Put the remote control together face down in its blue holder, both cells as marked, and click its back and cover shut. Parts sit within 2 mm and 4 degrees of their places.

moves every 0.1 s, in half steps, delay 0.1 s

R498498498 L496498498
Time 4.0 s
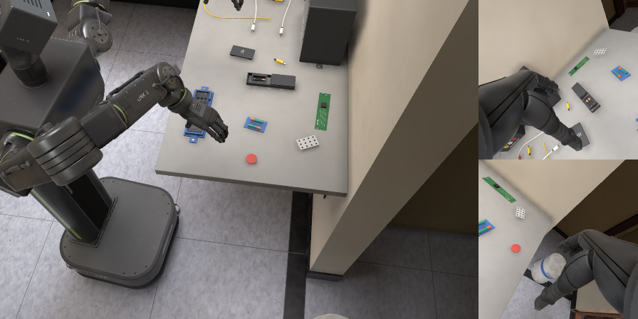C560 R483721401500600500597500478081t513490603i518589604m503590605r489590602l476588586e429651341 L491704500500600500403500522081t513510603i518411604m503410605r489410602l476412586e401677533

Lm500501500
Li498500500m500516499r500509501l500502501
Li496500500m500537488r500536496l502520506
Li496500500m501548468r502554473l505545497
Li497500500m502537463r502546457l506552474
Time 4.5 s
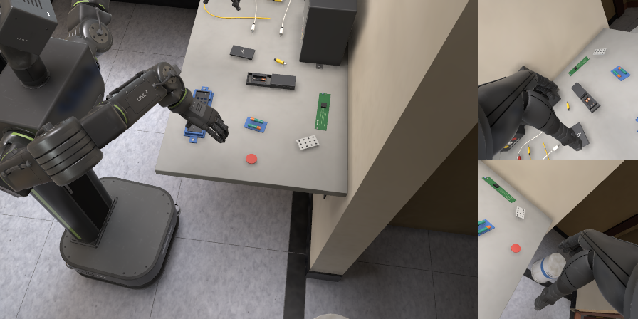C560 R483721401500600500597500478081t513490603i518589604m503590605r489590602l476588586e429651341 L491704500500600500403500522074t513510603i515411604m503436600r489432602l477423590e401677533

Lm502517472r502522461l504535460
Lr501504479
Lm500502494l500501486
Lm500500496r500500498l501500498
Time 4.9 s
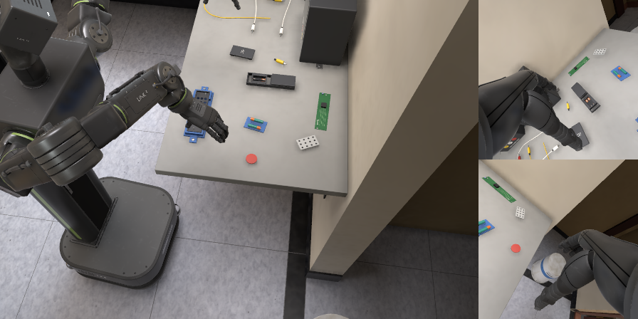C560 R483721401500600500597500478081t513490603i518589604m503590605r489590602l476588586e429651341 L491704500500600500403500522061t513510603i513411604m505463566r492467559l482468553e401677533

Lr500500497l500500498e508518507
Lr500500498e515538513
Lr500500498l500500499e527554516
Ll500499499e533558514
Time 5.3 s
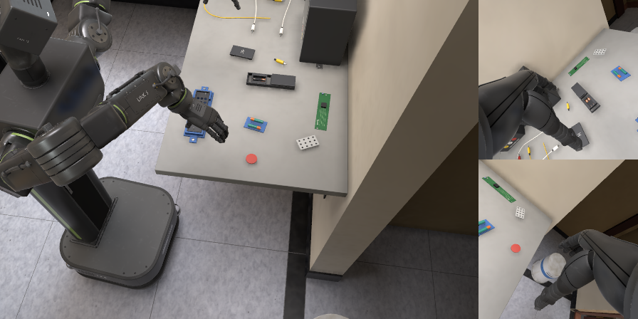C560 R483721401500600500597500478081t513490603i518589604m503590605r489590602l476588586e429651341 L490704500500600500403500522061t513511603i513411604m505463563r492467557l482468551e402680534

R501502488500498500500 L505510492500498500500t500495501i500504501
R508506467500494500500 L515526481500496500500
R514510441500488500500 L528546466502494500500i500504501
R518510421500484500500 L539556453502490500500
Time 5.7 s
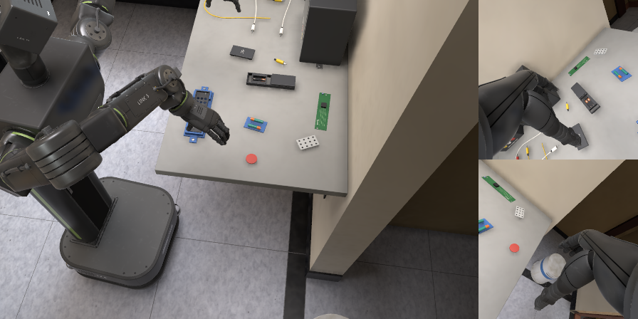C560 R484722398500600500598500480081t513490603i518589604m503590605r489590602l476588586e429652339 L492707499500600500402500521055t513506604i513415605m505463563r492467556l482467550e406688536

R516508417500484500500 L544556447500490500500
R509506426500488500500e476516436 L541546453500490498500
R500504438500490500500e476512446 L535538460500490498500
R496504444500490500500e475512452 L533534464500492498500e565562485
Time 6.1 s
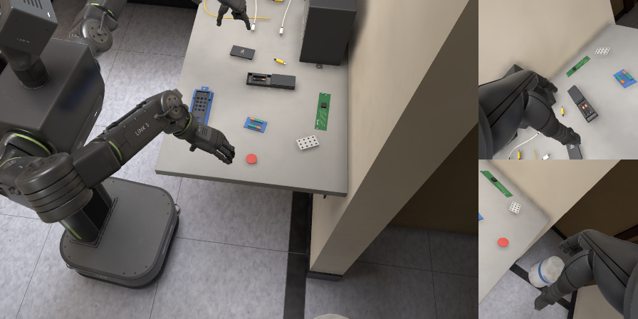C560 R487724384500600500599500488081t513490603i518589604m503590605r489590602l476588586e426656326 L500716490500600500401500515054t513506604i513416605m505463563r492467556l482467550e418695536

R493504435500490500500e482508469 L539536457500490500500e568546479
R484506409500486500500e452526420 L557544436500488498500e583530468
R472506386500484500500e429538399 L574558417502484498500e597520455
R457508369500484500500e410556385 L585564404502480498500e608516442
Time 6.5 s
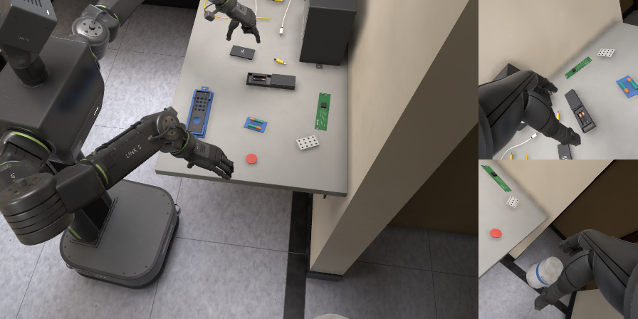C560 R485725372500600500600500496081t513490603i518589604m503590605r489590602l476588586e420657316 L509724482499600499400499508054t513506604i513416605m505463563r492467556l482467550e430704532

R447506368500484500500e398572384 L589566398502478498500e611514428
R437504369500484500500e387586392 L591568398500478498500e608506419
R429504373500486500500e379602403 L593570398498478498500e603494409
R425506374498488500500e373608421 L593570400500478498500e597496399
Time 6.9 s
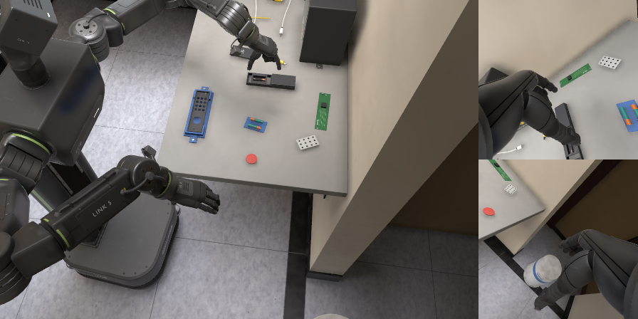C560 R477726349501600501600499506081t513490603i518589604m503590605r489590602l476588586e403669295 L525736465499600500400499496054t513506604i513416605m505463563r492467556l482467550e449707521

R422506378498488502500 L593570402500478498500e590508390
R424506382498488502500 L591570406500478496500e580518383
R426504390500488502500 L585572410500480496500e569520381
R427504397500490502500 L578572415498480498500e561510374
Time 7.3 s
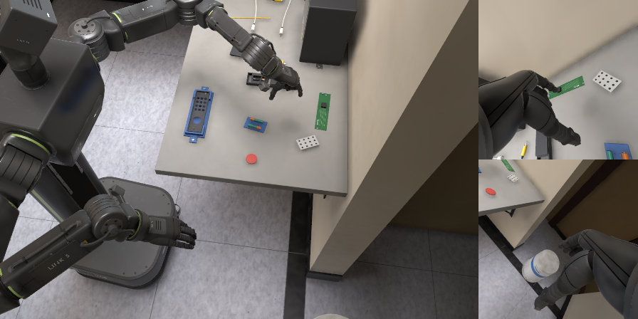C560 R463727327501600500599499513081t513490603i518589604m503590605r489590602l476588586e380689284 L542748447499600500402499482054t513506604i513416605m505463563r492467556l482467550e465707502

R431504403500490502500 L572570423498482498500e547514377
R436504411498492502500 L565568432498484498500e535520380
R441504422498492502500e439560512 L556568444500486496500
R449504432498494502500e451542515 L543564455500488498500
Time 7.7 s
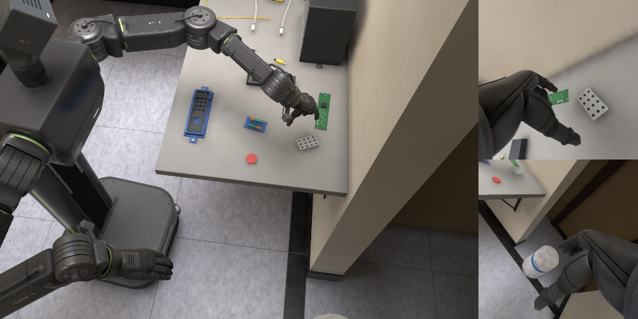C560 R452728310501600501598499519081t513490603i518589604m503590605r489590602l476588586e363707283 L555760434499600500404499472054t513506604i513416605m505463563r492467556l482467550e474709480

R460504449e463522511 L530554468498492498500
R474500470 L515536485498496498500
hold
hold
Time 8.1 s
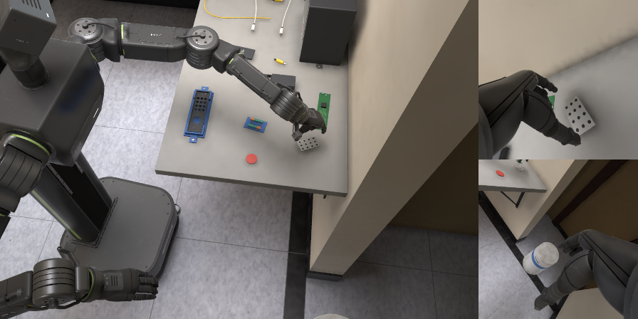C560 R446729302501600500598499521081t513490603i518589604m503590605r489590602l476588586e355713286 L560768428500600500405500468054t513506604i513416605m505463563r492467556l482467550e476713466

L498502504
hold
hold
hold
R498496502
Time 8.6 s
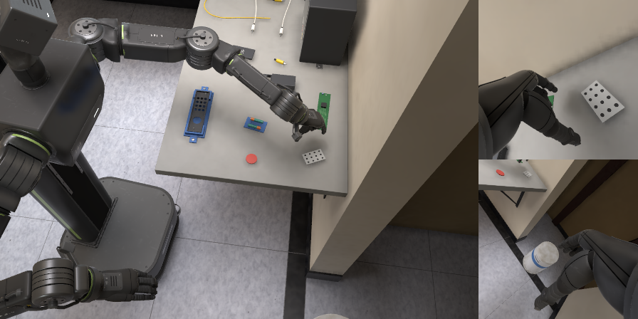C560 R445729302500600500598500521081t513490603i518589604m503590605r489590602l476588586e355713285 L560769428500600500405500468054t513506604i513416605m505463563r492467556l482467550e476714465

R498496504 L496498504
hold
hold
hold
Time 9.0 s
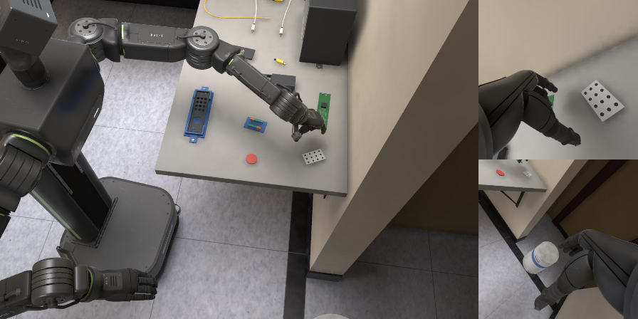C560 R445729302500600500598500521081t513490603i518589604m503590605r489590602l476588586e355713285 L560768428500600500405500468054t513506604i513416605m505463563r492467556l482467550e476714466

hold
B506501507
B517502519
B528503531
B530503533
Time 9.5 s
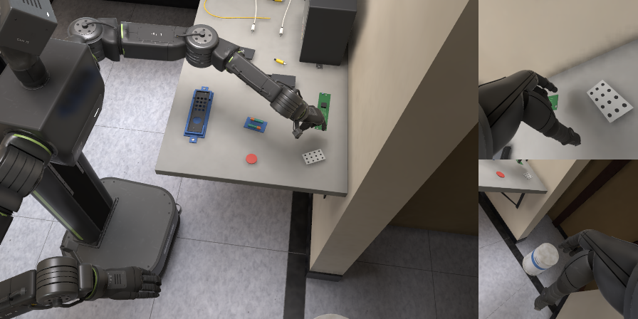C560 R450728303501600500597499523081t513490603i518589604m503590605r489590602l476588586e361713285 L561767432501600500406501466054t513506604i513416605m505463563r492467556l482467550e478714468

B524502526
hold
hold
hold
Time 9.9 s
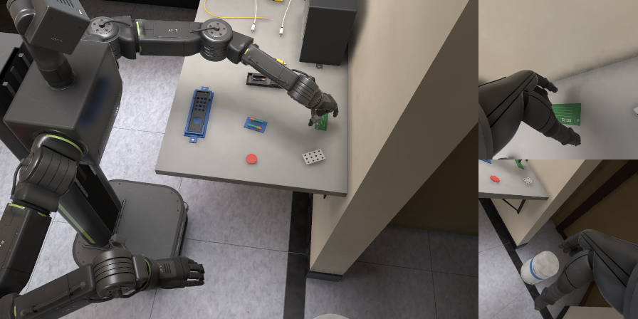C560 R471729308499600500595501530081t513490603i518589604m503590605r489590602l476588586e380713283 L572770445499600500409500459054t513506604i513416605m505463563r492467556l482467550e483714475

L494496502
hold
R510502503500498502500
hold
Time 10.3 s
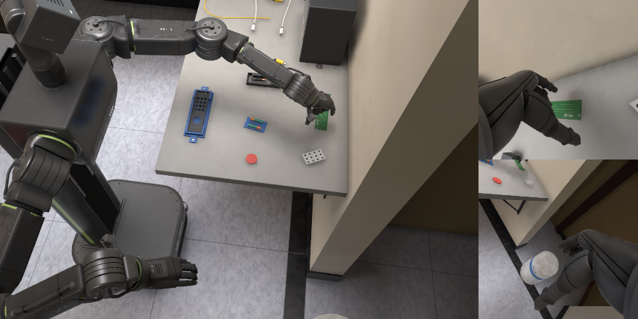C560 R467729308500600500595500530081t513490603i518589604m503590605r489590602l476588586e379713283 L569768445500600500409500459054t513506604i513416605m505463563r492467556l482467550e483714474

hold
hold
hold
hold
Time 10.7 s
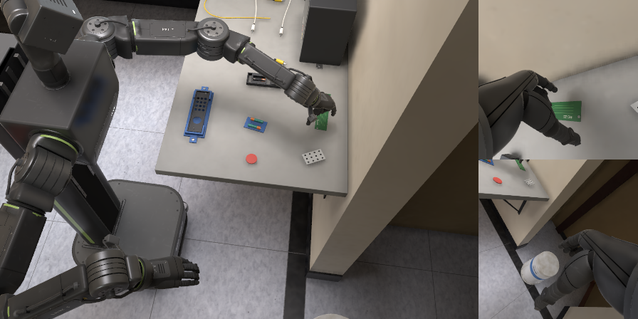C560 R468729308500600500595500531081t513490603i518589604m503590605r489590602l476588586e379713283 L570768445500600500409500459054t513506604i513416605m505463563r492467556l482467550e483714474

hold
L490500469500502500500
L483498435500506500500
L475498398500508500500
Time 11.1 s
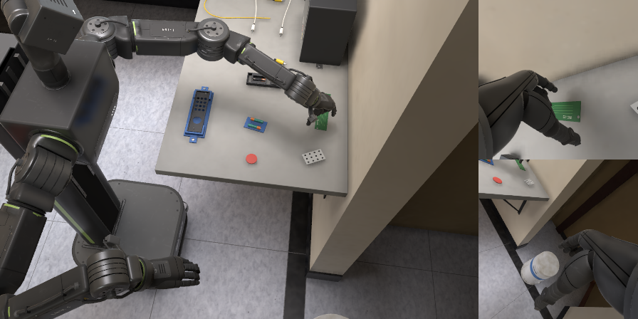C560 R468729308500600500595500531081t513490603i518589604m503590605r489590602l476588586e379713283 L570769444500600500409500459054t513506604i513416605m505463563r492467556l482467550e483714474

L472500380500510500500
L472500382500508500500
L475500398498508500500
L482500437
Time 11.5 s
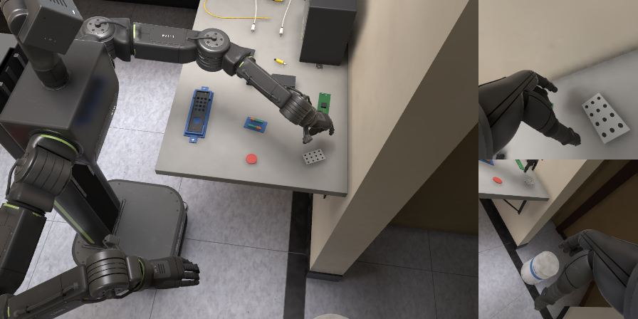C560 R468729308500600500595500531081t513490603i518589604m503590605r489590602l476588586e379713283 L566769424500600500407500464054t513506604i513416605m505463563r492467556l482467550e484715463

L490500471
L494500494500502500500
hold
hold
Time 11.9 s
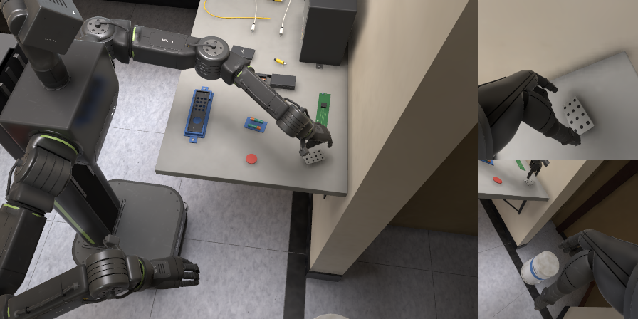C560 R468729308500600500595500531081t513490603i518589604m503590605r489590602l476588586e379713283 L564769416500600500406500466054t513506604i513416605m505463563r492467556l482467550e484716458

L498514502e499502492
L498530502e497510488
L498542502
L498542502
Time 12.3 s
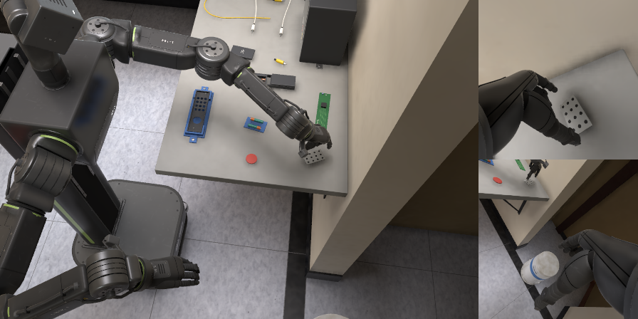C560 R468729308500600500595500531081t513490603i518589604m503590605r489590602l476588586e379713283 L564771415500600500406500467054t513506604i513416605m505463563r492467556l482467550e483716457

L498532504
L498522502
L496512502
hold
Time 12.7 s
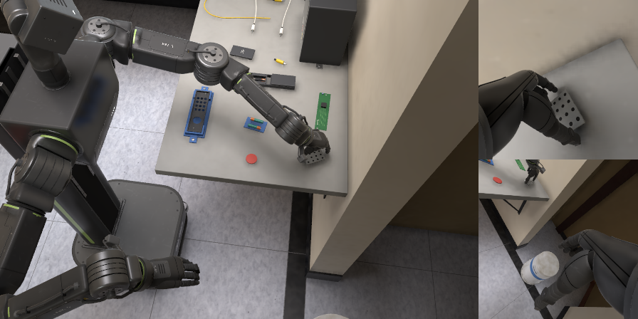C560 R468729308500600500595500531081t513490603i518589604m503590605r489590602l476588586e379713283 L564778415500600500406500467054t513506604i513416605m505463563r492467556l482467550e483719455

hold
L498498504
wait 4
L498496504
hold
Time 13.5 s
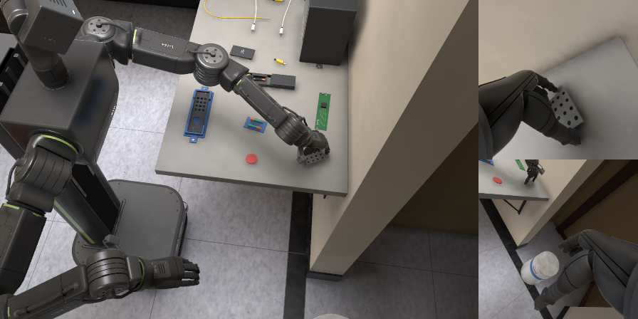C560 R468729308500600500595500531081t513490603i518589604m503590605r489590602l476588586e379713283 L564779415500600500406500467054t513506604i513416605m505463563r492467556l482467550e483720455

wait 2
L498500502t500496500i500504500
Lt500494500i500506500
Lt500494500
Lt500494500i500505500
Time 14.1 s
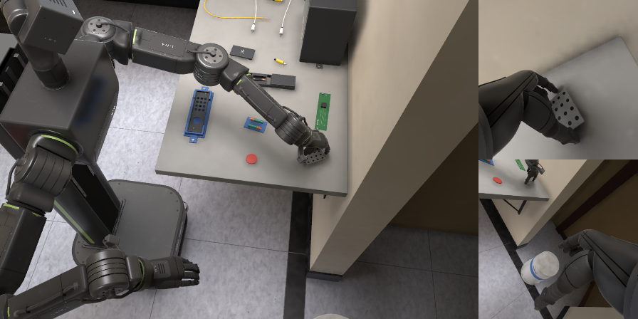C560 R468729308500600500595500531081t513490603i518589604m503590605r489590602l476588586e379713283 L564778416500600500406500467048t513502604i513420605m505463563r492467556l482467550e483720455

Lt500494500i500506500
Lt500497500i500502500
Lt500495501i500505501m500500499r500499499
Lt500491501i500508501m500500497r500500497l500500498
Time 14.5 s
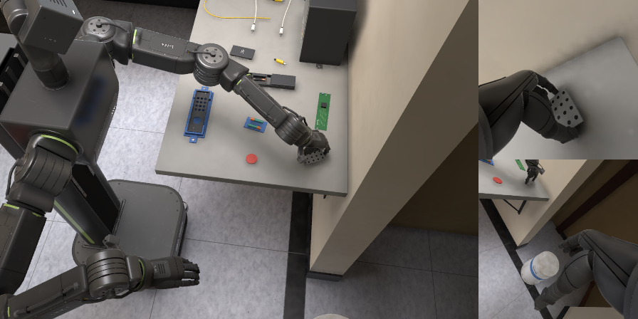C560 R468729308500600500595500531081t513490603i518589604m503590605r489590602l476588586e379713283 L564779416500600500406500467043t513499604i513423605m505463563r492467556l482467550e483720455

Li500509501l501500498
Lm500500497
Lm500500497r500500498l501500498
Lr500500498
Ll501501499
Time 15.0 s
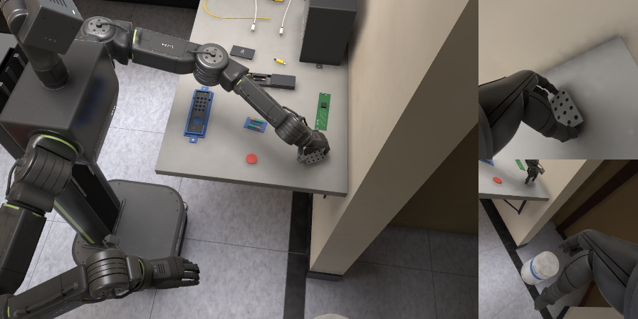C560 R468729308500600500595500531081t513490603i518589604m503590605r489590602l476588586e379713283 L564778416500600500406500467042t512498605i513423606m505463558r492467553l482467547e483720455

hold
Ll501501499
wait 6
L498492502
L498482502
L498470502
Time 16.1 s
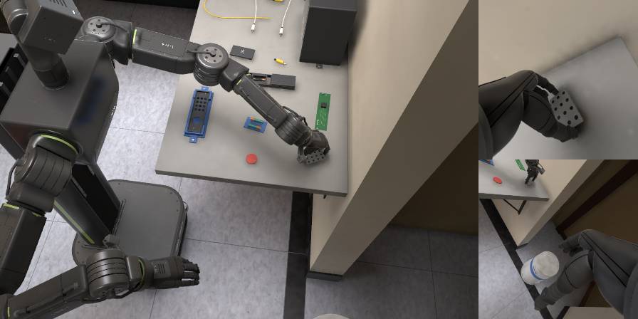C560 R468729308500600500595500531081t513490603i518589604m503590605r489590602l476588586e379713283 L564778416500600500406500467042t512498605i513424606m505463558r492467552l483468546e483720455

L496460502
L496456502
L498456504
L498468504
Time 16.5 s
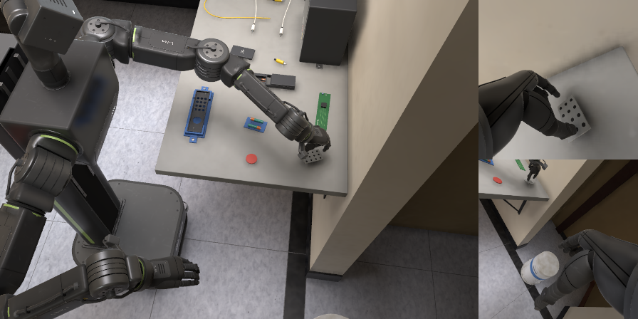C560 R468729308500600500595500531081t513490603i518589604m503590605r489590602l476588586e379713283 L564771415500600500406500467033t513492605i513430606m505463558r492467552l483468546e483717457

hold
hold
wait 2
Lt500508499i500492499m500500505r500499503l500500502
Lt500514499i500487499
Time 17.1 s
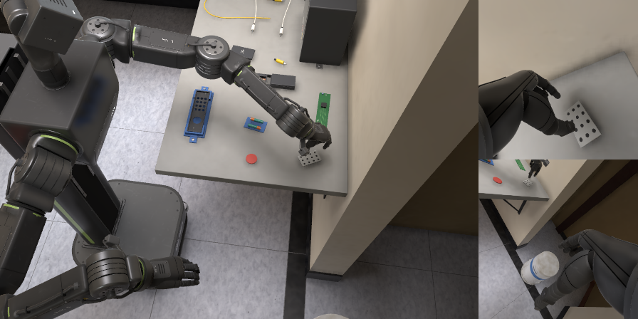C560 R468729308500600500595500531081t513490603i518589604m503590605r489590602l476588586e379713283 L564769416500600500406500467030t513490605i513431606m505463558r492467552l483468546e484715458

Lt500515499i500486499l500500502
Lt500510500r500500502l500500501
Ll500500501
hold
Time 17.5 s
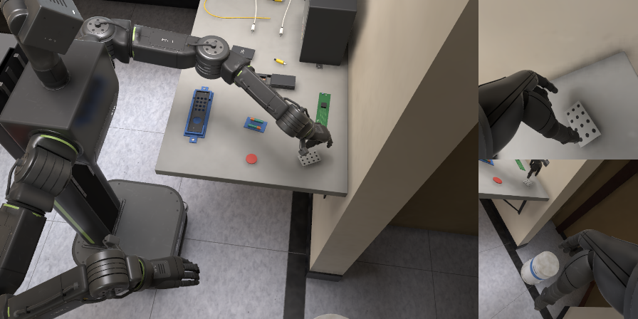C560 R468729308500600500595500531081t513490603i518589604m503590605r489590602l476588586e379713283 L564769416500600500406500467051t513504604i513417605m505463562r492466554l483468548e484715458

Ll500500501
hold
hold
L498498504l500499501
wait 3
L490504499
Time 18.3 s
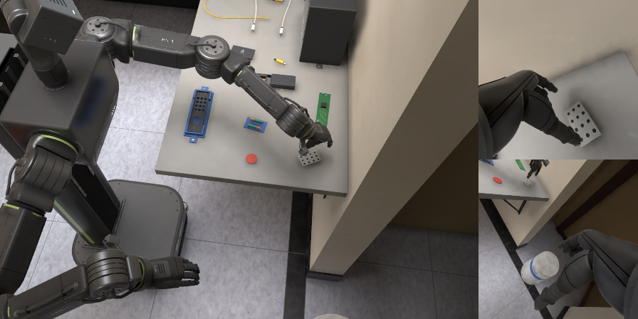C560 R468729308500600500595500531081t513490603i518589604m503590605r489590602l476588586e379713283 L564769416500600500406500467053t513506605i513416605m505463562r492466555l482467550e484715458

L484508495500498500500
L480516495500496500500
L480520495
L486528497
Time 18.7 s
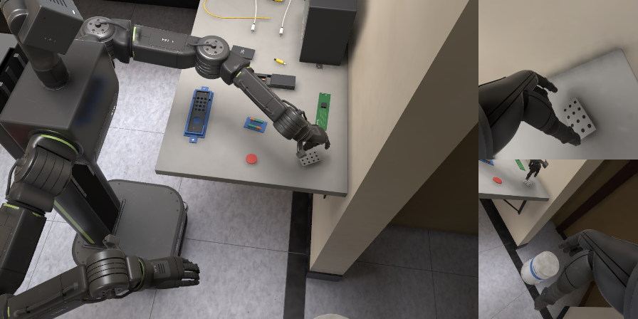C560 R468729308500600500595500531081t513490603i518589604m503590605r489590602l476588586e379713283 L561771415500600500406500466053t513506605i513416605m505463562r492466555l482467550e484716458

L492530499
L496528502
L498526502e499510486
L498520502e499504488
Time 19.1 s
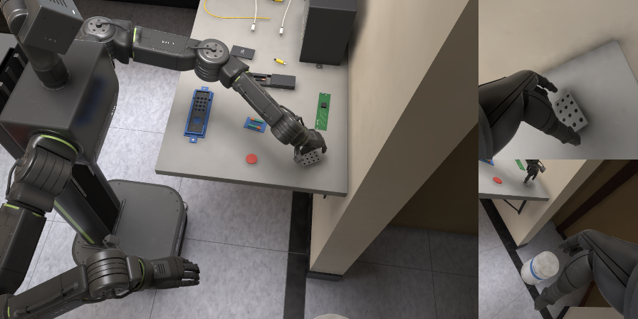C560 R468729308500600500595500531081t513490603i518589604m503590605r489590602l476588586e379713283 L560776414500600500406500465053t513506605i513416605m505463562r492466555l482467550e483719458

L498514502
L498508502
hold
hold
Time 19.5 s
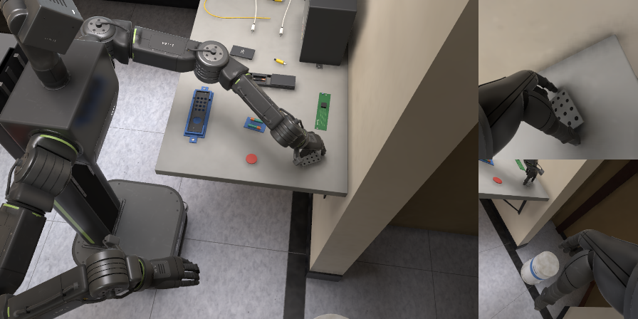C560 R468729308500600500595500531081t513490603i518589604m503590605r489590602l476588586e379712283 L560779414500600500406500465053t513506605i513416605m505463562r492466555l482467550e483719457

hold
Lt500498500i500504500
L498500504t500495500i500506500
Li500506500
Lt500496500i500506500
Lt500496500i500506500
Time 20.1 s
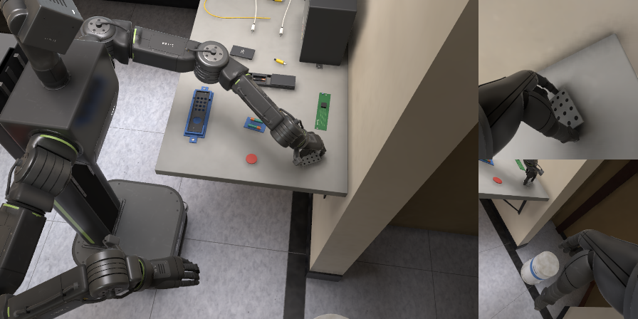C560 R468729308500600500595500531081t513490603i518589604m503590605r489590602l476588586e379712283 L560779414500600500406500465046t513501605i513422605m505463562r492466555l482467550e483719457

Lt500496500i500506500
Lt500498500i500504500
Lt500493501i500508501m500500498r500500498l500500498
Lt500492501m500500497
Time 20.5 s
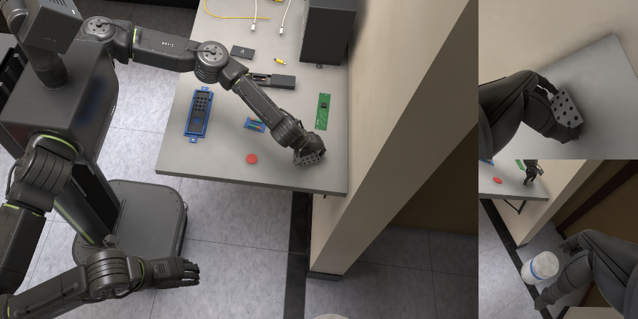C560 R468729308500600500595500531081t513490603i518589604m503590605r489590602l476588586e379712283 L560779414500600500406500465044t513500604i513425605m505463562r492466555l482467550e483719457

Lt500491501i500509501r500500497
Lm500500497l501500498
Li500510500m500500497r500500498
Lr500500498l501500498
Li500508500l501501499
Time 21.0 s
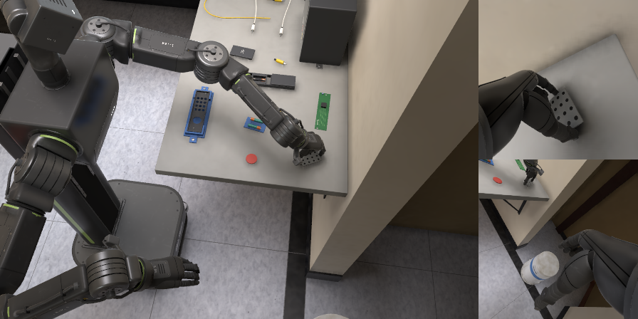C560 R468729308500600500595500531081t513490603i518589604m503590605r489590602l476588586e379712283 L560779414500600500406500465043t512499605i513425606m505463558r492466552l483467547e483719457

hold
Ll501501499
hold
hold
Li501506500
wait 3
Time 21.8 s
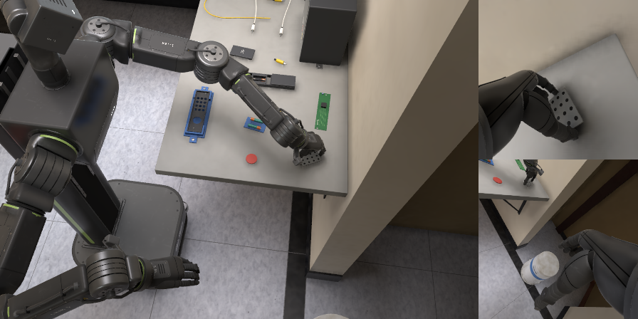C560 R468729308500600500595500531081t513490603i518589604m503590605r489590602l476588586e379712283 L560779414500600500406500465043t512499605i513425605m505463557r492467551l483468546e483719457

hold
L498492502
L498482502
L498468502
L496460502
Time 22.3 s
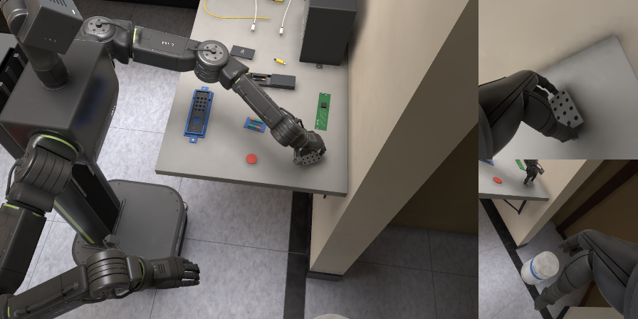C560 R468729308500600500595500531081t513490603i518589604m503590605r489590602l476588586e379712283 L560777414500600500406500465043t512499605i513425605m505463557r492467551l483468546e483719457

L496454502
L498456502
L498468502
hold
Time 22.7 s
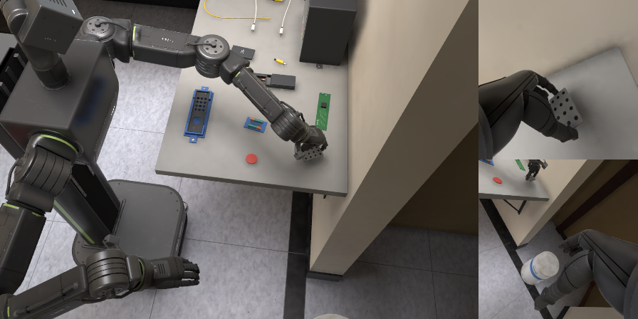C560 R468729308500600500595500531081t513490603i518589604m503590605r489590602l476588586e379712283 L560770414500600500406500465043t512499605i513425605m505463557r492467551l483468546e484716459

hold
hold
L481486513500512500500
L460476523500524500500
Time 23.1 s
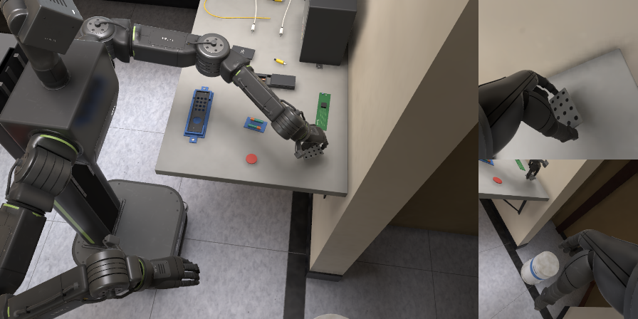C560 R468729308500600500595500531081t513490603i518589604m503590605r489590602l476588586e379712283 L560769414500600500406500465043t512499605i513425605m505463557r492467551l483468546e484715460

L437470540500540500500
L420474548498552502500e482478635
L404478557498562502500
L393482563498568502500
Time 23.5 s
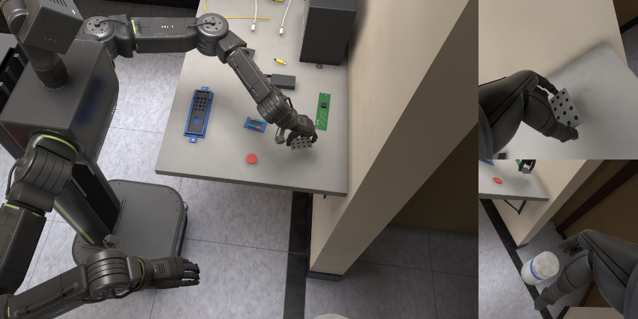C560 R468729308500600500595500531081t513490603i518589604m503590605r489590602l476588586e379713283 L550764420501600500401501489043t512499605i513425605m505463557r492467551l483468546e483712477

L383484566500574502500
L377488571500580504500
L372492573500584504500
L368496577500586504500e401482623
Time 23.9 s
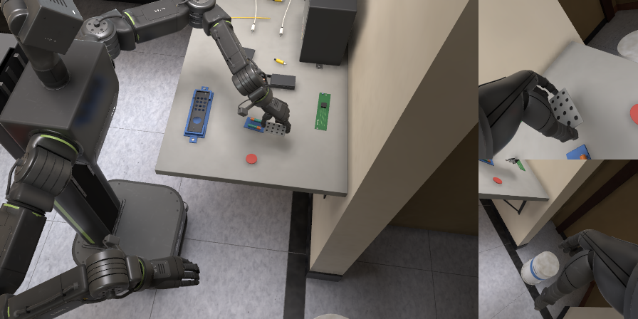C560 R468729308500600500595500531081t513490603i518589604m503590605r489590602l476588586e379713283 L530762432501600500406501534043t512499605i513425605m505463557r492467551l483468546e473710503

L366500577500588502500
L366502577498588504500
L370506573498586504500
L375508571498584504500
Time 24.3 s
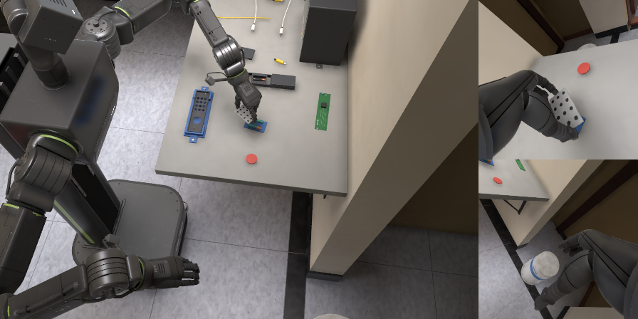C560 R468729308500600500595500531081t513490603i518589604m503590605r489590602l476588586e379713283 L507762445500600500436500576043t512499605i513425605m505463557r492467551l483468546e455708523

L379512568500580502500
L385514564500576502500
L394520559500570504500
L404524553500564504500
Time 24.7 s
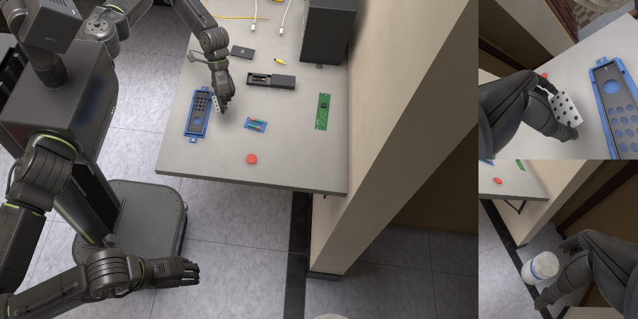C560 R468729308500600500595500531081t513490603i518589604m503590605r489590602l476588586e379713283 L486764457500600500477500597043t512499605i513425605m505463557r492467551l483468546e437707534

L421528544500554504500
L435528535500544502500
L460520523500528502500
L479512513
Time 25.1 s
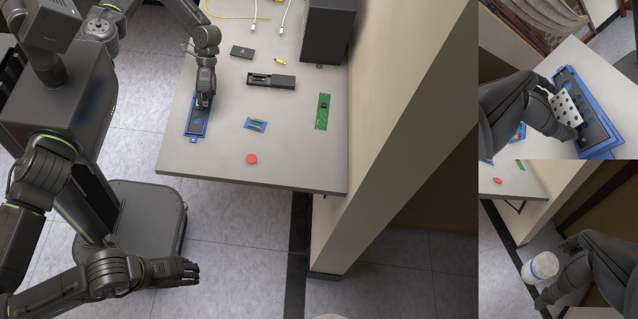C560 R468729308500600500595500531081t513490603i518589604m503590605r489590602l476588586e380712283 L473769464499600500509500600043t512499605i513425605m505463557r492467551l483468546e427707537

hold
hold
L498498500
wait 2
L498500500
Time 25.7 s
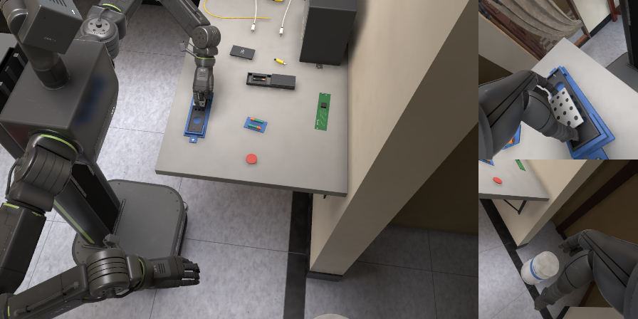C560 R468729308500600500595500531081t513490603i518589604m503590605r489590602l476588586e380712283 L472770465499600500512500599043t512499605i513425605m505463557r492467551l483468546e426707537

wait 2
L498508496
L498518494
L498524494
L498522498
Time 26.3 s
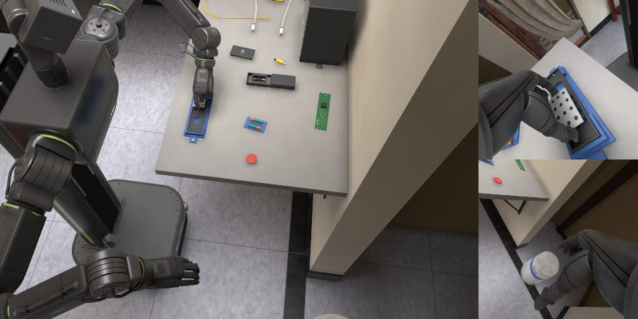C560 R468729308500600500595500531081t513490603i518589604m503590605r489590602l476588586e380712283 L472771464499600500512500599043t512499605i513425605m505463557r492467551l483468546e427708537

L498516500
L498510500
L498506500
L498504500
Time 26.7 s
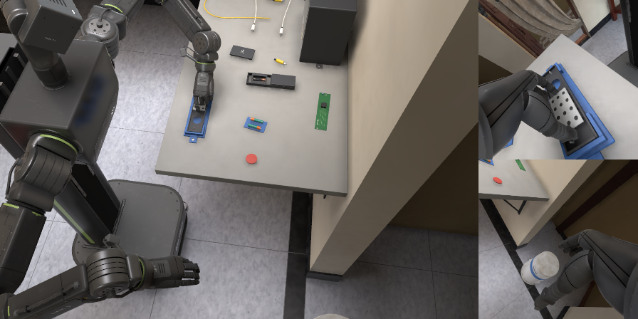C560 R468729308500600500595500531081t513490603i518589604m503590605r489590602l476588586e380713283 L472775464499600500512500599043t512499605i513425605m505463557r492467551l483468546e428708537

hold
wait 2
L498500502t500494500i500505500l499500500
L498502504t500498500i500502500l499500500
Lt500501500i500499500l501500500
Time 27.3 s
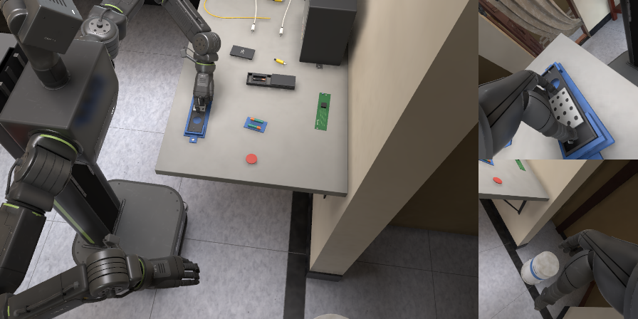C560 R468729308500600500595500531081t513490603i518589604m503590605r489590602l476588586e380713283 L472775464499600500512500599043t512499605i513424605m505463557r492467551l483468546e429708537

Lt500502500i500499500l501500500
Lt500502500i500498500
L498500500t500503500i500498500
L498494500i500497500
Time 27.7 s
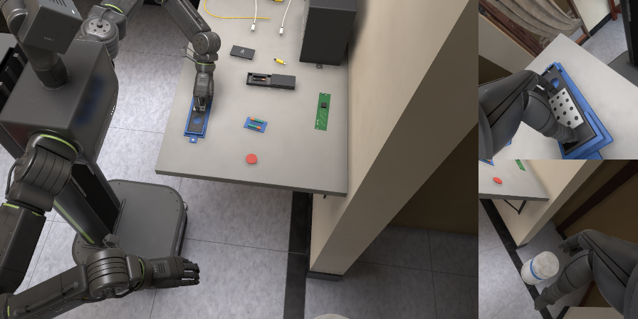C560 R468729308500600500595500531081t513490603i518589604m503590605r489590602l476588586e380712283 L472775464499600500512500599045t512501605i513423605m505463557r492466551l483468546e428708537

L498484500
L498470500i500498500m500500501r500500501
L498458500t500499500i500498500m500500503r500500502l500500501
L498452500m500500504
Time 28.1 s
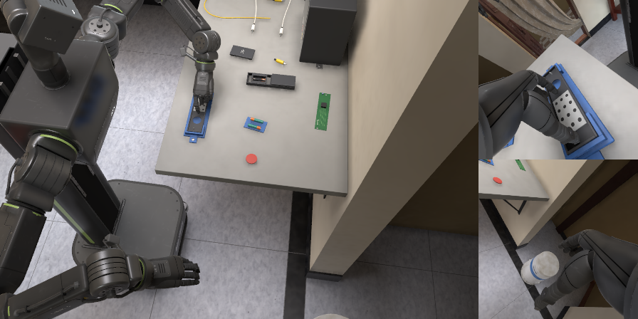C560 R468729308500600500595500531081t513490603i518589604m503590605r489590602l476588586e380713283 L472773464499600500512500599049t512503605i513420605m505463557r492466551l483468546e428708537

L498452502l500499503
L498468502m500500502r500500502
Lm500500502
Ll500500501
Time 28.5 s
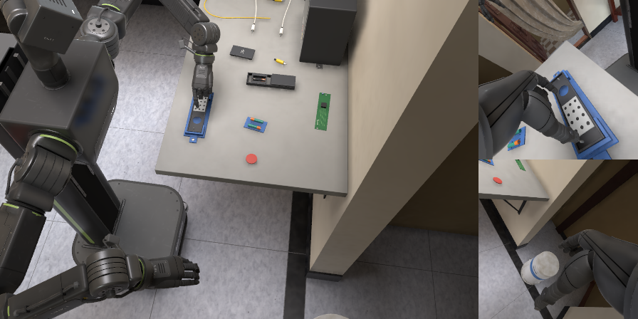C560 R468729308500600500595500531081t513490603i518589604m503590605r489590602l476588586e380712283 L471765464499600501512500599049t512502605i513418605m505463561r492467553l483468548e426707537

Lr499500501l500500501
Lr499500501
L498498500l500500501
Lt500501500i501499501m500500504
Lt500504500i503497500m499496519
Lt500506499i505494499m499482535
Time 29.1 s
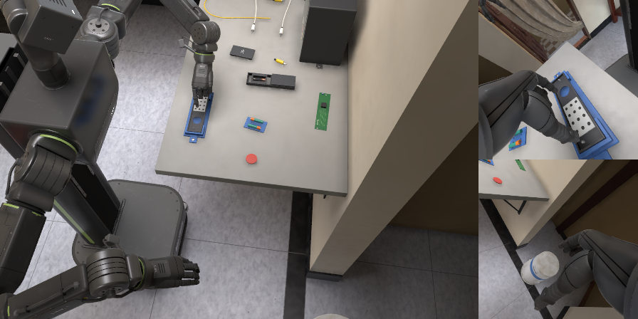C560 R468729308500600500595500531081t513490603i518589604m503590605r489590602l476588586e380712283 L471765464499600500512500599050t512503605i513417605m505463565r491467555l482467550e426706537

Lt500507499i506494499m499454538
Lm500452524
Lm501466508
Lm501484500
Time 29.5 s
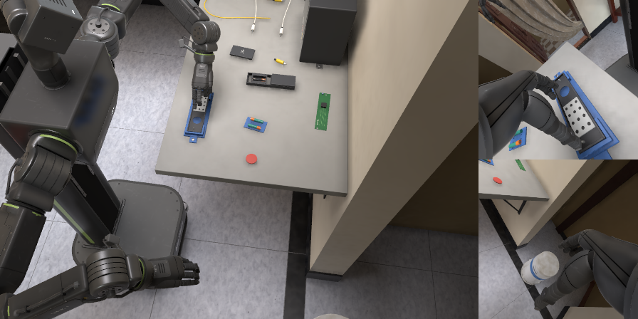C560 R468729308500600500595500531081t513490603i518589604m503590605r489590602l476588586e380712283 L471765464499600500512500599081t512510603i519411604m504420606r491467555l482467550e426706537

hold
hold
L513492483t500493501i500503501m500503500
L531484462t500487501i500508501m500509499
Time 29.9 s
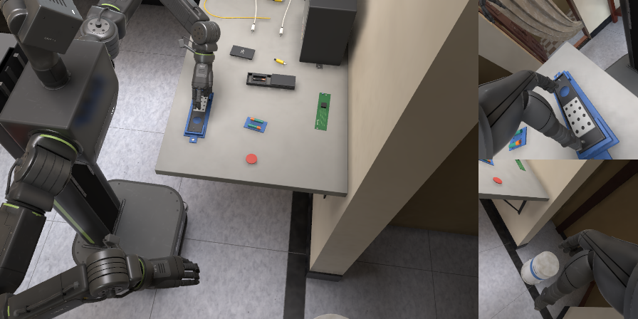C560 R468729308500600500595500531081t513490603i518589604m503590605r489590602l476588586e380712283 L472765464499600500512500599081t512510603i520411604m505411606r491467555l482467550e426706537

L550480439t500484501i500511501m500511500e580504476
L562484424t500487500i500512500m500512500e597498465
L572488413t500494500i500511500m500512500e610502448
L579492403t500496500i500499500m500501500e615506436
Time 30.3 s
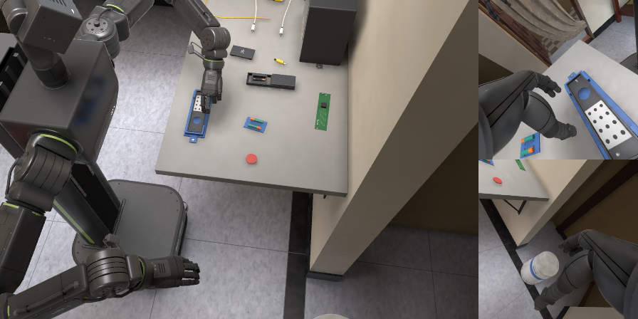C560 R468729308500600500595500531081t513490603i518589604m503590605r489590602l476588586e380712283 L481762454498600501512500599057t512494604i520424605m505423605r491467555l482467550e438707533

L583498398498500498500t501491500i500503500m500503500r500499499l500500499e614510424
L586502394t500497500m500502500r500500501l500499500e611508412
L586508394i500503500m500505500l500500501e599508409
L584512396i500504500m500504500r500500501l500500501e591510400
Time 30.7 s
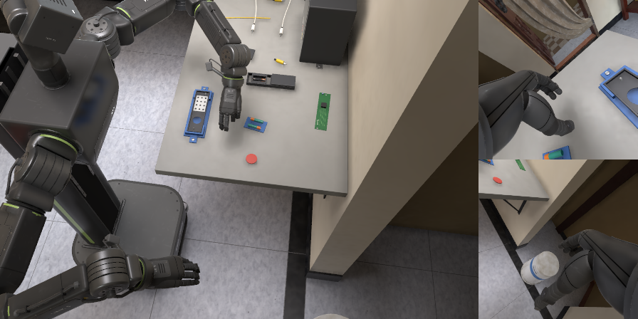C560 R468729308500600500595500531081t513490603i518589604m503590605r489590602l476588586e379712283 L496762436498600500512500599047t513488604i520428605m505428605r491466555l482467550e458708521

L577518403t500498500i500501500m500501500
L570522413t500493500i500503500m500502500r500500498l501500498
L559526428498500496500t500501500i500499500m501500500r501500500l501500500
L546528443i500502500m500501500r501500500
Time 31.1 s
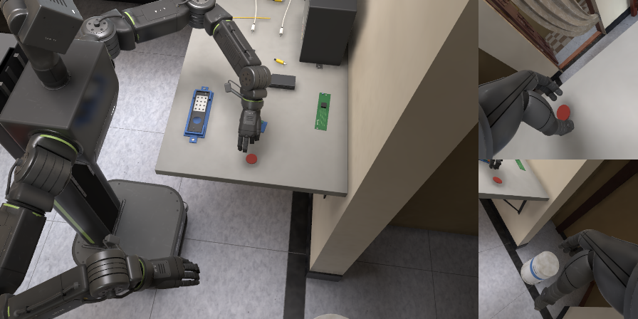C560 R468729308500600500595500531081t513490603i518589604m503590605r489590602l476588586e379712283 L510765419498600500512500599043t513486604i520430606m505431605r491466555l482467550e473711503

L526522468r500500501l500500501
L511512487
hold
hold
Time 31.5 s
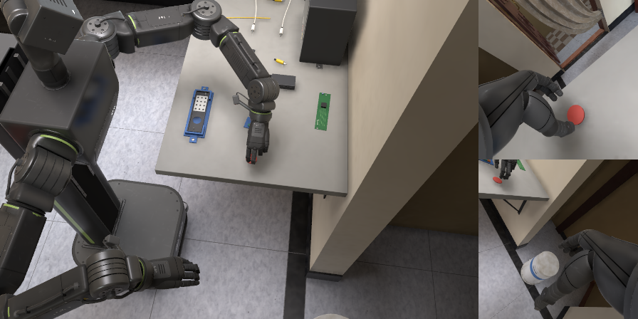C560 R468729308500600500595500531081t513490603i518589604m503590605r489590602l476588586e379712283 L514769413499600500513500599046t512490604i520431606m505431605r492466556l482467550e477713495

hold
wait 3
L498500504
hold
hold
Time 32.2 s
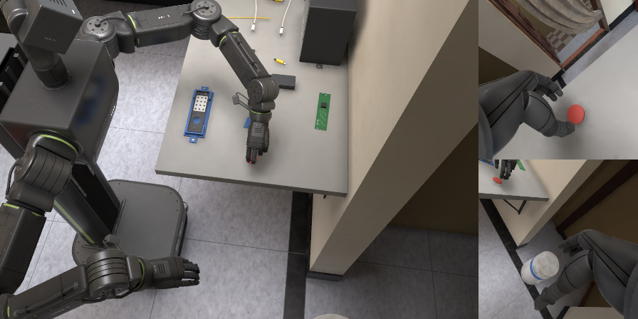C560 R468729308500600500595500531081t513490603i518589604m503590605r489590602l476588586e379712283 L514769413500600500512500599046t512490604i520431606m505431605r492466556l482467550e477714495

hold
L498516500
L498532500
L498544500
L498542502e503516490
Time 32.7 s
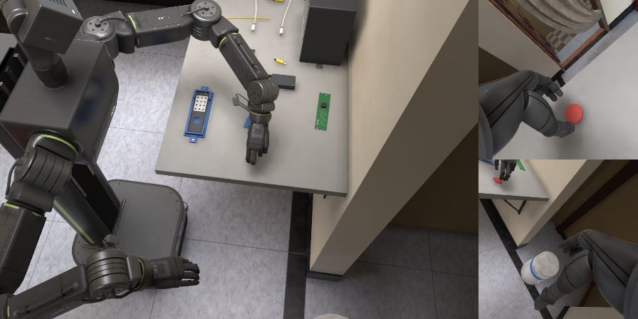C560 R468729308500600500595500531081t513490603i518589604m503590605r489590602l476588586e379712283 L514771413500600500512500599046t512490604i520431606m505431605r492466556l482467550e477715494

L498534502
L498524502
hold
L498504502
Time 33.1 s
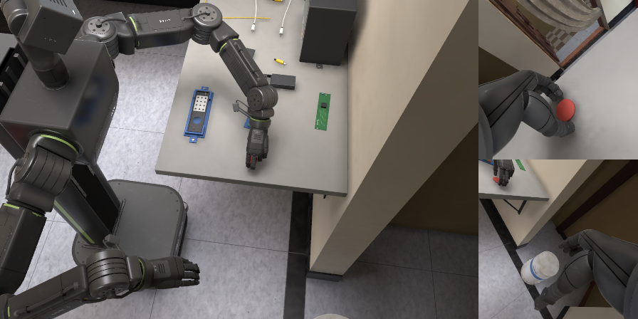C560 R468729308500600500595500531081t513490603i518589604m503590605r489590602l476588586e379713283 L514778413500600500512500599046t512490604i520431606m505431605r492466556l482467550e477717493

hold
hold
L498500502t500495500i500505500m500505500
L498502502
Lt500495500i500505500m500505500
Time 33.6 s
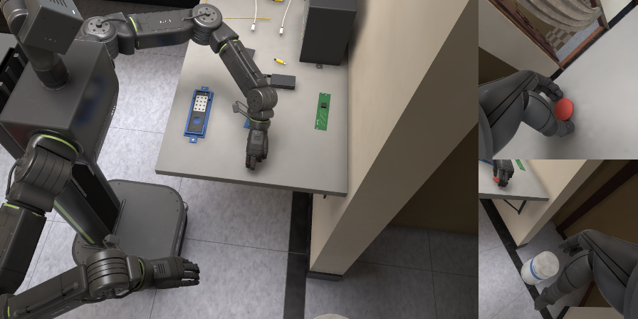C560 R468729308500600500595500531081t513490603i518589604m503590605r489590602l476588586e379713283 L514779413500600500512500599042t512488604i520434606m505433605r492466556l482467550e477718493

Lt500496500i500506500m500505500
Lt500496500i500506500m500505500
Lt500496500i500506500m500505500
Lt500499500i500506500m500505500
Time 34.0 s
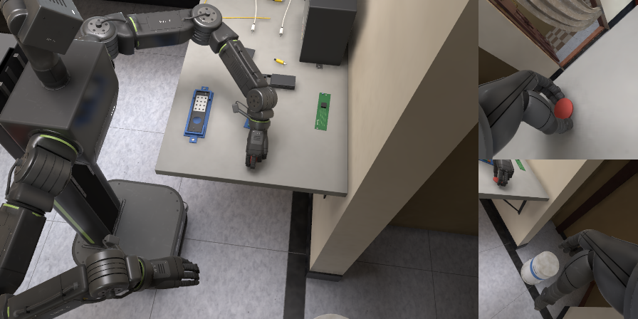C560 R468729308500600500595500531081t513490603i518589604m503590605r489590602l476588586e379713283 L514779413500600500512500599032t512484605i520439606m505439606r492466556l482467550e477718493

Lt500498500i500503500m500501500
Lt501493499i500504499m500502499r500500499l500500499
Lt501489498i499505498m500503498r500500497l500500498
Ll501500498
Lt501489498i499506499m500505499l501500498
Lt500493499
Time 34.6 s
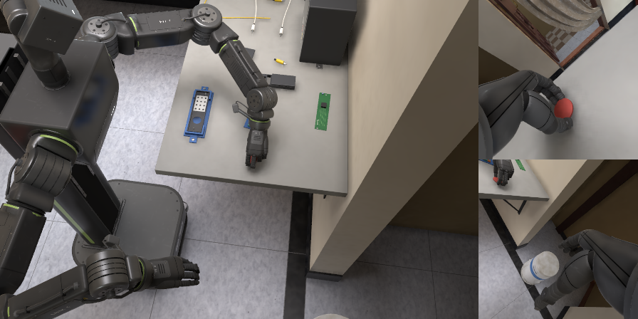C560 R468729308500600500595500531081t513490603i518589604m503590605r489590602l476588586e379713283 L514779413500600500512500599030t513483604i520440605m505440605r492466553l482467549e477718493

Li500505499l501500499
Ll501500499
hold
Ll501500499
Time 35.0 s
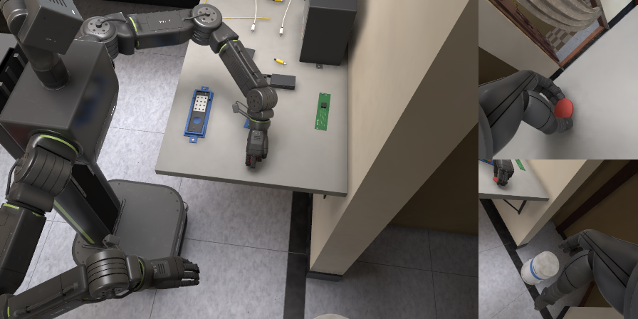C560 R468729308500600500595500531081t513490603i518589604m503590605r489590602l476588586e379713283 L514779413500600500512500599030t512484604i520441605m505441605r492467553l483467548e477718493

hold
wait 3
L500492502
L500484502
L498470502
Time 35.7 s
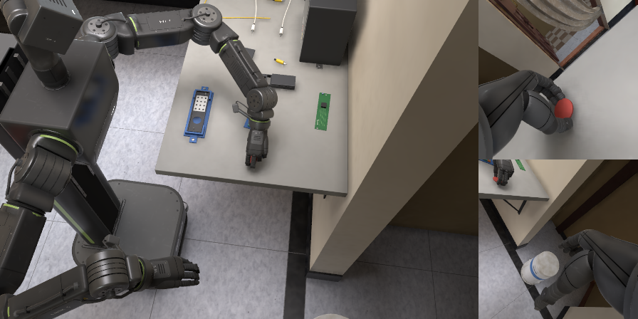C560 R468729308500600500595500531081t513490603i518589604m503590605r489590602l476588586e379713283 L514778413500600500512500599030t512484605i520441605m505441605r492467553l483467547e477718493

L498462502
L498456502
L498456502
L498468502l500501499
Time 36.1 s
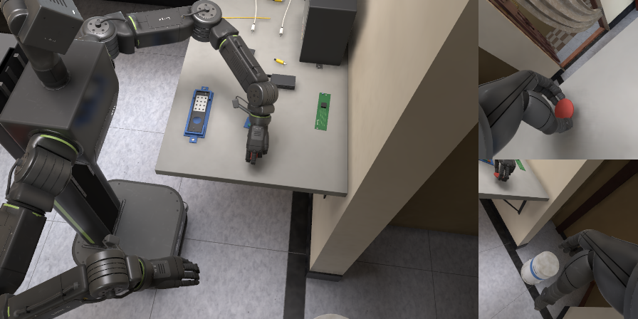C560 R468729308500600500595500531081t513490603i518589604m503590605r489590602l476588586e379713283 L514772413500600500512500599030t512484605i520441605m505441605r492467553l483467547e477715494

L498484502
hold
Ll500500499
hold
L496496504
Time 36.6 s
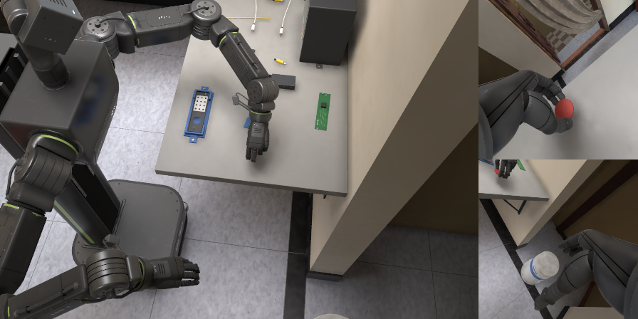C560 R468729308500600500595500531081t513490603i518589604m503590605r489590602l476588586e379713283 L514769413500600500512500599030t512484605i520441605m505441605r492467553l483468546e477714495

L481484515
L462470531
L438462550e467472564
L419466566e452474581
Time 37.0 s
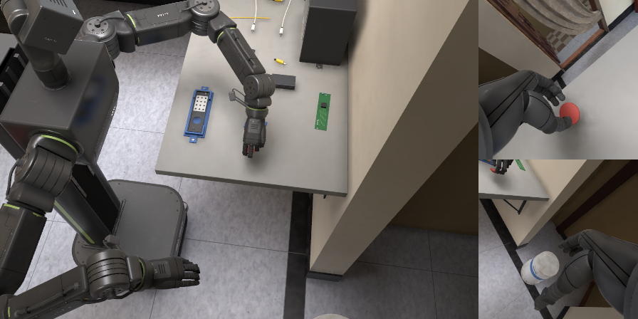C560 R468729308500600500595500531081t513490603i518589604m503590605r489590602l476588586e379713283 L511766416500600500512500599023t512479604i520444605m505444605r492467553l483468546e476712498

L402476579e437474592
L392486587e423488595
L385496588e411494594
L385506588e401500589
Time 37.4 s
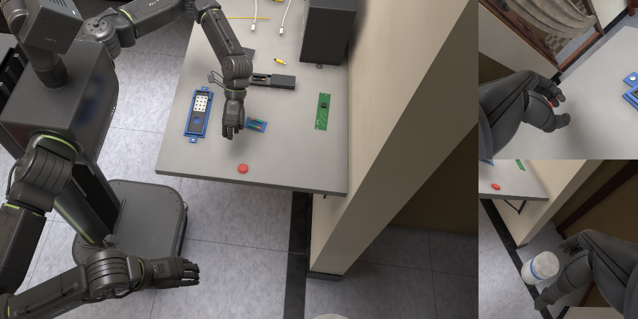C560 R468729308500600500595500531081t513490603i518589604m503590605r489590602l476588586e379713283 L494762429501600500512500599019t513476603i520445604m505445604r492467553l483468546e465708514

L392520585502500502500e400500579
L400528579
L417536564
L436540550
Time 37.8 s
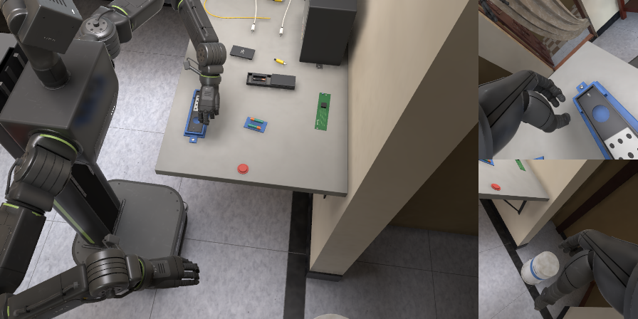C560 R468729308500600500595500531081t513490603i518589604m503590605r489590602l476588586e379712283 L476765443501600500512500599019t513476603i520445604m505445604r492467553l483468546e448708528

L460530529
L481516515
hold
hold
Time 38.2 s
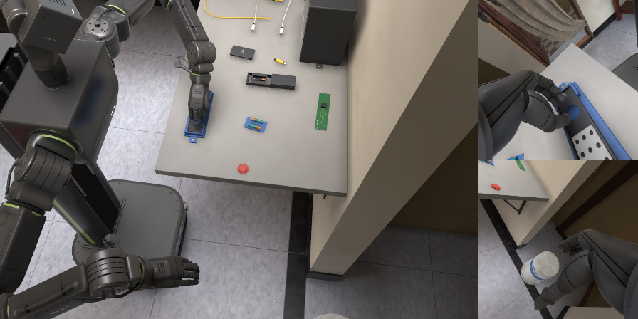C560 R468729308500600500595500531081t513490603i518589604m503590605r489590602l476588586e379712283 L470770448501600500512500599019t513476603i520445604m505445604r492467553l483468546e439709533

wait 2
Ri499500500m500494500r500499500
Ri498500500m500472495r500483501l501493503
Ri496500500m501453477r501456489l503469505
Ri496500500m502456463r502446464l506449489
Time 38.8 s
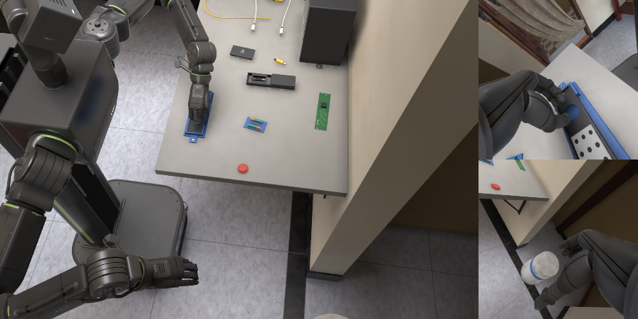C560 R468729308500600500595500531079t513490603i516589604m503573604r489581603l477584588e379712283 L470770448500600500512500599019t513476603i520445604m505445604r492467553l483468546e439709533

Rm502474466r502462455l505453465
Rr501486464l503475460
Rm500498493l501495474
Rm500499495r500500496l500501491
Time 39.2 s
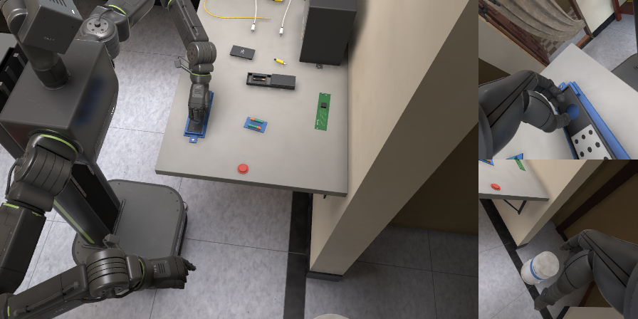C560 R468729308500600500595500531060t513489603i513588604m505537567r491534558l482532555e379712283 L470770448500600500512500599019t513476603i520445604m505445604r492467553l483468546e439709533

R500500504t500502501i500497501m500500496r500500498l501500497 L500496500t500506501i500495501m500495501r500499503l500499504
R505512518500502500500t500508501i500492499 L506486500496496506500t500511501i500489501m500489501
R511526537500504500500t500511498i500488494l500500499 L516472501491492509500t500515501i500485501m500485501r500500502
R520538558500508500500t500512494i500488489 L524462504487486515500r500500501
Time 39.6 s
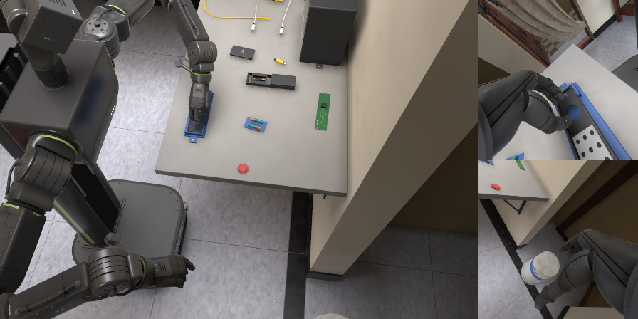C560 R468730310500600500595500530054t513493604i513581605m505537562r491534555l482532550e380712283 L470769448498600499511501599032t513483604i520438605m505438605r492466555l482467549e439709533

R527540572500510500500i500490487 L530456504485482519500l500500501
R534542587500512500500i499497494 L532456504482478523500
R539542597500512498500i500497496 L536456505478476527500
R542544607500514498500t499495491 L540458505476472528500
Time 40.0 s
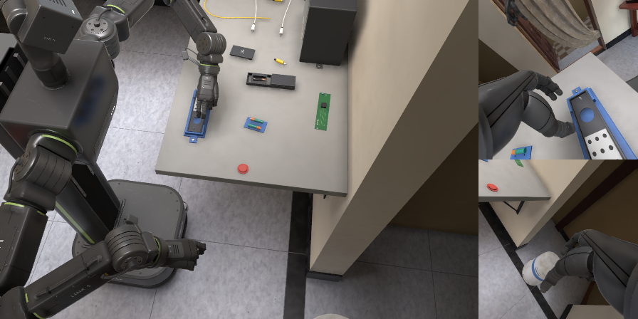C560 R474737322499600500597501524032t513509607i513570593m505537562r491534555l482533550e385707282 L475761448487599489499511599049t513492605i520429606m505430605r492466556l482467550e438708533

R544542615500514498500t499500487e620428509 L542458505472470532500
R547542622500516498500e643424522 L544462505469466536500
R549542628502516498500t500504494e659426541 L546466505467462540500
R551544630502518498500t500501501i500498500e670438562 L546474505463458543500
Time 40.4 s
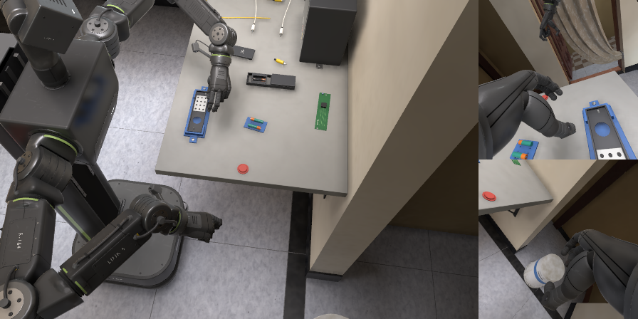C560 R482745342499600499599501515032t513508593i513568591m505537562r491534555l482533550e405695283 L482754448472591469477525594050t513492605i520429606m505430605r492466556l482467550e438708533

R549542630502516498500t500501500i500501500e667456580 L546480505461456547500
R542536613502514498500t500501499i500501500e643476582 L538488507465460544500
R535530597502512496500 L532494506469464538500
R530524580502512496500 L524498504474468532500
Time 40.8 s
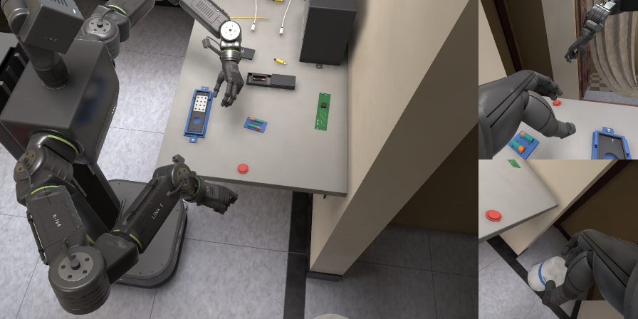C560 R491752363499600499600501506031t513509592i513569591m505537562r491534555l482533550e433686295 L490750449460571442447534578050t513492605i520429606m505429605r492466556l482467550e438709533

R527524572500510498500 L520500499474470530500
R525522568500510498500 L520502499474470530500
R525522566500508498500e563506569 L520504501474470530500
R526522564500508498500 L520506503474470532500
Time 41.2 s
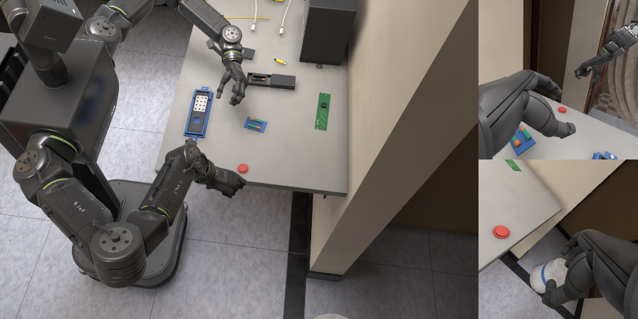C560 R496757376500600499600500499030t513510591i513569591m505537562r491534555l482533550e449687307 L494749448461553425428533561050t513492605i520429606m505429605r492466556l482467550e436714533

R529528574500510498500 L522510504471464538500
R534534585502512498500 L526514502465458546500
R534540591502512500500e559528598 L526518504461454547500
R532542586502512500500e551514606 L526520504461454547500
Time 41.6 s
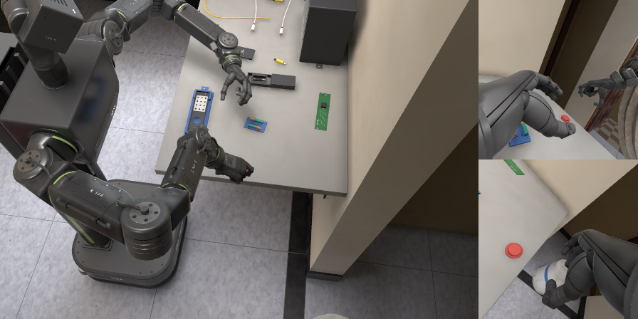C560 R502762390500600500600500493030t513510591i513569591m505537562r491534555l482533550e459690321 L499751448469528409410522538050t513492605i520429606m505429605r492466556l482467550e431726533

R527542574500510498500e539510597 L520522501465458542500e452582474
R522540560500508498500e528516580 L516522499469464536500e458572473
R513528537 L510518497478476525500e470554478
R507514517 Le487528487
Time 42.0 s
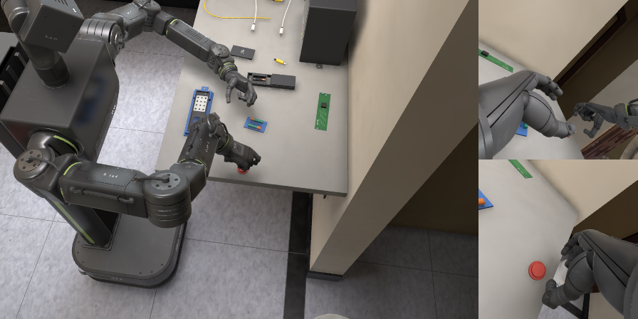C560 R507770403499600500599501487030t513510591i513569591m505537562r491534555l482533550e467693338 L504754449488503401401503512050t513492605i520429606m505429605r492466556l482467550e422740529

hold
hold
hold
hold
hold
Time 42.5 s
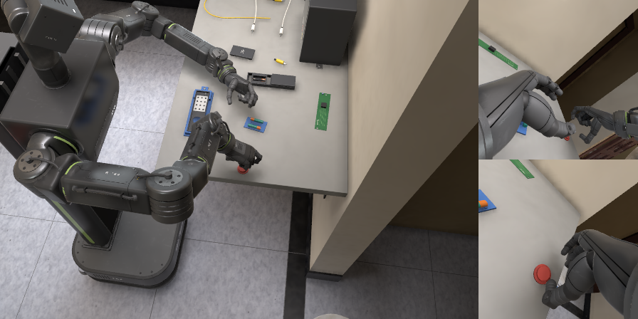C560 R508771404500600500599500487030t513510591i513569591m505537562r491534555l482533550e468694341 L505755449491500400400500509050t513492605i520429606m505429605r492466556l482467550e420744528

L496498498
R498500496 L496496496
hold
R498498496
hold
R498498498
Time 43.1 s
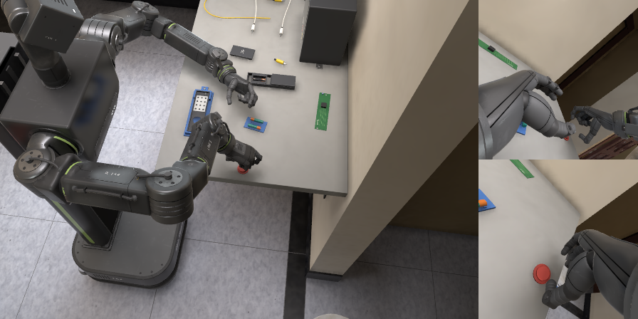C560 R508771404500600500599500487030t513510591i513569591m505537562r491534555l482533550e468694340 L505754448491500400400500509050t513492605i520429606m505429605r492466556l482467550e420743528

hold
R498504498
R496520496
R496536496
R496546496
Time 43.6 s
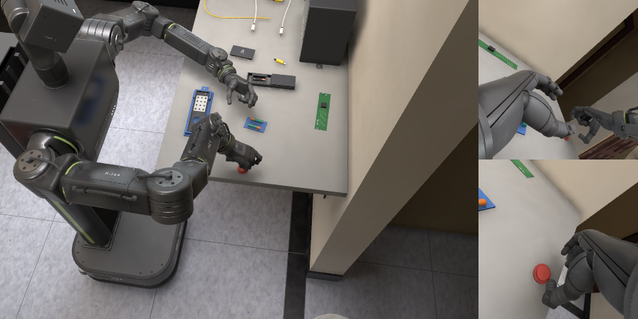C560 R508772404500600500599500487030t513510591i513569591m505537562r491534555l482533550e468695340 L505754448491500400400500509050t513492605i520429606m505429605r492466556l482467550e420743528

R496544498
R498536498
R498526498
R498518498
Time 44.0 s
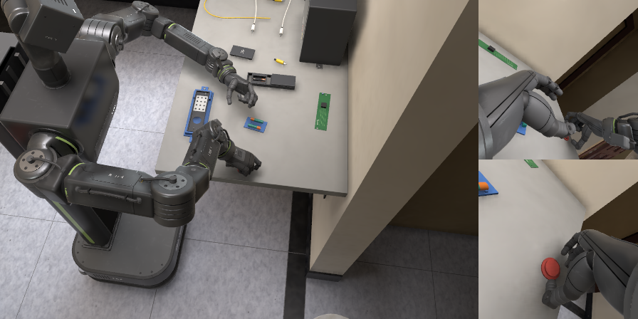C560 R508780404500600500599500487030t513510591i513569591m505537562r491534555l482533550e469700341 L505754448491500400400500509050t513492605i520429606m505429605r492466556l482467550e420743528

R498512498
R498506498
R498504498
hold
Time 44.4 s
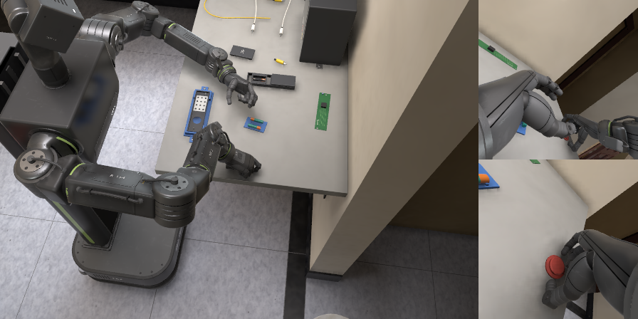C560 R508782404500600500599500487030t513510591i513569591m505537562r491534555l482533550e469702341 L504754448491500400400500509050t513492605i520429606m505429605r492466556l482467550e420743528

hold
Rt500504500i500496501
R498502498t500505500i500495501
hold
Rt501504500i501495500
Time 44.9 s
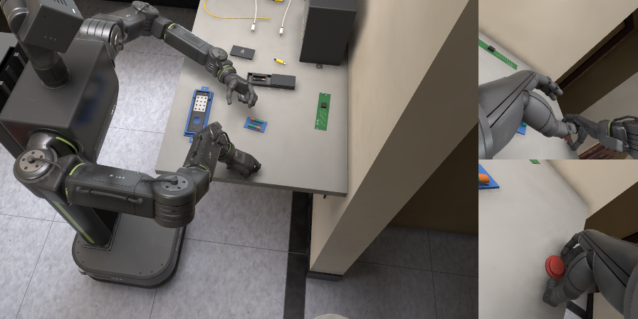C560 R508782404500600500599500487026t513513591i513567591m505537562r491534555l482533550e469702341 L505754448491500400400500509050t513492605i520429606m505429605r492466556l482467550e420744528

Rt501503500i501495500
Ri501495500 L496498498
Ri500495501
Rt500501500i500495501
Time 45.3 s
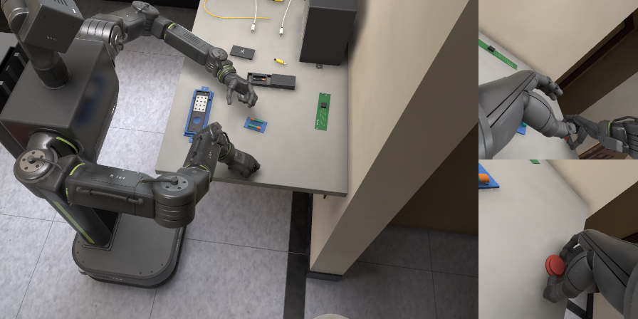C560 R508782404500600500599500487020t514516591i514562591m505537562r491534555l482533550e469702341 L504754448491500400400500509050t513492605i520429606m505429605r492466556l482467550e420743528

Rt499500500i500500501
Ri500498499m500500499
Rt500503499i501497499m500500497r500500498l501500498
hold
R498494498t501504499i501495499m500500497r500500497e500492502
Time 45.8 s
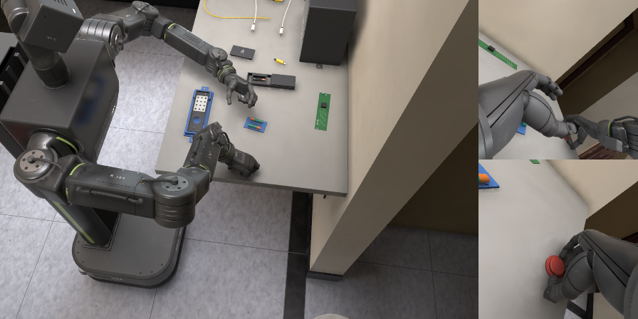C560 R508782404500600500599500487019t513516591i514560591m505537561r491534555l482533550e469702341 L504754448491500400400500509050t513492605i520429606m505429605r492466556l482467550e420744528

R498488498m500500497l501500498e500486502
R498482500r500500498
R498478500m500500497r500500498l500500498
R496478498
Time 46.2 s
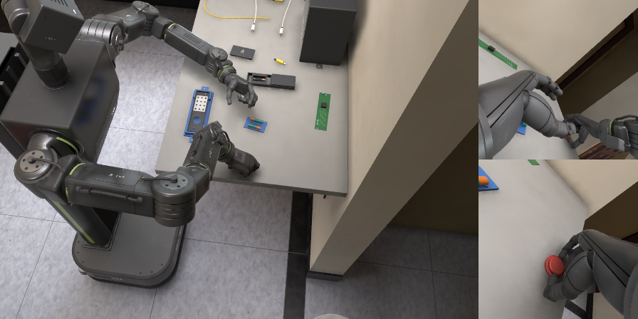C560 R508781404500600500599500487019t514517591i514560591m505537558r492534552l483533547e469700341 L505754448491500400400500509050t513492605i520429606m505429605r492466556l482467550e420744528

R498478498m500500498r500500498l500500498
R498484498
hold
hold
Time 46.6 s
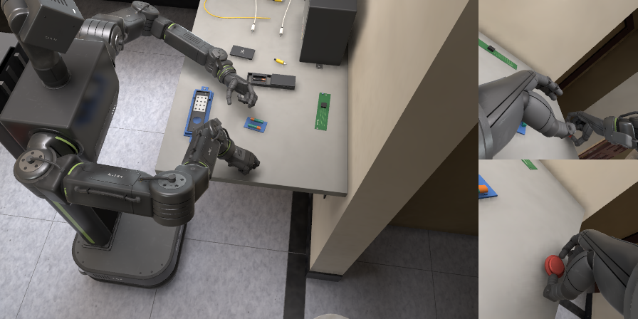C560 R508777404500600500599500487019t514517591i514560591m505537555r492533550l482533545e469698341 L504754448491500400400500509050t513492605i520429606m505429605r492466556l482467550e420744528

hold
R498492506506506504500
R497486514511510509500
R496482522519516513500
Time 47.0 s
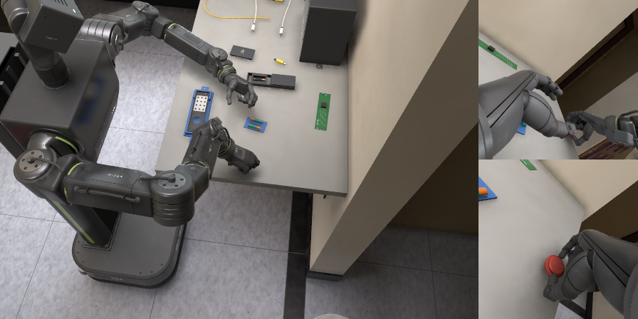C560 R507777404498600501599502485019t514517591i514560591m505537555r492533550l482533545e469698341 L504754448491500400400500509050t513492605i520429606m505429605r492466556l482467550e420744528

R496480526523518516500
R496476528527522520500
R496474530529524522500
R496472532532528524500
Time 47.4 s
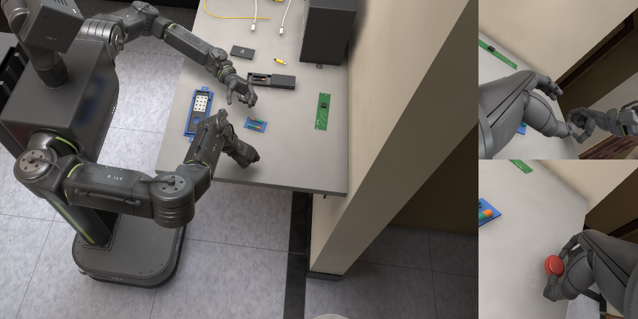C560 R507773409489598516596515475018t514517591i514560591m505537555r492533550l482533545e468699340 L504754448491500400400500509050t513492605i520429606m505429605r492466556l482467550e420744528

R496472534534530527500e500510498
R494472534538532529500
R494472534540532529500
R492472529542534531500
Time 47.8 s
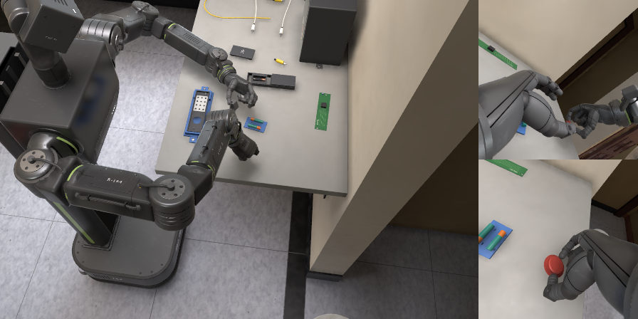C560 R506768417479590539586536463018t514517591i514560591m505537555r492533550l482533545e468701339 L504754448491500400400500509050t513492605i520429606m505429605r492466556l482467550e420743528

R494474528544536533500
R492474526546538535500
R492476524548540535500 L498498498
R490478521547540537500 L497498492
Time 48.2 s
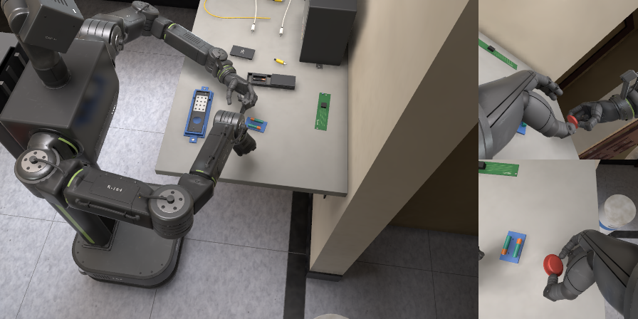C560 R505763423474571566567563459018t514518591i514560591m505537555r492533550l482533545e468706336 L504754448491500400400500509050t513492605i520429606m505429605r492466556l482467550e420744528

R489482515549540538500e486540469 L497498486e503512492
R489484513547540537500 L496498478e503516488
R489484511548540535500 L496498474e505516488
R489486509546540535500 L494498470e507516488
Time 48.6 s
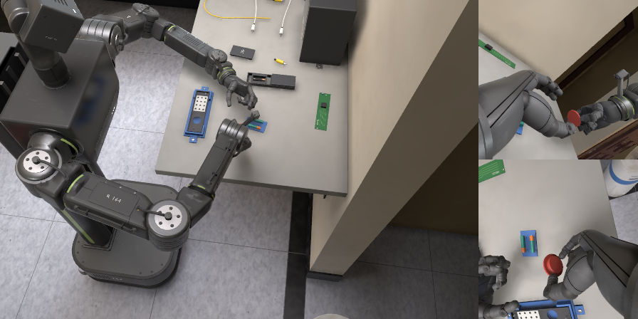C560 R504759427481542588540586468018t514518591i514560591m505537555r492533550l482533545e465713331 L504754446491500400400500509050t513492605i520429606m505429605r492466556l482467550e420745527

R489488509544538533500t500504499i501494499m500501499r500501499l500501499 L494500468e507516488
R489488507540534531500t500503500i500497500 L496498468e509516489
R489490507538530527500t500500501i500500502m500500508r500500506l500500505 L496498470e509514489
R490490505534526525500t500503501i500497502m500499508 L496498474e507512488
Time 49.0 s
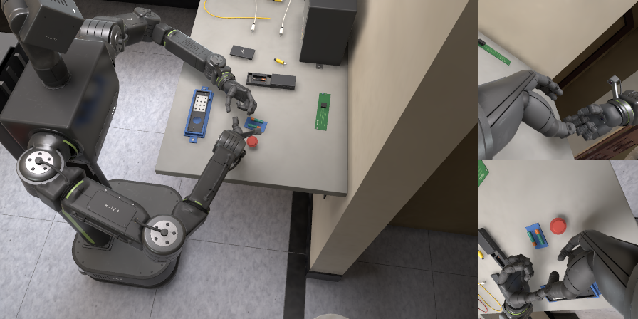C560 R503756429496516599516598485012t514522590i515554590m505538554r492534549l482534544e462720326 L504754440491500400400500509050t513492605i520429606m505429605r492466556l482467550e421748525

R492492503529522520500t500503500i500496501 L496500478e505510490
R494494502517514513500t500504500i500495500 Le505508492
Rt500504500i500494500
Rt500504500i501495500 L498498498
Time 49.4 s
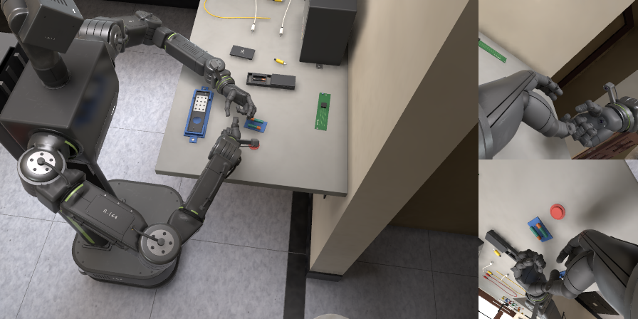C560 R502754430508501600504600499006t514525590i515550592m505536562r492533555l482533550e459725323 L503754437491500400400500509050t513492605i520429606m505429605r492466556l482467550e422750523

Ri501495500
Rt500503500i501494499
Rt500503500
Rt500504500
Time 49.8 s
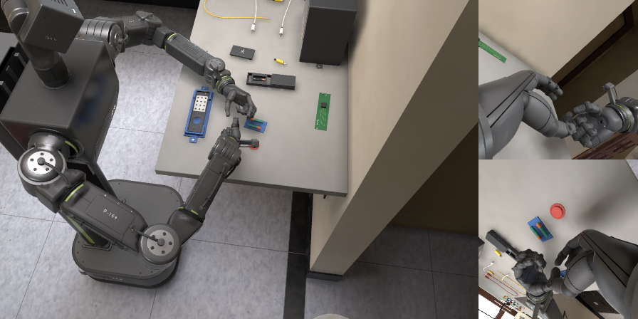C560 R502754430508501600504600499000t514528591i516544592m505536562r492533555l482533550e459725323 L504754437491500400400500509050t513492605i520429606m505429605r492466556l482467550e422750523

Ri500500501
Rt500498504i499507507m500501504
Rt500485512i497523514m499507523
Rt499469514i502537513m498529540
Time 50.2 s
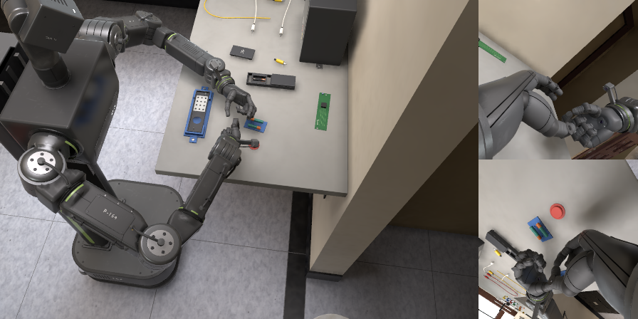C560 R502754430508501600504600499000t514530593i516546596m505537564r492533555l482533550e459725323 L504754437491500400400500509050t513492605i520429606m505429605r492466556l482467550e422750523

Rt498467509i504536506m500548537
Rt499474502i505525499m500546521
Rt499485498i504512497m502528504
Rm501512500
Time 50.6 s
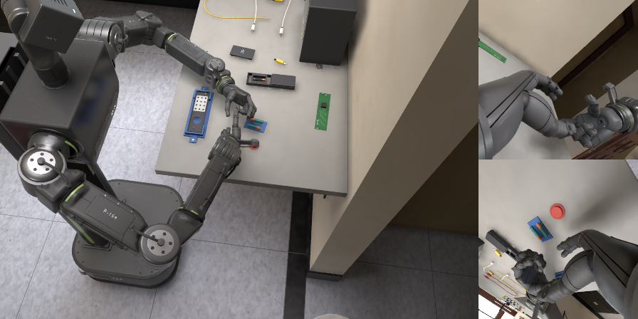C560 R502754430508501600504600499076t513495604i519586605m504582606r492533555l482533550e459725323 L504754437491500400400500509050t513492605i520429606m505429605r492466556l482467550e422750523

Rt500496499
hold
Rt500499500i500503499
R498498496496498498500t500509501i500497500m500496500 L498498504t500499500i500501500m500501500
R503500492489490491500t500515501i500491500m500490500 L499498516e492502499
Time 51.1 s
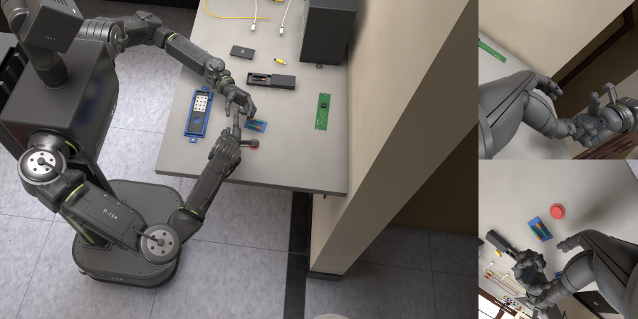C560 R502754430508501600504600499081t513490603i520586605m505590606r492533555l482533550e459725323 L504754437491500400400500509050t513492605i520429606m505429605r492466556l482467550e422750523

R505500488479482482500t500515501i500490500m500489500 L500496530e484504501
R509502485472474476500t500512500m500489500 L501494544e478506500
R511502483466468472500t500513500i500493499m500489500 L502494554e474508500
R513502481460464467500t500514500i500490500m500488500 L502494562e474508498
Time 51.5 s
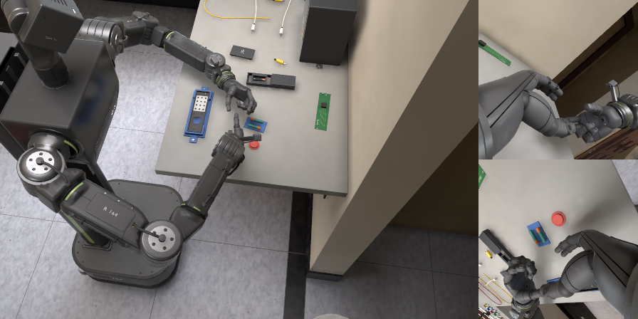C560 R503755428497513599515598487057t513506605i520576606m505577606r492533555l482533550e460722324 L504754443491500400400500509048t513491605i520430606m505430605r492466556l482467550e420750523

R513504481455460463500t500507500i500489500m500488500 L503494566e476508496
R515506481453456461500t500504500i500489500m500488500 L503492568e478510494
R517508485449454458500t500503500i500495500m500494500 L503492566e482510495
R517510489447454458500t500501500m500498500 L502494562
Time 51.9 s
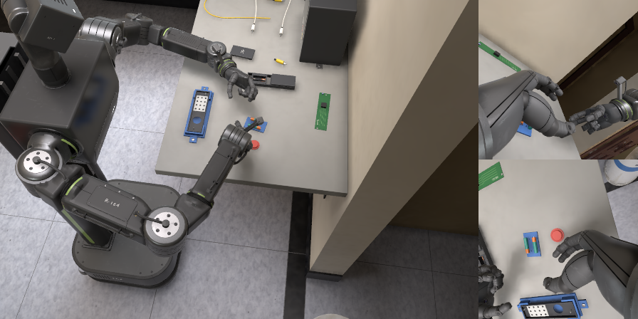C560 R506757424479542589541586469034t513516605i520563606m505562606r492533555l482533550e464715328 L505753455491500400400500509048t513491605i520430606m505430605r492466556l482467550e415751523

R519512493445454456500t501517496i499492498m500492497r500501499l500500499 L502494556
R518512497445452454500t500501500i500498500m500498500r500501500l500500501 L503494548
R518514503447452454500t501512497i499492499m500492498r500500499l500500499 L501494536e498502500
R518518507447452456500t499493502i501502501m500503501r500500501l500500501 L501496520e498504496
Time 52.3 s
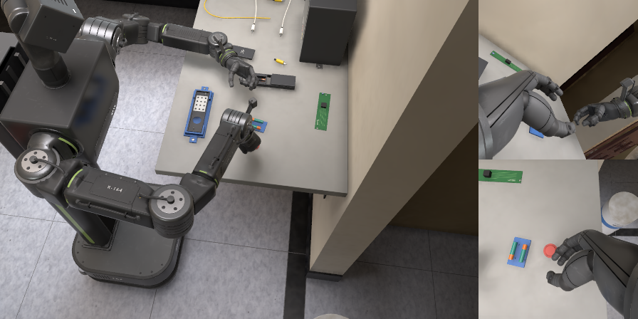C560 R509761423473573562571559462020t513525603i519558605m505557605r492534555l482533550e468706336 L506752465491500400400500509048t513491605i520430606m505430605r492466556l482467550e413751523

R517520511449456458500
R515520515451456458500 L498498500
R513518517455460461500
R513518517458462465500t500499500e504478562
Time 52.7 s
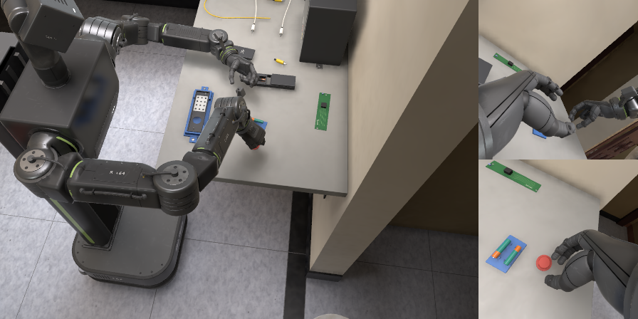C560 R513765424481594529592527472027t512520605i520559606m505560605r492534556l482533550e470701348 L506752467491500400400500509048t513491605i520430606m505430605r492466556l482467550e413752523

R511518517462466467500e502486558
R509516515468470472500e503506548
R507512511475478478500e502520530
R504506504485488487500
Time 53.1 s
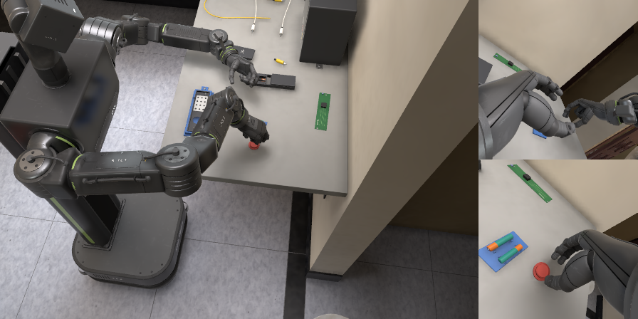C560 R516769426496600504599504488027t512520605i520559606m505560605r492534556l482533550e471698357 L506752467491500400400500509048t513491605i520430606m505430605r492466556l482467550e413752523

hold
hold
hold
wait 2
R496514500e500526496
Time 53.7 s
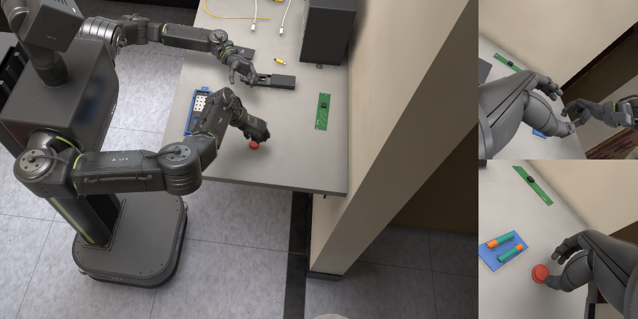C560 R516769426500600500600500491027t512520605i520559606m505560605r492534556l482533550e471700359 L506752467491500400400500509048t513491605i520430606m505430605r492466556l482467550e413752523

R496530500e500546496 Le502502500
R498540498e500562498
R498538498e498556498
R498530498e496546496
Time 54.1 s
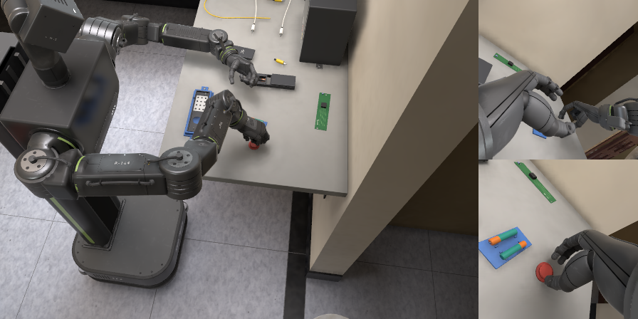C560 R516773427500600500600500491027t512520605i520559606m505560605r492534556l482533550e471706359 L506752467491500400400500509048t513491605i520430606m505430605r492466556l482467550e413752523

R496520498e496536496
R498510498e496528496
R498506498e496522494
hold
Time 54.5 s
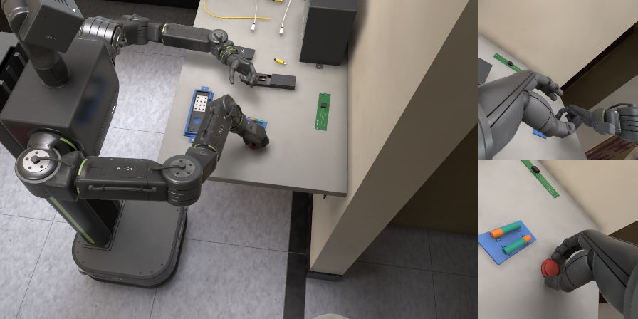C560 R516778426500600500600500491027t512520605i520559606m505560605r492534556l482533550e470713358 L506752467491500400400500509048t513491605i520430606m505430605r492466556l482467550e413752523

hold
hold
hold
Rt500506500i500494500m500495500
hold
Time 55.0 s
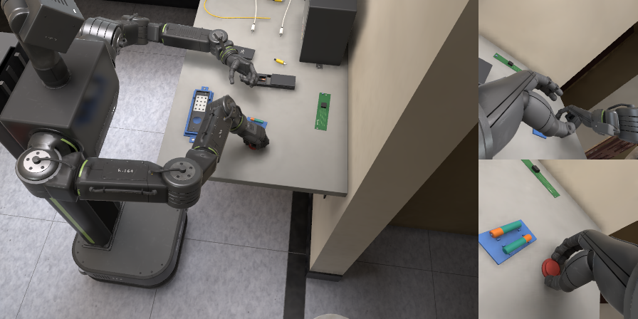C560 R516778426500600500600500491027t512520605i520559606m505560605r492534556l482533550e470715358 L506752467491500400400500509048t513491605i520430606m505430605r492466556l482467550e413752523

Rt500506500i500494500
Rt500501499i500495499m500500499
Rt501507498i499497499m500497499r500500499l501500499
Rt501511497i499496498m500495498r500500497l501500498
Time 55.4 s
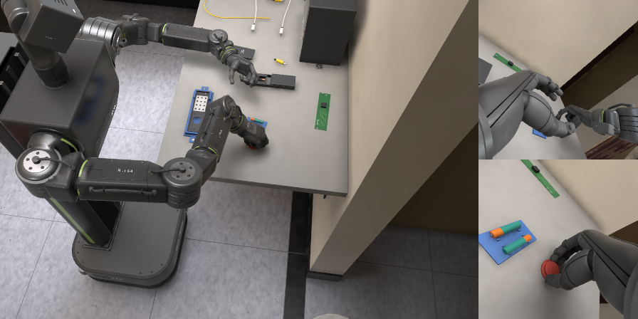C560 R516778426500600500600500491023t512521605i521555606m505558605r492534556l482533550e470715358 L506752467491500400400500509048t513491605i520430606m505430605r492466556l482467550e413752523

Rt501510498i499497499m500496499
Ri499496499l500500498
R498502498t501509498m500495499r500500498l500500498
R498504498i499495499r500500498
R498506498m500495498r500500498l500500498
hold
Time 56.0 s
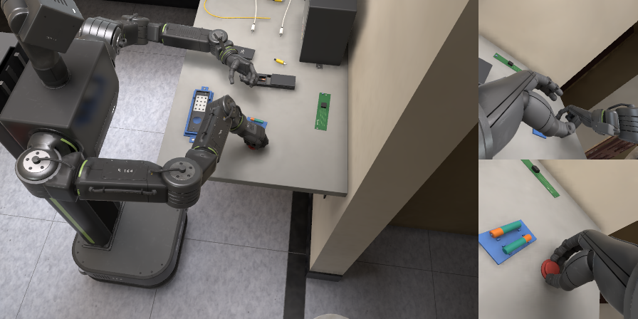C560 R516778426500600500600500491021t512522605i520555606m505558606r492534551l482533547e470715358 L506752467491500400400500509048t513491605i520430606m505430605r492466556l482467550e413752523

R498504498r500500498l500501498
R498500498
hold
Rr500501499l500501499
hold
hold
Rt501507498i499497499l501499500
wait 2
Rm500496499
Rt501508499l501499501
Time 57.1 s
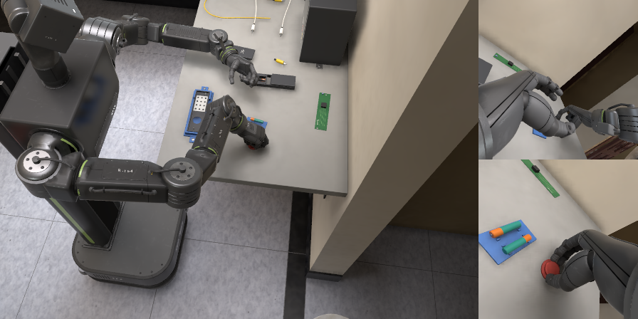C560 R516778426500600500600500491021t512522605i520555605m505558605r492535549l483533545e470715358 L506752467491500400400500509048t513491605i520430606m505430605r492466556l482467550e413752523

Rm500497499
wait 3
R498494500
R498488500
R498480500
R498476498t500503499l500499501e502476500
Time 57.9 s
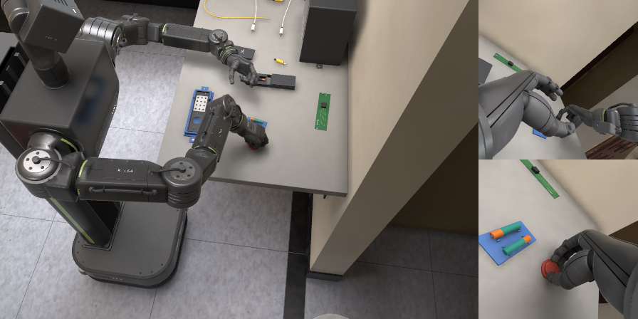C560 R516777427500600500600500491014t513528604i520553605m505556605r492535549l483533545e470714358 L506752467491500400400500509048t513491605i520430606m505430605r492466556l482467550e413752523

R498480498t500502500
Rt500501500
hold
R498498498
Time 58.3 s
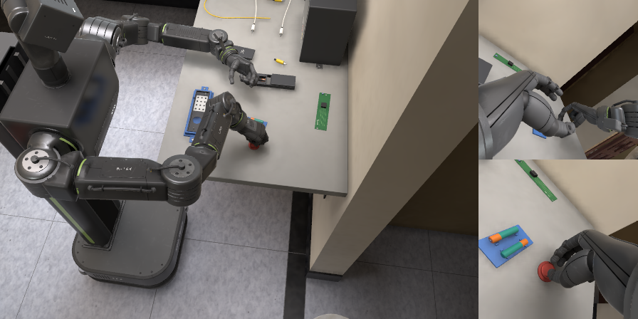C560 R516774427500600500600500491011t513530604i519552605m505555604r492535549l483532546e471711358 L506752467491500400400500509048t513491605i520430606m505430605r492466556l482467550e413752523

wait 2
Rt500496501i500505502m500497498
Rt499484503i498517503m499487488r500500501
Rt500473502i497529501m499483474r500499502l500500501
Rt500465499i496530498m500485467r500498503l500500502
Rt500473497i496521496m501493473r499499505l500500502
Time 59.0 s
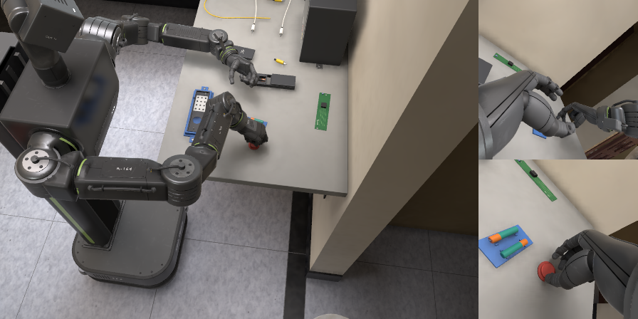C560 R516774426500600500600500491025t513517606i518567608m504543592r492535550l483532546e471711358 L506752467491500400400500509048t513491605i520430606m505430605r492466556l482467550e413752523

Ri496511497m501500484
Rt500493498m501500492l500500501
Rm500500496
Rr500500501l500501501
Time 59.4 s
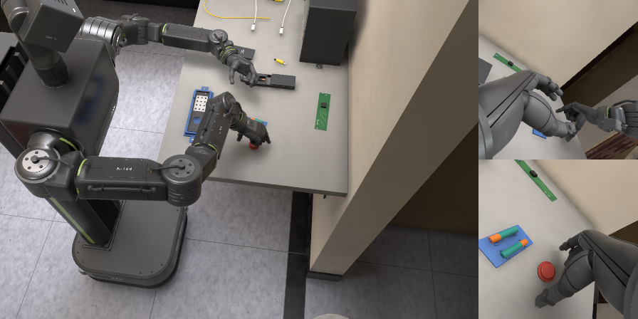C560 R516774426500600500600500491059t513491603i513588604m505537564r491533554l482532548e471711358 L506752467491500400400500509048t513491605i520430606m505430605r492466556l482467550e413752523

Rt500499500m500500499
Rt500506502i500498501l500501501
R498500496t500510499i500492502
R500502494t500515493i500489497e500492500
R500504494t500513488i500489493e500492500
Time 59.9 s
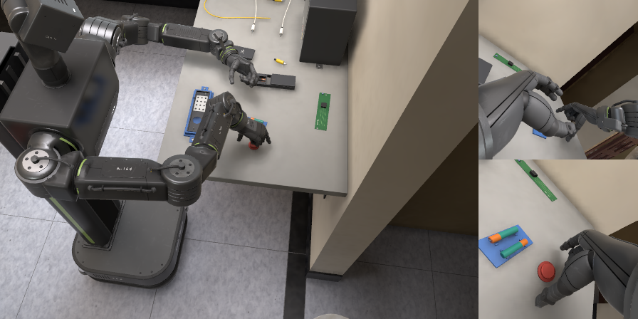C560 R516774426500600500600500491055t513494604i513587605m505536562r491533555l482533549e471711357 L506752467491500400400500509048t513491605i520430606m505430605r492466556l482467550e413752523

R500504496t500510488i500488486e500494502
R498506498t500503493i500492489
R498506498t500503497i500496494
R496508498i500499500
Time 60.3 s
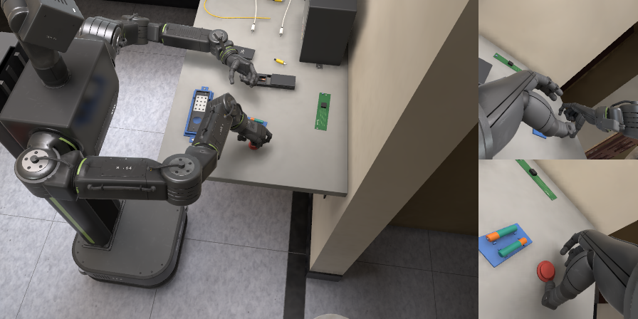C560 R517775426500600500600500491032t513509592i513570593m505536562r491533555l482533550e471710358 L506752467491500400400500509048t513491605i520430606m505430605r492466556l482467550e413752523

R496508498t500509498i501493499m500500498r500501498l501500499e498518498
R496508500t500501500i500498499m500501500r500501500l501500500
R498508498t500499500i500501499m500500501l500500501
R498506500m500500501r500500501l500500501
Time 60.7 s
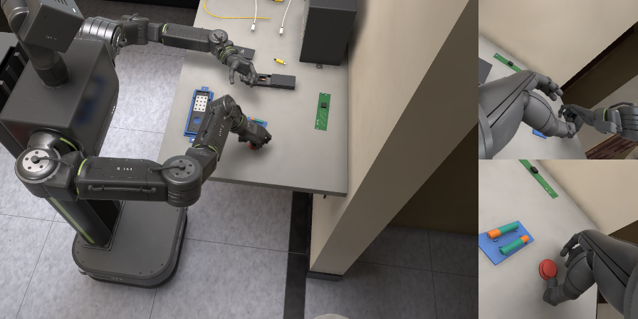C560 R516777426500600500600500491024t513514590i514565592m505537561r491534554l482533549e470712357 L506752467491500400400500509048t513491605i520430606m505430605r492466556l482467550e413752523

R498506498
R498506500
R498504498
hold
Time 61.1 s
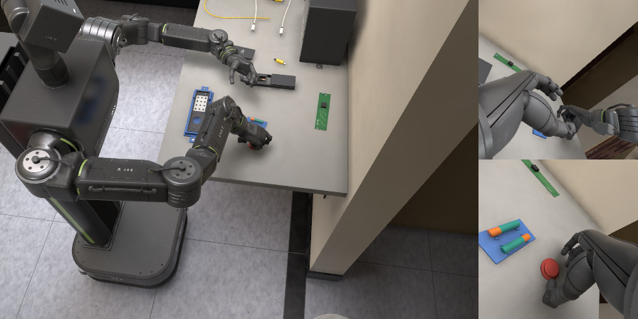C560 R516778426500600500600500491030t513510591i513569592m505537562r491534556l482533550e470714358 L506752467491500400400500509048t513491605i520430606m505430605r492466556l482467550e413752523

R498500498
hold
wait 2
R498506500
R498512500e498518504
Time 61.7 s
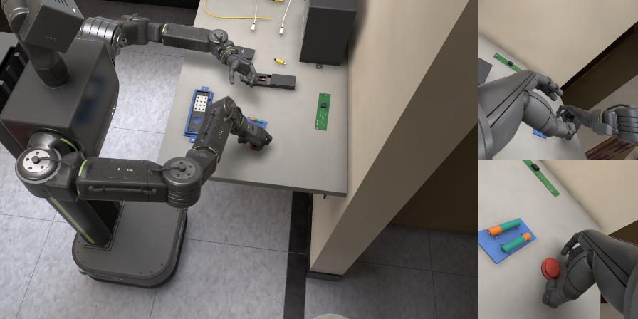C560 R516779426500600500600500491030t513510591i513569592m505537562r491534556l482533550e470714358 L506752467491500400400500509048t513491605i520430606m505430605r492466556l482467550e413752523

R498514500e496528502
R498512498e494528496
R498508498
hold
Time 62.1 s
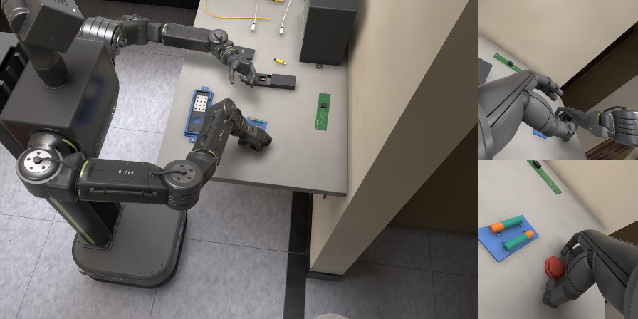C560 R517781426500600500600500491030t513510591i513569592m505537562r491534556l482533550e470717358 L506752467491500400400500509048t513491605i520430606m505430605r492466556l482467550e413752523

hold
hold
R496500500t500503500i500497500
R498502500t500506499i500495500
hold
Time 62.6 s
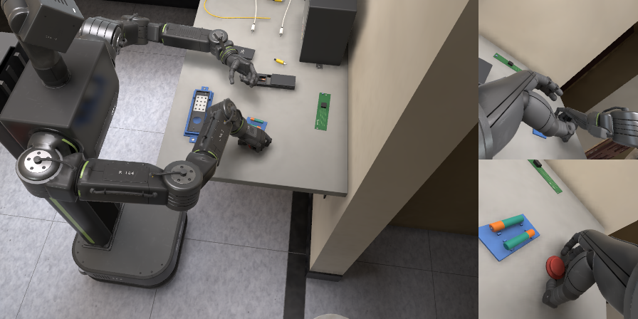C560 R516782426500600500600500491028t513511591i513568592m505537562r491534556l482533550e470718358 L506752467491500400400500509048t513491605i520430606m505430605r492466556l482467550e413752523

R498502498t501504500i501495500
Ri501495500
Ri501495500
Rt499496500i500495500
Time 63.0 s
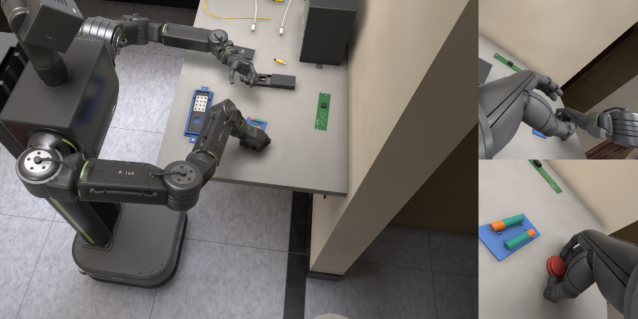C560 R517782426500600500600500491020t514516591i514562591m505537562r491534556l482533550e469719358 L506752467491500400400500509048t513491605i520430606m505430605r492466556l482467550e413752523

Rt500497500i500499500
Rt500501499i500498499m500500499r500500499
Rt500505499i500497499m500500497r500500497l501500498
hold
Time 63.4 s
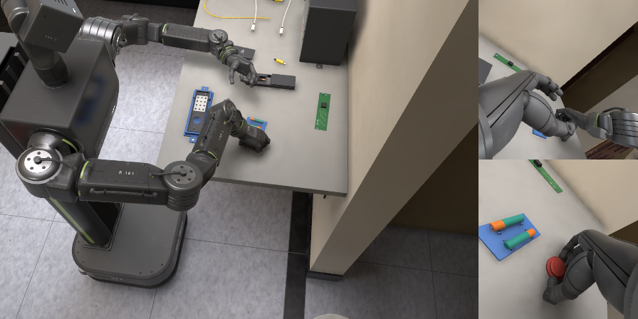C560 R516782426500600500600500491021t513515590i514560591m505537562r491534555l482533550e469719358 L506752467491500400400500509048t513491605i520430606m505430605r492466556l482467550e413752523

hold
Rl500500499
hold
hold
Rt500501499l501500499
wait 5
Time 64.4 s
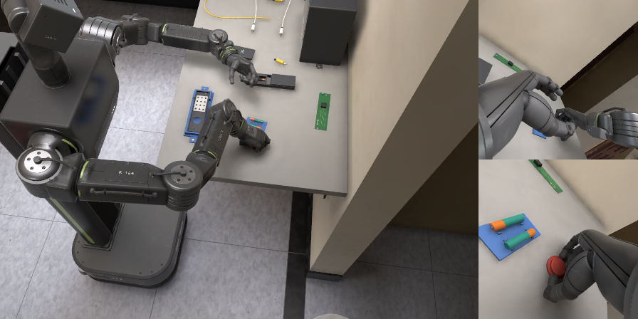C560 R516782426500600500600500491019t513516590i514560591m505537559r492534553l483533547e469719358 L506752467491500400400500509048t513491605i520430606m505430605r492466556l482467550e413752523

R498492498
R498484498
R498476500e502484498
R498474498l500499499e504476500
R498482498e504480504
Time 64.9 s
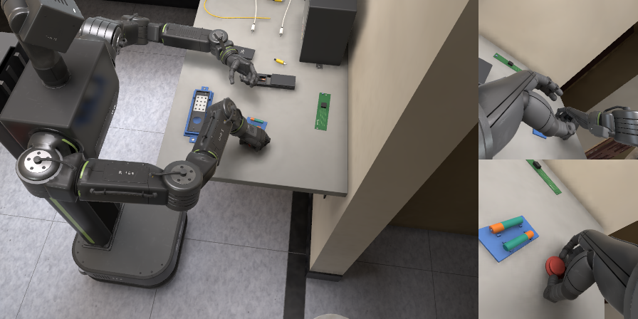C560 R516780426500600500600500491019t514516590i514560591m505537559r492534553l483533547e470718357 L506752467491500400400500509048t513491605i520430606m505430605r492466556l482467550e413752523

hold
hold
hold
R490484495515512511500e503480490 L495500488
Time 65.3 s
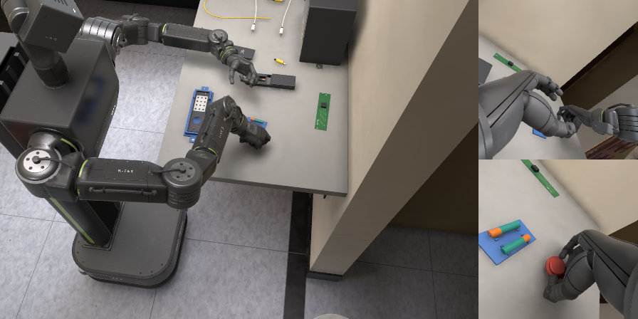C560 R517778426500600500600500491019t514516590i514560591m505537559r492534553l482532546e470715357 L506752467491500400400500509048t513491605i520430606m505430605r492466556l482467550e413752523

R485472491530528522500e502464472 L494500475
R477456486548544533500e501464454 L491502457
R473450484557554540500e496486440 L490504439
R467446484567562549500e489508423 L489506423
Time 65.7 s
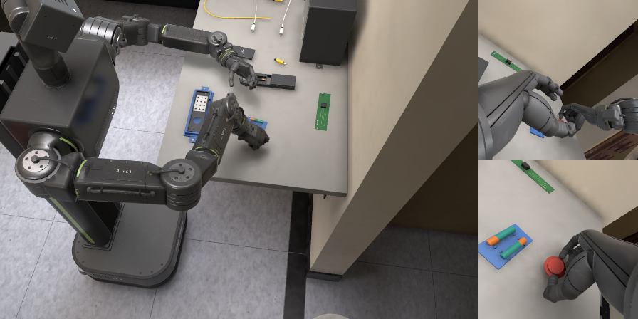C560 R514775426491598515597512479019t514517590i514559591m505537559r492534552l482532546e470710354 L505752463491499400400500509048t513491605i520430606m505430605r492466556l482467550e413752523

R465448485574568553500i500499500e482530415 L488506411
R463450489580572558500e476544414 L486508409
R462456495582576560500 L484508411
R462462501582576560500 L486506421
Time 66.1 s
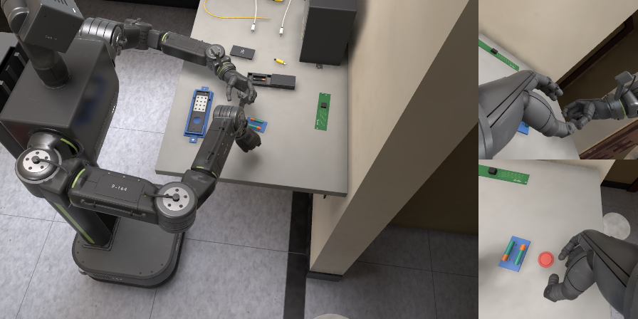C560 R508765425479577560574553458016t514518590i514557590m505537559r492534552l482532546e468714339 L504754449491499400400500509048t513491605i520430606m505430605r492466556l482467550e414755520

R464468505580574558500e455584435 L489504433
R467476508574568553500 L492504445
R471482510569562549500 L493504455
R481490511561554542500 L493502463
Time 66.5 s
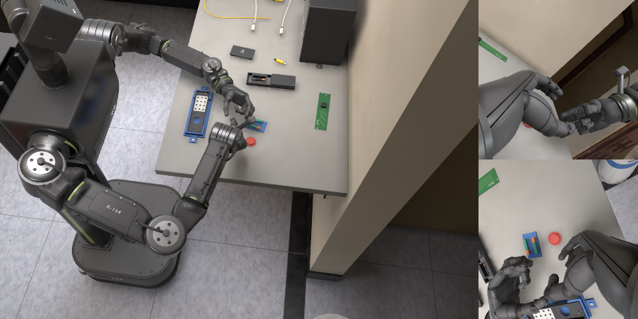C560 R503758427495534594531590469016t513518590i514556590m505537559r492534552l482532546e461726328 L502755437491499400400500509048t513491605i520430606m505430605r492466556l482467550e417757518

R487498509552546536500 L494502472
R494502506532528522500 L496502478
R496500502517514511500 L497500484
L497500490
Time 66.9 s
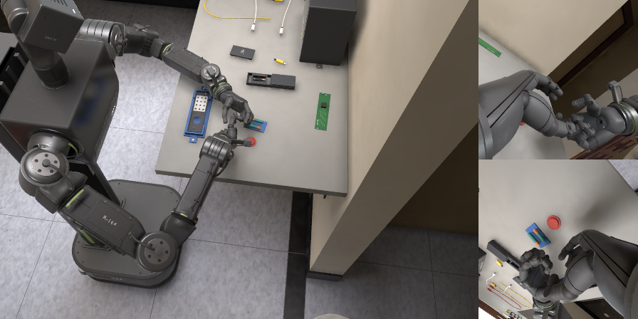C560 R501756429519505598504600494016t513518590i514556590m505537559r492534552l482532546e454737324 L501756431491500400400500509048t513491605i520430606m505430605r492466556l482467550e419758517

hold
hold
hold
R499500484 L498498506t500497500i500502500m500503500
R500500468500498500500 L499498514504500500500t500492500i500508500m500509500
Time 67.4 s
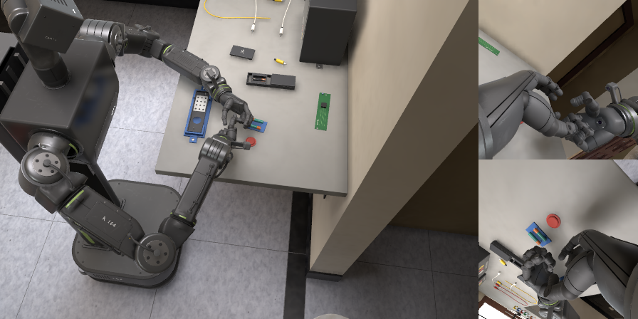C560 R501756429521502598503600497016t513518590i514556590m505537559r492534552l482532546e454738323 L501756430491500400400500509048t513491605i520430606m505430605r492466556l482467550e420758516

R502500450 L505498518514500499500t500488500i500512500m500512500
R500498440 L507498519524500498500t500489500i500512500m500512500
R501498430502498502500 L511498517536500497500t500490500i500506500m500506500
R503498424502496502500 L513500515546500497500t500496500i500506500m500505500
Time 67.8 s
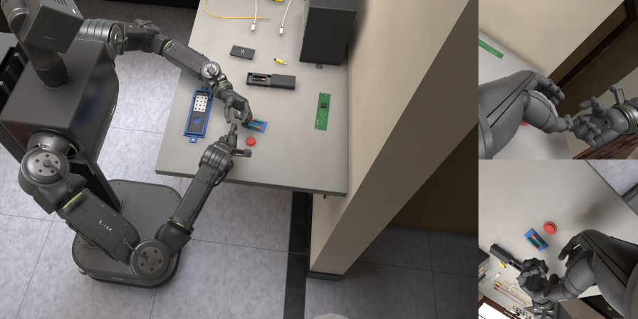C560 R502756422520502598503600497016t513518590i514556590m505537559r492534552l482532546e451738318 L502756433491506401400500509027t513481605i520441606m505441606r492466556l482467550e421753520

R503500426e469488454 L513500513550498496500t500496500
R503500428500496500500e471486458 L511500515550498496500t501491497i499507498m500506498r500500499l500500499e563370541
R503504428 L511500515552498496500t500498499i500502499m500502499r500501500l501500500e541418519
R503514424502496500500 L513504509558498496500t500501500i500499500m501500500l501500500e530470498
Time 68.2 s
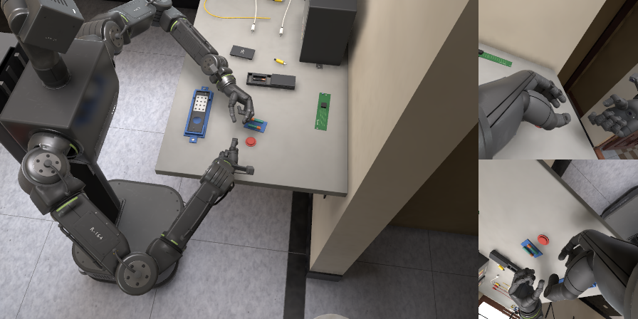C560 R502756410518502598502600498016t513518590i514556590m505537559r492534552l482532546e445736310 L505757435492534406400500508015t513474604i520447605m505447605r492466556l482467550e433731530

R506526422 L518508503567496495500l500500501
R508536422502496502500 L522512498571496495500m500498501
R507544426502496502500 L521514493573496495500r500499500
R507550432 L519518489573498495500
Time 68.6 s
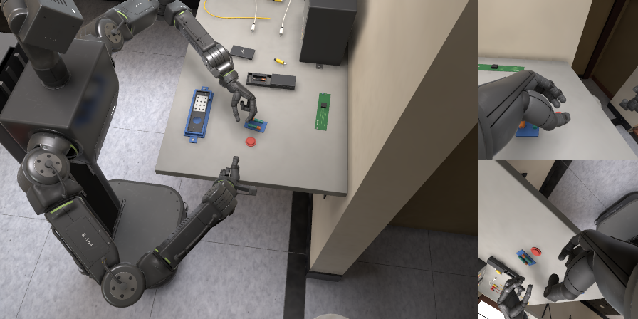C560 R504760396516501599501600498016t513518590i514556590m505537559r492534552l482532546e439736304 L507760437494566425400499507016t513475604i520446605m506447605r492467556l482467550e439728529

R508554444502498500500 L517522485571498495500
R509556461500498500500 L513524481569500495500e579518435
R510554475500496500500 L512526477564500497500e581506434
R511550487 L510524477560500496500e581490432
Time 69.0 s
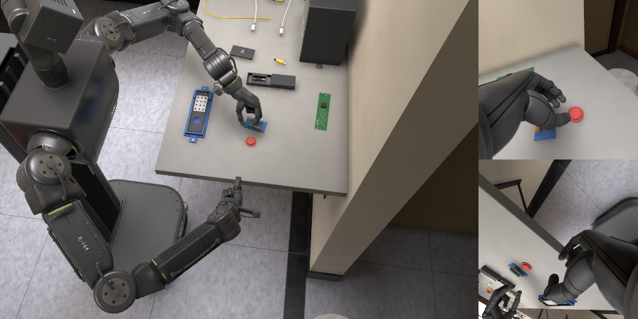C560 R505769386515500599501600500016t513518590i514556590m505537559r492534552l482532546e434739303 L511765436497591459400499505016t513475604i520446605m505446606r492466556l482467551e450733520

R510546495 L510524479552500496500e573480437
R508540499500498502500 L507520484544500497500e566460449
R504530500 L507516492534500498500e553450464
Le534460478
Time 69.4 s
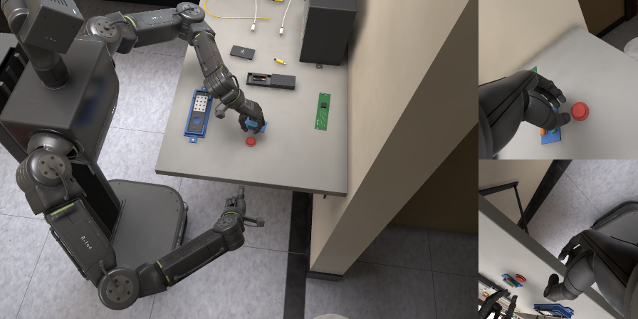C560 R507778384513500599500600500016t513518590i514556590m505537559r492534552l482532546e435742306 L513769433499600491400500505016t513475604i520446605m505446606r492466556l482467551e463729510

L500502502510500499500
hold
hold
hold
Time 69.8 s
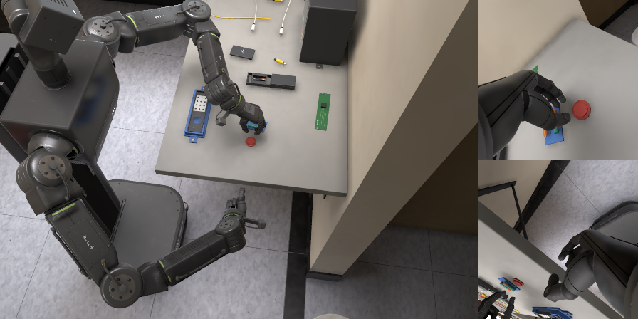C560 R508780384512500599500600500016t513518590i514556590m505537559r492534552l482532546e435743306 L514771433500600500400500505016t513475604i520446605m505446606r492466556l482467551e467724507

hold
hold
R500498502
L498500502
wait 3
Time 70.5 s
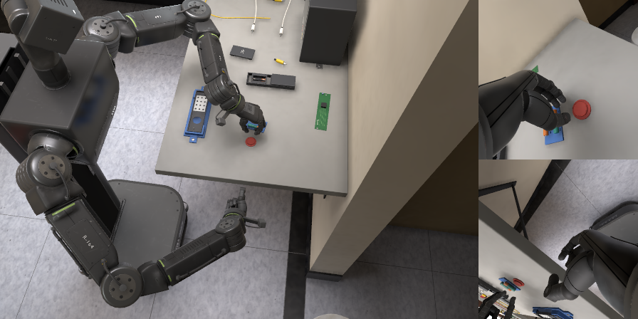C560 R508780384512500599500600500016t513518590i514556590m505537559r492534552l482532546e436743307 L514771433500600500400500505016t513475604i520446605m505446606r492466556l482467551e467724507

hold
Rt500499502i500503504m500500502
Rt501493510i500512512m499500516
Rt502482514i501524514m499515536r500500501l500500501
Rt501477512i503527509m500541542r500500502
Rt499479505i504518503m501551530l500501503
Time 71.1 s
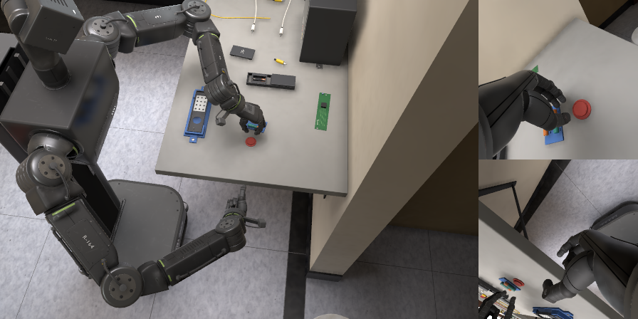C560 R508780384512500599500600500038t515507601i514574604m504540585r492534553l482532547e436743307 L514771433500600500400500505016t513475604i520446605m505446606r492466556l482467551e467724507

Ri502509499m501541511r500500502l500501503
Rt498495499i503503500
Rt499498499m500507499
Ri502501500
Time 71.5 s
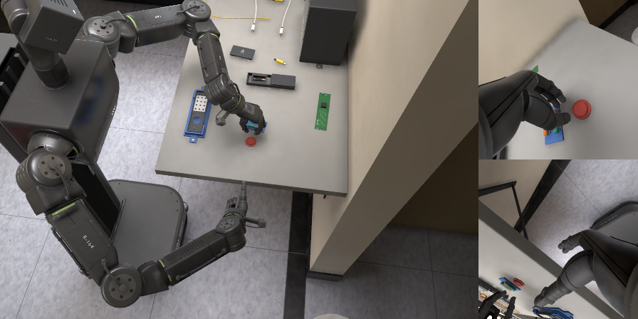C560 R508780384512500599500600500081t513490604i518588604m505588605r492534555l482533550e436743307 L514771433500600500400500505016t513475604i520446605m505446606r492466556l482467551e467724507

Rt500502500i501495501m500497500
Rt500507501i500489501m500491500 L502510504e500496502
Rt500512501i500487500m500487500 L504522506e502488502
Rt500515501i500489500m500487500 L504530506e502488504
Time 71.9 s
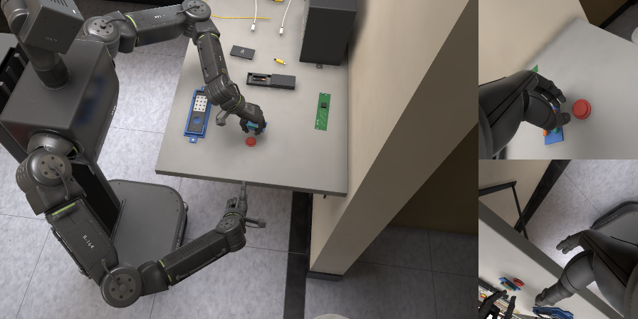C560 R508780384512500599500600500075t513494604i520581606m505583605r492534555l482533550e436743307 L514772434500600500400500505016t513475604i520446605m505446606r492466556l482467551e467724507

Rt500513500i500489500m500488500 L500532504e504492498
Rt500513500i500487500m500488500 L498526502e504494498
Rt500514500i500488500m500488500 L498518500e504494496
Rt500513500i500488500m500488500 L498508498
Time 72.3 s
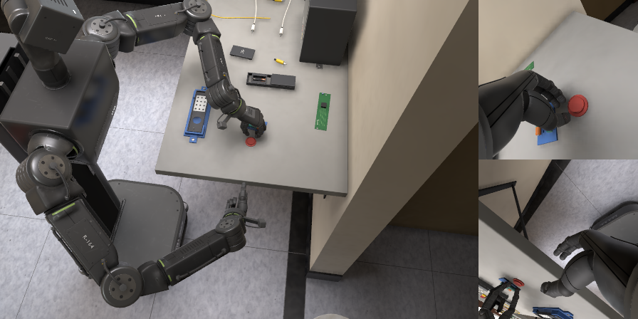C560 R508780384512500599500600500044t513510604i520566605m505568605r492534555l482533550e436743307 L515777434500600500400500505016t513475604i520446605m505446606r492466556l482467551e467723507

Rt500511500i500489500m500488500 L498502494
Rt500509500i500495500m500493500 L497498486
Rt500503500i500495500m500495500 L495498480e515492483
Rt500503500m500497500 L494498470e522486475
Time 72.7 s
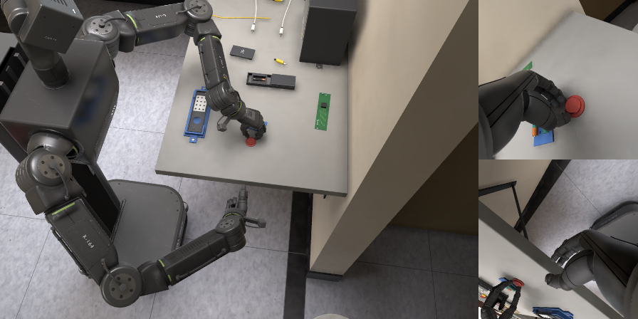C560 R508780384512500599500600500019t513523605i520555605m505556605r492534555l482533550e436743307 L515778433500600501400500505016t513475604i520446605m505446606r492466556l482467551e468722506

Rt500508497i500494498m500495498 L494498466e526478470
Rt500501500i500499500m500499500 L493498459e529476464
R498498502 L493498455e531474456
R498500504t500497501 L491498451e531474452
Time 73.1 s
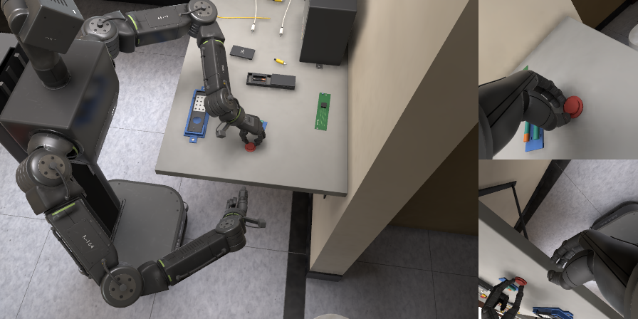C560 R508780384512500599500600500012t513528604i520551605m505552604r492534555l482533550e436743307 L514778427500600500400500505017t513475604i520446605m505446606r492466556l482467551e472719502

R500500506 L492498449e529474452
R499498508 L492498449e528474450
R499498510 L492498449e526472448
R499500512 L492498449e526468442
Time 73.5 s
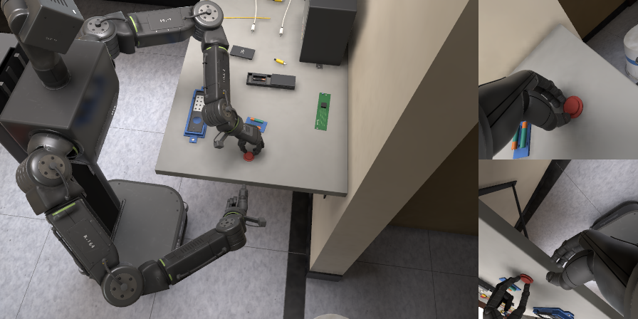C560 R508780385512500599500600500015t513525604i520553606m505553605r492534555l482533550e436743307 L513778418500600500400500505017t513475604i520446605m505446606r492466556l482467551e478715493

R499500512 L491500451e522468445
R499500512 L491500455e520466443
R501498512 L493498459e516466449
R499500514 L492498465e513470455
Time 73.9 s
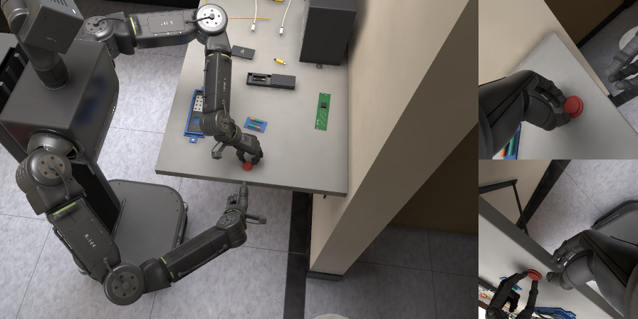C560 R508780387512500599500600500015t513525604i520553606m505553605r492534555l482533550e437743308 L512778409500600500400500505016t513475604i520446605m505446606r492466556l482467551e482709483

R501498512 L494498472e511478463
R499500512 L495500480e506484470
R499498510 L497498486e504486478
Le503492488
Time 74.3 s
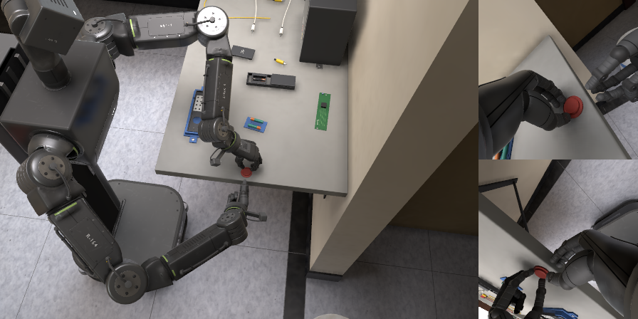C560 R509780389512500599500600500015t513525604i520553606m505553605r492534555l482533550e438744309 L511778404500600501400500505017t513475604i520446605m505446606r492466556l482467551e483704476

R498500504
L498498500
hold
hold
R500496502 L496500498
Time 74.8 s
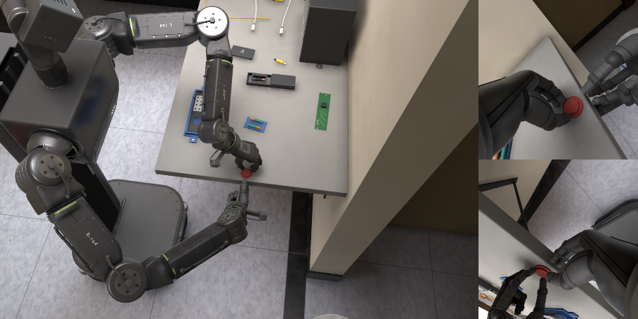C560 R509780390512500599500600500015t513525604i520553606m505553605r492534555l482533550e438744310 L511778404500600501400500505017t513475604i520446605m505446606r492466556l482467551e484703474

R502496504 L497500492
L497500486
L495498482
Re502500500 L496498478e504494476
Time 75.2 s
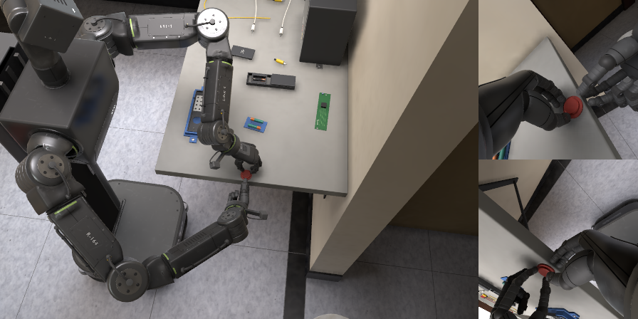C560 R509780390512500599500600500015t513525604i520553606m505553605r492534555l482533550e438744310 L511778402500600501400500505017t513475604i520446605m505446606r492466556l482467551e484704473

L496498478e504490472
Re500504500 L497498482e502482472
L495498486e502484476
L497500490e501492484
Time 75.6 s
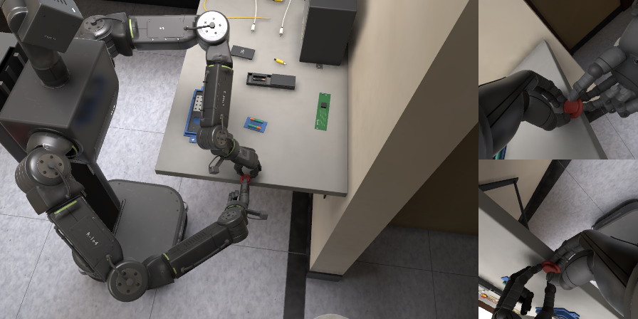C560 R509780390512500599500600500015t513525604i520553606m505553605r492534555l482533550e438743310 L510778398500600501400500505017t513475604i520446605m505446606r492466556l482467551e484702469

L497498492e499496488
Le500500496
hold
hold
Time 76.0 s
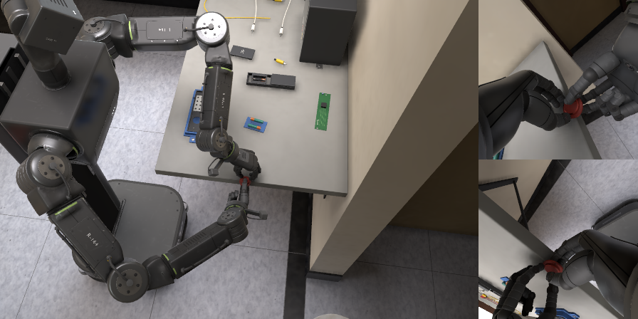C560 R509780390512500599500600500015t513525604i520553606m505553605r492534555l482533550e438744310 L510778397500600500400500505017t513475604i520446605m505446606r492466556l482467551e484701466

hold
hold
hold
hold
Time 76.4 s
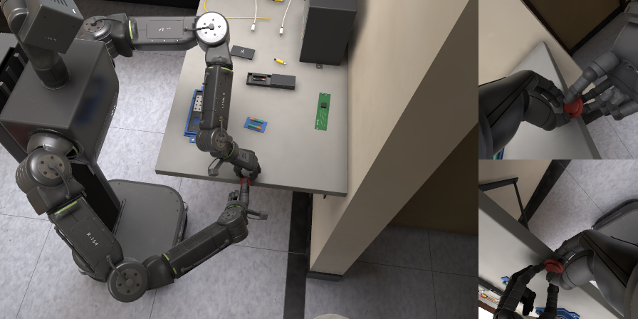C560 R509780390512500599500600500015t513525604i520553606m505553605r492534555l482533550e438744310 L510778397500600500400500505017t513475604i520446605m505446606r492466556l482467551e484701466

hold
R496498502 L500498504
hold
hold
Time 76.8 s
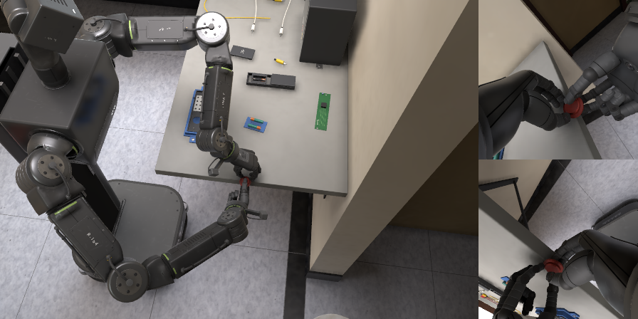C560 R509780390512500599500600500015t513525604i520553606m505553605r492534555l482533550e438744310 L510778397500600501400500505017t513475604i520446605m505446606r492466556l482467551e484701466

hold
hold
Rt500502500i500497500m500497500
Rt500504500i500494500m500495500
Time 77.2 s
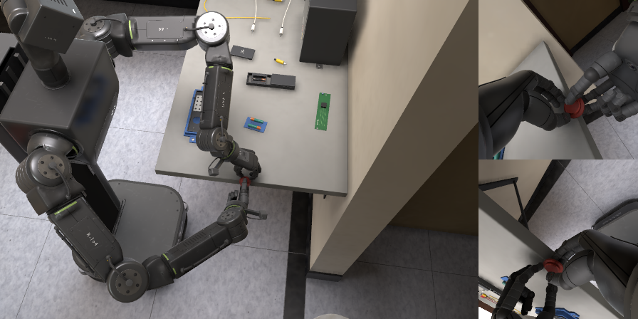C560 R509780390512500599500600500015t513525604i520553606m505553605r492534555l482533550e438744310 L510778397500600501400500505017t513475604i520446605m505446606r492466556l482467551e484701467

Rt500504500
Rt500504500i500494500m500495500
Rt500504500i500494500m500495500
Rt500499500i500499499m500495500
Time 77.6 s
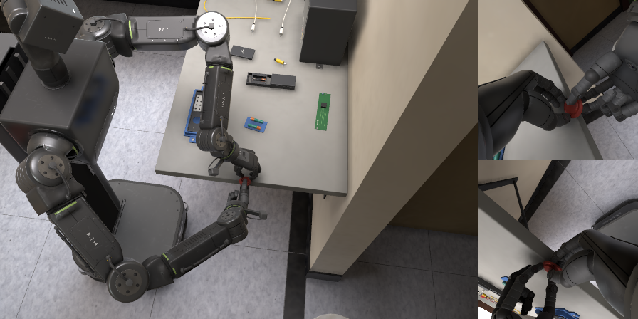C560 R509780390512500599500600500006t513529605i520547606m505548606r492534555l482533550e438744310 L510778397500600501400500505017t513475604i520446605m505446606r492466556l482467551e484701467

Rt500504499i499497498m500499499
Rt501510497i499495498m500498498r500500498l500500498 Lt500499500
Rt501512496i499496498l501500498
R498500502i499494498m500496498r500500497
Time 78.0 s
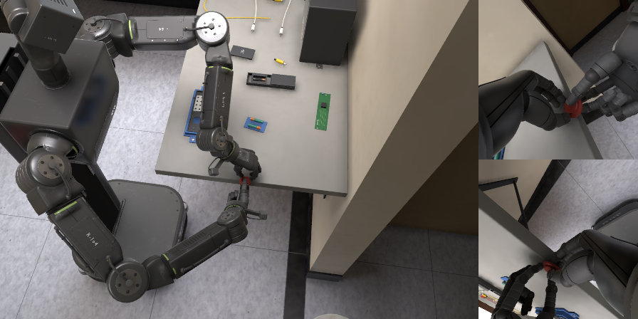C560 R509780390512500599500600500005t513529604i520546606m505547605r492534554l482533549e438744310 L510778397500600501400500505016t513475604i520446605m505446606r492466556l482467551e484701467

Rt500509497l501501498
R498502502t500508498r500500498
Rr500500498l500500498
Li501501500
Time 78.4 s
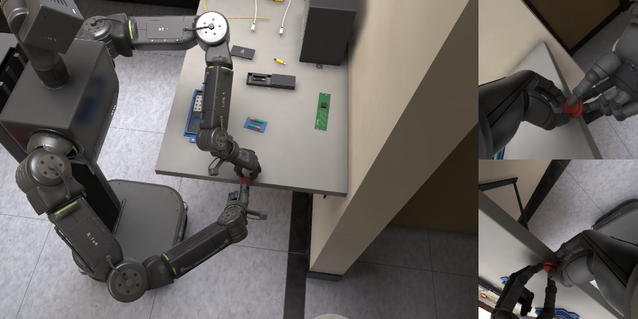C560 R509780390512500599500600500004t513530604i520546606m506547605r492534552l482534547e438744310 L510778397500600501400500505016t513475604i520446605m505446606r492466556l482467551e484701467

R498500502t501509497r500500498l500500498
hold
hold
Rr500501498l500501499 Li499500500
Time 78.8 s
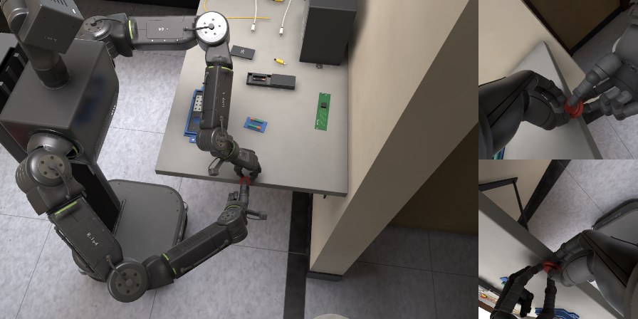C560 R509781390512500599500600500004t513530604i520546606m506547605r492534550l482533545e438744310 L510778397500600501400500505016t513475604i521446605m505446606r492466556l482467551e484701467

hold
hold
Ri499495498l501499501
hold
hold
hold
Rl501499501
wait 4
L497490508t500506500i500495500m500495500
L499478516498502500500t500511500i500489500m500489500
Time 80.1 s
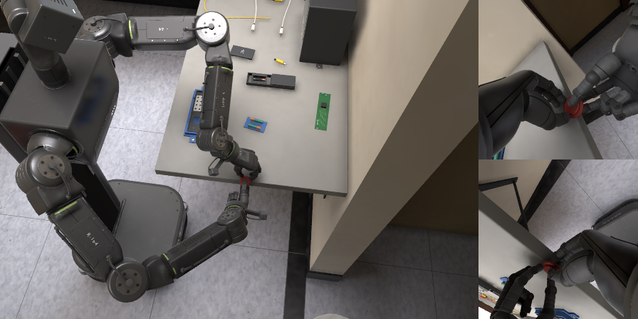C560 R509781390512500599500600500004t513530604i521546606m506547605r492535548l483532545e438744310 L510778397500600501400500505016t513475604i520446605m505446606r492466556l482467551e484701467

R498492502 L501462520t500516500i500485500m500485500
R498482502 L501454520500504500500t500512500e494464524
R500474502 L499446518
R498468502 L499440516500504500500
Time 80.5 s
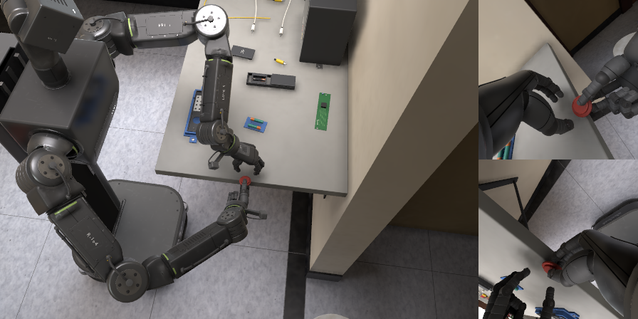C560 R509780390512500599500600500004t513530604i521546606m506547605r492535548l483532545e438744310 L511773400500600500400500506043t513488605i520433606m505432606r492466556l482467551e484697471

R497464508500502498500 L499436520500504500500
R495460518500502496500 L498432526500504500500
R494458526499504484500 L495430536500504500500e479438537
R492456531496504468500 L493430540500504502500e475432538
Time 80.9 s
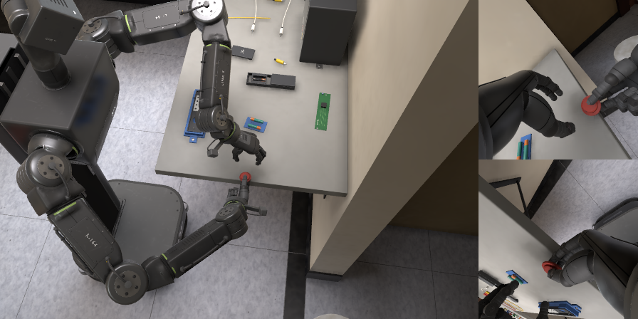C560 R509774391513500599500600500004t513530604i521546606m506547605r492535548l483532545e439742308 L511762403501600500400501508048t512491604i520431605m505430606r492466556l482467551e482690476

R491456535492506449500 L491436543500504502500e473440542
R489454539490506437500 L491444543502506500500
R489454543489506427500 L491450545502506500500
R489454547488506421500 L491452547500506500500
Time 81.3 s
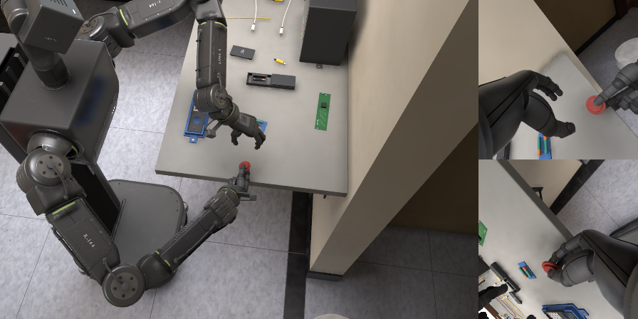C560 R508766397516501599526596495004t513530604i521546606m506547605r492535548l483532545e437740306 L510751410500600500401500511048t512491604i520431605m505430606r492466556l482467551e477680484

R489454547486506415500 L491454547
R489454547484506409500 L489458545500506500500
R489458545481508402500 L489462543
R489462543479508398500 L491466539502506500500
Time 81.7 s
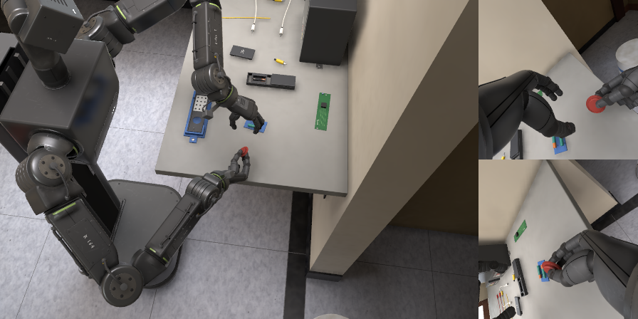C560 R506759405519500598569571486004t513530604i521546605m506547605r492535548l483532545e434746308 L508743418501600499401501515048t512491604i520431605m505430606r492466556l482467551e472677494

R491468539479508396500 L491472535
R491476535477508394500 L492478529500506500500
R494486530477508394500 L492488522
R494494526475506394500 L493496516500506500500
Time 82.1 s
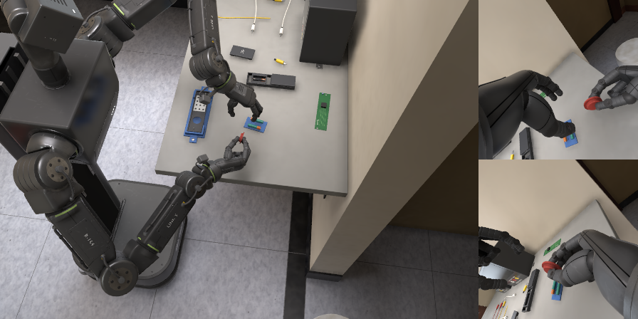C560 R505752413523500597596515478004t513530604i521546605m506547605r492535548l483532545e426762319 L507737425501600500402501518048t512491604i520431605m505430606r492466556l482467551e468676501

R497502516473506396500 L496502506
R498506506473504398500e445560622 L496504496502506500500
R498508500475504402500 L497506488e507498488
R498510498477502406500 L497506486500504500500e507496484
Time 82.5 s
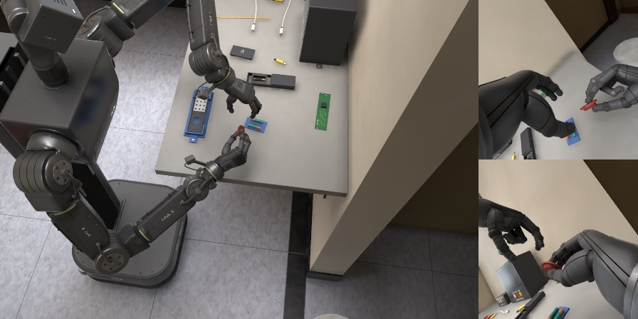C560 R505751416525500597585451478004t513530604i521546605m506547605r492535548l483532545e415775337 L506737426501600500402501521048t512491604i520431605m505430606r492466556l482467551e466676504

R498506498478502410500 L497506484500504500500
R498502500480500414500e541492539 L497506484500504500500
R498500500479500422500e554484508 L495506482500504500500
R500498498481500428500e561478486 L495506480500504500500
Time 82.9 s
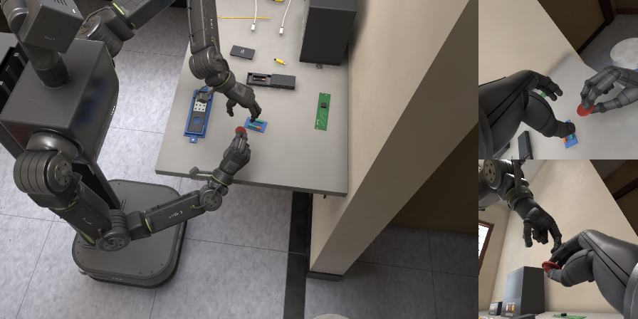C560 R504752416526500597545412488004t513530604i521546605m506547605r492535548l483532545e415778352 L506739424500600500403500523048t512491604i520431605m505430606r492466556l482467551e468676501

R500498496484500439500 L496506476
R498498496488500449500 L496506476500502500500
R498498498492500467500 L495504482
R498498500495500484500
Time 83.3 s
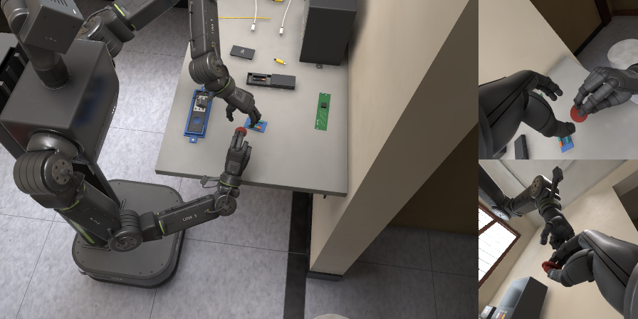C560 R505752416526500597507400498004t513530604i521546605m506547605r492535548l483532545e424775351 L506740420500600500403500525048t512491604i520431605m505430606r492466556l482467551e470676498

hold
hold
hold
hold
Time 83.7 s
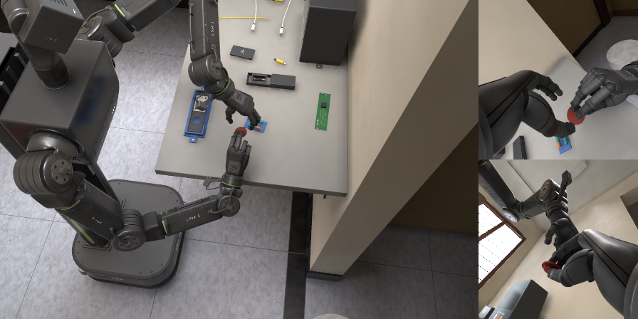C560 R505752416526500597500400500004t513530604i521546605m506547605r492535548l483532545e426774351 L506740419500600500403500525048t512491604i520431605m505430606r492466556l482467551e470676497

hold
hold
R496498498 L498498498
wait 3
L492512497502500496500
L488524497503500492500
L490536497505500490500
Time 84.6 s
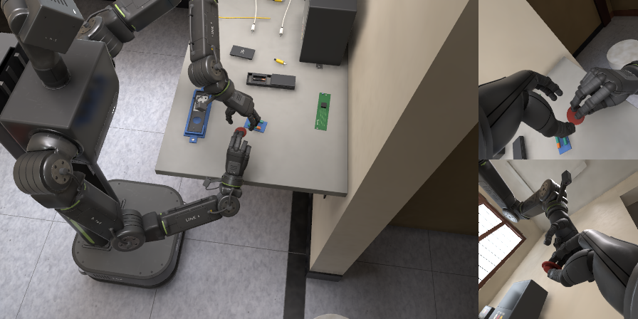C560 R504752416526500597500400500004t513530604i521546605m506547605r492535548l483532545e426774350 L505741419501600501403501525048t512491604i520431605m505430606r492466556l482467551e470676497

L496538498503500492500
L498536500
L498530500
L498520500e507508492
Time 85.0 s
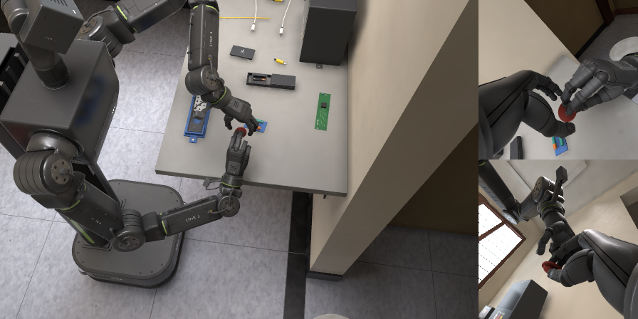C560 R505752416526500597500400500004t513530604i521546605m506547605r492535548l483532545e426774350 L505748419505600502403504525048t512491604i520431605m505430606r492466556l482467551e473679495

L498512500
hold
hold
hold
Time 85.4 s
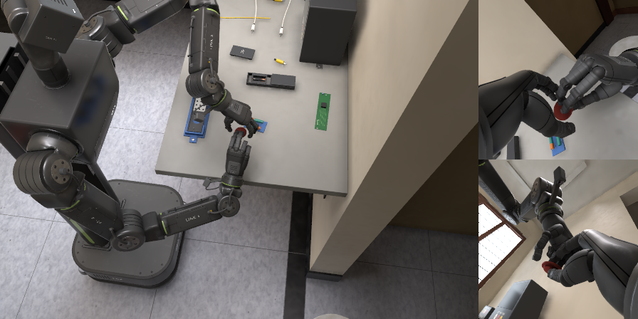C560 R504752416526500597500400500004t513530604i521546605m506547605r492535548l483532545e426774350 L505750419505600502403505525048t512491604i520431605m505430606r492466556l482467551e473680495

L498500500500500494500t500496500i500503500m500503500
L498500500499500492500t500494500i500505500m500505500
L496500500m500505500
Lt500495500i500505500m500506500
L498498500500500498500t500496500i500505500m500506500
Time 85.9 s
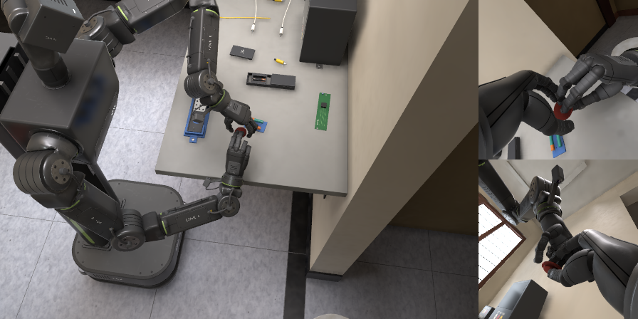C560 R504752416526500597500400500004t513530604i521546605m506547605r492535548l483532545e426774350 L505750419509600502404508525039t513487605i520435605m505434606r492466556l482467551e473681495

Lt500496500i500505500m500506500
Lt500496500i500505500m500506500
Lt500498499i500501499m500502499
Lt500493499i500503499m500503498r500500498l500500498
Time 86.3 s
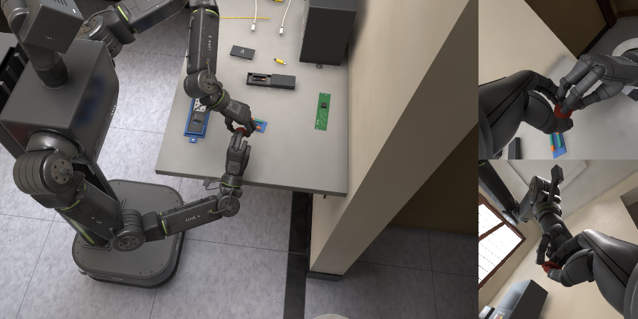C560 R504752416526500597500400500004t513530604i521546605m506547605r492535548l483532545e426774350 L505750419509600502404509525032t513484605i520439606m505440606r492466556l482467551e473681495

Lt501492498
Li500504500m500504499r500500497l501500498
Lt501493499
Ll501500499
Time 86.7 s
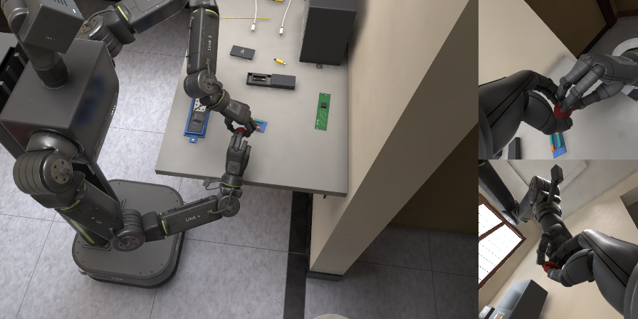C560 R504752416526500597500400500004t513530604i521546605m506547605r492535548l483532545e426774350 L505750419509600502404509525031t513483604i520439605m505440605r492466553l482467549e473681495

hold
Li499504499l500500499
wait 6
Re511494483
Re521484455
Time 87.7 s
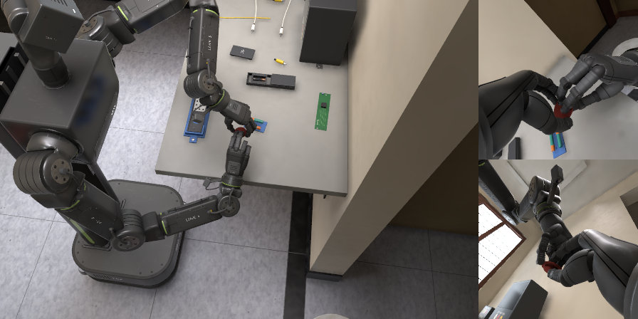C560 R504752416526500597500400500004t513530604i521546605m506547605r492535548l483532545e426774350 L505750419509600502404509525031t513483604i520439605m505440605r492466552l482467547e473681495

Re533472432
Re539462427
Re545456431
Re546450439
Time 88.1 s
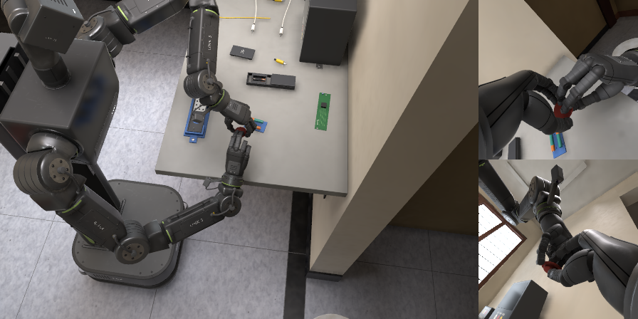C560 R504752416526500597500400500004t513530604i521546605m506547605r492535548l483532545e430770341 L505750419509600502404509525031t513483604i520439605m505440605r492466552l482467547e473681495

Re548446445
Re549442453
Re551438460
Rt501506498i499497499m500497499e546442469
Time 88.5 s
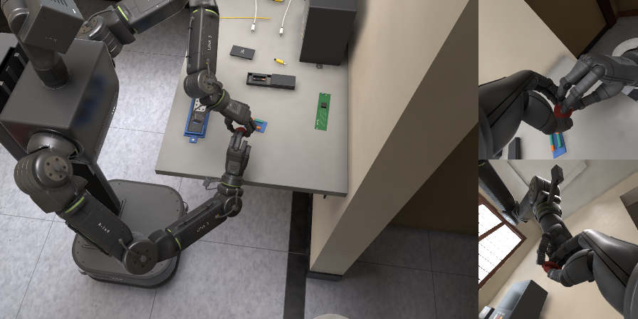C560 R504752416526500597500400500004t513530604i521546605m506547605r492535548l483532545e438761330 L505750419509600502404509525031t513483604i520439605m505440605r492466552l482467547e473681495

Rt500501500i500499500m500499500
Rt500499500i500501500m500501500
Rt500498500i500501500m500502500
Rt500498500i500502500
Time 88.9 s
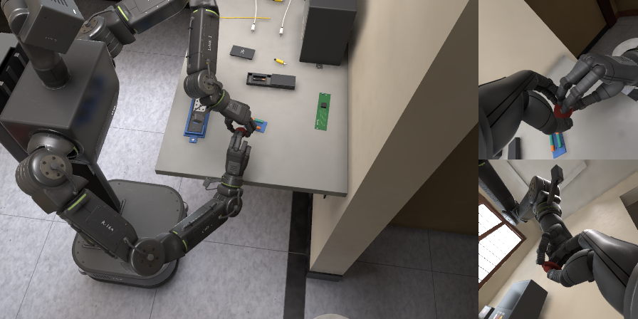C560 R504752416526500597500400500006t513529604i521547606m506548606r492535548l483532545e443754326 L505750419509600502404509525031t513483604i520439605m505440605r492466552l482467547e473681495

Rt500497500i500503500m500503500
Rt500494500i500509500m500507500r500500501l500500501
Rt500492500i500510500m500509500
Rt500494500i499508500r500499505l500501503
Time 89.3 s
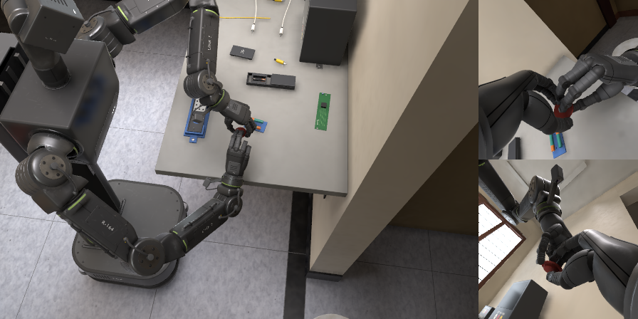C560 R504752416526500597500400500016t513525604i521553606m506553606r492535549l483532546e443754326 L505750419509600502404509525031t513483604i520439605m505440605r492466552l482467547e473681495

Rm499504500l500500503
Rr500500503
Rr500500502
Rr500500502l500500501
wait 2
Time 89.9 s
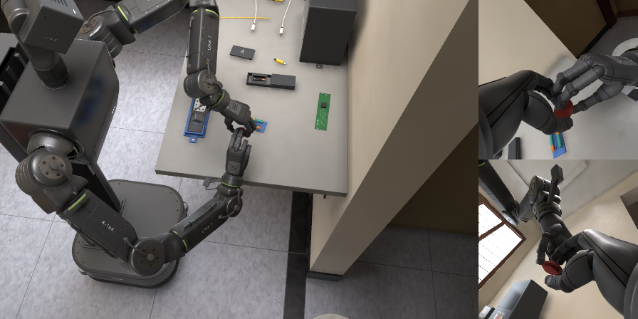C560 R504752416526500597500400500026t513520604i520559606m505559606r492534554l482532549e443754326 L505750419509600502404509525031t513483604i520439605m505440605r492466552l482467547e473681495

hold
R498498496
R495498488
R492498475
R487500457
R480496436498502502500 L494500502500504500500
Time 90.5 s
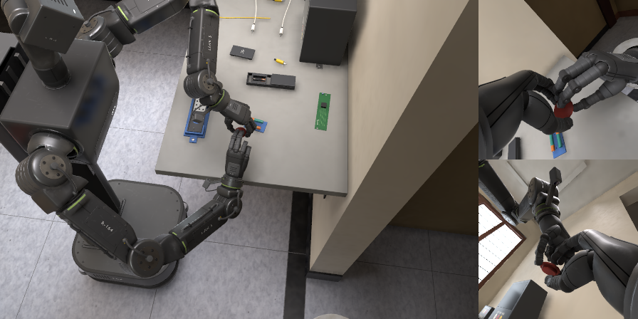C560 R504752414526500597500400500026t513520604i520559606m505559606r492534555l482532550e443753325 L505750419509600502404509525031t513483604i520439605m505440605r492466552l482467547e473681495

R470486412491506507500 L485504509500514500500
R460476393485510515500 L477508518500526502500
R454468382478514521500 L466512526500536502500
R450466380474516524500 L460514531500544502500e463512566
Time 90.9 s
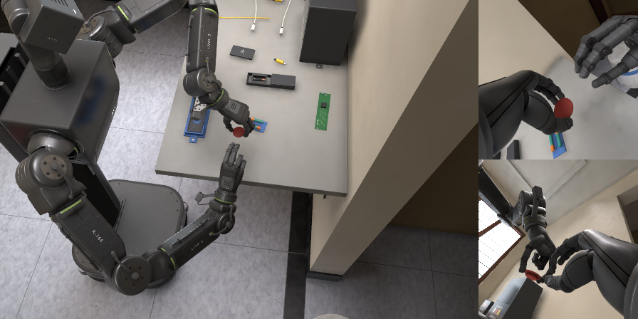C560 R500751400529506595505400504026t513520604i520559606m505559606r492534555l482532550e435750312 L503751420509600501406508532031t513483604i520439605m505440605r492466552l482467547e472682498

R451464378470518528500 L455516539500550504500e453512573
R451464378466520532500 L451516541500556504500e446526578
R453464378463524535500 L449518544500560504500e438542586
R454464380461526537500 L445522546500562504500e434550582
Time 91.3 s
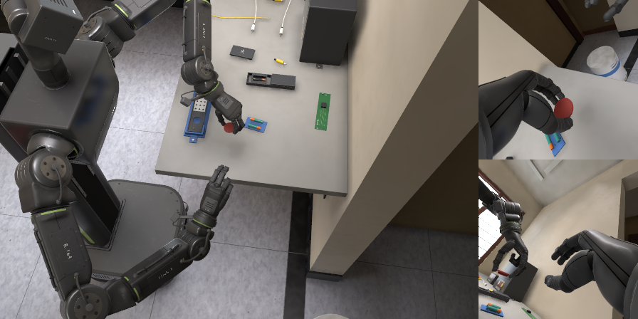C560 R492745378537528589523405521026t513520604i520559606m505559606r492534555l482532550e417734291 L496754426507600499419506558031t513483604i520439605m505440605r492466552l482467547e464685511

R454464382459526539500 L444524550502564504500e430550575
R454464384457526541500 L444524548502566504500e436546560
R456464387457528541500 L444524548502566506500e438548550
R460466387457530541500 L447526546502564506500e445540540
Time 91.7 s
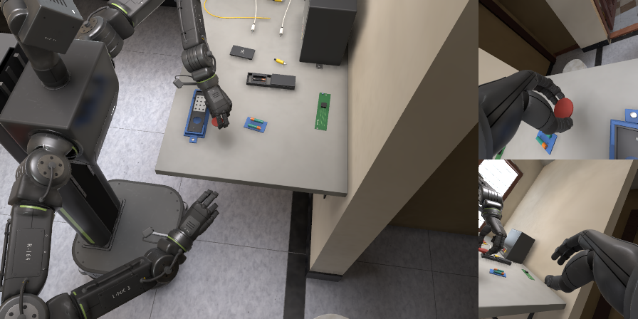C560 R484740357539558572549421537026t513520604i520559606m505559606r492534555l482532550e396711282 L486758434505600498447504585031t513483604i520439605m505440605r492466552l482467547e453693524

R464468391457530541500 L447528544502562504500e452532531
R465468395457530541500 L449530540502558504500
R467472401457528541500 L453532539502554504500
R468474410459526539500 L457532535502550504500
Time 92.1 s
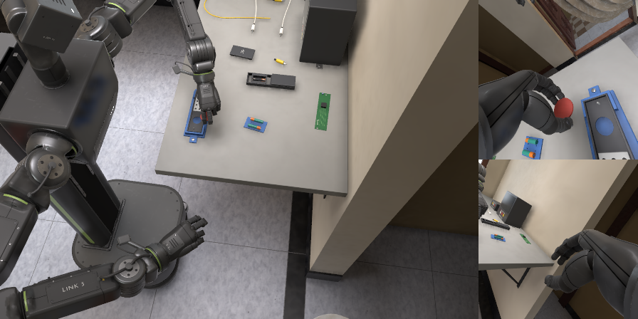C560 R477735336533582546573447543026t513520604i520559606m505559606r492534555l482532550e379693284 L477763442502600497482503598031t513483604i520439605m505440605r492466552l482467547e444700531

R470476418461524537500 L464534529502542502500
R473476426463524535500 L470532524502532502500e494520504
R477480434466522534500 L483522515502520502500
R480482442468520530500
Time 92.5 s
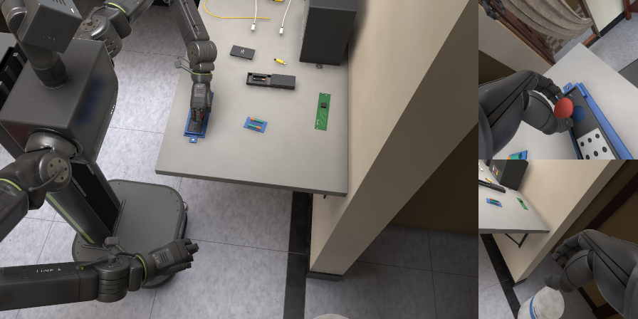C560 R471732320517596521589476539026t513520604i520559606m505559606r492534555l482532550e375669292 L471769447500600498508502600031t513483604i520439605m505440605r492466552l482467547e441703532

R483486453472516524500e522422554
R487488463479514519500e519446541
R489492479487508511500e512470523
Re507486511
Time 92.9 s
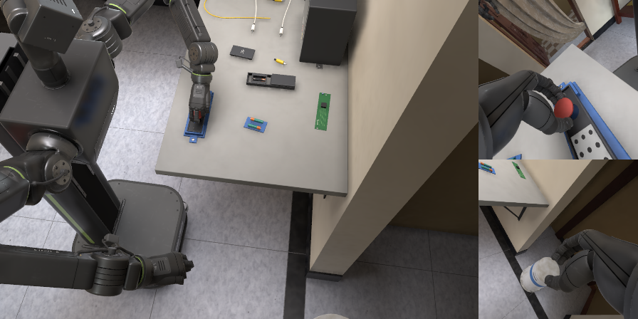C560 R468729310503600503595497532026t513520604i520559606m505559606r492534555l482532550e379654302 L470770448499600499513501599031t513483604i520439605m505440605r492466552l482467547e441704532

R496498498
hold
hold
L498508500500500498500
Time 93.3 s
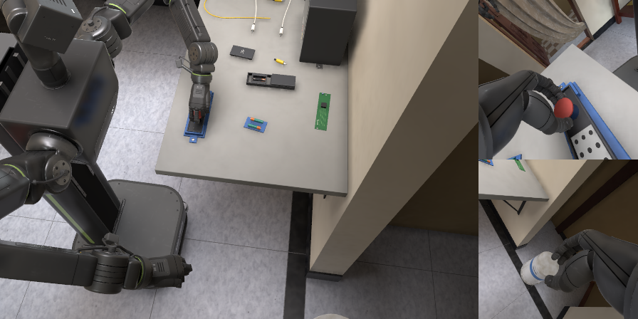C560 R467729309500600500595500530026t513520604i520559606m505559606r492534555l482532550e380652303 L470770448499600499512501599031t513483604i520439605m505440605r492466552l482467547e441704532

L496516498
L496520498
L496520498
L498516500
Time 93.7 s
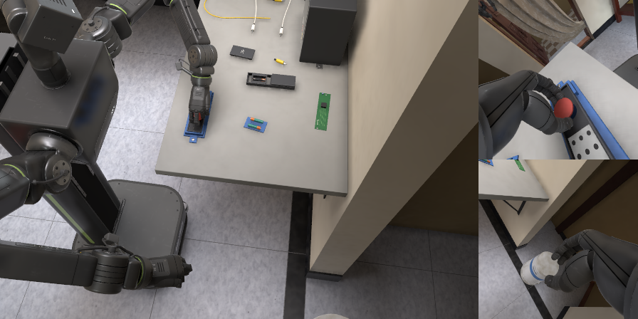C560 R467729309500600500595500530026t513520604i520559606m505559606r492534555l482532550e380652303 L470773448499600499512501599031t513483604i520439605m505440605r492466552l482467547e441704532

L498512500
hold
L498504500
hold
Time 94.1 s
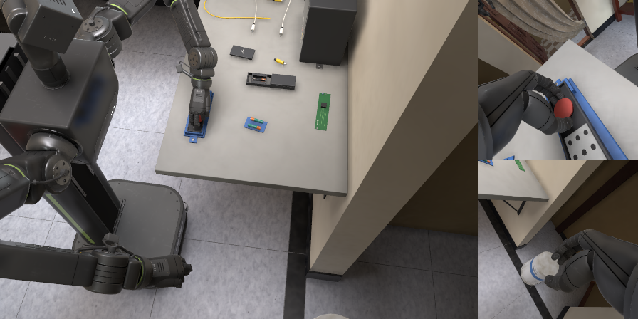C560 R467729309500600500595500530026t513520604i520559606m505559606r492534555l482532550e379652303 L470775448499600499512501599031t513483604i520439605m505440605r492466552l482467547e442705531

hold
L498502502t500495499i500503499m500503499
Lt500498500i500501500m500501500
Lt500501500i500499500m500499500
Lt500502500i500499500m500498500
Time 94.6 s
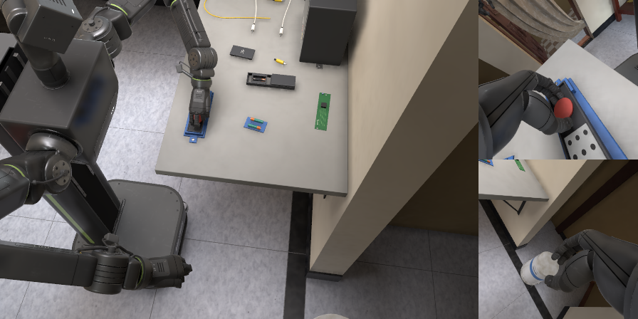C560 R467729309500600500595500530026t513520604i520559606m505559606r492534555l482532550e380652303 L470775448499600499512501599031t513483604i520439605m505440605r492466552l482467547e442705531

Lt500502500i500498500m500498500
Lt500503500i500497500m500497500
L498496500t500505500i500496500m500496500
L498486500t500506500i500497500m500496500
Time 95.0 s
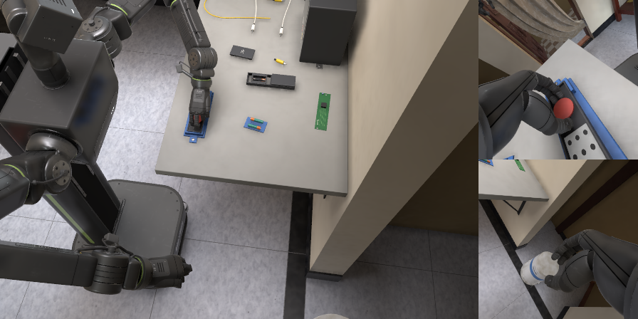C560 R467729309500600500595500530026t513520604i520559606m505559606r492534555l482532550e380652303 L470775448499600499512501599035t513485604i520436605m505438605r492466552l482467547e442705531

L498470500m500497500
L498458502t500500501m500498500r500500502l500500501
L498452500t500498500
L498454500
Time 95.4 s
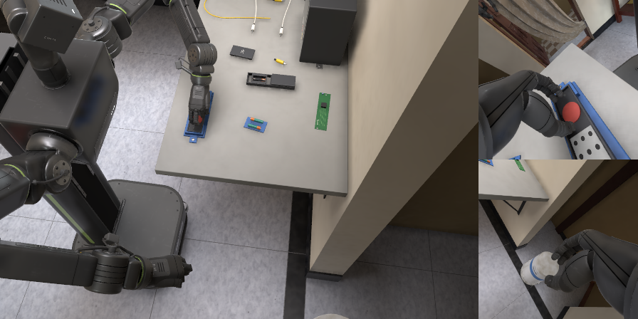C560 R467729309500600500595500530026t513520604i520559606m505559606r492534555l482532550e379652303 L470770448500600499512501599043t513489605i520434605m505434605r492466553l482467548e441704532

L498468500r500500502l500500502
hold
hold
L498498500
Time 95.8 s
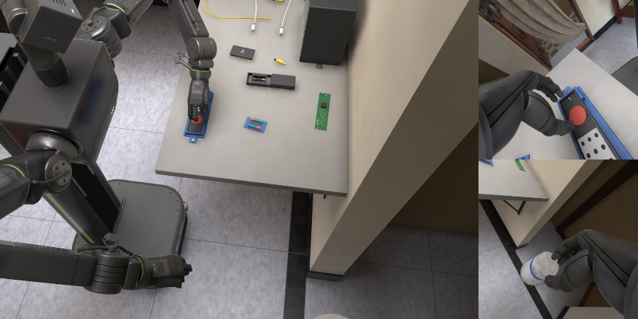C560 R468729309500600500595500530026t513520604i520559606m505559606r492534555l482532550e380652303 L470765448499600499512501599041t513487604i520434605m505434605r492466556l482467550e439703533

hold
B500501499
B499508494
B498522486
B498537476
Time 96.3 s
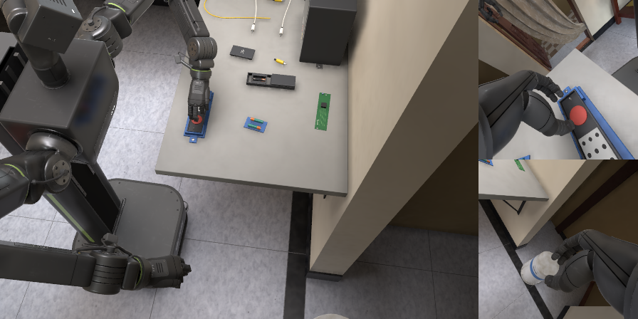C560 R466729309500600501596499529026t513520604i520559606m505559606r492534555l482532550e379652304 L470765448499600499514501599041t513487604i520434605m505433605r492466556l482467550e440703534

R499494514 B498549468
B497555464
B497555464
B497549467
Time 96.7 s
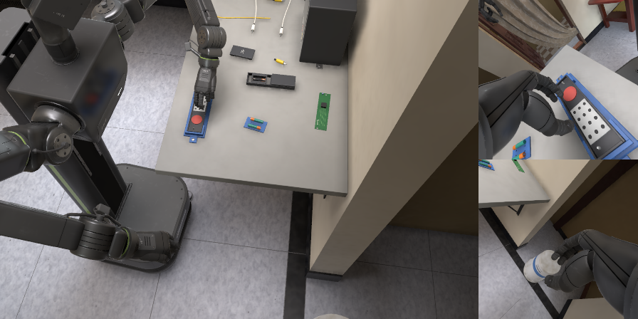C560 R459729324500600500598500520026t513520604i520559606m505559606r492534555l482532550e372652324 L475765462499600499523502597041t513487604i520434605m505433605r492466556l482467550e451703547

B498539473
B498524483
hold
hold
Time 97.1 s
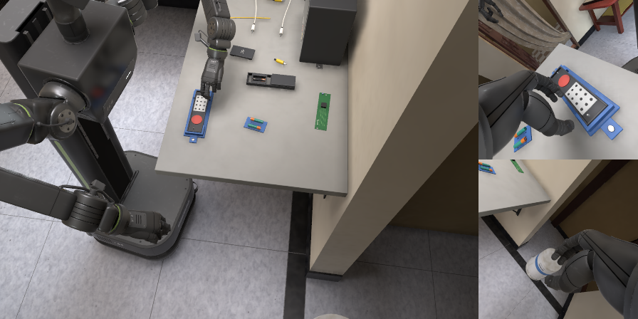C560 R454729334500600500599500514026t513520604i520559606m505559606r492534555l482532550e366652342 L479765470499600499529502596041t513487604i520434605m505433605r492466556l482467550e464703558

hold
hold
hold
hold
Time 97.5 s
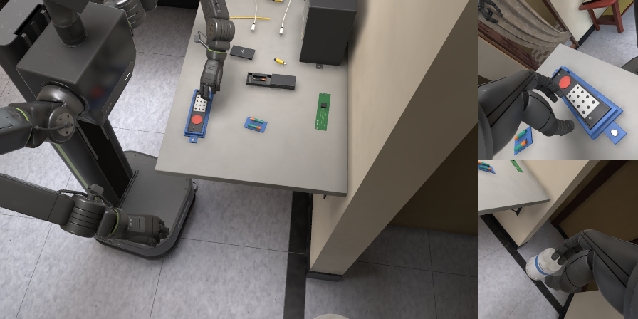C560 R453729332500600500599500514026t513520604i520559606m505559606r492534555l482532550e366652342 L479765468499600499529501596041t513487604i520434605m505433605r492466556l482467550e464703558

hold
hold
L508492478500490500500t500499500i500501500m500501500
L519488461500480500500t500495500i500505500m500505500
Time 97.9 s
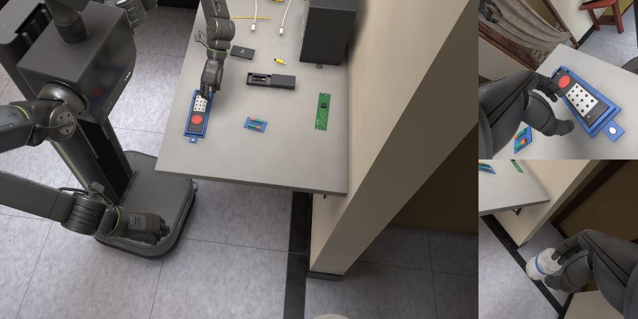C560 R453729333500600500599500514026t513520604i520559606m505559606r492534555l482532550e366652342 L479765469499600499529501596041t513487604i520434605m505433605r492466556l482467550e464703558

L532486440500470500500
L541486429500464500500i500505500m500505500
L550488417500458498500i500501500m500501500
L558490412500450498500t500494499i499503499m500503499r500500498l500500498
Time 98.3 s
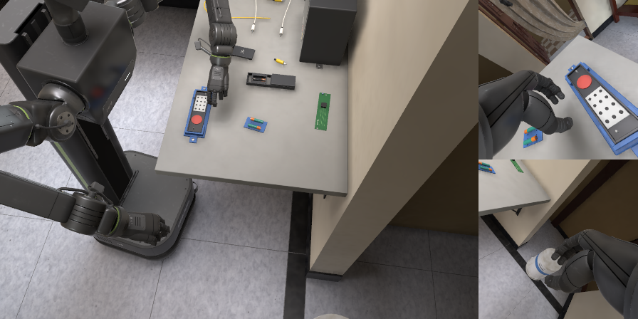C560 R453729333500600500599500514026t513520604i520559606m505559606r492534555l482532550e366652342 L485763458499600500511501599031t513483604i520439605m505439605r492466556l482467550e471701552

L571492411498444498500t500501500i500501500m500501500r499500500l500500501e566476422
L584492414498438498500t500497500i500503500m500503500r500500499l500500499
L601494427498432498500t499502501i500499501m500500501r500500501l500500501
L618496444498428498500i500499500
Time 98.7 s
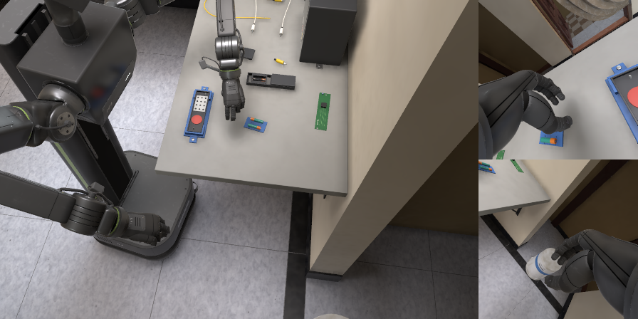C560 R453729332500600500599500514026t513520604i520559606m505559606r492534555l482532550e366652342 L498762443499600500477500597027t513481604i520441605m505441605r492466555l482467550e483697539

L630500471498428496500m500499500
L639502496500430496500e523504458
L641504522500434496500e516502467
L640504540500440498500
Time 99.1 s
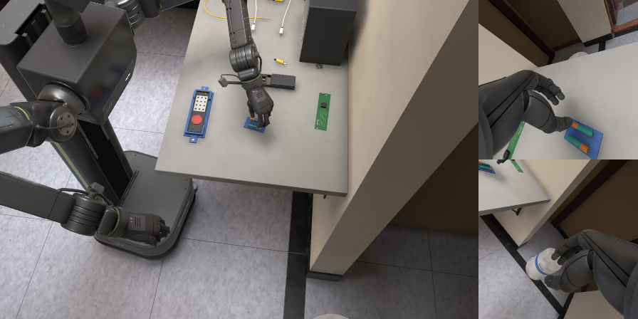C560 R453729332500600500599500514026t513520604i520559606m505559606r492534555l482532550e365652342 L521762438499600500439500579029t512482605i520440605m505440605r492466556l482467550e489698528

L633506554500444498500
L628508561500448498500
L622508567500454496500
L615508568500458496500
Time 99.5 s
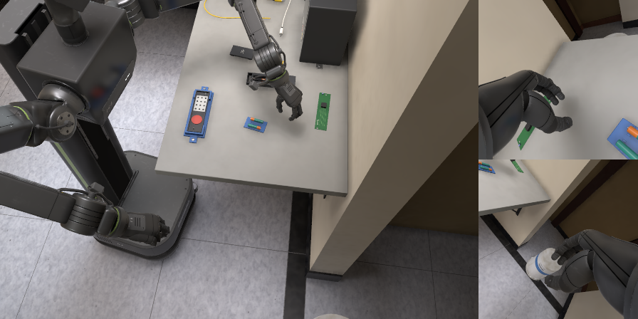C560 R453729332500600500599500514026t513520604i520559606m505559606r492534555l482532550e365652342 L544763446499600499417500555029t512482605i520440605m505440605r492466556l482467550e491699524

L608510566502462498500
L600510563502464498500e512510469
L590512561502468498500
L582512556500470498500
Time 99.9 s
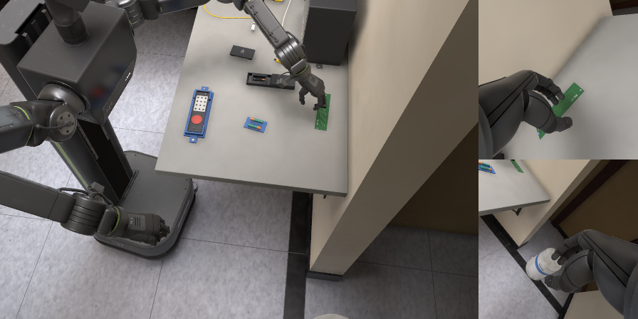C560 R453729332500600500599500514026t513520604i520559606m505559606r492534555l482532550e365652342 L563765457499600500406499535029t512482605i520440605m505440605r492466556l482467550e493701521

L571514551500474498500
L557514542500478498500
L536510529
hold
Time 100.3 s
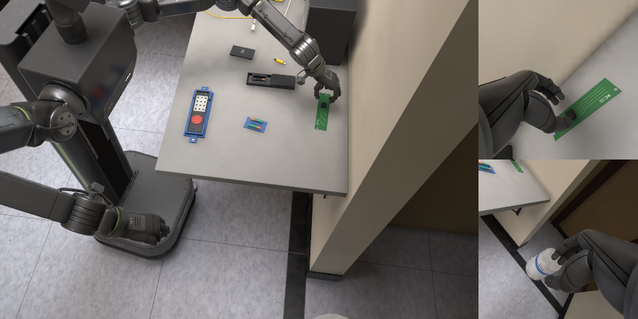C560 R453729332500600500599500514026t513520604i520559606m505559606r492534555l482532550e365652342 L575768465499600499402500521029t512482605i520440605m505440605r492466556l482467550e494704515

hold
hold
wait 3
L500500504
hold
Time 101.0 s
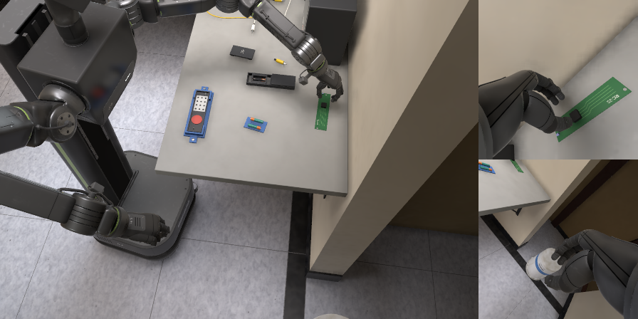C560 R453729332500600500599500514026t513520604i520559606m505559606r492534555l482532550e365653342 L577768466500600500402500520029t512482605i520440605m505440605r492466556l482467550e495705514

hold
hold
L496514502
L494532502502498500500
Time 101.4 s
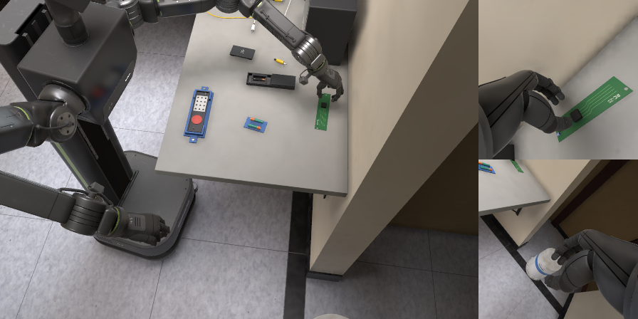C560 R453729332500600500599500514026t513520604i520559606m505559606r492534555l482532550e365653342 L577768466500600500402500520029t512482605i520440605m505440605r492466556l482467550e495705514

L494544502
L496544502
L498534502
L498522502
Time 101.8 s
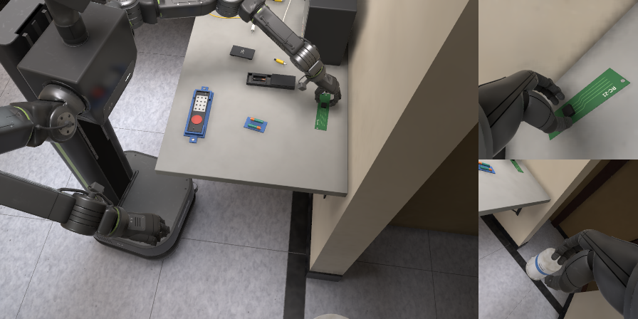C560 R453729332500600500599500514026t513520604i520559606m505559606r492534555l482532550e365653342 L576776466500600501402500519029t512482605i520440605m505440605r492466556l482467550e495708513

L498512502
hold
hold
hold
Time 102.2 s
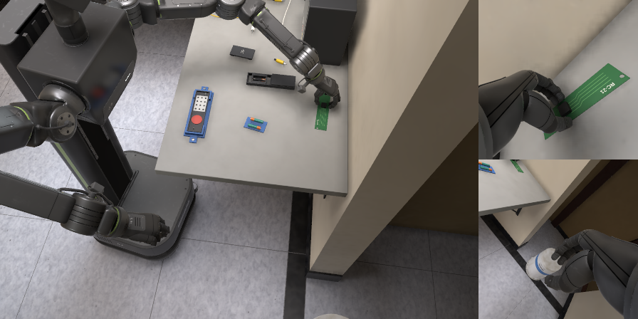C560 R453729332500600500599500514026t513520604i520559606m505559606r492534555l482532550e365653342 L576778467500600501402500519029t512482605i520440605m505440605r492466556l482467550e495710513

L498500500t500496500i500502500m500503500
Lt500494500i500504500m500505500
Lt500494500i500504500m500505500
Lt500494500i500504500m500505500
Lt500495500i500504500m500505500
L498500502t500495500i500504500m500505500
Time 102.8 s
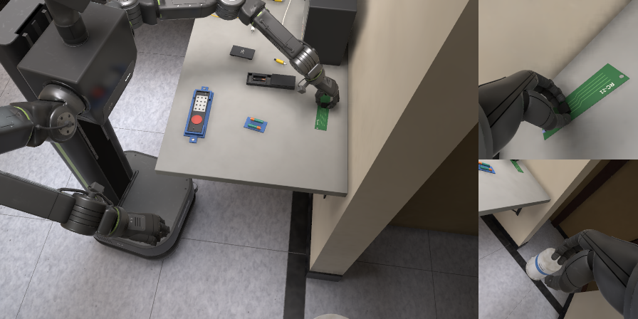C560 R453729332500600500599500514026t513520604i520559606m505559606r492534555l482532550e365653342 L576778466500600501402500519019t512476605i520444605m505445605r492466556l482467550e495710512

Lt500499499i500504500m500501499
Li500505500m500500499
Lt501493498i500501499m500504498
Lt501488497i499502499m500506498r500500498l500500498
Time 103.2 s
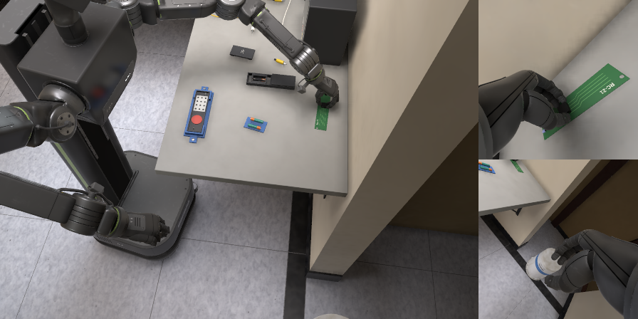C560 R453729332500600500599500514026t513520604i520559606m505559606r492534555l482532550e365653342 L576778467500600501402500519016t512476605i520448606m505447605r492466556l482467550e495710512

Lt502484496i499504498m500507498l501500498
Lt501485496r500500498
Ll501500498
Lt501487496m500508497
Li499506498
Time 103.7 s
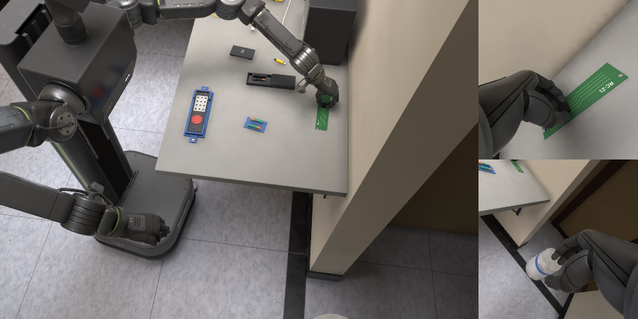C560 R453729332500600500599500514026t513520604i520559606m505559606r492534555l482532550e365653342 L576778467500600501402500519013t513473605i520447605m505447605r492466553l483467547e495710512

Lt501489497m500507498l500501499
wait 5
L498492502e500492498
L498482502e500486500
L498468500
L498460500
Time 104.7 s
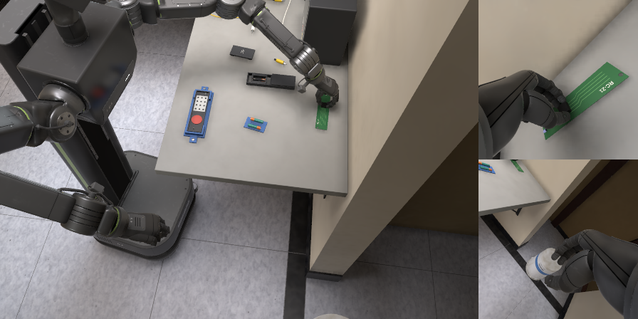C560 R453729332500600500599500514026t513520604i520559606m505559606r492534555l482532550e365652342 L576777467500600501402500519014t513474605i520447605m506448606r492466553l482468546e495709512

L498454502
L498456502
L498468502
hold
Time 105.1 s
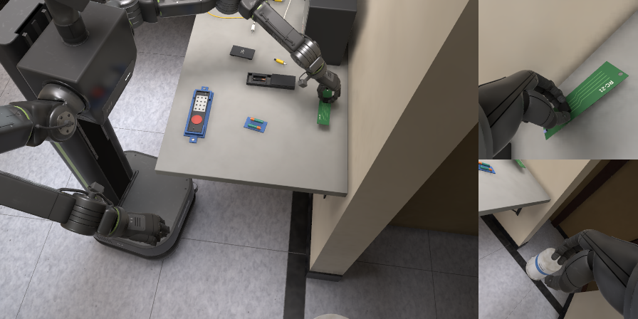C560 R453729332500600500599500514026t513520604i520559606m505559606r492534555l482532550e365652342 L576770467500600501402500519014t513474605i520447605m506448606r492466553l482468546e495706514

L498494502
hold
hold
L479490488500512500500
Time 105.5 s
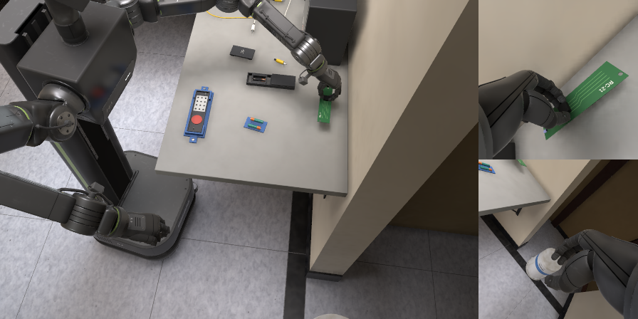C560 R453729332500600500599500514026t513520604i520559606m505559606r492534555l482532550e365652342 L576768467500600501402500519014t513474605i520447605m506448606r492466553l482468546e495705515

L460482477500526500500
L438478464500538500500
L425480459500546500500e487482535
L413484450500554500500
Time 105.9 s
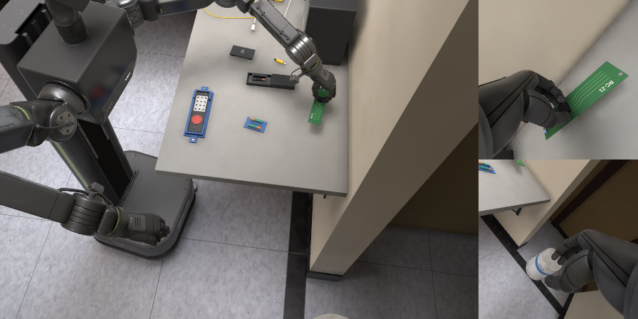C560 R453729332500600500599500514026t513520604i520559606m505559606r492534555l482532550e365652342 L569766462500600501406500534014t513474605i520447605m506448606r492466553l482468546e493703518

L406486445500560500500
L396486440500568502500
L388488440500574502500
L380490439500580502500
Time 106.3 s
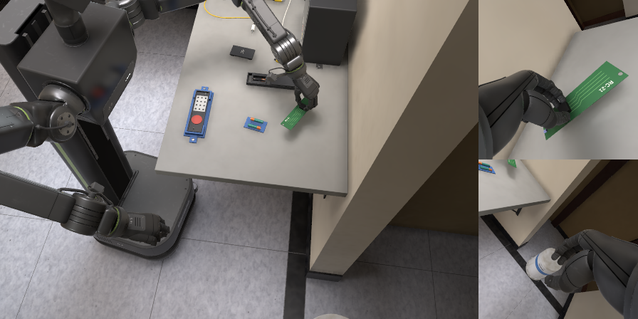C560 R453729332500600500599500514026t513520604i520559606m505559606r492534555l482532550e365653342 L553763452501600501424500565014t513474605i520447605m506448606r492466553l482468546e491701525

L376490441500584500500e495504512
Re504494498 L374492443500588500500e498504504
L375492449500590500500e502510496
L377496457500592502500e503516492
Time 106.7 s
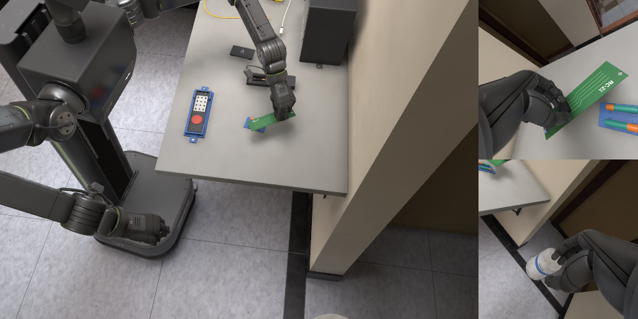C560 R453729332500600500599500514026t513520604i520559606m505559606r492534555l482532550e366652342 L532762442503600502466500594014t513474605i520447605m506448606r492466553l482468546e490701528

L378498467500594502500
L381500477500594502500
L385500488500594502500
L392502498500594502500
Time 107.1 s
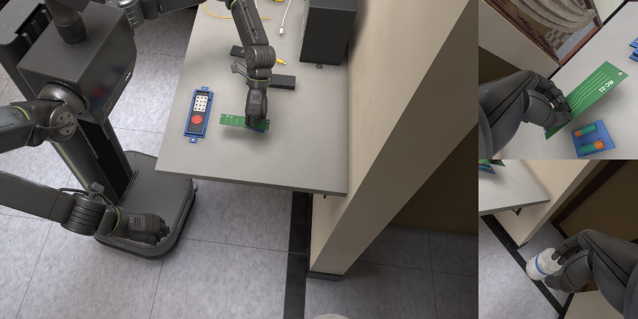C560 R453729332500600500599500514026t513520604i520559606m505559606r492534555l482532550e366652342 L511762436504600501521499598014t513474605i520447605m506448606r492466553l482468546e490704527

L397504509500594500500e507516482
L405506517498592500500e507510482
L410508526500588502500
L416510532500584502500
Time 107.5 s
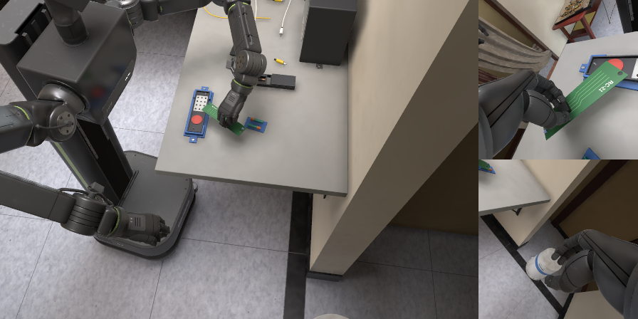C560 R453729332500600500599500514026t513520604i520559606m505559606r492534555l482532550e366652342 L494763438504600498569498572014t513474605i520447605m506448606r492466553l482468546e491707524

L421510534500582502500
L429512537500576502500e507494482
L435514539500572500500e510472477
L443516538500566500500e512460479
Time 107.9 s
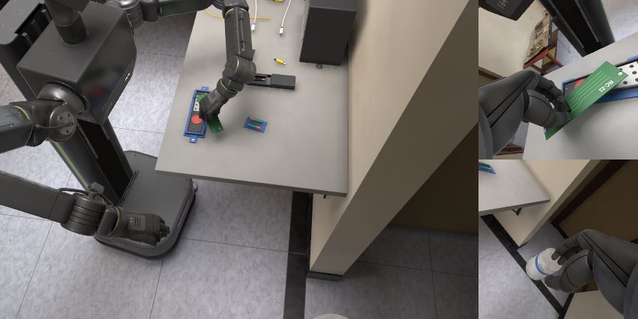C560 R453729332500600500599500514026t513520604i520559606m505559606r492534555l482532550e366652342 L481765444503600496595499532014t513474605i520447605m506448606r492466553l482468546e492709522

Re502500500 L447516536500562500500e510460475
L453520535500554502500e508468474
L460522529502544502500e508474474
L474516520502528502500e505484480
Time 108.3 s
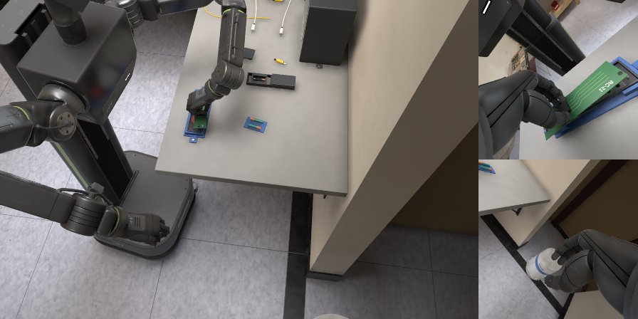C560 R453729332500600500599500514026t513520604i520559606m505559606r492534555l482532550e366652342 L472768450501600495600499496014t513474605i520447605m506448606r492466553l482468546e493702518

hold
L496502504500504500500
hold
hold
L498506502
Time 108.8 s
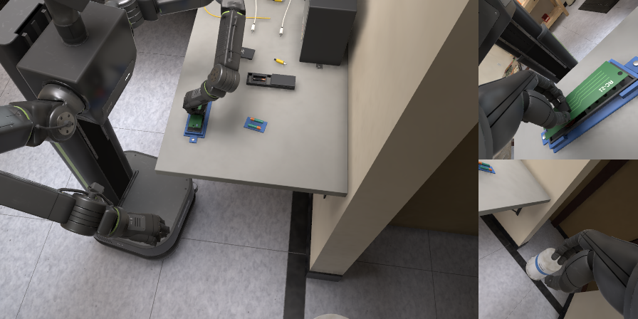C560 R453729332500600500599500514026t513520604i520559606m505559606r492534555l482532550e366652342 L470770451500600495599499487014t513474605i520447605m506448606r492466553l482468546e494700516

L496510504500502500500
L496512504
L496510502
L498508502
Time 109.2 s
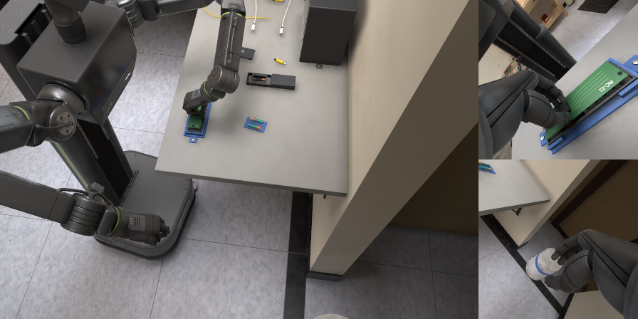C560 R453729332500600500599500514026t513520604i520559606m505559606r492534555l482532550e366652342 L469771451500600495599499486014t513474605i520447605m506448606r492466553l482468546e494701516

L500506502
L500506502
L500506502
L498506502
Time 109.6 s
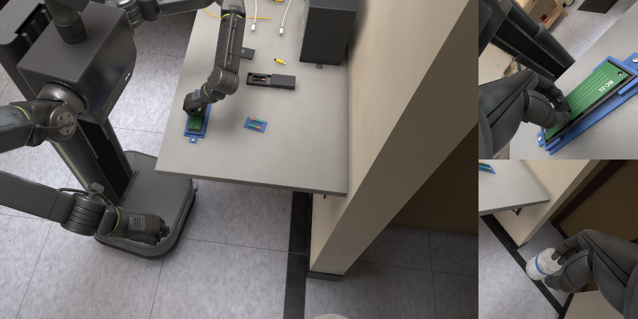C560 R453729332500600500599500514026t513520604i520559606m505559606r492534555l482532550e366652342 L469773452500600495599499486014t513474605i520447605m506448606r492466553l482468546e494702516

L498506502
hold
hold
hold
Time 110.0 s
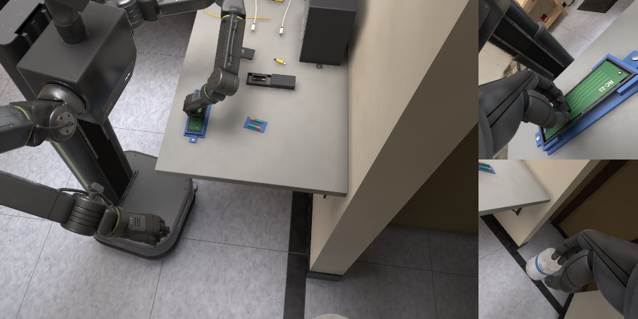C560 R453729332500600500599500514026t513520604i520559606m505559606r492534555l482532550e366652342 L469774451500600495599499486014t513474605i520447605m506448606r492466553l482468546e494702515

L498500502t501491498i499504499m500505499
L498502502t500497499i500501499m500502499
Lt500501500i500499500m500499500
Lt500501500m500498500
Lt500502500i500498500m500498500
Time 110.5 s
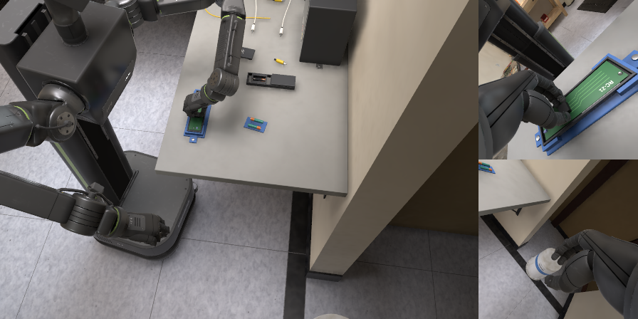C560 R453729332500600500599500514026t513520604i520559606m505559606r492534555l482532550e366652342 L469774451500600495599499486016t513475605i520447605m506447606r492466553l482468546e494702515

L500500502t500502500i500497500m500497500
L500494502t500507500i500494501m500493500l500500501
L498484502r500500501l500500502
L498470502i500498500m499497499r500500502e498472500
L498458502t500501500l500499502e498456500
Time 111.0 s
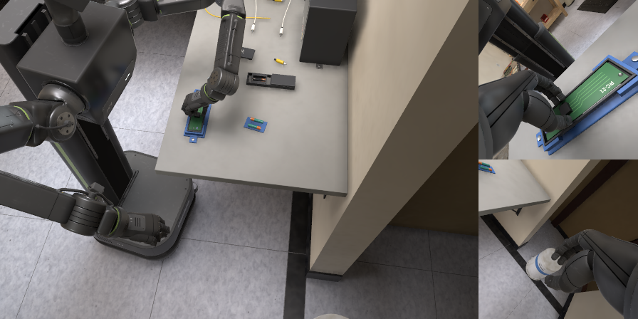C560 R453729332500600500599500514026t513520604i520559606m505559606r492534555l482532550e366652342 L469772452500600495599499486028t513481605i520441606m506440606r492466554l482468548e494702516

L498452500l500499502e496454498
L498452500e496462500
L498470502
L500484502
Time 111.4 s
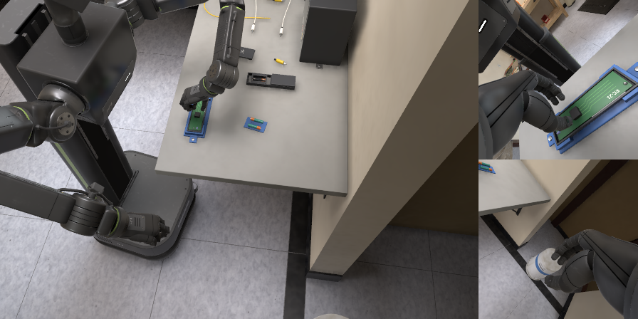C560 R453729332500600500599500514026t513520604i520559606m505559606r492534555l482532550e366652342 L469765451500600495599499486028t513481605i520442605m505441605r492466555l482467550e494695516

Li500499500
hold
hold
L517494513500486500500t500502499i500497500m500497500
L538490527500470500500t500508499i500492500m500492500
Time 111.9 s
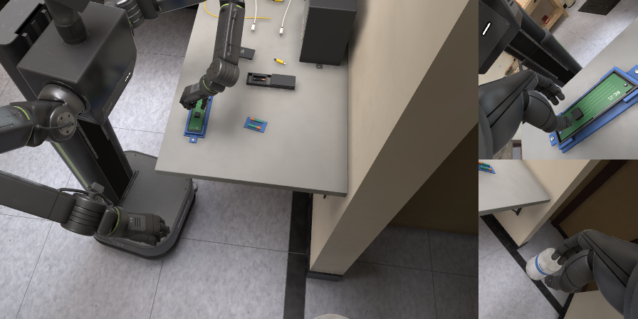C560 R453729332500600500599500514026t513520604i520559606m505559606r492534555l482532550e366652342 L469764451500600495599499486028t513481605i520441605m505441605r492466555l482467550e493694516

L561488542500454500500t500513499i500487500m500487500
L574490553502446500500t500513500i500487500m500487500
L586494560502436500500e460502581
L596496563502430500500
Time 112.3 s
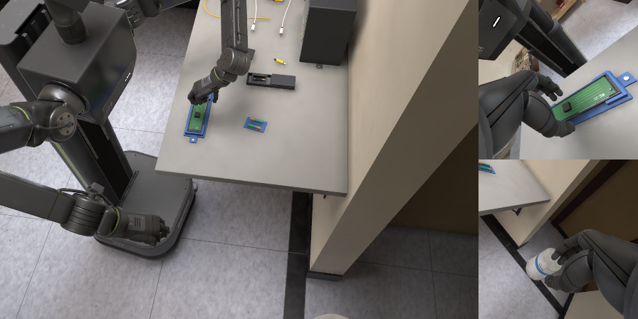C560 R453729332500600500599500514026t513520604i520559606m505559606r492534555l482532550e366652342 L479762457501600496600499509050t513492604i520429605m505429605r492466555l482467550e489694527

L603498568502424500500
L607500570502422500500
L609504572502420500500e462510551
L609506572502420500500e467508542
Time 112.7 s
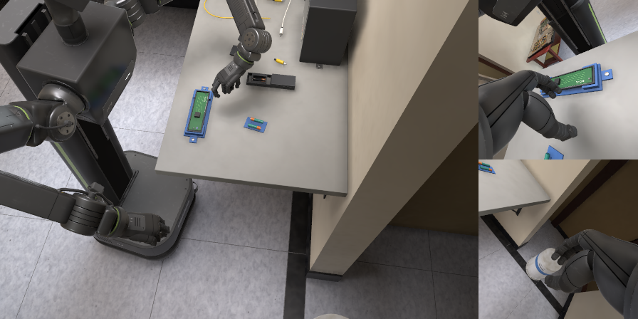C560 R453729332500600500599500514026t513520604i520559606m505559606r492534555l482532550e366652342 L496762469501600497586500552058t513496604i520425605m505425605r492466555l482467550e482696540

L607508570502420500500e476510530
L603510568502422500500e480508523
L596512563502428500500
L588514558502436500500
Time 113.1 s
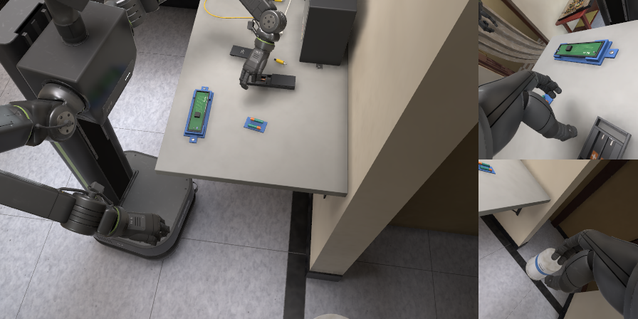C560 R453729333500600500599500514026t513520604i520559606m505559606r492534555l482532550e366652342 L516763481501600499551501586058t513496604i520425605m505425605r492466555l482467550e477698546

L575518549502446500500
L561520538502456500500e500520502
L538514525502472500500
L517508511500486498500
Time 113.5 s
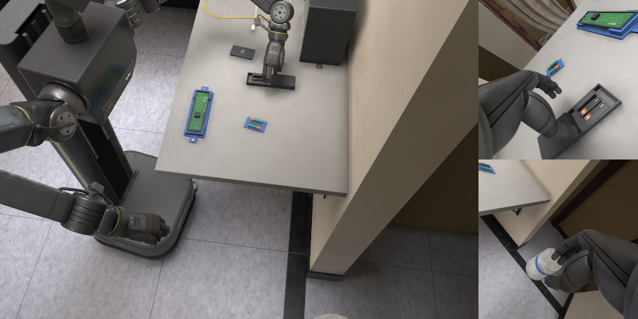C560 R453729333500600500599500514026t513520604i520559606m505559606r492534555l482532550e366652342 L530766490500600500519500598058t513496604i520425605m505425605r492466555l482467550e476700547

hold
hold
hold
hold
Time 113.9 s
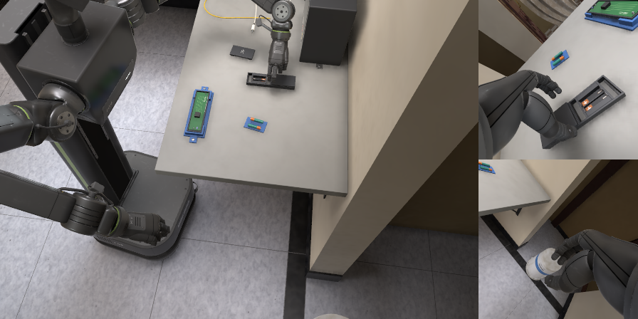C560 R453729333500600500599500514026t513520604i520559606m505559606r492534555l482532550e366652342 L532767492500600500512500599058t513496604i520425605m505425605r492466555l482467550e476701548

hold
L498498498
hold
L498498498
hold
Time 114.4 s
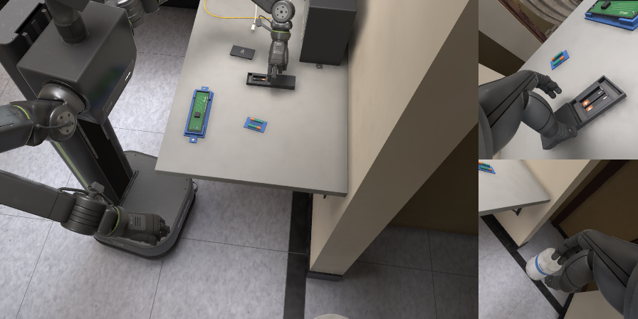C560 R453729333500600500599500514026t513520604i520559606m505559606r492534555l482532550e366652342 L532767491500600500513500599058t513496604i520425605m505425605r492466555l482467550e476701548

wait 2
L498516498
L496534498
L498544498502500502500
L498544500
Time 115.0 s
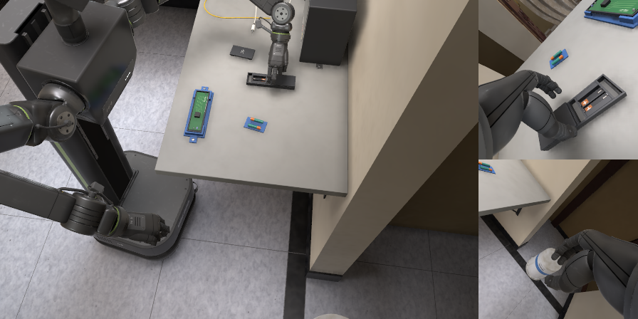C560 R453729333500600500599500514026t513520604i520559606m505559606r492534555l482532550e366652342 L532770491500600500512500599058t513496604i520425605m505425605r492466555l482467550e476702547

L498534500500500500500
L498524500
L496512500
hold
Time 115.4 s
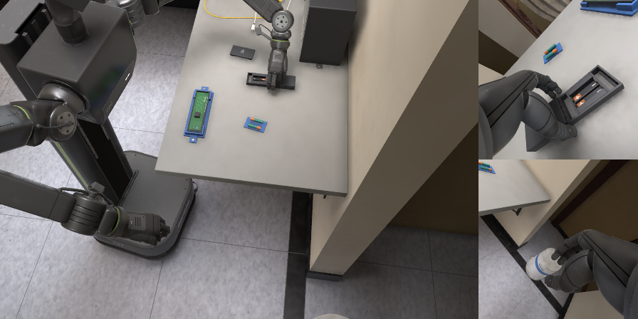C560 R453729333500600500599500514026t513520604i520559606m505559606r492534555l482532550e366652342 L532777491500600500513500599058t513496604i520425605m505425605r492466555l482467550e478705546

L498500500
hold
hold
Lt500494500i500506500m500505500
L498500500
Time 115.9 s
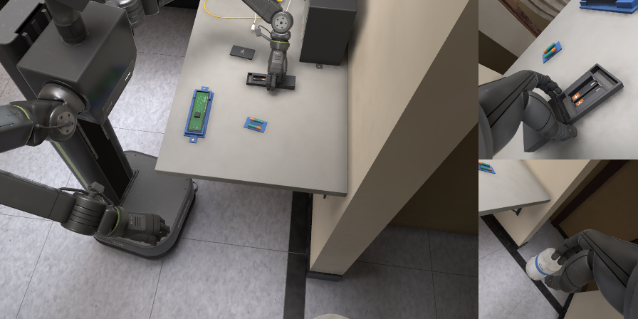C560 R453729333500600500599500514026t513520604i520559606m505559606r492534555l482532550e366652342 L532777491500600500513500599058t513496604i520425605m505425605r492466555l482467550e478705546

Lt500494500i500506500m500505500
Lt500495500i500505500m500505500
Lt500495500i500505500m500505500
Lt499500500i500501500m500505500
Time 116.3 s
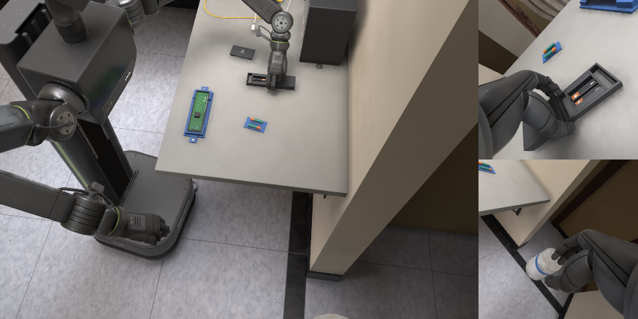C560 R453729333500600500599500514026t513520604i520559606m505559606r492534555l482532550e366652342 L532777491500600500513500599046t513490604i520432605m505431605r492466555l482467550e478705545

Lt500493500i500503500m500503500
Lt502476496i499511499m500509498r500500498l500500499
Lt504461488i498518496m500516495l501500498
Lt504459485i498520495m500519493r500500497
Lt504459485i498523495m499521493l501500498
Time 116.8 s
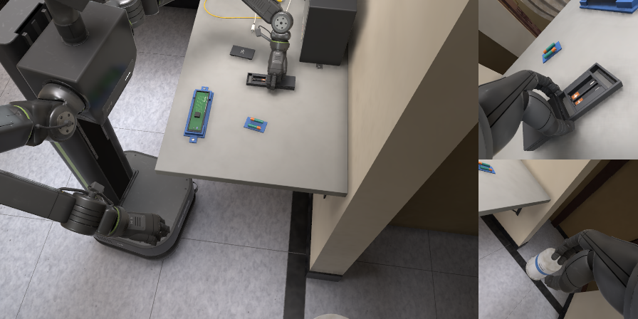C560 R453729333500600500599500514026t513520604i520559606m505559606r492534555l482532550e366652342 L532777491500600500513500599042t513488604i520433605m505433605r492466554l482467548e478705545

Lr500500498l501501497
hold
hold
Lt504459484
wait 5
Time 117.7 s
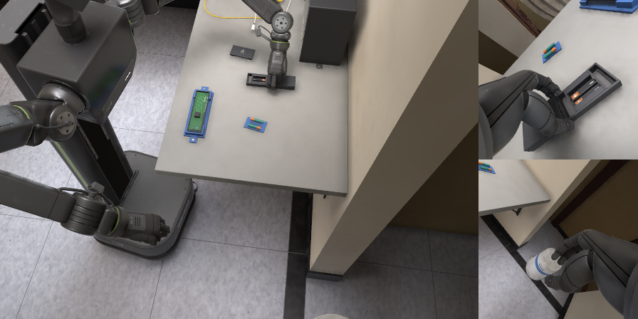C560 R453729333500600500599500514026t513520604i520559606m505559606r492534555l482532550e366652342 L532777491500600500513500599042t513487605i519433605m505433605r492466551l483468545e478705545

hold
L498492502
L498482502
L498470500
L498460500
Re502500500 L498454500e496478504
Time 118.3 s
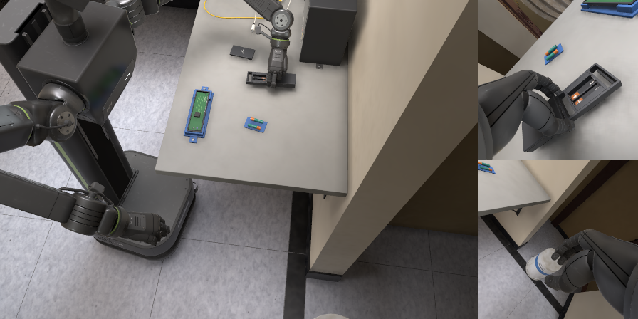C560 R453729333500600500599500514026t513520604i520559606m505559606r492534555l482532550e366652342 L532774491500600500512500599042t513487605i519433605m504433605r492466551l483468545e477705546

L498456500
L498468500
hold
hold
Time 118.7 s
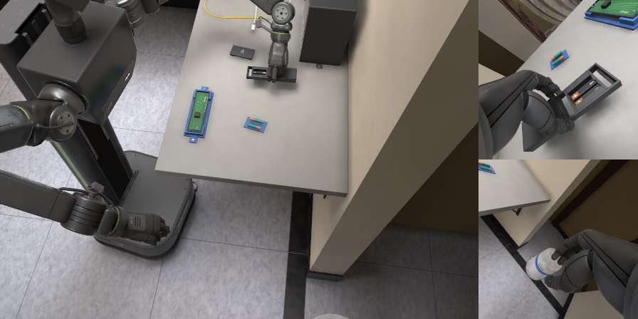C560 R453729333500600500599500514026t513520604i520559606m505559606r492534555l482532550e366652342 L532768491500600500513500599042t513487605i519433605m504433605r492466551l483468545e476701547

hold
L481488491500512500500
L459478479500528500500
L436472467500544500500
L423476458500554500500
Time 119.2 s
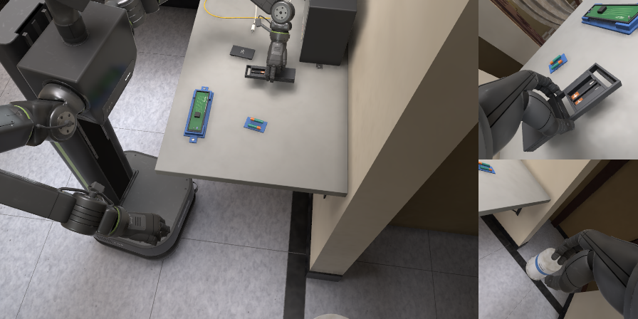C560 R453729333500600500599500514026t513520604i520559606m505559606r492534555l482532550e366652342 L529766489500600500519500598042t513487605i519433605m504433605r492466551l483468545e476701547

L411480452500564500500
L404486447500572500500e513488485
L396490442500578502500e524486472
L390494440500580502500
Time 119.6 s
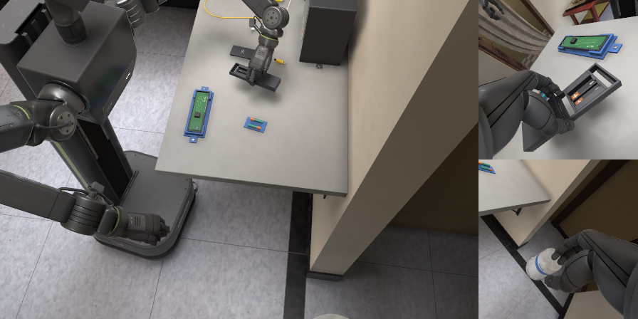C560 R453729333500600500599500514026t513520604i520559606m505559606r492534555l482532550e366652342 L515762482501600500553499585041t513487605i519433605m504433605r492466551l483468545e476700547

L386498438500582502500
L384500438500582502500
L388506440500582502500e545490437
L392510442500578502500e548476423
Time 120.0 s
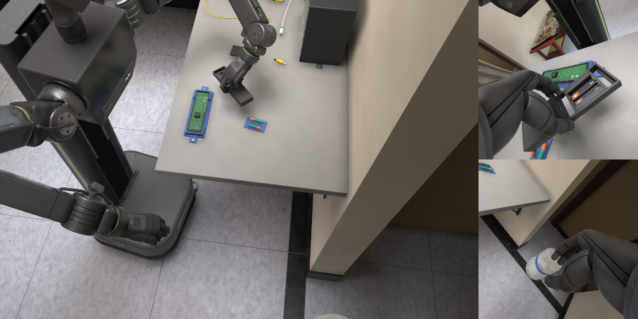C560 R453729333500600500599500514026t513520604i520559606m505559606r492534555l482532550e366652342 L496762471501600501586499550041t513487605i519433605m504433605r492466551l483468545e481698541

L400516447500572502500e546474417
L409518451500566502500
L423524458500556502500
L436526467500546502500
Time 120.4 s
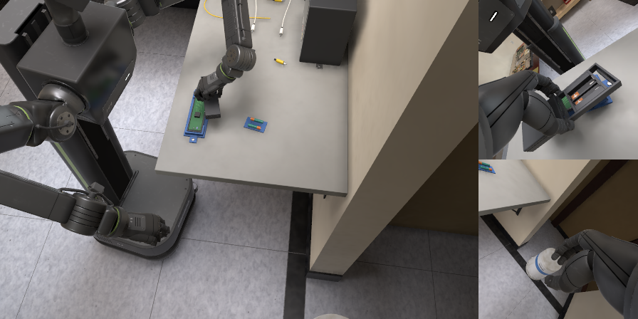C560 R453729332500600500599500514026t513520604i520559606m505559606r492534555l482532550e366652342 L479765461501600501600499508041t513487605i519433605m504433605r492466551l483468545e489694527

L459520481498528502500
L480510493
hold
L498500502
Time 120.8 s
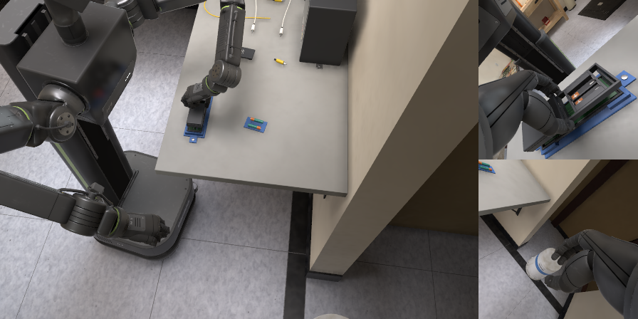C560 R453729332500600500599500514026t513520604i520559606m505559606r492534555l482532550e366652342 L470768456500600500599500487041t513487605i519433605m504433605r492466551l483468545e493696518

hold
hold
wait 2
L500500504
hold
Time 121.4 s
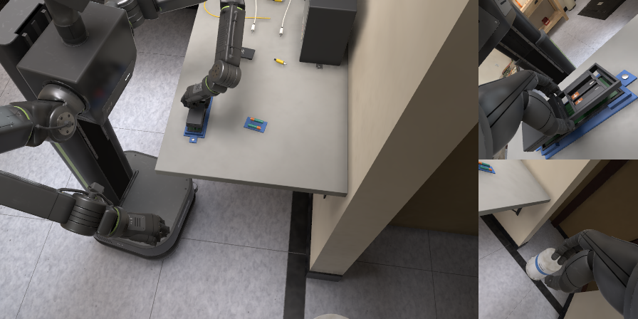C560 R453729332500600500599500514026t513520604i520559606m505559606r492534555l482532550e366652342 L470768456500600500599500487041t513487605i519433605m504433605r492466551l483468545e493696518

hold
hold
L498506502500500498500
L498512502
L498516504
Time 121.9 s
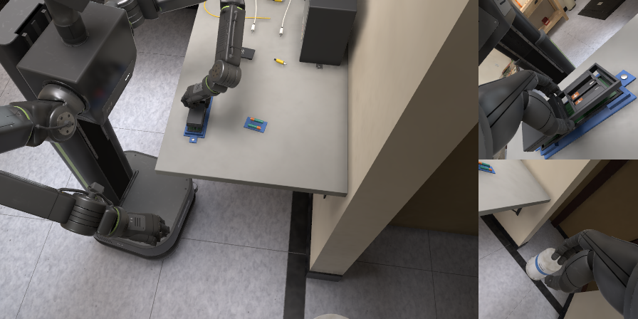C560 R453729332500600500599500514026t513520604i520559606m505559606r492534555l482532550e366652342 L471769457500600500599500487041t513487605i519433605m504433605r492466551l483468545e493696518

L498512504
L498510502
L498508502
L498506502
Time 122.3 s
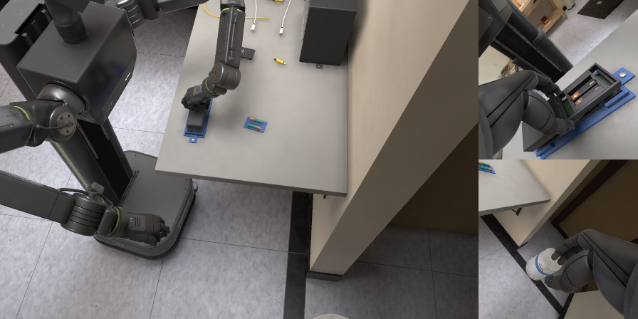C560 R453729332500600500599500514026t513520604i520559606m505559606r492534555l482532550e366652342 L470771457500600500599500487041t513487605i519433605m504433605r492466551l483468545e493698518

L498506502
L498506502
L498506502
L500504502
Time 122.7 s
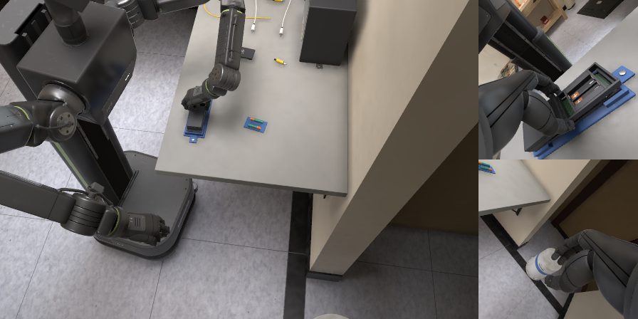C560 R453729332500600500599500514026t513520604i520559606m505559606r492534555l482532550e366652342 L470773457501600500599500487041t513487605i519433605m504433605r492466551l483468545e493699518

hold
hold
L498504502t502468490i499518497m500516495l499500500e501496492
L498506502t501489498i500506499m500506499l499500500
Lt500501500i500499500m500499500l501500500
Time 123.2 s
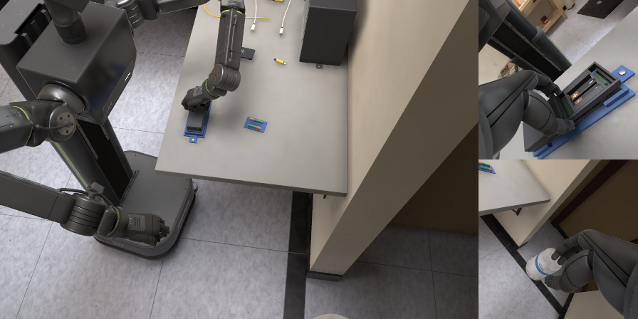C560 R453729332500600500599500514026t513520604i520559606m505559606r492534555l482532550e366652342 L470773457500600500599500487042t513487605i519433605m504433605r492466551l483468545e493698517

Lt500501500i500498500l501500500
L500504502t500501500i500498500m500498500
Lt500501500i500498500m500498500
Lt500505500i500495500m500494500r500500501l500500501
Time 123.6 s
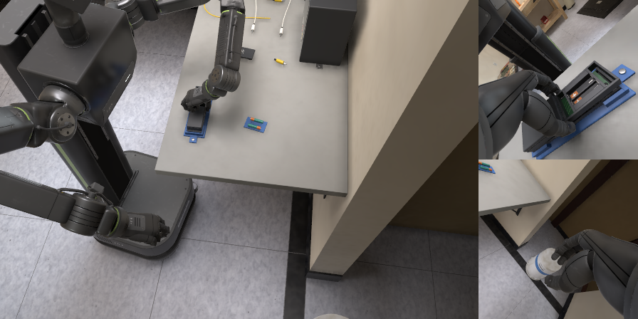C560 R453729332500600500599500514026t513520604i520559606m505559606r492534555l482532550e366653343 L470774457500600500599500487047t513490605i520431605m505431605r492466551l483468545e493698517

L498494500t500510499i500490500m500489500r500500502
L495480486t500507500i500492500m500492500r500500503l500499503
L494466473i500497500m501497500
L494464475t499500500i500502500m501502500l500500502
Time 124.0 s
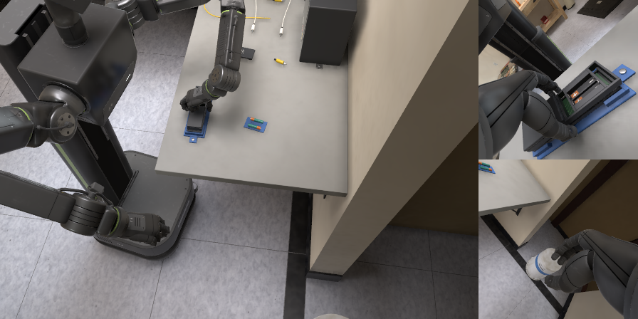C560 R453729332500600500599500514026t513520604i520559606m505559606r492534555l482532550e365653343 L470773456501600500599499487063t513498604i520422605m505422605r492466553l483468547e494698517

L497470486r499500501
Ll500500501
L498492502t500499500r500500501
Lr500500501
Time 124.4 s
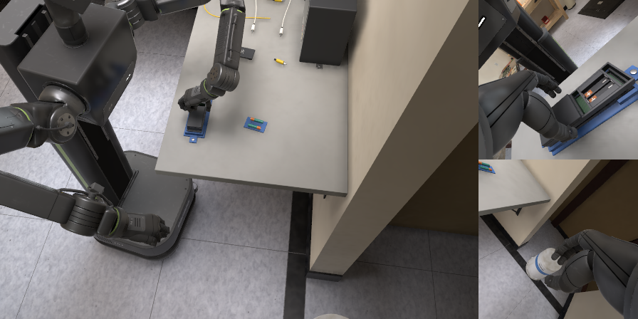C560 R453729332500600500599500514026t513520604i520559606m505559606r492534555l482532550e365653343 L470767453501600500599499487061t512498604i520424605m506424605r492466555l482468549e494695515

Ll500499501
hold
Lt500496500i500502500m500503500
Lt500491500i500508500m500508500
Lt500487500i500511500m500512500
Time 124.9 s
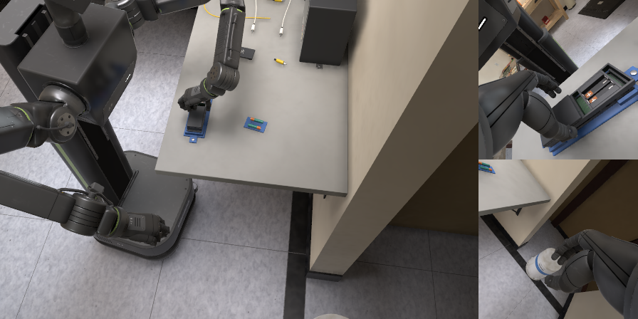C560 R453729332500600500599500514026t513520604i520559606m505559606r492534555l482532550e365653343 L470767453501600500599499487060t513497604i520424605m506424605r492466556l482467550e494695515

Lt500488500i500511500m500512500
Lt500493500i500508500
Lt501488498i500506499m500506498r500500499l500500499
Lt500501500i500502500m500502500r500500499l500501500
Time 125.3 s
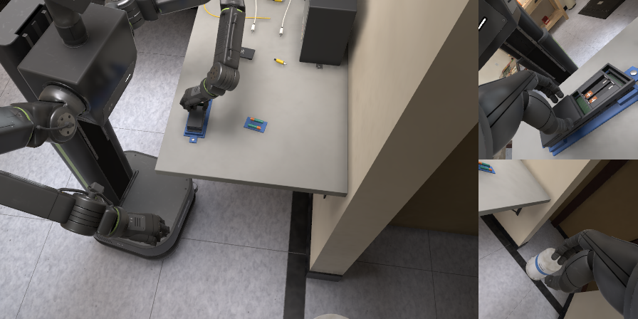C560 R453729332500600500599500514026t513520604i520559606m505559606r492534555l482532550e365653343 L470767453501600500599500487034t513484604i520437606m506437605r492466556l482467550e494695515

Lt500499500i500502500r500499500
Lt501483495i499511498m499510498r500500499l500500499
Lt500500501i500502500m500501500r500500501l500499500
Lt501490498i500506499m500505499r500500499
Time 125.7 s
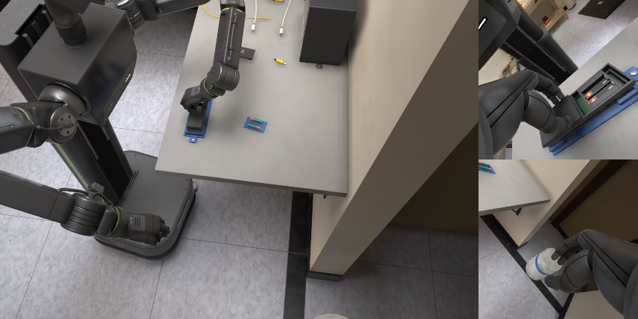C560 R453729332500600500599500514026t513520604i520559606m505559606r492534555l482532550e365653343 L470767453501600500599500487025t513478604i519441605m505441605r492466555l482468550e494695515

Lt499509502i501496501m500496501r500500501l500500501
Lm500498501
L500508502
L500516502
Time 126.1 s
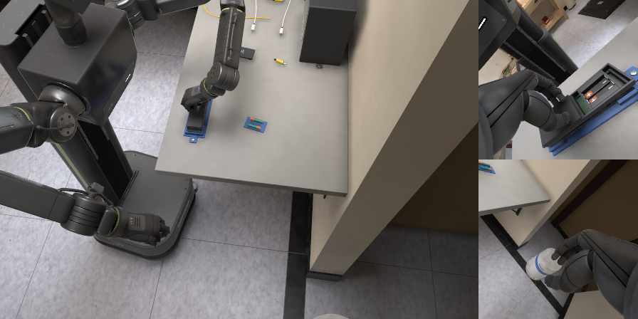C560 R453729332500600500599500514026t513520604i520559606m505559606r492534555l482532550e365653343 L470767453501600500599500487021t513477604i520443605m505443605r492466555l482467550e494695515

L498522502
L498526502500498500500
L500532502t500500501i500498501
L502536502m500498501
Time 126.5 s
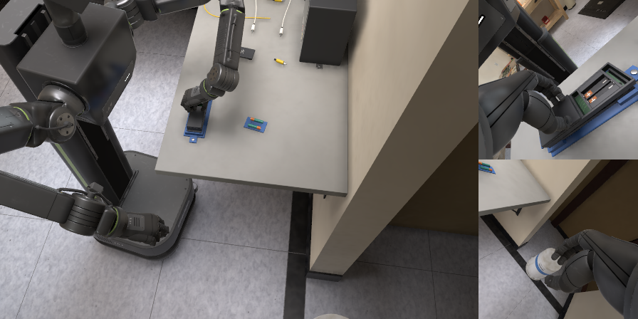C560 R453729332501600500599499514026t513520604i520559606m505559606r492534555l482532550e366653343 L469768453501600500599499487025t512481604i520443604m505443605r492466556l482467550e494696514

L502500502500500500500t501495500i500499501m500501500r500500499
Lt501488498i499503500m500504499r500500498l501500498
Lt502481495i499507499m500507498
L500502502t502483495i499508498r500500497
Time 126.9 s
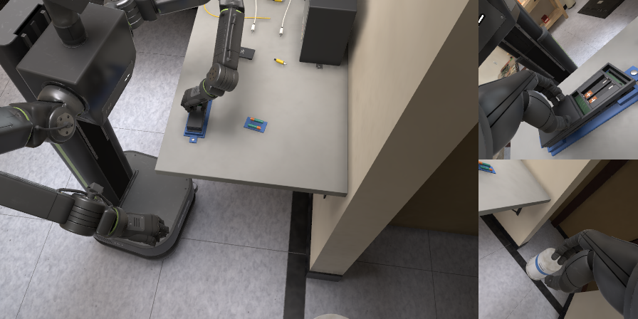C560 R453729332500600500599500514026t513520604i520559606m505559606r492534555l482532550e366653342 L470768453501600501599499487022t513478604i520443605m505444605r492466555l482467550e494696515

L498502502l501500498
Lt499514504i501495501m500494502r500500502l500500502
L498494502t498522505i501485502m500487502r500500502l500500502
L500486502t498526504i501476502m500482502l500500502
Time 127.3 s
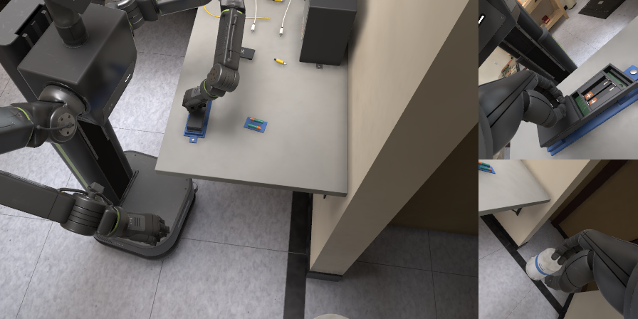C560 R453729332500600500599500514026t513520604i520559606m505559606r492534555l482532550e365653343 L470768453501600501599499488002t514464600i519449603m505449603r492466553l483467548e494697515

L503486516498502500500t499525501i500471499m500481501r500500501e493478512
L506488530498504502500i500484499m500486500e490472521
L506494532i500496500e490476521
hold
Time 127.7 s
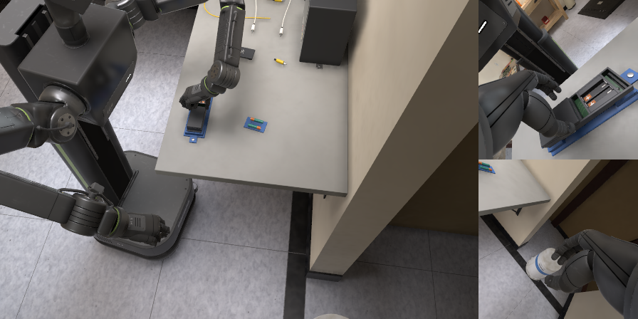C560 R453729332500600500599500514026t513520604i520559606m505559606r492534555l482532550e365653343 L470766455501600500599499487057t512494605i520421604m505427605r492466555l482467550e493694517

L501502508t500501500
L500504502
Li500501500
hold
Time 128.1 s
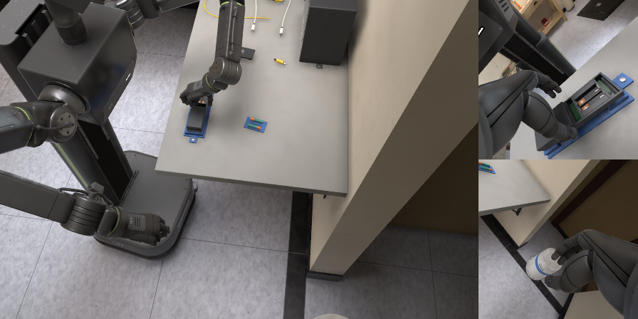C560 R453729332500600500599500514026t513520604i520559606m505559606r492534555l482532550e366653343 L471766457500600500599500486061t512498604i520423605m505424605r492466555l482467550e492693518

hold
L498510502
L498520502
L498526502
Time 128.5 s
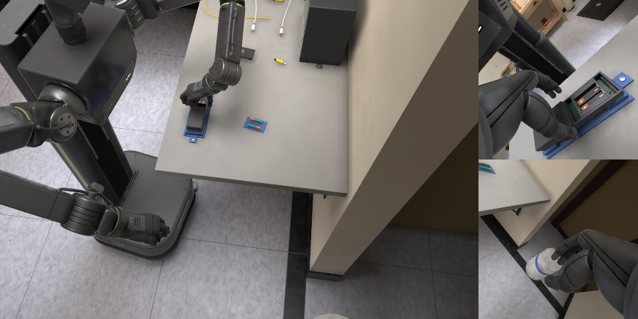C560 R453729332500600500599500514026t513520604i520559606m505559606r492534555l482532550e365653343 L471767457500600500599500486061t512498604i520424605m505424605r492466555l482467550e493693518

L498526502
L498522502
L498514502
hold
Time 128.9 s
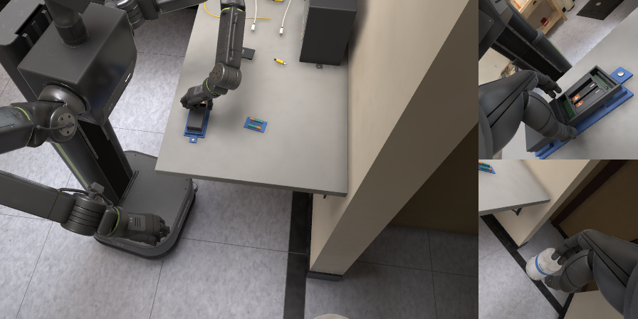C560 R453729332500600500599500514026t513520604i520559606m505559606r492534555l482532550e366653343 L471772457500600500599500486061t512498604i520424605m505424605r492466555l482467550e493696517

L500502502
hold
hold
L498500502
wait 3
L498500502
hold
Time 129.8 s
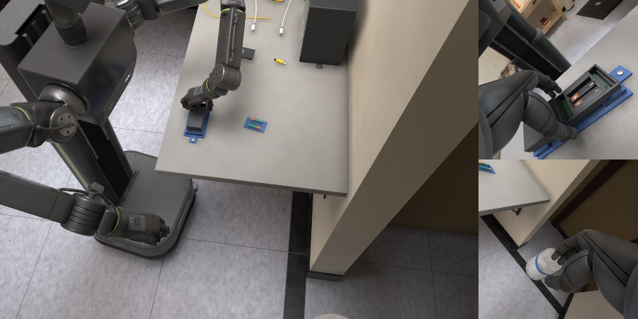C560 R453729332500600500599500514026t513520604i520559606m505559606r492534555l482532550e366653343 L471772457500600500599500486061t512498604i520424605m505424605r492466555l482467550e493696517

hold
L498500502t500495500i500505500m500505500
hold
L498502502t500495500i500505500m500505500
Lt500495500i500505500m500505500
Lt500495500i500505500m500505500
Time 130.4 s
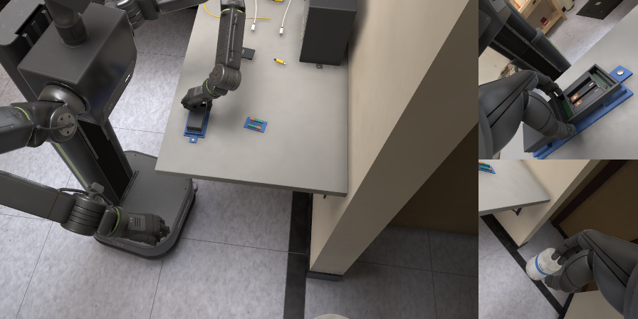C560 R453729332500600500599500514026t513520604i520559606m505559606r492534555l482532550e366653343 L471773457500600500599500486051t512493604i520429605m505429605r492466555l482467550e493696517

Li500505500m500505500
Lt500501500i500505500m500505500
Lt501492500i499503500m500503500
Lt502475496i499510499m500510498r500500498l500500498
Lt504460488i498516497m499516495
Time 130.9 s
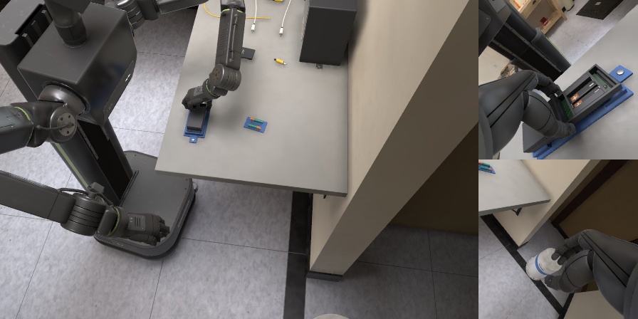C560 R453729332500600500599500514026t513520604i520559606m505559606r492534555l482532550e366653343 L471773457500600500599500486045t512492605i520434605m505434605r492466555l482467550e493697517

Lt504458485i498520495m499518493r500500497
Lm499519493l501501497
Lt503461486
hold
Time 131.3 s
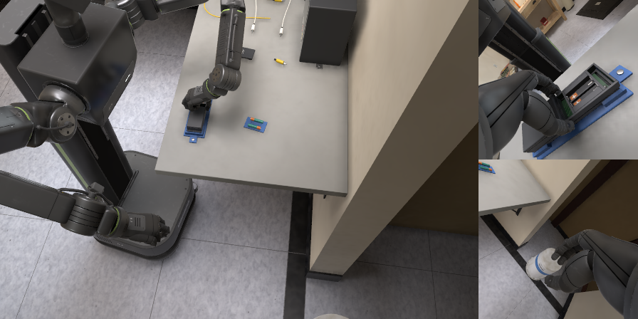C560 R453729332500600500599500514026t513520604i520559606m505559606r492534555l482532550e366653343 L471773457500600500599500486042t513488605i519433605m505434605r492466553l482467548e493696517

hold
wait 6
L498496502
L498492502
L496492500498500500500
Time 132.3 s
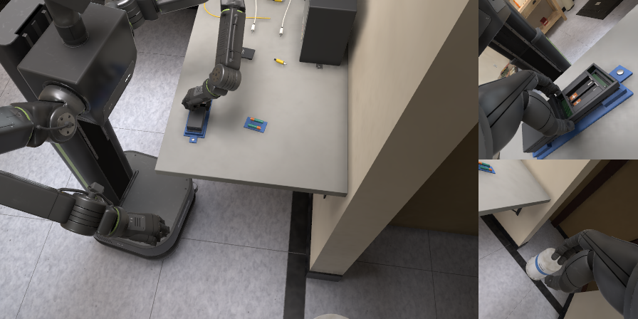C560 R453729332500600500599500514026t513520604i520559606m505559606r492534555l482532550e366653343 L471773457500600500599500486042t513488605i519433605m504434605r492466552l483468546e493696517

L494496500496500500500
hold
hold
L498500500
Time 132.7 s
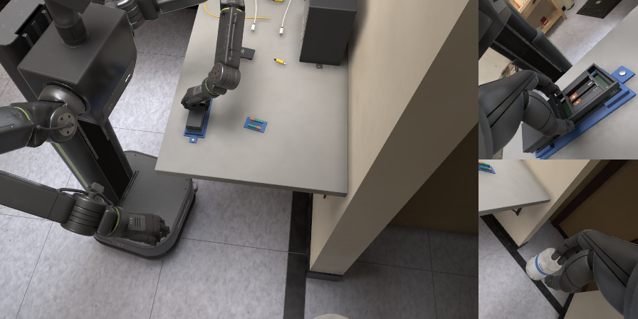C560 R453729332500600500599500514026t513520604i520559606m505559606r492534555l482532550e366653343 L470772457500600498599500486042t513488605i519433605m504434605r492466552l483468546e493696518

hold
hold
hold
L498502502
L498504502500498500500
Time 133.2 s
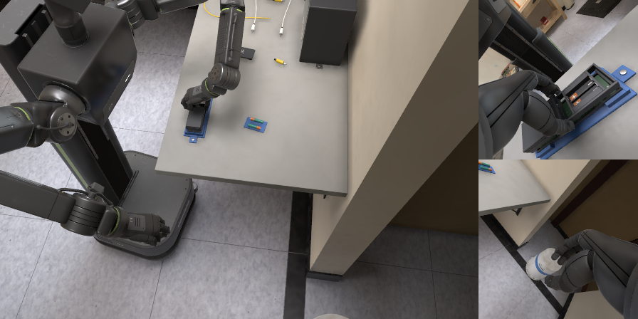C560 R453729332500600500599500514026t513520604i520559606m505559606r492534555l482532550e366653343 L470772457500600498599500486042t513488605i519433605m504434605r492466552l483468546e493696517

L500506502e500498494
L500506502
L500506502
L500508502
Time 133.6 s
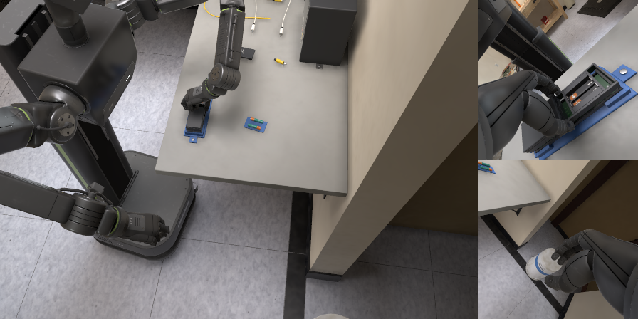C560 R453729332500600500599500514026t513520604i520559606m505559606r492534555l482532550e365653343 L470773457500600498599500487042t512488605i519434605m504434605r492466552l483468546e493696517

hold
hold
hold
L500500502
L500496502
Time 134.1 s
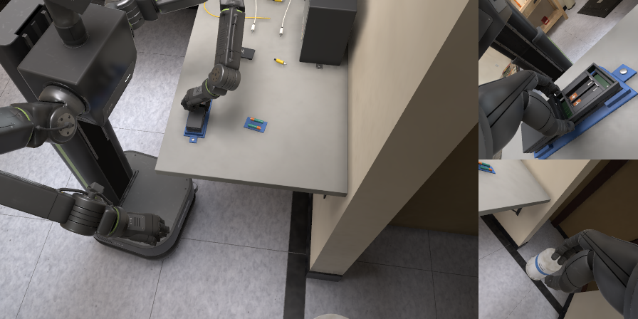C560 R453729332500600500599500514026t513520604i520559606m505559606r492534555l482532550e365653343 L470773457499600498599500487042t512488605i519434605m504434604r492466552l483468546e493696517

L500496502
L500496502
hold
L500500502
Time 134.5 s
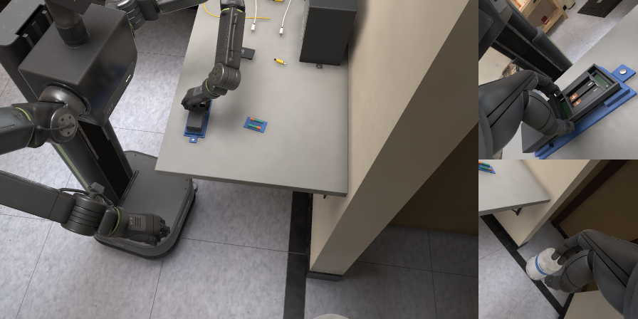C560 R453729332500600500599500514026t513520604i520559606m505559606r492534555l482532550e365653343 L470772457500600498599500487042t512488605i519434605m504434604r492466552l483468546e493696517

L500504502
L500506502
L498506502
L498504502
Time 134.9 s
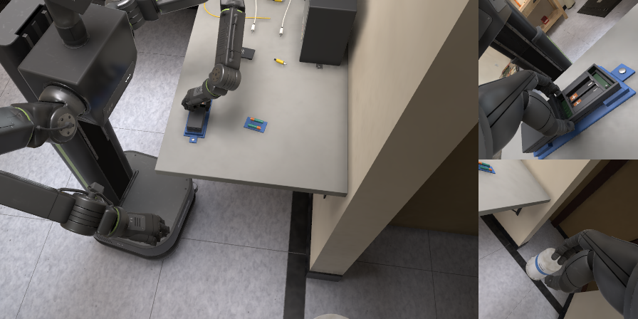C560 R453729332500600500599500514026t513520604i520559606m505559606r492534555l482532550e365653343 L470773457500600498599500487042t512488605i519434605m504434604r492466552l483468546e493696517

hold
L498502502
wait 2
Lt501479496i499510499m500510498
L500504502t500499500i500500501m500501500
Lt500501500i500499500m500499500
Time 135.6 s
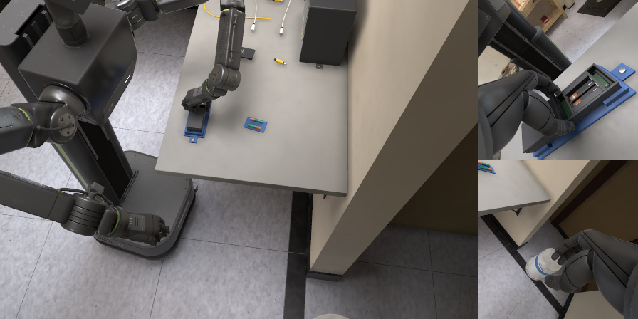C560 R453729332500600500599500514026t513520604i520559606m505559606r492534555l482532550e365653343 L470774457500600498599500487042t512489605i519434605m504434605r492466552l483468546e493697517

Lt500501500i500499500m500499500
Lt500501500i500498500m500498500
Lt500502500i500498500m500498500
L498498502t501509499i500491500m500491500r500500501l500500501
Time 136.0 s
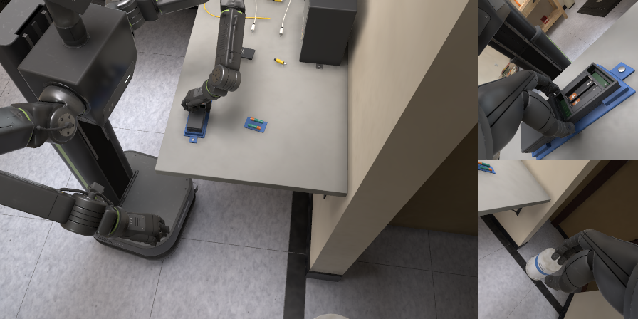C560 R453729332500600500599500514026t513520604i520559606m505559606r492534555l482532550e365653343 L470774457500600498599500487047t512491605i519431606m504431605r492466552l483468546e493697517

L498494498i501491499m501490500r500500502l500500503
L495478486502500500500t500505500i501494500m501493501l500500502
L494466473i501500500m501499500r500500502
L494462475502498500500t500499500m500502500l500500501
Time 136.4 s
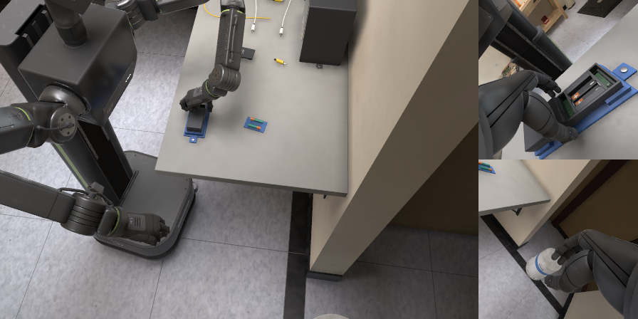C560 R453729332500600500599500514026t513520604i520559606m505559606r492534555l482532550e365653343 L470772456500600499599500487064t513499604i520423605m505422605r492467554l482468548e493696516

L497470486t500498500r500500501
L498482496
Lr500500501l500499501
hold
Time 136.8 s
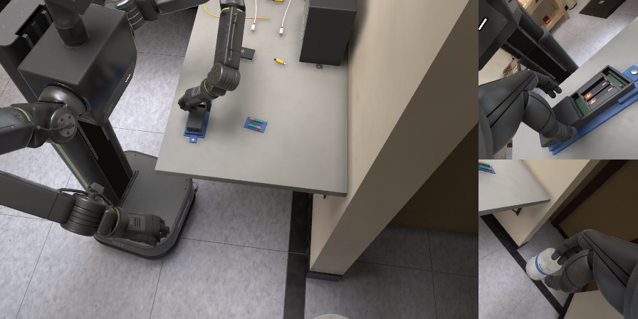C560 R453729332500600500599500514026t513520604i520559606m505559606r492534555l482532550e365653343 L470767453500600500599500488060t512497604i520425605m505424605r492467555l482468549e494694514

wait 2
Lt500493500i500505500m500506500l500500501
Lt500488500i500511500m500511500
Lt500487500i500511500m500512500
Lt500488500i500511500m500512500
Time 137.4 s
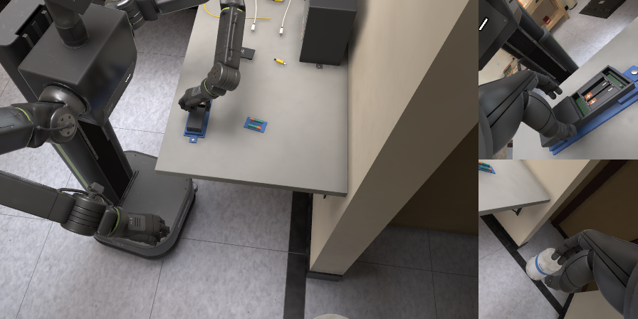C560 R453729332500600500599500514026t513520604i520559606m505559606r492534555l482532550e365653343 L470767453500600500599500488050t512492604i520429606m505429605r492467556l482467550e494694514

Lt500495500i500502500m500502500
Lt502478495i499511498m500510497r500500498l500499498
Lt500499500i500504500m500503500r499500500l501500500
Lt501492498i499507499m500506499
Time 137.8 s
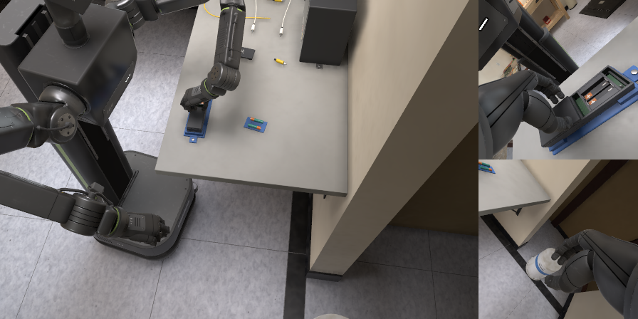C560 R453729332500600500599500514026t513520604i520559606m505559606r492534555l482532550e365653343 L470767453500600500599500488028t513479604i520438605m505439605r492467555l482467550e494694514

Lt499508502i500498501m500499502r500500501l500500501
hold
L498504502m500498501e502498496
L498512502e502500494
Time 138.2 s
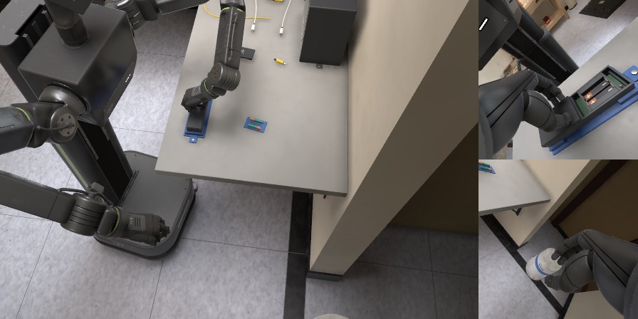C560 R453729332500600500599500514026t513520604i520559606m505559606r492534555l482532550e365653343 L470767453500600500599500488022t513477604i519442605m505442605r492467556l482467550e494694514

L500518502
L500522502
L500528502
L500532502
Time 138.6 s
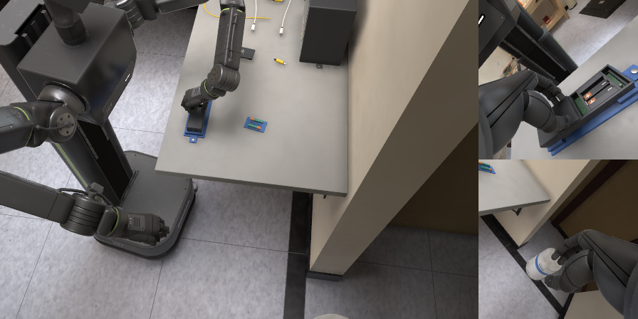C560 R453729332501600500599499514026t513520604i520559606m505559606r492534555l482532550e366653343 L470768453500600500599500488025t512480604i520442605m505442605r492467556l482467550e494694514

L502534502
Li501499500
R504500502 L504502502500500500500t500500501i501498501m500497501
hold
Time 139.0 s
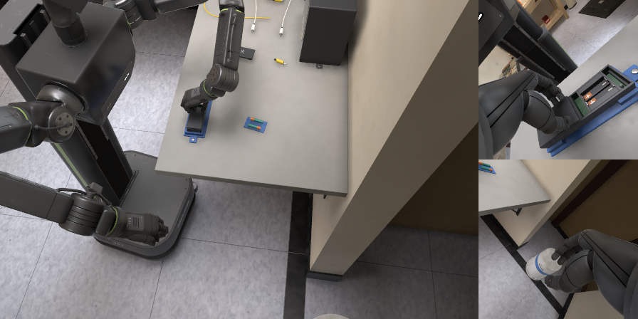C560 R453729332501600500599499514026t513520604i520559606m505559606r492534555l482532550e366653342 L469769453501600500599499488026t512481604i520442605m505443605r492467556l482467550e494694513

Lm500497501
hold
Lt500503500
L498502502
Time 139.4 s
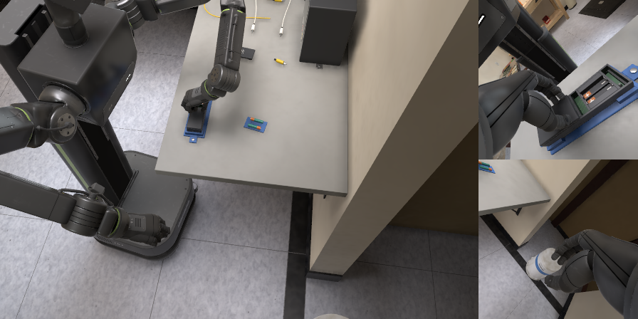C560 R453729332500600500599500514026t513520604i520559606m505559606r492534555l482532550e366653343 L470768453500600500599500488026t513479605i520440606m505440605r492467556l482467550e494694514

L498500502t500503500
L498496502t500505500i500497500m500497500
L498486502t500509500i500491500m500491500
L498470502t500513500i499485500m500486500
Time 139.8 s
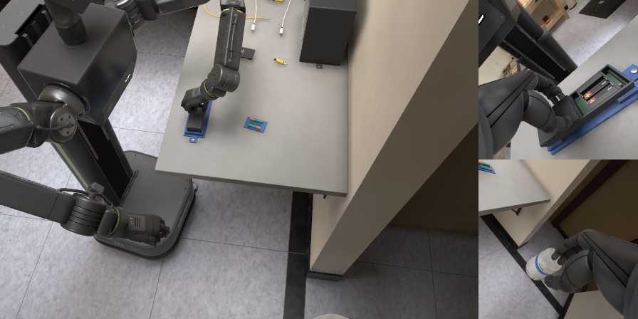C560 R453729332500600500599500514026t513520604i520559606m505559606r492534555l482532550e366653343 L470768453500600500599500488029t513482605i520440606m505439605r492467556l482467550e494694514

L498450502i500489500m500489500e493472508
L498440502m500494500e491466509
L500454502m500499500
L500476502
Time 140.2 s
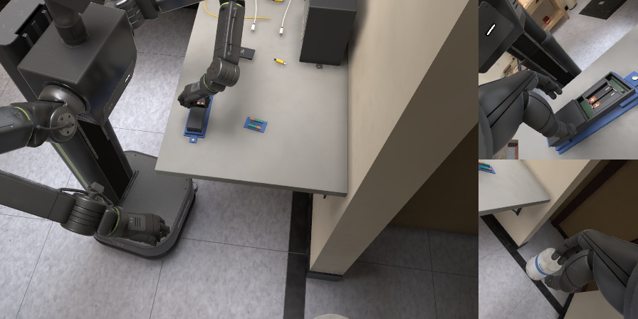C560 R453729332500600500599500514026t513520604i520559606m505559606r492534555l482532550e366652343 L470761453500600500599500488054t512494605i520427606m505427605r492467556l482467550e493690515

hold
hold
hold
B499500501
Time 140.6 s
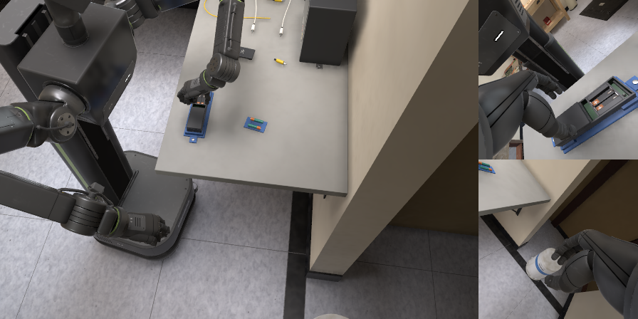C560 R453729332500600500599500514026t513520604i520559606m505559606r492534555l482532550e366653342 L470758453500600500599500488055t513495605i520427606m505427605r492467556l482467550e492689516

B495498509
B488494525
B480489542
B474485555
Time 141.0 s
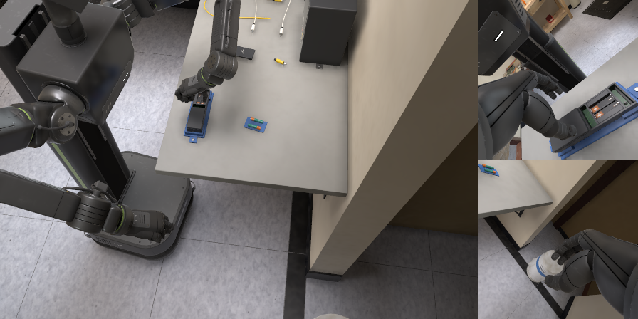C560 R456729335500600500598500519026t513520604i520559606m505559606r492534555l482532550e366653342 L467758456500600500600500492055t513495605i520427606m505427605r492467556l482467550e488689519

B469483564
B468482568
B469483566
B473485558
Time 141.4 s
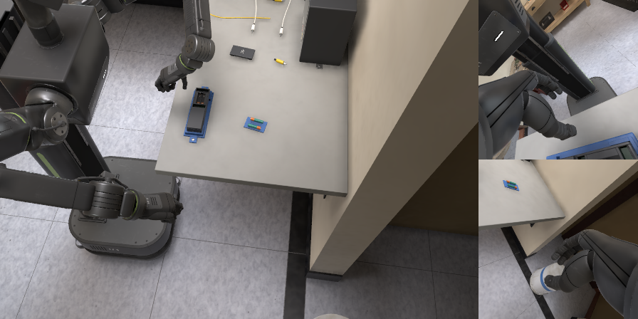C560 R461729346501600500593499536026t513520604i520559606m505559606r492534555l482532550e372652336 L449758467501600500599499511055t513495605i520427606m505427605r492467556l482467550e460689532

B478489546
B486493530
hold
hold
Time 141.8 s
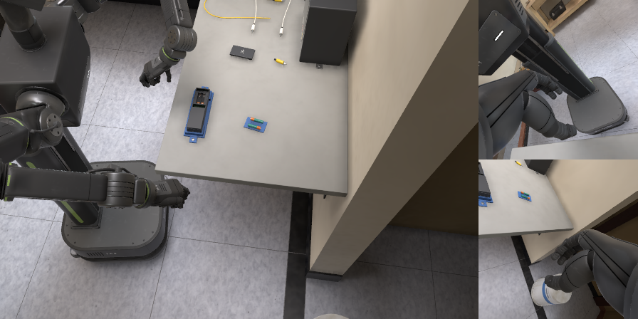C560 R463729353500600500588499547026t513520604i520559606m505559606r492534555l482532550e378652333 L437758472501600500597499523055t513495605i520427606m505427605r492467556l482467550e438689539

hold
hold
hold
hold
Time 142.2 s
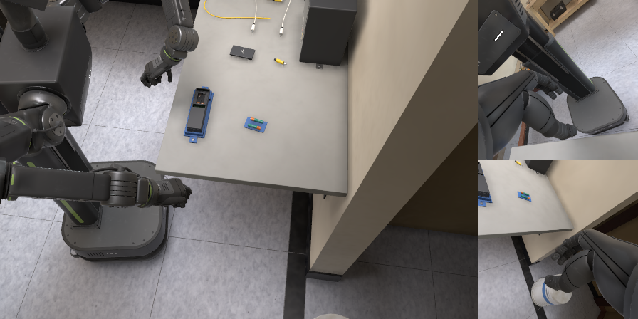C560 R464729354500600500588500547026t513520604i520559606m505559606r492534555l482532550e378653333 L438758472500600500597500523055t513495605i520427606m505427605r492467556l482467550e438689539

hold
hold
hold
Li499499500m500501499
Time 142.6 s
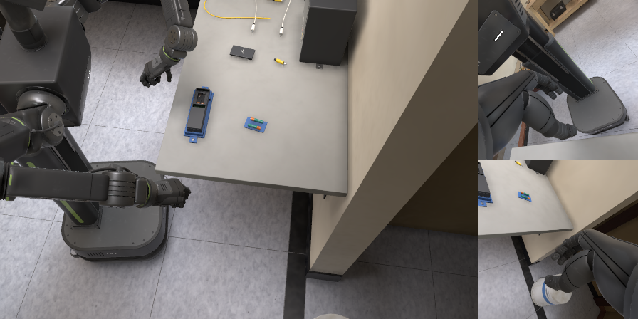C560 R464729354500600500588500547026t513520604i520559606m505559606r492534555l482532550e378652333 L438758472500600500597500523055t513495605i520427606m505427605r492467556l482467550e438689539

Lt500504500i498495500m499513495
Lt500510500i495489500m499526483
Lt500514499i494486498m500534466
Lt500512499m501524463
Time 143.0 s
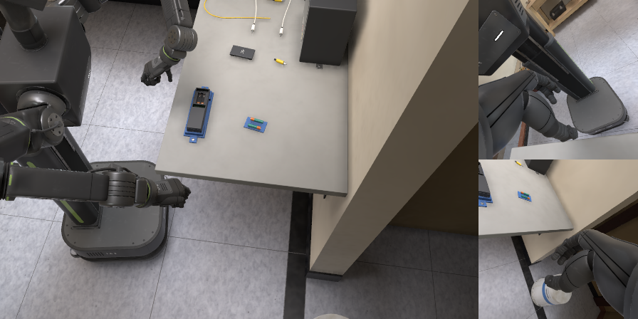C560 R464729354500600500588500547026t513520604i520559606m505559606r492534555l482532550e378653333 L438758472500600500597500523056t512501605i517418606m504446595r492467556l482467550e438689539

Li497496498
hold
hold
Lm500500499
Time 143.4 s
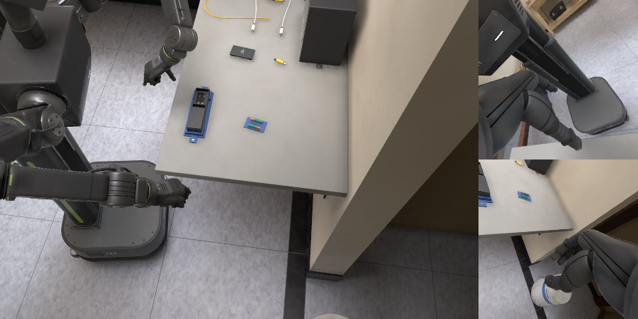C560 R464729354500600500588500547026t513520604i520559606m505559606r492534555l482532550e378653333 L438758472500600500597500523058t512510603i513415605m505464563r492467556l482467550e438689539

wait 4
L512500497500486500500t500490501i499505500
L529502490500472500500t500485501i499511500
L545504485500456500500t500486501i500510500
L554506480500448500500t500495500e500506504
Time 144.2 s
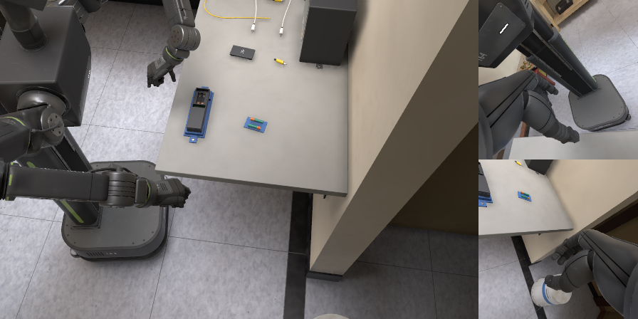C560 R464729354500600500588500547026t513520604i520559606m505559606r492534555l482532550e378653333 L441758471500600500595500532043t513499605i512423607m505463563r492467556l482467550e438689539

L562506478500440500500t500497500i500499499e500504502
L568506475500434498500t500496500i500501500e502502498
L574506473500428498500t500492500i500505500m500500498r500499498l500500498e502502498
L578506471498424498500t500499500i500502500m500500499r500499500l501500500e502498496
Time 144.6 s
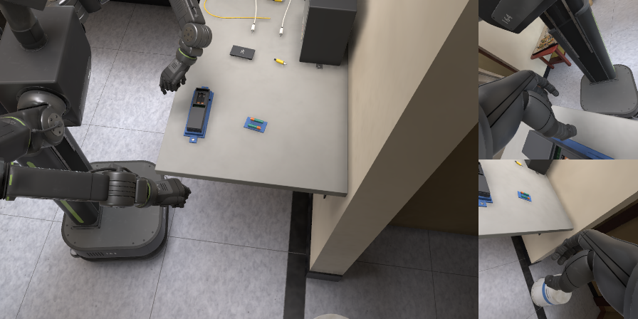C560 R464729354500600500588500547026t513520604i520559606m505559606r492534555l482532550e378653333 L452760467499600501577500564037t513494605i512426605m505463563r492467555l482467550e438690539

L584506470498418498500t500502500m499500500
L588506468498416498500i500498500m500500501r500500501l500500501
L590506468500412498500e509508491
L593508467498412498500e514496479
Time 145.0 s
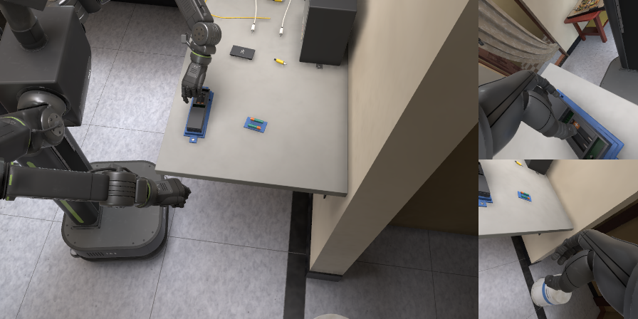C560 R464729354500600500588500547026t513520604i520559606m505559606r492534555l482532550e378653333 L468761461499600501537499593036t513494605i513428605m505463562r492466555l482467550e439690538

L593508467498410498500e516482469
L595508467498410498500e519468455
L593506467500410498500e522462441
L591508466500412496500e525456426
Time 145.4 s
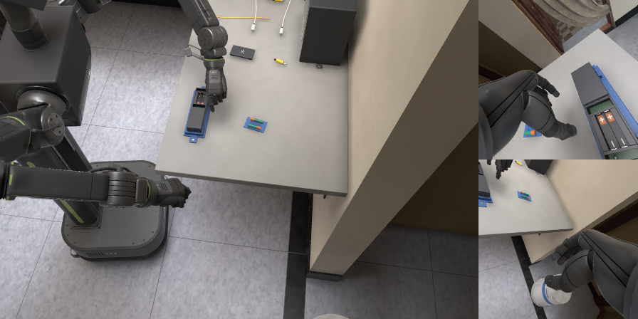C560 R464729354500600500588500547026t513520604i520559606m505559606r492534555l482532550e378652333 L484763455498600501484499599037t513495605i513427606m505463562r492466555l482467550e442688533

L586508468500414496500e525450410
L584508468500418496500e524448391
L578506469498422496500e519450379
L576506471500428496500e517466381
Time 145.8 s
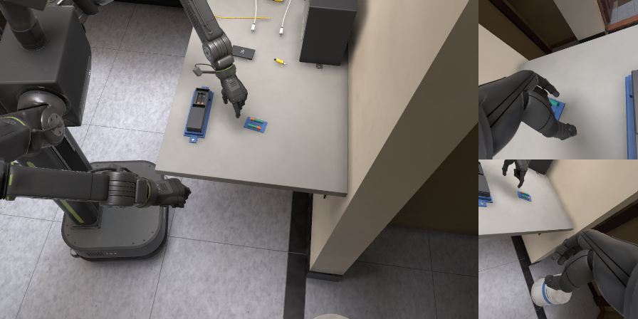C560 R464729354500600500588500547026t513520604i520559606m505559606r492534555l482532550e378652333 L500765450498600501437498578037t513495605i513427606m505463562r492466555l482467550e446681518

L568508475500434496500e513488399
L564508476500440496500e516514423
L556510480500446496500e516530445
L547508485500454496500e515536461
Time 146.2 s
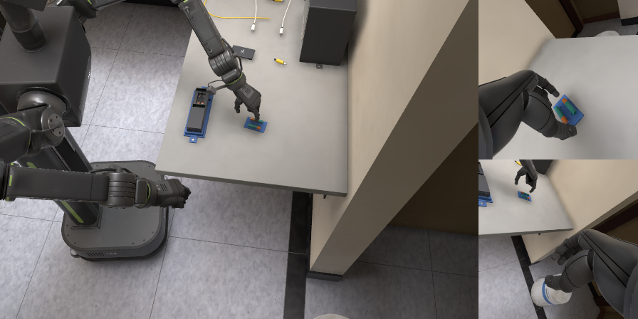C560 R464729353500600500588500547026t513520604i520559606m505559606r492534555l482532550e378652333 L512767445499600500412499548037t513495605i513427606m505463562r492466555l482467550e449678501

L531506490500470498500e510530477
hold
hold
hold
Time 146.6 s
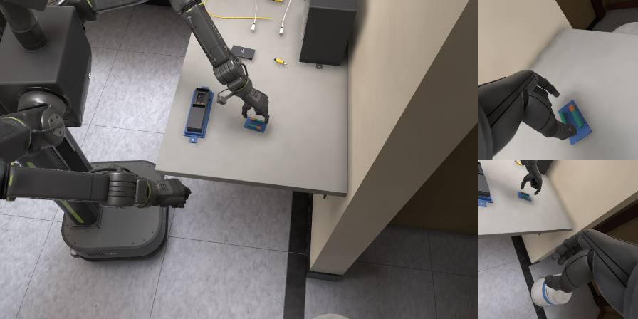C560 R464729353500600500588500547026t513520604i520559606m505559606r492534555l482532550e378653333 L517768443499600500405499532037t513495605i513427606m505463562r492466555l482467550e451683496

hold
hold
L496516504e506518504
L494532504500498498500e509534511
L494544504e511546515
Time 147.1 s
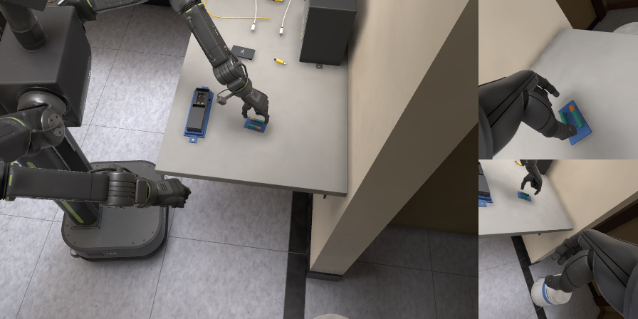C560 R464729353500600500588500547026t513520604i520559606m505559606r492534555l482532550e378653333 L517768443500600500405500532037t513495605i513427606m505463562r492466555l482467550e451683496

L496542504e511550515
L496534502e507542513
L496524502e505534510
Le504522506
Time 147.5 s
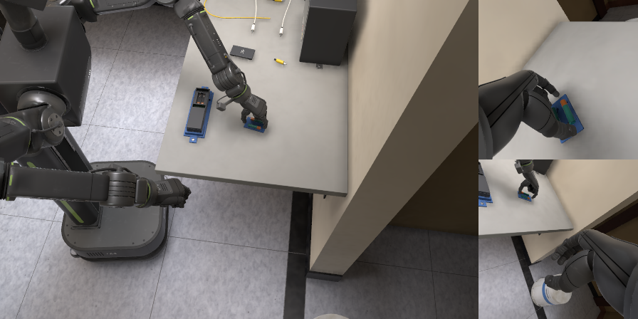C560 R464729354500600500588500547026t513520604i520559606m505559606r492534555l482532550e378652333 L517776443500600500405500532037t513495605i513427606m505463562r492466555l482467550e453691499

L498504502
hold
hold
hold
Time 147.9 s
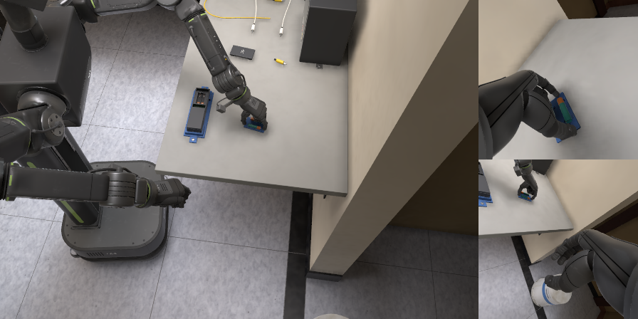C560 R464729353500600500588500547026t513520604i520559606m505559606r492534555l482532550e378653333 L517778443500600500405500531037t513495605i513427606m505463562r492466555l482467550e453694500

L498500502t500495500i500504500
Le502512506
Li500504500
Lt500496500i500504500
Lt500496500i500505500
Li500505500
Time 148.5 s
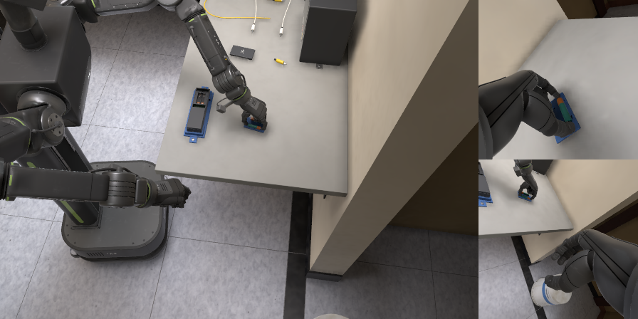C560 R464729353500600500588500547026t513520604i520559606m505559606r492534555l482532550e378652333 L517778443500600500405500532030t513490605i513432606m505463562r492466555l482467550e453695501

Lt500496500i500505500
hold
Lt501494499i501506499m500500497r500500497l500500498
Lt500494499l501500498
Lt500493499i501507499
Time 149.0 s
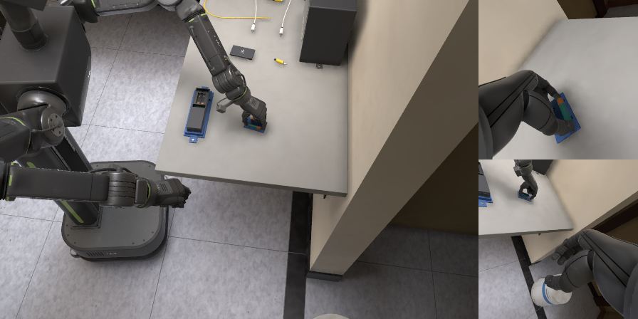C560 R464729353500600500588500547026t513520604i520559606m505559606r492534555l482532550e378652333 L517778443500600500405500531027t513488605i512434606m505463562r492466555l482467550e453695501

Lm500500498r500500498
Ll501500499
hold
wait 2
Ll501500499
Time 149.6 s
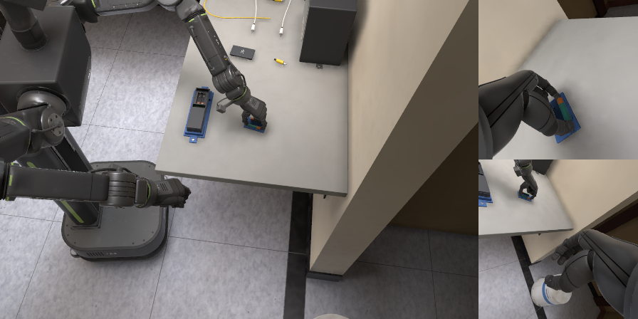C560 R464729353500600500588500547026t513520604i520559606m505559606r492534555l482532550e378652333 L517778443500600500405500531026t513488604i513435605m505463558r492466552l483467547e453695501

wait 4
L496492502
L496484502e499502510
L498470502e499504518
L498460502e498506524
L498454502e498502522
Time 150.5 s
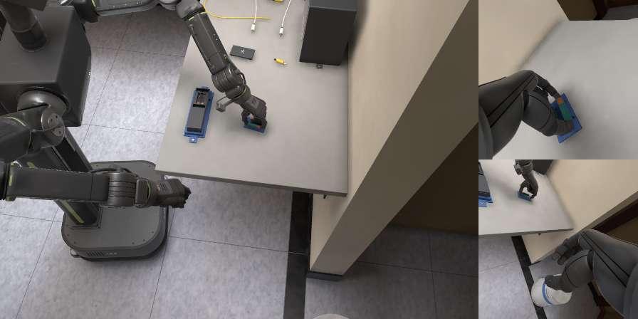C560 R464729353500600500588500547026t513520604i520559606m505559606r492534555l482532550e378652333 L517775443500600500405500531026t513488604i513435605m505463558r492466551l483467547e453695503

L498456502e496502524
L498470502
L498484502
hold
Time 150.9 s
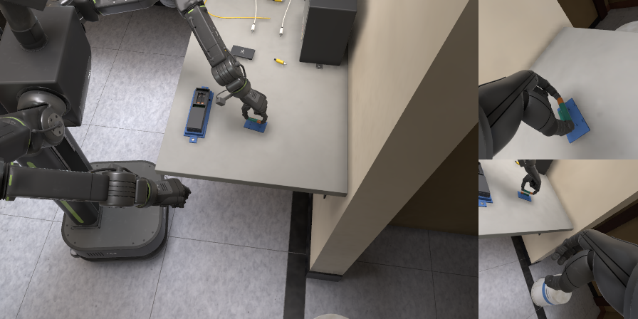C560 R464729353500600500588500547026t513520604i520559606m505559606r492534555l482532550e378652333 L517768443500600500405500531026t513488604i513435605m505463558r492466551l483467547e453695507

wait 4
L498498504
hold
hold
L498498502
hold
hold
L481486511500514500500
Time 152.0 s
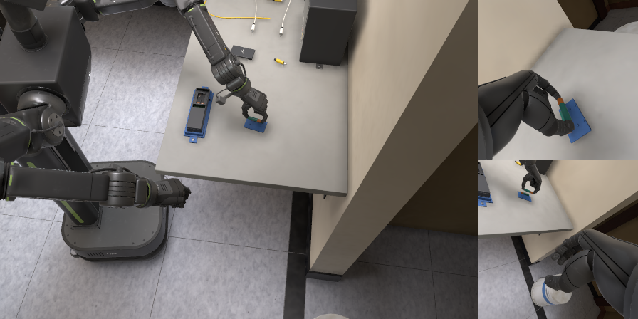C560 R464729353500600500588500547026t513520604i520559606m505559606r492534555l482532550e378652333 L517768443500600500405500531026t513488604i513435605m505463558r492466551l483467547e452695507

L463476519500530500500
L444472532500546500500
L429476537500556500500
L419480542498566500500
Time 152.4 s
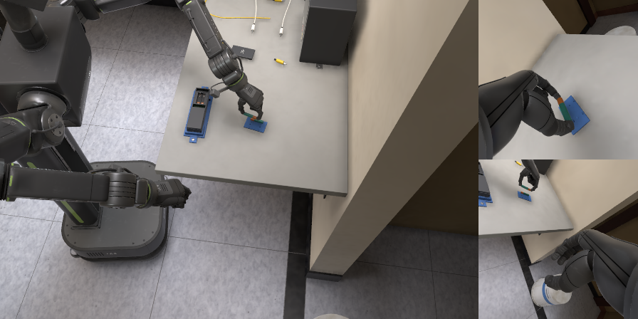C560 R464729353500600500588500547026t513520604i520559606m505559606r492534555l482532550e378652333 L512765446501600500411500545026t513488604i513435605m505463558r492466551l483467547e451692514

L411484546498574502500
L406488549500578502500
L402492551500582502500
L402498549500582502500
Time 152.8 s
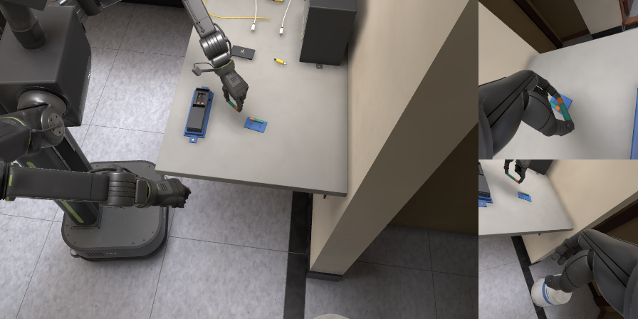C560 R464729353500600500588500547026t513520604i520559606m505559606r492534555l482532550e378653333 L498762454501600500436500577026t513488604i513435605m505463558r492466551l483467547e444691530

L404504549498580502500e459546567
L411508546498574502500
L417512542498570502500
L427518535500560502500
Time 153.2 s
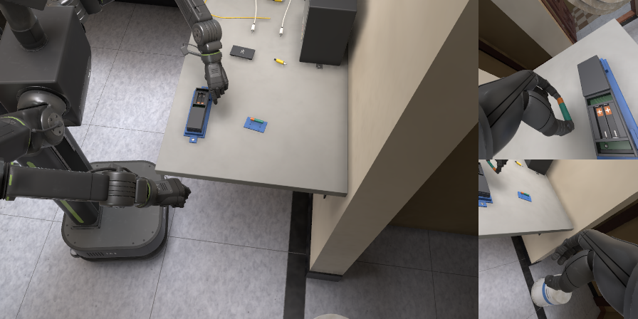C560 R464729354500600500588500547026t513520604i520559606m505559606r492534555l482532550e378653333 L481762462501600500479500598026t513488604i513435605m505463558r492466551l483467547e436698543

L440522530500550502500
L461516519500532502500
hold
hold
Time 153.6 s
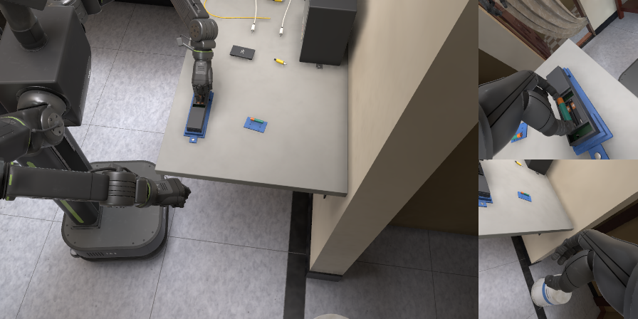C560 R464729354500600500588500547026t513520604i520559606m505559606r492534555l482532550e378653333 L471766467501600499510501600026t513488604i513435605m505463558r492466551l483467547e432704548

L498500500
hold
hold
hold
L496508500502498500500
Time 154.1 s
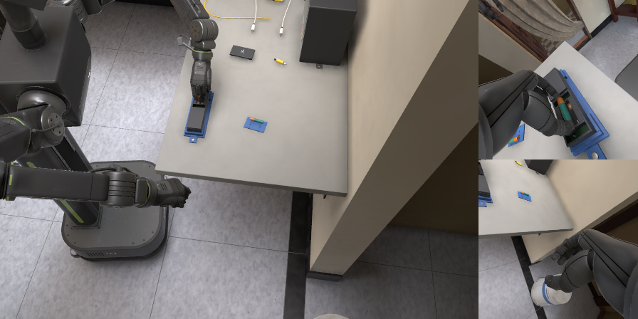C560 R464729354500600500588500547026t513520604i520559606m505559606r492534555l482532550e378652333 L470766468500600499512501599026t513488604i513435605m505463558r492466551l483467547e432704548

L496518500
L496522500
L498518500
L498512500
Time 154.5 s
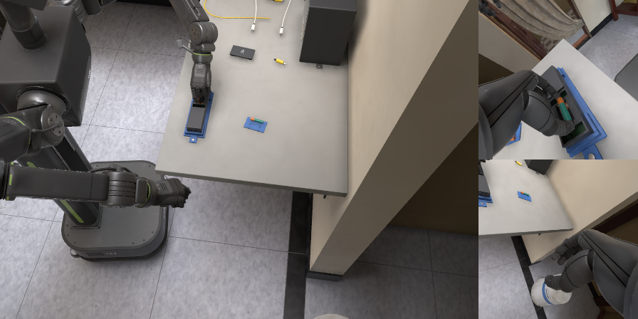C560 R464729354500600500588500547026t513520604i520559606m505559606r492534555l482532550e378652333 L470769467500600500511500599026t513488604i513435605m505463558r492466551l483467547e433705547

L498508500
hold
L498502502
hold
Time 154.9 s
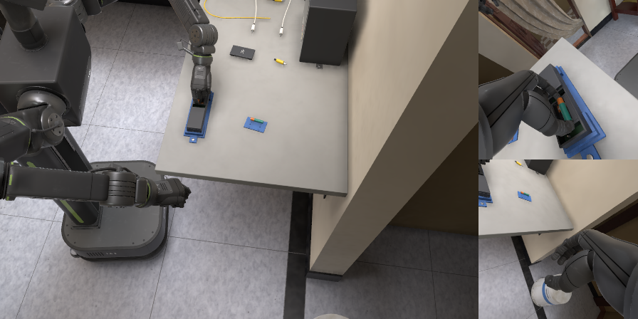C560 R464729354500600500588500547026t513520604i520559606m505559606r492534555l482532550e378652333 L470770467500600500511500599026t513488604i513435605m505463558r492466551l483467547e433706547

hold
Lt500497500i500503500
L498502502t500501500i500501500
Li500499500
Lt500502500i500498500
Lt500502500i500497500
L498500500t500503500i500496500
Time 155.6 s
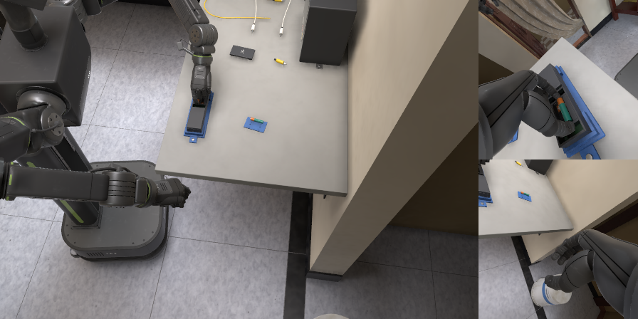C560 R464729354500600500588500547026t513520604i520559606m505559606r492534555l482532550e378652333 L470771467500600500511500599029t512490604i513434605m505463558r492466551l483467547e433706547

L498490500500502500500i500496500
L496482500i500495500
L496482500
Li500499500m500500502r500500502l500500501e502492500
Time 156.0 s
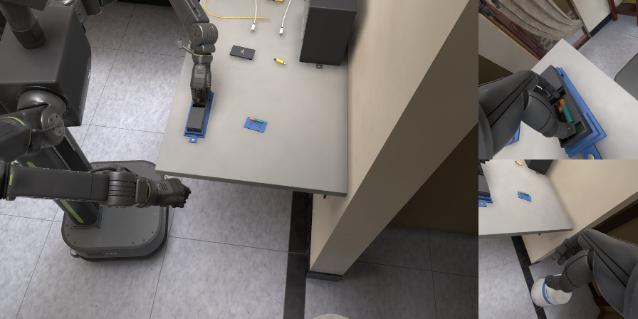C560 R464729354500600500588500547026t513520604i520559606m505559606r492534555l482532550e378653333 L470769467500600500512500599033t512492604i513429605m505463558r492466551l483467547e433706547

Lm500500503l499500502
Li500501500m500500503r500500503
Lm500500502l500500502
hold
Lm500500501r500500501l500500501
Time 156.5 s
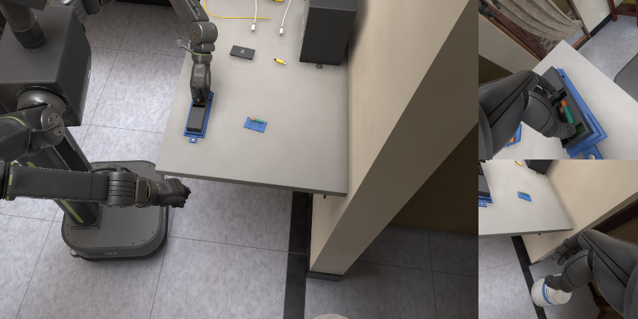C560 R464729354500600500588500547026t513520604i520559606m505559606r492534555l482532550e378652333 L470768467500600500512500599033t512492604i513429605m505463562r492466554l482467549e433705547

Lt500494500i500506500l500500501
Lt500489500i500511500
Lt500488500i500512500
Lt500499500i500502500
Lt501487497i501514497m500500499r499500499l500500499
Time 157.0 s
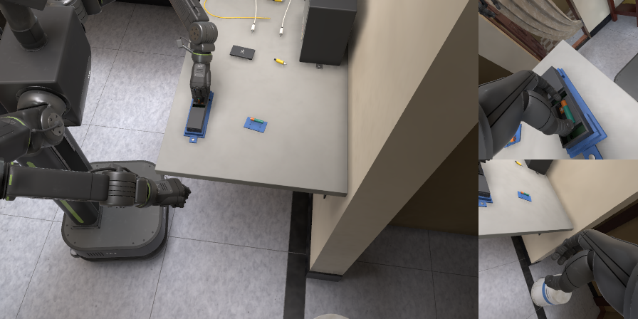C560 R464729354500600500588500547026t513520604i520559606m505559606r492534555l482532550e378652333 L470768467500600500512500599020t512484605i513438605m505463562r492466555l482467550e433705547

Lt500499500i500502500m499500500r499500500l500499500
Lt500497500i500502500l500500501
Lt501492499i501507499l501500500
Lt503474490i504526489m500500498r500500498l500500498
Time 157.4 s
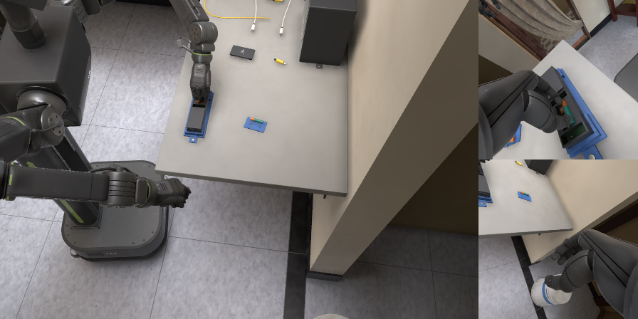C560 R464729354500600500588500547026t513520604i520559606m505559606r492534555l482532550e378652333 L470768467500600500512500599013t513479604i513444605m505464562r491466555l482467550e433705547

Lt500497500i500503500m501500500r501500500l500500499
L498502502t499508502i498490502r500500501
L498510502l500500501
L500516502m500500501r500500501
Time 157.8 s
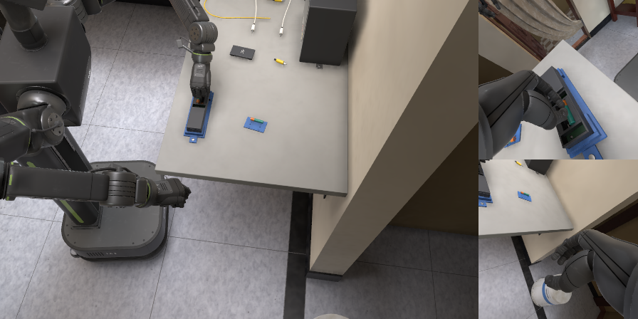C560 R464729354500600500588500547026t513520604i520559606m505559606r492534555l482532550e378652333 L470768467500600500512500599001t513471603i514451604m505464562r492466555l482467549e433705547

L500520500
L498518500i500498501
L498516502
L498512502t500502500
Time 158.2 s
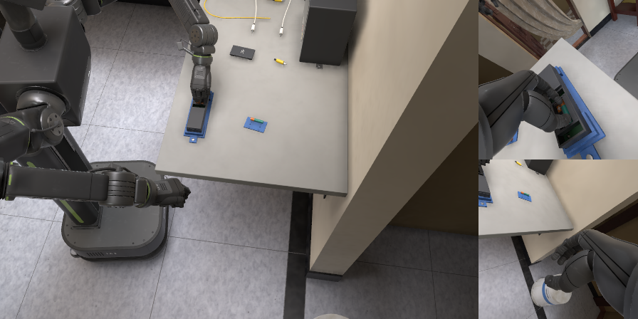C560 R464729354500600500588500547026t513520604i520559606m505559606r492534555l482532550e378652333 L470771467500600500512500599011t513477604i513445605m506463562r492466556l482467550e433706547

Lt500502501i500497501
Li499496501
hold
Lt499503501
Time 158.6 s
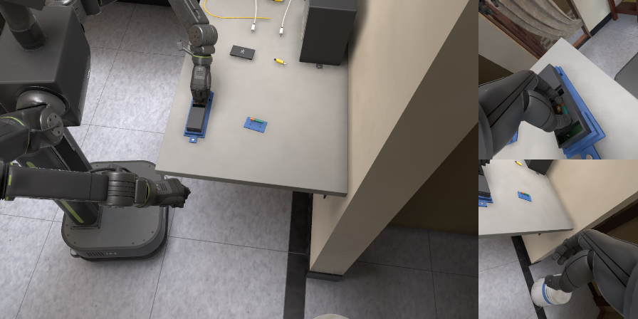C560 R464729354500600500588499547026t513520604i520559606m505559606r492534555l482532550e378652333 L470771467500600500512500599010t513477604i513445605m505464562r492466556l482467550e433706547

Li499495501
L498504502t499509501i499489501
L498492502t499517500i499482500
L498476502t500525499i500473499
L498460500t500525498i500475498e496476502
L498450500t500512499i500489499
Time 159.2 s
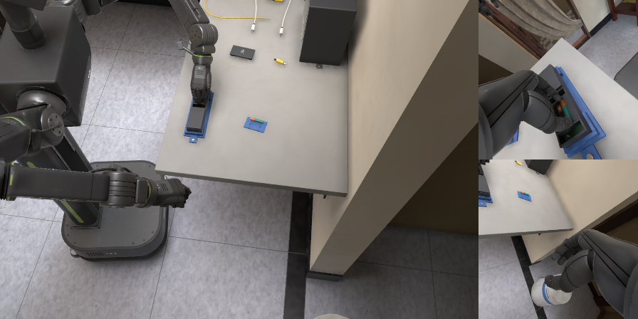C560 R464729354500600500588500547026t513520604i520559606m505559606r492534555l482532550e378653333 L470770467500600500512500599028t512488605i512431606m505463562r492466556l482467550e433706547

L496450500t500498500i500504500
L496460500t500493501i500509501
L498478502
hold
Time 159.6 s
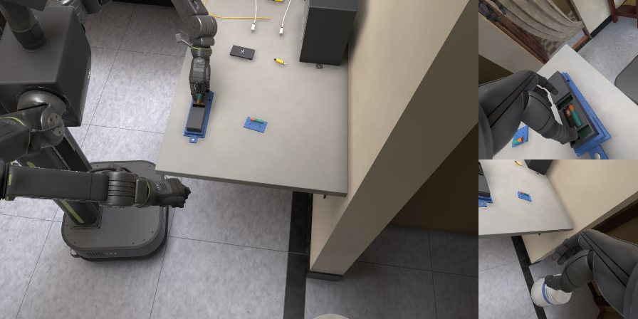C560 R464729354500600500588500547026t513520604i520559606m505559606r492534555l482532550e378653333 L470761467500600500512500599041t512497604i512424605m505464562r492466556l482467550e432702548

hold
hold
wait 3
L498500498
hold
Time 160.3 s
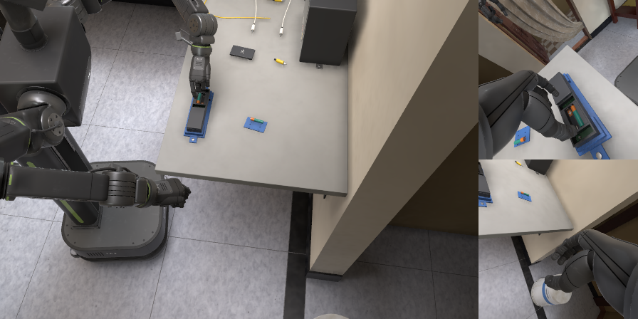C560 R464729354500600500588500547026t513520604i520559606m505559606r492534555l482532550e378653333 L470760467500600500512500599037t512495604i512427605m505464562r492466556l482467550e432701548

hold
hold
L516498495500486500500
L535498488500470500500
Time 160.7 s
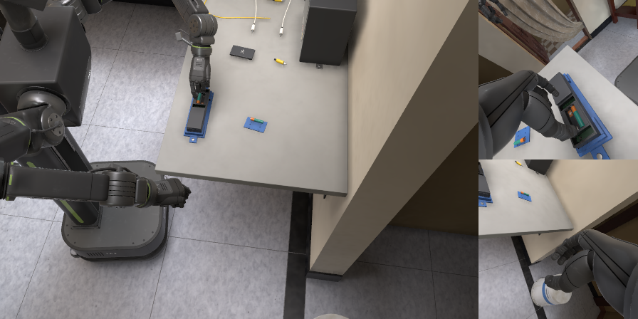C560 R464729354500600500588500547026t513520604i520559606m505559606r492534555l482532550e378653333 L470761467500600500511500599037t512495604i512427605m505464562r492466556l482467550e432701548

L558498480500454500500
L570502475500444500500e526478468
L582504470500434498500e531470460
L590504468500426498500e536460448
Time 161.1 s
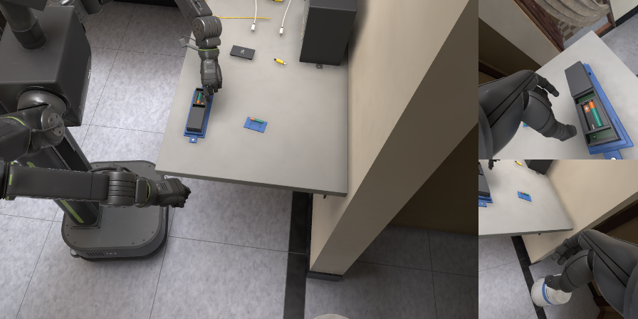C560 R464729354500600500588500547026t513520604i520559606m505559606r492534555l482532550e378653333 L480761463499600500484499599037t512495604i512427605m505464562r492466556l482467550e435700545

L595506465500422498500e541458435
L597508465500420498500e544456421
L599510465500420496500e544462411
L597510467500422496500e543472405
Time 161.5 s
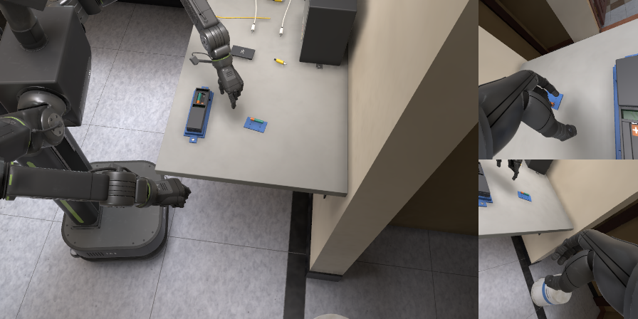C560 R464729354500600500588500547026t513520604i520559606m505559606r492534555l482532550e378653333 L497763457498600501441498581037t512495604i512427605m505464562r492466556l482467550e442693534

L592512469500426496500e539488407
L584516470500432496500e534504410
L572520475500440496500e530516418
L558520480500452496500e523520429
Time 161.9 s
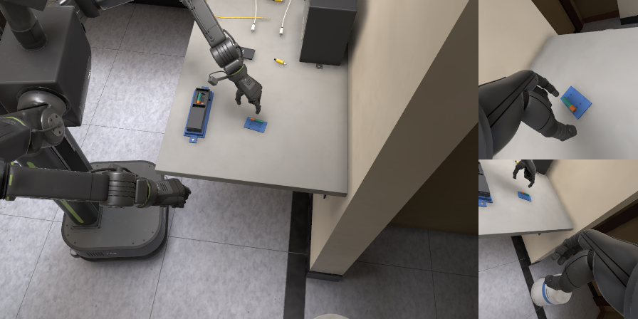C560 R464729353500600500588500547026t513520604i520559606m505559606r492534555l482532550e378652333 L513765451498600500413498548037t512495604i512427605m505464562r492466556l482467550e449690518

L537514489500468496500
L516506495
hold
hold
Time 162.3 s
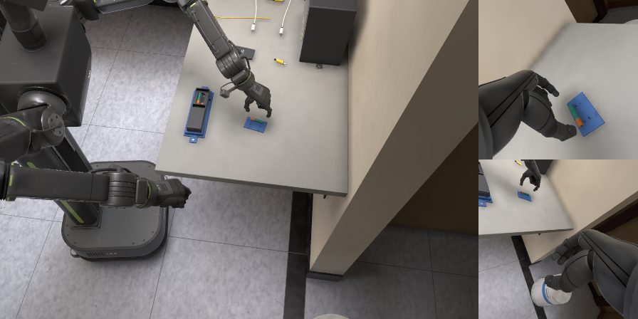C560 R464729353500600500588500547026t513520604i520559606m505559606r492534555l482532550e378652333 L519768449499600500405499532037t512495604i512427605m505464562r492466556l482467550e452693509

hold
L496516502e504524502
L496532502e504536504
L496544502e504542502
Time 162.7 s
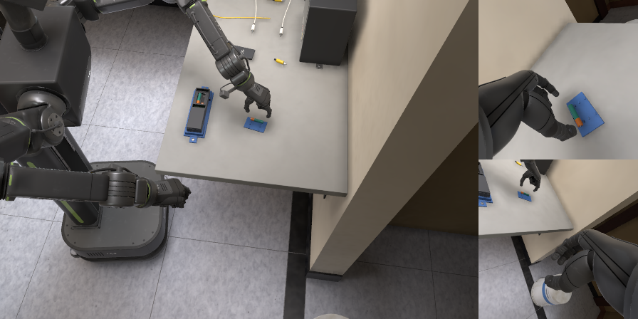C560 R464729353500600500588500547026t513520604i520559606m505559606r492534555l482532550e378652333 L519769449500600500405500532037t512495604i512427605m505464562r492466556l482467550e452693509

L498542504
L498534502
L496524502
hold
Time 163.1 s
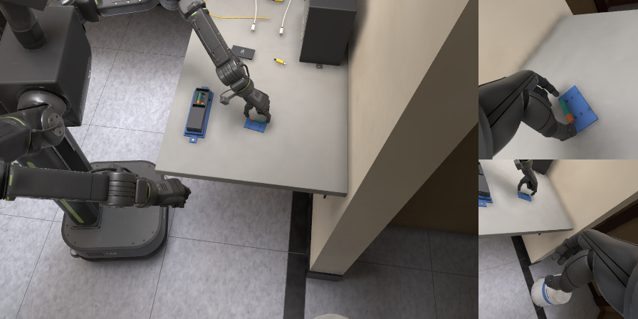C560 R464729353500600500588500547026t513520604i520559606m505559606r492534555l482532550e378652333 L519776449500600500405500532037t512495604i512427605m505464562r492466556l482467550e453700509

hold
L498500502
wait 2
L498500502t500497500i500506500
hold
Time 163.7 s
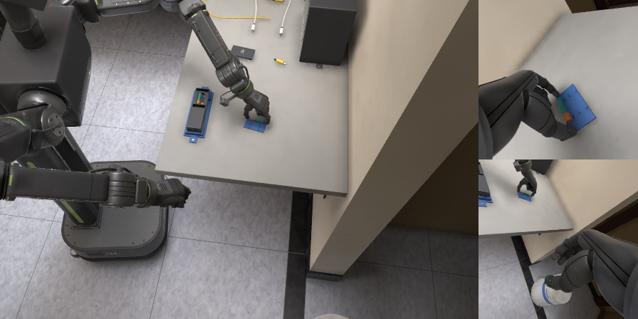C560 R464729353500600500588500547026t513520604i520559606m505559606r492534555l482532550e378652333 L519778449500600500405500532037t512495604i512427605m505464562r492466556l482467550e453701509

L498500502t500497500i500506500
L498500502t500496500i500505500
Lt500496500i500505500
Lt500496500i500505500
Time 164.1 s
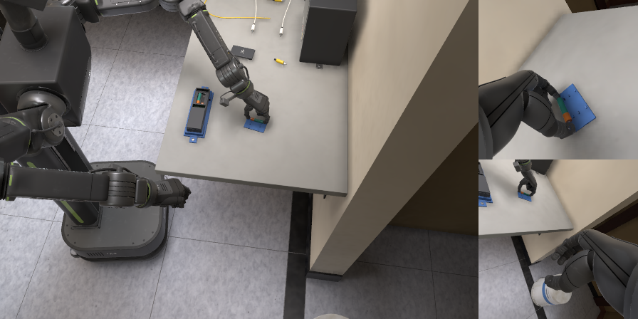C560 R464729353500600500588500547026t513520604i520559606m505559606r492534555l482532550e378652333 L519778449500600500405500532029t512491604i512434605m505464562r492466556l482467550e453701509

Lt501500500i500502500
Lt501496500i501504500m500500499r500500499
Lt501494500i501506500m500500497r500500497l500500498
Lt500493499
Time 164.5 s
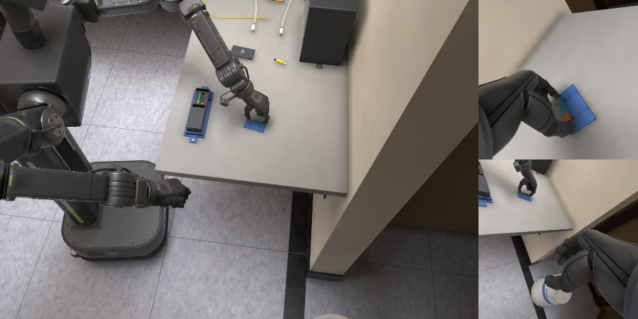C560 R464729353500600500588500547026t513520604i520559606m505559606r492534555l482532550e378652333 L519778449500600500405500532028t513490605i513435605m505463562r492466555l482467550e453701509

Li501507499m500500497l501500498
Lt500493499m500500498r500500498
Lt500494500
Li500505500l501501499
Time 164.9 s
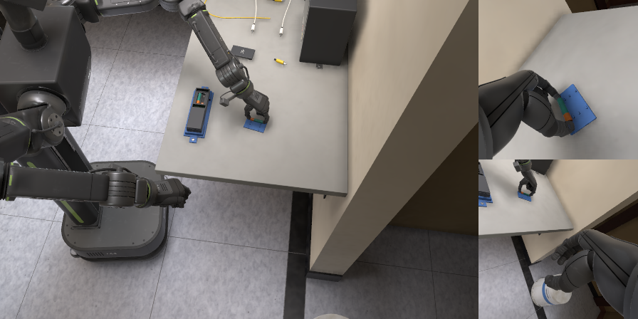C560 R464729353500600500588500547026t513520604i520559606m505559606r492534555l482532550e378652333 L519778449500600500405500532027t513489604i513436605m505463559r492466552l482467548e453701509

hold
hold
hold
hold
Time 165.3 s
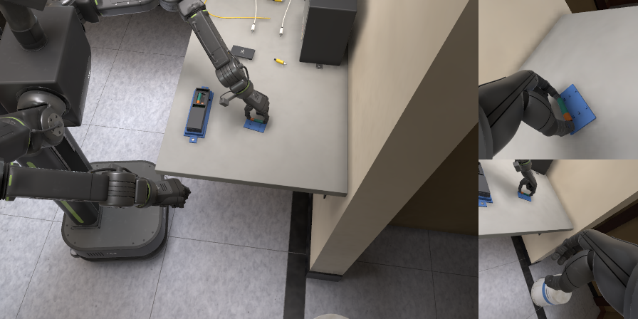C560 R464729353500600500588500547026t513520604i520559606m505559606r492534555l482532550e378652333 L519778449500600500405500532027t512489605i512436606m505463558r492466551l483468547e453701509

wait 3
L498492502
L498484502
L498470502
L498460502l500500499
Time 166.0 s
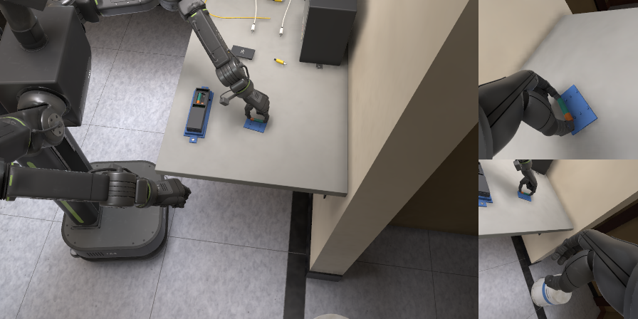C560 R464729353500600500588500547026t513520604i520559606m505559606r492534555l482532550e378652333 L519776449500600500405500532026t512488605i512436606m505463558r492466551l483468547e453700509

L498454502
L498456502i500504500
L498468502i500501500l500501500
hold
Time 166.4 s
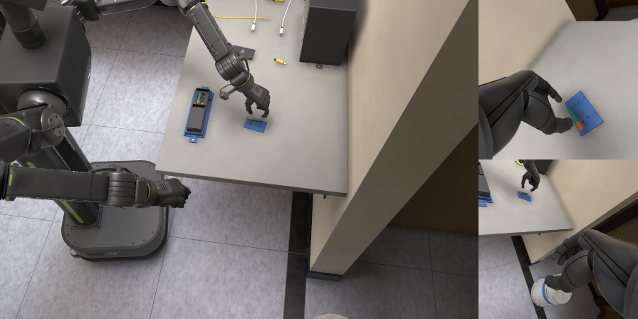C560 R464729353500600500588500547026t513520604i520559606m505559606r492534555l482532550e378652333 L519769449500600500405500532019t513483604i513440606m505463558r492466551l483468546e452697511

hold
hold
L492498501500494500500t500502500i500496500m500500504r500500502l500499504
L488498503498488500500t500508500i500491500
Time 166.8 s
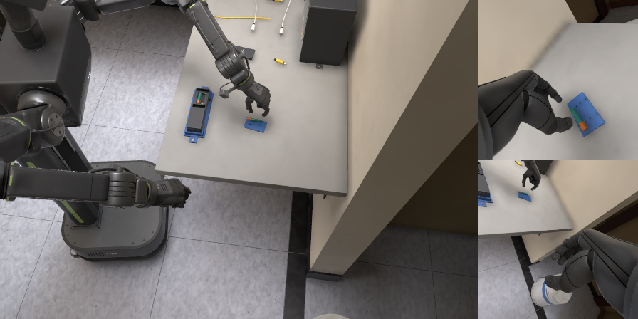C560 R464729353500600500588500547026t513520604i520559606m505559606r492534555l482532550e378652333 L519768449500600500405500532018t513483604i513440606m505463558r492466551l482469546e452696511

L486498505500484500500t500511500i500487500l500499503e500490494
L486498505500482500500r500500502e498488496
Lt500506500
Lr500500502
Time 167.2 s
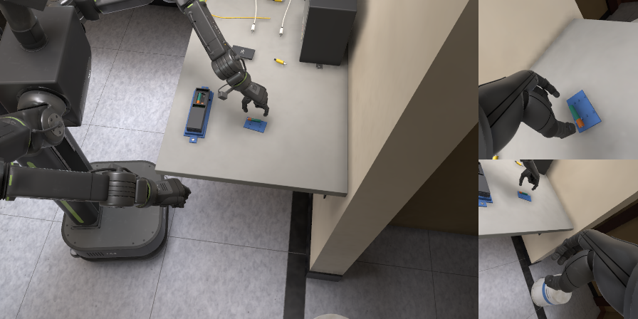C560 R464729353500600500588500547026t513520604i520559606m505559606r492534555l482532550e378652333 L517768450500600500403500523035t513493604i513428606m505463562r492466554l482468550e452694511

hold
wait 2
L496516502498500496500
L494534502499500492500
L494546504
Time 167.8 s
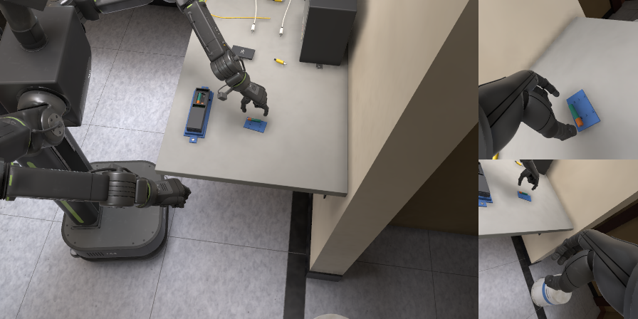C560 R464729353500600500588500547026t513520604i520559606m505559606r492534555l482532550e378652333 L517768450500600500402500521037t513495604i513427606m505463562r492466555l482468550e452694510

L496542504
L498534504
L498524502
hold
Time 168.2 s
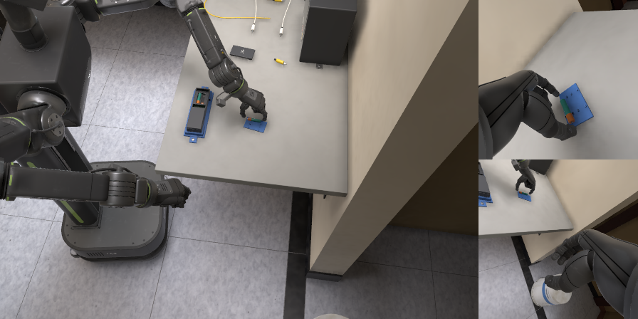C560 R464729353500600500588500547026t513520604i520559606m505559606r492534555l482532550e378652333 L516776450503600500402503521037t513495604i513427606m505463562r492466555l482468550e452699510

L498504502
hold
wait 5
Lt500494500i500504500
L498500502
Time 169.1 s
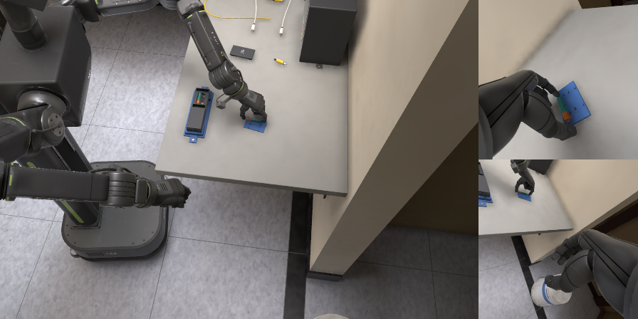C560 R464729353500600500588500547026t513520604i520559606m505559606r492534555l482532550e378652333 L516778450503600500402503521037t513495604i513427606m505463562r492466555l482468550e452700510

Li500504500
Lt500496500i500504500
Lt500496500i500504500
Li500505500
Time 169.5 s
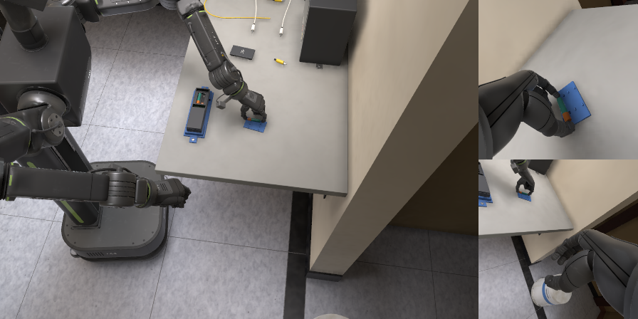C560 R464729353500600500588500547026t513520604i520559606m505559606r492534555l482532550e378652333 L516778450503600499402503521029t513489604i513431606m505463562r492466555l482468550e452700510

Lt500496500i500505500
Lt500498500i500503500
Lt500494499i500505499m500500498r500500498l500499498
Lm500500497l501500498
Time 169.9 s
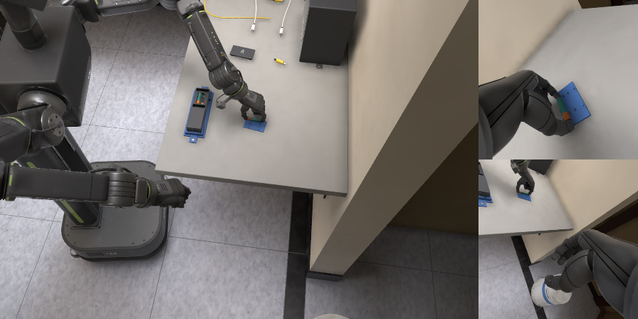C560 R464729353500600500588500547026t513520604i520559606m505559606r492534555l482532550e378652333 L516778450503600499402503521027t513488605i513433606m505463562r492466555l482468550e452700510

Lt500493499i500506499r500500497
Lm500500498
Ll500500499
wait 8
L498492502
L498482502e500488498
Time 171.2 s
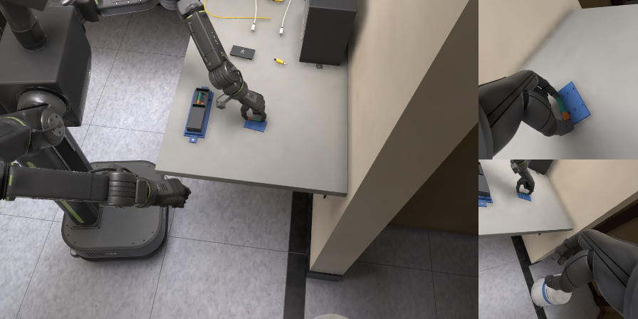C560 R464729353500600500588500547026t513520604i520559606m505559606r492534555l482532550e378652333 L516778450503600500402503521026t512487604i512434605m505463559r492466552l482467547e452700510

L498470502e498478500
L498460502e496472504
L498456502e496472504
L500454502
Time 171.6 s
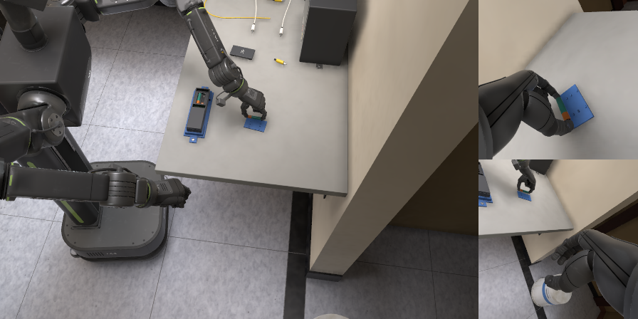C560 R464729353500600500588500547026t513520604i520559606m505559606r492534555l482532550e378653333 L516774450503600500402503521026t512487604i512434605m505463559r492466552l482467547e452697511

L498468502
hold
hold
hold
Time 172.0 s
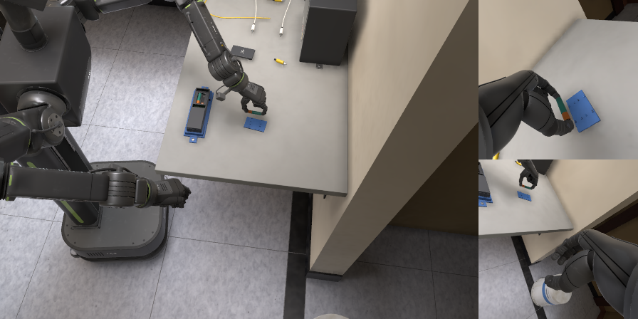C560 R464729353500600500588500547026t513520604i520559606m505559606r492534555l482532550e378652333 L516768450503600500402503521026t512487604i512434605m505463559r492466552l482467547e451693511

L485488507500484500500
L471478512500470500500
L455472519500454500500
L446476522500442500500e494470498
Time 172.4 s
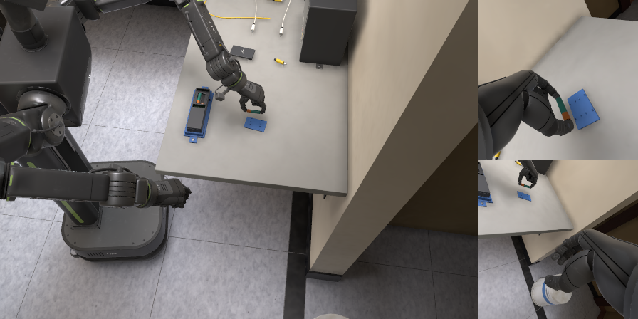C560 R464729353500600500588500547026t513520604i520559606m505559606r492534555l482532550e378652333 L515766451503600500401503514026t512487604i512434605m505463559r492466552l482467547e451692512

L438480526500432500500
L432484527500426502500e499476480
L426488529500422502500e498464468
L422492531502418502500e495452456
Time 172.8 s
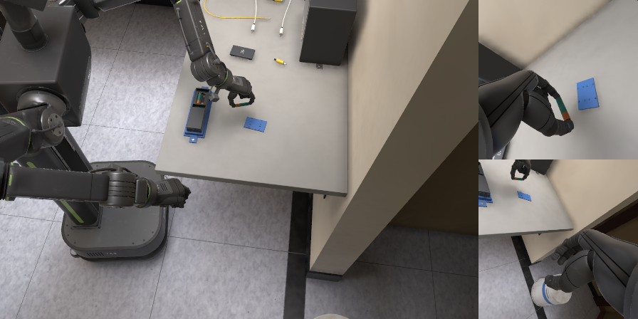C560 R464729353500600500588500547026t513520604i520559606m505559606r492534555l482532550e378653333 L505763455503600500403503476026t512487604i512434605m505463559r492466552l482467547e450687511

L421494532502416502500e492442439
L421498532502414502500e489440431
L424500531502416502500e485442427
L426504531502420502500e481446426
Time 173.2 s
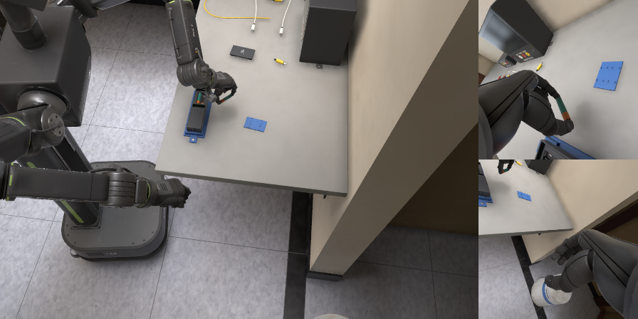C560 R464729353500600500588500547026t513520604i520559606m505559606r492534555l482532550e378652333 L491762460502600501426502433026t512487604i512434605m505463559r492466552l482467547e449678503

L430508529502424502500e484462439
L436512528502430502500e487476453
L444516524500440502500e496494472
L455520519500452502500
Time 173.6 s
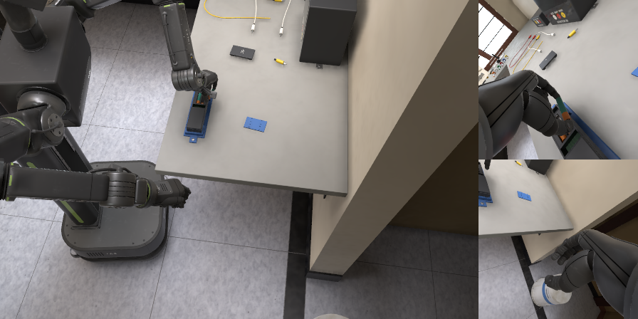C560 R464729353500600500588500547026t513520604i520559606m505559606r492534555l482532550e378652333 L479763465501600502464502407026t512487604i512434605m505463559r492466552l482467547e446670493

L471516512500468502500
L485508507
hold
hold
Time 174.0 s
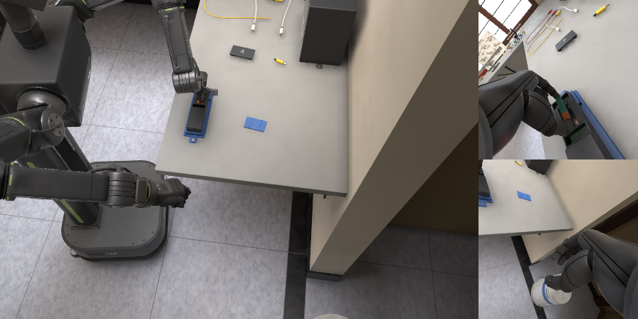C560 R464729354500600500588500547026t513520604i520559606m505559606r492534555l482532550e378652333 L474766467500600502486502401026t512487604i512434605m505463559r492466552l482467547e446671491

hold
L496508502
L496516502e510518503
L496520500e510520503
L498516500e510520503
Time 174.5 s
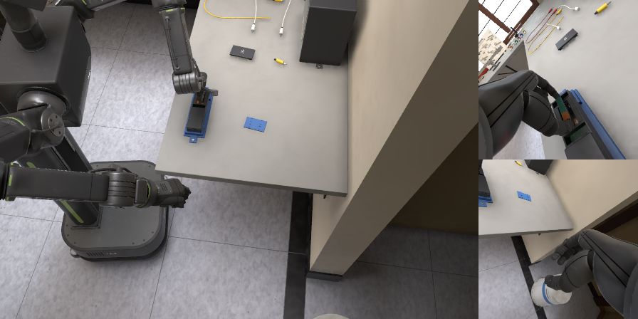C560 R464729353500600500588500547026t513520604i520559606m505559606r492534555l482532550e378652333 L473767467500600502486502401026t512487604i512434605m505463559r492466552l482467547e447672491

L498512502e506514498
L498508502
L498506502
hold
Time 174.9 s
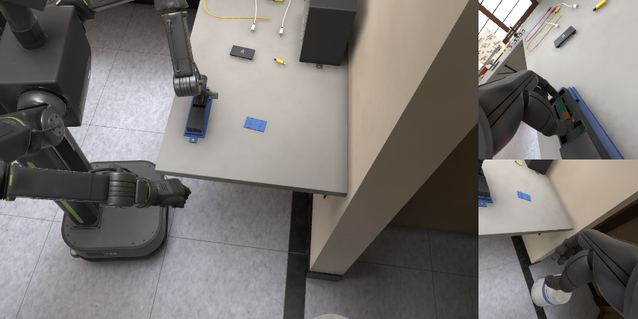C560 R464729353500600500588500547026t513520604i520559606m505559606r492534555l482532550e378652333 L473770467500600502486502401026t512487604i512434605m505463559r492466552l482467547e448675491

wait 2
L498500502t500497500i500503500
L498502502t501500500i500501500
Lt500501500i500499500
Lt500502500i500498500
Lt500503500i500498500
L498498502t500504500i500497500
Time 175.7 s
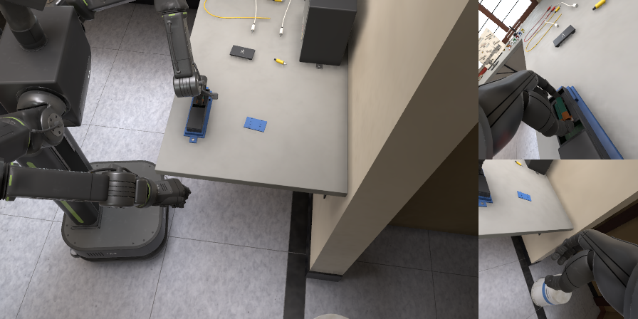C560 R464729353500600500588500547026t513520604i520559606m505559606r492534555l482532550e378652333 L473771467500600502486502401028t512488604i512432605m505463559r492466552l482467547e448675491

L498490504498498500500t500504500e496492500
L498482504496496500500t500504500e490480501
L498482504m500500501r500500501l500500501
Lt500501500m500500502r500500502
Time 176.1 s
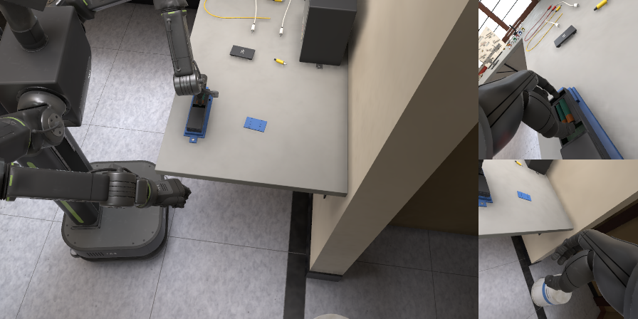C560 R464729353500600500588500547026t513520604i520559606m505559606r492534555l482532550e378652333 L473769467500600500487500401033t512492604i512429605m505463559r492466552l482467547e447674491

Lm500500503
Li501500500r500500502l500500502
Lm500500502
Lt501496500i501503500
Lt500490500i500509500
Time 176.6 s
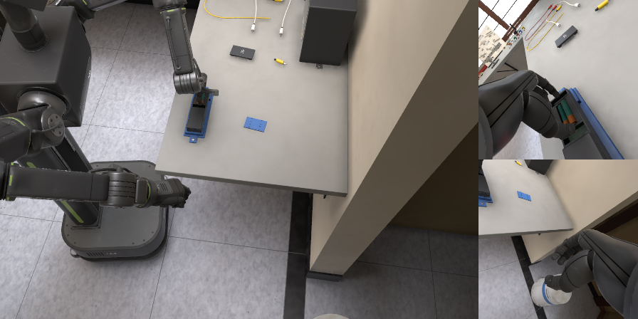C560 R464729353500600500588500547026t513520604i520559606m505559606r492534555l482532550e378653333 L473768467500600500488500401033t512492604i513429605m505464562r492466555l482467549e447672491

Lt501487500i500512500
Lt500498500i500504500
Lt501487498i501513498m500500499r500500499l500500499
Lt500501500i500502500m499500500r500500501l500500501
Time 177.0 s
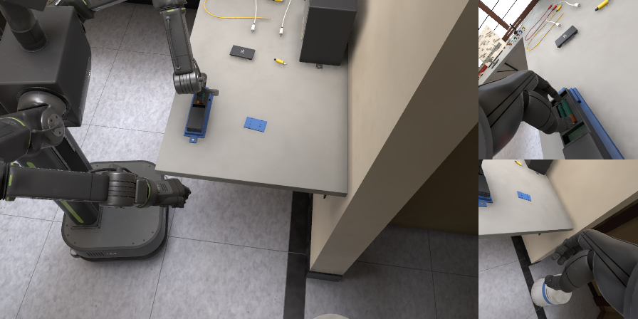C560 R464729353500600500588500547026t513520604i520559606m505559606r492534555l482532550e378653333 L473768467500600500488500401020t513483604i513439605m505464562r492466555l482467550e447672491

Lt500497500i500503500
Lt500496499i500504499r500500501l500500501
Lt502475492i503524491m500500498r500500498l500499498
Lt500500501i499500500m501500500r499500500l500500499
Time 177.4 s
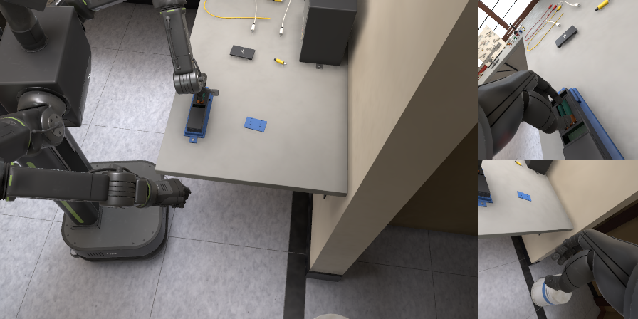C560 R464729353500600500588500547026t513520604i520559606m505559606r492534555l482532550e378653333 L473768467500600500488500401010t513477603i513445604m505464562r492466556l482467550e447672491

Lt501488497i502512497m501500499r500500499l500500499
L498506502t499512503i498487504m500500501r500500501l500500501
L498514502t499508502m500500501
L500520502
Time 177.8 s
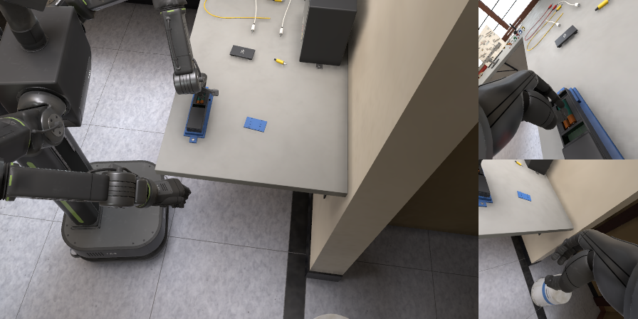C560 R464729353500600500588500547026t513520604i520559606m505559606r492534555l482532550e378653333 L473769467500600500488500401000t513471603i514452604m505464561r492466555l482467549e447672491

L500518502
L498516502i500495501
L498512502t500503500e508516505
Lt500504501i499495501
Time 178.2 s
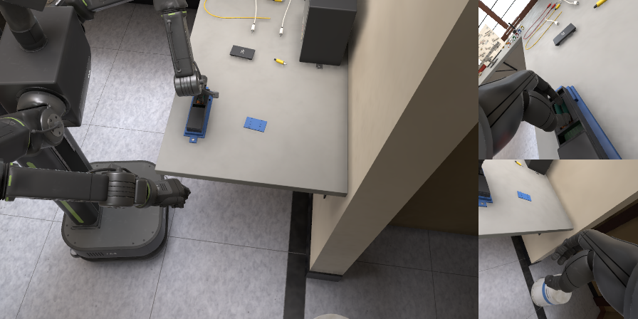C560 R464729353500600500588499547026t513520604i520559606m505559606r492534555l482532550e378653333 L473771467500600500488500401009t513476604i513446605m506464562r492466555l482467550e448674491

Li499494501
Lt500505501
L498512504i499493501
Lt500506501
L498510504t500509501i499489501
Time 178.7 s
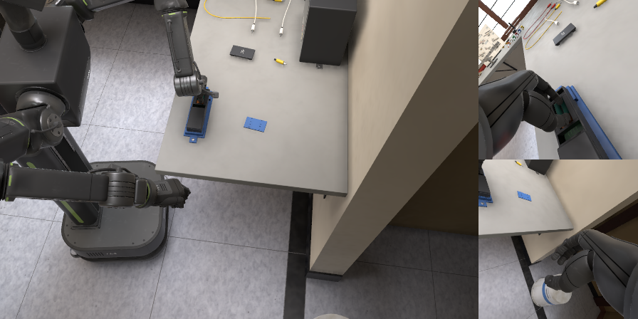C560 R464729353500600500588499547026t513520604i520559606m505559606r492534555l482532550e378652333 L473771467500600500488500401009t513476604i513446604m506464562r492466555l482467550e448675492

L498498504t500517501i499482501
L498484502t500525500i499473500
L498468502t500528499i500472499e486472495
L498454502t500522499i500476498e479456488
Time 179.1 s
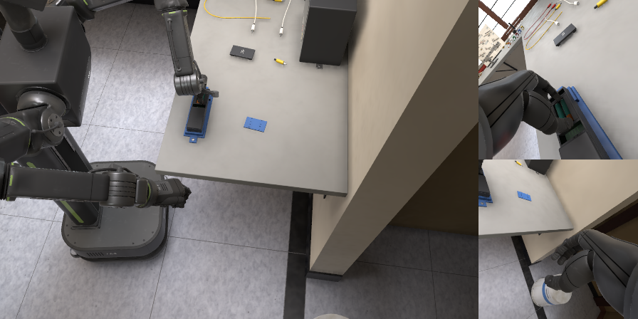C560 R464729354500600500588500547026t513520604i520559606m505559606r492534555l482532550e378652333 L473770467500600500488500401032t513491605i512429606m505464562r492466555l482467550e448675492

L498448502t500501500i501500500e478456492
L498452502t500492501i500510501e482466501
L498468502
Lt500495500
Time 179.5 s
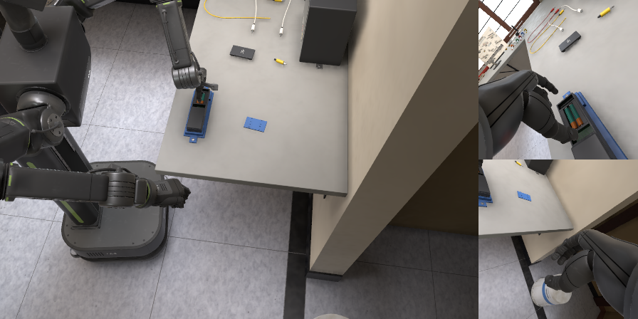C560 R464729353500600500588499547026t513520604i520559606m505559606r492534555l482532550e378652333 L473761467500600500488500401042t513498604i513423605m505464562r492466555l482467550e444667492

Li500502500
hold
Li500501500
hold
Lt500502501i501498501m500500504
Lt500507501i503492501m499496519
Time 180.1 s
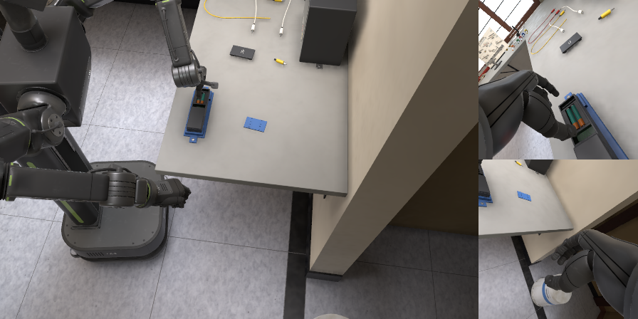C560 R464729353500600500588500547026t513520604i520559606m505559606r492534555l482532550e378653333 L473760467500600500488500401037t513494604i513427605m505464562r492466555l482467550e444666492

Lt500512500i505488500m498479536
Lt500513498i506487498m499459537
Lt500510498m499455525
Lm502464508
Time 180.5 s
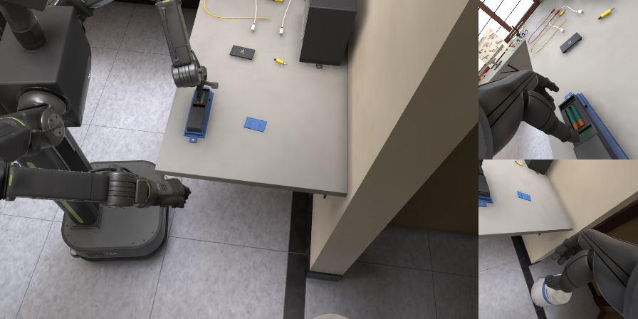C560 R464729353500600500588500547026t513520604i520559606m505559606r492534555l482532550e378653333 L473760467500600500488500401062t513505605i517415605m503447597r492466555l482467550e444666492

Lm502481501
hold
L500500506t500497501i500507502m501503500
L510498523500504500500t500492501i500512501m500511499
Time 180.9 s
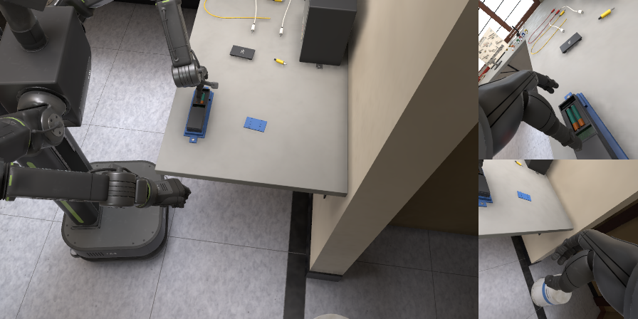C560 R464729353500600500588500547026t513520604i520559606m505559606r492534555l482532550e378653333 L473760467500600500488500401081t513511603i520411604m505411606r492466555l482467550e444666492

L525498546500506500500t500489501i500513501m500511500
L539498571500508500500i500504500m500505500
L548502590500510500500i500503500m500505500
L555504604500512500500t500499500i500501500m500501500e495502564
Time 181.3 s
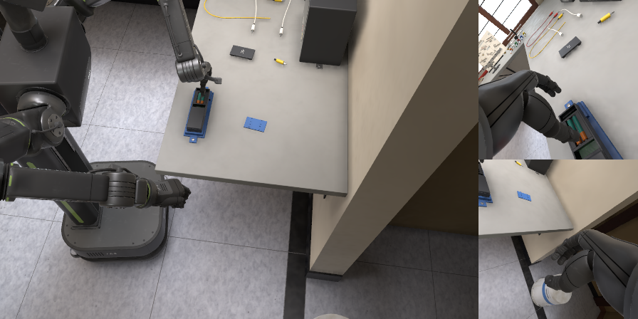C560 R464729353500600500588499547026t513520604i520559606m505559606r492534555l482532550e378653333 L477760473500600500485500401066t513501604i519423605m505421605r492466555l482467550e444666497

L560506613500512498500t500495501i500505500m500504500r500500499l501500499e497512574
L564508619500512498500t500497500i500501500m500501500r499500500l501500500e496520580
L565512623500510498500t500495500i500501500m500502500e496534588
L565514623500508498500t500494500i500501500m500503500r500500498l500500498e496544584
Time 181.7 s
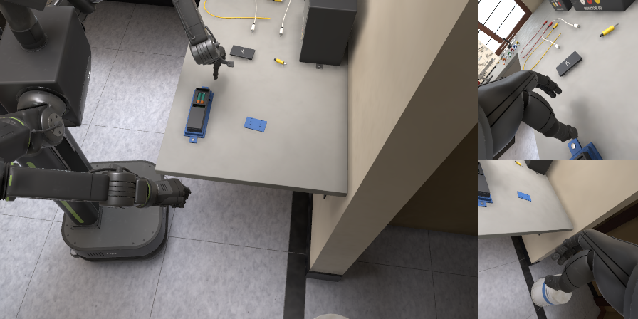C560 R464729353500600500588499547026t513520604i520559606m505559606r492534555l482532550e378652333 L488761492499600500478500402059t513497605i519426605m505424605r492466555l482467549e443668510

L564516621500506498500t500501500i500499500m500501500r501500500l500500501e494550580
L560518613t500502500m500499500l500500501e495552568
L555520602500504498500r500500501l500500501e496554558
L546522587m500499500e499558548
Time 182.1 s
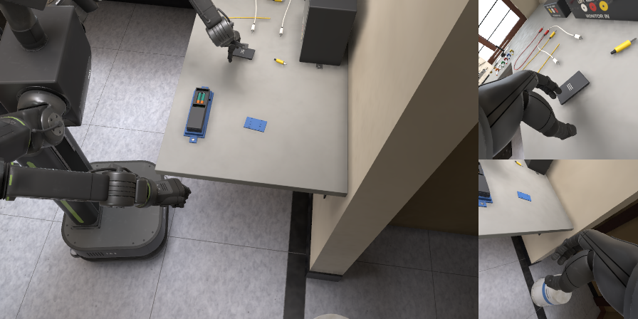C560 R464729354500600500588500547026t513520604i520559606m505559606r492534555l482532550e378653333 L499764513499600499474499403057t513495605i519425605m505426605r492467555l482467550e442676524

L535522571e499554538
L521516544502500498500e500538522
L509508521
hold
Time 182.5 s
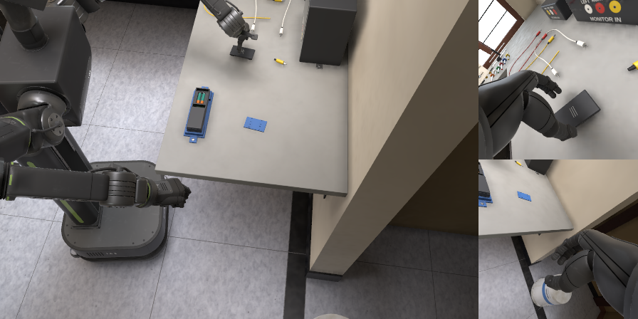C560 R464729354500600500588500547026t513520604i520559606m505559606r492534555l482532550e378653333 L506768526499600499473499404059t513496605i519425605m505425605r492467555l482467550e441684531

hold
hold
hold
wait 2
L498500500
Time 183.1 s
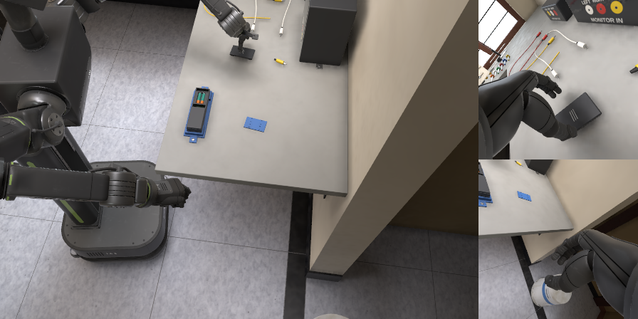C560 R464729354500600500588500547026t513520604i520559606m505559606r492534555l482532550e378653333 L507768526500600500473500404059t513496605i519425605m505425605r492467555l482467550e442685532

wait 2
L498516498
L496532498
L496542498e508534501
L496542500e506540506
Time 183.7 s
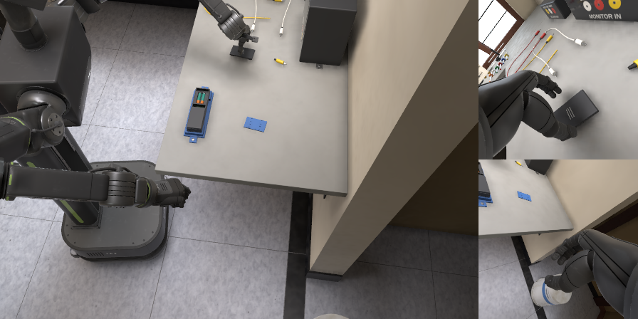C560 R464729354500600500588500547026t513520604i520559606m505559606r492534555l482532550e378653333 L507772526500600500473500404059t513496605i519425605m505425605r492467555l482467550e442687531

L498534500
L498524502
hold
hold
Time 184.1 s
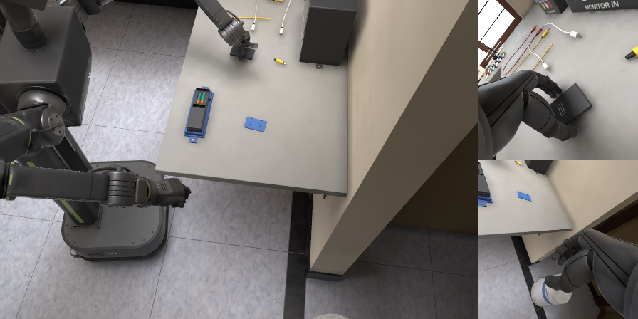C560 R464729354500600500588500547026t513520604i520559606m505559606r492534555l482532550e378653333 L507778526500600500473500404059t513496605i519425605m505425605r492467555l482467550e443692532

hold
L498502502t500498500i500502500m500503500
Lt500496500i500504500m500505500
Lm500505500
Lt500496500i500504500m500505500
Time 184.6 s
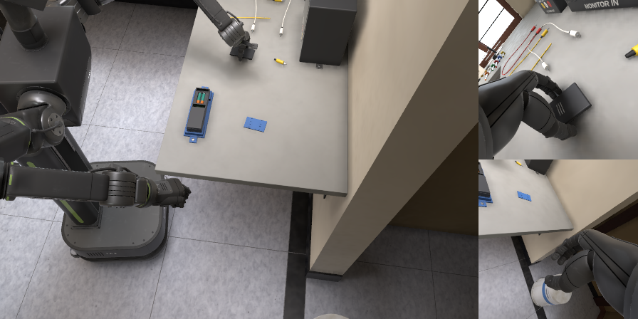C560 R464729354500600500588500547026t513520604i520559606m505559606r492534555l482532550e378653333 L507778526500600500473500404054t513494605i519427605m505428605r492467555l482467550e443693532

Lt500496500i500504500m500505500
Lt500496500i500504500m500505500
Lt500496500i500505500m500505500
Lt500501500i500505500m500500499
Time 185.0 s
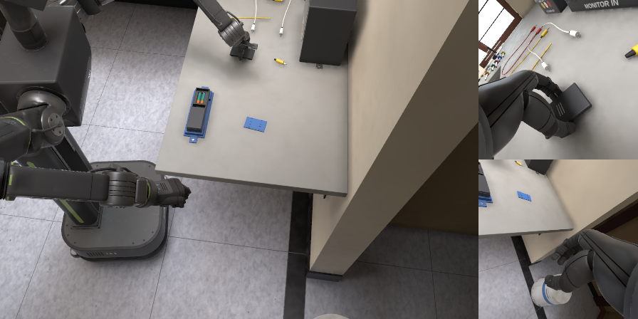C560 R464729354500600500588500547026t513520604i520559606m505559606r492534555l482532550e378653333 L507778526500600500473500404046t513491605i519432606m505433606r492467555l482467550e443693532

Li500505500m500499500
Lt500496500i500501500m500502500
Lt501488499i500502499m500506499r500499498l500500499
Lt501484498i500503499m500507498r500500498l501500498
Lt501486498i500505499
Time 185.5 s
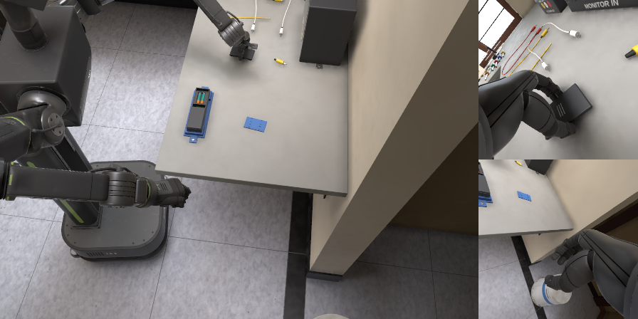C560 R464729354500600500588500547026t513520604i520559606m505559606r492534555l482532550e378653333 L507778526500600500473500404045t513491605i520433606m505434605r492466555l482467550e443693532

Lt500488499m500507499l501501498
hold
Li499506500l500501498
hold
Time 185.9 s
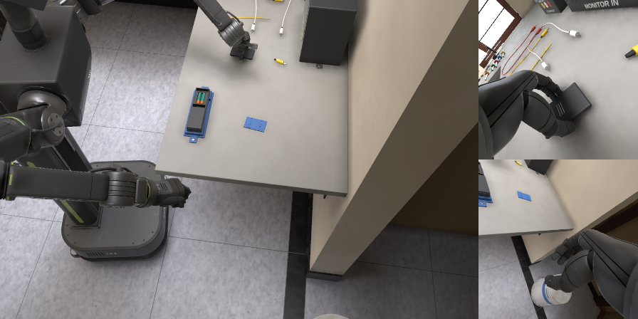C560 R464729354500600500588500547026t513520604i520559606m505559606r492534555l482532550e378653333 L507778526500600500473500404044t513490605i520433605m506434605r492467553l483468547e443693532

hold
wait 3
L498492500
L496482500
L498470500
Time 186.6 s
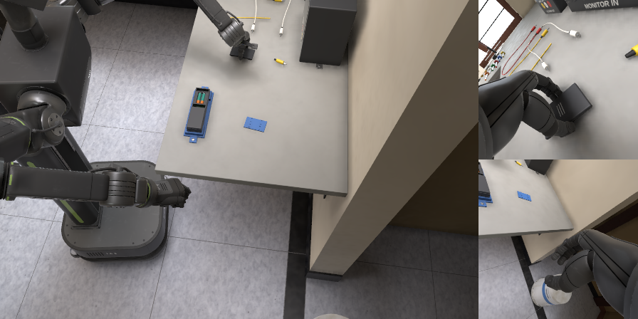C560 R464729354500600500588500547026t513520604i520559606m505559606r492534555l482532550e378653333 L507778526500600500473500404044t513490605i519434606m506434605r492467553l482468546e443693532

L498460500
L498454500
L498456502
L498470502
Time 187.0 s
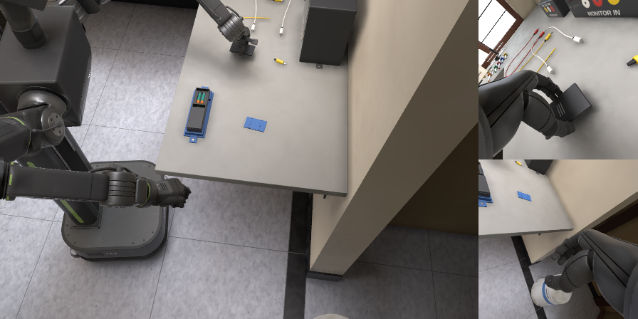C560 R464729354500600500588500547026t513520604i520559606m505559606r492534555l482532550e378653333 L507772526500600500473500404044t513490605i519434606m506434605r492467553l482468546e442690533

hold
L498494500
hold
L498498500
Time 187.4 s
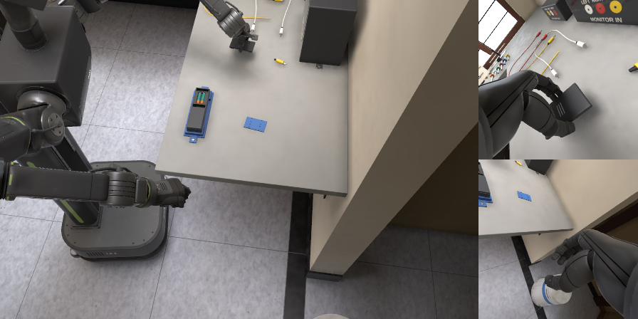C560 R464729354500600500588500547026t513520604i520559606m505559606r492534555l482532550e378653333 L507769526500600500473500404044t513490605i519434606m506434605r492467553l482468546e441688534

L496498498500502500500
L485488481500514500500
L475476462500528500500
L458470437498546500500e479460513
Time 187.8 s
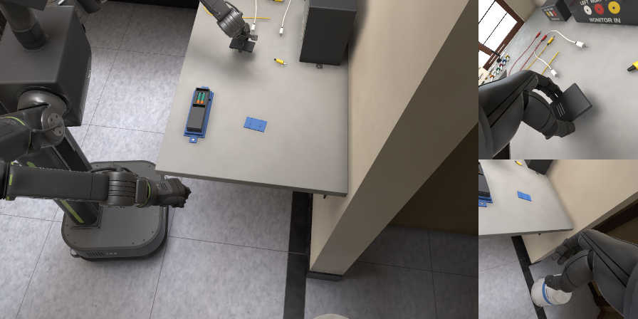C560 R464729354500600500588500547026t513520604i520559606m505559606r492534555l482532550e378653333 L506768525500600500471500404044t513490605i519434606m506434605r492467553l482468546e441687534

L448472418498558500500e477458512
L439478401498570500500e477460510
L434482389500576500500
L430490383500582502500e485490513
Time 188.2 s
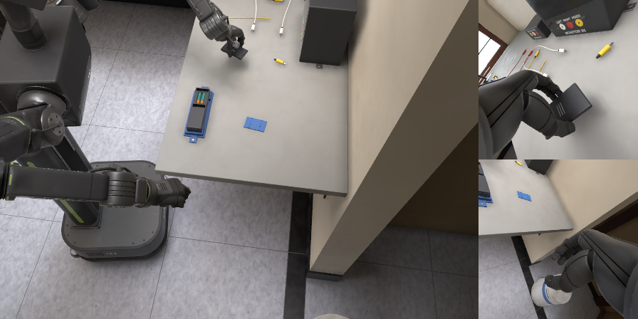C560 R464729354500600500588500547026t513520604i520559606m505559606r492534555l482532550e378652333 L498763512500600500442500419044t513490605i519434606m506434605r492467553l482468546e436680536

L426494378500584502500e491502513
L426498378498586502500e497518514
L428500383498584502500e503522508
L434506389498578502500e512524497
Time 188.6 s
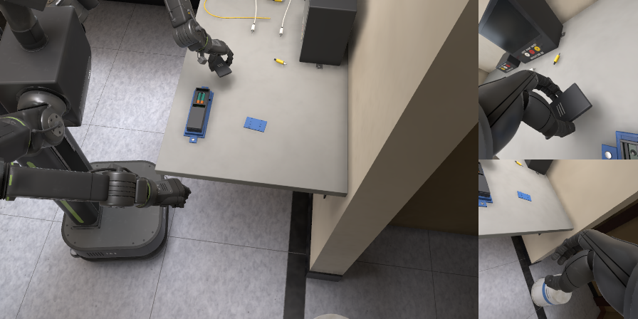C560 R464729354500600500588500547026t513520604i520559606m505559606r492534555l482532550e378653333 L486762491500600501410500457044t513490605i519434606m506434605r492467553l482468546e435679538

L439512397498572502500e516534497
L448518412498562500500e519534493
L457522431498550500500
L471516458498530500500
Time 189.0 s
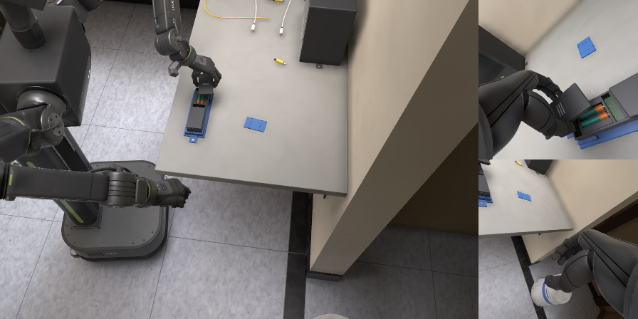C560 R464729354500600500588500547026t513520604i520559606m505559606r492534555l482532550e378652333 L475764472500600501400500499044t513490605i519434606m506434605r492467553l482468546e437684537

hold
hold
hold
hold
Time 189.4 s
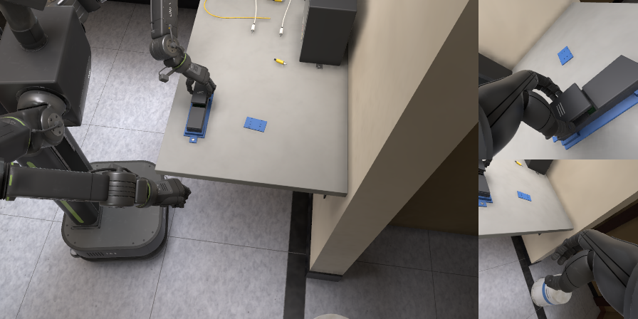C560 R464729354500600500588500547026t513520604i520559606m505559606r492534555l482532550e378652333 L472766467500600501401500513044t513490605i519434606m506434605r492467553l482468546e439686536

L498508500498502500500
L498518500
L498520500
L498516500
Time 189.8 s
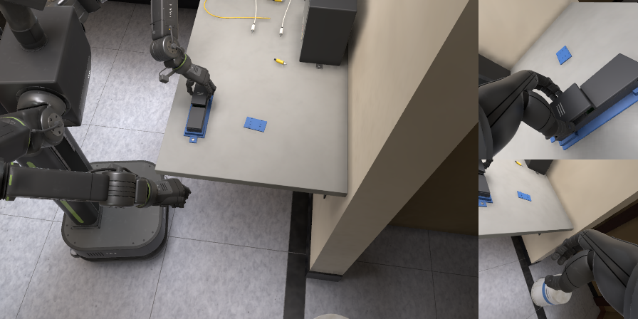C560 R464729354500600500588500547026t513520604i520559606m505559606r492534555l482532550e378652333 L472768467500600500401500513044t513490605i519434606m506434605r492467553l482468546e439687536

L498510500
L498508502
L498506502
L498506502
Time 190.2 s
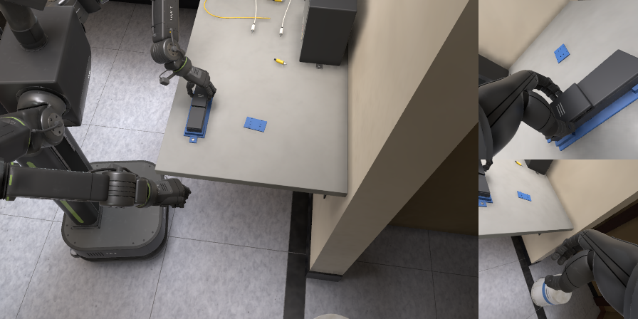C560 R464729354500600500588500547026t513520604i520559606m505559606r492534555l482532550e378652333 L472770467500600500401500514044t513490605i519434606m506434605r492467553l482468546e440689536

L498508502
L498510502
hold
L498504500
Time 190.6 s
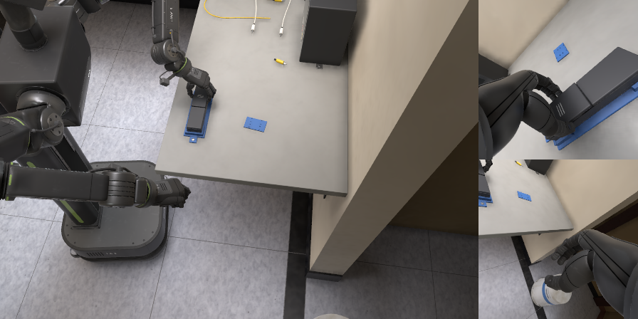C560 R464729354500600500588500547026t513520604i520559606m505559606r492534555l482532550e378652333 L472771467500600500401500513044t513490605i519434606m506434605r492467553l482468546e440690536

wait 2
Lt500494500i500503500m500503500
L498502500t501500500i500501500m500501500
Lt500501500i500499500m500499500
Lt500502500i500498500m500498500
L498502502t500502500i500497500m500497500
L498498502t500503500i500497500m500497500
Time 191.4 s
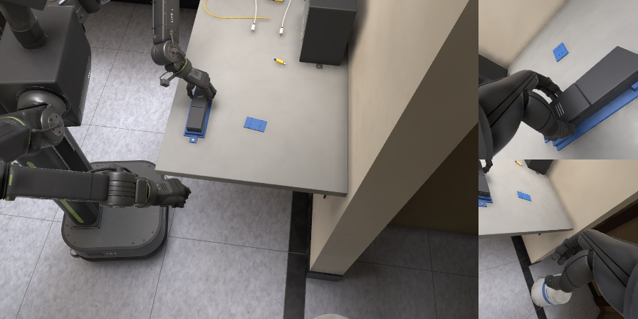C560 R464729354500600500588500547026t513520604i520559606m505559606r492534555l482532550e378652333 L472772467500600500401500514047t512492605i519433606m506433606r492467553l482468546e440690536

L496490504t500504500i500494500m500494500r500500501l500500501
L496480504500498500500t500503500
L496474504t500501500r500500502
L498476502l500500501
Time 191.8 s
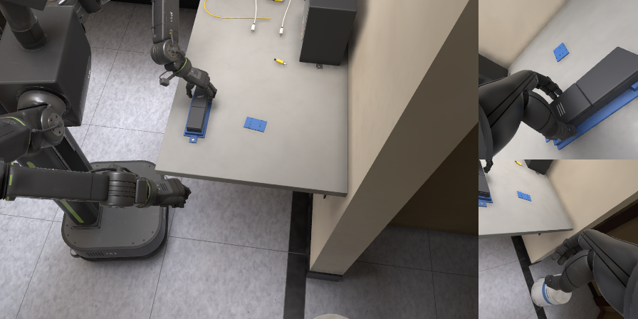C560 R464729354500600500588500547026t513520604i520559606m505559606r492534555l482532550e378652333 L472770467500600500401500513056t512496605i519427606m506427606r492467554l482468547e440690536

L498484502l500500501e496484498
L498492502l500500501
Ll500500501
hold
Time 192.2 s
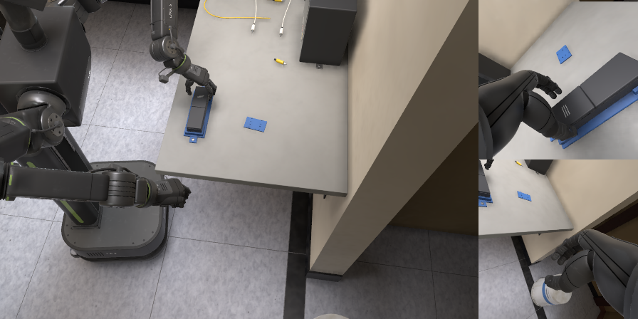C560 R464729354500600500588500547026t513520604i520559606m505559606r492534555l482532550e378653333 L472767467500600500401500513057t512496605i519426606m506426606r492467555l482468548e439687536

Ll500500501
Lt500498500i500501500m500503500l500499502
Lt500492500i500507500m500508500
Lt500488500i500511500m500512500
Lt500489500i500510500m500512500
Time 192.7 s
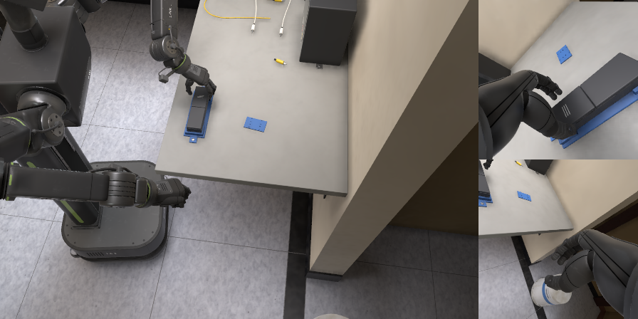C560 R464729354500600500588500547026t513520604i520559606m505559606r492534555l482532550e378653333 L472767467500600500401500513049t512492605i519430606m506431606r492467555l482467550e439687536

Lt500490500i500507500m500506500
Lt500497500i500506500m500504500
Lt500497500
Lt500496499i500504499m499504499
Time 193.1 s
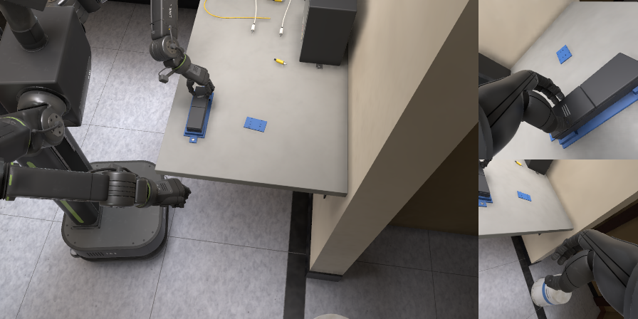C560 R464729354500600500588500547026t513520604i520559606m505559606r492534555l482532550e378653333 L472767467500600500401500513029t512482605i520440606m506440606r492467555l482467550e439687536

L498500502t501486496i500507498m499508497r500499498l501500498
L498506502t500499500i501500500m500500499r500500501l501500500
L498514502m500498501r500500501
L498520502i500497501l500500501
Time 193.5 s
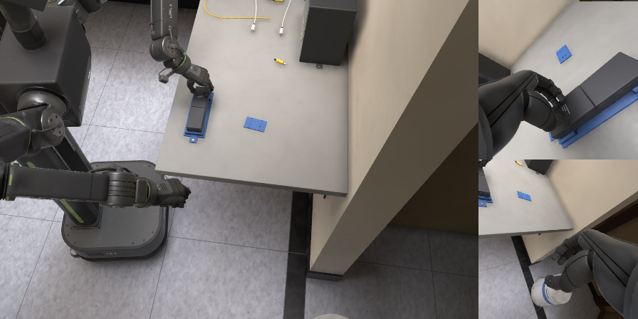C560 R464729354500600500588500547026t513520604i520559606m505559606r492534555l482532550e378653333 L472768467500600500401500513018t513475603i520444605m505444604r492466555l482467550e439687536

L498520500
L498524502t500504501i500498501
L498526502i500497501
Lt501505501m501498501
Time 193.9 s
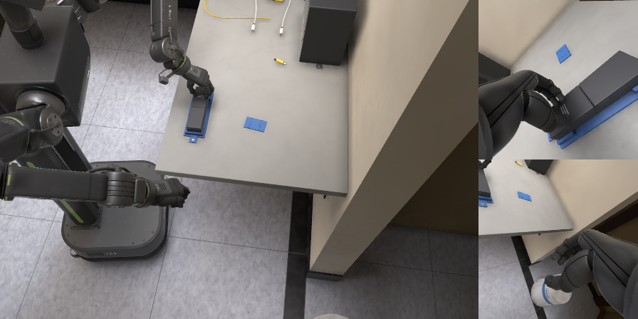C560 R463729354501600500588499547026t513520604i520559606m505559606r492534555l482532550e378653333 L472769467500600500401501513021t512477604i519444605m505443605r492466556l482467550e439688536

L498526502i501496501
Lt501506502
Li501495501m501497501
Lt502507502
L498522502t502510501i501492501m500494501
L498506502t502518501i501485501m500488501
L498484502t502526500i501477499m500480500
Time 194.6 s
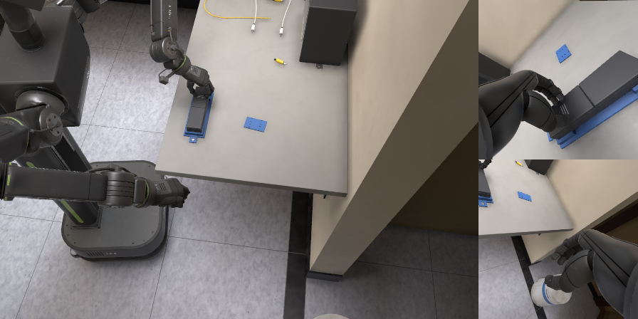C560 R463729354501600500588499547026t513520604i520559606m505559606r492534555l482532550e378653333 L472769467500600500401500513022t512477604i520443605m505442605r492466556l482467550e439689536

L492462501t502534498i500469498m500473499e490472501
L484438501t500522498i500476497m500476498e482454505
L474418500t499506500i499493500m500492500e473442508
L470406500t499496501i500504502m500502501e465438512
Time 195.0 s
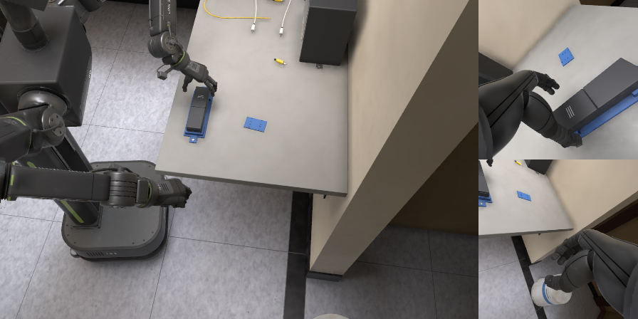C560 R464729354500600500588500547026t513520604i520559606m505559606r492534555l482532550e378653333 L470762467500600500401500513081t514509603i520412603m506413604r492466556l482467550e438685537

L472404498i500507502
L476408500t499496500
L480424501
L484442501
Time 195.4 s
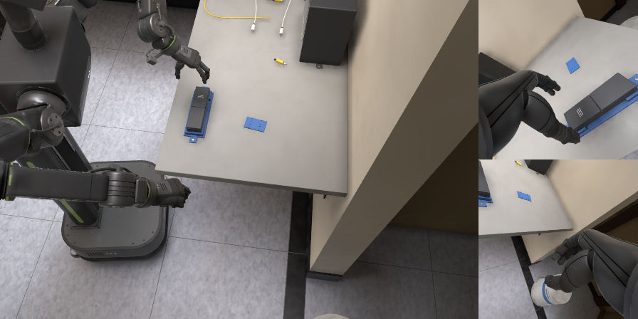C560 R464729354500600500588500547026t513520604i520559606m505559606r492534555l482532550e378653333 L466746467500600500401500513073t513503604i520418605m506418605r492466556l482467550e431674540

L490468499
L494486500
hold
hold
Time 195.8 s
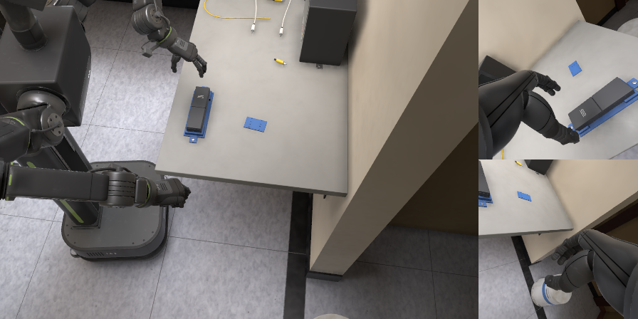C560 R464729354500600500588500547026t513520604i520559606m505559606r492534555l482532550e378653333 L464740467500600500401500513072t512503604i520418605m506418605r492466556l482467550e428671541

hold
hold
L498498502
hold
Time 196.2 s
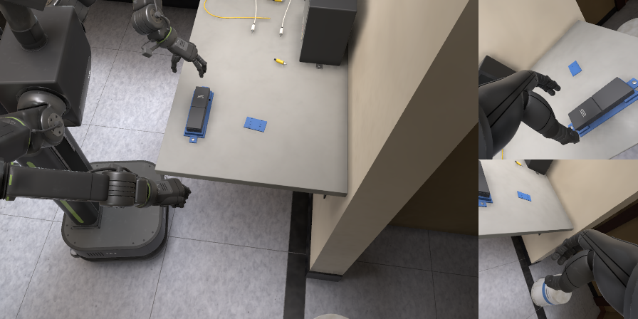C560 R464729354500600500588500547026t513520604i520559606m505559606r492534555l482532550e378653333 L464740467500600500401500513072t512503604i520418605m506418605r492466556l482467550e428671541

hold
hold
hold
hold
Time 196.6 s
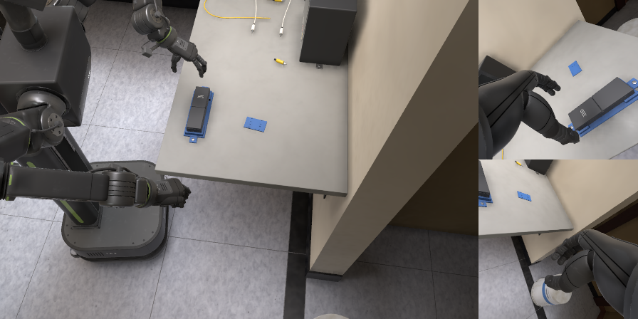C560 R464729354500600500588500547026t513520604i520559606m505559606r492534555l482532550e378653333 L464740467500600500401500513072t512503604i520418605m506418605r492466556l482467550e428671541

done
